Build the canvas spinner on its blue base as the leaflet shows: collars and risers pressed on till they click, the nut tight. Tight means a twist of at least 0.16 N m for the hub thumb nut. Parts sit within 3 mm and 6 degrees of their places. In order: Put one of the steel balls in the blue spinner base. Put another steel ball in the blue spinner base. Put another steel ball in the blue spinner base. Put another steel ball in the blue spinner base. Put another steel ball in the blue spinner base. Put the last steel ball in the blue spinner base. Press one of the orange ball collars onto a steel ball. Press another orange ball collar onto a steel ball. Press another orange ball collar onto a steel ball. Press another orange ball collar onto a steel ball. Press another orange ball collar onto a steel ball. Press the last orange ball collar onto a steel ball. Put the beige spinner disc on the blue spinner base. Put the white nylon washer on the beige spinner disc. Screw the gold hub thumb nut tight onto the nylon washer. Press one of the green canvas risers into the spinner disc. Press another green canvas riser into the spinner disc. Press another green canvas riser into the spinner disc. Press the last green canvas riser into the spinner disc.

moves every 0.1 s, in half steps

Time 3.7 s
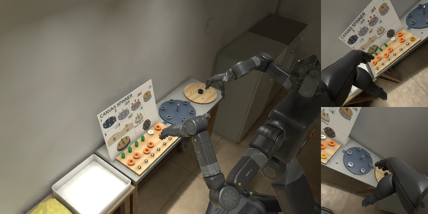C540 R592745574500600500428500570096t515488623i521606624m504606625r487607622l472604602e664714613 L531748477500600500572500430096t515512623i521394624m504394625r487393622l472396602e577749408

R502498501 L502498501
B501502500
B503508501
B506515503
B509523504
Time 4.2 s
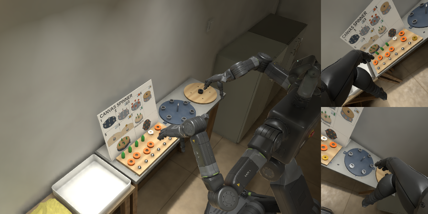C540 R588744572500600500428500569096t515488623i521606624m504606625r487607622l472604602e660714611 L528747474500600500572500431096t515512623i521394624m504394625r487393622l472396602e574749406

B511531505
B514538506
B516543508
B518548509
B519551509
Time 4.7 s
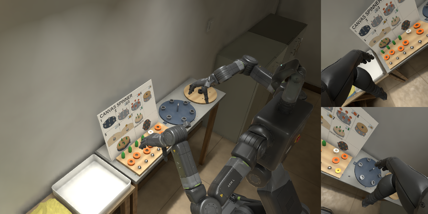C540 R563745559500600500426500567096t515488623i521606624m504606625r487607622l472604602e637714601 L506748460500600500574500433096t515512623i521394624m504394625r487393622l472396602e557749393

B521555509
B522557509
B522559510
B521559510
B521558510
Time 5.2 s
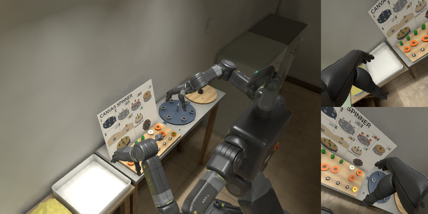C540 R531745540500600500424500565096t515488623i521606624m504606625r487607622l472604602e604714585 L477748439500600500576500435096t515512623i521394624m504394625r487393622l472396602e531749375

B521556510
B520552509
B518548508
B516543507
B514537506
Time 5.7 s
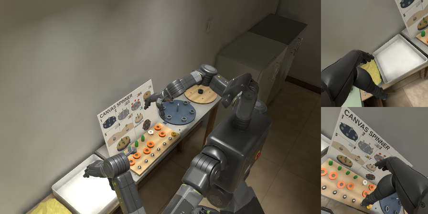C540 R504745524501600500422500562096t515488623i521606624m504606625r487607622l472604602e575714570 L453748421500600500578500438096t515512623i521394624m504394625r487393622l472396602e508748358

B512531506
B509523504
B506516503
B503509501
hold
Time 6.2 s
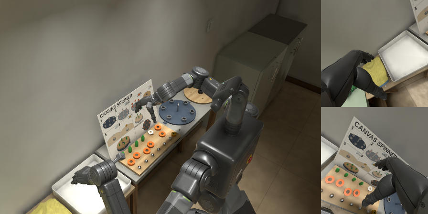C540 R495745517501600500421500561096t515488623i521606624m504606625r487607622l472604602e563714564 L445748414500600500579500439096t515512623i521394624m504394625r487393622l472396602e499748350

hold
hold
hold
hold
hold
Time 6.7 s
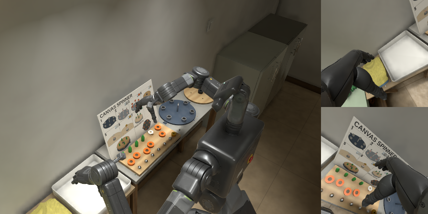C540 R495745517500600500421500561096t515488623i521606624m504606625r487607622l472604602e562714563 L445748414500600500579500439096t515512623i521394624m504394625r487393622l472396602e499749350

hold
hold
hold
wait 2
Rr500499500
Ri501500500m501500500r500480501l501492504
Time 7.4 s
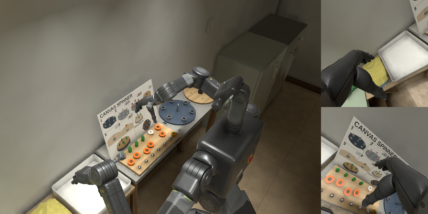C540 R495745517500600500421500561096t515488623i521606624m504606625r487606622l472604602e563714563 L445748414500600500579500439096t515512623i521394624m504394625r487393622l472396602e499749350

Ri502500500m502500500r501448487l503463506
Rr502437457l507439486
Ri502500500r502457447l507445457
Rr502485460l504473453
Rr501498486l501496471
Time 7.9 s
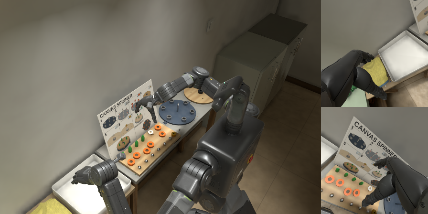C540 R495745517500600500421500561096t515488623i524605624m506606625r490540572l479538570e563714563 L445748414500600500579500439096t515512623i521394624m504394625r487393622l472396602e499749350

Rr500500498l500500493
Rr500500497l500500497
R502500499498500501500l500500498
R503502495494500500500r500500498
R503506489487500500500r500500499e503504503
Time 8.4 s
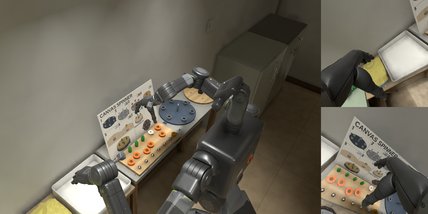C540 R495745516500600497421502561096t515488623i524605624m506606625r490540567l479539560e563715563 L445748414500600500579500439096t515512623i521394624m504394625r487393622l472396602e499749350

R504512480479498500500e506506505
R506514473472498498500e508504506
R508514464463500496500e511510509
R510512457457502496500e511510507
R512512448451504496500e514516511
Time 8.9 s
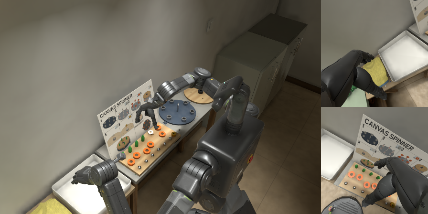C540 R497749506503594467421522558096t515488623i524605624m506606625r490540567l479539560e565717566 L445748414500600500579500439096t515512623i521394624m504394625r487393622l472396602e499749350

R514504442442506495500e516520512
R516494437434510490500e519520513
R517482438428514488500e526520517
R517466438421518486500e528520517
R514452443416522484500e530524518
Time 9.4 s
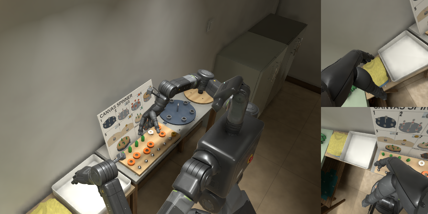C540 R500743487502556417432562540096t515488623i524605624m506606625r490540567l479539560e571722570 L445748414500600500579500439096t515512623i521394624m504394625r487393622l472396602e499749350

R508434452410526479500e530524516
R504418465402530473500e534528517
R495404485398534468500e539526518
R486400510395536463500e538528514
R478396538391540458500e542530515
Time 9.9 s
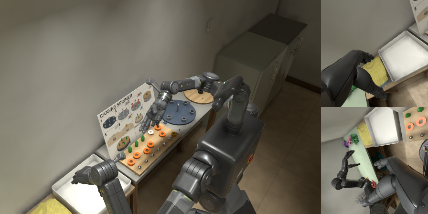C540 R498717482477473407459590484096t515488623i524605624m506606625r490540566l479539560e581728574 L445748414500600500579500439096t515512623i521394624m504394625r487393622l472396602e499749350

R472400567388542452500e546530515
R471412590387540451500e548528513
R470432609386538447500e550526512
R472456623388536446500e549526510
R477484632389534444500
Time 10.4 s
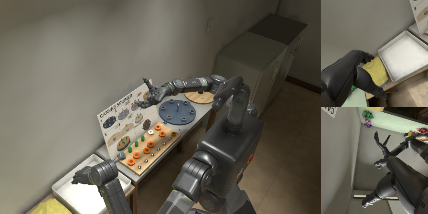C540 R488698511428434480477550417096t515488623i524605624m506606625r490540566l479539560e593734578 L445748414500600500579500439096t515512623i521394624m504394625r487393622l472396602e499749350

R485512632391532443500
R493536623393530442500
R504558611397530443500e547518503
R515578600401530442500e548520500
R527596584405528443500
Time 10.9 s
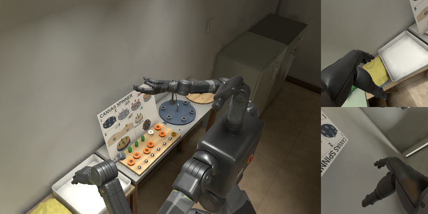C540 R487714543410494543459480411096t515488623i524605624m506606625r490540566l479539560e606739579 L445748414500600500579500439096t515512623i521394624m504394625r487393622l472396602e499749350

R539604566412528445500
R548608548419528445500e544508499
R558608533423528444500e539504499
R566606518429528444500e539504499
R573596505438526448500e537502497
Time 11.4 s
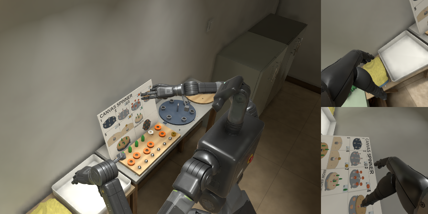C540 R503745552437566542423458451096t515488623i524605624m506606625r490540566l479539560e618741578 L445748414500600500579500439096t515512623i521394624m504394625r487393622l472396602e499749350

R576590496443524450500e537502497
R578578489450522452500e532500497
R576566483455520455500e529498498
R572554482463518459500e524496497
R569548479468516462500e520498496
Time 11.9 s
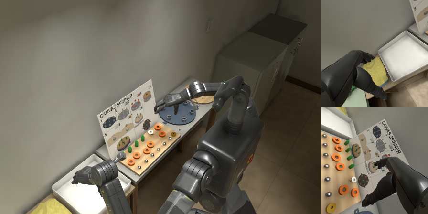C540 R524765547476596515404479481096t515488623i524605624m506606625r490540566l479539560e627741577 L446748414500600500579500439096t515512623i521394624m504394625r487393622l472396602e499749350

R561536482475514466500
R552528484479512471500
R542520487483510478500
R533514490488506483500
R521508494492504488500
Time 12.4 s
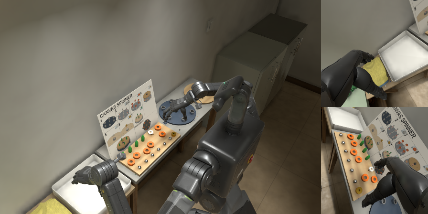C540 R537771542498600501400498492096t515488623i524605624m506606625r490540566l479539560e631740577 L446748414500600500579500439096t515512623i521394624m504394625r487393622l472396602e499749350

R511504497
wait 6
R499498502
hold
hold
R501500502
hold
R498502499t500505501i500492501m500495500
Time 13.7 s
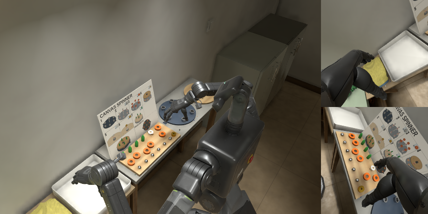C540 R537771542500600500400500493096t515488623i524605624m506606625r490540566l479539560e631740577 L446748414500600500579500439096t515512623i521394624m504394625r487393622l472396602e499749350

R490504495500498500500t500510501i500486501m500489500
R480516489500496500500t500511501i500486501m500488500
R475536487500494500500t500513500i500489500m500488500
R477558486500490500500t500512500i500489500m500488500
R484576490500488500500t500513500i500489500m500488500
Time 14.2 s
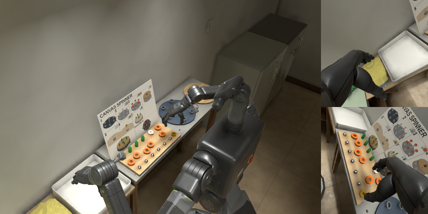C540 R533779539500600500401500488069t515504624i524586626m506590625r490540566l479539560e626745576 L445748414500600500579500439096t515512623i521394624m504394625r487393622l472396602e499749350

R493584496500488500500t500513500i500489500m500488500
R498576501500488500500t500512500i500489500m500488500
R501560502500490500500t500510500i500495500m501489500
R501540502t500502500i500495500m501495500
R501522502501498502500t500502500m500497500
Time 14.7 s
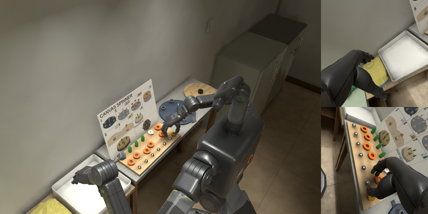C540 R532796538501600500402501479038t515520624i524573626m507573625r490540566l479539560e627751574 L446748414500600500579500439096t515512623i521394624m504394625r487393622l472396602e499749350

R501508502
Rt501512498i499494498m500493498r500500498l500501498
Rt500502500i500500499m500499500r500500499l501500500
Ri500501500
R501500502t499498501i500501501m500500501r500500501l500500501
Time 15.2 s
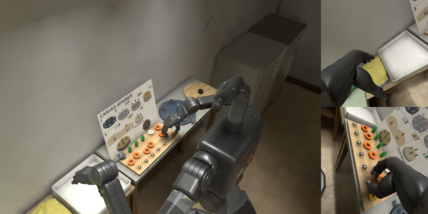C540 R532798538500600500402500479031t515524624i524570625m506570625r490540565l479539559e628752574 L446748414500600500579500439096t515512623i521394624m504394625r487393622l472396602e499749350

R501516502t500503500i500497500m500495500
R501534502t500505500i500496500m500495500
R502536501t500505500i500496500m500495500
R501526502t500504500i500496500m500495500
R501516502t500504500i500496500m500495500
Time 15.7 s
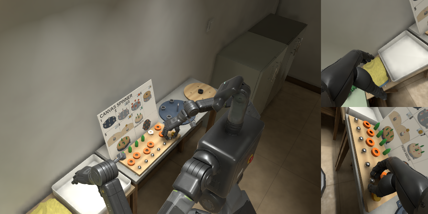C540 R532804538500600500402500479021t515528624i524566625m506564625r490540566l478539560e628754572 L446748414500600500579500439096t515512623i521394624m504394625r487393622l472396602e499749350

R500508500t500504500i500496500m500495500
Rt500504500i500496500m500499500
R501502502t500504500i500496500m500501500
Rt500499500i500496500
Ri500496500
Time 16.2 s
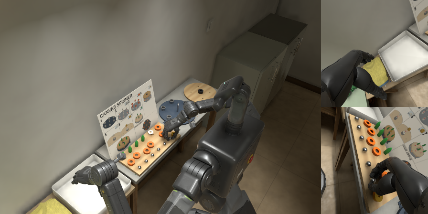C540 R532805538500600500402500478015t515532625i524560625m506563626r490540566l478539560e628755572 L446748414500600500579500439096t515512623i521394624m504394625r487393622l472396602e499749350

Rt500504499i500499500m500497499
R501498502t500510498i499498499m500495498r500500498l501500498
R501490502t500509498r500500497
R501478504t500508498i499496498m500495498l501500497
R502456508500502500500r500500497
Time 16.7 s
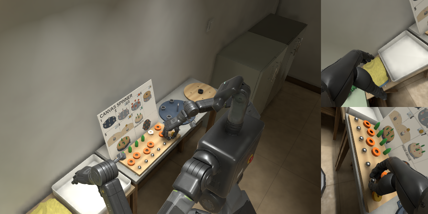C540 R532803538500600500402500479013t515533624i523560625m506562625r490540564l479539558e628754572 L445748414500600500579500439096t515512623i521394624m504394625r487393622l472396602e499749350

R505438517499504498500r500500497l500500497
R514432540499506498500t501508497r500500497
R522434565500508500500r500500497l500500498
R527454584500508500500t501509497r500500497l500501498
R531476597500506500500l501501498
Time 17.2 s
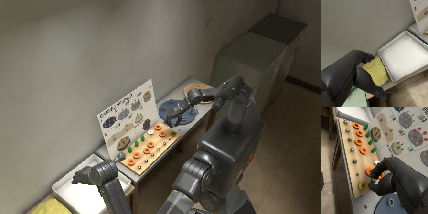C540 R536788550500600500401500484013t515533624i523559625m507562625r490540560l479540554e635744575 L445748414500600500579500439096t515512623i521394624m504394625r487393622l472396602e499749350

R533490603498506501500t500509498m499495498r500501498l500501498
R533498603498508501500l500501498
R533500603500508500500m500494498r500501499
R532500601502506499500t501510497r499501499l500501499
R534500600502506499500m500494498
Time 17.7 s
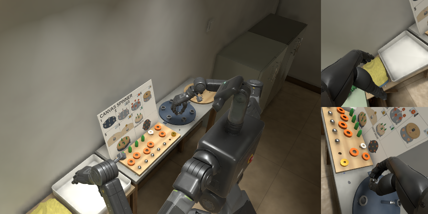C540 R545787577500600500400500490013t515533624i523559625m506562625r490541557l478541551e645735573 L446748414500600500579500439096t515512623i521394624m504394625r487393622l472396602e499749350

R532500601500508500500r500501499
R532498601500508500500
R533498603500508500500t500510497i499496499r500502499
R532500601500508500500
R532504601502508499500
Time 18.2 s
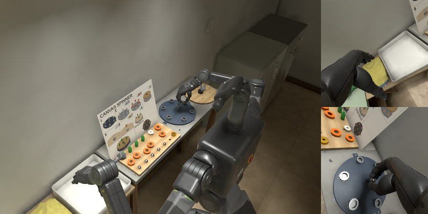C540 R554787604500600499400500497012t515533624i523559625m506562625r490543556l478542551e647734573 L446748414500600500579500439096t515512623i521394624m504394625r487393622l472396602e499749350

R531516595502506499500m500493497
R529532589500506500500
R520548565500506500500
R510552534502506499500e484514503
R504542513501506498500
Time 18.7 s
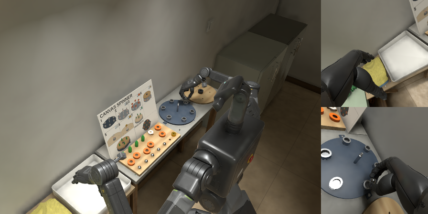C540 R560797623500600499400500503012t515533624i523559625m506562625r490543556l478542551e641739574 L446748414500600500579500439096t515512623i521394624m504394625r487393622l472396602e499749350

R501522502
hold
R499502498
hold
hold
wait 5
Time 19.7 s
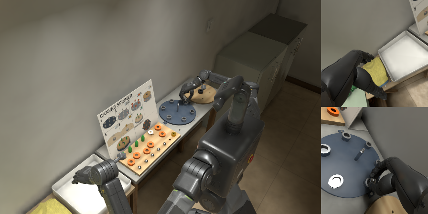C540 R560800623501600500400501504012t515533624i523559625m506562625r490543556l478542551e640740574 L446748414500600500579500439096t515512623i521394624m504394625r487393622l472396602e499749350

R502506501
R503512503
R503516503
R501512502
R500506500
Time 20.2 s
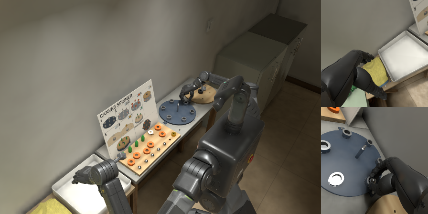C540 R561803624501600500400501504012t515533624i523559625m506562625r490543556l478542551e640741574 L446748414500600500579500439096t515512623i521394624m504394625r487393622l472396602e499749350

hold
hold
Rt500508498i500497499m500495498
R500496500t500503499i500499499m500498499
Rt500499500i500501500m500501500
Rt500499500i500502500m500501500
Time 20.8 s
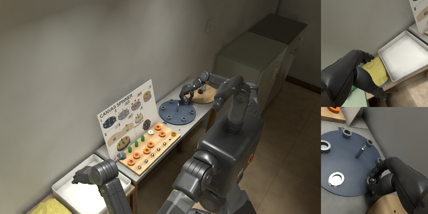C540 R561803624501600500400501504015t515532624i524560625m506563626r490543556l478542551e640741574 L446748414500600500579500439096t515512623i521394624m504394625r487393622l472396602e499749350

Rt500498500i500502500m500502500
Rt500498500i500503500m500502500
R500486500t500494500i500506500m500506500r500499502l500499501
R499470496t500492500i500509501m500507500r500500504l500500503
R495450485500498500500r500499504l500499503
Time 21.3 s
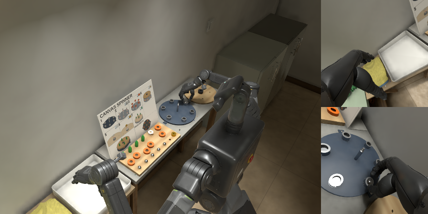C540 R561799623501600500400501504029t515525624i524568625m506569625r490542559l478541553e641740574 L446748414500600500579500439096t515512623i521394624m504394625r487393622l472396602e499749350

R492438465500496500500r500498507l501498506
R485442438500494500500i500502500r500498505
R479456410r500499504
R475476395500496500500r500500502l500500502
R473492391498494501500r500500502
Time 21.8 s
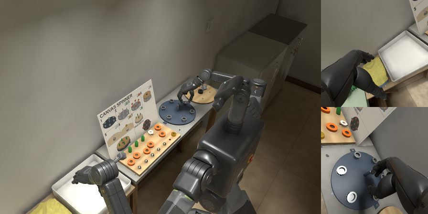C540 R556788603500600501400500500034t515523624i524571626m506571626r490540565l479539559e649733572 L446748414500600500579500439096t515512623i521394624m504394625r487393622l472396602e499749350

R473500391498494501500
R471500390498494501500
R465500391
R462500394500496500500
R457500398500494500500
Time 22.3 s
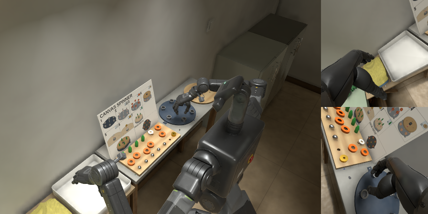C540 R547788574500600501400500495034t515523624i524571626m506571626r490540566l478539559e649733572 L446748414500600500579500439096t515512623i521394624m504394625r487393622l472396602e499749350

R453500399e458530513
R450500398498496501500
R449498400498494501500
R449498400
R447500401500496500500
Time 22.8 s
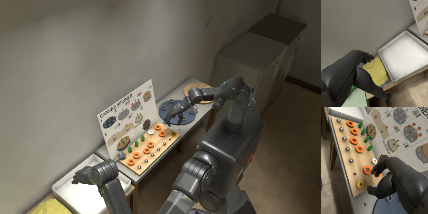C540 R534788547500600500400500491034t515523624i524571626m506571626r490540566l478539559e634744575 L446748414500600500579500439096t515512623i521394624m504394625r487393622l472396602e499749350

R447504401500494500500
R451512406500494500500
R460526422500496500500
R473540445500496500500
R487540471
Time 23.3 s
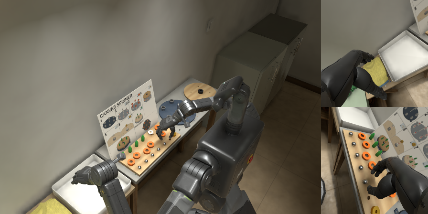C540 R524794527501600500401501487034t515523624i524571626m506571626r490540566l478539559e614758572 L445748414500600500579500439096t515512623i521394624m504394625r487393622l472396602e499749350

R497530490
R501516502
hold
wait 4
R501498504
hold
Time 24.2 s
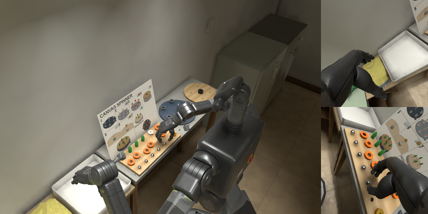C540 R523797527500600500401500487034t515523624i524571626m506571626r490540566l478539559e614760571 L445748414500600500579500439096t515512623i521394624m504394625r487393622l472396602e499749350

hold
hold
R501520504t500505500i500494500m500495500
R501538504
R503538503i500494500m500494500
R502526501t500504500i500494500m500494500
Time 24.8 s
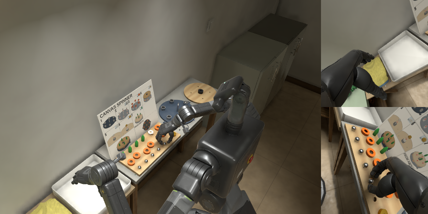C540 R523803527500600500401500487024t515527624i524566626m506566626r490540566l478539559e615762570 L445748414500600500579500439096t515512623i521394624m504394625r487393622l472396602e499749350

R501516502t500504500i500494500m500494500
R500508500t500504500i500494500m500494500
R501504502t500504500i500494500m500499500
Rt500504500
R502500501t500502499i499498499m500497499
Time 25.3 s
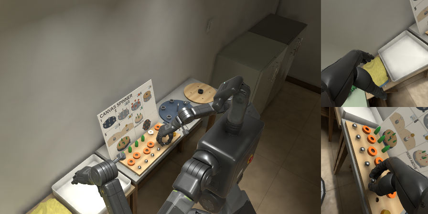C540 R523805527500600500401500487014t515531625i524559626m506562626r490540566l478539559e616763569 L445748414500600500579500439096t515512623i521394624m504394625r487393622l472396602e499749350

Rt501506498i499496498m500494498r500500498l501500499
Rt501509497i499495497m500492497r500500497l501500497
Rt501507498i499496498m500495498
Rr500500497
R501498502i499497499r500500497l500500498
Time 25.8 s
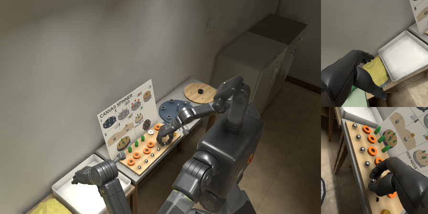C540 R523805527500600500401500487013t515531624i524558625m507560625r490540563l479539556e616763569 L445748414500600500579500439096t515512623i521394624m504394625r487393622l472396602e499749350

R501488504l500500498
R502476506r500500497l500501498
R504458520500502500500
R506448540500504500500t500508498r500501497l500501498
R509452570500504500500e530450524
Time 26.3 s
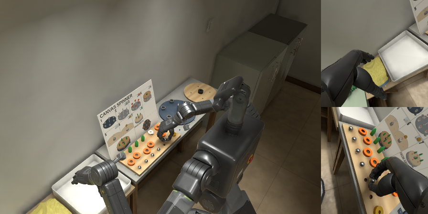C540 R524798531500600500401500488013t515531624i524558625m507560625r490540559l479540554e617759571 L445748414500600500579500439096t515512623i521394624m504394625r487393622l472396602e499749350

R514468594498504501500e544446522
R516482608498504501500r499501499l500501499
R516494610500506500500
R514498611500506500500
R515500612500506500500t501509497i499496499m499495498r500501499l500500499
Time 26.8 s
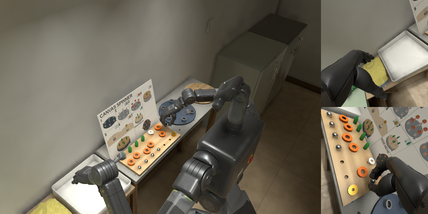C540 R528794558500600500400500492013t515531624i524558625m507560625r490542557l478542552e628748575 L446748414500600500579500439096t515512623i521394624m504394625r487393622l472396602e499749350

R514500611500504500500t501508498i500497499
R514498611500504500500t501509498i499496499r500501499
R515498612500506500500t500510498i499495499m500494498r500501499
R515498612t500511497
R514500611502504499500
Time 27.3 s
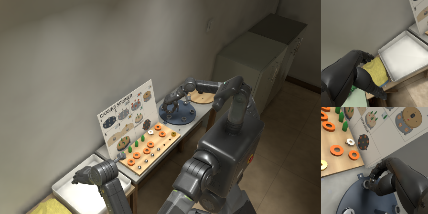C540 R532793587500600499400500497013t515532624i524558626m506560626r490543556l478541551e631744576 L446748414500600500579500439096t515512623i521394624m504394625r487393622l472396602e499749350

R514500609502506499500m500494497
R514500609i499495498
R516500608501504502500
R516508608500506500500
R514518602502506499500
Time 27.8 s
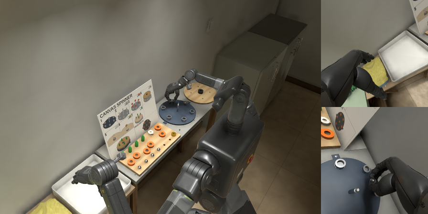C540 R536794616500600499400500501012t515532624i524558625m506560625r490543556l478541551e624745577 L446748414500600500579500439096t515512623i521394624m504394625r487393622l472396602e499749350

R510534576502504499500
R505542544502504499500e468508499
R504536520
R502520506t500509497i499496499m500495498
R502508499t500508498
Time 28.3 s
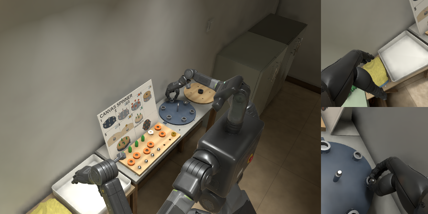C540 R537803627500600500400500504013t515532624i524558625m506560625r490543556l478541551e617747577 L445748414500600500579500439096t515512623i521394624m504394625r487393622l472396602e499749350

R500502500t500507498i500497499m500496498
hold
hold
hold
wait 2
R501498498
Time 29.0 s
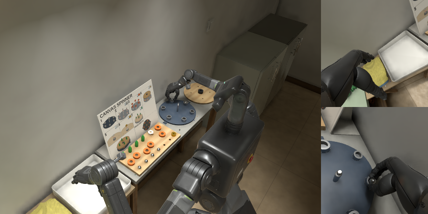C540 R537803627500600500400500504013t515531624i524558625m506560625r490543556l478541551e617747577 L445748414500600500579500439096t515512623i521394624m504394625r487393622l472396602e499749350

hold
R501500498
hold
hold
R502498499t500506498i499498499m500497499
Rt500502500i500499500m500499500
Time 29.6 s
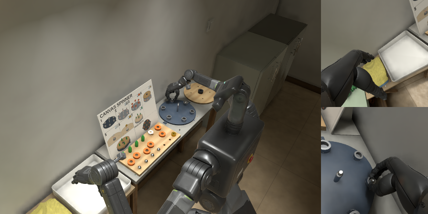C540 R537803627500600500400500504013t515531624i524558625m506560625r490543556l478541551e617747577 L445748414500600500579500439096t515512623i521394624m504394625r487393622l472396602e499749350

R500496500t500499500i500501500m500501500
Rt500499500i500501500m500501500
R500498500t500498500i500502500m500502500
R500498500t500498500i500503500m500503500
R500486500t500494500i500508500m500506500r500499502l500500501
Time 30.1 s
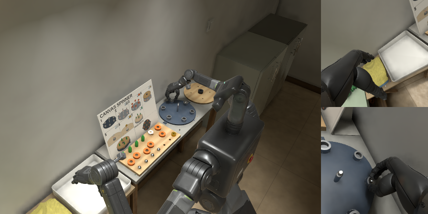C540 R537803627500600500400500504018t515529624i524561625m507563626r490543556l478541551e617747577 L445748414500600500579500439096t515512623i521394624m504394625r487393622l472396602e499749350

R501470496t500493500i500511500m500509500r500497503l500499503
R497450484500498500500t500495500r500498506
R495438468500496500500r500500505l501498506
R488442441500494500500r500500503l501500503
R484456413500492500500r500500502l500500503
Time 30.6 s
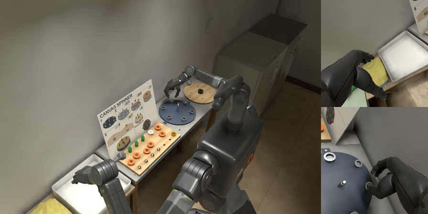C540 R536791620500600500400500501034t515523624i524571625m507572626r490541562l478540557e622743577 L445748414500600500579500439096t515512623i521394624m504394625r487393622l472396602e499749350

R482476397498492501500r500500502l500500502
R480490393498494501500r500500502e529492498
R480500391498494501500r500500502
R478498394498494501500l501500501
R478500394500494500500r500499501
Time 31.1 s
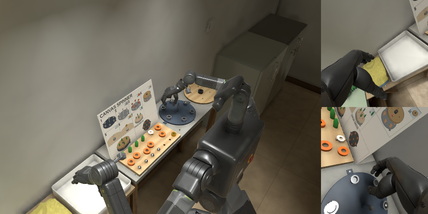C540 R530788592500600500400500495034t515522624i524571625m507572626r490541565l478539559e629742577 L446748414500600500579500439096t515512623i521394624m504394625r487393622l472396602e499749350

R478500392500492500500r500499501
R480500391498492501500
R478498392498494501500
R478498392500494500500
R478500394500492500500
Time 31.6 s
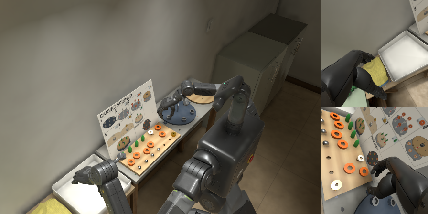C540 R525788564500600500401500489034t515522624i524571625m507572626r490540566l479540559e625746576 L446748414500600500579500439096t515512623i521394624m504394625r487393622l472396602e499749350

R481500395499492498500e458518500
R480500393498494499500
R479498396498494501500
R479500396500494500500
R478504394500492500500
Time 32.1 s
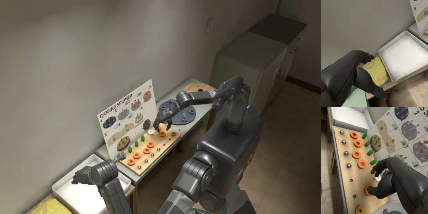C540 R519788535500600500401500483034t515522624i524571625m507572626r490540566l479540559e612753575 L445748414500600500579500439096t515512623i521394624m504394625r487393622l472396602e499749350

R480512398500492500500
R486528419500494500500
R490540440498496501500
R495540470
R500530492500498500500
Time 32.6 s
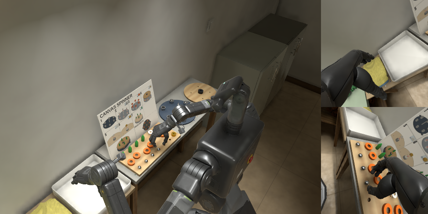C540 R515795516501600500402500479034t515522624i524571625m507572626r490540566l479540559e600762569 L445748414500600500579500439096t515512623i521394624m504394625r487393622l472396602e499749350

hold
R501504502
hold
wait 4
R501500504
hold
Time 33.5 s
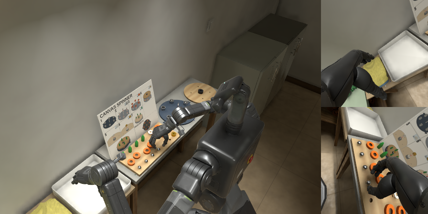C540 R515798516501600500402501478034t515522624i524571625m507572626r490540566l479540559e601762568 L445748414500600500579500439096t515512623i521394624m504394625r487393622l472396602e499749350

R501498504
hold
hold
hold
R501520502t500505500i499495500m500494500
R501538502
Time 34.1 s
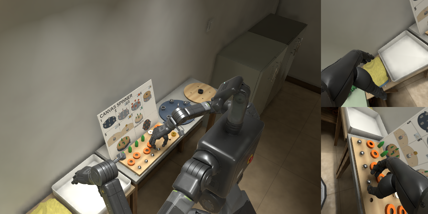C540 R515800516501600500402501478030t515525624i524569625m507569626r490540566l479540559e601763568 L445748414500600500579500439096t515512623i521394624m504394625r487393622l472396602e499749350

R501536502t500505500i500495500m500494500
R501524502t500504500i500495500m500494500
R501516502t500504500i500495500m500494500
R502510501t500504500i500495500m500494500
Rt500504500i500494500m500499500
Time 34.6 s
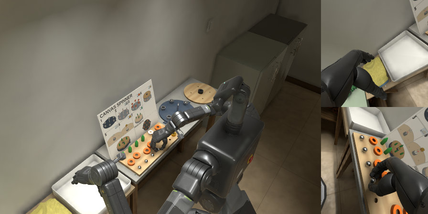C540 R515805517500600500402500478016t515531624i524562626m507561626r490540566l479540559e603765567 L445748414500600500579500439096t515512623i521394624m504394625r487393622l472396602e499749350

Rt500504500i500495500m500500499
Rt500499500i500494500
Rt501504499i499498499m500495499
R501500502t501508497i499497498m499493498r500501498l500500498
Rt502513496i499496497m499492497r500500497
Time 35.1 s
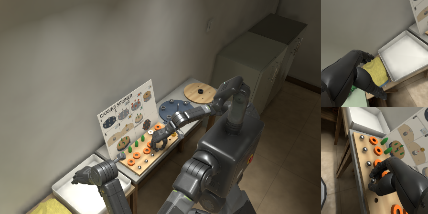C540 R515806517501600500402501478013t515532624i524559625m506561626r490540565l479540558e603766567 L445748414500600500579500439096t515512623i521394624m504394625r487393622l472396602e499749350

Rt501508498i499497499m500495498l501500497
R501498502r500500497
R502488501t500507498r500500497l501500498
R504478507l500500498
R513464523501504502500r500500497l500500498
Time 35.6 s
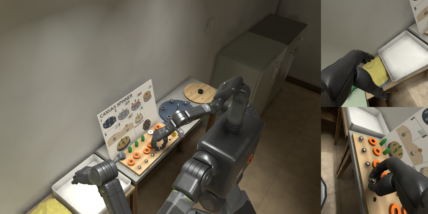C540 R516803517501600500402501478013t516532624i523559626m507561625r490540561l479540555e603765567 L445748414500600500579500439096t515512623i521394624m504394625r487393622l472396602e499749350

R528458544500506500500
R543466566500506500500t499508498r500501497l500501498e562454532
R552480583500506500500
R559490591498508501500
R559496591498508501500r499501499l500501499
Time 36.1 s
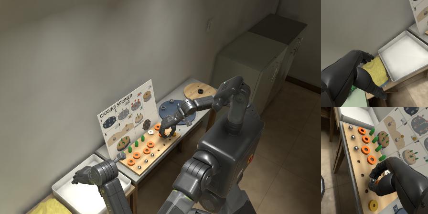C540 R528797536500600500401500485013t515532624i523559625m507561626r490541558l479541553e620754574 L446748414500600500579500439096t515512623i521394624m504394625r487393622l472396602e499749350

R558498589500506500500
R559500591500506500500
R557500592500508500500t500508498i500497499r500501499l500500499
R557500593499508498500
R557498592499508498500
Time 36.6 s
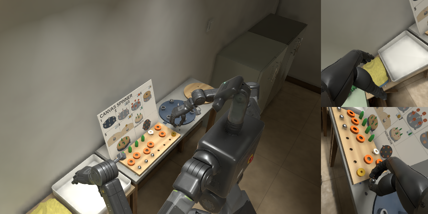C540 R543796560500600500400500491013t515532624i524559625m507561626r490542557l478541551e642740574 L446748414500600500579500439096t515512623i521394624m504394625r487393622l472396602e499749350

R559500591500508500500
R559500591500506500500
R557500592500506500500
R557500592502508499500
R557500592502508499500
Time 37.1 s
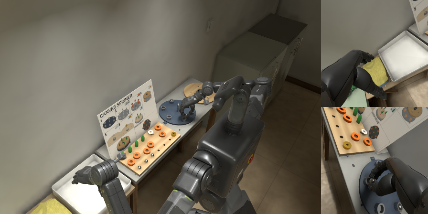C540 R559797584500600500400500498013t515532624i524559625m507561626r490542556l478541551e655728570 L446748414500600500579500439096t515512623i521394624m504394625r487393622l472396602e499749350

R556502590500506500500
R556510588500506500500
R544520568500506500500
R529530548500506500500
R513526523
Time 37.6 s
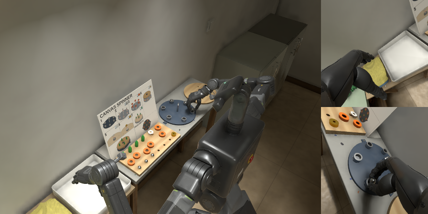C540 R570801602500600500400500504013t515532624i524559625m507561626r490542556l478541551e658725568 L446748414500600500579500439096t515512623i521394624m504394625r487393622l472396602e499749350

R502518508501502498500
hold
R498504499
R500500500500500500500
hold
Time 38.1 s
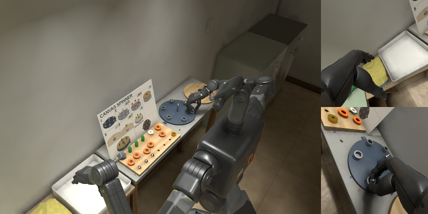C540 R570803602500600500400500504013t515532624i524559625m507561625r490542556l478541551e657726569 L446748414500600500579500439096t515512623i521394624m504394625r487393622l472396602e499749350

hold
Rt500504499i500499499m500498499
R498498501t500501500i500500501m500499500
Rt500499500i500501500m500501500
Rt500498500i500502500m500502500
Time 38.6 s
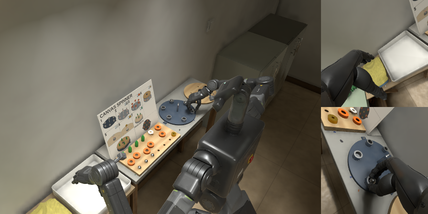C540 R570803602500600500400500504016t515530625i524560626m507562626r490542556l478541551e657726569 L446748414500600500579500439096t515512623i521394624m504394625r487393622l472396602e499749350

Rt500498500i500503500m500502500
R500496500t500497500i500503500m500503500
R499486498t500492500i500510500m500508500r500498502l500499501
R493474492500498500500t500494500m500508500r500498506l501498505
R479464473500494500500r500499506
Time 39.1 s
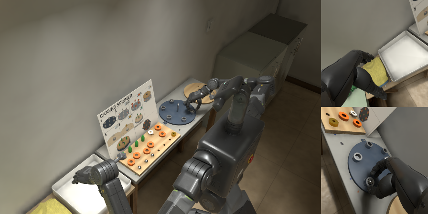C540 R570799600500600500400500503032t515523624i524570625m507570626r490540560l478540554e658725568 L446748414500600500579500439096t515512623i521394624m504394625r487393622l472396602e499749350

R466460450500492500500r500500504
R451468427498490501500r500500502l500500502
R440482412498488501500r500500502l500500502
R436494404500488500500r500500502
R436498404500488500500r500500502l500500502e467528516
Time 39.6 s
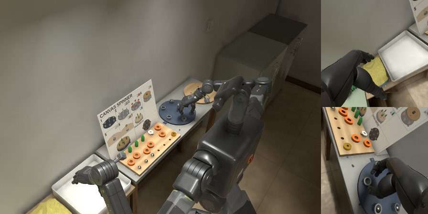C540 R556794579500600500400500493034t515523624i524571625m507571626r490540564l478539558e655728570 L446748414500600500579500439096t515512623i521394624m504394625r487393622l472396602e499749350

R435500403500488500500r500500502e455536518
R436500404500488500500e449544517
R436500404498488501500l501500501e440550516
R436500404498488501500
R436498404500488500500
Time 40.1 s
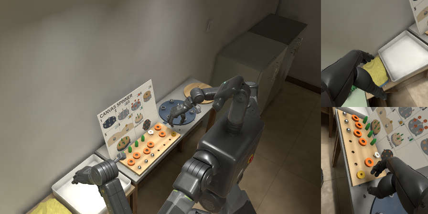C540 R539794554500600500402500482034t515523624i524571625m507571626r490540566l479539559e640740574 L446748414500600500579500439096t515512623i521394624m504394625r487393622l472396602e499749350

R436498404500488500500
R436498404500488500500
R438500404500488500500
R438500404500488500500
R438500404500488500500
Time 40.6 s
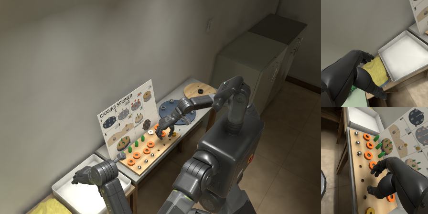C540 R522794528501600500404501471034t515523624i524571625m507571626r490540566l479539560e615754574 L445748414500600500579500439096t515512623i521394624m504394625r487393622l472396602e499749350

R438500406499488502500e394532475
R438500406499488502500
R446502418500490500500
R455506432500490500500
R473514460
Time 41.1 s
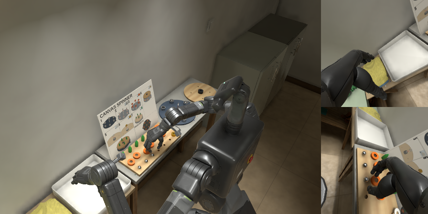C540 R507795507501600500407501462034t515523624i524571625m507571626r490540566l479539560e590761566 L445748414500600500579500439096t515512623i521394624m504394625r487393622l472396602e499749350

R490518482
R499512498
R502504501
R502500501500498500500
hold
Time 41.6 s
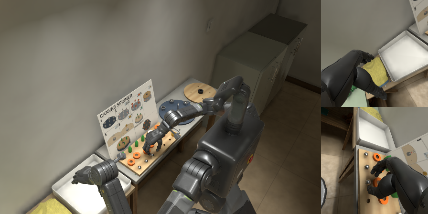C540 R507798505500600500408500461034t515523624i524571625m507571626r490540566l479539560e589763564 L445748414500600500579500439096t515512623i521394624m504394625r487393622l472396602e499749350

hold
R501518502t500505500i500494500m500494500
R501534502
R501536502t500505500i499494500m500494500
R501524504t500505500i499494500m500494500
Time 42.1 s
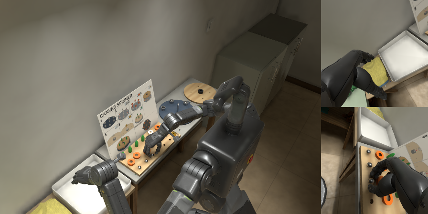C540 R507804506500600500408501461022t515528624i524565626m507565626r490540566l479539560e590765563 L445748414500600500579500439096t515512623i521394624m504394625r487393622l472396602e499749350

R501516502t500504500i500494500m500494500
R501510502t500504500i500494500m500494500
Rt500505500i500494500m500499499
Rt501500500
Rt501505499i500498499m499496499
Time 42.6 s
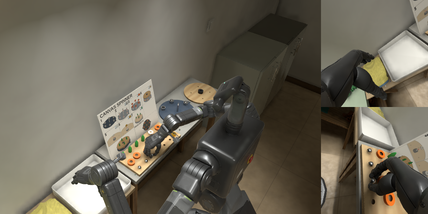C540 R506805506500600500408500461015t515530625i524559626m507562625r490540566l479539560e590766563 L445748414500600500579500439096t515512623i521394624m504394625r487393622l472396602e499749350

Rt501509497i499496498m499493498r500500497l500500498
Rt501511497
Rt500508498m500495498r500500497l501500497
Rr500500497l501500497
R502498501r500500497
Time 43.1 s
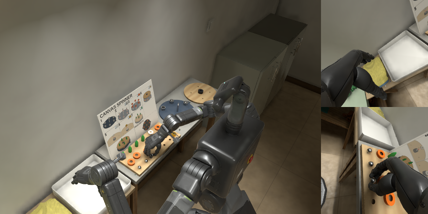C540 R507806506500600500408500461013t515532624i524559626m506560626r490540562l479539556e590766563 L445748414500600500579500439096t515512623i521394624m504394625r487393622l472396602e499749350

R503488503r500500497l500500498
R505476509500502500500r500500497l500500498
R509462529498506501500
R517458551498508501500r500501498l500501498
R526466580500510500500
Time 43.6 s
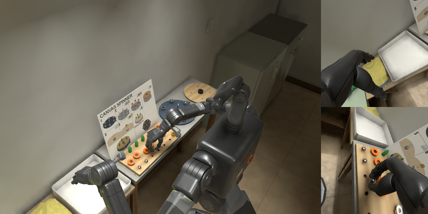C540 R509798513500600500406500465013t515531625i524558626m506560626r490540558l479540553e594763566 L445748414500600500579500439096t515512623i521394624m504394625r487393622l472396602e499749350

R534480600500512500500
R537492608500512500500r500501499l500501499
R538496612500512500500
R537498610500512500500e576460523
R537500610500512500500r499501499
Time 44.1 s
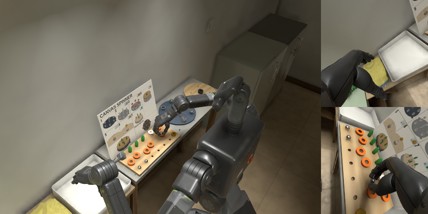C540 R519797541500600500403500476013t515531625i524558626m506560626r490541557l478541552e613754574 L445748414500600500579500439096t515512623i521394624m504394625r487393622l472396602e499749350

R536500612500512500500
R537500610500512500500
R537500610500512500500
R538498612500512500500
R536498612500512500500
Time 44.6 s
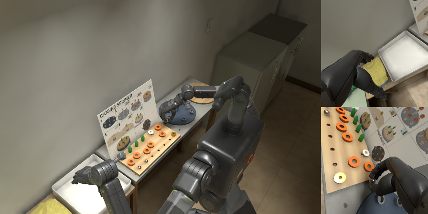C540 R529797571500600500401500487013t515531625i524558626m506560626r490542557l478541552e629746576 L446748414500600500579500439096t515512623i521394624m504394625r487393622l472396602e499749350

R532498612502512499500
R517500612502512499500
R500500613500512500500
R475500606500512500500t500509497r500501499l500501499
R454504595500512500500t500510497i499495498e431512506
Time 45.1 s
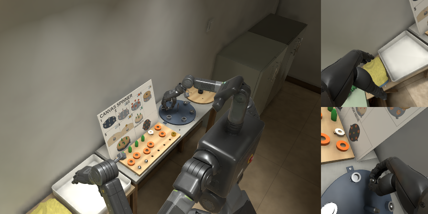C540 R529797599500600499400500498013t515532624i524558626m506560626r490543556l478542551e627745576 L446748414500600500579500439096t515512623i521394624m504394625r487393622l472396602e499749350

R454518575502512499500t500511497m500494498e430512504
R464530546502510499500t500511497e449514499
R482530522e472516496
R493520506502504501500e489508499
Rt501509498i499496499
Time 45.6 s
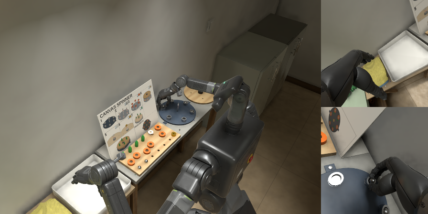C540 R522803608500600500400500504013t514532624i524558625m507560626r490543556l478542551e616748576 L445748414500600500579500439096t515512623i521394624m504394625r487393622l472396602e499749350

R502502499t501508498i499497499m500495498
R502500499500500500500
hold
hold
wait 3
R501500498
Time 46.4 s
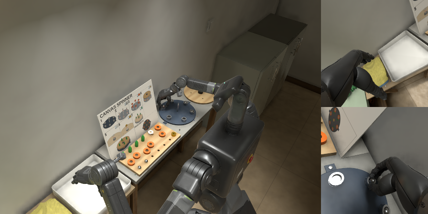C540 R523803608500600500400500504013t515531624i524558625m507560626r490543556l478542551e616748576 L445748414500600500579500439096t515512623i521394624m504394625r487393622l472396602e499749350

hold
R500500500
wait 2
Rt500504499i500498500m500498500
Rt499500500i500500501m500500501
Rt500499500i500501500m500501500
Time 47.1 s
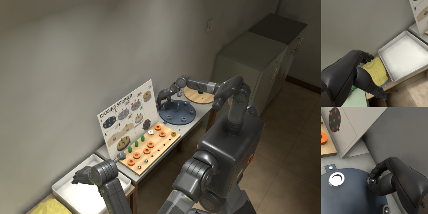C540 R522803608500600500400500504014t515530625i524558626m507560626r490543556l478542551e616748576 L445748414500600500579500439096t515512623i521394624m504394625r487393622l472396602e499749350

Rt500499500i500502500m500502500
Rt500499499i500503499m500503499
R500496500t500498500i500504500m500504500
R502486499t500493500i500512500m500511500r500499504l501498502
R507472494m500510500l500499503
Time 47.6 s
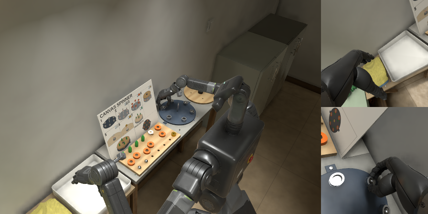C540 R523802608500600500400500504023t514527625i524564626m507565626r490543557l478542551e617747577 L445748414500600500579500439096t515512623i521394624m504394625r487393622l472396602e499749350

R519460480500498500500m500507500r500498507l501498506
R532456459500496500500i500502500m500502500l500499503
R544468432498496501500r500501503
R546486409498496501500m500499500r500500502l501499503
R527496396500496500500r500500502l501499503
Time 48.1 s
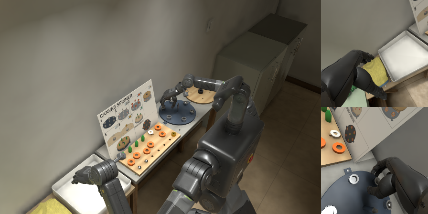C540 R531794594500600500400500502035t514522625i524571625m507572625r490542563l478540556e630743577 L445748414500600500579500439096t515512623i521394624m504394625r487393622l472396602e499749350

R503500391499494498500r500499503
R480500391498494499500r500499501l500500502
R466500395r500499501l500500501
R461500397498496501500
R460500395500494500500e450524500
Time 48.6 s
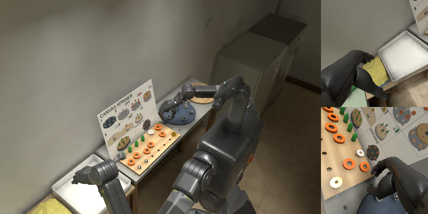C540 R526794566500600500400500498035t514522625i524571625m507571625r490540566l479539560e628746576 L445748414500600500579500439096t515512623i521394624m504394625r487393622l472396602e499749350

R460500395e441526499
R461498397500496500500
R460498395500496500500
R460498395500496500500
R460500395500494500500
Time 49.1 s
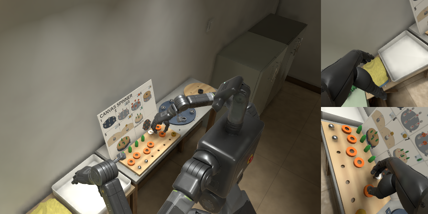C540 R515794538500600500400500494035t514522625i524571625m507571625r490540566l479539560e610754574 L445748414500600500579500439096t515512623i521394624m504394625r487393622l472396602e499749350

R461500397
R461500397498496501500
R460498395498496501500
R461500399500496500500e411520456
R462500401500494500500
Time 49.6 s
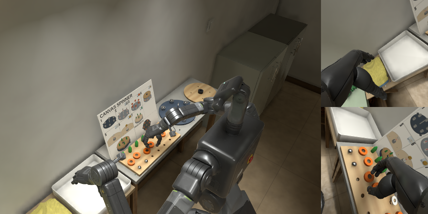C540 R504794511500600500401500490035t514522625i524571625m507571625r490540566l479539560e587763564 L445748414500600500579500439096t515512623i521394624m504394625r487393622l472396602e499749350

R467502410
R474506426501496502500
R485514457
R495518483
R501512498
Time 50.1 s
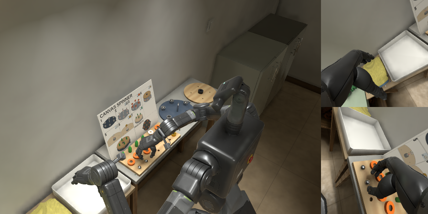C540 R498797494500600501401500487035t514522625i524571625m507571625r490540566l479539560e575766555 L445748414500600500579500439096t515512623i521394624m504394625r487393622l472396602e499749350

R502504499
hold
hold
hold
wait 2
R501496504
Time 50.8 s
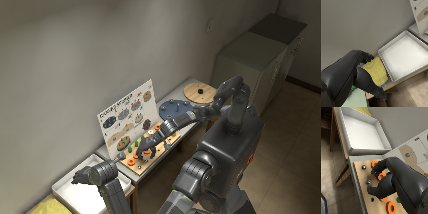C540 R498798494500600500401500487035t514522625i524571625m507571625r490540566l479539560e575767554 L445748414500600500579500439096t515512623i521394624m504394625r487393622l472396602e499749350

hold
R501498504
hold
hold
hold
R502518501t501506500i500495500m500495500
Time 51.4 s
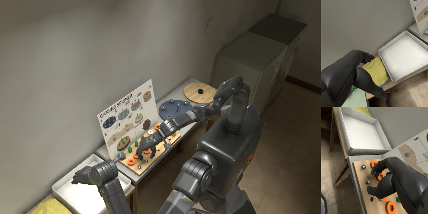C540 R498798495500600500401500487034t514522625i524571625m507571625r490540566l479539560e576767555 L445748414500600500579500439096t515512623i521394624m504394625r487393622l472396602e499749350

R502536501
R501536502t500506500i500494500m500494500
R501524502t500505500i500494500m500494500
R501514502t500505500i500494500m500494500
R501508502t500505500i500494500m500494500
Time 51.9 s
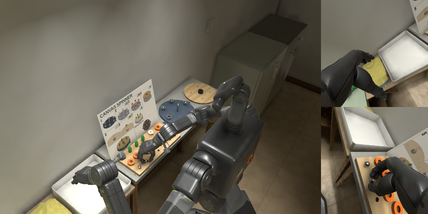C540 R498805495500600500401500487016t515531625i524561626m507562626r490540566l479539560e578770554 L445748414500600500579500439096t515512623i521394624m504394625r487393622l472396602e499749350

Rt500505500i500494500m500499500
R502502499t500500499i500494500
Rt500504499i500498499m499497499
Rt501508498i499497498m499494498r500501498l500501499
Rt501512497i499496498m499492497r500500497l501500497
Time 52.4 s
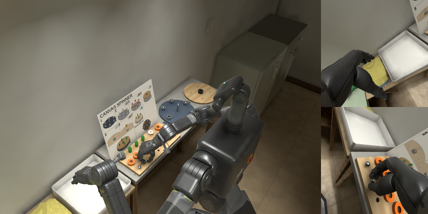C540 R498806494500600500401500487013t515532625i524558625m506561626r490540565l478539559e578770553 L445748414500600500579500439096t515512623i521394624m504394625r487393622l472396602e499749350

Rt501510498i499497499m500494498
Rt501510497r500500497l501501497
R501498502i499496498m500493497r500500497l501501497
R503488503t501510497
R505476509r500500497l500500498
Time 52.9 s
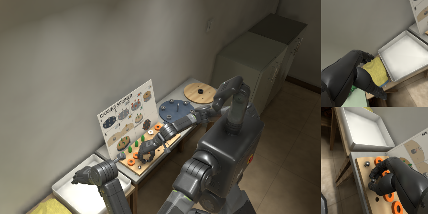C540 R499804495500600500401500487012t515532624i524558625m506561626r490540561l479540555e578770554 L445748414500600500579500439096t515512623i521394624m504394625r487393622l472396602e499749350

R516464525500502500500t500511497i499496499l500500498
R528458544500504500500r500501497l500500498
R544466568l500501498e550472550
R555480586498504501500r500501498e576470557
R560490595498506501500
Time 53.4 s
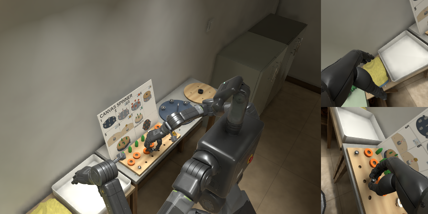C540 R508797510499600500400499490012t515532624i524558625m506561626r490541557l479541552e589764564 L445748414500600500579500439096t515512623i521394624m504394625r487393622l472396602e499749350

R562496594499506498500
R562498594499504498500r499501499l500501499
R561500592500504500500
R562500594500504500500
R560500595500506500500r500502499
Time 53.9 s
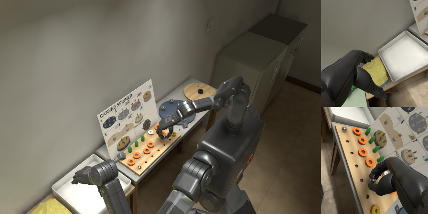C540 R524797535500600500400500494012t515532624i524558625m506561626r490542556l478542551e616755573 L445748414500600500579500439096t515512623i521394624m504394625r487393622l472396602e499749350

R560498595500506500500
R562498594
R560500595499504498500
R560500597499506498500
R560500597500506500500
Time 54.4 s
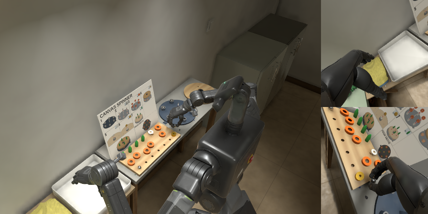C540 R540796559500600500400500499012t515532624i524558625m506561626r490543556l478542551e639742574 L446748414500600500579500439096t515512623i521394624m504394625r487393622l472396602e499749350

R560500595500506500500
R560504595
R556508590500504500500
R547520574500504500500
R532528551502504499500
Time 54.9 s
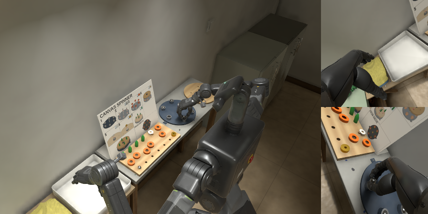C540 R555800581500600500400500503012t515532624i524558625m506561626r490543556l478542551e652731571 L446748414500600500579500439096t515512623i521394624m504394625r487393622l472396602e499749350

R514526525
R502520508500502500500
R500510500
hold
R500500500
hold
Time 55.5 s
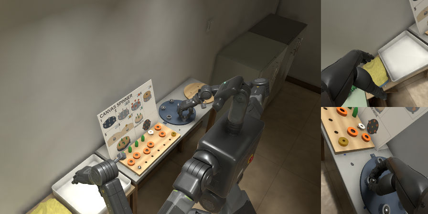C540 R556803583500600500400500504012t515532624i524558625m506561625r490543556l478542551e653731571 L446748414500600500579500439096t515512623i521394624m504394625r487393622l472396602e499749350

hold
Rt499512496
hold
R498500499
R496502499
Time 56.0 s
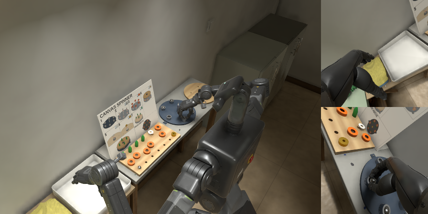C540 R556803582500600500400500504012t515532624i524558625m506561625r490543556l478542551e653731571 L446748414500600500579500439096t515512623i521394624m504394625r487393622l472396602e499749350

hold
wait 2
R501500502t500506498i499498499m500497499
Rt500501500i500500501m500499500
Rt500499500i500501500m500501500
Rt500499500i500502500m500502500
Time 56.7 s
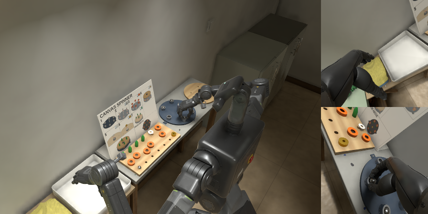C540 R555803582500600500400500504014t514531625i524558626m506561626r490543556l478542551e652731571 L446748414500600500579500439096t515512623i521394624m504394625r487393622l472396602e499749350

R498500501t500498500i500503500m500503500
R498498501t500498500i500504500m500503500
R498486499t500492500i500512500m500509500r500498503l500499503
R494474493i500511500r500499503
R482464476500496500500r500498506l501498506
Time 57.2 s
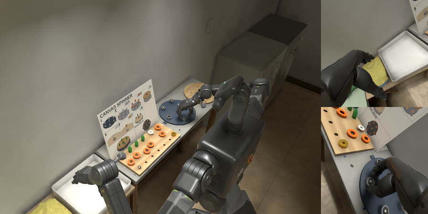C540 R555801582500600500400500504030t514524625i524569625m506569625r490542558l478541553e653731571 L446748414500600500579500439096t515512623i521394624m504394625r487393622l472396602e499749350

R470460455500494500500r500499503l500499504
R455468434500494500500t501500500l500500503e472510512
R444482419499494498500r500500502l500500502e457526517
R439492410500494500500
R439498410500494500500r500500502
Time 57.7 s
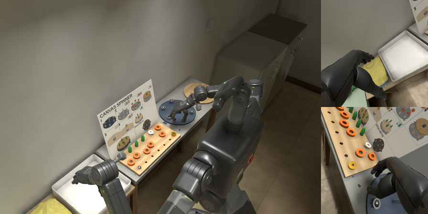C540 R543794564500600500400500499034t515522625i524572625m506571625r490541563l478540558e644736574 L446748414500600500579500439096t515512623i521394624m504394625r487393622l472396602e499749350

R440498412500494500500r500500502l501500501
R439500410500494500500r500500502
R441500409500494500500
R442500411500492500500r500499501l500499501
R439500410498492501500r500499501
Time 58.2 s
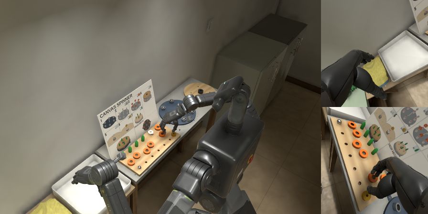C540 R527794540500600500400500493034t515522625i524572625m506571625r490541565l479540559e623750575 L446748414500600500579500439096t515512623i521394624m504394625r487393622l472396602e499749350

R440500412500494500500
R442498411500494500500e398534481
R442498413500494500500
R442498411500492500500
R442500411500492500500
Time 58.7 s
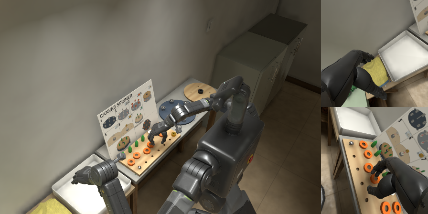C540 R511794516501600500401501487034t515522625i524572625m506571625r490540566l478539560e596760569 L445748414500600500579500439096t515512623i521394624m504394625r487393622l472396602e499749350

R442498413501494502500
R442500413499494502500
R442500411498494501500
R444500412500494500500
R449502421501494502500e427500445
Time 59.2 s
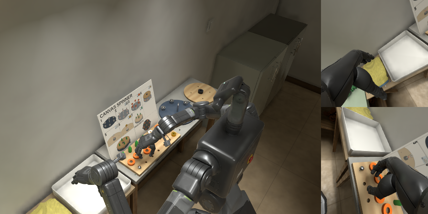C540 R496795493501600500402501481034t515522625i524572625m506571625r490540566l478539560e572764554 L445748414500600500579500439096t515512623i521394624m504394625r487393622l472396602e499749350

R461506439501494502500
R476512463
R491516484
R499512498
hold
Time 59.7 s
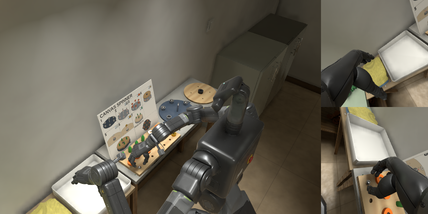C540 R490798483500600500402500478034t515522625i524572625m506571625r490540566l478539560e565765547 L445748414500600500579500439096t515512623i521394624m504394625r487393622l472396602e499749350

hold
hold
hold
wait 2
R503498503
hold
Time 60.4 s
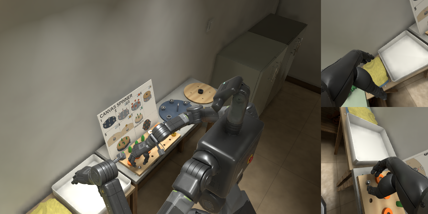C540 R490798484500600500402500478034t515522625i524572625m506571625r490540566l478539560e565765548 L445748414500600500579500439096t515512623i521394624m504394625r487393622l472396602e499749350

R502498501
hold
hold
R501518502t500505500i500495500m500495500
R501534502
R501536504t500505500i500495500m500495500
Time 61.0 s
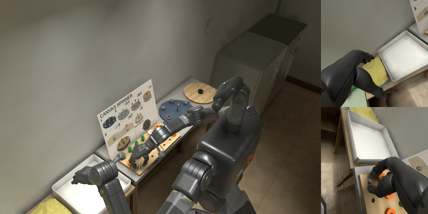C540 R490802484500600500402500478026t515526625i524567625m506567625r490540566l478539560e566767547 L445748414500600500579500439096t515512623i521394624m504394625r487393622l472396602e499749350

R502526501t500505500i500495500m500495500
R501516502t500504500i500495500m500495500
R501508502t500504500i500495500m500495500
Rt500504500i500495500m500495500
Rt499500500i500495500m500495500
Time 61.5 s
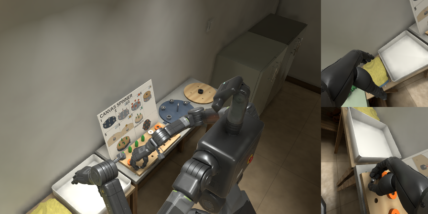C540 R490805484500600500402500478015t515531625i524560626m506561626r490540566l478539560e567768547 L445748414500600500579500439096t515512623i521394624m504394625r487393622l472396602e499749350

Ri500495500m500500499
Rt500503499i500499499m500498499
R502500501t501508498i500499499m500497499l501500499
Rt501512497i499498499m500495499r500500497l501500497
Rt501510497i499496499m500495498
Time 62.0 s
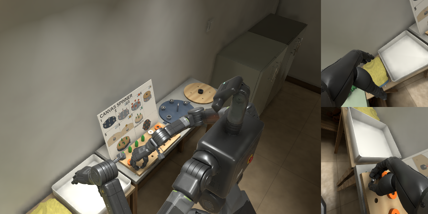C540 R490805484500600500402500478013t515532624i524559625m506561626r490540564l479539558e567769547 L445748414500600500579500439096t515512623i521394624m504394625r487393622l472396602e499749350

Rr500500497
R501488502t500508498m500494498r500500497l501500497
R504476507
R511464524498502501500
R520460546500504500500r500500497l500501498
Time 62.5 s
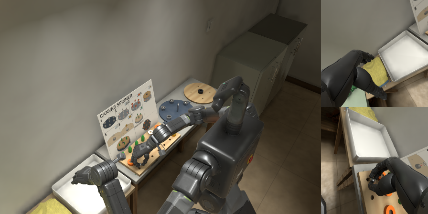C540 R491801487500600500402500479013t515532624i524559625m506561626r490540561l479539555e568767549 L445748414500600500579500439096t515512623i521394624m504394625r487393622l472396602e499749350

R530466570500506500500
R539478588500506500500e555478559
R544490597500506500500t501509498r500501499l500501499
R544494597500506500500
R542498598499508498500
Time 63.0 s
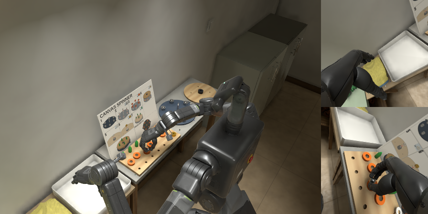C540 R501796510500600500401500485013t516532625i524559625m506561626r490541558l479541552e583762563 L445748414500600500579500439096t515512623i521394624m504394625r487393622l472396602e499749350

R542500598499506498500r499501499l500501499
R544500597500506500500
R544500597500506500500
R542498598500506500500r500501499
R542498598500508500500e577464527
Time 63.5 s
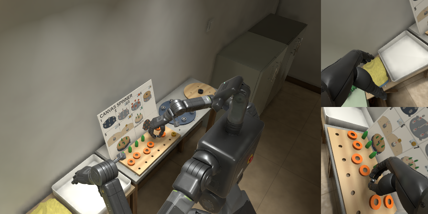C540 R512797536500600500400500491013t516532625i524559625m506561626r490542557l478542552e605756572 L445748414500600500579500439096t515512623i521394624m504394625r487393622l472396602e499749350

R544500597500508500500
R544498597500506500500
R543498600499506498500
R542500598499506498500
R543500600500508500500
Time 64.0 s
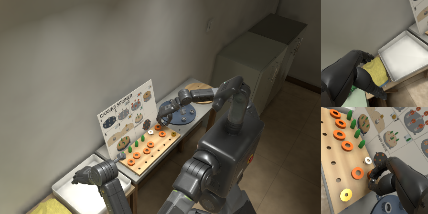C540 R524797561500600500400500497013t516532625i524559625m506561626r490542557l478542552e623748576 L445748414500600500579500439096t515512623i521394624m504394625r487393622l472396602e499749350

R541500601500508500500
R534500600500506500500
R527504598500506500500
R521518577500506500500
R513532548500506500500t500510497m500494497r500501499
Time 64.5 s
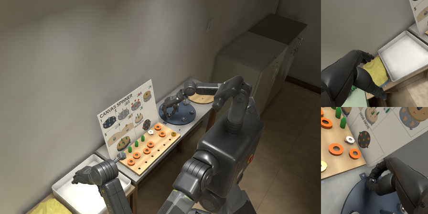C540 R531799584500600499400500503013t516532625i524559625m506561626r490542557l478542552e632743576 L446748414500600500579500439096t515512623i521394624m504394625r487393622l472396602e499749350

R507530523t500511497i499496499
R502520508t500509498i499497499
R500508500
Rm499495498
R500500500
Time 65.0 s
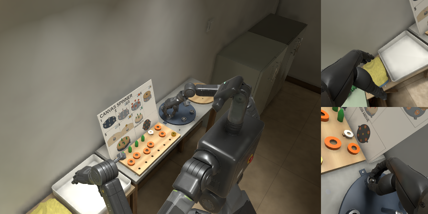C540 R532803586500600500400500504013t516532625i523559625m506560626r490543556l478542551e632744576 L446748414500600500579500439096t515512623i521394624m504394625r487393622l472396602e499749350

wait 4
R500500500
hold
hold
Rt500504499i500498500m500498499
Rt500501500i500500501m500499500
Rt500499500i500501500m500501500
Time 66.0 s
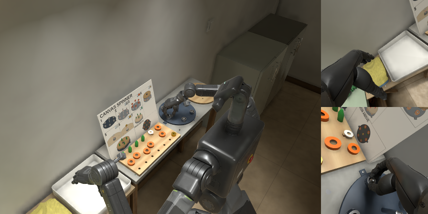C540 R532803586500600500400500504014t516531625i523559626m506561626r490543556l478542551e632744576 L446748414500600500579500439096t515512623i521394624m504394625r487393622l472396602e499749350

R500500500t500499500i500502500m500502500
Rt500498500i500503500m500503500
R498498501t500498500i500504500m500503500
R499486498t500493500i500511500m500509500r500500503l500499502
R500472494t500489499i500516499m500513499r500499504l501497503
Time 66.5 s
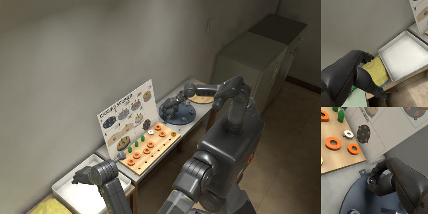C540 R532802585500600499400500504022t515527625i523564626m506565626r490543557l478541552e632744576 L446748414500600500579500439096t515512623i521394624m504394625r487393622l472396602e499749350

R503458476t500485499i500517499m500516499r500498507l500498505
R504456451500498500500t500488499i500512500m501512500e511478503
R498468423r500500503l500500502
R489486401500498500500r500500502l501500502
R473498395500498500500r500500502
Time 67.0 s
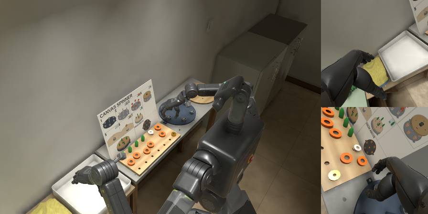C540 R531794570500600500400500503054t515512624i523581625m507582625r490541563l478539557e633742576 L446748414500600500579500439096t515512623i521394624m504394625r487393622l472396602e499749350

R455500399500496500500
R442500405r500500502l500500502
R437500408r500499501
R436498411500498500500
R435498409e404532485
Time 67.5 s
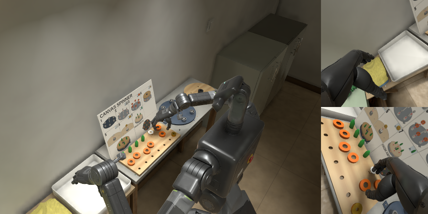C540 R517794545500600500400500501055t515512624i523581625m507582625r490540566l479539560e613752575 L445748414500600500579500439096t515512623i521394624m504394625r487393622l472396602e499749350

R435500409500496500500
R436500411
R436498411
R436498413498498501500
R436498411
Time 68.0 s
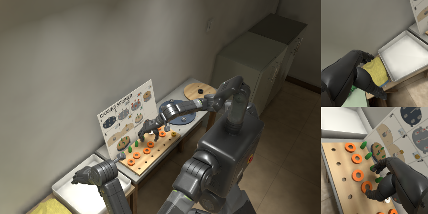C540 R499794520501600500400501498055t515512624i523581625m507582625r490540566l479539560e587759566 L445748414500600500579500439096t515512623i521394624m504394625r487393622l472396602e499749350

R436498413501498502500
R436500411501496502500e410504444
R438500412
R445502422
R456506436500498500500
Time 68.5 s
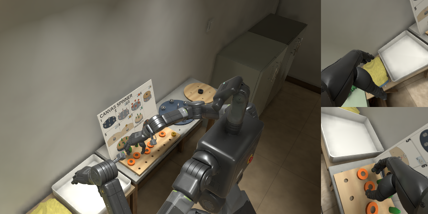C540 R482795497500600500400500496055t515512624i523581625m507582625r490540566l479539560e565761551 L445748414500600500579500439096t515512623i521394624m504394625r487393622l472396602e499749350

R474512464
R489516484
R499512498
hold
hold
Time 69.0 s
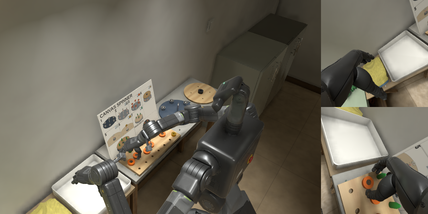C540 R478798492501600500400501495055t515512624i523581625m507582625r490540566l479539560e561762546 L445748414500600500579500439096t515512623i521394624m504394625r487393622l472396602e499749350

hold
hold
hold
hold
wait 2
R501516502t500506500i500495500m500495500
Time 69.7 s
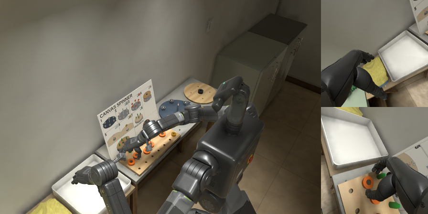C540 R478798492500600500400500495055t515512624i523581625m507582625r490540566l479539560e561762546 L445748414500600500579500439096t515512623i521394624m504394625r487393622l472396602e499749350

R501534504
R503536503i500495500m500495500
R503526503t500504500i500495500m500495500
R502514501t500503500i500495500m500495500
R500508500t500503500i500495500m500495500
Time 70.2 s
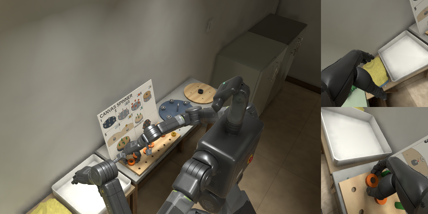C540 R478805493500600500400500495039t515519624i523573626m507573625r490540566l479539560e563766545 L445748414500600500579500439096t515512623i521394624m504394625r487393622l472396602e499749350

R500502500t500503500i500495500m500495500
Rt500503500i500495500m500495500
Rt499500500i500499500m500499500
Rt500506499i500498499m500498499r500500499l500500499
Rt501513498i500496499m500496498r500500497l501500497
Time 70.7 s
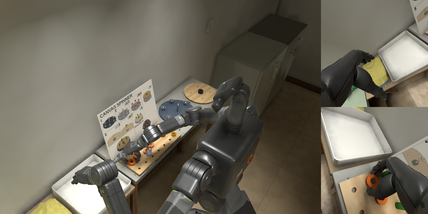C540 R478805493500600500400500495036t515519624i524570625m507571625r490540565l478539559e563766545 L445748414500600500579500439096t515512623i521394624m504394625r487393622l472396602e499749350

Rt501515497i499494498m499494497
Rm499494498r500500497
Rt501514497i499492498m500492498r500500497l501500497
R502488501
R503472503r500500497
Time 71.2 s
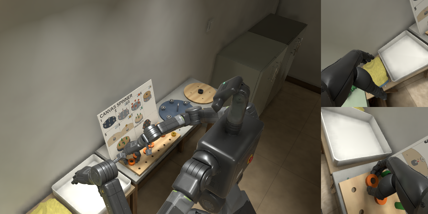C540 R478804493500600500400500495034t515521624i524569625m506570625r490540561l479539555e563766545 L445748414500600500579500439096t515512623i521394624m504394625r487393622l472396602e499749350

R505450509r500500497l500500498e491474513
R512432517
R524426539500502500500
R540432563i499493499r500501498l500501499
R552452583500502500500
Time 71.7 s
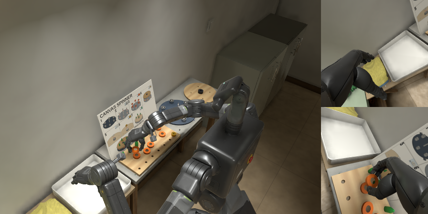C540 R484788502500600500400500496034t515521624i524569625m507570625r491540558l479540553e565759553 L445748414500600500579500439096t515512623i521394624m504394625r487393622l472396602e499749350

R559478591
R560494597500502500500r499501499l500501499e581488561
R561496599
R560498597
R563500598499502498500r500502499l500501499
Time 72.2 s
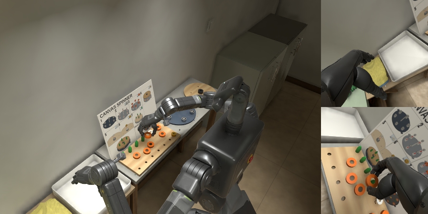C540 R500786528500600500400500498034t515521624i524569625m507570625r490541556l478541551e588755569 L445748414500600500579500439096t515512623i521394624m504394625r487393622l472396602e499749350

R560500597
R560498597
R561498599500502500500
R561500599
R560500597e590464515
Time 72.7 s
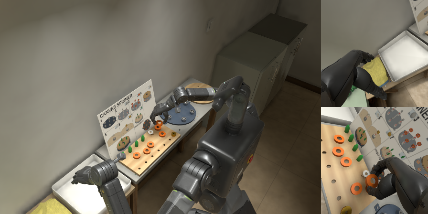C540 R516786553500600500400500499034t515521624i524569625m507570625r490543556l478542551e612750576 L445748414500600500579500439096t515512623i521394624m504394625r487393622l472396602e499749350

R561498599500502500500
R561498599
R561500599
R560500597500502500500
R560500597
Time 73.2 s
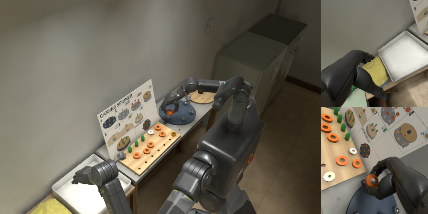C540 R532786578500600500400500501034t515521624i524569625m507570625r490543556l478542551e632741576 L446748414500600500579500439096t515512623i521394624m504394625r487393622l472396602e499749350

R561500599500502500500
R561500599500502500500
R558498595
R558500595499502498500
R560500597
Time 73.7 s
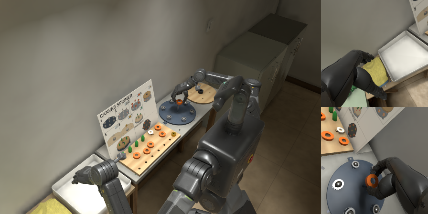C540 R548786604500600499400500503034t515521624i524569625m507570625r490543556l478542551e642736575 L446748414500600500579500439096t515512623i521394624m504394625r487393622l472396602e499749350

R560506595500502500500
R556524590
R549544579
R531558555502502499500e486516502
R515562529t502514497e488516502
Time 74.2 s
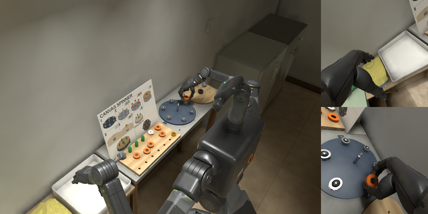C540 R560796623500600500400500504034t515521624i524569625m507570625r490543556l478542551e641738574 L446748414500600500579500439096t515512623i521394624m504394625r487393622l472396602e499749350

R505548511
R502530501500500500500
hold
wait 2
R500500500
hold
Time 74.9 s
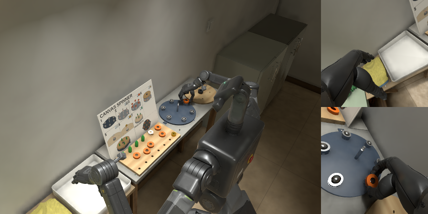C540 R561802624500600500400500504034t516521624i524569625m507570625r490543556l478542551e640740574 L446748414500600500579500439096t515512623i521394624m504394625r487393622l472396602e499749350

R498502501499500498500
R496504501501500496500
R496508501
R499512502
hold
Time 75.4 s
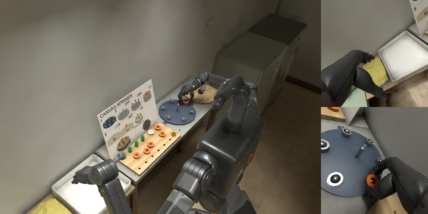C540 R560804624502600500400502504034t516521624i524569625m507570625r490543556l478542551e639741575 L446748414500600500579500439096t515512623i521394624m504394625r487393622l472396602e499749350

R500502500
hold
hold
Rt500514497m500494498
hold
R499500498
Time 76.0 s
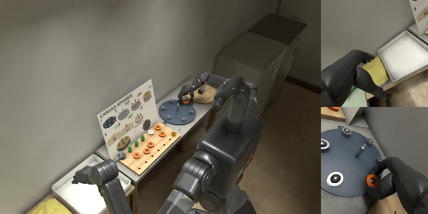C540 R560804624502600500400502504034t516521624i524569625m507570625r490543556l478542551e639741575 L446748414500600500579500439096t515512623i521394624m504394625r487393622l472396602e499749350

hold
hold
hold
R498504501t501525493i498487496m499488496r500500501l500500501
R498510501t503538486i497480494m499482493
R498512501t503541484i497479493m499480492
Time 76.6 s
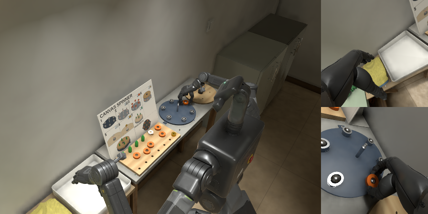C540 R560805624501600500400501504032t516522624i524568625m506569625r490543557l478542552e639741575 L446748414500600500579500439096t515512623i521394624m504394625r487393622l472396602e499749350

R500512500i497479493
R500520500t504541483r500500499l501500499
R500528500
R500536500
R498542501
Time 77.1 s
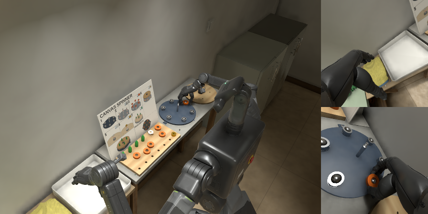C540 R560807624500600501400500504032t515521624i524567625m506568624r490543556l478542551e638742574 L446748413500600500579500439096t515512623i521394624m504394625r487393622l472396602e499749350

R501542502
hold
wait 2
R500530500
R500534500
hold
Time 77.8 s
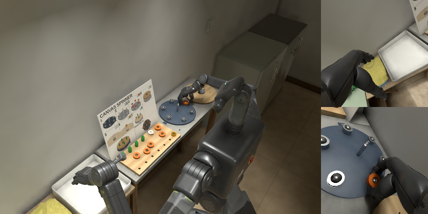C540 R560808624501600501400501505031t515521624i524567624m506568624r490542556l478542551e637744574 L446748413500600500579500439096t515512623i521394624m504394625r487393622l472396602e499749350

hold
hold
R500520500
R500506500
R500496500
R500490500
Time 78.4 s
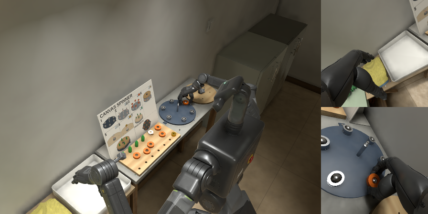C540 R560807624502600500400502504032t515521624i524567625m506568624r490542556l478542551e638743574 L446748414500600500579500439096t515512623i521394624m504394625r487393622l472396602e499749350

R500492500
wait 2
R498496501t502522495i499490498m500490497
R498498501t500499500i500499500m500499500
Ri500501500m500501500
R500500500t500499500i499502500m500502500
Rt500499500i499502500m500502500
R500498500t500499500i500503500m500503500
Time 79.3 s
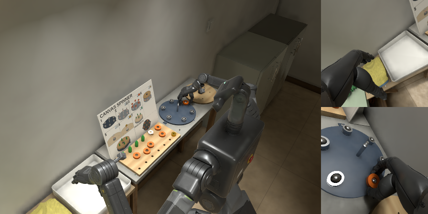C540 R560807624501600500400501504038t515518624i524570625m506570625r490542556l478542551e638743574 L446748414500600500579500439096t515512623i521394624m504394625r487393622l472396602e499749350

R500488500t500493499i500509500m500509500r500500503l500499503
R499472498500496500500t500493500i500512500m500511501r500499504
R496450493500490500500i500509500r500498507l501498506
R487432483498486501500t500498500l500499503
R472428462498482501500r500500504
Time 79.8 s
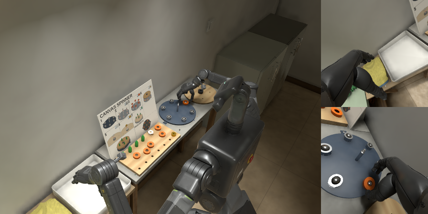C540 R559798622501600500400501498056t515511624i524582625m506582626r490541562l479540556e639740575 L446748414500600500579500439096t515512623i521394624m504394625r487393622l472396602e499749350

R458434444500480500500t500501500r500500502l500500502e494478508
R445456427500480500500r500500502
R440480418499480498500
R436496413498480499500m501500500r500500502l500500502
R437498415500480500500
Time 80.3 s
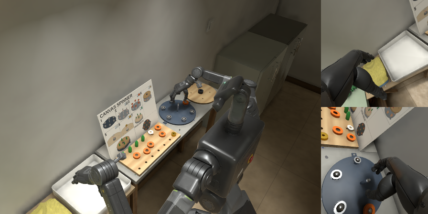C540 R545788604502600500402502480055t515512624i524582625m506582626r490541565l479540558e635738576 L446748414500600500579500439096t515512623i521394624m504394625r487393622l472396602e499749350

R438500412501480502500
R437498410499478502500
R439498410498478501500l501499500
R443500408500480500500e453512504
R445500406500480500500
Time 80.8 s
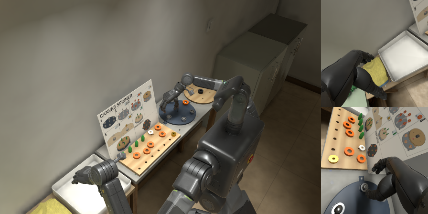C540 R529788580501600500408501462055t515512624i524582625m507582626r490541566l479539559e625743577 L445748414500600500579500439096t515512623i521394624m504394625r487393622l472396602e499749350

R445498406498480501500
R445498408498480501500
R447500407500480500500
R447500407501478502500
R447498407499478502500
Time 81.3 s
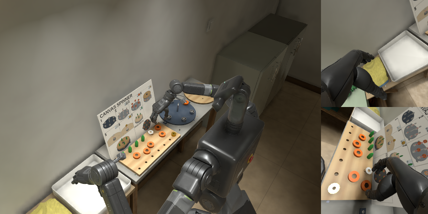C540 R514788555501600501416501445055t515512624i524582625m507582626r490541566l479539559e609748576 L445748414500600500579500439096t515512623i521394624m504394625r487393622l472396602e499749350

R447498407498480501500e425510487
R447500407500480500500
R447498407500480500500
R448498409500480500500
R447498407499480502500
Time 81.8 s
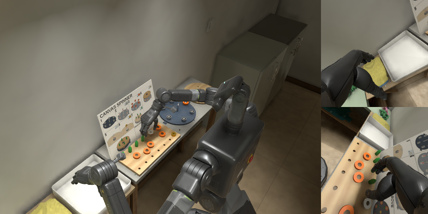C540 R500788530501600500428501430055t515512624i524582625m507582626r490541566l479539559e588751571 L445748414500600500579500439096t515512623i521394624m504394625r487393622l472396602e499749350

R450500409499480502500
R449504407499480502500
R451510413500480500500
R460528429500482500500e439506456
R472538450501484502500
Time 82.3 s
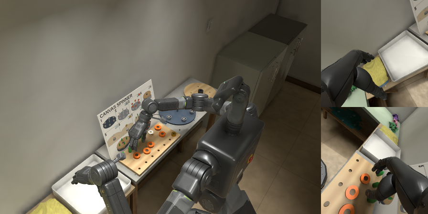C540 R486791507501600500442501419055t515512624i524582625m507582626r490541566l479539559e568753559 L445748414500600500579500439096t515512623i521394624m504394625r487393622l472396602e499749350

R489538476499488502500
R498528492
R502516501
hold
hold
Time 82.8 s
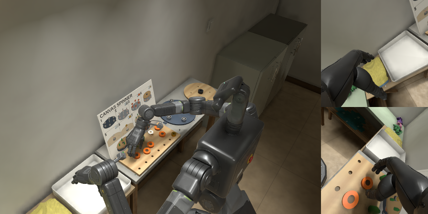C540 R485798504500600500446500416055t515512624i524582625m507582626r490541566l479539559e566756556 L445748414500600500579500439096t515512623i521394624m504394625r487393622l472396602e499749350

hold
hold
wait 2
R502496501
hold
R502498501
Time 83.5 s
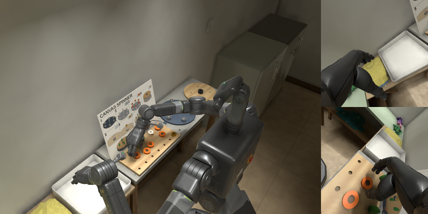C540 R485798504500600500446500416055t515512624i524582625m507582626r490541566l479539559e566756556 L445748414500600500579500439096t515512623i521394624m504394625r487393622l472396602e499749350

hold
hold
R502518501t500505500i500495500m500495500
R503534503
R503536503t500505500i500495500m500494500
R501524502t500504500i500495500m500494500
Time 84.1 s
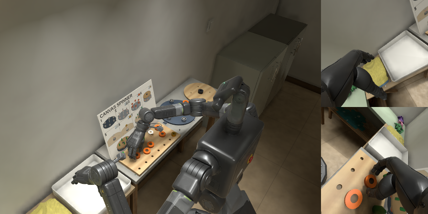C540 R485804505500600500446500416045t515517624i524577625m507576626r490541566l479539559e567758555 L445748414500600500579500439096t515512623i521394624m504394625r487393622l472396602e499749350

R502514499t500504500i500495500m500494500
R502508501i500495500m500494500
Rt500504500i500495500m500494500
R501500502t500499500i500495500m500499500
Ri500495500
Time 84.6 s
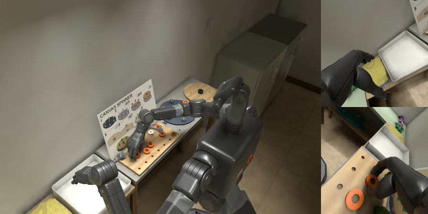C540 R485805505500600500446500416037t515518624i524569625m507570626r490541566l479539559e567759555 L445748414500600500579500439096t515512623i521394624m504394625r487393622l472396602e499749350

Rt500501500i499500500m500498499
R502500501t500509499i499499499m500495498r500500499
Rt501514498i499497499m499493498r500500497l500500498
Rt500510499m499495499
R502496501r500500497l501500497
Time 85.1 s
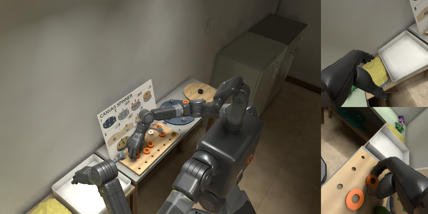C540 R485806505500600500446500416035t515520624i523569625m506569625r491541564l479539558e567759554 L445748414500600500579500439096t515512623i521394624m504394625r487393622l472396602e499749350

R502488501t500510498i500495499m500494498r499500497
R504474505500502500500l501501497
R510456514500510500500t500512498i500495499m500493498r500500497
R519442530500516500500m500493498l500500498
R535446554500518500500i499495499r500501497l500500498
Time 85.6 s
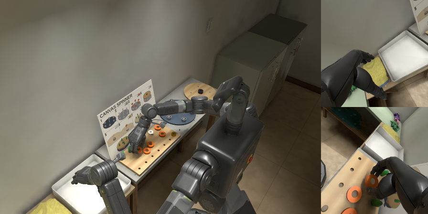C540 R488796509500600500440500420034t515520624i524569625m506569625r490540560l479539554e570756558 L445748414500600500579500439096t515512623i521394624m504394625r487393622l472396602e499749350

R550460577500520500500t500513498l500500498
R560480588500522500500i499494499m500492498r500501497l500501498e579484554
R561492592499522498500t501515497
R561496592499522498500i499493499m500491498r500501498l500501499
R559498593500522500500t501516497m500491497l500501499
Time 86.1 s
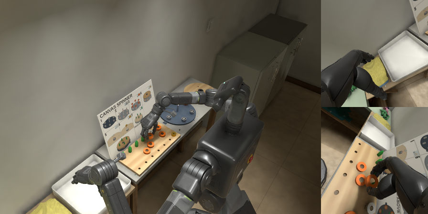C540 R503792532500600500425500434033t515520624i524568625m506569626r490542557l479540551e590753571 L445748414500600500579500439096t515512623i521394624m504394625r487393622l472396602e499749350

R562500594500522500500r499501499
R562500594500522500500
R562498594500522500500
R559500593500522500500
R558500595499522498500
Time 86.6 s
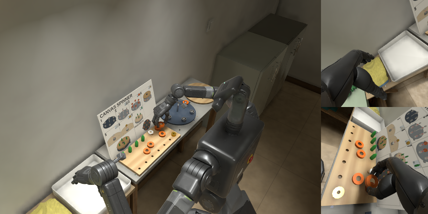C540 R519792556500600500413500450033t515520624i524568626m506568626r490542556l478541551e613749576 L445748414500600500579500439096t515512623i521394624m504394625r487393622l472396602e499749350

R554500596499522498500e567472507
R549498600500522500500
R541498602500522500500
R534500607500522500500
R527500609502522499500
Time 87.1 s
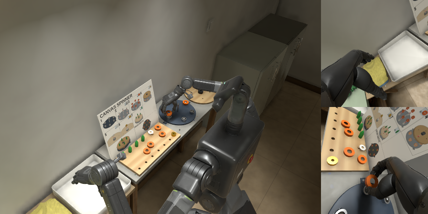C540 R530792583500600500405500469033t515520624i524568626m506568626r490542556l478541551e627744577 L446748414500600500579500439096t515512623i521394624m504394625r487393622l472396602e499749350

R520500609502522499500
R516498610500522500500
R514498611500522500500
R516500608502522499500
R516508608502522499500
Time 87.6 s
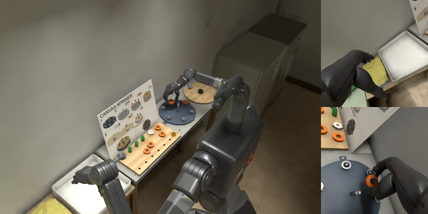C540 R534792612500600500401500488033t515520624i524568626m506568626r490542556l478541551e624743577 L446748414500600500579500439096t515512623i521394624m504394625r487393622l472396602e499749350

R515514604500522500500e463498503
R512530580500520500500e467502502
R507542552502518499500
R503540524502512499500
R502524508502506499500
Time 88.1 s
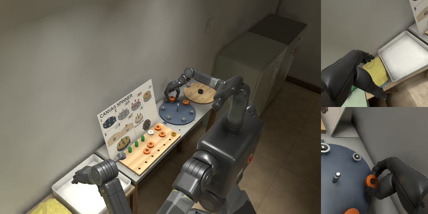C540 R537801627500600499400500503033t515520624i524568626m506568626r490542556l478541551e616745577 L445748414500600500579500439096t515512623i521394624m504394625r487393622l472396602e499749350

R500510500
hold
hold
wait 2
R502500499
hold
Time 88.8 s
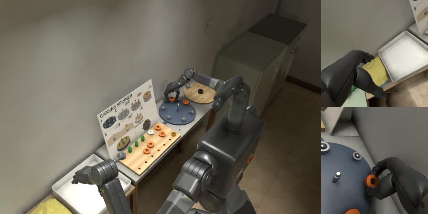C540 R537802627500600500400500504033t515520624i524568626m506568626r490542556l478541551e616746577 L445748414500600500579500439096t515512623i521394624m504394625r487393622l472396602e499749350

R498500501
R496502501499502498500
R498508501
R500512500499500498500
hold
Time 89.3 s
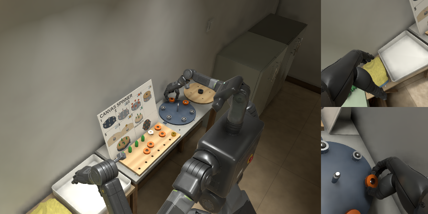C540 R536803627502600500400502504033t515520624i524568625m506568626r490542556l478541551e615746577 L445748414500600500579500439096t515512623i521394624m504394625r487393622l472396602e499749350

R499504498
R500500500
hold
hold
hold
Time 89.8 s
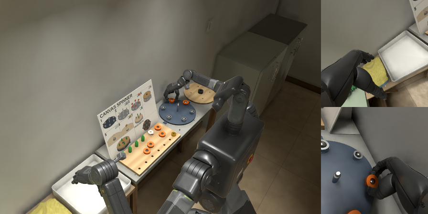C540 R536804627502600499400502504033t515520625i524568626m506568626r490542556l478541551e615747577 L445748414500600500579500439096t515512623i521394624m504394625r487393622l472396602e499749350

hold
R499498498
hold
hold
hold
R500504500t501526493i499489497m500487496r500500501l500500501
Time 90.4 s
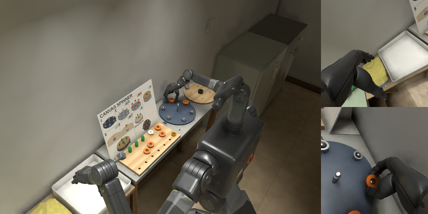C540 R536804627502600500400502504033t515520625i524568626m506568626r490542556l478541551e615746577 L445748414500600500579500439096t515512623i521394624m504394625r487393622l472396602e499749350

R500510500t503539486i498482494m499481492
R500512500t503542483i497481493m499480491r500501500
R500514500t503543483i497480493m499478491l500501500
R500522500
R500530500
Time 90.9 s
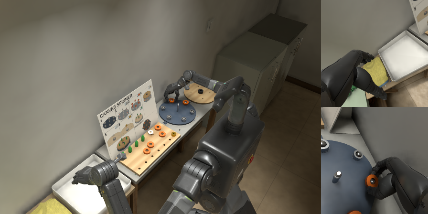C540 R536805627501600500400501504031t515521624i524566625m506567625r490543556l478542551e614747577 L446748413500600500579500439096t515512623i521394624m504394625r487393622l472396602e499749350

R500540500l501500499
R500546500t505543482m499479490r500500499
R501544502
R502536501
hold
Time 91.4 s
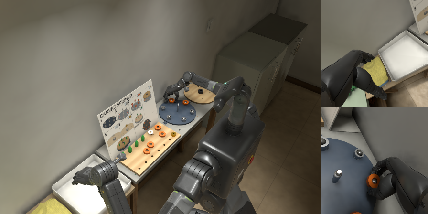C540 R536808627501600500400501504024t514524623i524562624m504564624r490543556l478542550e613749576 L446748413500600500579500439096t515512623i521394624m504394625r487393622l472396602e499749350

hold
Rt505540483i497483494m502480492
hold
hold
R499528498
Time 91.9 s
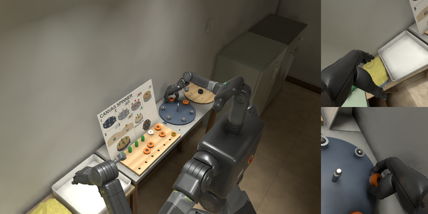C540 R536808627501600500400501505023t515524624i525561624m508562624r490543556l478542550e613749576 L446748413500600500579500439096t515512623i521394624m504394625r487393622l472396602e499749350

R499532498
hold
hold
hold
hold
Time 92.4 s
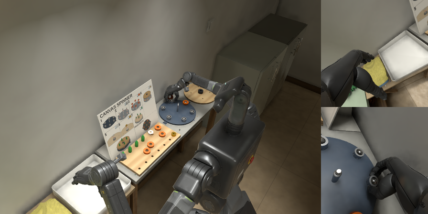C540 R536808627501600500400501505023t515524624i525561624m508562624r490543556l478542550e612749576 L446748413500600500579500439096t515512623i521394624m504394625r487393622l472396602e499749350

hold
R501518498
R501504498
R499496498
R499490498
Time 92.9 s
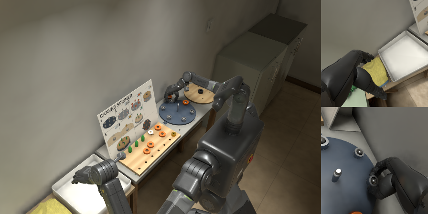C540 R536808628502600500400502504023t515524624i525561624m508563624r490543556l478542550e614748576 L445748414500600500579500439096t515512623i521394624m504394625r487393622l472396602e499749350

R499488498
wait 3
R498488499
hold
hold
R499492498t502521494i497491497m498490496
R499496498t501500500i500499500m500499500
Rt500499500i500501500m500501500
Rt500499500i501502500m501502500
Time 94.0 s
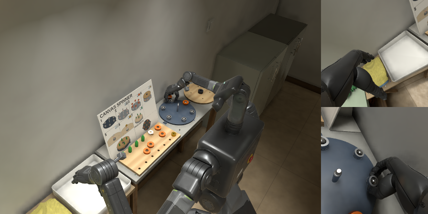C540 R536807627501600500400501504026t514522624i525563625m508564625r490543556l478542550e614748576 L446748414500600500579500439096t515512623i521394624m504394625r487393622l472396602e499749350

R499498498t500500499i500502500m500503500
Rt500499499i500503500m500503500
Rt501495500i500509500m500509500r500498504l500499503
R502496499t501492500i499512500m499511500r500499504
R506476498501500502500t501494501r500498507l501498506
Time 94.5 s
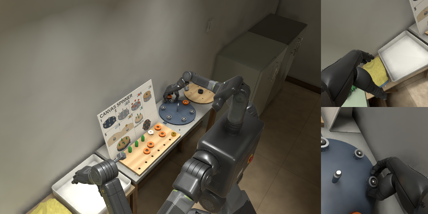C540 R536807627502600499400502504040t515517624i525572625m508573625r490542559l478541553e614748576 L445748414500600500579500439096t515512623i521394624m504394625r487393622l472396602e499749350

R508456498501500504500t500498500m498505500l500499503
R508464498t500501500r500500504
R504486499t500502500r500500502l500500502
Rr500500502
hold
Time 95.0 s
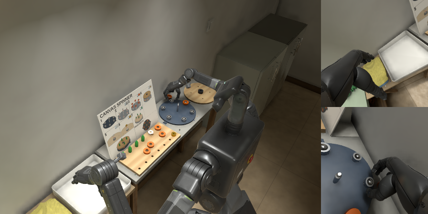C540 R537801627500600500400500504046t515516624i524577625m506578625r490541564l478540557e617746577 L446748414500600500579500439096t515512623i521394624m504394625r487393622l472396602e499749350

Rr500500502l500500502
hold
Rt500503500i499498500m500497500l501499502
Rt500508500i499492500m500492500
Rt500512500i499489500m500488500r500499500
Rt500511500i500489500m500488500
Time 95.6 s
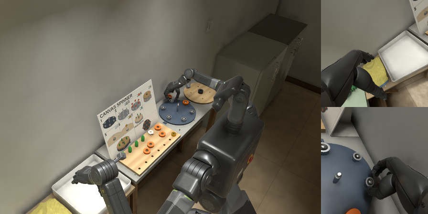C540 R537801627500600500400500504033t515522624i524570625m506570625r490541566l479539560e617746577 L445748414500600500579500439096t515512623i521394624m504394625r487393622l472396602e499749350

Rt500509500i500494500m500495500
R500498500t500502500i500497500m500495500
Rt500503500i500497500
Rt500503499i500499500m500497499l500500499
Rt501516495i499493498m499492496r500500498l500500498
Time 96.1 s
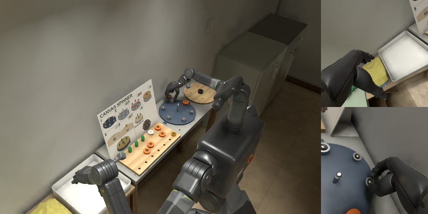C540 R537801627500600500400500504016t515531624i524562625m506562625r490540566l479539560e617746577 L445748414500600500579500439096t515512623i521394624m504394625r487393622l472396602e499749350

Rt500501500i500501500m500499500r500501500l500501500
Rt501509498i499495499m500495499r500501498l500501499
Rt499493502i501502501m501504502r500500501l500500501
Rt500495502
Rt499493502i501503501
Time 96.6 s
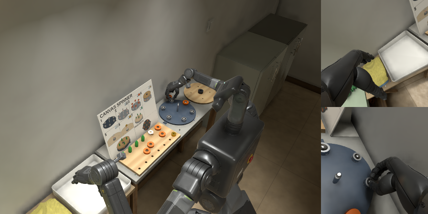C540 R537801627500600500400500504010t515535623i524560625m507560625r490540566l479539559e617746577 L445748414500600500579500439096t515512623i521394624m504394625r487393622l472396602e499749350

hold
hold
R502500499
R502508499
R500516500
R500520500
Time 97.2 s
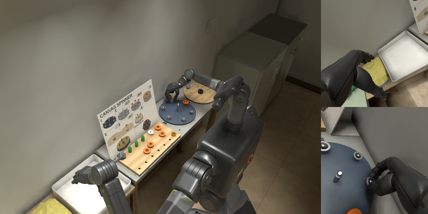C540 R537803627500600500400500504015t515532624i524562625m507561625r490540566l479539560e617747577 L446748414500600500579500439096t515512623i521394624m504394625r487393622l472396602e499749350

R500520500
R502524501e496502499
R502530501m499502502
R504532501m499503502
hold
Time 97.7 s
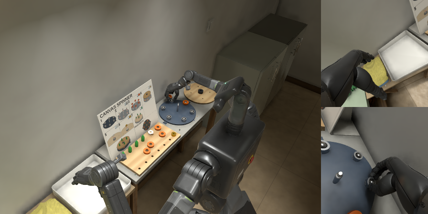C540 R536804627499600501400499504014t514531624i524562625m506560624r490540566l479539560e616747577 L446748413500600500579500439096t515512623i521394624m504394625r487393622l472396602e499749350

Rm500504502
Rt502501500m500504503
Rt501503500i499499500m500502502
R502522501t502508498i499496499m500499500r500501498l500500498
R502508501t502514496i499494498m500496499r500500497l501500497
R502494501
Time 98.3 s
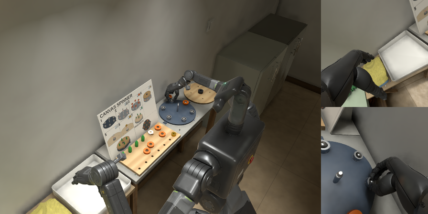C540 R537804627500600500400500504011t515533624i523560625m506559623r490541564l479539558e616747577 L446748414500600500579500439096t515512623i521394624m504394625r487393622l472396602e499749350

R502484501t502512497m500498500r500500497l501501497
R500480500t501506498i500497499m500501500r500500497
R500484500t500495502i500502501m500504502l500500498
Rt499490503i501505502m500505502r500500502l500499504
hold
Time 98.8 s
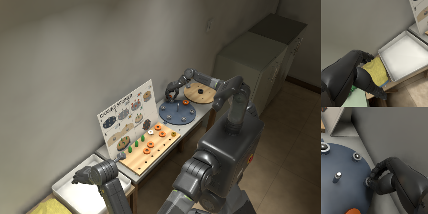C540 R537801627500600500400500504010t515536624i524560625m506560625r490540561l479539555e617746577 L445748414500600500579500439096t515512623i521394624m504394625r487393622l472396602e499749350

R500500500r500499503
Rr500500502
Rt500499500r500500502
hold
R499500498
hold
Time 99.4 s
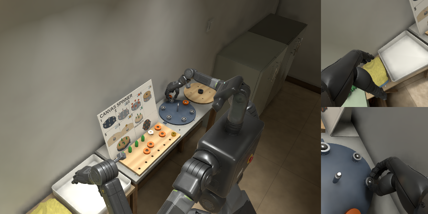C540 R537801627500600500400500504015t515532624i524562626m506562625r490540566l479539559e617746577 L445748414500600500579500439096t515512623i521394624m504394625r487393622l472396602e499749350

hold
hold
Rt500494500i500506500m500506500
Rt500489500i500511500m500511500
Rt500484500i500516500m500516500
Rt500487500i500513500
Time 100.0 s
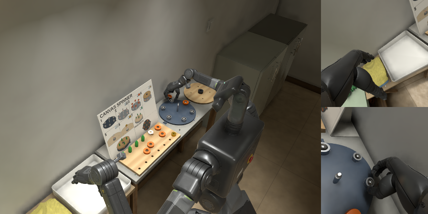C540 R537801627500600500400500504040t515520624i524575626m506575625r490540566l479539559e617746577 L445748414500600500579500439096t515512623i521394624m504394625r487393622l472396602e499749350

hold
hold
hold
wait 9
R502506499
R500520500
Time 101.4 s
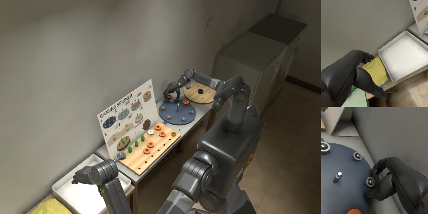C540 R537802627500600500400500504050t515514624i524580626m506579625r490540566l479539559e617746577 L445748414500600500579500439096t515512623i521394624m504394625r487393622l472396602e499749350

R500524500
R500518500
R501508502
R500502500
hold
hold
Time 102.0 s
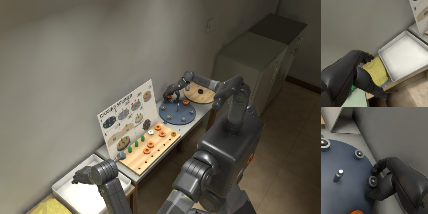C540 R537806627500600500400500504050t515514624i524580626m506579625r490540566l479539559e616748577 L445748414500600500579500439096t515512623i521394624m504394625r487393622l472396602e499749350

hold
Rt500506500i500495500m500495500
hold
Ri500495500m500495500
Rt500504500i500494500m500495500
Rt500504500i500494500m500495500
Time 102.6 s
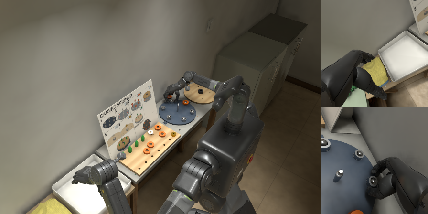C540 R537806627500600500400500504037t515521624i524572626m506572625r490540566l479539559e616748577 L445748414500600500579500439096t515512623i521394624m504394625r487393622l472396602e499749350

Rt500504500i500494500m500495500
Rt500504500i500494500m500495500
Rt500504500i500494500m500495500
Rt500504500i500494500m500495500
Rt500499500i500494500m500495500
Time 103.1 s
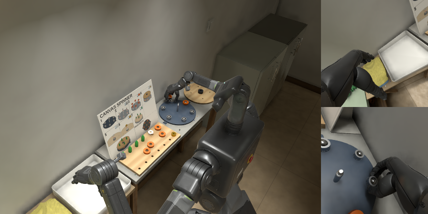C540 R537806627500600500400500504026t515524625i524564626m506566626r490540566l479539559e616748577 L445748414500600500579500439096t515512623i521394624m504394625r487393622l472396602e499749350

Rt500504499i499498499m500498499
Rt501512497i499495498m500496498r500501498l500501498
Rt502521494i498493497m500493496r500500497l501500497
Rt502522494i498491497m500491496l501500497
Rt501518495m500492497r500500497l501500497
Rt500514497i499493498m500493498r500500497
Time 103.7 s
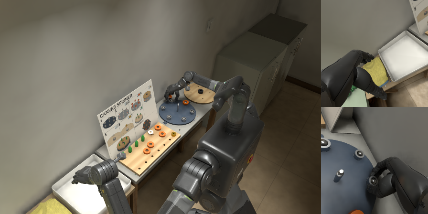C540 R537806627500600500400500504023t516526624i523563625m506565625r491540562l479539556e616748577 L446748414500600500579500439096t515512623i521394624m504394625r487393622l472396602e499749350

Rl500500498
Rr500500497l500500498
Rl500500498
hold
Ri499494498r499501498l500501498
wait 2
Rr500501499l500501499
hold
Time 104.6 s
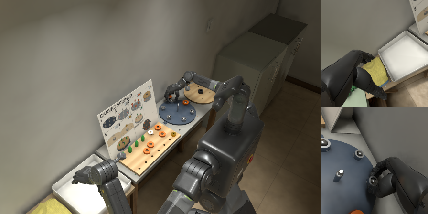C540 R537806627500600500400500504023t516526624i524563625m506565625r490541557l478541551e616748577 L445748414500600500579500439096t515512623i521394624m504394625r487393622l472396602e499749350

hold
Rr500502499l500501500
hold
hold
R501496502
hold
hold
R500494500t500517495i499492498m500492497
R500492500t500519494i498491497m500491496
R501492502t500520494m500490496
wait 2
R501490502
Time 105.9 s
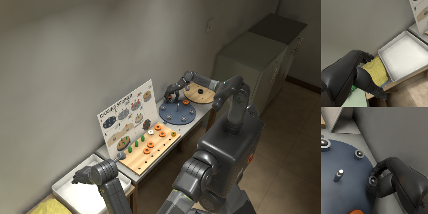C540 R537806627500600500400500504023t516526624i524563625m507565625r490543556l478542551e616747577 L445748414500600500579500439096t515512623i521394624m504394625r487393622l472396602e499749350

hold
R501488502
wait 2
R501478502
R501470502
R501472502
Rt501508498i500495499m499496499
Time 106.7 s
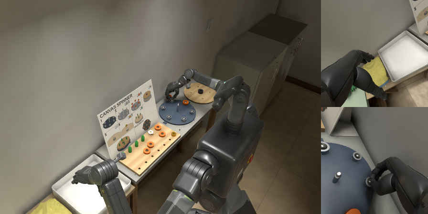C540 R537801627500600500400500504000t516544619i522555623m506556622r490543556l478542551e617746577 L446748414500600500579500439096t515512623i521394624m504394625r487393622l472396602e499749350

Rt501504500i500496500m500498500
Rt499490505i501503503m500502504r500497510l501497508
Rt499492505i501502503m501501504
Rt499495504i501499502m500500503
Rt500502501i500495500m500496500
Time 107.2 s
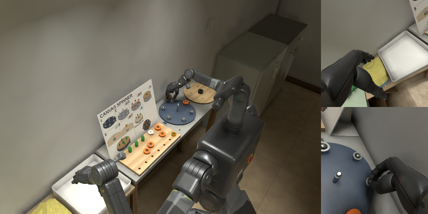C540 R537802627500600500400500504004t515537625i524555626m506556626r490540566l479539559e617746577 L445748414500600500579500439096t515512623i521394624m504394625r487393622l472396602e499749350

R500496500t500505500i500494499m500494499l500500501
R503488503499502498500i500498499m500499499
R509480510499506496500t501509497i499495498m500497498r500500499l500500499
R523478527500514492500t502516494i498492497m499493497r500500497l501500497
R537482545498522488500t502519492i497490496m499491496
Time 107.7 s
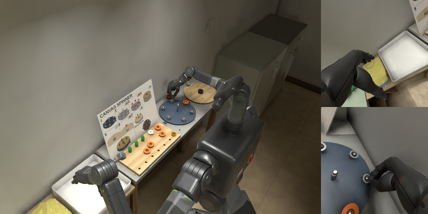C540 R540798631504600499401504511000t515544623i524550625m506551624r490540564l479539558e617744578 L445748414500600500579500439096t515512623i521394624m504394625r487393622l472396602e499749350

R546492555497526484500t501510496i498494498m500495498r500500497l501501497
R543502554497524484500t501501500i500499500m500501500r500500497l501501497
R530510539499518490500t501500500r500500497
R516512520500508494500r500501497l500501498
R509508508t500502499r500501499l499501499
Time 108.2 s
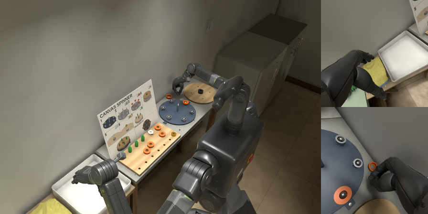C540 R548800641514599496404514526000t515542624i524551625m506552624r490541560l479540554e613742578 L445748414500600500579500439096t515512623i521394624m504394625r487393622l472396602e499749350

Rm500499500l499500500
Rl500500501
hold
R500500500500502500500
hold
hold
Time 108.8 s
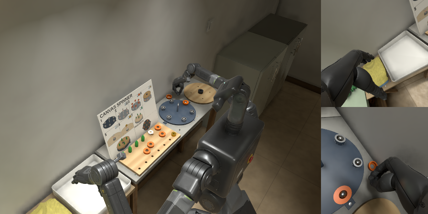C540 R549800641514599496405514527000t515542624i524551625m506552625r490541560l479541554e613742578 L445748414500600500579500439096t515512623i521394624m504394625r487393622l472396602e499749350

Rt501501500i500501500
Rt500489503i502513503m500495495r500500501
Rt500473504i498535504m499487475r500500502l500499501
Rt498458501i495543501m499489460r500499504l500499502
Rt500458497i492539496m500496461r500499505l501498503
Rt501469496i495524495m501504475l501499503
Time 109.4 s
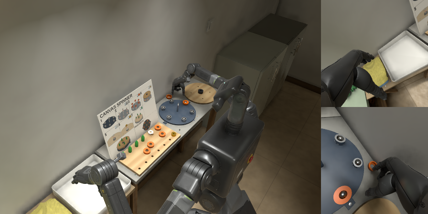C540 R549800641514599496405514527047t514504626i520594628m505539586r491540564l479539556e613742578 L445748414500600500579500439096t515512623i521394624m504394625r487393622l472396602e499749350

Ri495512496m501504489
hold
Rl500500501
Rt500499500
hold
Rm500500499
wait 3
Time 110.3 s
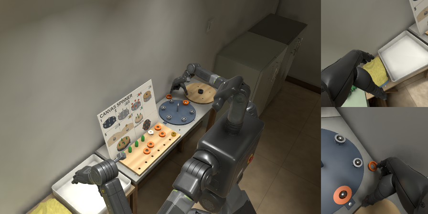C540 R549800641514599496405514527071t515488623i515604624m506543574r491540566l479539559e613742578 L445748414500600500579500439096t515512623i521394624m504394625r487393622l472396602e499749350

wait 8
R496512499
R489528497
R491532497
R498526499
R500516500
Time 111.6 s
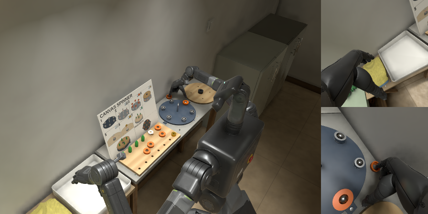C540 R547806640514599496405514527071t515488623i515604624m506543574r491540566l479539559e610744578 L445748414500600500579500439096t515512623i521394624m504394625r487393622l472396602e499749350

R502510501
R508504500
R515500500
R523498499
R529498500
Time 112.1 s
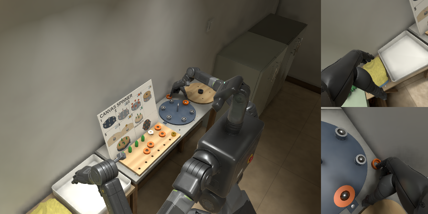C540 R550808641514599496405514527071t515488623i515604624m506543574r491540566l479539559e612745578 L445748414500600500579500439096t515512623i521394624m504394625r487393622l472396602e499749350

R533500498
R537498499
R537498499
R537498499
R533498498
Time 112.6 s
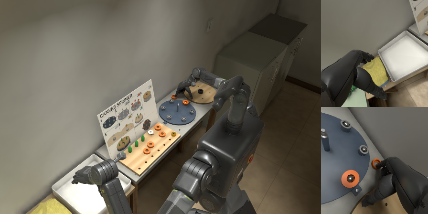C540 R559808640514599496405514527071t515488623i515604624m506543574r491540566l479539559e621745577 L446748414500600500579500439096t515512623i521394624m504394625r487393622l472396602e499749350

R527498498
R521500500
R515500500
R506496500
R498490501
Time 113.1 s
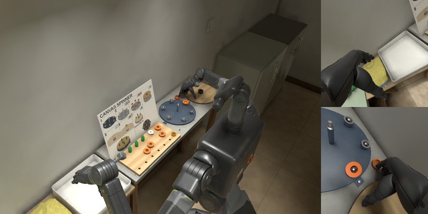C540 R564807640514599496405514527071t515488623i515604624m506543574r491540566l479539559e625744577 L446748414500600500579500439096t515512623i521394624m504394625r487393622l472396602e499749350

R496480499e503486503
R494474500501500502500
R490480501502504506500
R482488501503508510500
R470492503503510511500
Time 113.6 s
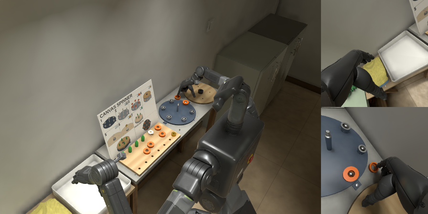C540 R561803640510599497405510529071t515488623i515604624m506543574r491540566l479539559e627742577 L446748414500600500579500439096t515512623i521394624m504394625r487393622l472396602e499749350

R459492504503512511500
R461494503506512513500
R476494503505510511500
R490496501502506508500
hold
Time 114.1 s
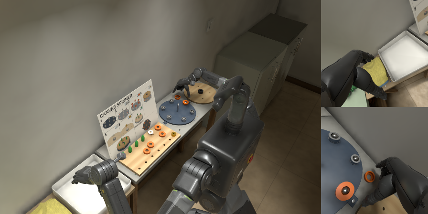C540 R553802641500600500407500538071t515488623i515604624m506543574r491540566l479539559e627744577 L445748414500600500579500439096t515512623i521394624m504394625r487393622l472396602e499749350

hold
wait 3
Rm500500501
Ri503502499m500501513
Ri506502500m499517537
Ri507502500m499541547
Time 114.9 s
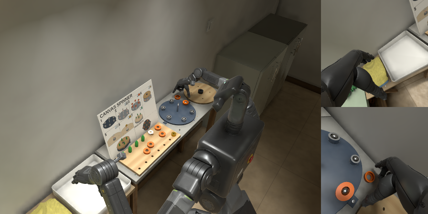C540 R553802641500600500407500538074t515488623i519603625m505549600r491540566l479539559e627744577 L446748414500600500579500439096t515512623i521394624m504394625r487393622l472396602e499749350

Ri506503499m500555535
Rm501544515
Rm501525503
Rm501512500
Rt500501500i500502499m501502500
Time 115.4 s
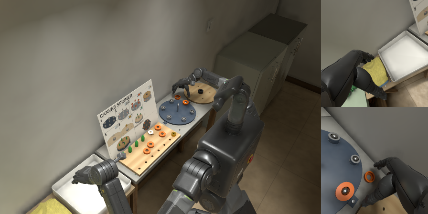C540 R553802641500600500407500538096t515488623i524602626m506604625r491540566l479539559e627744577 L446748414500600500579500439096t515512623i521394624m504394625r487393622l472396602e499749350

R496500501t500505502i500498500m500496500
R492500502t500506502i500498500m500495500
R490502503t500509501i500500499m500495500
R489502503t500506501m500495500
R487504504t500503500m500495500
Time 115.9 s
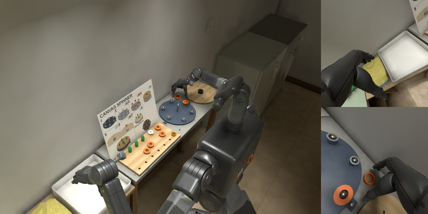C540 R551803642500600500407500538084t515497626i523595627m506597625r491540566l479539559e624744577 L446748414500600500579500439096t515512623i521394624m504394625r487393622l472396602e499749350

R487504504i501506498m500495500
R489506505t499500499i501508498m500495500
R489506503t499502499m500495500
R492508502t500503500m500495500
R494512502t500504500i500503499m500495500
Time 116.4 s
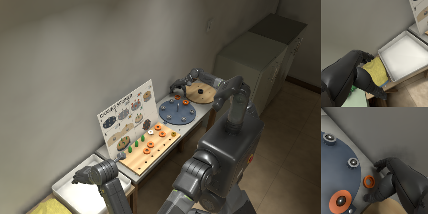C540 R548805643500600500407500538082t515499625i524603625m506589625r491540566l479539559e620746577 L446748414500600500579500439096t515512623i521394624m504394625r487393622l472396602e499749350

R498510501t500504500m500495500
R500504500t500504500m500495500
R502504499t500504500m500495500
R502512499t500504500m500495500
R500518500m500495500
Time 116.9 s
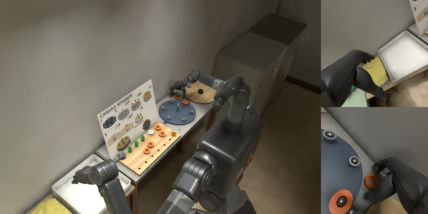C540 R548808643500600500407500538072t515505625i524603625m506581625r491540566l479539559e619747577 L446748414500600500579500439096t515512623i521394624m504394625r487393622l472396602e499749350

R500518500t500503500m500495500
R500512500t500503500m500495500
R500506500t500503500m500495500
R500502500t500503500m500495500
Rt500503500m500495500
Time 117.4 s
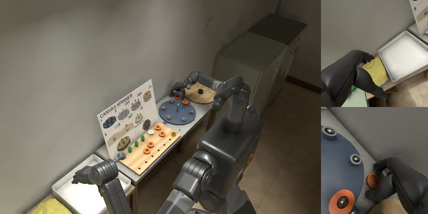C540 R548810643500600500407500538064t515509625i524603625m506574625r491540566l479539559e618748576 L446748414500600500579500439096t515512623i521394624m504394625r487393622l472396602e499749350

Rt500503500m500495500
Rt500503500m500495500
Rt500503500m500495500
Rt500503500m500495500
Rt500504500m500495500
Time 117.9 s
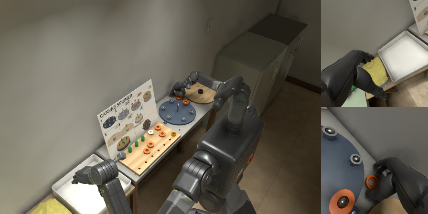C540 R548810643500600500407500538058t515512625i524603625m506566625r491540566l479539559e618748576 L446748414500600500579500439096t515512623i521394624m504394625r487393622l472396602e499749350

Rm500495500
Rt500503500m500495500
Ri500499500m500498499
Rt500508499i500496501m500496498r499501498l500501499
Rt501514498i499494502m500494497r500500497l501500497
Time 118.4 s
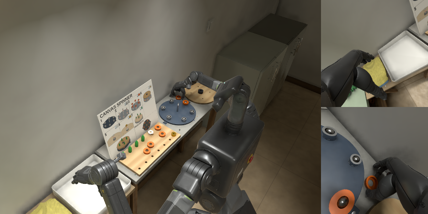C540 R548810643500600500407500538052t515514625i524597627m506564625r490540565l479539558e618748576 L446748414500600500579500439096t515512623i521394624m504394625r487393622l472396602e499749350

R500492500
R500482500t500513498i500498500m500491497r500500497l501500497
R503462495i500498500m500489496r500500497
R505442488i500498500l500500498
R512428478m499488496r500500497l500500498
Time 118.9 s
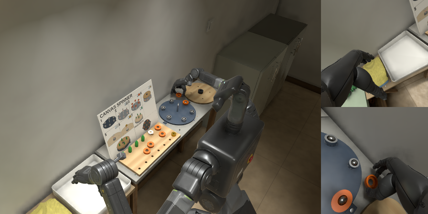C540 R549801642500600500407500538048t516517624i523594627m507566626r491540561l479539555e622745577 L445748414500600500579500439096t515512623i521394624m504394625r487393622l472396602e499749350

R517422466e561460502
R520432463r500501497l500501498
R517450468
R510472478
Rt498512499r499501498l500501499
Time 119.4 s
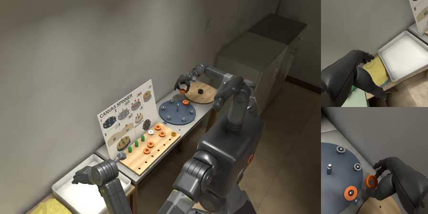C540 R553788634500600500407500538048t516517624i523594627m505565626r491541558l479540552e634738577 L446748414500600500579500439096t515512623i521394624m504394625r487393622l472396602e499749350

hold
hold
hold
Rt498512498r500502499l500501499
Lr500503501
Li501500500m501500500r500525500l501510505
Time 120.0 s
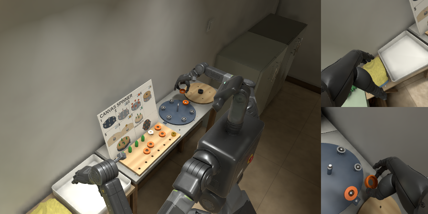C540 R553788634500600500407500538048t516517625i523594627m505565626r490543556l478542551e634738577 L446748414500600500579500439096t515512623i521394624m504394625r487394622l472396602e499749350

Li502500500m502500500r501555484l504540505
Lr502559458l507562484
Li502500500r502539446l506553457
Lr502514464l503526456
Lr501502487l500503472
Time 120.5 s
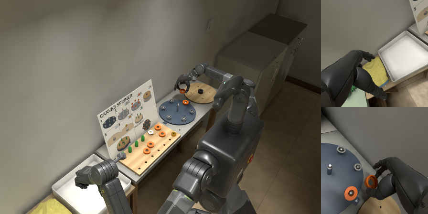C540 R553788634500600500407500538048t515517625i523594627m505565626r490543556l478542550e634738577 L446748414500600500579500439096t515512623i524395624m506394625r490460571l479462570e499749350

Lr500500498l500500492
R501496496 L501500502t500497501i500506501m500503500r500500496l501499496
R502490485501500502500 L505502509501500498500t500491501i500512501m500509500
R504482472497498505500 L510502518505498494500t500489501i500514501m500512500r500500497l500499498
R506470450493492512500 L516504531511496486500t500488500i500512500m500512500
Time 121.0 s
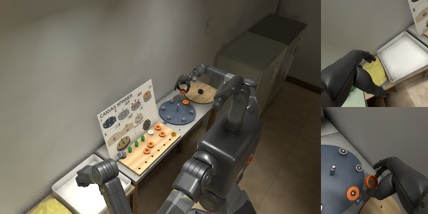C540 R553787631498600500407498537048t515517625i523594627m505565626r490543556l478542550e637737576 L447748416502600501579499439085t515504624i524406626m506402625r490460567l479461560e499748350

R508460429491486519500 L521508542517496480500t500489500i500511500m500512500
R507452412489482524500 L526512551524494474500t500488500i500504500m500512500
R504450403485482527500 L527512556525494472500t500493500i500504500m500505500
R499450398486482529500 L529514560526494469500t500495500i500503500m500505500
R494452397486480529500 L529514560526494469500t500495500
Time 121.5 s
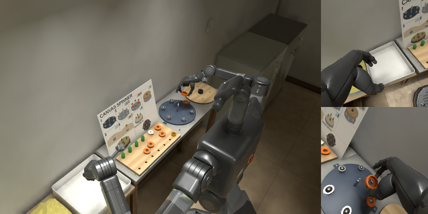C540 R553775608478597489405481525048t515517625i523594627m505565626r490543556l478542550e654728571 L454751430524595521581492442060t515491624i524416626m506415625r490460566l478461560e497748351

R488456397486480529500t497512498 L529516560526492469500t501480498i499510499m500510498r500500497l501500498
R483460396483480528500 L529514560526492469500t500495500i500503500m500503500r500500499l501500500
R477464396483480528500 L529514560527494471500t500504500i500499500m500499500r500500501
R470468400486480529500 L529516560525494472500t499510501r500500501l500500501
R460476401486480529500 L529516562524494470500
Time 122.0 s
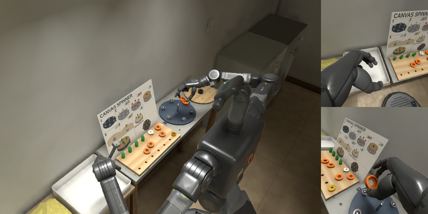C540 R548764581458586472409459512048t514516624i523594627m505565626r490543556l478542550e661720567 L463755447546578543581483444052t515486624i524419625m506419625r490460566l479461559e496754355

R452484404486482529500 L531516562526492469500
R442490405484482530500 L531516562526492469500
R437494408485480527500 L531516560527492471500
R435496409485480527500 L531516562527494471500
R435496409486480529500e448604507 L531516562524494470500
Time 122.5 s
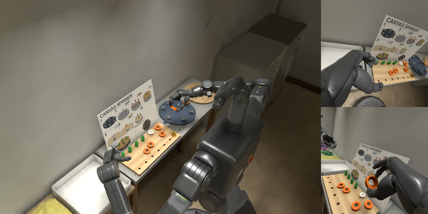C540 R533761555444569453421439504048t514516624i523594627m505565626r490543556l478542550e653732570 L472758463560551561579474444055t515488625i524419625m506418625r490460566l479461559e499766361

R435496409486482529500t500512498m500488495e441626493 L533516561524494470500
R436496411487482527500e433634478 L532516559525492472500
R436496411488482529500e423636465 L535516560525492472500
R436498411486482529500e414634449 L535516560524492470500
R436498411485482527500e408622438 L535514560524494470500
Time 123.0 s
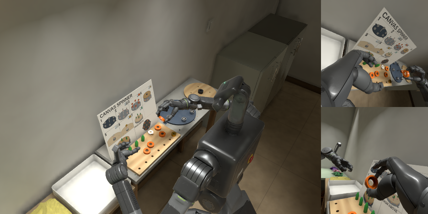C540 R515760530439546436440420500048t514516624i523594627m506565626r490543556l478542550e634767564 L482761480566518573574466442055t515488625i524419625m506418625r490460566l479461559e507781372

R436496413487482527500e406598436 L537514560526494469500
R442496419489484526500e411578439 L537514562526492469500
R453496435490486522500e425554445 L536512558525492472500
R470498455492490515500e449534461 L535508552522494475500
R481498472496494507500 L531504541518494478500
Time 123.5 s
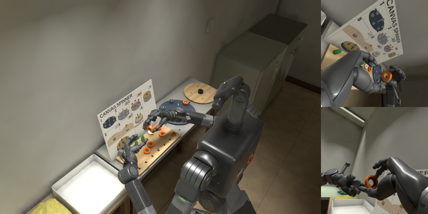C540 R502758511441527424457410502048t514516624i523594627m506565626r490543556l478542550e614785549 L491763495562483577567460437055t515488625i524419625m506418625r490460566l479461559e521793385

R492500488 L523502527512496484500
L513500517506498492500
L504500507
hold
hold
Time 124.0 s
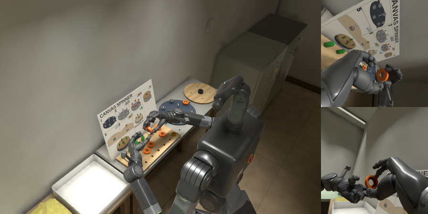C540 R501759510441526423458409502048t514516624i523594627m506565626r490543556l478542550e612786548 L494763500559475577565459436055t515488625i524419625m506418625r490460566l479461559e525796388

L511494516503500497500t500495500i500503500m500503500
L522488531505498496500t500493500i500505500m500505500
L524488530503498497500i500505500
L517490522t500495500i500505500m500504500
L508494512t500496500i500505500m500504500
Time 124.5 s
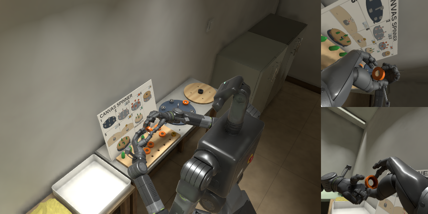C540 R501759510441526423458409502048t514516624i523594627m506565626r490543556l478542550e612786548 L498761505558472577565459436043t515481625i524424625m506423625r490460566l479461559e527798393

L504496507t500496500i500505500m501504500
Rt501512499m500487495 Lt500496500i500505500m501504500
Lt500495500i500502500m500504500
Lt500499500m500500501
Lt500494498i500503499m500501499
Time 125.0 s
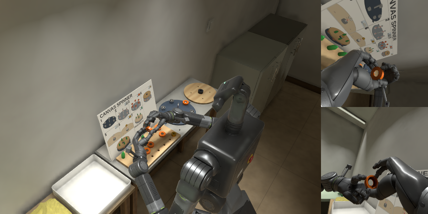C540 R501759510441526423458409502048t515516625i523594627m506564626r490543556l478542550e612786549 L499761506558472577565459436036t515479625i524428626m506427625r490460566l479461559e527798394

Lt501488497i499506498m500504498r500500497l500500497
Lt501484496i499508498m500506498l501500497
Lr500500497
Lt501486497m500506499r500500497l501499498
Ll501500498
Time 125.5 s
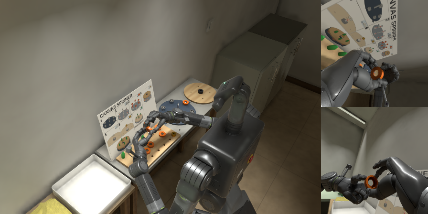C540 R501759510441526423458409502049t515515625i523594627m506564626r490543556l478542550e612786548 L499761506558472577565459436034t515477624i524429625m506428625r490460562l479461556e527798394

Lr500500497l500500498
Lr500500497l500500498
Rt500507499m500494498
Rt500501500m500499500 Lr500499497l500499498
Rt500499500i500501500m500501500
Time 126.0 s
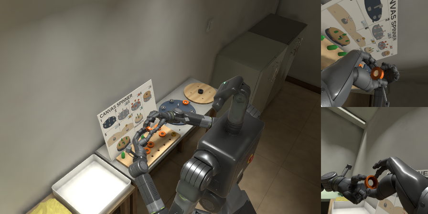C540 R501759510441526423458409502049t515515625i523594627m506565626r490543556l478542550e612786548 L499761506558472577565459436034t515477624i524429625m507428625r490460559l479460553e527798394

Rt500498500i500502500m500502500
Rt500498500i500503500 Lr500499499l500499499
Rt500497500i500503500m500503500
Rt500497500m500503500
Rt500495500m500505500r500499502l500499501 Lr499499499l500499499
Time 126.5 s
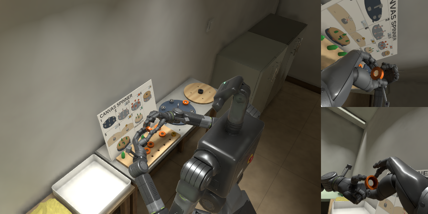C540 R501759510441526423458409502057t515511625i523597627m506569626r490543556l478542550e612786548 L499761506558472577565459436034t515477624i524429625m507428625r490459557l478459552e527798394

Ri500503499m500508499r500498504l500499503
Rt500498500m500513499r500497505l501498506
Ri500501499m500513499r500499506l500499504
hold
R500500500i500498500r500500502l500500502
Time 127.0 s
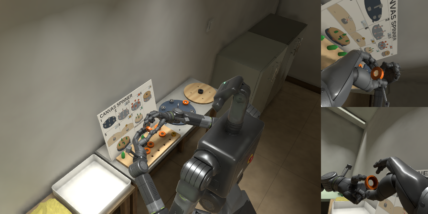C540 R501759510441526423458409502068t515508625i523599626m506584625r490541562l478540556e612786548 L499761506558472577565459436034t515477624i524429625m507428625r490458556l478458551e527798394

R501502502i501497500r500500502
R506502505i501496499r500500502
R512498513i500496499r500500502l501500502
R521490527i500496499r500500502
R532484543i500496500e527498500
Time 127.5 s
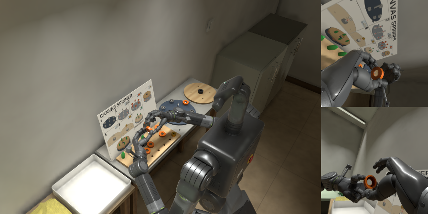C540 R503758513441526423458409501066t515508625i524593625m506585625r490541565l479540558e614785549 L499761506558472577565459436034t515477624i524429625m507428625r490458556l478458551e527798394

R534484544i500496500l500499501 L500500500
R528488531503500497500i500496500 L497500497499502502500
R525490526508502493500i500496500 L494502493497504509500
R530492531517504487500i500496500 L488502489496508520500
R535498540523504479500 L485502484492512528500
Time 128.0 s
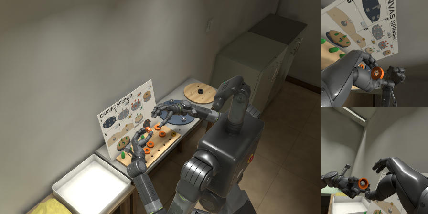C540 R512756522442534426453412497063t515508625i524587625m506585625r490541566l478539559e623780554 L498761505562477575566463435034t515477624i524429625m507428625r490458556l478458551e524797392

R534504542526504475500 L482504482490514530500t501487497m499507498r500499500
R530514543529504472500e543418558 L480508483489516533500
R523524541529504472500e534422550 L482510482489516534500
R516534539531504472500e523430541 L482512482489516534500
R510542534529504472500e512444532 L485514486489516533500
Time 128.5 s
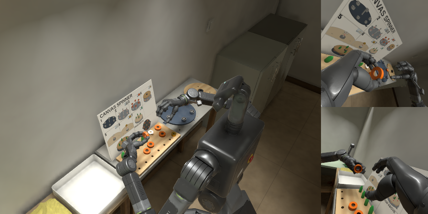C540 R519762534451564441433429478062t515508625i524585625m506585625r490541566l478539559e633761568 L494765500574505567566476429033t515477624i524429625m506428625r490457556l478458551e511791388

R507544531530504474500e504450526 L486516488489516533500
R505548530530504474500 L486518489489516534500
R504548526529504472500 L489518491489514534500
R501550523531506472500 L491520492489514534500
R500552521531506472500 L494520493488516535500
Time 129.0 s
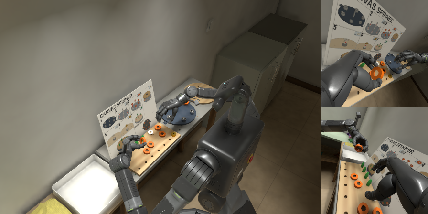C540 R521776542468588463417456465062t515508625i524585625m506585625r490541566l478539559e632751573 L491771497577535554561488421033t515477624i524429625m506428625r490457556l478458551e501785388

R498552515530504474500 L494520495489516534500
R495556512530504474500 L494522495489516533500
R493558511531504472500 L495524497489514533500
R493554506529504472500 L498522499489514534500
R492548502527504477500 L498522499489516534500
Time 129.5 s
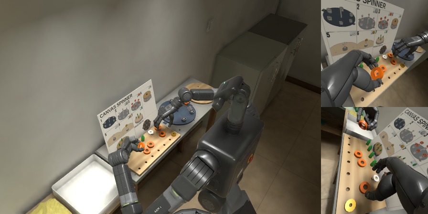C540 R521791547491599489409487461062t515508625i524585625m506585625r490541566l478539559e623750575 L489779496568562539551497414033t515477624i524429625m506428625r490457556l478458551e495780389

R494536500522504483500 L499522498489516534500
R496522499514502490500 L499524498489514534500
R499512498507500494500 L501524498488516535500
R500504500 L502524499488516535500
L502524499489516534500
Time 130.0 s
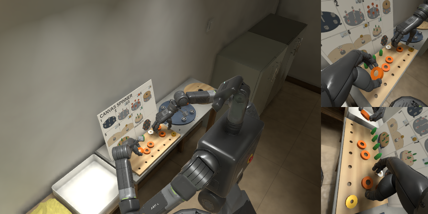C540 R520798547500600500408500462062t515508625i524585625m506585625r490541566l478539559e617751575 L488786495550584523538502408033t515477624i524429625m506428625r490457556l478458551e490777391

L504524499489514534500
L504524501489514534500
L504526501489516533500
L504524501489516533500
L504526501489516534500
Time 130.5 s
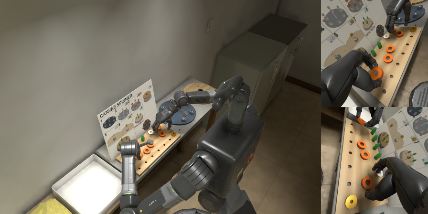C540 R520798547500600500408500461062t515508625i524585625m506585625r490541566l478539559e617751575 L488794494524597508524502403033t515477624i524429625m506428625r490457556l478458551e487775394

L504524501491514532500
L506522500490514530500
L506518500492510523500
L504512499496506514500t500487497m501507497
L502512499
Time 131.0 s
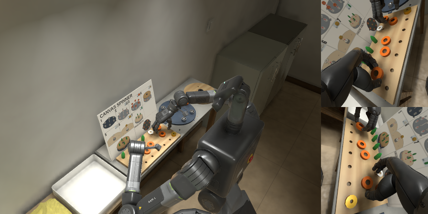C540 R520798547500600500408500461062t515508625i524585625m506585625r490541566l478539559e617751575 L488800494501600500514500401033t515477624i524429625m506428625r490457556l478458551e487776396

L499518498
L499522498500500500500
L499520498
L502514499
L502510499
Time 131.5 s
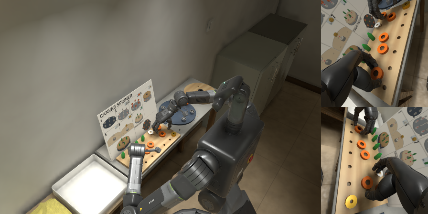C540 R520798547500600500408500461062t515508625i524585625m506585625r490541566l478539559e617751575 L488805494501600500513500401033t514477624i524429625m507428624r490457556l478458551e488777395

hold
hold
R502516499t500501499i500496500m500497500 Lt501490498i499504499m499505498
R502534499t500503499i500494500m500495500 Lt500497500i500501500m500502500
R502536499t500504499 Lt500501500i500499500m500499500
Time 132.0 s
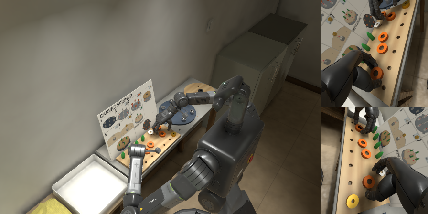C540 R520801547500600500408500462058t515509624i524582625m506583625r490541566l478539559e617753575 L488805494500600500513500401034t514478624i523429625m506428624r490457556l478458551e489777395

R501526498t500505500i500495500m500495500 Lt500501500i500499500
R502514499t500505500i500495500m500495500 Lt500502500i500498500m500498500
R499508498t500505500m500495500 Lt500502500i500497500m500498500
R500502500t500504500i500496500m500495500 L499488498t500506500i500494500m500494500r500501501l500501501
Rt500504500i500496500m500495500 L499472496500498500500t501509500i500492500m500492501r500503503l501502504
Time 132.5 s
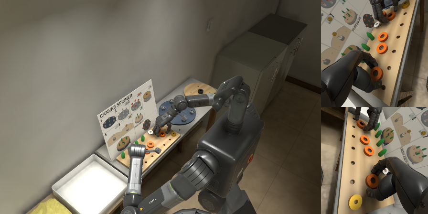C540 R520805547500600500408500461044t515516624i524575625m506575625r490541566l478539559e617754574 L488805494501600500513499401042t514481624i524425625m507425624r490458556l478458551e489777395

Rt500504500i500496500m500495500 L497448490501492502500i500493500r500502506l500501503
Ri500496500m500495500 L492432481501486502500t501504500r500501504l501502505
Rt500504500i500496500m500495500 L483420459500484500500r500500503l500500503
Rt500499500i500496500m500501500 L475420437499484498500r500500502l500500503
Ri500496500 L468428416500482500500r500500502l500500502
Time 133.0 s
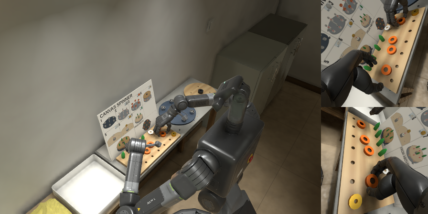C540 R520805547500600500408500461037t515518624i524570625m506570626r490541566l478539559e618754574 L484788486500600500524500403055t515488624i524418625m507418625r490460562l478460557e484771391

Rt500505500i500499500m500497499 L463442405500482500500r500500502
Rt501512498i499498499m500494498r500500497l501501498 L462450401500482500500r500500502
Rt501510499i500499500m500495499 L462450401500482500500r500500502l501500501
R502488499500502500500t501507499r500500497l501501497 L462450403499482498500r500500502e522420399
R502476501t500507499i500497499m500496499r500500497 L461452405498482499500e530408399
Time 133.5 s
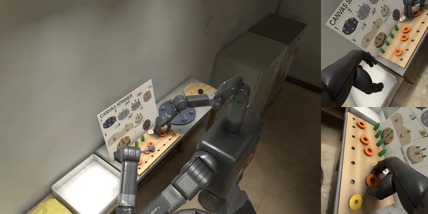C540 R520805547500600500408500462035t515520624i524570626m506570625r490541563l479540557e618754574 L474774461500600501540500408055t515489624i524418625m507418625r490460565l479460559e486753365

R502464508501504502500t500509499i499495499m500495499r500500497l500500498 L466456414498484501500l500501501e537414414
R504458513500506500500r500500497l500500498 L472462429500486500500e540448438
R509456522500508500500t501510498i499495499m500494498r500500497l500500498 L474464435500488500500e542502465
R516456552500510500500l500501498 L466458421498486501500e544544480
R524464579500512500500r500501497l500501498 L462452409498482501500
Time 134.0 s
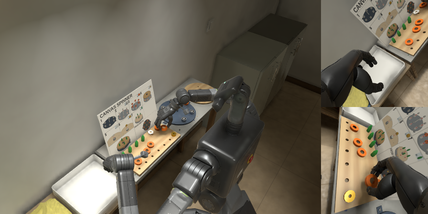C540 R522794553500600500405500468034t515520624i524569625m506569625r490540559l479540554e621749576 L466763440500600500552500414055t515488624i524418625m507418625r490460566l478461560e497746350

R528480594500514500500 L465456412500482500500
R529494598500514500500m500495499l500501498 L472464427500486500500
R527500603500514500500r500501498 L478474446498490501500
R520500602500512500500 L486482467
R517500604500512500500e505486503 L492490486498498499500
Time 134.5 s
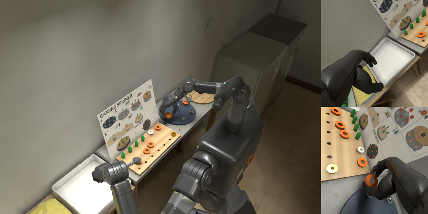C540 R529792579500600500402500479035t515520624i524569625m506569625r490542556l478542551e629744576 L459755423500600501561501421055t515488624i524418625m507418625r490460566l478461560e503754350

R517500604500514500500e501486504
R515498604500514500500
R515500604500514500500
R514498602502514499500
R514502602502514499500t500512498m500494498r499501500
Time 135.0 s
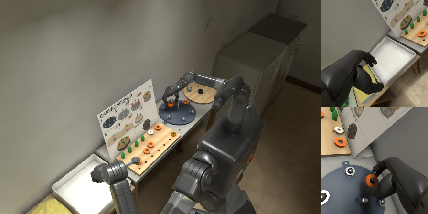C540 R533792606500600500400500492034t515520624i524569625m506569625r490542556l478542551e626743577 L459755423500600500561500421055t515488624i524418625m507418625r490460566l478461560e502754350

R514508600502514499500t500514498i499494499m500493498
R513518592500512500500t500512498i499495499m500494498
R511532570500512500500t501513498i499494499m500493498
R508540546502510499500t501514498m500492498
R502536520502508499500
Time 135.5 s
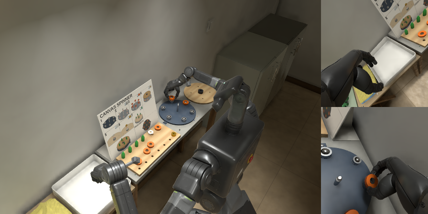C540 R536798626500600500400500502034t515520624i523569625m506569625r490543556l478542551e617745577 L459755423500600500561500421055t515488624i524418625m507418625r490460566l478461560e502754350

R502522506t501510498i500496499m500495498
R500510500
Rt501510498i500495499m500494498
Rt500508498
R502502499t501510498i499495499m499494499
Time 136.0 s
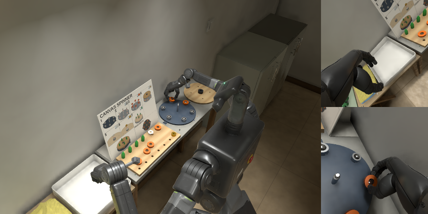C540 R536801627500600500400500504026t515526623i524566625m507566624r490543556l478542551e616746577 L459755423500600500561500421055t515488624i524418625m507418625r490460566l478461560e502754350

Rt501511498i499495499
hold
Rt501512497i499494499m500493498
Ri499493499
hold
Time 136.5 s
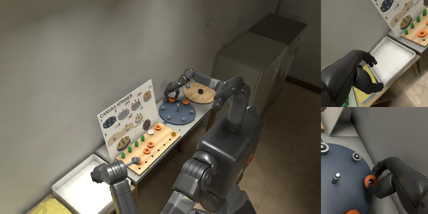C540 R536801627500600500400500504025t515526624i523566625m506565625r490543556l478542551e616746577 L459755423501600500561500421055t515488624i524418625m507418625r490460566l478461560e502754350

hold
L500496500
hold
Rt502513497i500495498
Rt501506499i500498499m500497499
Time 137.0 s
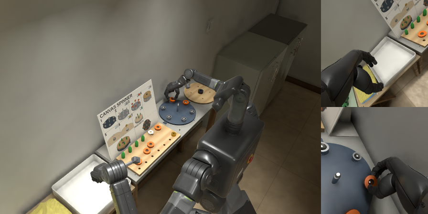C540 R536802627500600500400500504025t515525624i523565625m506565625r490543556l478542551e617746577 L459754423500600500561500421055t515488624i524418625m507418625r490460566l478461560e502753350

Rt500499500i500501500m500501500
hold
Rt500498500i500502500m500502500
Rt500498500i500503500m500503500
Rt500496500i500506500m500506500r500499501l500499501
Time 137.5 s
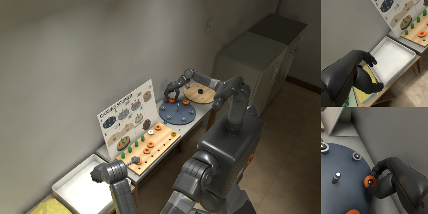C540 R536802627500600500400500504029t515523624i524567625m506567625r490543556l478542551e617746577 L459754423500600500561500421055t515488624i524418625m507418625r490460566l478461560e502753350

Rt500491500i500511500m500511500r500498504l500498504
Rt500487500i500514500m500514500r500499504l500499503
Rt500491500r500499507l501498503
Rl501499504
Rr500499505l501499504
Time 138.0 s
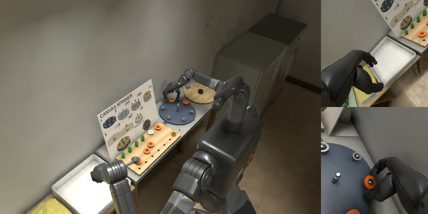C540 R536802627500600500400500504056t515511624i524582625m506582625r490540563l478539556e617746577 L459754423500600500561500421055t515488624i524418625m507418625r490460566l478461560e502753350

Rr500500502l501500503
Rr500500502
Rr500500501l500500501
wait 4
R500496500
R502492499
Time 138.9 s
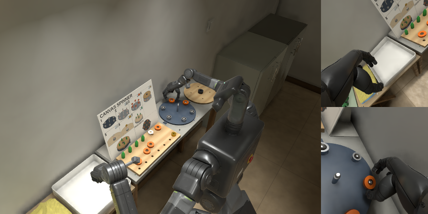C540 R536801627500600500400500504057t515511624i524583625m506582625r490540566l478539559e617746577 L459754423500600500561500421055t515488624i524418625m507418625r490460566l478461560e502753350

R504490499
R504488501
R504490501
hold
hold
R499500498t500501500i500499500
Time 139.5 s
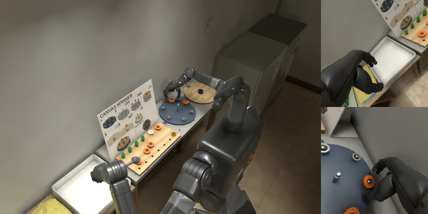C540 R537799627500600500400500504057t515511624i524583625m506582625r490540566l478539559e618746577 L459754423500600500561500421055t515488624i524418625m507418625r490460566l478461560e502753350

R498510499t500506500i500495500m500495500
R498522499
R499524498i500495500
R500518500t500504500i500495500m500496500
R500510500t500504500i500495500m500496500
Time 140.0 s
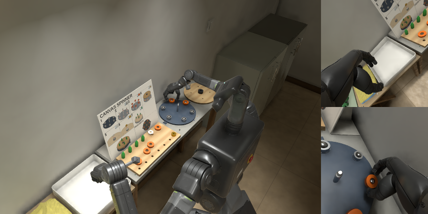C540 R537804627500600500400500504045t515517624i524577625m506577625r490540566l478539559e617747577 L459754423500600500561500421055t515488624i524418625m507418625r490460566l478461560e502753350

R500506500i500496500m500496500
Rt500503500i500496500m500496500
R500500500t500503500i500496500m500496500
Rt500503500i500496500m500496500
Rt500499500i500496500m500501500
Rt500506499i500498499m500498499
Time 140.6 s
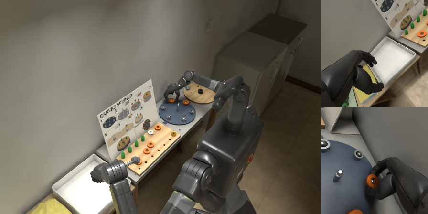C540 R537805627500600500400500504036t515520624i524570625m506572625r490540566l478539559e616748576 L459754423500600500561500421055t515488624i524418625m507418625r490460566l478461560e502753350

Rt502522495i499491498m500490497r500500497l501501498
Rt504536488i498484495m500483494
R502500499r500500497l501501497
R500502500t503535487i498482495m499482494r500500497
R500504500t504536486i498481494m499481493r500500497l501500498
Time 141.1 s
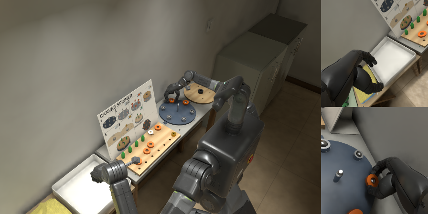C540 R537805627500600500400500504031t515524624i524569625m507571625r490540563l479540556e617748577 L459754423500600500561500421055t515488624i524418625m507418625r490460566l478461560e502753350

R500510500t504539484i497480493m499480492r500500497l500500498
R500514500i497481494r500500497l500500498
R500520500l500500498 L501500502
R500524500r500501497l500501498
R500524500
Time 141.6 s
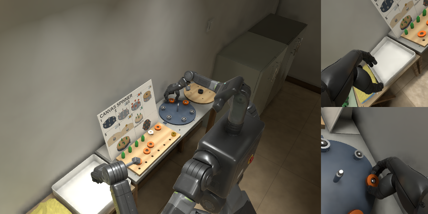C540 R537805627499600501400499505031t515523624i524568625m506570624r490540559l479540553e616748576 L459755422500600500561500421055t515488624i524418625m507418625r490460566l478461560e502754350

hold
Rm499481493r500501498l500501498
hold
hold
R501526502r500502499
R501532502
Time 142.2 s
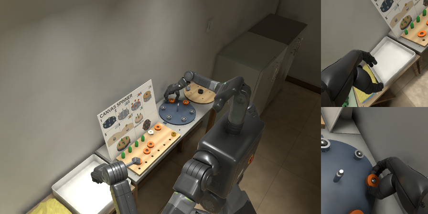C540 R537806627499600500400499505031t515523624i524568625m506570624r490542556l478542551e616749576 L459755422500600500561500421055t515488624i524418625m507418625r490460566l478461560e502753350

hold
hold
hold
R502516501e504496501
R502504501
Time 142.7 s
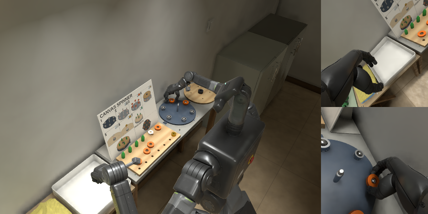C540 R537806627499600501400499504031t515522624i524567625m506570624r490543555l478542551e616748576 L459755422500600500561500421055t515488624i524418625m507418625r490460566l478461560e502753350

R501496502
R500490500
hold
hold
hold
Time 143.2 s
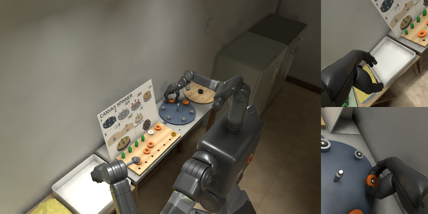C540 R537805627500600500400500504031t516523624i524568625m506570624r490543555l478542551e617747577 L459754423500600500561500421055t515488624i524418625m507418625r490460566l478461560e502753350

R501498502t503531490i498485496m500485495
R501500502t501511498i499495499m500495499
R500502500t500499500i500501500m500501500
Rt500499500i500501500
Rt500499500i500502500m500502500
R502498499t500499500i500502500m500502500
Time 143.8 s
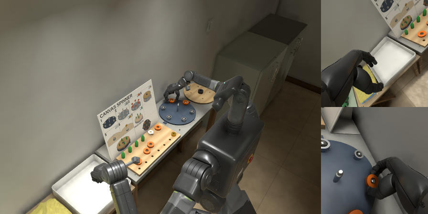C540 R537805627500600500400500504036t516520625i524570625m506572625r490543555l478542551e617747577 L459754423500600500561500421055t515488624i524418625m507418625r490460566l478461560e502753350

R502486499t500495499i500506500m500506500r500499501l500499501
R499470498t499490499i499511500m500512500r500499502
R498448492t499492500m500510500r500498506l500499504
R496430480500498500500m500504500r500499504l501499504
R494424454500496500500t500499500i500502500r500498507l501499506
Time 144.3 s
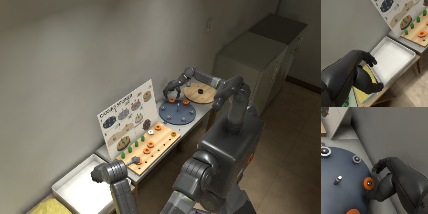C540 R536795625500600500400500504056t515511624i523581625m506583625r490541560l478540554e620744578 L459755423501600500561500421055t515488624i524418625m507418625r490460566l478461560e502753350

R491430430500496500500t500501500
R487454408500496500500r500499505l500499504
R484478398500496500500l500500502e537486497
R484494392e530490497
R484498390498496501500e522494497
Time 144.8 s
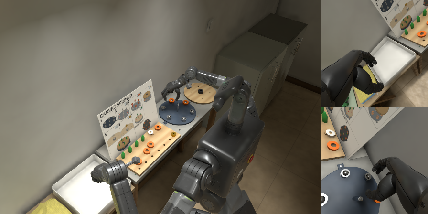C540 R533785602500600501400500501055t515512624i524581625m506582625r490540566l478539559e630739577 L459754423500600500561500421055t515488624i524418625m507418625r490460566l478461560e502753350

R481502389
R479500389498496501500
R476498392498496501500
R472500394500496500500
R466500395499496498500
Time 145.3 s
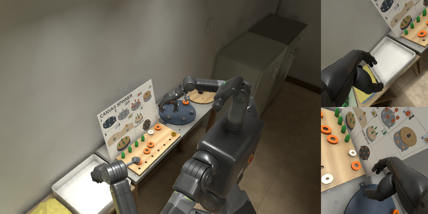C540 R527785573499600501400500497055t515512624i524581625m506582625r490540566l478539559e629741577 L459754423500600500561500421055t515488624i524418625m507418625r490460566l478461560e502753350

R459498399
R454498403498496501500
R452500402
R450500402500496500500
R448498403e411522487
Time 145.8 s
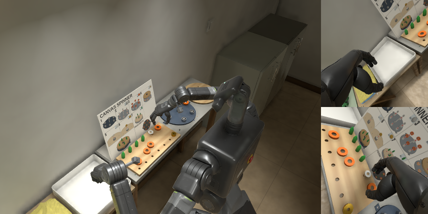C540 R515785546500600500400500494055t515512624i524581625m506582625r490540566l478539559e612749576 L459755423500600500561500421055t515488624i524418625m507418625r490460566l478461560e502753350

R448500403500496500500
R448498403
R450500402500496500500
R450498402
R450498404500496500500
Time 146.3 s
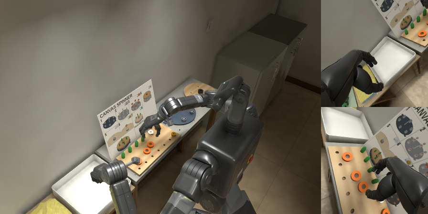C540 R501785520500600501400500491055t515512624i524581625m506582625r490540566l478539559e587755569 L458755423501600500561500421055t515488624i524418625m507418625r490460566l478461560e502753350

R450500404498496501500
R450510404499496502500e419512445
R455522411501496502500e429514444
R465540433e454520451
R478554456500498500500
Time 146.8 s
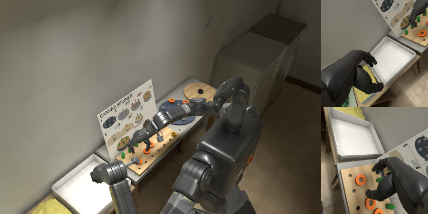C540 R489790497500600501401500488055t515512624i524582625m506582625r490540566l478539559e567759555 L458755423501600500561500421055t515488624i524418625m507418625r490460566l478461560e502753350

R493546483
R501532496
R502516501
hold
hold
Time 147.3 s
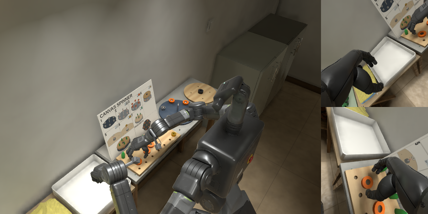C540 R487798494500600500401500487055t515512624i524582625m506582625r490540566l478539559e568762552 L459755423500600500561500421055t515488624i524418625m507418625r490460566l478461560e502753350

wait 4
R501498504
hold
hold
hold
R502516499t500505500i500495500m500495500
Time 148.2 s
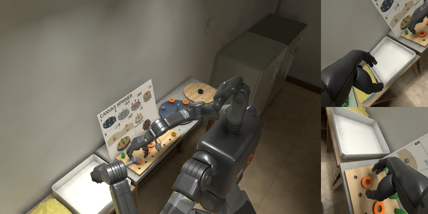C540 R487798495500600500401500487055t515512624i524582625m506582625r490540566l478539559e568762552 L459755423501600500561500421055t515488624i524418625m507418625r490460566l478461560e502753350

R503534497
R503538497t500505500i500495500
R502526499t500504500i500495500m500496500
R502514501t500504500i500495500m500496500
R502508501i500495500m500496500
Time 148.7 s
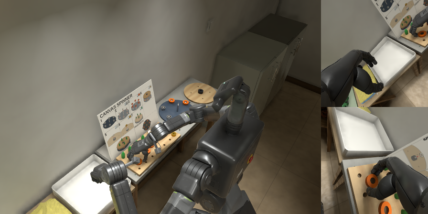C540 R488805494500600501401500487041t515518624i524574625m506575625r490540566l478539559e570766551 L459755423501600500561500421055t515488624i524418625m507418625r490460566l478461560e502753350

R501504502t500504500i500495500m500496500
Rt500504500i500495500m500496500
Rt500499500i500499500m500496500
Rt500503500i500498500m500499500
Rt501509498i499496499m500498499r500500498l500500498
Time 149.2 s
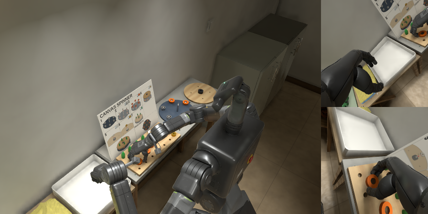C540 R488806494500600500401500487037t515519625i524570626m506571625r490540566l478539559e570766551 L459755423501600500561500421055t515488624i524418625m507418625r490460566l478461560e502753350

R502498501t501516497i499494498m500496498r500500497
R503488503i499493498m500495498l501500497
R507476510t501514497i499492498m500493498r500500497
R519466528r500500497l501501498
R535466548498502501500l501501498
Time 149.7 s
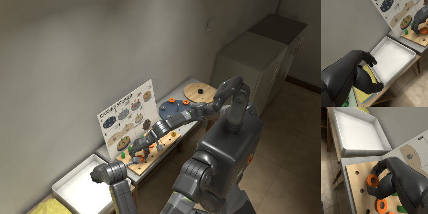C540 R490801498500600500401500487034t515522624i524570625m506571625r491540562l479540556e571764553 L458755423501600500561500421055t515488624i524418625m507418625r490460566l478461560e502753350

R552474570498504501500r500500497l500500498e558482555
R565486585500504500500l500500498e577480560
R569494592500504500500r499500497l500500498e591480558
R569498590500504500500
R569500592500504500500r500501498l500501498
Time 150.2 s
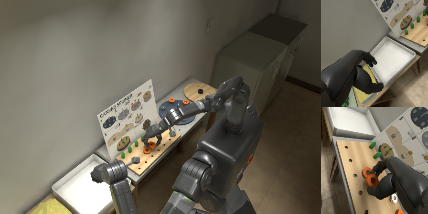C540 R507798520499600500400499491034t515522624i524570625m506571625r490540558l479540553e592760568 L459755423500600500561500421055t515488624i524418625m507418625r490460566l478461560e502753350

R567498591499504498500
R569500590499504498500
R568498592r499501499l500501499
R569500590500504500500
R570500594
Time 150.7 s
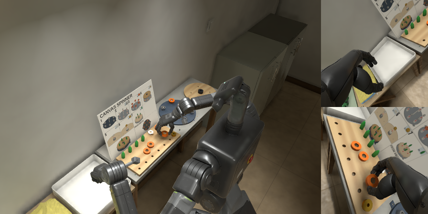C540 R525798543499600500400499495034t515522624i524570625m506571625r490541556l478542551e619751575 L459755423501600500561500421055t515488624i524418625m507418625r490460566l478461560e502754350

R570500594500504500500r500502499e593442505
R568498594500504500500
R568498592499504498500
R567502591499504498500
R568500592500504500500
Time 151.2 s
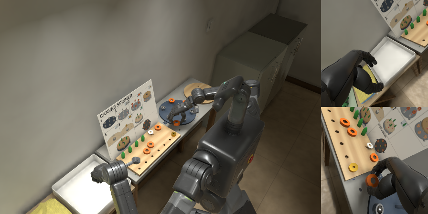C540 R543798567500600500400500498034t515522624i524570625m506571625r490543556l478542551e642737574 L459755423501600500561500421055t515488624i524418625m507418625r490460566l478461560e502753350

R568500592500504500500
R568498592500504500500
R567500591500504500500
R567500591500504500500
R566502589499504498500
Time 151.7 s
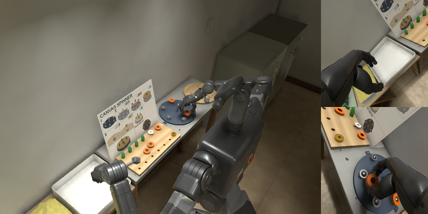C540 R561798591499600500400499502034t515522624i524570625m506571625r490543556l478542551e655727570 L459754423500600500561500421055t515488624i524418625m507418625r490460566l478461560e502753350

R557506577499504498500
R544510562
R525514534
R508516512
R498512501
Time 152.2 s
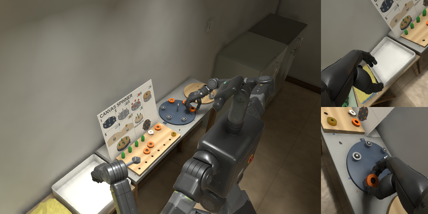C540 R570801602500600500400500504034t515522624i524570625m506571625r490543556l478542551e657725569 L459754423500600500561500421055t515488624i524418625m507418625r490460566l478461560e502753350

R498504499502502499500
hold
R500498500500500500500
hold
hold
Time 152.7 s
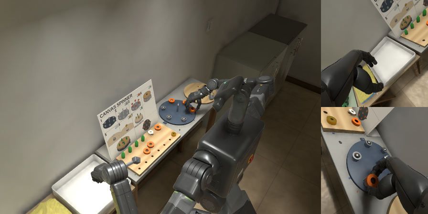C540 R570802602500600500400500504034t515522624i524570625m506571625r490543556l478542551e657726569 L459754423500600500561500421055t515488624i524418625m507418625r490460566l478461560e502753350

hold
hold
hold
R496500499
hold
R498500499
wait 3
R500502500
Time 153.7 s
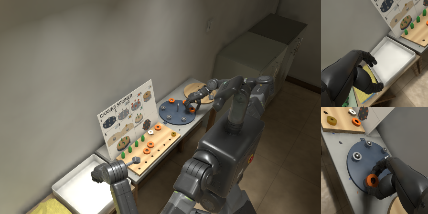C540 R569802602500600500400500504034t515522624i524570625m506571625r490543556l478542551e657726569 L459754423500600500561500421055t515488624i524418625m507418625r490460566l478461560e502753350

R500504500499500498500
R500510500
R500512500
R500510500
R500506500
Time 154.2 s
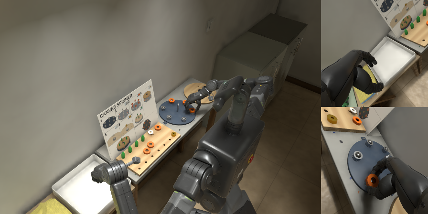C540 R569803602500600500400500504034t515522624i524570625m506571625r490543556l478542551e656726569 L459754423500600500561500421055t515488624i524418625m507418625r490460566l478461560e502753350

hold
hold
R502504501
R504504501
Rt500514498
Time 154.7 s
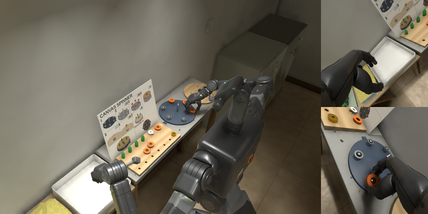C540 R570804602501600500400501504034t515522624i524570625m506571625r490543556l478542551e656726569 L459754423500600500561500421055t515488624i524418625m507418625r490460566l478461560e502753350

R501500502
hold
hold
hold
hold
R501500502
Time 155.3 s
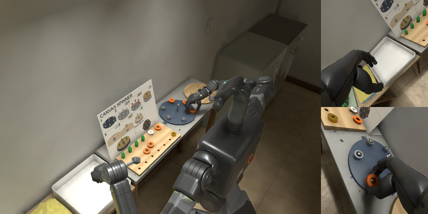C540 R570804602501600500400501504034t514522624i524570625m506571625r490543556l478542551e656726569 L459754423500600500561500421055t515488624i524418625m507418625r490460566l478461560e502753350

hold
hold
R501502502t502518496i499490498m500492498
R501506502t503530490i498483496m500486495r500500501l500499501
R501508502t505539484i497478493m499481493
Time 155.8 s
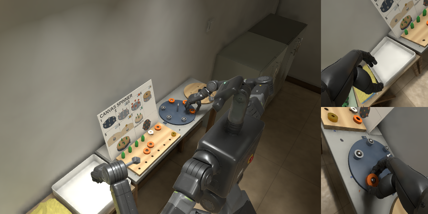C540 R570805602501600500400501504032t515523624i524570626m506571625r490543556l478542551e656726569 L459754423500600500561500421055t515488624i524418625m507418625r490460566l478461560e502753350

R501506502t504539484m499480492
R501508502t504539484i496476492m499478492r500500499
R501510502l501501499
R501514502i497475492
R501520502
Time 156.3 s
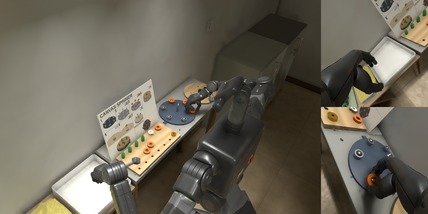C540 R570805602500600500400500504031t515524624i525569625m505570625r490543556l478542551e656727569 L459755422500600500561500421055t515488624i524418625m507418625r490460566l478461560e502753350

R502524501
R502526501
R502528501t504541483i496478493m500480492
hold
hold
hold
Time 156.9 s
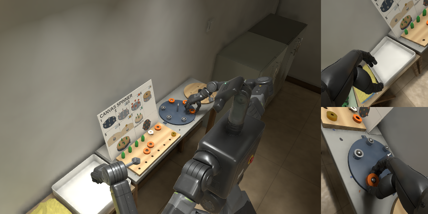C540 R570806602500600501400500505031t515523624i526568625m506570624r490543556l478542551e656727569 L459755422500600500561500421055t515488624i524418625m507418625r490460566l478461560e502753350

R504530499
R504534499
hold
hold
hold
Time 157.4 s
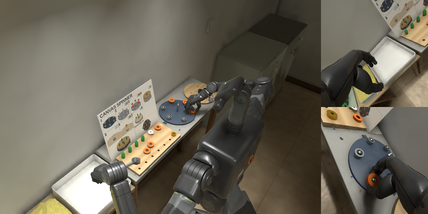C540 R570807602499600501400499505031t515523624i526568625m506569624r490543556l478542551e655728570 L459755422500600500561500421055t515488624i524418625m507418625r490460566l478461560e502753350

R504516501
R504504501
R502498501
R502492499
R502492499
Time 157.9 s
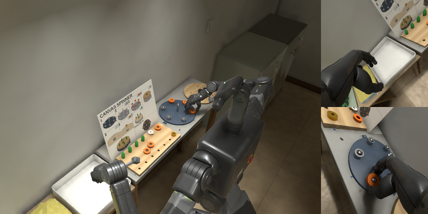C540 R570806602500600500400500504031t515523624i526569626m506570625r490543556l478542551e656727569 L459754423500600500561500421055t515488624i524418625m507418625r490460566l478461560e502753350

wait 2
R502496499t503531489i496483495m500484494
R502498499t501511498i498494499m500494499
R502500499t500499500i500501500m500501500
Rt500499500i500501500m500501500
Rt500499500i500501500m500501500
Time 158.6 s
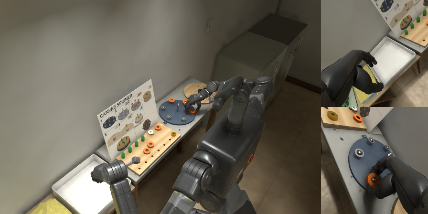C540 R570806602500600500400500504035t515522625i526571626m505572625r490543556l478542551e656727569 L459754423500600500561500421055t515488624i524418625m507418625r490460566l478461560e502753350

R500498500t500498500i500501500m500501500
R500488500t500494500i500504500m500505500r500499502l500499501
R497474497t500490500i499510499m501511500
R485456484500498500500t500491500i497512499m501514500r500498506l501498505
R471448467500496500500i498507500m501507500r500499504l500499504
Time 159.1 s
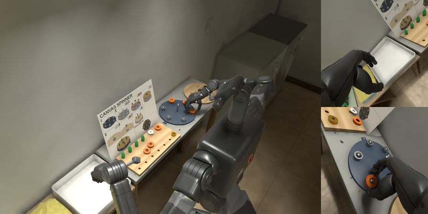C540 R569801601501600500400501504054t515513625i525581626m506583625r490541558l478541552e657725569 L459754423500600500561500421055t515488624i524418625m507418625r490460566l478461560e502753350

R455454447500496500500t500498500i499501500m501500500l500499506
R441470430500496500500m500496500r500500502l500499504
R434486420500496500500
R432494418500496500500r500500502
R432498418500496500500i499500500m500499500r500500502l501500501e458528519
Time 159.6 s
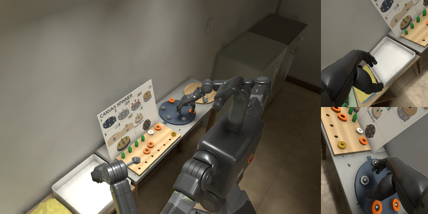C540 R555794582501600501400501500056t515511625i524582626m506583625r490541563l478539558e653729571 L459754423500600500561500421055t515488624i524418625m507418625r490460566l478461560e502753350

R432498418498496501500r500500502
R434500420498496501500r500500502
R433500418500496500500r500500502
R433500416500494500500
R433498418
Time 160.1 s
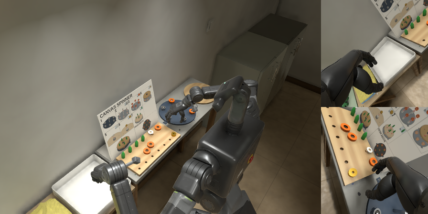C540 R537794561501600500400501496056t515511625i523582625m506582626r490541566l479539559e637739576 L459754423500600500561500421055t515488624i524418625m507418625r490460566l478461560e502753350

R434500420500496500500
R434500420501496502500e413538503
R434500420499496502500
R433498418498496501500
R433500418500494500500
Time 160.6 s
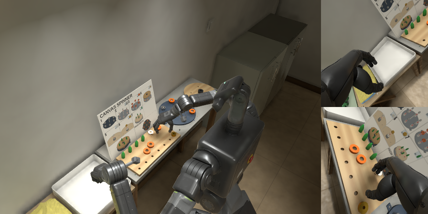C540 R519794539500600500400500492056t515511625i523582625m506582626r490541566l479539559e614750576 L459755423500600500561500421055t515488624i524418625m507418625r490460566l478461560e502753350

R433500418
R436500419501496502500
R436500419500496500500
R444504431500496500500
R454506443499496502500e435512472
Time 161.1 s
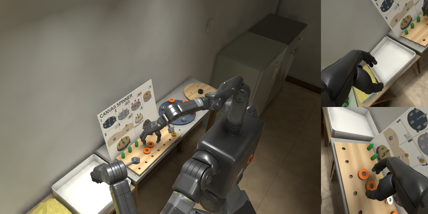C540 R502795518501600500401501488056t515511625i523582625m506582626r490541566l479539559e589757568 L458755423501600500561500421055t515488624i524418625m507418625r490460566l478461560e502753350

R475512466
R492516486500498500500
R499514498
hold
hold
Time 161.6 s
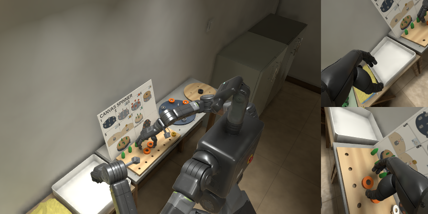C540 R499798513500600500401500487056t515511625i523582626m506582626r490541566l479539559e584759565 L459755423500600500561500421055t515488624i524418625m507418625r490460566l478461560e502753350

hold
R502516501t500504500i500495500m500495500
R502534501
R502536501t500504500i500495500m500495500
R501526502t500504500i500495500m500495500
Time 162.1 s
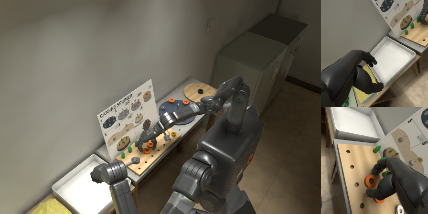C540 R499803513500600500401500487048t515515625i523578626m506577626r490541566l479539559e585762564 L459755423501600500561500421055t515488624i524418625m507418625r490460566l478461560e502753350

R501516502t500504500i500495500m500495500
R501508502t500504500i500495500m500495500
Rt500505500i500495500m500494500
Rt500505500i500495500m500494500
Rt500500499i500495500m500499500
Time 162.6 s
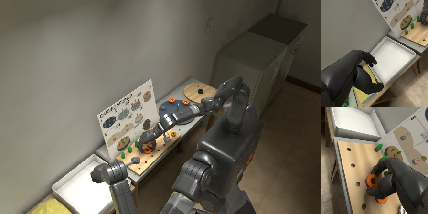C540 R499805513500600500401500487037t515519625i523570626m506571626r490541566l479539559e586763564 L459755423501600500561500421055t515488624i524418625m507418625r490460566l478461560e502753350

R502500501t500502499i500499499m500498499
Rt501508498i500498499m500496498r500500499
Rt501514498i500496499m500494498r500500497l500500498
hold
R501498502r500500497l501500497
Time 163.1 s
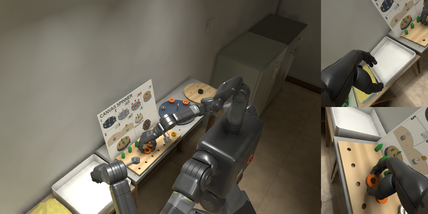C540 R499806513500600500401500487034t515520624i524569625m506570625r490541564l479539558e586763564 L459755423501600500561500421055t515488624i524418625m507418625r490460566l478461560e502753350

R501488502i499495499r500500497
R504476507m500494498l501501497
R511460522501502502500m500493498r500500497
R519452542500504500500i499494499l500500498
R531458570500504500500t500512498r499500497l500500498
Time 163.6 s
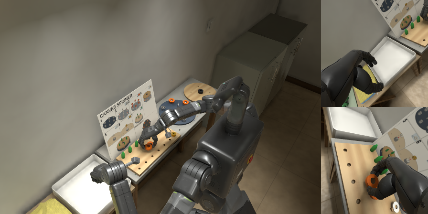C540 R501799517500600500401500488034t515520624i524569625m507570625r491541560l479540554e588759567 L458755423501600500561500421055t515488624i524418625m507418625r490460566l478461560e502753350

R542474592500504500500l500500498
R549488600498506501500t501513498r500501498e584464537
R550496602r500501498l500501499
R549498600500504500500t501514498l500501499
R548500603500506500500r499501499
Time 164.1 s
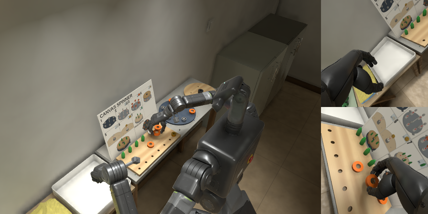C540 R513795543500600500400500492034t515520624i524569626m507570625r490541557l479541552e609750576 L459755423501600500561500421055t515488624i524418625m507418625r490460566l478461560e502754350

R547500601500506500500
R548500603t501514497i499493498m499492497r500502499l500501499
R548498603500504500500t501515497
R547498601500506500500
R546500603500506500500
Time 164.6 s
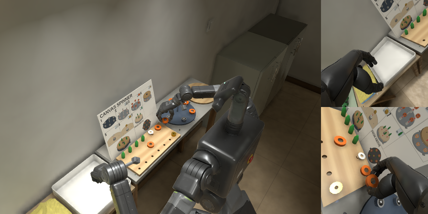C540 R525795569499600500400499497034t515520625i524569625m506570625r490543556l478542551e627743577 L459755423501600500561500421055t515488624i524418625m507418625r490460566l478461560e502754350

R541500602500504500500
R527500605500504500500
R509500608502506499500e491490505
R479500603502506499500
R455504595
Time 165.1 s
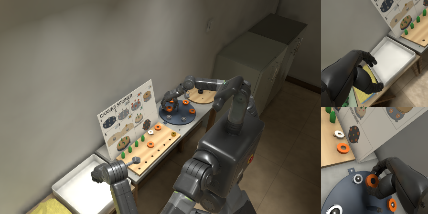C540 R530795597499600500400499502034t515520625i524569625m506570625r490543556l478542551e628740578 L459754423500600500561500421055t515488624i524418625m507418625r490460566l478461560e502754350

R452516571499504498500
R463528549
R480528525502504499500
R494522508502502501500
R502512499
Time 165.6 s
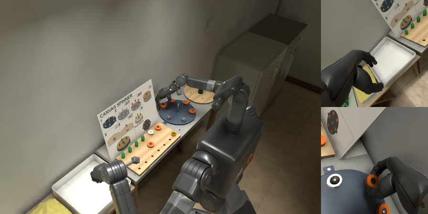C540 R522801608500600500400500504034t515520625i524569625m506570625r490543556l478542551e616745578 L458755423501600500561500421055t515488624i524418625m507418625r490460566l478461560e502754350

hold
R500498500
hold
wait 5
R499500498
R499502498498500499500
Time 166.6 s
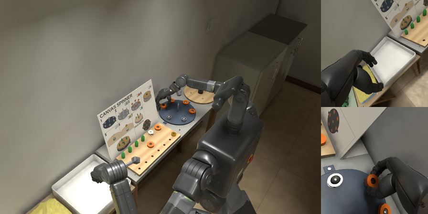C540 R522802608500600500400500504034t515520625i524569625m506570625r490543556l478542551e616745578 L459755423501600500561500421055t515488624i524418625m507418625r490460566l478461560e502754350

R501508498m501493498
R500512500
hold
hold
R502500499
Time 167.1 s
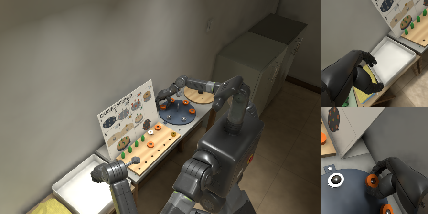C540 R522804608500600499400500504034t515520625i524569625m507570625r490543556l478542551e615746577 L459755423501600500561500421055t515488624i524418625m507418625r490460566l478461560e502754350

hold
hold
hold
R500502500t501520496i499491498m499491498
R500504500t503532490i498485496m499485495r500500501l500500501
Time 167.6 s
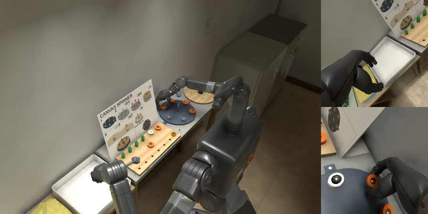C540 R522804608500600499400500504033t515521625i524569625m506570626r490543556l478542551e615746577 L459755423501600500561500421055t515488624i524418625m507418625r490460566l478461560e502754350

R500506500t504541483i497480493m499480492
R500504500t505541483i497480493m499479491
R500504500t505542483i497478493m499478491
R500506500r499500499l501500499
R500510500i497478492m500478491
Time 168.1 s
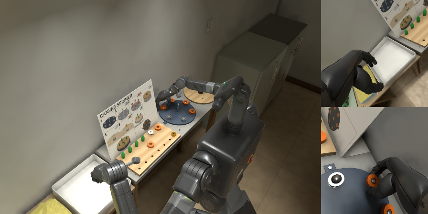C540 R522805608500600499400500504032t515522624i524568625m505569625r490543556l478542551e615747577 L459754423500600500561500421055t515488624i524418625m507418625r490460566l478461560e502754350

R500516500
R502520499
R502524499
hold
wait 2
R502528499t505543482i498480493
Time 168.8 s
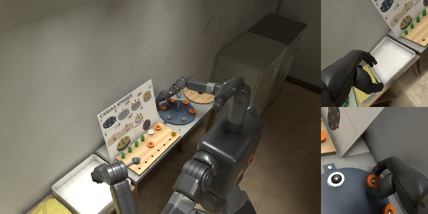C540 R522806608499600500400499505032t515521624i523567625m506568625r489543556l478542551e615747577 L459755422500600500561500421055t515488624i524418625m507418625r490460566l478461560e502754350

R502532499
hold
hold
hold
R502516499
R501504498
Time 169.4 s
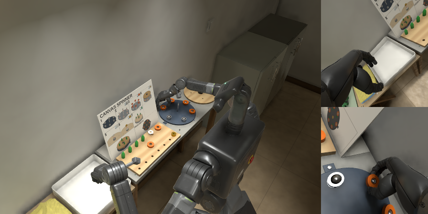C540 R522806608499600500400499505031t515521624i524566624m506568624r489543556l478542551e614747577 L459755422500600500561500421055t515488624i524418625m507418625r490460566l478461560e502753350

R502496499
R501490498
R501490498
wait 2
R501494498t502523494i498490497m499489496
R501496498t500499500i500499500m500499500
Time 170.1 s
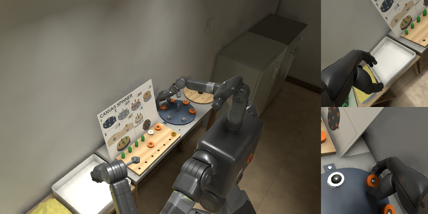C540 R522806608500600499400500504032t515521624i524567625m506569625r489543556l478542551e615747577 L459754423501600500561500421055t515488624i524418625m507418625r490460566l478461560e502754350

Ri500501500m500501500
Rt500499500i500501500m501501500
R502498499t500499500i500502500m500502500
R502498499t500498500i500502500m500502500
R502486499500498500500t501494500i500509500m500508500r500499504l500499503
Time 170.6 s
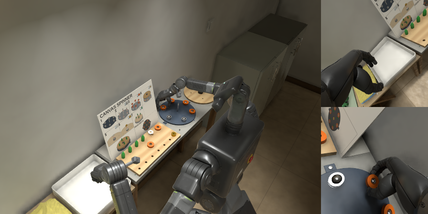C540 R522805608500600499400500504039t514517625i525570625m506573626r489543556l478542551e615747577 L459755423501600500561500421055t515488624i524418625m507418625r490460566l478461560e502754350

R503472497500496500500t501492499i499512500m500513499
R511454486500490500500t500494499m500510499r500498507l501498506
R525446472500484500500t500498500m500504500l500499504e531472507
R541456448500480500500m500499500r500501503l500500503e553474503
R550476424500478500500r500500502l500500502e565476499
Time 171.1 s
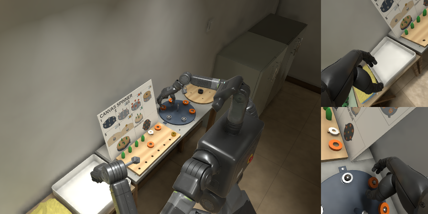C540 R528795599500600500400500492056t515511624i524582625m506582625r490541563l478540557e622742578 L459755423501600500561500421055t515488624i524418625m507418625r490460566l478461560e502753350

R536492406500476500500m500499500r500500502e551490495
R513498398500474500500r500499503e526496496
R485500396498474499500r500500501l501500501
R468500399498476499500r500499501
R456500403500476500500
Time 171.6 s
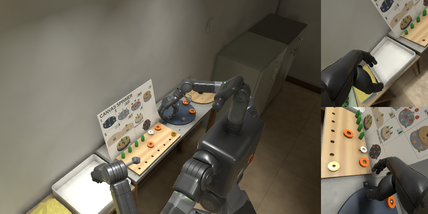C540 R527794573501600500405500470056t515511624i524582625m506582625r490540566l479540559e627741577 L459755423501600500561500421055t515488624i524418625m507418625r490460566l478461560e502753350

R454500401500476500500l500499501
R454500403498476501500
R455498405498476501500
R453498406500476500500e434514497
R455498405500476500500
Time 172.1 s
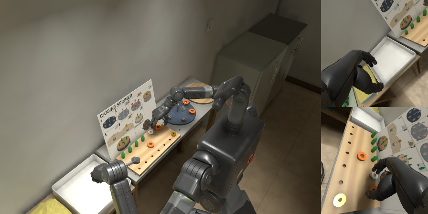C540 R514794548501600500414500449056t515511624i524582625m506582625r490540566l478539560e611747577 L459755423500600500561500421055t515488624i524418625m507418625r490460566l478461560e502753350

R454500403501476502500
R456502409499478502500
R461504418500478500500
R467506433500480500500
R482512460500486500500
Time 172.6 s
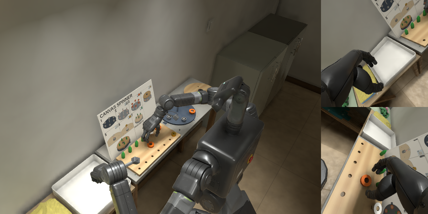C540 R504795526500600500425500433055t515511624i524582625m506582625r490540566l478539560e593751573 L458755423501600500561500421055t515488624i524418625m507418625r490460566l478461560e502753350

R493518483
hold
R502504501
hold
hold
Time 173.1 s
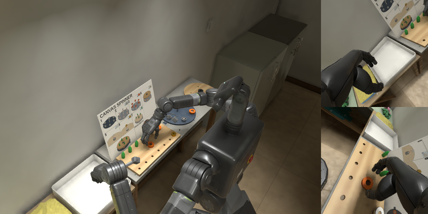C540 R503798525500600500426500433055t515511624i524582625m506582625r490540566l478539560e591753571 L459755423500600500561500421055t515488624i524418625m507418625r490460566l478461560e502753350

hold
hold
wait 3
R503518503t500505500i500495500m500495500
R504536505
R503538503t500505500i500495500m500495500
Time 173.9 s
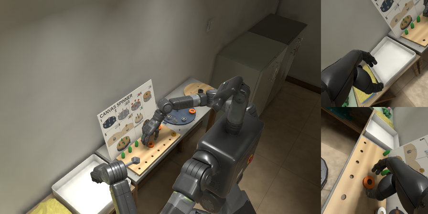C540 R504801526500600500426500433049t515515624i524578625m506578625r490540566l478539560e592754571 L459755423501600500561500421055t515488624i524418625m507418625r490460566l478461560e502753350

R501526502t500504500i500495500m500495500
R500514500t500504500i500495500m500495500
R502508499t500504500i500495500m500495500
R502504501t500504500i500496500m500495500
Rt500504500i500496500m500495500
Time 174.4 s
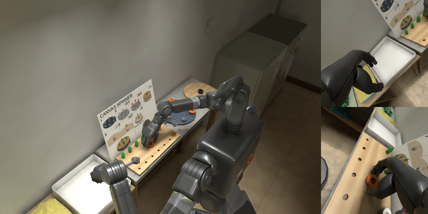C540 R504806525500600500426500433037t515520625i524571625m506572625r490540566l478539560e592756570 L458755423501600500561500421055t515488624i524418625m507418625r490460566l478461560e502753350

Rt500499500i500496500m500501500
Ri500496500m500501500
Rt500504499i500499500m500498499
Rt500511498i499498499m500495499r500501498l501501498
Rt501512498m500495499r500500497
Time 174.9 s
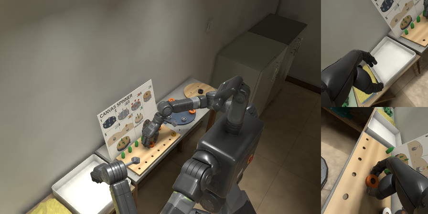C540 R504806526500600500426500433035t515520624i524569625m506571625r490540566l478539559e592756570 L459755423501600500561500421055t515488624i524418625m507418625r490460566l478461560e502753350

R501496502t501509499l501501497
R503488503t501509499i500496500m500495499r500500497
R507476508498504501500t500510498i500495499m500494498r500500497l501500498
R522468525498512501500r500500497l500500498e530478518
R541466546500522500500t500511498r500500497l500500498
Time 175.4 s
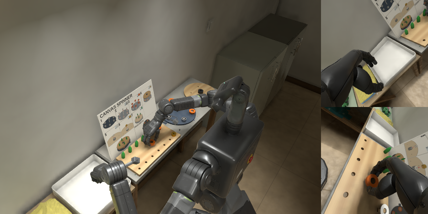C540 R505802528500600500424500436034t515521624i524569625m506571625r490540561l479540555e595754572 L458755423501600500561500421055t515488624i524418625m507418625r490460566l478461560e502753350

R559476566500528500500l500500498
R574486580500530500500r500501497l500501498
R578494585500530500500t501512498m500494498l500501498
R578498585500530500500r500501498l500501498
R577500588500530500500i499495499r500501498l500501498
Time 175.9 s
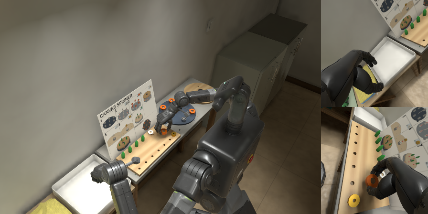C540 R524798548500600500409500458034t515521624i524569625m506570625r490541558l478541552e620747577 L459755423501600500561500421055t515488624i524418625m507418625r490460566l478461560e502753350

R577500588500530500500t500513498m500493498
R577500588500532500500r500501499
R578500587500532500500r500502499
R577500588499530498500
R573500584499530498500t501514497i499494499
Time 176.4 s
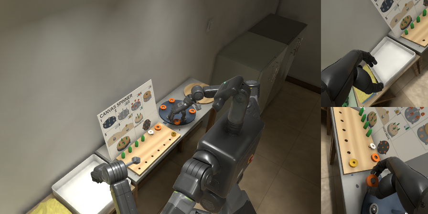C540 R544798570500600500401500485034t515521625i524569625m506570625r490543556l478542551e644736574 L459754423501600500561500421055t515488624i524418625m507418625r490460566l478461560e502753350

R564504575500528500500
R551510558500524500500
R529516533500516500500
R510518514501510498500
hold
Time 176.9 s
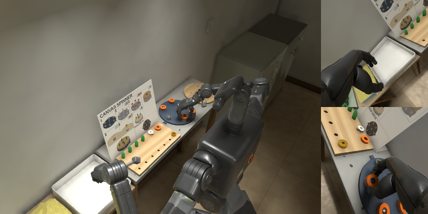C540 R555801583500600500400500504034t515521624i523569625m506570625r490543556l478542551e652730571 L459754423500600500561500421055t515488624i524418625m507418625r490460566l478461560e502753350

R498504501
hold
hold
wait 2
R496500499
hold
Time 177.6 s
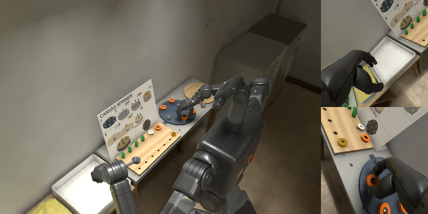C540 R555802583500600500400500504034t515521624i523569625m506570625r490543556l478542551e652731571 L459754423500600500561500421055t515488624i524418625m507418625r490460566l478461560e502753350

hold
hold
R500502500498500501500
R500504500
R500510500498500499500
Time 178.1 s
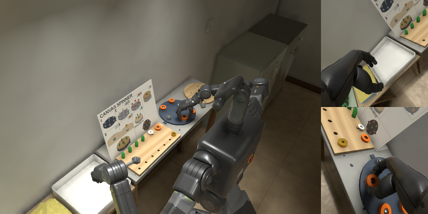C540 R555802583500600499400500504034t515521624i523569625m506570625r490543556l478542551e652731571 L459754423500600500561500421055t515488624i524418625m507418625r490460566l478461560e502753350

R498512501
R498508501
hold
hold
R500502500t501519496i499492498m499490497
R500506500t503531490i499485496m499484494r500499501l501500501
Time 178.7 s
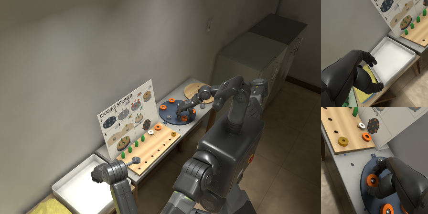C540 R555804582501600499400501504033t515522624i523569625m506570625r490543556l478542551e651732571 L459754423500600500561500421055t515488624i524418625m507418625r490460566l478461560e502753350

R499506502t504540484i498480494m499480492
R499506502t504540484m500480492r499500500
R498508501t503541483i497479493m500478491
R498510501l500500499
R500514500
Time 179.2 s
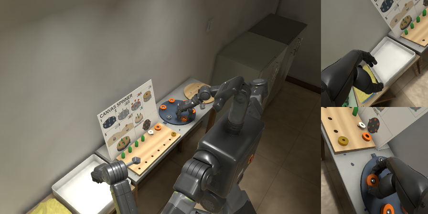C540 R555805583500600499400500504031t516522624i524567625m507570625r489543556l478542551e651732571 L459754423500600500561500421055t515488624i524418625m507418625r490460566l478461560e502753350

R501520502
R501524502
R501528502
hold
hold
hold
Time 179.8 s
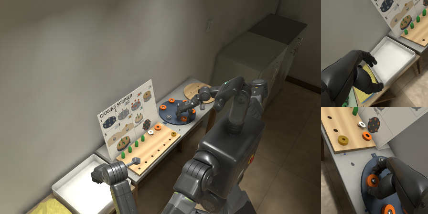C540 R554806583500600500400500504031t515521624i524566625m507568624r489543556l478542551e651733571 L459755422500600500561500421055t515488624i524418625m507418625r490460566l478461560e502753350

R502528501
R502532501t504544482i497482494m498481493
hold
hold
hold
R503530503
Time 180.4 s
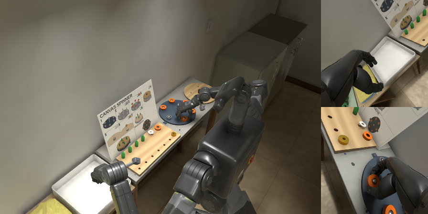C540 R554807582500600500400500504031t515520624i524565624m506568624r489543556l478542551e650734572 L459755422500600500561500421055t515488624i524418625m507418625r490460566l478461560e502753350

hold
R503530503
hold
R503526503
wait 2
R503514503
R503504503
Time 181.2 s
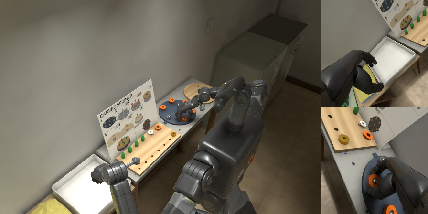C540 R554807582500600499400500504031t515521624i524565624m506568624r489543556l478542551e650734572 L459755422500600500561500421055t515488624i524418625m507418625r490460566l478461560e502753350

R503498503
R503492503
R501492504
Rt504542482i497481493m499479491
hold
hold
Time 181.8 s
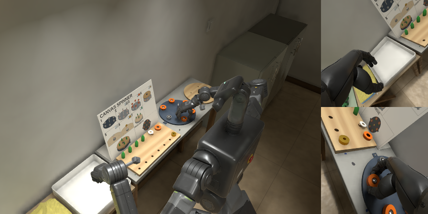C540 R555807582500600499400500504031t515522624i525566625m505569625r489543556l478542551e651733571 L459754423500600500561500421055t515488624i524418625m507418625r490460566l478461560e502753350

R499496502t502523494i498490497m500489496
R499498502t500499500i499500500m501500500
R501500504i500501500m500501500
Rt500499500i500502500m500501500
R501500502t500499500i500502500m500502500
R501498502t500498500i500502500m500502500
R498492501500498500500t500493499i500508500m500508500r500500503l500499503
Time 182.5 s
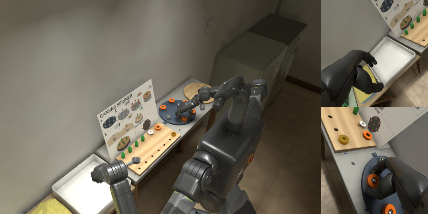C540 R555806583501600499400501504038t516518625i525570625m506572625r489543556l478542551e651733571 L459754423500600500561500421055t515488624i524418625m507418625r490460566l478461560e502753350

R498482499500494500500t500491500i499515500m500512500r500499504
R491466497500484500500t500494500i499511500m500509500r501497505l501498506
R481454491500474500500i499505500m500503500r500498505l500499504e488492508
R463454482501466502500r500500504l500500503
R448460472502462501500t500501500i500499500r500501503l500500502
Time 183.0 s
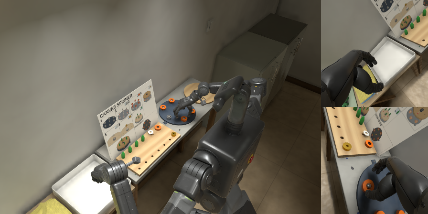C540 R551798581500600500401500487057t515511624i524582625m506582625r490540563l478540557e648732573 L459754423500600500561500421055t515488624i524418625m507418625r490460566l478461560e502754350

R438474467502460501500r500500502
R435486465500460500500r500500502l501500501
R433494466500460500500l501500501
R433496466501460502500r500500501
R433498466502462501500
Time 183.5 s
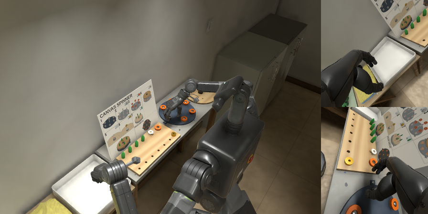C540 R534794572499600501412500452055t515511624i524582625m506582625r490541565l479540559e631741577 L459754423500600500561500421055t515488624i524418625m507418625r490460566l478461560e502753350

R433500464502462501500l500499501
R433502464501460502500
R435502465501460502500
R442506467501464502500
R453508475502470501500e431506494
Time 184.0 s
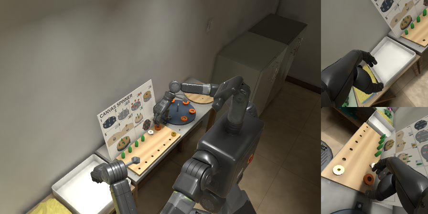C540 R517795562497600501434499425055t515511624i524582625m506582625r490541566l478539560e608747577 L459755423500600500561500421055t515488624i524418625m507418625r490460566l478461560e502753350

R475514487502480499500
R491514497500488500500
R502510501
hold
hold
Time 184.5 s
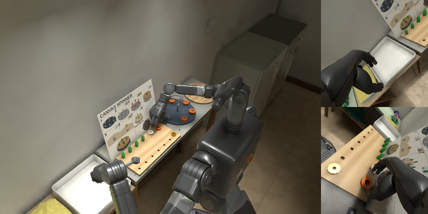C540 R513798561497600501442500418055t515512624i524582625m506582625r490541566l478539560e602748576 L459755423501600500561500421055t515488624i524418625m507418625r490460566l478461560e502754350

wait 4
R502500501
hold
R502498501
hold
hold
R503518503t500503500i500497500m500497500
R506536505t500505500i500495500m500495500
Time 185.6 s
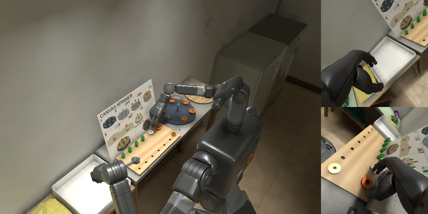C540 R514799561497600501442500418055t515512625i524581625m506581625r490541566l478539560e602748576 L459755423501600500561500421055t515488624i524418625m507418625r490460566l478461560e502754350

R505538503i500495500
R502526501t499504500i500495500m500495500
R501516502t499504500i500495500m500495500
R501508502t500504500i500495500m500495500
Rt500504500i500495500m500495500
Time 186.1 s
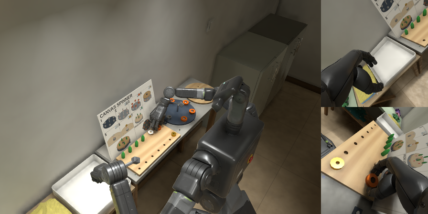C540 R514805561497600501442500418040t515519625i524573625m506573625r490541566l478539560e603751575 L459755423501600500561500421055t515488624i524418625m507418625r490460566l478461560e502754350

Rt500504500i500495500m500495500
Rt500500499i500495500m500495500
Rt500504499i500499499m500499499
Rt501510498i500498499m500498499r500500499l501501498
Rt501517497i499496499m500496498r500500497
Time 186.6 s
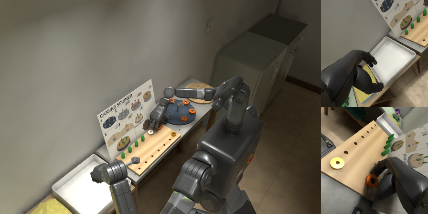C540 R514806561497600501442500418036t515520624i524570625m506570625r490541566l479539559e603751575 L459755423501600500561500421055t515488624i524418625m507418625r490460566l478461560e502754350

Ri499494499m500494498l501500497
Ri499492499m500493498r500500497l501500497
R502494499500502500500r500500497
R502488501500506500500l500500498
R506476505501516502500r500500497l500500498
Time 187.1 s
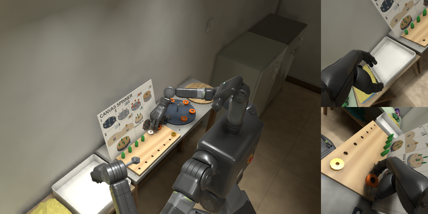C540 R514805561497600501441500419034t515521624i524570626m506571625r490540561l479540555e603751575 L459755423501600500561500421055t515488624i524418625m507418625r490460566l478461560e502754350

R511470509501528502500
R524470518500536500500m500493498r500501497l500501498
R537476524500538500500
R542486529500538500500
R543494533500540500500r500501498l500501498e562478504
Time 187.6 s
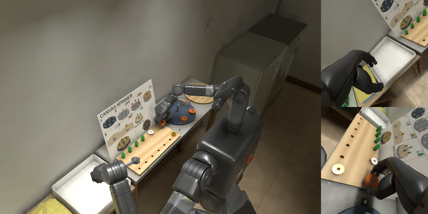C540 R521798566498600503419500441034t515521624i524570626m506570625r490541558l479540553e616747577 L459755423501600500561500421055t515488624i524418625m507418625r490460566l478461560e502754350

R538498537498540501500e555478502
R535500542498538501500
R528500544500538500500r499501499
R521498548502540499500
R516500552500540500500
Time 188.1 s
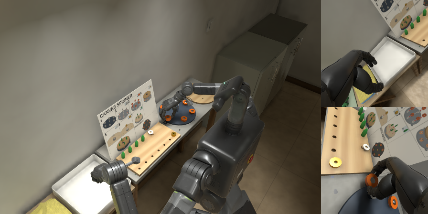C540 R529798577499600503404499473034t515521624i524570626m506570625r490542556l478541551e629742577 L459755423501600500561500421055t515488624i524418625m507418625r490460566l478461560e502754350

R511504551500538500500
R508510539500536500500
R506514525500530500500
R502514514500520500500
R499510504500510500500
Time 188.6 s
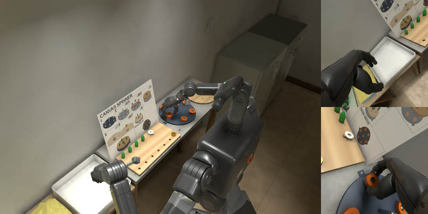C540 R531801586499600503400499502034t515521624i524570626m506570625r490543556l478541551e632742576 L459755423500600500561500421055t515488624i524418625m507418625r490460566l478461560e502754350

R500506500502504499500
hold
hold
R501502502498500501500
R501504504496500501500
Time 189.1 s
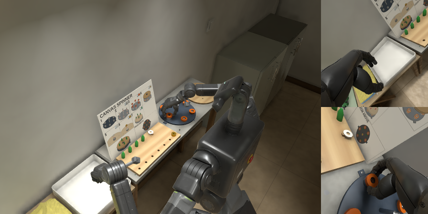C540 R531802586500600503400499504034t515521624i524570626m506570625r490543556l478541551e632742576 L459755423500600500561500421055t515488624i524418625m507418625r490460566l478461560e502753350

R501510504
R500512500
hold
R500502500
hold
hold
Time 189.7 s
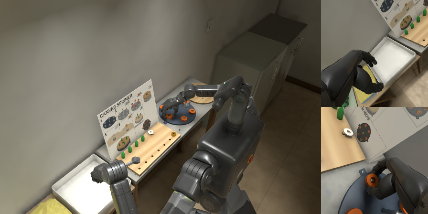C540 R531804586499600502400499504034t515521624i524570626m506570625r490543556l478541551e632743576 L459755423500600500561500421055t515488624i524418625m507418625r490460566l478461560e502753350

R501502502t503524494i498487496m500488496r500500501l500500501
R501506502t504537487i497480494m500482493
R500506500t505540485i497479493m499480492
R502506499t505541484i498478493m499480492r500501499l501500500
R502506499
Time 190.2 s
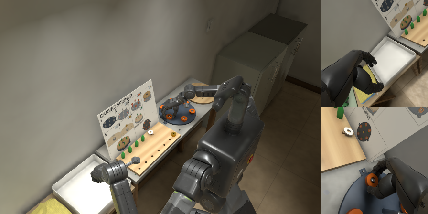C540 R531805586499600502400499504032t515522624i524570625m505569625r490543556l478541552e632743576 L459755423500600500561500421055t515488624i524418625m507418625r490460566l478461560e502753350

R502508499t504537486i498480494m500482493l500500499
R500512500t504541484i497478493m500481492
R502518499
R502522499t504541483
R502526501
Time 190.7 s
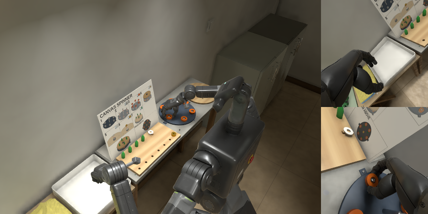C540 R531806586498600503400498504032t515522624i524569625m506568624r490543556l478541551e632744576 L459754422500600500561500421055t515488624i524418625m507418625r490460566l478461560e502753350

hold
hold
R502528499
R504532499
R504532499
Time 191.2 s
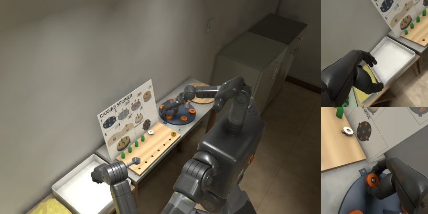C540 R531806586497600503400497504031t514522624i524569625m506568624r490543556l478541551e631744576 L459755422500600500561500421055t515488624i524418625m507418625r490460566l478461560e502753350

hold
hold
R504532499
hold
R504532499
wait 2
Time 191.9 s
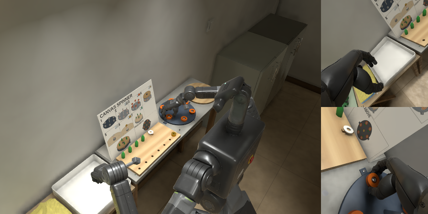C540 R531807586498600503400497504031t513522624i524568625m506567623r490543556l478541551e631745576 L459755422500600500561500421055t515488624i524418625m507418625r490460566l478461560e502753350

R506516498
R506504498
R504498499
R504492499
hold
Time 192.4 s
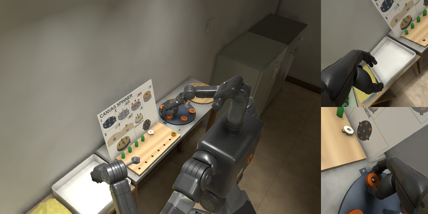C540 R531806586499600502400499504031t512523624i525569625m506568624r490543556l478541551e632744576 L459755423500600500561500421055t515488624i524418625m507418625r490460566l478461560e502754350

hold
Rt506538486i497480494m500482493
Rt506538485
Rt507540484i496478493m500481492
R501496498m499480492
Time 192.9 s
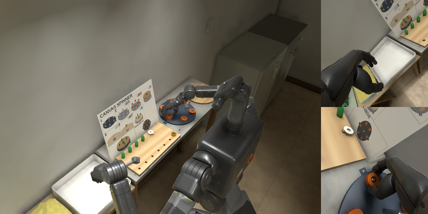C540 R531806586499600502400499504031t513523624i525569625m506569624r490543556l478541551e632744576 L459754423500600500561500421055t515488624i524418625m507418625r490460566l478461560e502753350

hold
R502496499
R502496499
hold
hold
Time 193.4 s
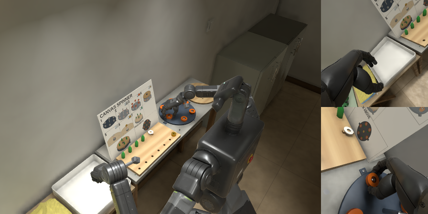C540 R531806586499600502400499504031t513523624i523570626m505568625r490543556l478541551e632744576 L459755423501600500561500421055t515488624i524418625m507418625r490460566l478461560e502753350

R500500500t504531490i498483495m500485494
R500502500t501511498i500494499m500495499
Rt500499500i500501500m500501500
Rt500499500i500502500
Rt500499500i499502500m500502500
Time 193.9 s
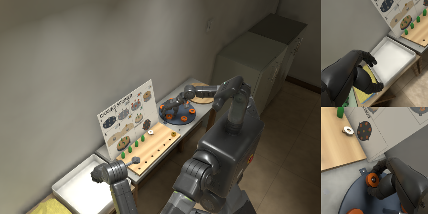C540 R531806586499600502400499504036t513520624i524572626m505570625r490543556l478541551e632744576 L459755423500600500561500421055t515488624i524418625m507418625r490460566l478461560e502753350

Rt500499500i500502500m500502500
Rt500494500i500505500m500505500r500499501l500499501
Rt501491500i500509500m501511500r500500503
Rt501493500i500507500m501509500r500499505l501498505
R500498500t502497500i500503500m501505500r500497505l501499504
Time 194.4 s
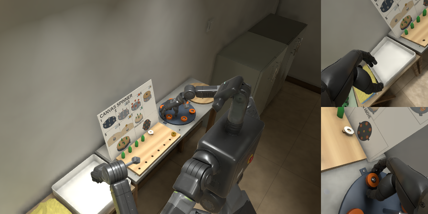C540 R532806586499600502400499504053t514512624i524581626m506581625r490542560l478540554e632744576 L459755423500600500561500421055t515488624i524418625m507418625r490460566l478461560e502753350

R500494500498500501500t501500500r500498506
R499486498496500499500l501499503
R500476500r500501503l501499503
R500472500r500500502
R500480500l500500502
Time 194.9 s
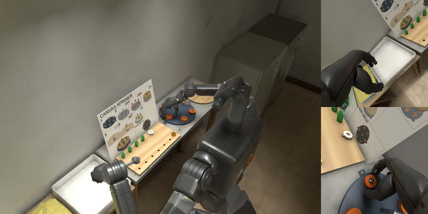C540 R531801586499600500400499504053t515513624i524580626m506581625r490541565l479538558e632743576 L459755423500600500561500421055t515488624i524418625m507418625r490460566l478461560e502753350

hold
R500498500
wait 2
Rt500506500i500494499m500495500
Rt500511500i500488499m500489500
Rt500512500i500488500m500488500
Rt500511500i500489500m500488500
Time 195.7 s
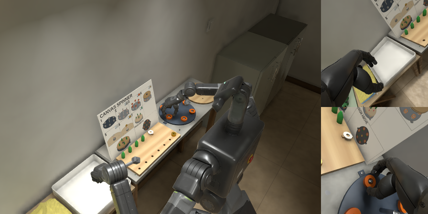C540 R532801586499600500400499504034t515522624i524570625m506572625r490540566l478539559e632742576 L459755423500600500561500421055t515488624i524418625m507418625r490460566l478461560e502753350

Rt500510500i500496500m500490500
Rt500503500i500495500m500495500
Rt500504500i500496500m500497500
Rt500504499i500498500m500498499
Rt502516495i499493498m500492497r500500498l501501498
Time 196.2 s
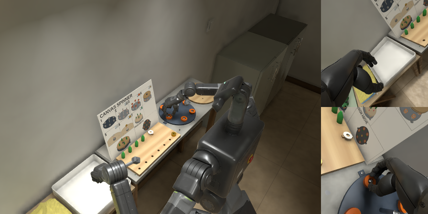C540 R532801586499600500400499504017t515531624i524562625m506562625r490540566l478539559e632742576 L459755423500600500561500421055t515488624i524418625m507418625r490460566l478461560e502753350

Rt500502500i500499500m500499500r500500501l501500500
Rt501509498i499494499m500496499r500500499l500501499
Rt499493502i501503501m500504502r500500501l500500502
Rl500500501
Rt499493502
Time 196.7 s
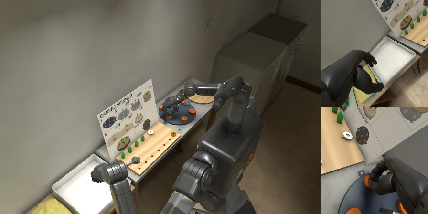C540 R531801586499600500400499504011t515535623i524561625m506561625r490540566l479539559e632742576 L459755423500600500561500421055t515488624i524418625m507418625r490460566l478461560e502753350

hold
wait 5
R500502500
R500510500e494498502
R500516500
R501518502
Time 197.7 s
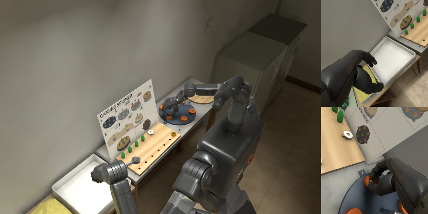C540 R531802586499600500400499504016t515531625i524562625m506562625r490540566l479539560e632742576 L459754423500600500561500421055t515488624i524418625m507418625r490460566l478461560e502753350

R501522502
R502528501
R502536501
R502540501i500501501
R504542501t501502500
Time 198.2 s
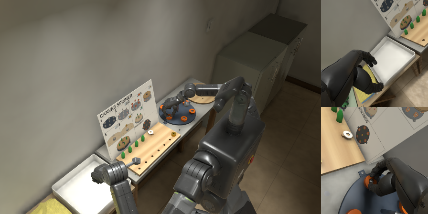C540 R531802586499600501400498504016t515530625i524561625m506561625r490540566l479539560e631743576 L459755422500600500561500421055t515488624i524418625m507418625r490460566l478461560e502753350

Rt501503499
R505542503
Rt501505499
Ri500503501m501502501
R507540502t501502500i500508501m501506501
R506528500t501496500i499515500m501513500
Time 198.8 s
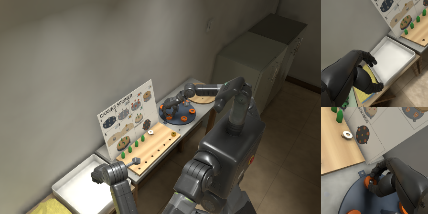C540 R531803586499600501400499504017t514529624i524560625m507561625r490540566l479539560e631743576 L459755422500600500561500421055t515488624i524418625m507418625r490460566l478461560e502753350

R504516501t501488500i500523500m500521500
R502504501t502482500i499527499m500524499
R504492501t502480501i500510500m500515500
R506488500i500499500m500501500
R502488499t499498500i501494501m500494501
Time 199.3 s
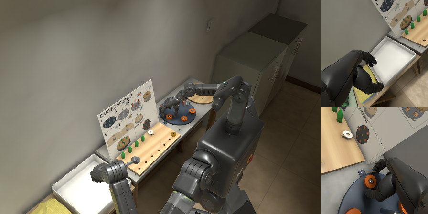C540 R531802586500600500400500504059t516511624i523584625m507586625r490540566l479539560e632742576 L458754423500600500561500421055t515488624i524418625m507418625r490460566l478461560e502754350

R499494498t499503500
hold
Ri500499500
hold
hold
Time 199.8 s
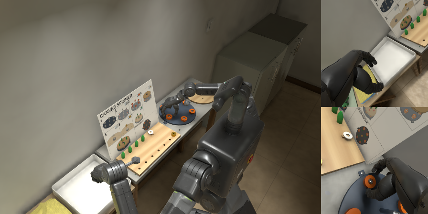C540 R531801586499600500400499504051t515514624i524579625m507580625r490540566l479539560e632742576 L459754423500600500561500421055t515488624i524418625m507418625r490460566l478461560e502753350

hold
R501512502t500504500i500495500m500495500
R500522500
R500522500t500504500i500495500m500495500
R499514502t499504500i500495500m500495500
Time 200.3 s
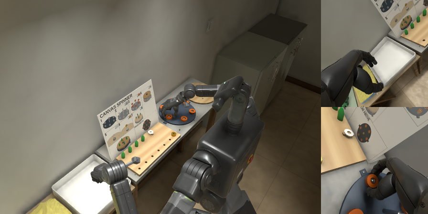C540 R531805586499600500400499504042t516518624i524574625m507574625r490540566l479539560e632743576 L459754423500600500561500421055t515488624i524418625m507418625r490460566l478461560e502753350

R501508502i500495500m500495500
R500504500t500504500i500495500m500495500
Rt500504500i500498500m499500500
Ri500498499m500498499
Rt501513498i499494499m500494498r500500498l500500498
Rt502521495i499490497m500489496r500500497l501500497
Rt502522494i499489497m499489496
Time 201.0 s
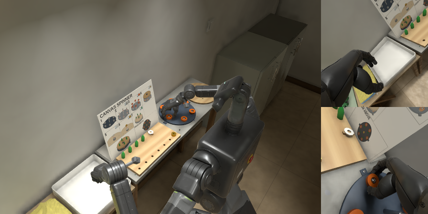C540 R531806586499600500400499504034t515522624i524570625m507571625r490540564l479539557e631744576 L459755423500600500561500421055t515488624i524418625m507418625r490460566l478461560e502753350

Rt502522494i499487497m499487496r500500497l501501497
Rt501518496i499489498m500489497r500500497
Rt500515497i499491499m500491498l500500498
Rt500516496r500500497l500500498
Rt501519495i498490497m500490497l500500498
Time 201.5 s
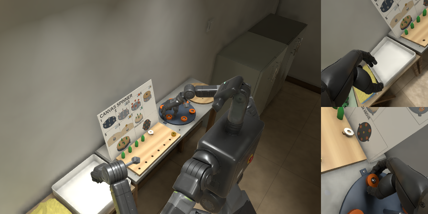C540 R531806586499600500400499504034t515522624i524570626m506571625r490540560l479540554e631744576 L459755423500600500561500421055t515488624i524418625m507418625r490460566l478461560e502753350

Rt501521495i498488497m500489497r500501497l500501498
R500498500t501522494m500488496l500501498
R500494500r500501498
R500492500r500501498l500501499
hold
R501492502500500500500
Rr499502499
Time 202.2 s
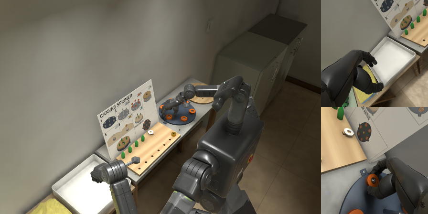C540 R531805586500600500400500504033t516522624i524570626m507571625r490542556l478541551e631743576 L459755423501600500561500421055t515488624i524418625m507418625r490460566l478461560e502753350

hold
R500494500t500517496i499491498m499491497r500501500
R500496500t500506499i500497499m500497499r500499500
R500498500t500499500i500501500m500501500
Rt500499500i500502500m500501500r500499500
R502500499t500499500i500502500m500502500
Rt500498500i500502500m500502500
R502498499t500495500i500506500m500506500r500499502l500499501
R501488502t500492500i500509500m500508500l500499504
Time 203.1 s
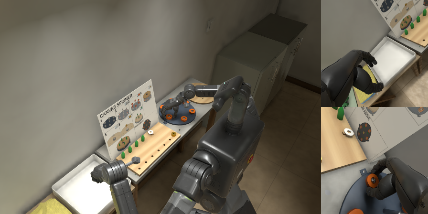C540 R531805586500600500400500504044t515517624i524575626m507576626r490541557l478541552e631743576 L459755423500600500561500421055t515488624i524418625m507418625r490460566l478461560e502753350

R504474505500504500500t500494500r500499506l500499503
R516460518500508500500r500499504l501499506
R529452535500512500500
R546460557500516500500r500500502l501499504
R558474574498518501500r500500502
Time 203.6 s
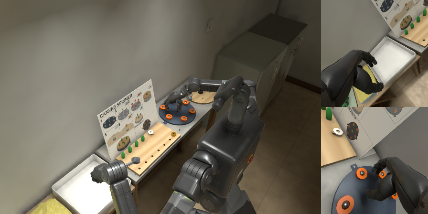C540 R539795595499600500401499514054t515512624i524581626m507581626r490540562l479539559e637738576 L459755423501600500561500421055t515488624i524418625m507418625r490460566l478461560e502753350

R565488583498518499500r500500502
R568496586499520498500r500500502
R567500584500520500500r500500502
R567500584500518500500r500500502
R567498584500518500500
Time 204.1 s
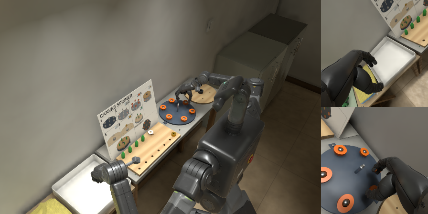C540 R557794617500600499405500531055t515512624i524581626m507581626r490540565l479539559e646733574 L459754423500600500561500421055t515488624i524418625m507418625r490460566l478461560e502754350

R567500584502518499500e515486495
R567498584502520499500e508484500
R565498585500520500500e504492499
R565500583500518500500
R567500582500518500500
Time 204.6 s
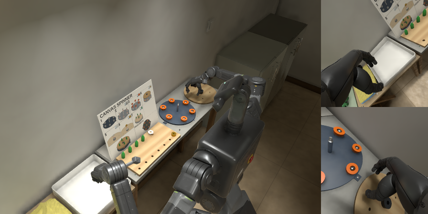C540 R574794639499600500412500547055t515512624i524581626m507581626r490540566l479539559e648731573 L459754423500600500561500421055t515488624i524418625m507418625r490460566l478461560e502754350

R567500584499520498500
R562500582502518499500
R555504573502516499500
R545506560502516499500
R528514538499512498500
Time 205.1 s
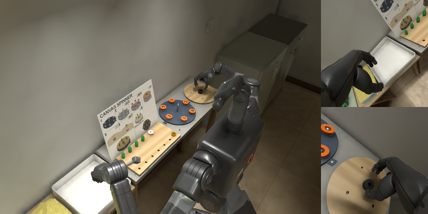C540 R589796658499600500420500560055t515512624i524581626m507581626r490540566l479539559e641735575 L459754423500600500561500421055t515488624i524418625m507418625r490460566l478461560e502754350

R513516515
R503512503
hold
R498498499502500499500
R498498499
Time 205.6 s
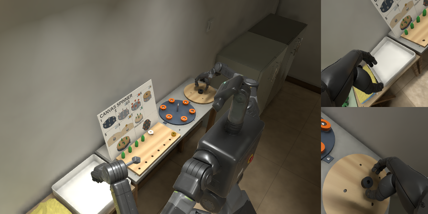C540 R590798659500600500420500561055t515512624i524581626m507581626r490540566l479539559e639736576 L459754423500600500561500421055t515488624i524418625m507418625r490460566l478461560e502753350

hold
R500512500t500505500i500495500m500495500
R500534500
R500544500t500505500i500495500m500494500
R500536500t500504500i500494500m500494500
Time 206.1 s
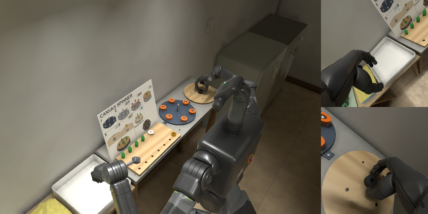C540 R591805659500600500420500561044t516516624i524576626m507575626r490540566l479539559e637739576 L459754423500600500561500421055t515488624i524418625m507418625r490460566l478461560e502753350

R500520500t499504500i500494500m500494500
R498510499t499504500i500494500m500494500
R498504499t500504500i500494500m500494500
Rt500504500i500494500m500499500
Rt500505500i500494500
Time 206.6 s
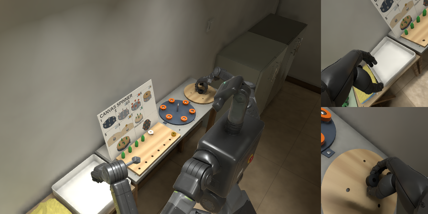C540 R590807659500600500420500561033t515521625i524568626m506569626r490540566l479539559e636741576 L459754423500600500561500421055t515488624i524418625m507418625r490460566l478461560e502753350

Rt500504499i499498499m500497499
Rt501512498i499494498m500493498r500501498l500500498
Rt501516496i498492497m499491497r500500497
R500498500l501500497
Rt501516496i499492498m500492497r500500497
Rr500500497l501501497
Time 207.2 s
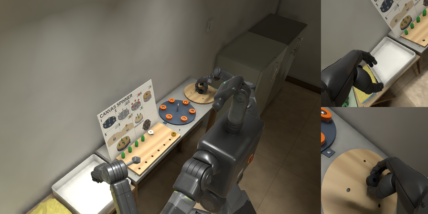C540 R590807659500600500420500561030t515523624i524567625m506568625r490540562l479539556e636741576 L459754423500600500561500421055t515488624i524418625m507418625r490460566l478461560e502753350

hold
R500492500r500500497l500500498
R499482498l500500498
R498464499t501517496i498491498m499491497r500501497l500500498
R497446497t502519496i498490498m499490497l500501498
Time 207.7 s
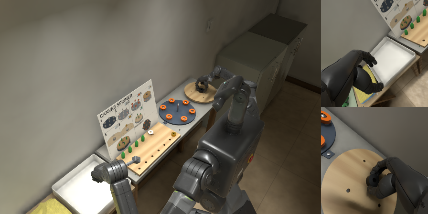C540 R590803659500600500420500561030t515523624i524567625m506568625r491541558l479540553e637739576 L459754423500600500561500421055t515488624i524418625m507418625r490460566l478461560e502753350

R491426490t502521494i498489497m499489496
R484412480t502522494r499501499l500501499
R473414466r499501499l500501499
R460428449m500489496
R447452436
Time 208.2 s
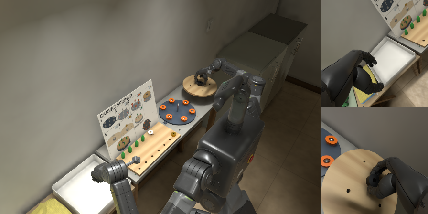C540 R584784650500600500420500561029t515523624i524566625m506568625r490542557l478541551e646731574 L459754423500600500561500421055t515488624i524418625m507418625r490460566l478461560e502753350

R441476428r500501499
R438492425e520480492
R438498425
R436494425
R437496423
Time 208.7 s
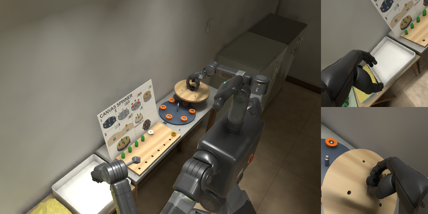C540 R568783631500600500420500561028t515523624i524566625m506568625r490542556l478541551e651727572 L459754423500600500561500421055t515488624i524418625m507418625r490460566l478461560e502753350

R437496421
R438498425
R438498425
R440498426
R445498435
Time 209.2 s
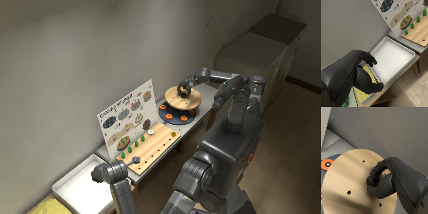C540 R552783611500600500420500561028t515523624i524566625m506568625r490542556l478541551e647729574 L459754423500600500561500421055t515488624i524418625m507418625r490460566l478461560e502753350

R455500447
R468504464
R484508482
R494508493
R499504498
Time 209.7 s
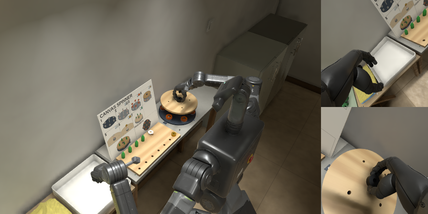C540 R546785605500600500420500561028t515523624i524566625m506568625r490542556l478541551e643732575 L459754423500600500561500421055t515488624i524418625m507418625r490460566l478461560e502753350

hold
hold
hold
R498500501501508498500
R494504502501516498500
R494508500501512498500
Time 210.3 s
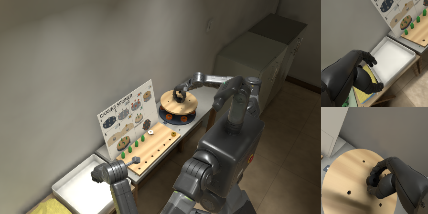C540 R546786605501600501424500565028t515523624i524566625m506568625r490542556l478541551e642733575 L459754423500600500561500421055t515488624i524418625m507418625r490460566l478461560e502753350

R498512501
R500516500
R502520499
R500522500
R500524500
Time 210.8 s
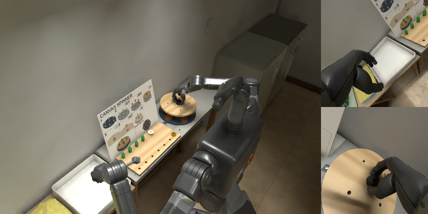C540 R546791605502600501425501566028t515523624i524566625m506568625r490542556l478541551e641735575 L459754423500600500561500421055t515488624i524418625m507418625r490460566l478461560e502753350

R499526498
R500524500
R500520500
R500516500
R500512500t501521494r500501500
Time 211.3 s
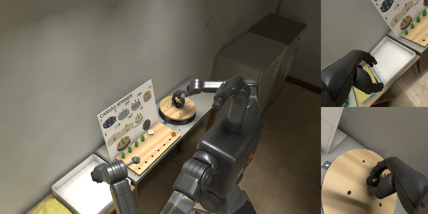C540 R545798605502600501425501566028t515524624i524566625m506568625r490542556l478541551e640737575 L459755423500600500561500421055t515488624i524418625m507418625r490460566l478461560e502753350

R500506500
R500502500
hold
hold
hold
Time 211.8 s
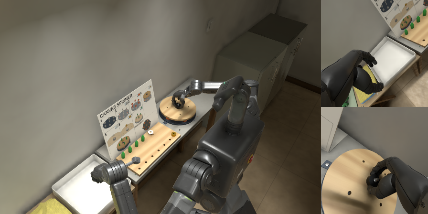C540 R545799605501600501425500566028t515524624i524566625m506568625r490543556l478541551e640737575 L459754423500600500561500421055t515488624i524418625m507418625r490460566l478461560e502753350

hold
hold
Rt500512498i499495499m500493498
Rt500501500i500499500m500499500
Rt500499500i500501500m500501500
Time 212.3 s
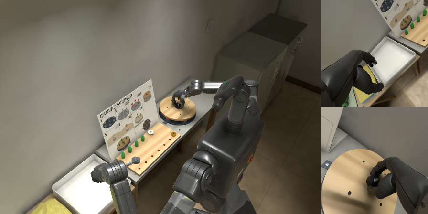C540 R545799605501600501425501566030t514523624i524566625m506568626r490543556l478541551e640737575 L459755423500600500561500421055t515488624i524418625m507418625r490460566l478461560e502753350

Rt500499500i500502500m500502500
Rt500498500i500502500m500502500
Rt500498500i500503500m500502500
Rt500493500i500511500m500509500r500499502l500499502
Ri500514500m500512499r500500504l500498505
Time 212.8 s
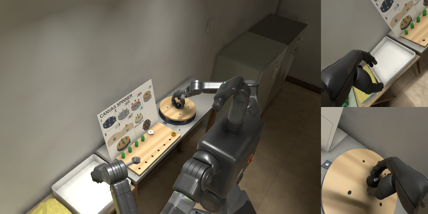C540 R546799605502600501425501566037t514519624i524571625m506572626r490543556l478541551e640737575 L459755423500600500561500421055t515488624i524418625m507418625r490460566l478461560e502753350

R498494499500498500500t501495500i500514499m500512499r500499504l500499504
R497488497500494500500i500509499m500505499r500497504
R492480488500484500500i500502500m500499500r500497504l501499503
R486480475500474500500i500497501m500497501r500499504
R480482462502468501500i500495501r500501503l501499503e499488502
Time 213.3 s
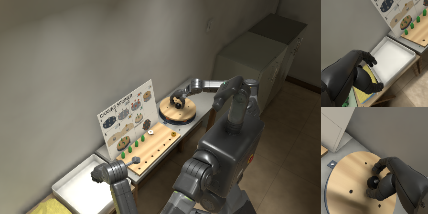C540 R544796602502600501418501558053t515514624i524583625m506581625r490540563l479539557e640736575 L459754423500600500561500421055t515488624i524418625m507418625r490460566l478461560e502753350

R476486455502464501500r500500502
R475492453500462500500m500499500r500500502l500500502
R475496451500460500500
R475498451500460500500
R475498451501462502500
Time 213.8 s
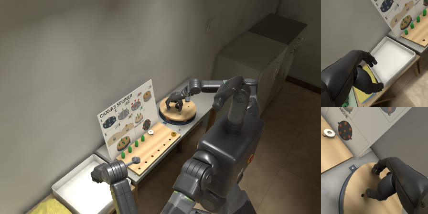C540 R538794589500600503404500526051t515514624i524579626m506580626r490540566l479539560e638736576 L459755423500600500561500421055t515488624i524418625m507418625r490460566l478461560e502753350

R475500451501462502500
R473500452500462500500
R472500454502462499500
R470498457502462499500
R470498457500462500500
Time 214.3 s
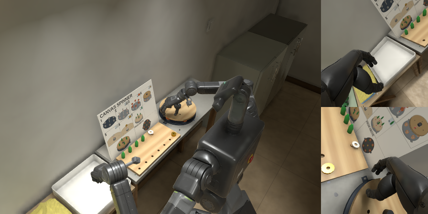C540 R530794577499600504400499492051t515514624i524579626m506580626r490540566l479539560e632738577 L459755423500600500561500421055t515488624i524418625m507418625r490460566l478461560e502753350

R468498457500462500500
R466500458501462502500
R465500458501462502500
R463498461500462500500
R463498461502462499500e444508502
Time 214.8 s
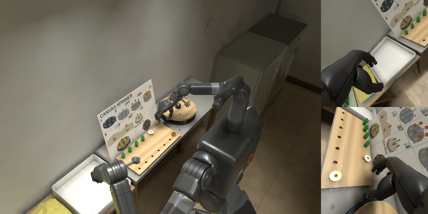C540 R521794566497600504409499458051t515514624i524579626m506580626r490540566l479539560e621743578 L459755423500600500561500421055t515488624i524418625m507418625r490460566l478461560e502753350

R462498463502462501500e444508500
R460500464501462502500e441510497
R460500464500462500500
R460500464500462500500
R460500464502462499500
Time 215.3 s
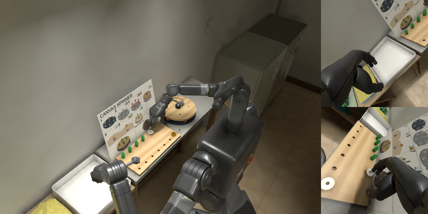C540 R511794556495600504429499430051t515514624i524579626m506580626r490540566l479539560e605745577 L459755423500600500561500421055t515488624i524418625m507418625r490460566l478461560e502753350

R461502466502462501500
R469508472501464502500
R477512478500470500500
R486512489500480500500
R495510497500490500500
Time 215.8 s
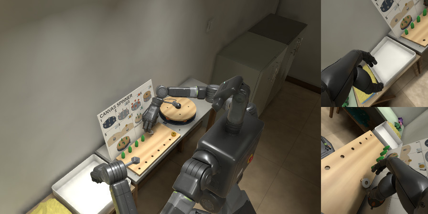C540 R503796549494600503452500412051t515514624i524579626m506580626r490540566l479539560e591747573 L458755423501600500561500421055t515488624i524418625m507418625r490460566l478461560e502753350

R502506501500496500500
hold
R502500501
hold
hold
R503518503t500505500i500495500m500495500
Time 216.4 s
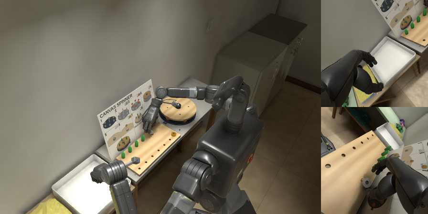C540 R503797549494600503454500411050t515514624i524579626m506579626r490540566l479539560e590748573 L458755423501600500561500421055t515488624i524418625m507418625r490460566l478461560e502753350

R506536505
R505536503i500494500m500495500
R502524501t500504500i500494500m500495500
R501514502t500504500i500494500m500495500
R501510502i500494500m500495500
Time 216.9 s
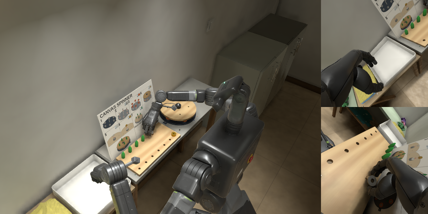C540 R503805550494600503454500411034t515521624i524570626m506571626r490540566l479539560e590751572 L458755423501600500561500421055t515488624i524418625m507418625r490460566l478461560e502753350

Rt500504500i500494500m500494500
Rt500504500i500494500m500494500
Rt500504500i500494500m500494500
Rt499500500i500498500m500494500
Rt500502499i500497499m500499499
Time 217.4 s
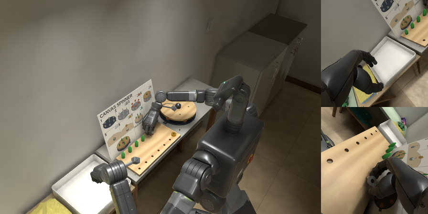C540 R503805550494600503454500411026t515522625i524564626m506563626r490540566l479539560e590751571 L458755423501600500561500421055t515488624i524418625m507418625r490460566l478461560e502753350

Rt500507499i499496499m500498499r500500499l500500499
Rt501512497i499495498m500497498r500500497l501500497
R502498501t501514497i499494498m500495498
R502488501500502500500i499493498r500500497l501501497
R502476501500504500500i499492498r500500497l501501497
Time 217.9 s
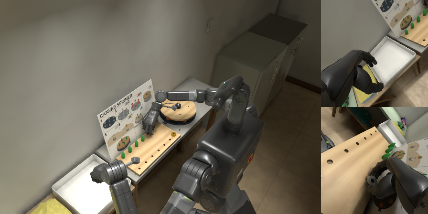C540 R503804550494600503453500412024t515525624i524564626m506564625r490540563l479539556e591751572 L458755423501600500561500421055t515488624i524418625m507418625r490460566l478461560e502753350

R506456507501510502500m500495498r500500497e517476516
R513440515501516502500r500500497l500500498
R526430532500520500500r500500497l500500498
R540434549500524500500
R551454566498524501500r500501497l500501498
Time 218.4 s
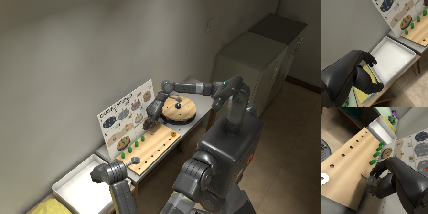C540 R509789557494600505439500421024t515525624i524563626m506563625r490540559l479540553e599744576 L458755423501600500561500421055t515488624i524418625m507418625r490460566l478461560e502753350

R561476578498524501500
R565492583499524498500
R562498582499524498500e571478508
R562498582500524500500t502512498r499501499l500501499
R562498580500524500500
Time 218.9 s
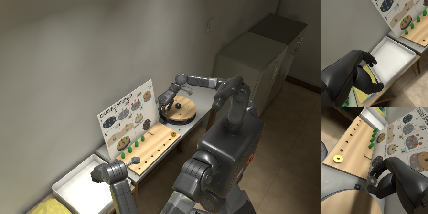C540 R526787578495600505423500436024t515525624i524563626m506563625r490541557l478541551e618739579 L459755423501600500561500421055t515488624i524418625m507418625r490460566l478461560e502754350

R564500581500524500500
R562500580500524500500r500502499
R562500580500524500500
R560502580502524499500
R552506568502520499500
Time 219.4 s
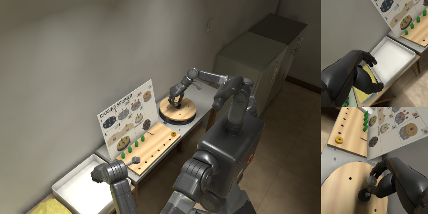C540 R542787599497600506411500454024t515525624i524564626m506563625r490543556l478542551e632736578 L459754423500600500561500421055t515488624i524418625m507418625r490460566l478461560e502754350

R541510554500518500500
R522514531499514498500
R507514510
R499510498
R498504499
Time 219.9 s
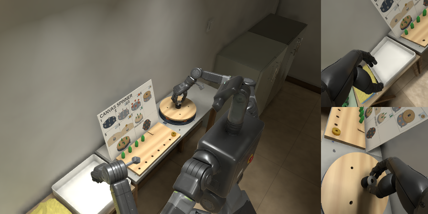C540 R546790605498600506408500462024t515525625i524564626m506563625r490543556l478542551e635736577 L459755423500600500561500421055t515488624i524418625m507418625r490460566l478461560e502754350

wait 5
R499498498
hold
hold
hold
R497502503498502499500
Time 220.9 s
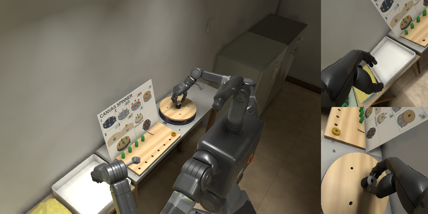C540 R546790604498600506408500461024t515525625i524564626m506563625r490543556l478542551e635736577 L459754423500600500561500421055t515488624i524418625m507418625r490460566l478461560e502754350

R497506503495502497500
R497510503
R499514502
R500516500
R499516498
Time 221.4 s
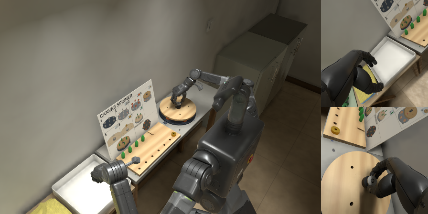C540 R545793605499600504407501462024t515525625i524564626m506563625r490543556l478542551e633738577 L459755423500600500561500421055t515488624i524418625m507418625r490460566l478461560e502754350

R500510500
hold
Rt502513497m500497500
hold
hold
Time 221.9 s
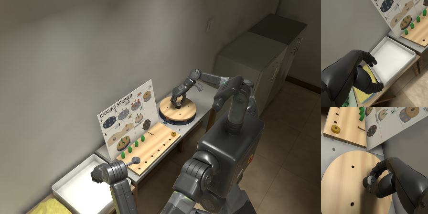C540 R545794605499600504407500462024t516525625i524563626m506563625r490543556l478542551e633738577 L459755423500600500561500421055t515488624i524418625m507418625r490460566l478461560e502754350

R500502500
Rt501507499i499496499m500498500
R500500500t499500500i500499500m500500499
Rt500499500i500501500m500501500
Rt500499500i500502500m500502500
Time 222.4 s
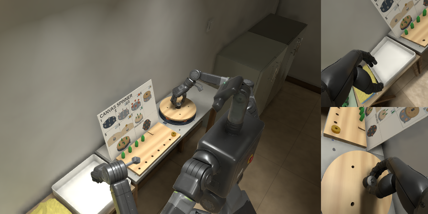C540 R546794605499600504407501462026t516523625i524564626m506564625r490543556l478542551e633738577 L459755423500600500561500421055t515488624i524418625m507418625r490460566l478461560e502754350

Rt500498500i500503500m500503501
Rt500498500i500503500m500504500
R499494498t500493499i500510499m500512500r500498504l500499503e501492502
R498486492i500510499m500516500e504488501
R494480475500502500500t499496500m500511500r500498507l501498506
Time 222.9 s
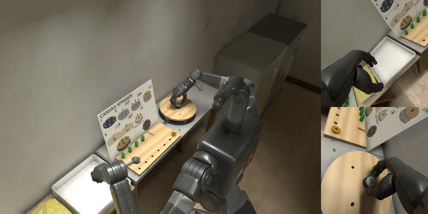C540 R545793604499600504407501462042t516517624i524573625m506575625r490542558l478541553e634737577 L459754423500600500561500421055t515488624i524418625m507418625r490460566l478461560e502753350

R493480450498506501500t499500500m500503500r500500504
R491484428498510499500i499501500r500500504l500500503
R488490412498512499500t500501500m500498500r500500502l500500502
R487496402498512501500r500500502l500500502
R485498400498512501500r500500502
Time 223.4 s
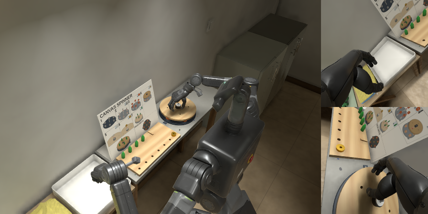C540 R543790585500600503405501470045t515517624i523577625m506577625r490541564l478539558e640734576 L459755423501600500561500421055t515488624i524418625m507418625r490460566l478461560e502753350

R485498400498512501500
R485500400496512499500r500499501
R487502402496512499500r500499501
R485504402498512501500
R487512410498512501500e478514504
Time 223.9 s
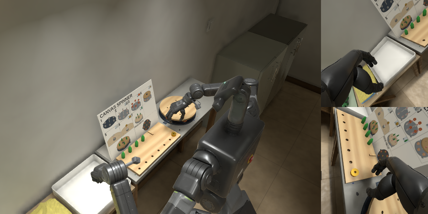C540 R539791558500600502402500480045t515517624i523577625m506577625r490540566l478539559e639736576 L459754423500600500561500421055t515488624i524418625m507418625r490460566l478461560e502753350

R489524430496512499500
R492530454496510501500
R496530480498506501500l500500501
R499520496
R501508502
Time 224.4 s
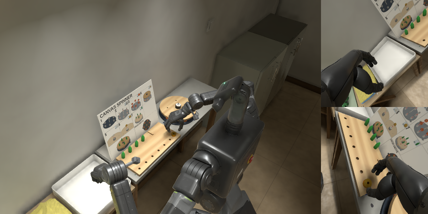C540 R537797548500600500401500487045t515517624i523577625m506577625r490540566l478539560e635740576 L459754423500600500561500421055t515488624i524418625m507418625r490460566l478461560e502754350

hold
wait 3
R499500504
hold
hold
hold
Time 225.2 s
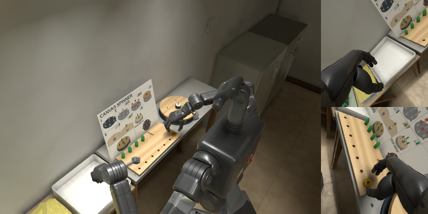C540 R537797548500600500401500487045t515517624i523577625m506577625r490540566l478539560e635740576 L459755423500600500561500421055t515488624i524418625m507418625r490460566l478461560e502754350

R501518502t500505500i500496500m500496500
R502536501
R502538501i500496500m500496500
R501526502t500504500i500496500m500496500
R500516500t500504500i500496500m500496500
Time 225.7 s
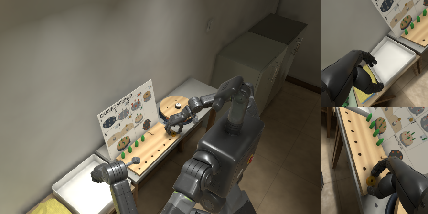C540 R538804548500600500401500487036t515522624i523572625m506572625r490540566l478539560e635743575 L459755423500600500561500421055t515488624i524418625m507418625r490460566l478461560e502754350

R498508501t500504500m500496500
R498504501t500504500i500497500m500496500
Rt500504500i500497500m500496500
R501500502t500504500i500497500m500496500
Rt500504500i500497500m500496500
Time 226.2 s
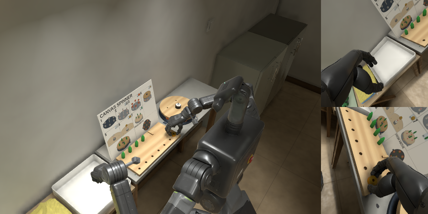C540 R537805548500600500401500487025t515527625i523567625m506567625r490540566l478539560e635743575 L459755423500600500561500421055t515488624i524418625m507418625r490460566l478461560e502754350

Rt500499500i500497500m500501500
Ri500497501
Ri500496501
R501498502t500505499i500500499m500498500
R501490502t500510498i500499499m500495499r500500498l501500498
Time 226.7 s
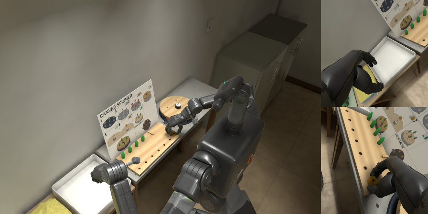C540 R537805548500600500401500487025t515526625i524564626m506567625r490540566l478539560e635743575 L459755423500600500561500421055t515488624i524418625m507418625r490460566l478461560e502754350

R501476502500498500500t500509498m500496499r500500497
R500456506500492500500i500497499l501500497
R500438515500488500500t500507498i499496498m500495498r500500497
R503426532500484500500t501509498i499495499m500494498r500500497l501500498
R508426554500484500500t501510498r500500497l500500498
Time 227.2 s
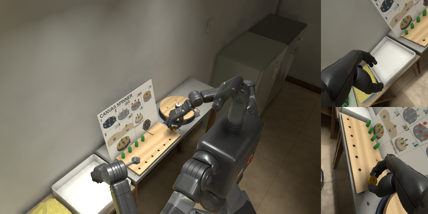C540 R538793551499600500402500479022t515529624i523564625m506566625r490540562l479539556e637738576 L459755423500600500561500421055t515488624i524418625m507418625r490460566l478461560e502754350

R512446576499484498500t501512497i499495499m500493498r500500497l500500498
R513466592499482498500t501513496i499494498r500500497l500500498
R514486600500482500500l500501498
R514496602500482500500m500493497r500501498l500501498
R515500600500482500500r500501498l500501498
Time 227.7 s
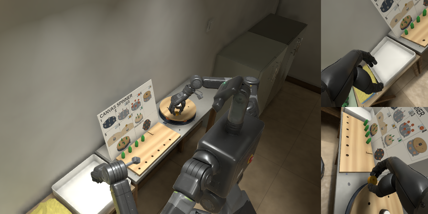C540 R542785575500600500406500465021t515529624i523564625m506566625r490540558l479540553e639733576 L459754423500600500561500421055t515488624i524418625m507418625r490460566l478461560e502754350

R514500600500482500500
R514500602500482500500e471506507
R513502598500482500500i500495499r499501499l500501499e463504509
R511506584502484499500
R509510564502486499500
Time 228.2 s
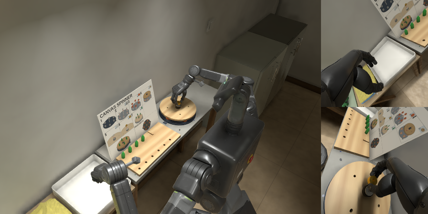C540 R545786600500600499413500450021t516529624i524564625m507566625r490541556l478542551e631735578 L459755423501600500561500421055t515488624i524418625m507418625r490460566l478461560e502754350

R505512538r500502499
R502514514502496499500
R501510502
hold
hold
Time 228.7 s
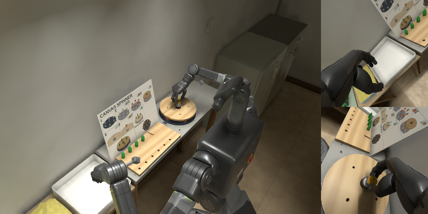C540 R546789605500600500415500447021t516529624i524564625m507566625r490543556l478542551e628736579 L459754423500600500561500421055t515488624i524418625m507418625r490460566l478461560e502754350

hold
hold
hold
R501498498
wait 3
R502500501501500504500
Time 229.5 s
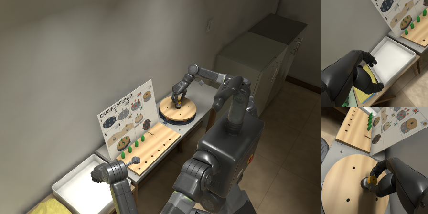C540 R546789605500600500415500447021t516529624i524564625m507566625r490543556l478542551e628736579 L459755423500600500561500421055t515488624i524418625m507418625r490460566l478461560e502754350

R504504501504500505500
R504508501
R500510500
R498510499498500499500
R498510499496500495500
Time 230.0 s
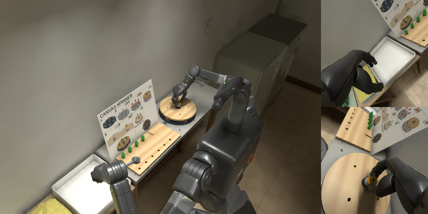C540 R546791605499600501416499447021t516529624i524564625m507566625r490543556l478542551e629737578 L459754423500600500561500421055t515488624i524418625m507418625r490460566l478461560e502754350

R498506501t501513497m499492497
hold
R500500500
hold
hold
R500502500500542500500t501516495m500492497
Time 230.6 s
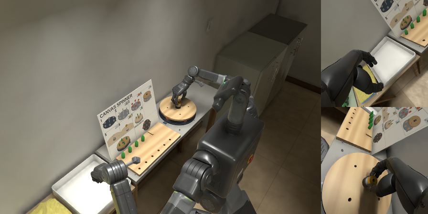C540 R546792605500600500414500449021t516529624i524563625m506565624r490543556l478542551e628737578 L459755423500600500561500421055t515488624i524418625m507418625r490460566l478461560e502754350

R500502500500584500500m500491497
R500500500500592500500i499495498
R500500500498584501500
R500502500498578501500
R500502500500576500500
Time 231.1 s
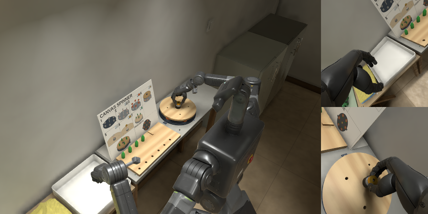C540 R546792605500600500403500523020t516530624i524564625m506566625r490543556l478542551e642733575 L459755423500600500561500421055t515488624i524418625m507418625r490460566l478461560e502754350

R499502498500574500500
R499502498500576500500
R500502500500582500500
R500500500500588500500
R500500500500596500500
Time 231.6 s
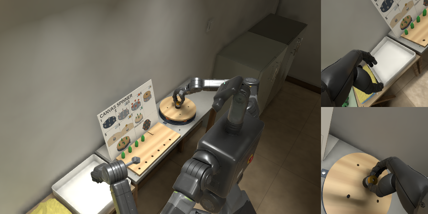C540 R546792604500600500442499582020t515530624i524564625m506567625r490543556l478542551e640734576 L459755423500600500561500421055t515488624i524418625m507418625r490460566l478461560e502754350

R500502500499604498500e431532513
R500500500498606499500
R500500500499604498500
R501500498499570498500
R501500498499530498500
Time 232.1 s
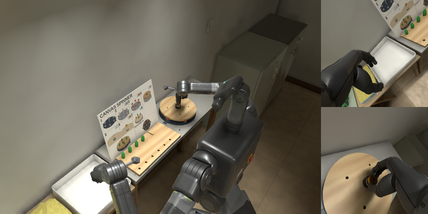C540 R545792605499600501516499599020t516530624i524564625m506567625r490543556l478542551e622743578 L458755423501600500561500421055t515488624i524418625m507418625r490460566l478461560e502753350

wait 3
Rt500508498i499496499m500494498
R501498498t500501500i500499500m500499500
Rt500499500i500501500m500501500
Rt500498500i500502500m500501500
Rt500498500i500502500m500502500
R505500496t500497500i500502500m500502500
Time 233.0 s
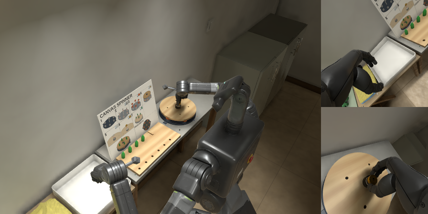C540 R546792604500600500517500599026t516528624i525567625m507569625r490543556l478542551e621743578 L459755423501600500561500421055t515488624i524418625m507418625r490460566l478461560e502753350

R521504485500494500500t500492500i500507500m500507500r500499502l500499501
R535508479500488500500t499493500i499508500m500507500r500498506l500499503
R530506510499486498500t499494500i498505499m500504499r500499504l500499503
R506502548498486501500m500499500r500497504l501498506
R466500548498486501500i499499500m500498500r500498504l501499503e476496505
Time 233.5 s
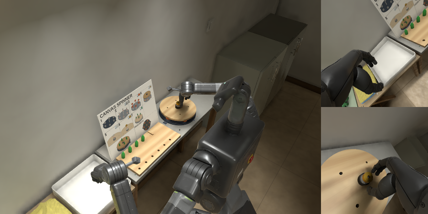C540 R550793607500600500508500600041t515520624i523577625m507576625r490541561l478540555e627741577 L459754423500600500561500421055t515488624i524418625m507418625r490460566l478461560e502753350

R438500517500486500500i500498500l500500503e452504506
R443498471500486500500l500500502
R476498447501488502500t507507500i500498500r500500502
R533500457500488500500t502503500
R572500491500486500500r500501501l501500501
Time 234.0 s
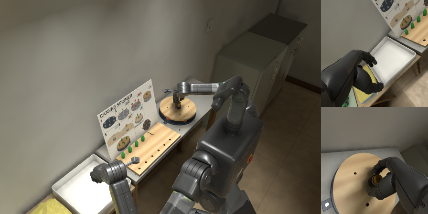C540 R543793602500600500495500600042t516520624i523574625m508579626r490539565l478539559e624742578 L458755423501600500561499421055t515488624i524418625m507418625r490460566l478461560e502754350

R558500533500486500500t499500500r500501501
R514500554500488500500m499496499
R462498539500488500500i500498500m500499500
R435500505500486500500
R447498464500486500500
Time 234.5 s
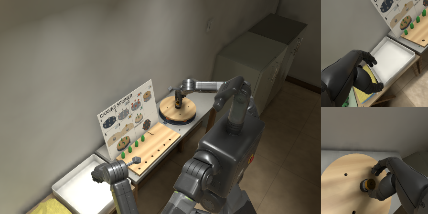C540 R544793608500600500483500599045t510514624i524574625m507574625r490540566l479539559e627741578 L459754423500600500561500421055t515488624i524418625m507418625r490460566l478461560e502754350

R487498443500488500500t507506500e500498500
R541500463500486500500t503502500e551478495
R573500505500486500500t501500500
R551502543500488500500t499500500
R502500556500488500500m499496499
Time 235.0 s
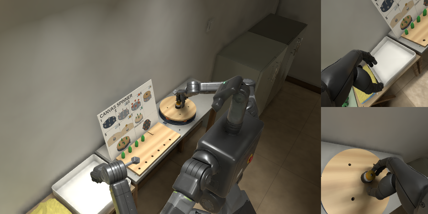C540 R550793605500600501471500596041t516519624i524576625m507575626r490540566l479539559e636737576 L459755423501600500561500421055t515488624i524418625m507418625r490460566l478461560e502753350

R455500530500486500500m499499500
R435500492500486500500
R460498456500488500500
R499498442500488500500t506506500
R548500473500486500500
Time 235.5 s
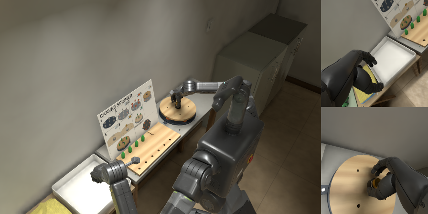C540 R542793602501600500459500591040t515519624i524574625m506574625r490540566l479539559e632739577 L458755423501600500561500421055t515488624i524418625m507418625r490460566l478461560e502754350

R568500519501486502500t501501500m500501500
R540502551500488500500m500495499
R490500555498488499500m500497499
R448498522498488501500
R438498481500486500500e455514509
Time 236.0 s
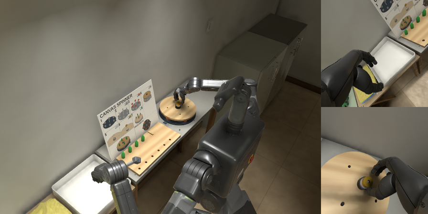C540 R546793609500600500449501586042t512517624i524574625m506574625r490540566l479539559e636737576 L459754423500600500561500421055t515488624i524418625m507418625r490460566l478461560e502754350

R467498447502486501500t503502500e489500503
R510498443502486501500t505507500
R553500482500488500500t501503500
R564500531498488501500t500501500
R530502558499488498500
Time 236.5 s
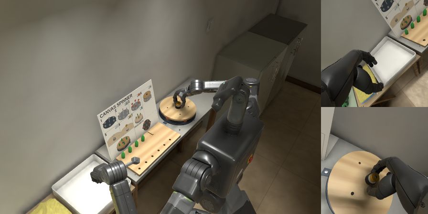C540 R548793603499600500438499578042t515520624i525577626m507577626r490540566l479539559e642734575 L458755423501600500561500421055t515488624i524418625m507418625r490460566l478461560e502754350

R481502554499488498500i499497500
R445498512500486500500
R445500469500486500500
R478498442501486502500
R521498444501488502500t506506500
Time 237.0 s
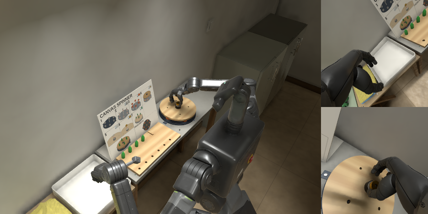C540 R542793603500600500429500570042t514517624i524574625m506574625r490540566l479539559e637736576 L459755423500600500561500421055t515488624i524418625m507418625r490460566l478461560e502754350

R557500493500488500500
R557500543500486500500t500501500
R517502564499488498500
R469502549498488499500
R442500503498486501500e454514514
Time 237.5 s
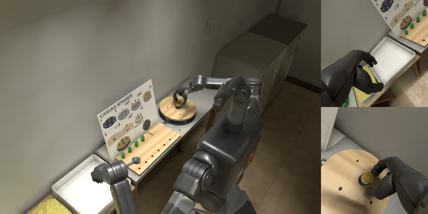C540 R547793609500600500421500561040t515520624i524575626m506574625r490540566l479539559e641734575 L459754423500600500561500421055t515488624i524418625m507418625r490460566l478461560e502754350

R452498458500486500500
R492498438501486502500
R526498446501488502500t507507500
R533498492t503503500
R514498531500498500500t501500500
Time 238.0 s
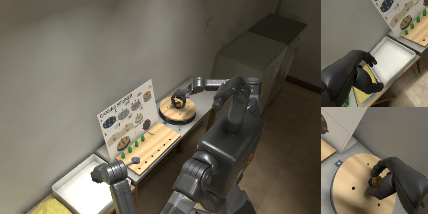C540 R546793600500600500415499552040t516520624i524574626m506575625r490540566l479539559e643733575 L459755423500600500561500421055t515488624i524418625m507418625r490460566l478461560e502753350

R501498537
hold
hold
hold
hold
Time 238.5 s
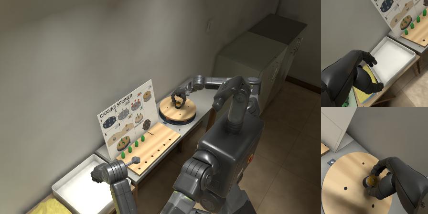C540 R546793605500600500415500552040t516519624i524574626m506574625r490540566l479539559e643733575 L459755423500600500561500421055t515488624i524418625m507418625r490460566l478461560e502753350

R522502512500494500500
R536502523500488500500
R505502530500486500500
R456500522500486500500
R441500484500486500500
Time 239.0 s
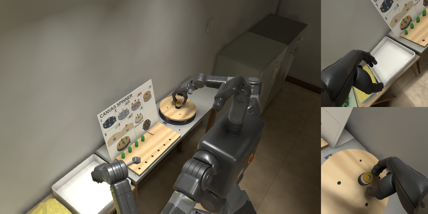C540 R546793609500600500410500544040t516519624i524574626m506574625r490540566l479539559e641733575 L459754423500600500561500421055t515488624i524418625m507418625r490460566l478461560e502753350

R460498449500488500500
R504498438500486500500
R541498456500486500500t506508500
R554500513500488500500t502503500
R535500560498486501500t500501500
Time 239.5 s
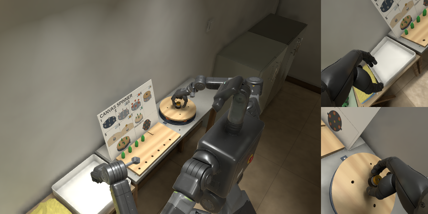C540 R548793601500600500405500533042t516520624i524574626m507578626r490540566l479539559e645732574 L459755422500600500561500421055t515488624i524418625m507418625r490460566l478461560e502753350

R492502563500488500500
R453502531500488500500
R448500480500486500500e460512512
R471498444500486500500e491494505
R515496439500486500500e527484494
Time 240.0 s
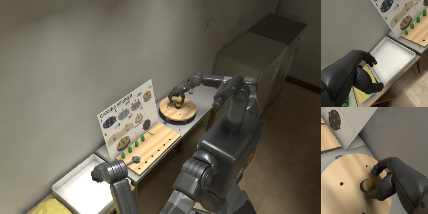C540 R542794605500600500402500521046t510513624i524574626m506574625r490540566l479539559e639734576 L459754423500600500561500421055t515488624i524418625m507418625r490460566l478461560e502754350

R547498463500486500500t506507500
R549498525500488500500
R523500568500488500500t500501500
R479502561500488500500
R446502522500488500500
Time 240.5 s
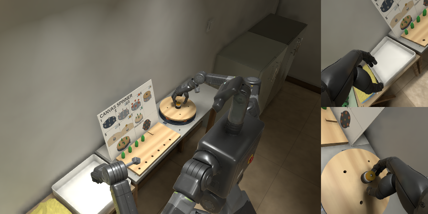C540 R548793609500600500400500509041t515520624i524576626m506575625r490540566l479539559e640733576 L459754423500600500561500421055t515488624i524418625m507418625r490460566l478461560e502754350

R451500469500486500500
R486498439499486498500
R529498443500486500500
R553498474500488500500t507507500
R543498533500488500500
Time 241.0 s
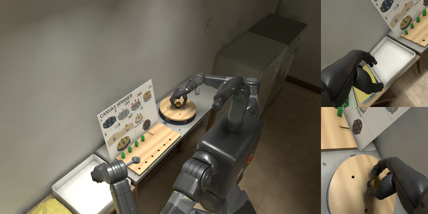C540 R547793600500600501400500496040t515519625i524574626m506574625r490540566l479539559e642733575 L459755423500600500561500421055t515488624i524418625m507418625r490460566l478461560e502754350

R509500570498486501500t501501500
R467502556500486500500t499500500
R445502510499488498500
R459500460500488500500
R497498436500488500500
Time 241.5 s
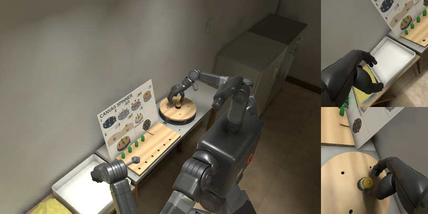C540 R542794607500600500401500484043t511516624i524574626m506574625r490540566l479539559e633737577 L459755423501600500561499421055t515488624i524418625m507418625r490460566l478461560e502754350

R537498451500486500500t505504500
R558498485500486500500t508507500
R535498542500486500500t503503500e501490502
R494500571498486501500t500501500e448508514
R456500549500488500500t499500500e431518514
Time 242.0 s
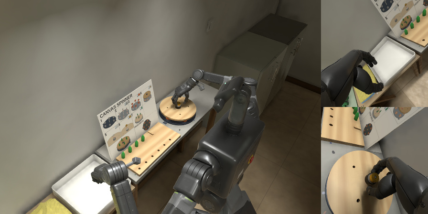C540 R548793607499600500404499471042t516520625i524576626m507576626r490540566l479539559e635736577 L459754422500600500561500421055t515488624i524418625m507418625r490460566l478461560e502754350

R444502500500488500500
R469500453500486500500
R510496436502486499500
R548498458500488500500
R558498493500488500500t507508500
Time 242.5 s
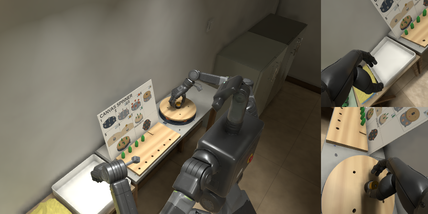C540 R546794601500600500408500460043t514517625i524574626m506574625r490540566l479539559e634737577 L459754423501600500561500421055t515488624i524418625m507418625r490460566l478461560e502753350

R523496520t502503500
R479498527
R468498520
R484500509
R499498502500500500500
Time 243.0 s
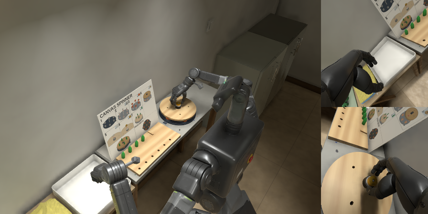C540 R546793605500600500410500457039t516520625i524574626m506574625r490540566l479539559e631738578 L458755423501600500561500421055t515488624i524418625m507418625r490460566l478461560e502754350

hold
hold
hold
R503500524
R502502541
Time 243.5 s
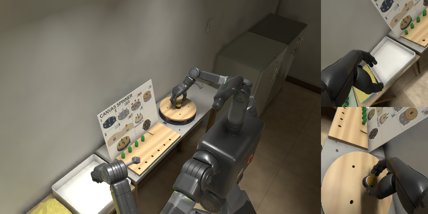C540 R546793607500600500410500457039t516520625i524574626m506574625r490540566l479539559e630738578 L459754423500600500561500421055t515488624i524418625m507418625r490460566l478461560e502754350

R479502519
R458500479
R476498447
R515498439e548486494
R549498462e560478492
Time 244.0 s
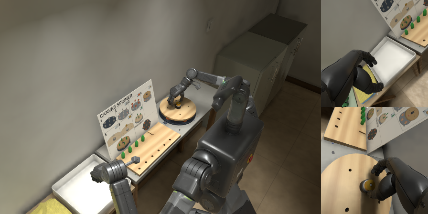C540 R543794602500600501410500457047t509512625i524574626m506574625r490540566l479539559e630738578 L458755423501600500561499421055t515488624i524418625m507418625r490460566l478461560e502753350

R559498495t507508500
R523496522
R479498527t500501500
R468498520t499500500
hold
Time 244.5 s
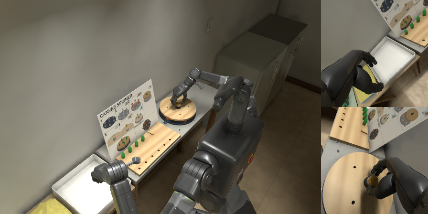C540 R546793605500600500410500457040t515520625i524574626m506574625r490540566l479539559e631737578 L459755423500600500561500421055t515488624i524418625m507418625r490460566l478461560e502754350

hold
hold
hold
R500500500
hold
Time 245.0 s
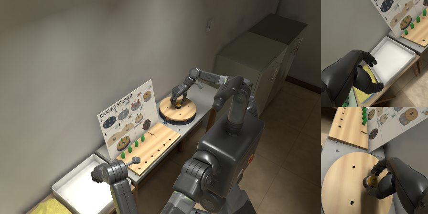C540 R546793605500600500410500457039t515520625i524574626m506574625r490540566l479539559e631737578 L459754423500600500561500421055t515488624i524418625m507418625r490460566l478461560e502754350

R498502501
hold
hold
hold
R500500500t500505500i500495500m500495500
R500502500
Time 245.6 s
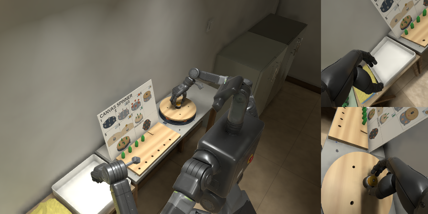C540 R546794605500600500410500457035t515522625i524572626m506572625r490540566l479539559e631737578 L459754423500600500561500421055t515488624i524418625m507418625r490460566l478461560e502754350

Rt500505500i500495500m500495500
Rt500505500i500494500m500495500
Rt500505500i500494500m500495500
Rt500502500i500494500m500495500
Rt500500499i500494500m500498500
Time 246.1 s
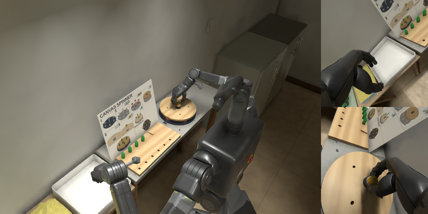C540 R546794605500600500410500457024t515526625i524564626m506566626r490540566l479539559e631738578 L459754423500600500561500421055t515488624i524418625m507418625r490460566l478461560e502754350

Rt500507498i500497499m500498499
Rt501516496i499494498m500494498r500500498l500500498
Rt502520495i499494497m500493497r500500497
Rt502518495l500500497
Ri498493498m500492497r500500497
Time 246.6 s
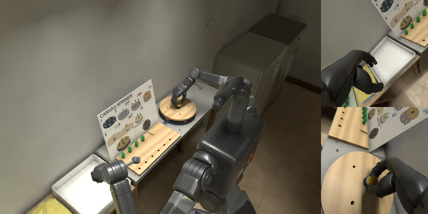C540 R546794605500600500410500457022t515528624i524563625m506565625r490540563l479540557e631738578 L459754423500600500561500421055t515488624i524418625m507418625r490460566l478461560e502754350

Ri498492498r500500497l501501498
R498498499500506500500t501517495l501501498
R498498501500536500500t502518495r500500497l500501498
R498498501500566500500
R500498500500580500500t502520494i499491497m499491496r500501497l500500498
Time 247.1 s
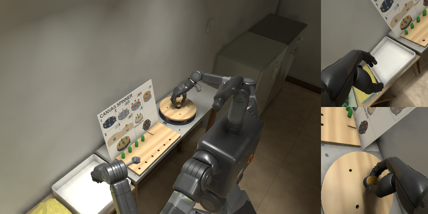C540 R546794605500600500401500487022t515528624i524563625m507565625r490540559l479541554e636736577 L459754423500600500561500421055t515488624i524418625m507418625r490460566l478461560e502754350

R500498500500580500500l500500498
R500498500500578500500
R500500500500576500500t504520494m500490496r499501498l500501498
R499498502498564501500t506521493i498491497m500489496
R499498502500538500500t508523493i497490497r499501499
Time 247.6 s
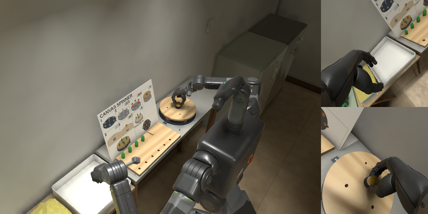C540 R546794605500600500412500547020t510529624i525562625m506565625r490541556l478542551e642733575 L459755423500600500561500421055t515488624i524418625m507418625r490460566l478461560e502753350

R499498504500514500500t510523493r500502499
hold
hold
R500498500
Rt510523492i498488496
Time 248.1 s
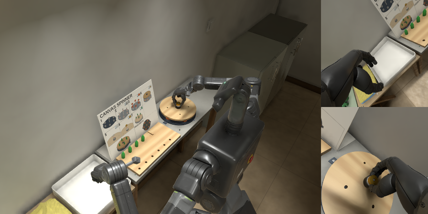C540 R546794605500600500413500549020t511529624i524563626m506564625r490543556l478542551e642733575 L459754423500600500561500421055t515488624i524418625m507418625r490460566l478461560e502753350

R500498500500510500500
R500498500500530500500
R498498501500540500500t511523493
R498498501500528500500
Rt513523493
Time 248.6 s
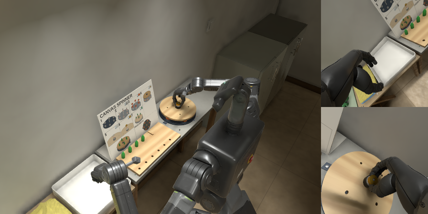C540 R546794605500600500425500566020t511529624i525563625m507564625r490543556l478542551e641734575 L459754423500600500561500421055t515488624i524418625m507418625r490460566l478461560e502754350

hold
hold
R499498498500526500500t514524492
R498498499500544500500
R498498499500536500500
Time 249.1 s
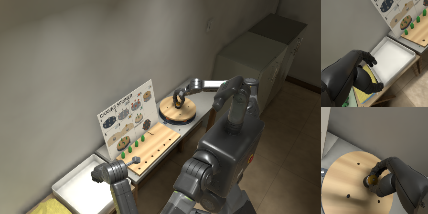C540 R546794605500600500438500578020t511529624i525563625m507564625r490543556l478542551e640735576 L459754423500600500561500421055t515488624i524418625m507418625r490460566l478461560e502754350

Rt516524492i497487496
hold
hold
R498498499500524500500
R498498499500544500500
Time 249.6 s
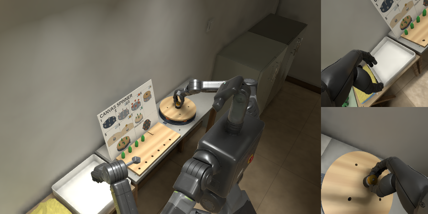C540 R546794605500600500449500586020t511529624i525563626m507565625r490543556l478542551e638736576 L459754423500600500561500421055t515488624i524418625m507418625r490460566l478461560e502754350

R498498499500536500500
Ri496486495
Rt508523492i496488495m499488495
hold
hold
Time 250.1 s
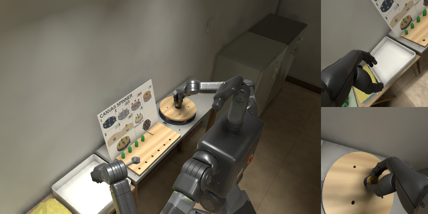C540 R545794605500600500458500591020t519529625i523562625m506565625r490543556l478542551e635738576 L459755423501600500561500421055t515488624i524418625m507418625r490460566l478461560e502754350

Rt505523492i498488496
R502498501500516500500
R502498501500542500500
R502498501500548500500
R502498501501530498500
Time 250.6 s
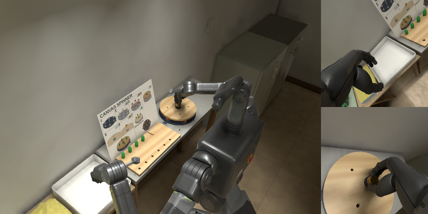C540 R545794605499600500480500598020t516529625i524562625m506567625r490543556l478542551e631740577 L458755423501600500561500421055t515488624i524418625m507418625r490460566l478461560e502754350

hold
Rt502519493i498490496m500485494
Rt497515494
R509498502500500500500t497512496i499493498m500489496
Rt499504499i499498499m500496499
Rt501500500i500501500m500501500
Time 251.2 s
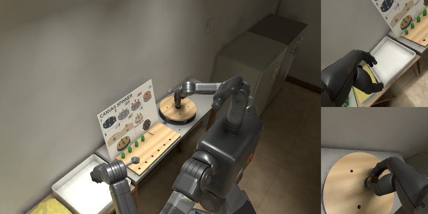C540 R545794605500600500482500598016t524532624i524561625m506567625r490543556l478542551e629741577 L458755423501600500561500421055t515488624i524418625m507418625r490460566l478461560e502753350

Rt500499500i499502500m500501500
Rt500499500i499502500m500502500
Rt499498500i499501500m500502500
Rt498494500i499506500m500505500r500499501l500499501
Rt493487501i500511500m500509500r500499502
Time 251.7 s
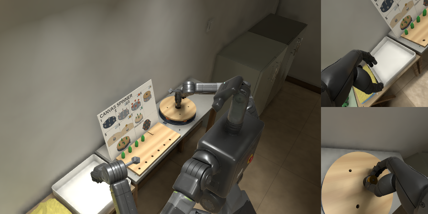C540 R546794605500600501482500598027t524527624i523567625m506571626r490543556l478541551e630741577 L459755423500600500561500421055t515488624i524418625m507418625r490460566l478461560e502754350

Rt490486500i500512499m500506499r500498506l501498505
Rt492491500i500506500m500502500r500499504l501499504
Rt496498500i500501500r500497505l501498504
Rr500498504l500499504
Rl500500504
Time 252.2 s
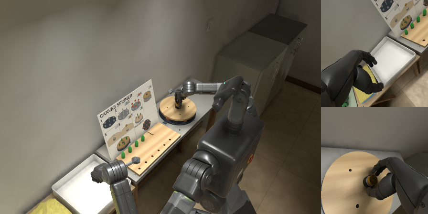C540 R546794605500600500482500598043t515517624i523575625m506575626r490539563l479538558e630741577 L459755423500600500561500421055t515488624i524418625m507418625r490460566l478461560e502754350

Rt500501500
Rr500501501
Rr500501501
Rr500501501
Rr500501501
Rr500500501
R500500500
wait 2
R500490500500498500500t500501500i500499500m500499500
R499480496500494500500t500507499i500497500m500496499r500500499
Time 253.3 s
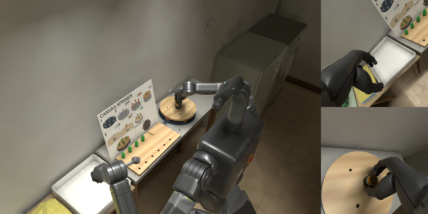C540 R546793605500600500481500598042t515518624i523575625m506575626r490540566l479539560e630741577 L459755423500600500561500421055t515488624i524418625m507418625r490460566l478461560e502754350

R495468485500484500500t500502500i500498500m500497500r499500500
R491464469500474500500t500504500m500498500
R483472451500468500500t501511498i500494499m500494498r500501498l500500498
R477484436500464500500t500501500i500499500m500499500r501500500l501500500
R470494430500462500500t500508498i500495499m500495499r500500499l501500499
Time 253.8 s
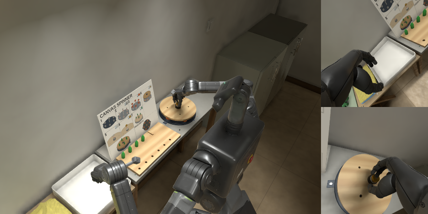C540 R543787595500600501459499591026t516528623i523570625m506569624r490540565l478539559e632738577 L459755423500600500561500421055t515488624i524418625m507418625r490460566l478461560e502754350

R465498431498460501500t499494501i500501501m500503501r500500501l500500501
R461500432498460501500
R456500436500460500500r500500501
R452500437500462500500i500501500
R450498438498462501500e461508503
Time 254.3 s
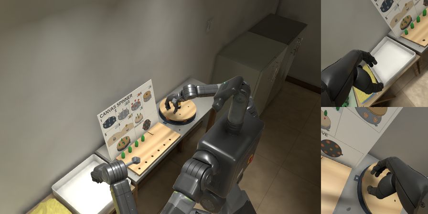C540 R532786577500600501430499571034t515522624i523571626m506571625r490540566l478539559e627741578 L459755423500600500561500421055t515488624i524418625m507418625r490460566l478461560e502753350

R451498440498462501500e459504504
R449500442500462500500
R449500442500460500500
R449500442500460500500
R449498440498462501500
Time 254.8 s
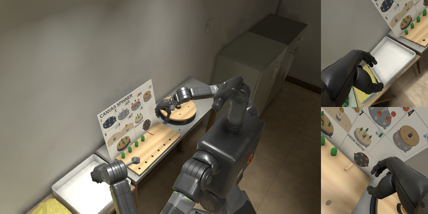C540 R518787561500600500409500542034t515522624i523571625m506571625r490540566l478539559e615744578 L459755423500600500561500421055t515488624i524418625m507418625r490460566l478461560e502754350

R449498440500462500500
R451498442500462500500
R451500442500462500500
R452498444499462502500e447500491
R451498442499462502500
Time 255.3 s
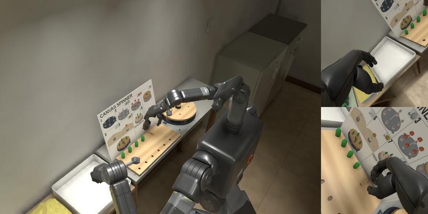C540 R505786546500600500400500509034t515522624i523571625m506571625r490540566l478539559e601746576 L459755423501600500561500421055t515488624i524418625m507418625r490460566l478461560e502753350

R449498442498460501500
R449500442500462500500
R451500442500462500500
R451498442500462500500
R452498444499462502500
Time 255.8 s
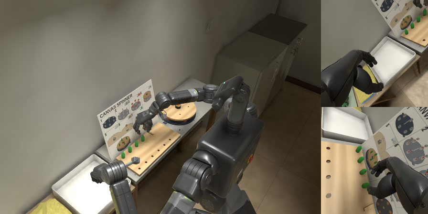C540 R491786530501600500404501473034t515522624i523571625m506571625r490540566l478539559e584746571 L458755423501600500561500421055t515488624i524418625m507418625r490460566l478461560e502753350

R451498442499462502500
R451498442500462500500
R451498442500462500500
R451500442501460502500e433492458
R451502442499460502500
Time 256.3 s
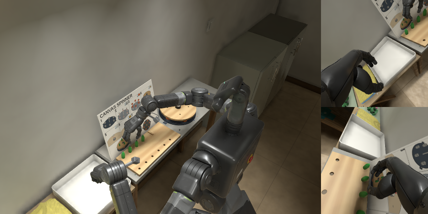C540 R478787514500600500419500442034t515522624i523571625m506571625r490540566l478539559e567746562 L458755423501600500561500421055t515488624i524418625m507418625r490460566l478461560e502753350

R451506442500462500500
R454514445500462500500
R466524458501464502500
R479534473499470502500
R490530488500480500500
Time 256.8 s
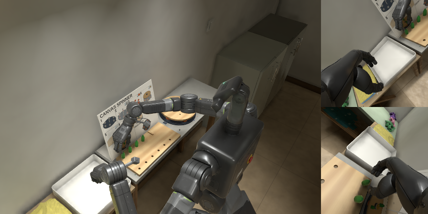C540 R467792502500600500442500419034t515522624i523571625m506571625r490540566l478539559e552747547 L458755423501600500561500421055t515488624i524418625m507418625r490460566l478461560e502753350

R497520497500488500500
R502508501
hold
R502498501
hold
hold
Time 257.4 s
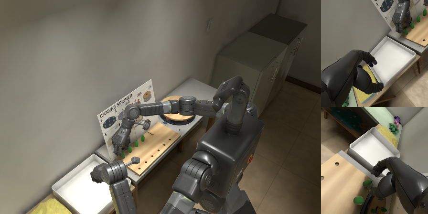C540 R467795501500600500446500416034t515522624i523571625m506571625r490540566l478539559e551748545 L458755423501600500561500421055t515488624i524418625m507418625r490460566l478461560e502753350

hold
hold
R502496501
hold
hold
R502498501
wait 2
R503518503t500505500i500495500m500495500
R503534503
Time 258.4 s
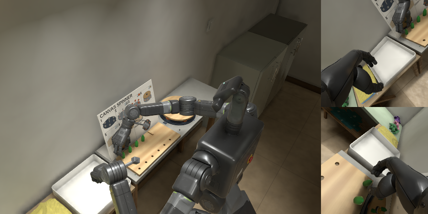C540 R467796502500600500446500416033t515523624i523571626m506571625r490540566l478539559e551748545 L458755423501600500561500421055t515488624i524418625m507418625r490460566l478461560e502753350

R503536503t500505500i500495500
R502524501t500504500i500494500m500495500
R502514501t500504500i500495500m500495500
R502508501t500504500i500494500
Rt500504500i500494500m500495500
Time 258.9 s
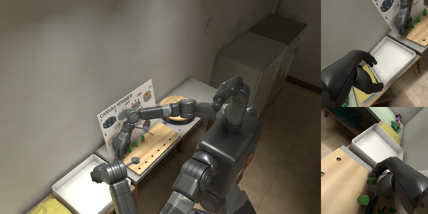C540 R467803502500600500446500416017t515530624i523562626m506563625r490540566l478539559e552752543 L458755423501600500561500421055t515488624i524418625m507418625r490460566l478461560e502753350

Rt500504500i500494500m500495500
Rt500499500i500499500m501498500
Rt501508498i499496499m500498499r500500499l501500499
Rt502516495i499493497m500495497r500500497l501500497
Rt502522493i498490496m499492496
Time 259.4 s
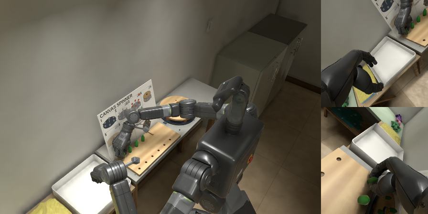C540 R467803502500600500446500416013t515532624i524559626m506560625r490540565l479539558e552752543 L458755423501600500561500421055t515488624i524418625m507418625r490460566l478461560e502753350

Rt502520493r500500497
R502496499t502520493i498489496m500491496r500500497l501500498
R502488499l501500498
R502474501501502502500r500500497l500500498
R504452507501508502500m499490496r500500497l500500498e504476522
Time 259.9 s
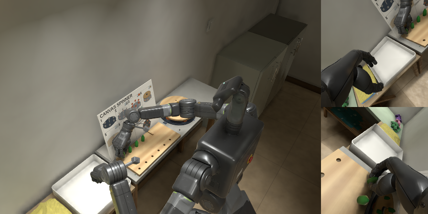C540 R467801502500600500446500416011t515533624i524558625m507560625r490540561l479540555e552751544 L458755423501600500561500421055t515488624i524418625m507418625r490460566l478461560e502753350

R510432514500512500500e510466533
R526422532500514500500r500501498l500501498e523466547
R542426550500514500500e539472559
R557444573500514500500e558480568
R565470583498514499500r500501499l500501499e572492566
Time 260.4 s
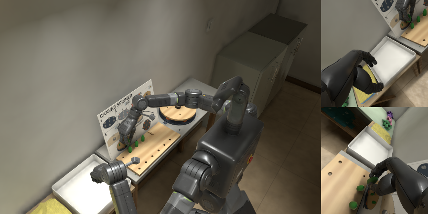C540 R475784512499600501436500423011t515533624i524558625m506560625r490541558l479541552e561744558 L458755423501600500561500421055t515488624i524418625m507418625r490460566l478461560e502753350

R568488588498516499500
R570498587499516498500
R571498589500516500500r499501499l500501499
R569500590500514500500
R569498592500514500500
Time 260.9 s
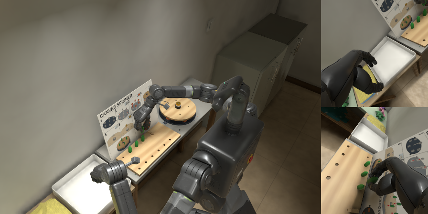C540 R492782535499600500426499433011t515533624i524558625m506560625r490542556l478542551e583744572 L458755423501600500561500421055t515488624i524418625m507418625r490460566l478461560e502753350

R569500590499514498500e583490532
R568498588499516498500
R571498589500516500500
R569500590500514500500
R569500590500514500500
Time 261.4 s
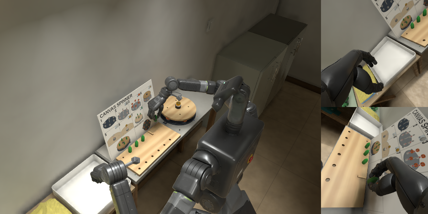C540 R511782559499600500417499444011t515533624i524558625m506560625r490542556l478542551e606742578 L459755423501600500561500421055t515488624i524418625m507418625r490460566l478461560e502754350

R565498591499516498500
R562498596499516498500e564480506
R556500596500516500500
R553500599502516499500
R551498600502514499500
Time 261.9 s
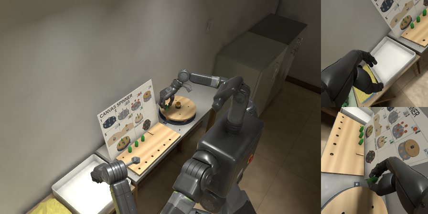C540 R526782583500600500410500456011t515533624i524558625m506560625r490542556l478542551e622739579 L459755423501600500561500421055t515488624i524418625m507418625r490460566l478461560e502754350

R548498603500514500500
R546500603500516500500
R544500604500516500500
R544506604499516498500
R540514597502514499500e490496501
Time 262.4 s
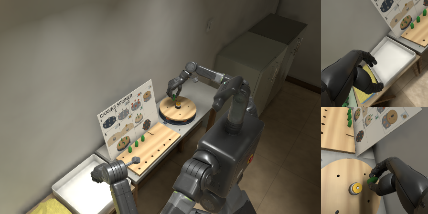C540 R539783611500600499405500469011t515533624i524558625m506560625r490542556l478542551e624738579 L459754423500600500561500421055t515488624i524418625m507418625r490460566l478461560e502754350

R531530574502514499500e490500501
R521542548502512499500
R511540522500508500500
R502524508500504500500
R498510501
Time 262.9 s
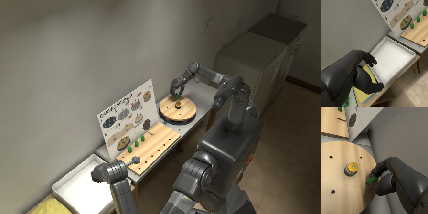C540 R544791622500600499402500478011t515533624i524558625m506560625r490542556l478542551e622739579 L459755423501600500561500421055t515488624i524418625m507418625r490460566l478461560e502754350

hold
R502500499502500499500
R502498499
hold
R500500500501500502500
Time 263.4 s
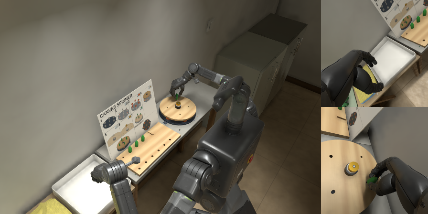C540 R544792622500600500402500478011t515533624i524558625m506560625r490542556l478542551e623739579 L459755423500600500561500421055t515488624i524418625m507418625r490460566l478461560e502754350

R502502501501500504500
R502508501501500504500
R502514499
R500514500
R500506500
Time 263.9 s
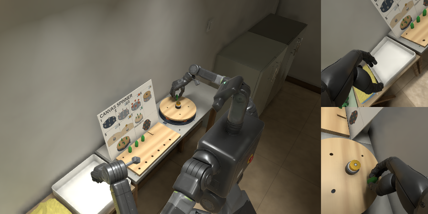C540 R544795622498600501402498478011t515533624i524558625m506560625r490542556l478542551e624741578 L459754423500600500561500421055t515488624i524418625m507418625r490460566l478461560e502754350

hold
hold
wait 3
R498498499
hold
hold
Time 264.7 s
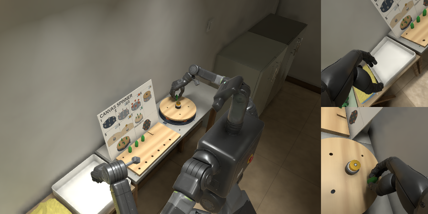C540 R544795622498600501402498478011t515533624i524558625m506560625r490542556l478542551e623741578 L459755423500600500561500421055t515488624i524418625m507418625r490460566l478461560e502754350

hold
R500502500t504528489i496485494m500486493r500501500
R500504500t505531486i496483493m500484492
R500506500t505532485i496482492
R500508500
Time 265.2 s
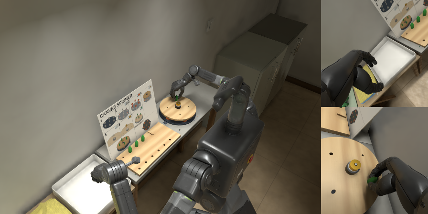C540 R544796622498600501402498478011t516533624i523558625m507560625r490543556l478542551e623741578 L459755423500600500561500421055t515488624i524418625m507418625r490460566l478461560e502754350

R500510500
R502516499
R502522499
R502526501
R502532501
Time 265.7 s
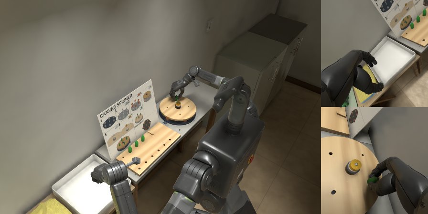C540 R544796622497600501402497478011t515533624i522558625m507560625r490543556l478542551e623742578 L459755422500600500561500421055t515488624i524418625m507418625r490460566l478461560e502754350

R502534501
R502536501
hold
hold
R504518501
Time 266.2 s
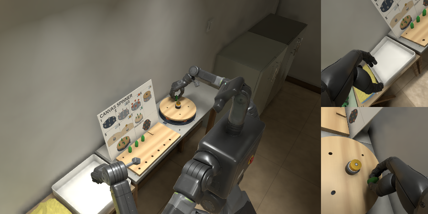C540 R543796622496600502402497478011t515532624i522557625m507559624r490543556l478542551e622742578 L459755422500600500561500421055t515488624i524418625m507418625r490460566l478461560e502753350

R504504501
R503496503
R502490501
R502488499
hold
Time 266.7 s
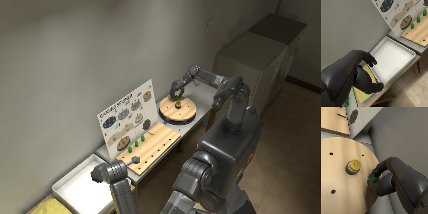C540 R544796622498600501402499478011t516533624i522558625m507560625r490543556l478542551e623741578 L459754423500600500561500421055t515488624i524418625m507418625r490460566l478461560e502754350

hold
R500496500t502525491i499486495m498488495
Rt501509498i500495499m499496499
R502498499t500499500i500501500m500501500
Rt500498500i499501500m501501500
Rt500498499i499502499m501502499
R500496500t500498499i499502499m501502499
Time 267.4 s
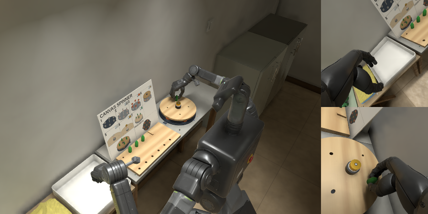C540 R544796622498600501402498478016t516530624i523560626m507562626r490543556l478542551e623741578 L459754423500600500561500421055t515488624i524418625m507418625r490460566l478461560e502753350

R499484498t500495500i499507500m500505500r500499501l500499501
R498472492500498500500t500492501i500512500m500509500r500499504l500500503
R494458473500492500500i501510500m499508500l500499504
R487452452500488500500i501505500r500499507l501498506e518478503
R479462425500484500500t499499500r500499505e521480502
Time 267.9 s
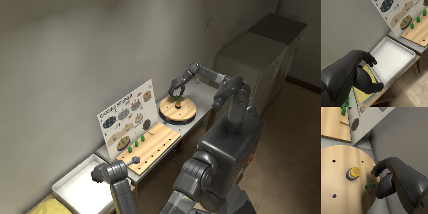C540 R542788617498600501404498473034t516522625i523572625m507571625r490541561l478541555e626738578 L459754423500600500561500421055t515488624i524418625m507418625r490460566l478461560e502753350

R473478402499482498500r500499505l500499502
R467492391499482498500r500500502l500500502
R462498394498482501500r500500502
R454500397498482501500
R447500401498482501500
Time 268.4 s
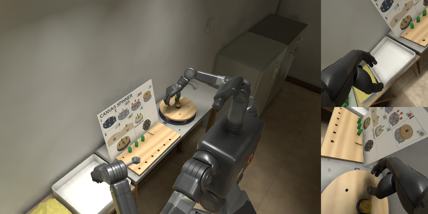C540 R533785590498600501409499458035t515522624i523572626m506572625r490541566l478540559e627738578 L459755423500600500561500421055t515488624i524418625m507418625r490460566l478461560e502753350

R440500403499482498500l501499501
R435498409499482498500e442510503
R431498410500482500500e434510501
R431498410500482500500e430510498
R434500411500482500500
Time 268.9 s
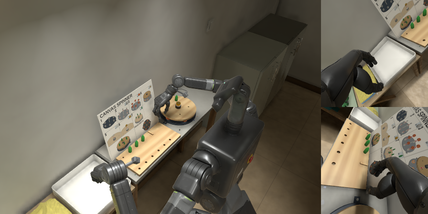C540 R516785566499600500417500444035t515522624i523572626m506572625r490540566l479539560e612742578 L459755423500600500561500421055t515488624i524418625m507418625r490460566l478461560e502753350

R434498411500482500500
R431498410498482501500
R432498412498482501500
R434500411500482500500
R434500411500482500500e409500469
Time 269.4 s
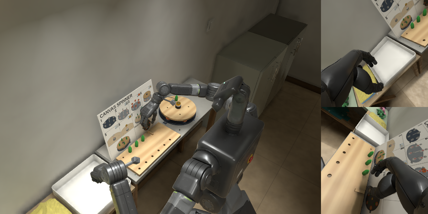C540 R498785542500600500428500431035t515522624i523572626m506572625r490540566l479539560e589745574 L458755423501600500561500421055t515488624i524418625m507418625r490460566l478461560e502753350

R433498409500482500500
R434498411501484502500
R434504411501484502500
R437512417500482500500
R451526433500482500500
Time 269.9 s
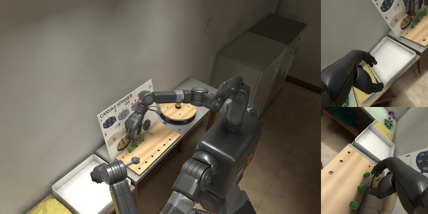C540 R480786519500600500440500420035t515522624i523572626m506572625r490540566l479539560e566746561 L458755423501600500561500421055t515488624i524418625m507418625r490460566l478461560e502753350

R465540452500486500500
R482540476499492502500
R496530493499496502500
R502514501
R502504501
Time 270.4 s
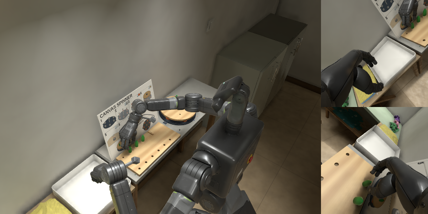C540 R475795512500600500446500416035t515522624i523572626m506572625r490540566l479539560e560749554 L458755423501600500561500421055t515488624i524418625m507418625r490460566l478461560e502753350

hold
hold
hold
hold
hold
R505498503
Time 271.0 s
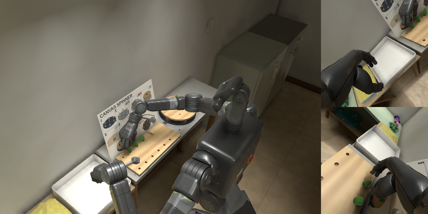C540 R475795512500600500446500416035t515522624i523572626m506572625r490540566l479539560e560749554 L458755423501600500561500421055t515488624i524418625m507418625r490460566l478461560e502753350

hold
hold
hold
R502516501t500505500i500495500m500496500
R503534503e501510496
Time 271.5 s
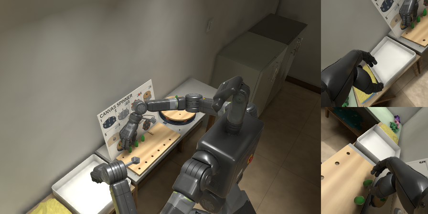C540 R475797512500600500446500416030t515524624i523569626m506570625r490540566l479539560e560750554 L458755423501600500561500421055t515488624i524418625m507418625r490460566l478461560e502753350

R503536503t500505500i500494500m500496500
R501524504t500504500i500494500m500496500
R502514501t500504500i500494500m500496500
R502508499t500504500i500494500m500496500
Rt500504500i500494500m500496500
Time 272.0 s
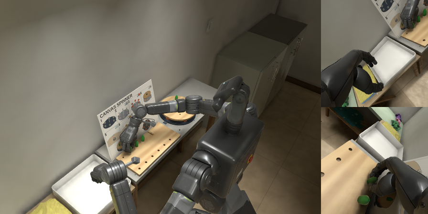C540 R475803513500600500446500416017t515530624i523561626m506564625r490540566l479539560e561752553 L458755423501600500561500421055t515488624i524418625m507418625r490460566l478461560e502753350

Rt500504500i500494500m500496500
Rt500499500i500499500m500496501
R502500501t500502499i500497499m499500500
Rt501510497i499494498m500497498r500500499l500500499
Rt502518495i499491497m500495497r500500497l501500497
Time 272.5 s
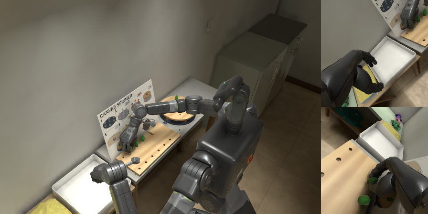C540 R475803513500600500446500416013t515531624i524558626m506561625r490540566l479539559e561752553 L458755423501600500561500421055t515488624i524418625m507418625r490460566l478461560e502753350

Rt502519494i498491497m500493497
R501496502i498491496r500500497l501500497
R501488502t502518494i498490496m499492497r500500497l501500497
R502476501500502500500r500500497
R508456506500506500500t503518494r500500497l500500498
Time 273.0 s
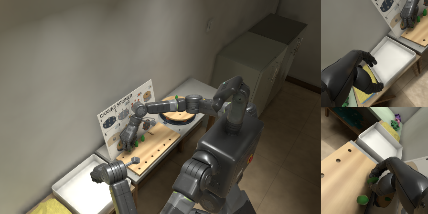C540 R476800513500600500445500417011t514533624i524557625m506561625r490540561l480539555e561752554 L458755423501600500561500421055t515488624i524418625m507418625r490460566l478461560e502753350

R515438516500510500500m500491496r500500497l500500498
R531430534500514500500t503519494l500500498
R550436554500516500500i497490497r500501497l500501498
R564458568500518500500e572480560
R573480576500518500500e582488557
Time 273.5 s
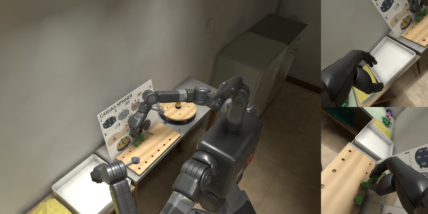C540 R487786525499600500434500425011t515533624i524557626m506561625r490541557l479540552e572746565 L458755423501600500561500421055t515488624i524418625m507418625r490460566l478461560e502753350

R576494578499516498500e585494547
R574498578499516498500t503519493i498489496r499501499l500501499
R574498578500516500500
R574500580500516500500
R574500580500516500500r500501499l500501499
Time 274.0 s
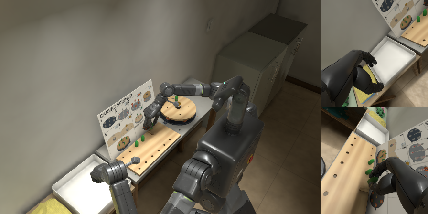C540 R506785546499600500423500436011t515534624i524557626m506561625r490542557l478541551e596745576 L458755423501600500561500421055t515488624i524418625m507418625r490460566l478461560e502753350

R574498580499516498500
R574498580499516498500e588482513
R574498580500516500500e586478509
R574500578500516500500e583478504
R574500578500516500500
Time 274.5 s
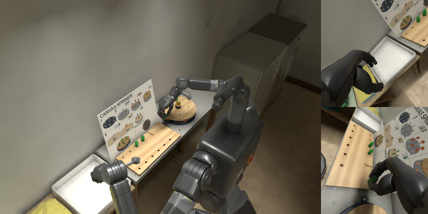C540 R525785566500600500415500448011t515534624i524557626m506561625r490542556l478542550e619741579 L459755423501600500561500421055t515488624i524418625m507418625r490460566l478461560e502754350

R574500580500516500500
R574500580499516498500
R575500582499518498500
R572498581500518500500
R572500579500516500500
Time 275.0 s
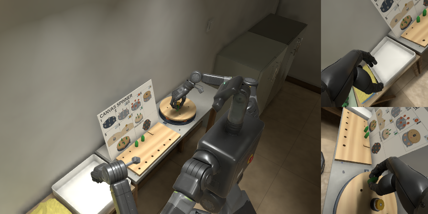C540 R545785587500600500408500462011t515534624i524557626m506561625r490542556l478542550e638735576 L459754423500600500561500421055t515488624i524418625m507418625r490460566l478461560e502754350

R572500579500516500500
R572504579500516500500
R569506577500516500500
R559518564501516498500
R540526544501514498500
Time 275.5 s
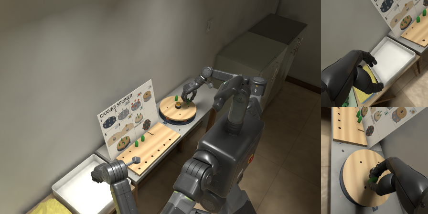C540 R562788606500600500403500475011t515534624i524557626m506561625r490542556l478542550e648731573 L459754423500600500561500421055t515488624i524418625m507418625r490460566l478461560e502754350

R520526525
R505520509500504500500
R498512499
hold
hold
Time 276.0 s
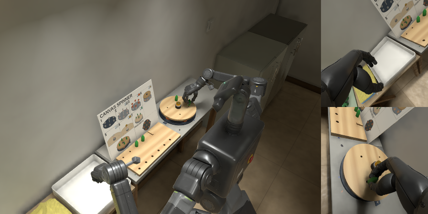C540 R564792607500600500402500478011t515534624i524557626m506561625r490542556l478542550e649731573 L459754423500600500561500421055t515488624i524418625m507418625r490460566l478461560e502754350

hold
hold
hold
R496500499
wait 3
R500502500496500501500
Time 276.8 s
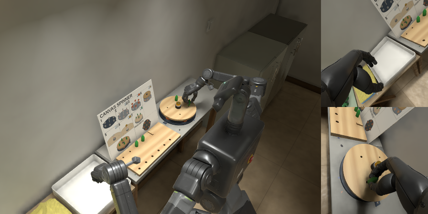C540 R564792607500600500402500478011t515534624i524557626m506561625r490542556l478542550e649731573 L459754423500600500561500421055t515488624i524418625m507418625r490460566l478461560e502754350

R499506498494500502500
R499512498494500502500
R498514501
R498510501
hold
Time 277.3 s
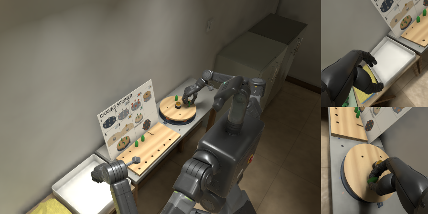C540 R564795607499600497402498478011t515534624i524557626m506561625r490542556l478542550e648733573 L459754423500600500561500421055t515488624i524418625m507418625r490460566l478461560e502754350

Ri497488495m500490495r500501500
hold
hold
R500502500t505528488i497485493m499487493l500500501
R500504500t505532486i497483492m499485493
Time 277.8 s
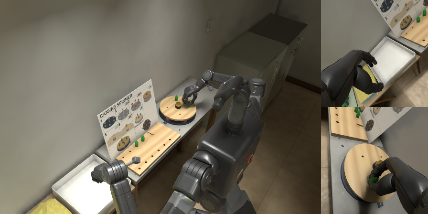C540 R564795607499600497402498478010t515533624i523556625m506561624r490543556l478542551e648733573 L459754423500600500561500421055t515488624i524418625m507418625r490460566l478461560e502754350

R498506501
R498508501m500485493e498498501
R498512501t505531486m500484492l501500500e498498501
R498516501e498498501
R498522501e496504501
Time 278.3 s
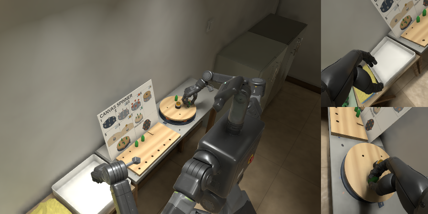C540 R564796607498600497402498479008t515534624i526553624m505561624r490543556l478542551e648732573 L459754422500600500561500421055t515488624i524418625m507418625r490460566l478461560e502753350

R498528501
R498532501t504531485i495487494m500486493
R498534501
R498536501
hold
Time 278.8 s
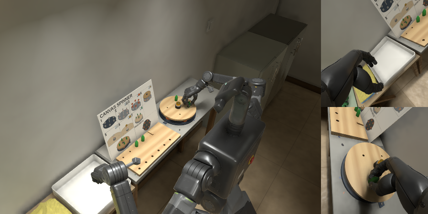C540 R564797607498600498402497479008t515534623i525553624m505561623r490543556l478542551e647733573 L459755422500600500561500421055t515488624i524418625m507418625r490460566l478461560e502753350

hold
R499518502
R499504502
R499496502
R498488501
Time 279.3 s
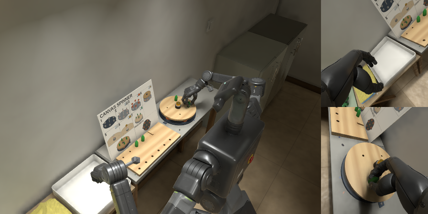C540 R564796607499600497402499478008t514535623i525553624m505561624r490543556l478542551e647732573 L459755423500600500561500421055t515488624i524418625m507418625r490460566l478461560e502753350

hold
R498490499
hold
hold
R498496501t503523491i497490496m500488495
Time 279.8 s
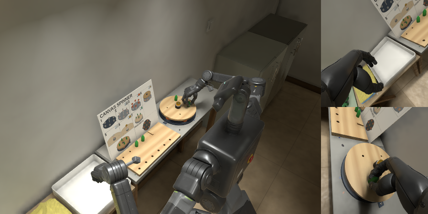C540 R564796607499600497402498478008t514535623i525554624m505562624r490543556l478542551e648732573 L459754423500600500561500421055t515488624i524418625m507418625r490460566l478461560e502754350

R498498501t501508498i499497499m500496499
R498498499t500499500i500501500m500501500
Rt500499500i500501500
Rt500499500i500502500m500502500
R500496500t500499500i500502500m500502500
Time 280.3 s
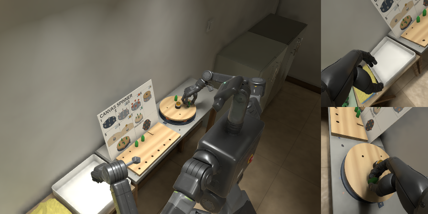C540 R564795607499600497402498478014t514531624i525556625m505564625r490543556l478542551e648732573 L459754423500600500561500421055t515488624i524418625m507418625r490460566l478461560e502753350

R499486498t500495500i500508500m500506500r500499501l500499501
R496474495500496500500t501490500i500514500m501510500r500500503l500500503
R489460478500492500500i499513500m501508500r500498506l500499503
R478452456502486499500t501495500m501503500r500499503l501497504
R467462431502482499500r500497504l501498505
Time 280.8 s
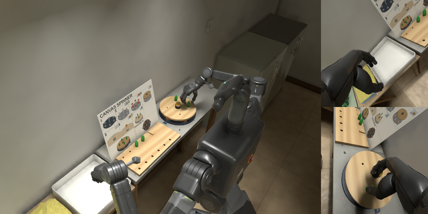C540 R561787601499600498404498471034t515522624i524571625m506573625r490541561l479539555e649730573 L459754423500600500561500421055t515488624i524418625m507418625r490460566l478461560e502753350

R454478409500480500500m501498501r500498504l500500503
R446492404499480498500l500501503
R438496406500482500500l500500502
R432498412500482500500r500501501
R427500416500480500500r500501501e441522518
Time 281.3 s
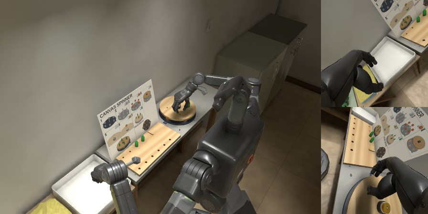C540 R545785576500600498411499455034t515522624i524571625m507571626r490540565l478539559e642734575 L459754423500600500561500421055t515488624i524418625m507418625r490460566l478461560e502753350

R422500421500480500500e428526518
R419500426500480500500
R415500427500480500500
R414498428501480502500
R416498429501482502500
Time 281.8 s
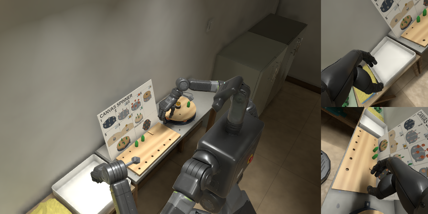C540 R523785557500600499420499439034t515522624i524571625m507571626r490540566l478539559e620741578 L459755423500600500561500421055t515488624i524418625m507418625r490460566l478461560e502754350

R415498427500480500500
R416500429500480500500e396512487
R416500429501480502500e394506482
R416500429502482501500
R418500429502482501500
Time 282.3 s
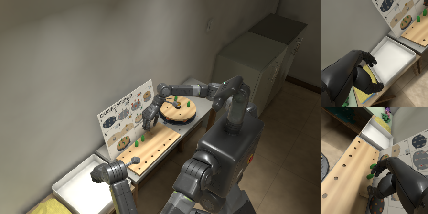C540 R500785538500600500432500426034t515522624i524571625m507571626r490540566l478539559e592745575 L459755423501600500561500421055t515488624i524418625m507418625r490460566l478461560e502753350

R416502429501480502500
R421512432500480500500
R435528444500482500500
R455540461501484502500
R480540483501490502500
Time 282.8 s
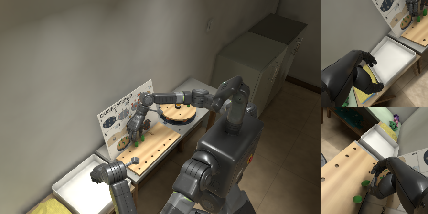C540 R483792523501600500446500416034t515522624i524571625m507571626r490540566l478539559e569748563 L458755423501600500561500421055t515488624i524418625m507418625r490460566l478461560e502753350

R496528495
R502514501
hold
hold
hold
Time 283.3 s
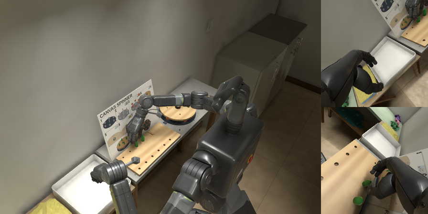C540 R483795523500600500446500416034t515522624i524571625m507571626r490540566l478539559e569750561 L458755423501600500561500421055t515488624i524418625m507418625r490460566l478461560e502753350

hold
hold
R505498503
R505498503500498500500
hold
hold
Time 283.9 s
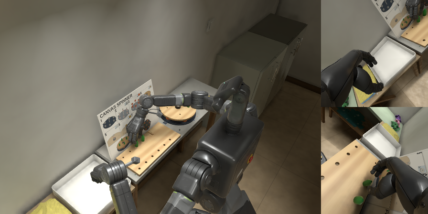C540 R484795523500600500447500415034t515522624i524571625m507571626r490540566l478539559e569750561 L458755423501600500561500421055t515488624i524418625m507418625r490460566l478461560e502753350

R502518501t500502501i499499501m500496500e502502499
R503536503t500504501i499497501m500494500
R503536503t500504500i500496500
R502524501t500506500i500494500m500494500
R502514501t500506500i500494500m500494500
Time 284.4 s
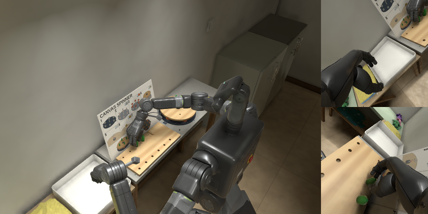C540 R484801523500600500447500415024t515527625i524567625m507565626r490540566l478539559e569752560 L458755423501600500561500421055t515488624i524418625m507418625r490460566l478461560e502753350

R502508501i500495500m500494500
Rt500505500i500494500m500494500
R502500499t500501500i500494500m500499500
Ri500494500m500500499
Ri500494500
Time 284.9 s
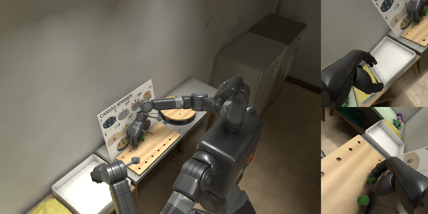C540 R484803523500600500447500415015t515530625i524559626m507560626r490540566l478539559e569753560 L458755423501600500561500421055t515488624i524418625m507418625r490460566l478461560e502753350

Rt500507498i500498499m500495498
Rt501515496i499495498m499492498r500500498l501500498
Rt501518495i498494497m499491497r500500497
R501498502l501500497
R501490502500502500500i498493497r500500497
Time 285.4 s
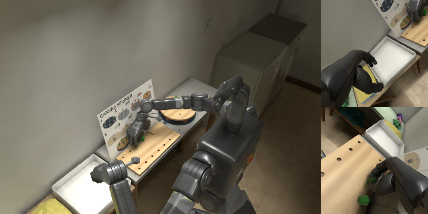C540 R484803523500600500447500415012t515532625i524558626m506559626r490540563l479539557e569753560 L458755423501600500561500421055t515488624i524418625m507418625r490460566l478461560e502753350

R503476503500504500500m500491496r500500497l501500498
R507454508500510500500t501517494l500500498
R515438514500514500500r500500497l500500498
R533432532498518501500t502518494i499492497l500500498
R549436552498522501500r500501497l500501498
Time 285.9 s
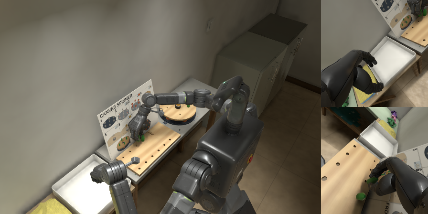C540 R487791527500600500439500421012t515532624i524558625m506559626r490540559l479539554e574748565 L458755423501600500561500421055t515488624i524418625m507418625r490460566l478461560e502753350

R564458568500522500500t502519494m499490496l500501498e578476550
R571480575500520500500t502521493i498491497m499489495l500501498
R574494578500522500500r499501499
R574496580500522500500l500501499
R574500578500522500500i498490496r499501499
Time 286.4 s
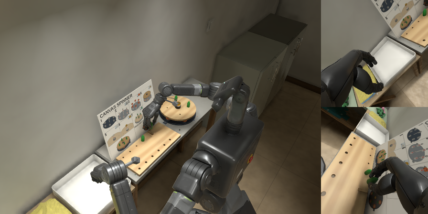C540 R505785546500600500424500435011t516532624i524558625m506559626r490541557l478541552e597745576 L459755423501600500561500421055t515488624i524418625m507418625r490460566l478461560e502754350

R574498578500520500500
R574500580499520498500e589480513
R568498582499522498500r500502499
R561500590500522500500
R552500595500522500500
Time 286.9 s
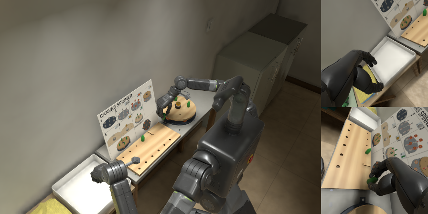C540 R523785567500600500413500451011t515532625i524557625m506559626r490543556l478541551e619741579 L459755423501600500561500421055t515488624i524418625m507418625r490460566l478461560e502754350

R536500600500522500500
R525500603499522498500
R513502605500520500500
R506506605500520500500
R502518583500520500500
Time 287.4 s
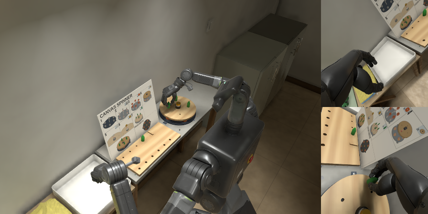C540 R529786594500600499405500469011t515532625i524557625m506559626r490543556l478541551e623740579 L459755423500600500561500421055t515488624i524418625m507418625r490460566l478461560e502754350

R501526560502518499500
R501528531502512499500e496502499
R501520510
R500510500
hold
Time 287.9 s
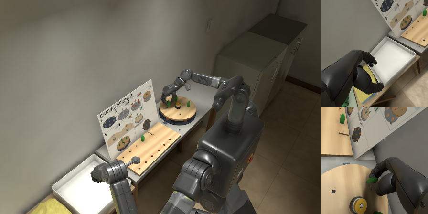C540 R529792602500600500402500478011t515532625i524557625m506559626r490543556l478541551e622741578 L459755423500600500561500421055t515488624i524418625m507418625r490460566l478461560e502753350

hold
hold
R500498500
hold
R498498499
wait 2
R500500500500502500500
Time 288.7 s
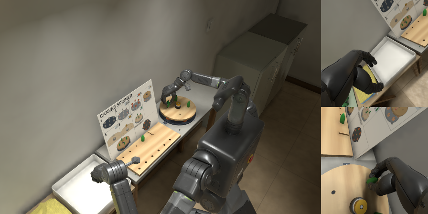C540 R529792602500600500402500478011t515532625i524557625m506559626r490543556l478541551e622741578 L459755423501600500561500421055t515488624i524418625m507418625r490460566l478461560e502753350

hold
hold
R498502501502500501500
R496506501504500501500
R498512501
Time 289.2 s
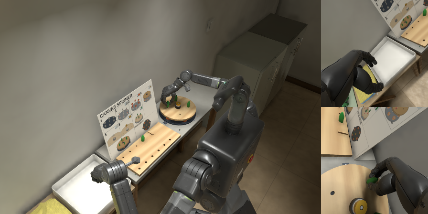C540 R528793602500600502402500479011t515532625i524557625m506559626r490543556l478541551e622741578 L459755423500600500561500421055t515488624i524418625m507418625r490460566l478461560e502753350

R499514498
R500510500
R500502500
hold
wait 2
R500502500t502530488i496486494m499485493
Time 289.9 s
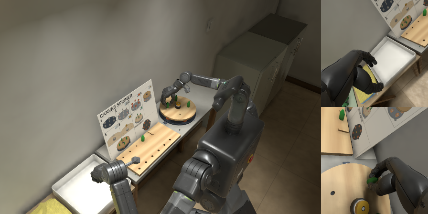C540 R528795602500600502402500479011t515532625i524557625m506559626r490543556l478541551e621742578 L459755423500600500561500421055t515488624i524418625m507418625r490460566l478461560e502753350

R500504500t503533485i496484493m499483492
R500506500t503534485i496483493
R500508500t502527490i498487495m501486494
R500512500t502526490
R500518500t503529488i498486494m500485493
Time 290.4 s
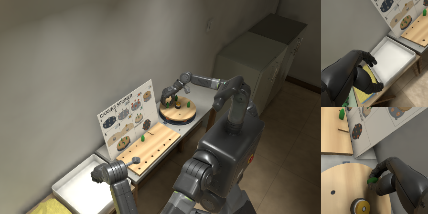C540 R528796602499600502402500479011t515532625i523557625m507559626r490543556l478541551e621742578 L459754423500600500561500421055t515488624i524418625m507418625r490460566l478461560e502753350

R500522500t503533485i497484493m498484492
R502528501t504534484m498483491
R502534501499498498500
R501538502
hold
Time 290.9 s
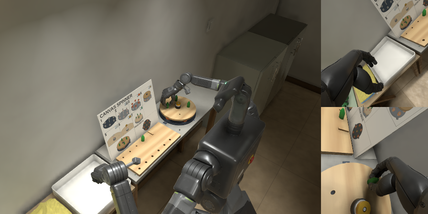C540 R528796602498600503402499478010t515532624i523556625m505558625r490543556l478541551e621743578 L459755422500600500561500421055t515488624i524418625m507418625r490460566l478461560e502753350

hold
R502520501
R502504501
R502496501
R500488500
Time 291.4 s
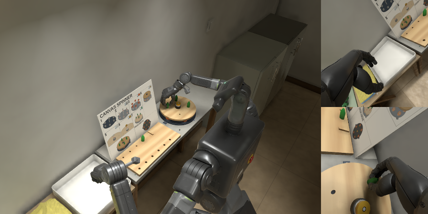C540 R528796602500600502402500478011t515532624i523556625m506558625r490543556l478541551e621743578 L458755423501600500561500421055t515488624i524418625m507418625r490460566l478461560e502753350

R500488500
R500490500t504532487i498486494m500485493
Rt504535485i498485494m500483492
Ri497485493m499483491
hold
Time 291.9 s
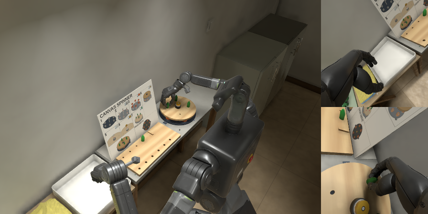C540 R528795602500600502402500478011t516532625i525556625m508559626r490543556l478541551e622742578 L459754423500600500561500421055t515488624i524418625m507418625r490460566l478461560e502753350

Rm497482490
hold
hold
hold
Rt503534485i497486494
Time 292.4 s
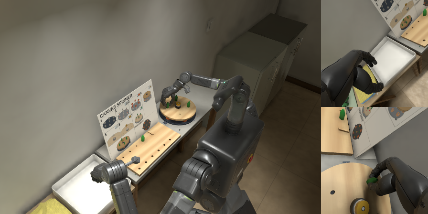C540 R528795602500600502402500478011t516531625i523556625m510559625r490543556l478541551e621742578 L459755423501600500561500421055t515488624i524418625m507418625r490460566l478461560e502753350

R502496499t501517495i499493498m497491497
R500498500t500499500i501500500m501500500
Rt500499500i500501500m501501500
R501500498t500499500i499502500m501502500
Rt500499499i499502499m500502499
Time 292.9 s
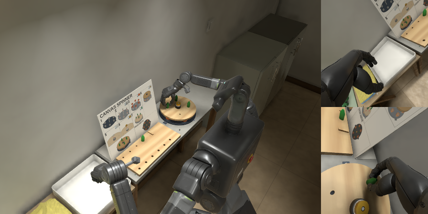C540 R528795602499600502402500478016t516529625i523558625m510561626r490543556l478541551e621742578 L459755423500600500561500421055t515488624i524418625m507418625r490460566l478461560e502753350

R502498499t500498499i500503499m501503499
R500490494t500493499i500510500m500509499r500500503l500499503
R501482483500496500500t499493500i500512501m498510500r500498506
R501480462500488500500t499495500m498507500r500496505l501498504
R501482439500482500500m497502500r500498505l501499504
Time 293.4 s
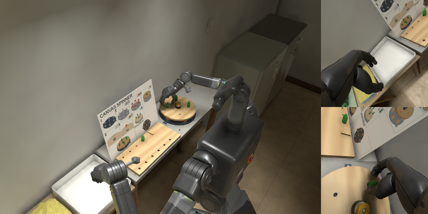C540 R528792598499600502403500475034t516522624i523570625m509571625r490541561l478540554e623741578 L459755423501600500561500421055t515488624i524418625m507418625r490460566l478461560e502753350

R500488416502476501500m498500500r500501503e517492501
R498494402502474501500t500501500r500501503l500500503e513494500
R488498399500472500500m499500500r500500502
R477498403500472500500r500499502l500500502
R463500405500472500500
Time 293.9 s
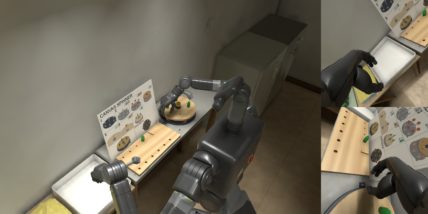C540 R526791574498600504412500453034t515522624i523571625m506571625r490541565l478539559e623741578 L459754423500600500561500421055t515488624i524418625m507418625r490460566l478461560e502753350

R453500412501474502500
R442500419501474502500
R435498423501472502500e419514495
R430498427500472500500e412510491
R428498428501474502500e407510484
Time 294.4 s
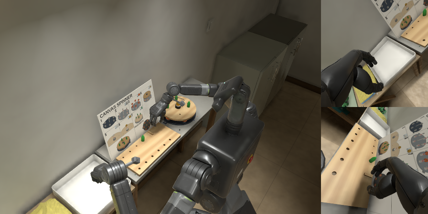C540 R510791553496600504426500432034t515523624i523571625m506571625r490540566l478539559e604746577 L459755423501600500561500421055t515488624i524418625m507418625r490460566l478461560e502754350

R430500427501474502500
R432502428501472502500
R442506438502476501500
R451508450502480501500
R472514471501486502500
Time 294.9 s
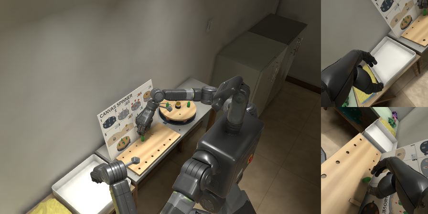C540 R493792535495600504443500418034t515523624i523571625m506571625r490540566l478539559e582748570 L458755423501600500561500421055t515488624i524418625m507418625r490460566l478461560e502753350

R490518488498492501500
R502514499
hold
R502498501501500502500
hold
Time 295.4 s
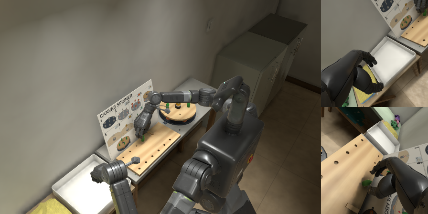C540 R492795534494600503446500416034t515523624i523571625m506571625r490540566l478539559e580750568 L459755423501600500561500421055t515488624i524418625m507418625r490460566l478461560e502753350

R501498502
R501508504t500505500i501495500m500495500
R503528503
R503536503i500495500m500495500
R502530501t500504500i500494500m500495500
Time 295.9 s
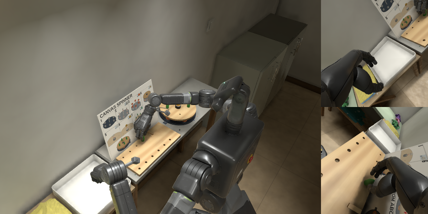C540 R492800534494600503446500416025t516527624i524566626m506567625r490540566l478539559e581752567 L458755423501600500561500421055t515488624i524418625m507418625r490460566l478461560e502753350

R501520502t499504500i500494500m500495500
R502512501i500494500m500495500
R502504501t500504500i500494500m500495500
Rt500499500i500494500m500495500
Rt500501500i500498500m500499500
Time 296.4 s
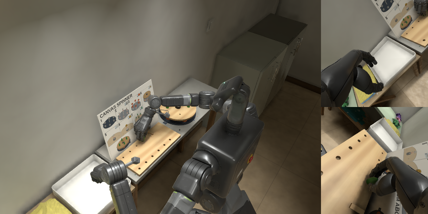C540 R492803534494600503446500416015t515530625i524559626m506560626r490540566l478539559e581754567 L458755423501600500561500421055t515488624i524418625m507418625r490460566l478461560e502753350

Rt501509497i499496498m500497498r500500499
Rt502518495i498494497m500495497r500500497l501500497
Rt502522493i498491496m499492496
Rt502520493r500500497
Ri498489496m499491496r500500497l501501498
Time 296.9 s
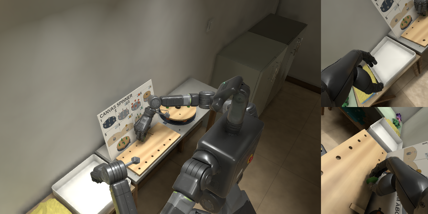C540 R492803534494600503446500416012t515533624i524559625m506560625r490540563l479539557e581754567 L458755423501600500561500421055t515488624i524418625m507418625r490460566l478461560e502753350

R500494500m500491496l501501498
R502484501500502500500t502518494r500500497l500500498
R506466505500508500500l500500498e508480514
R514448512500516500500r500501497l500500498e520470523
R532440530500522500500
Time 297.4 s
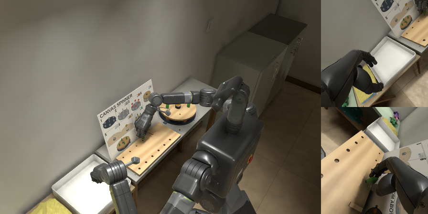C540 R493797535494600504442500419012t515533624i524558625m506560625r490541559l479540553e583750569 L458755423501600500561500421055t515488624i524418625m507418625r490460566l478461560e502754350

R553446551500524500500r500501498l500501498
R570462567500526500500
R578480573500528500500
R581494574500528500500r500501499l500501499
R579498574500526500500
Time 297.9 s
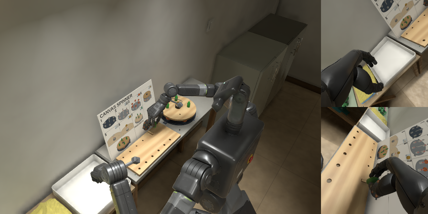C540 R510788552495600506424500435012t515533624i524558625m506560625r490542557l478541551e605745577 L459755423501600500561500421055t515488624i524418625m507418625r490460566l478461560e502754350

R579500574499526498500
R579500574499528498500e595472505
R581500574500528500500
R579498574500526500500
R579500576500526500500
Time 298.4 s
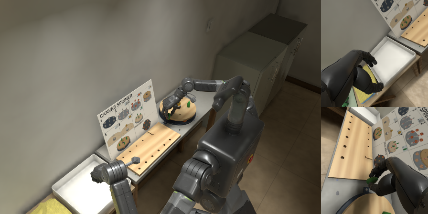C540 R531788571497600507410500456012t515533624i524558625m506560625r490542556l478542551e630739578 L459755423501600500561500421055t515488624i524418625m507418625r490460566l478461560e502754350

R579500576500526500500
R573504568499526498500
R559508557499524498500
R539512540500518500500
R518516520500510500500
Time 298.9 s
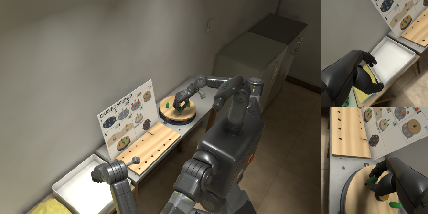C540 R548790587498600507403500476012t515533624i524558625m506560625r490542556l478542551e646732574 L459754423500600500561500421055t515488624i524418625m507418625r490460566l478461560e502754350

R504514505500506500500
R498508501
hold
hold
hold
R499502502498500501500
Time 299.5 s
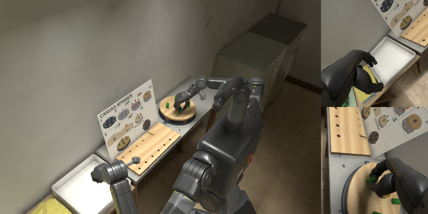C540 R549792587498600507402500479012t515533624i524558625m506560625r490542556l478542551e647732574 L459754423500600500561500421055t515488624i524418625m507418625r490460566l478461560e502754350

R497506503
R499512502498500501500
R498514501
R500510500
hold
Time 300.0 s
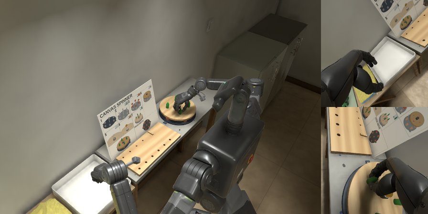C540 R548795588498600506402499479012t515533624i524558625m506560625r490542556l478542551e646733574 L459754423500600500561500421055t515488624i524418625m507418625r490460566l478461560e502753350

hold
hold
R498502501t503527489i497485494m499487494r499501500
R499504502t504531487i496483493m499485493
R500506500t504531486i496482492m499484492
R500508500t504531486
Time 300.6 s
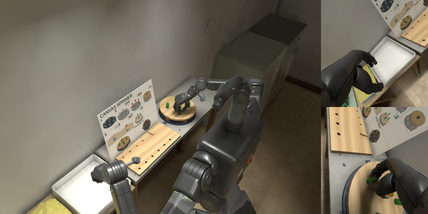C540 R548795588498600506402499479011t515533624i523558625m505559625r490543556l478542551e646734574 L459754423500600500561500421055t515488624i524418625m507418625r490460566l478461560e502753350

R501512502r500500499
R501518502
R500522500
R500528500
R501534502
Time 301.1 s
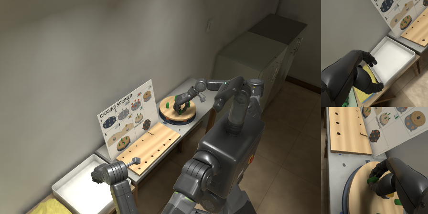C540 R548796588497600506402498479010t515533624i524558625m504557624r490543556l478542551e646734574 L459755422500600500561500421055t515488624i524418625m507418625r490460566l478461560e502753350

R501536502498498499500
R501536502
hold
Rt504532486i497484494m501487494
hold
hold
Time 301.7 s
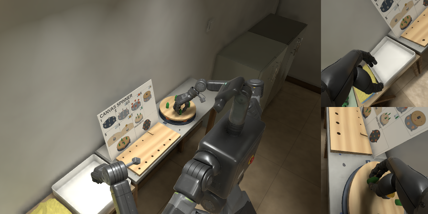C540 R548797588496600506402497478009t515532623i524557625m504556623r490543556l478542551e645735574 L459755422500600500561500421055t515488624i524418625m507418625r490460566l478461560e502753350

R502518501
R502504501
R501496502499500498500
R500488500
R500488500
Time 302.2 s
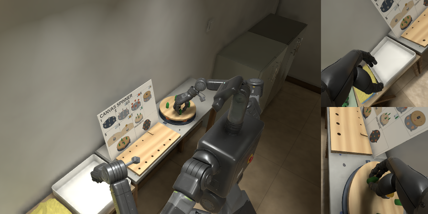C540 R548795588497600505402499478010t515533624i524558626m504557625r490543556l478542551e646734574 L459754423500600500561500421055t515488624i524418625m507418625r490460566l478461560e502753350

hold
hold
R498496501t502516495i498491497m501493497
R496498501t500499500i500499500m500499500
Ri500501500m500501500
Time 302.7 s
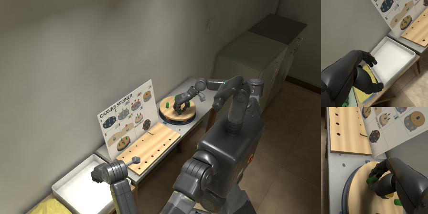C540 R548795588497600506402498478012t516531624i525559626m504558625r490543556l478542551e646734574 L459754423500600500561500421055t515488624i524418625m507418625r490460566l478461560e502753350

Rt500499500i500502500m500502500
R500500500t500499499i500502499m500502499
R500498500i500502500m499503500
R499488498t500493499i500510499m500509500r500499504l500499503
R499474496t500488501i499514500m501514501
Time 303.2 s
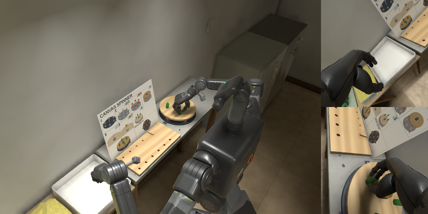C540 R548794588497600506402499478024t515527623i525566625m503565625r490542558l478541552e646734574 L459754423500600500561500421055t515488624i524418625m507418625r490460566l478461560e502753350

R501452489t500488501i499514500m502514501r500498507l501498506
R500436479i499508500m502509500l500499503
R499428456r500500504l500500503
R498430432m501502500r500500502l500500502
R497442415m501501500r500500502
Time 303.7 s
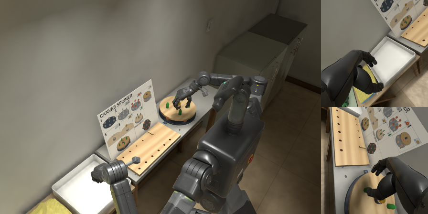C540 R548777576497600506402498478045t515517624i524577625m506577625r490541564l478540557e649729573 L459754423500600500561500421055t515488624i524418625m507418625r490460566l478461560e502753350

R496458405
R497466401r500500502l501500501e499488502
R496466403
R496470411
R497474421l500499501
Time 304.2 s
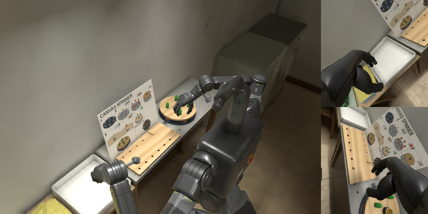C540 R547768552497600506402499478045t515517624i524577625m506577625r490541566l479540559e648727574 L459754423500600500561500421055t515488624i524418625m507418625r490460566l478461560e502754350

R497478440
R499486461
R499494482
R499498496
hold
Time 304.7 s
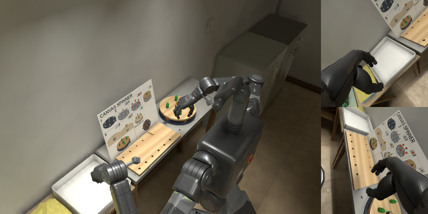C540 R547766544497600506402499478045t515517624i524577625m506577625r490541566l478539560e644728575 L459754423500600500561500421055t515488624i524418625m507418625r490460566l478461560e502754350

hold
hold
hold
R499500502
hold
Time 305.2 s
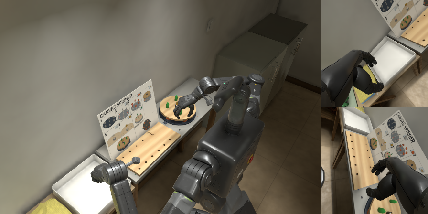C540 R547766544497600506402499478045t515517624i524577625m506577625r490541566l478539560e644728575 L459754423500600500561500421055t515488624i524418625m507418625r490460566l478461560e502754350

hold
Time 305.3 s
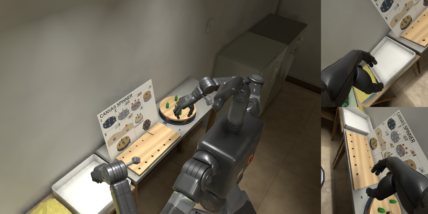C540 R547766544497600506402499478045t515517624i524577625m506577625r490541566l478539560e644728575 L459754423500600500561500421055t515488624i524418625m507418625r490460566l478461560e502754350

hold
hold
hold
hold
hold
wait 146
done
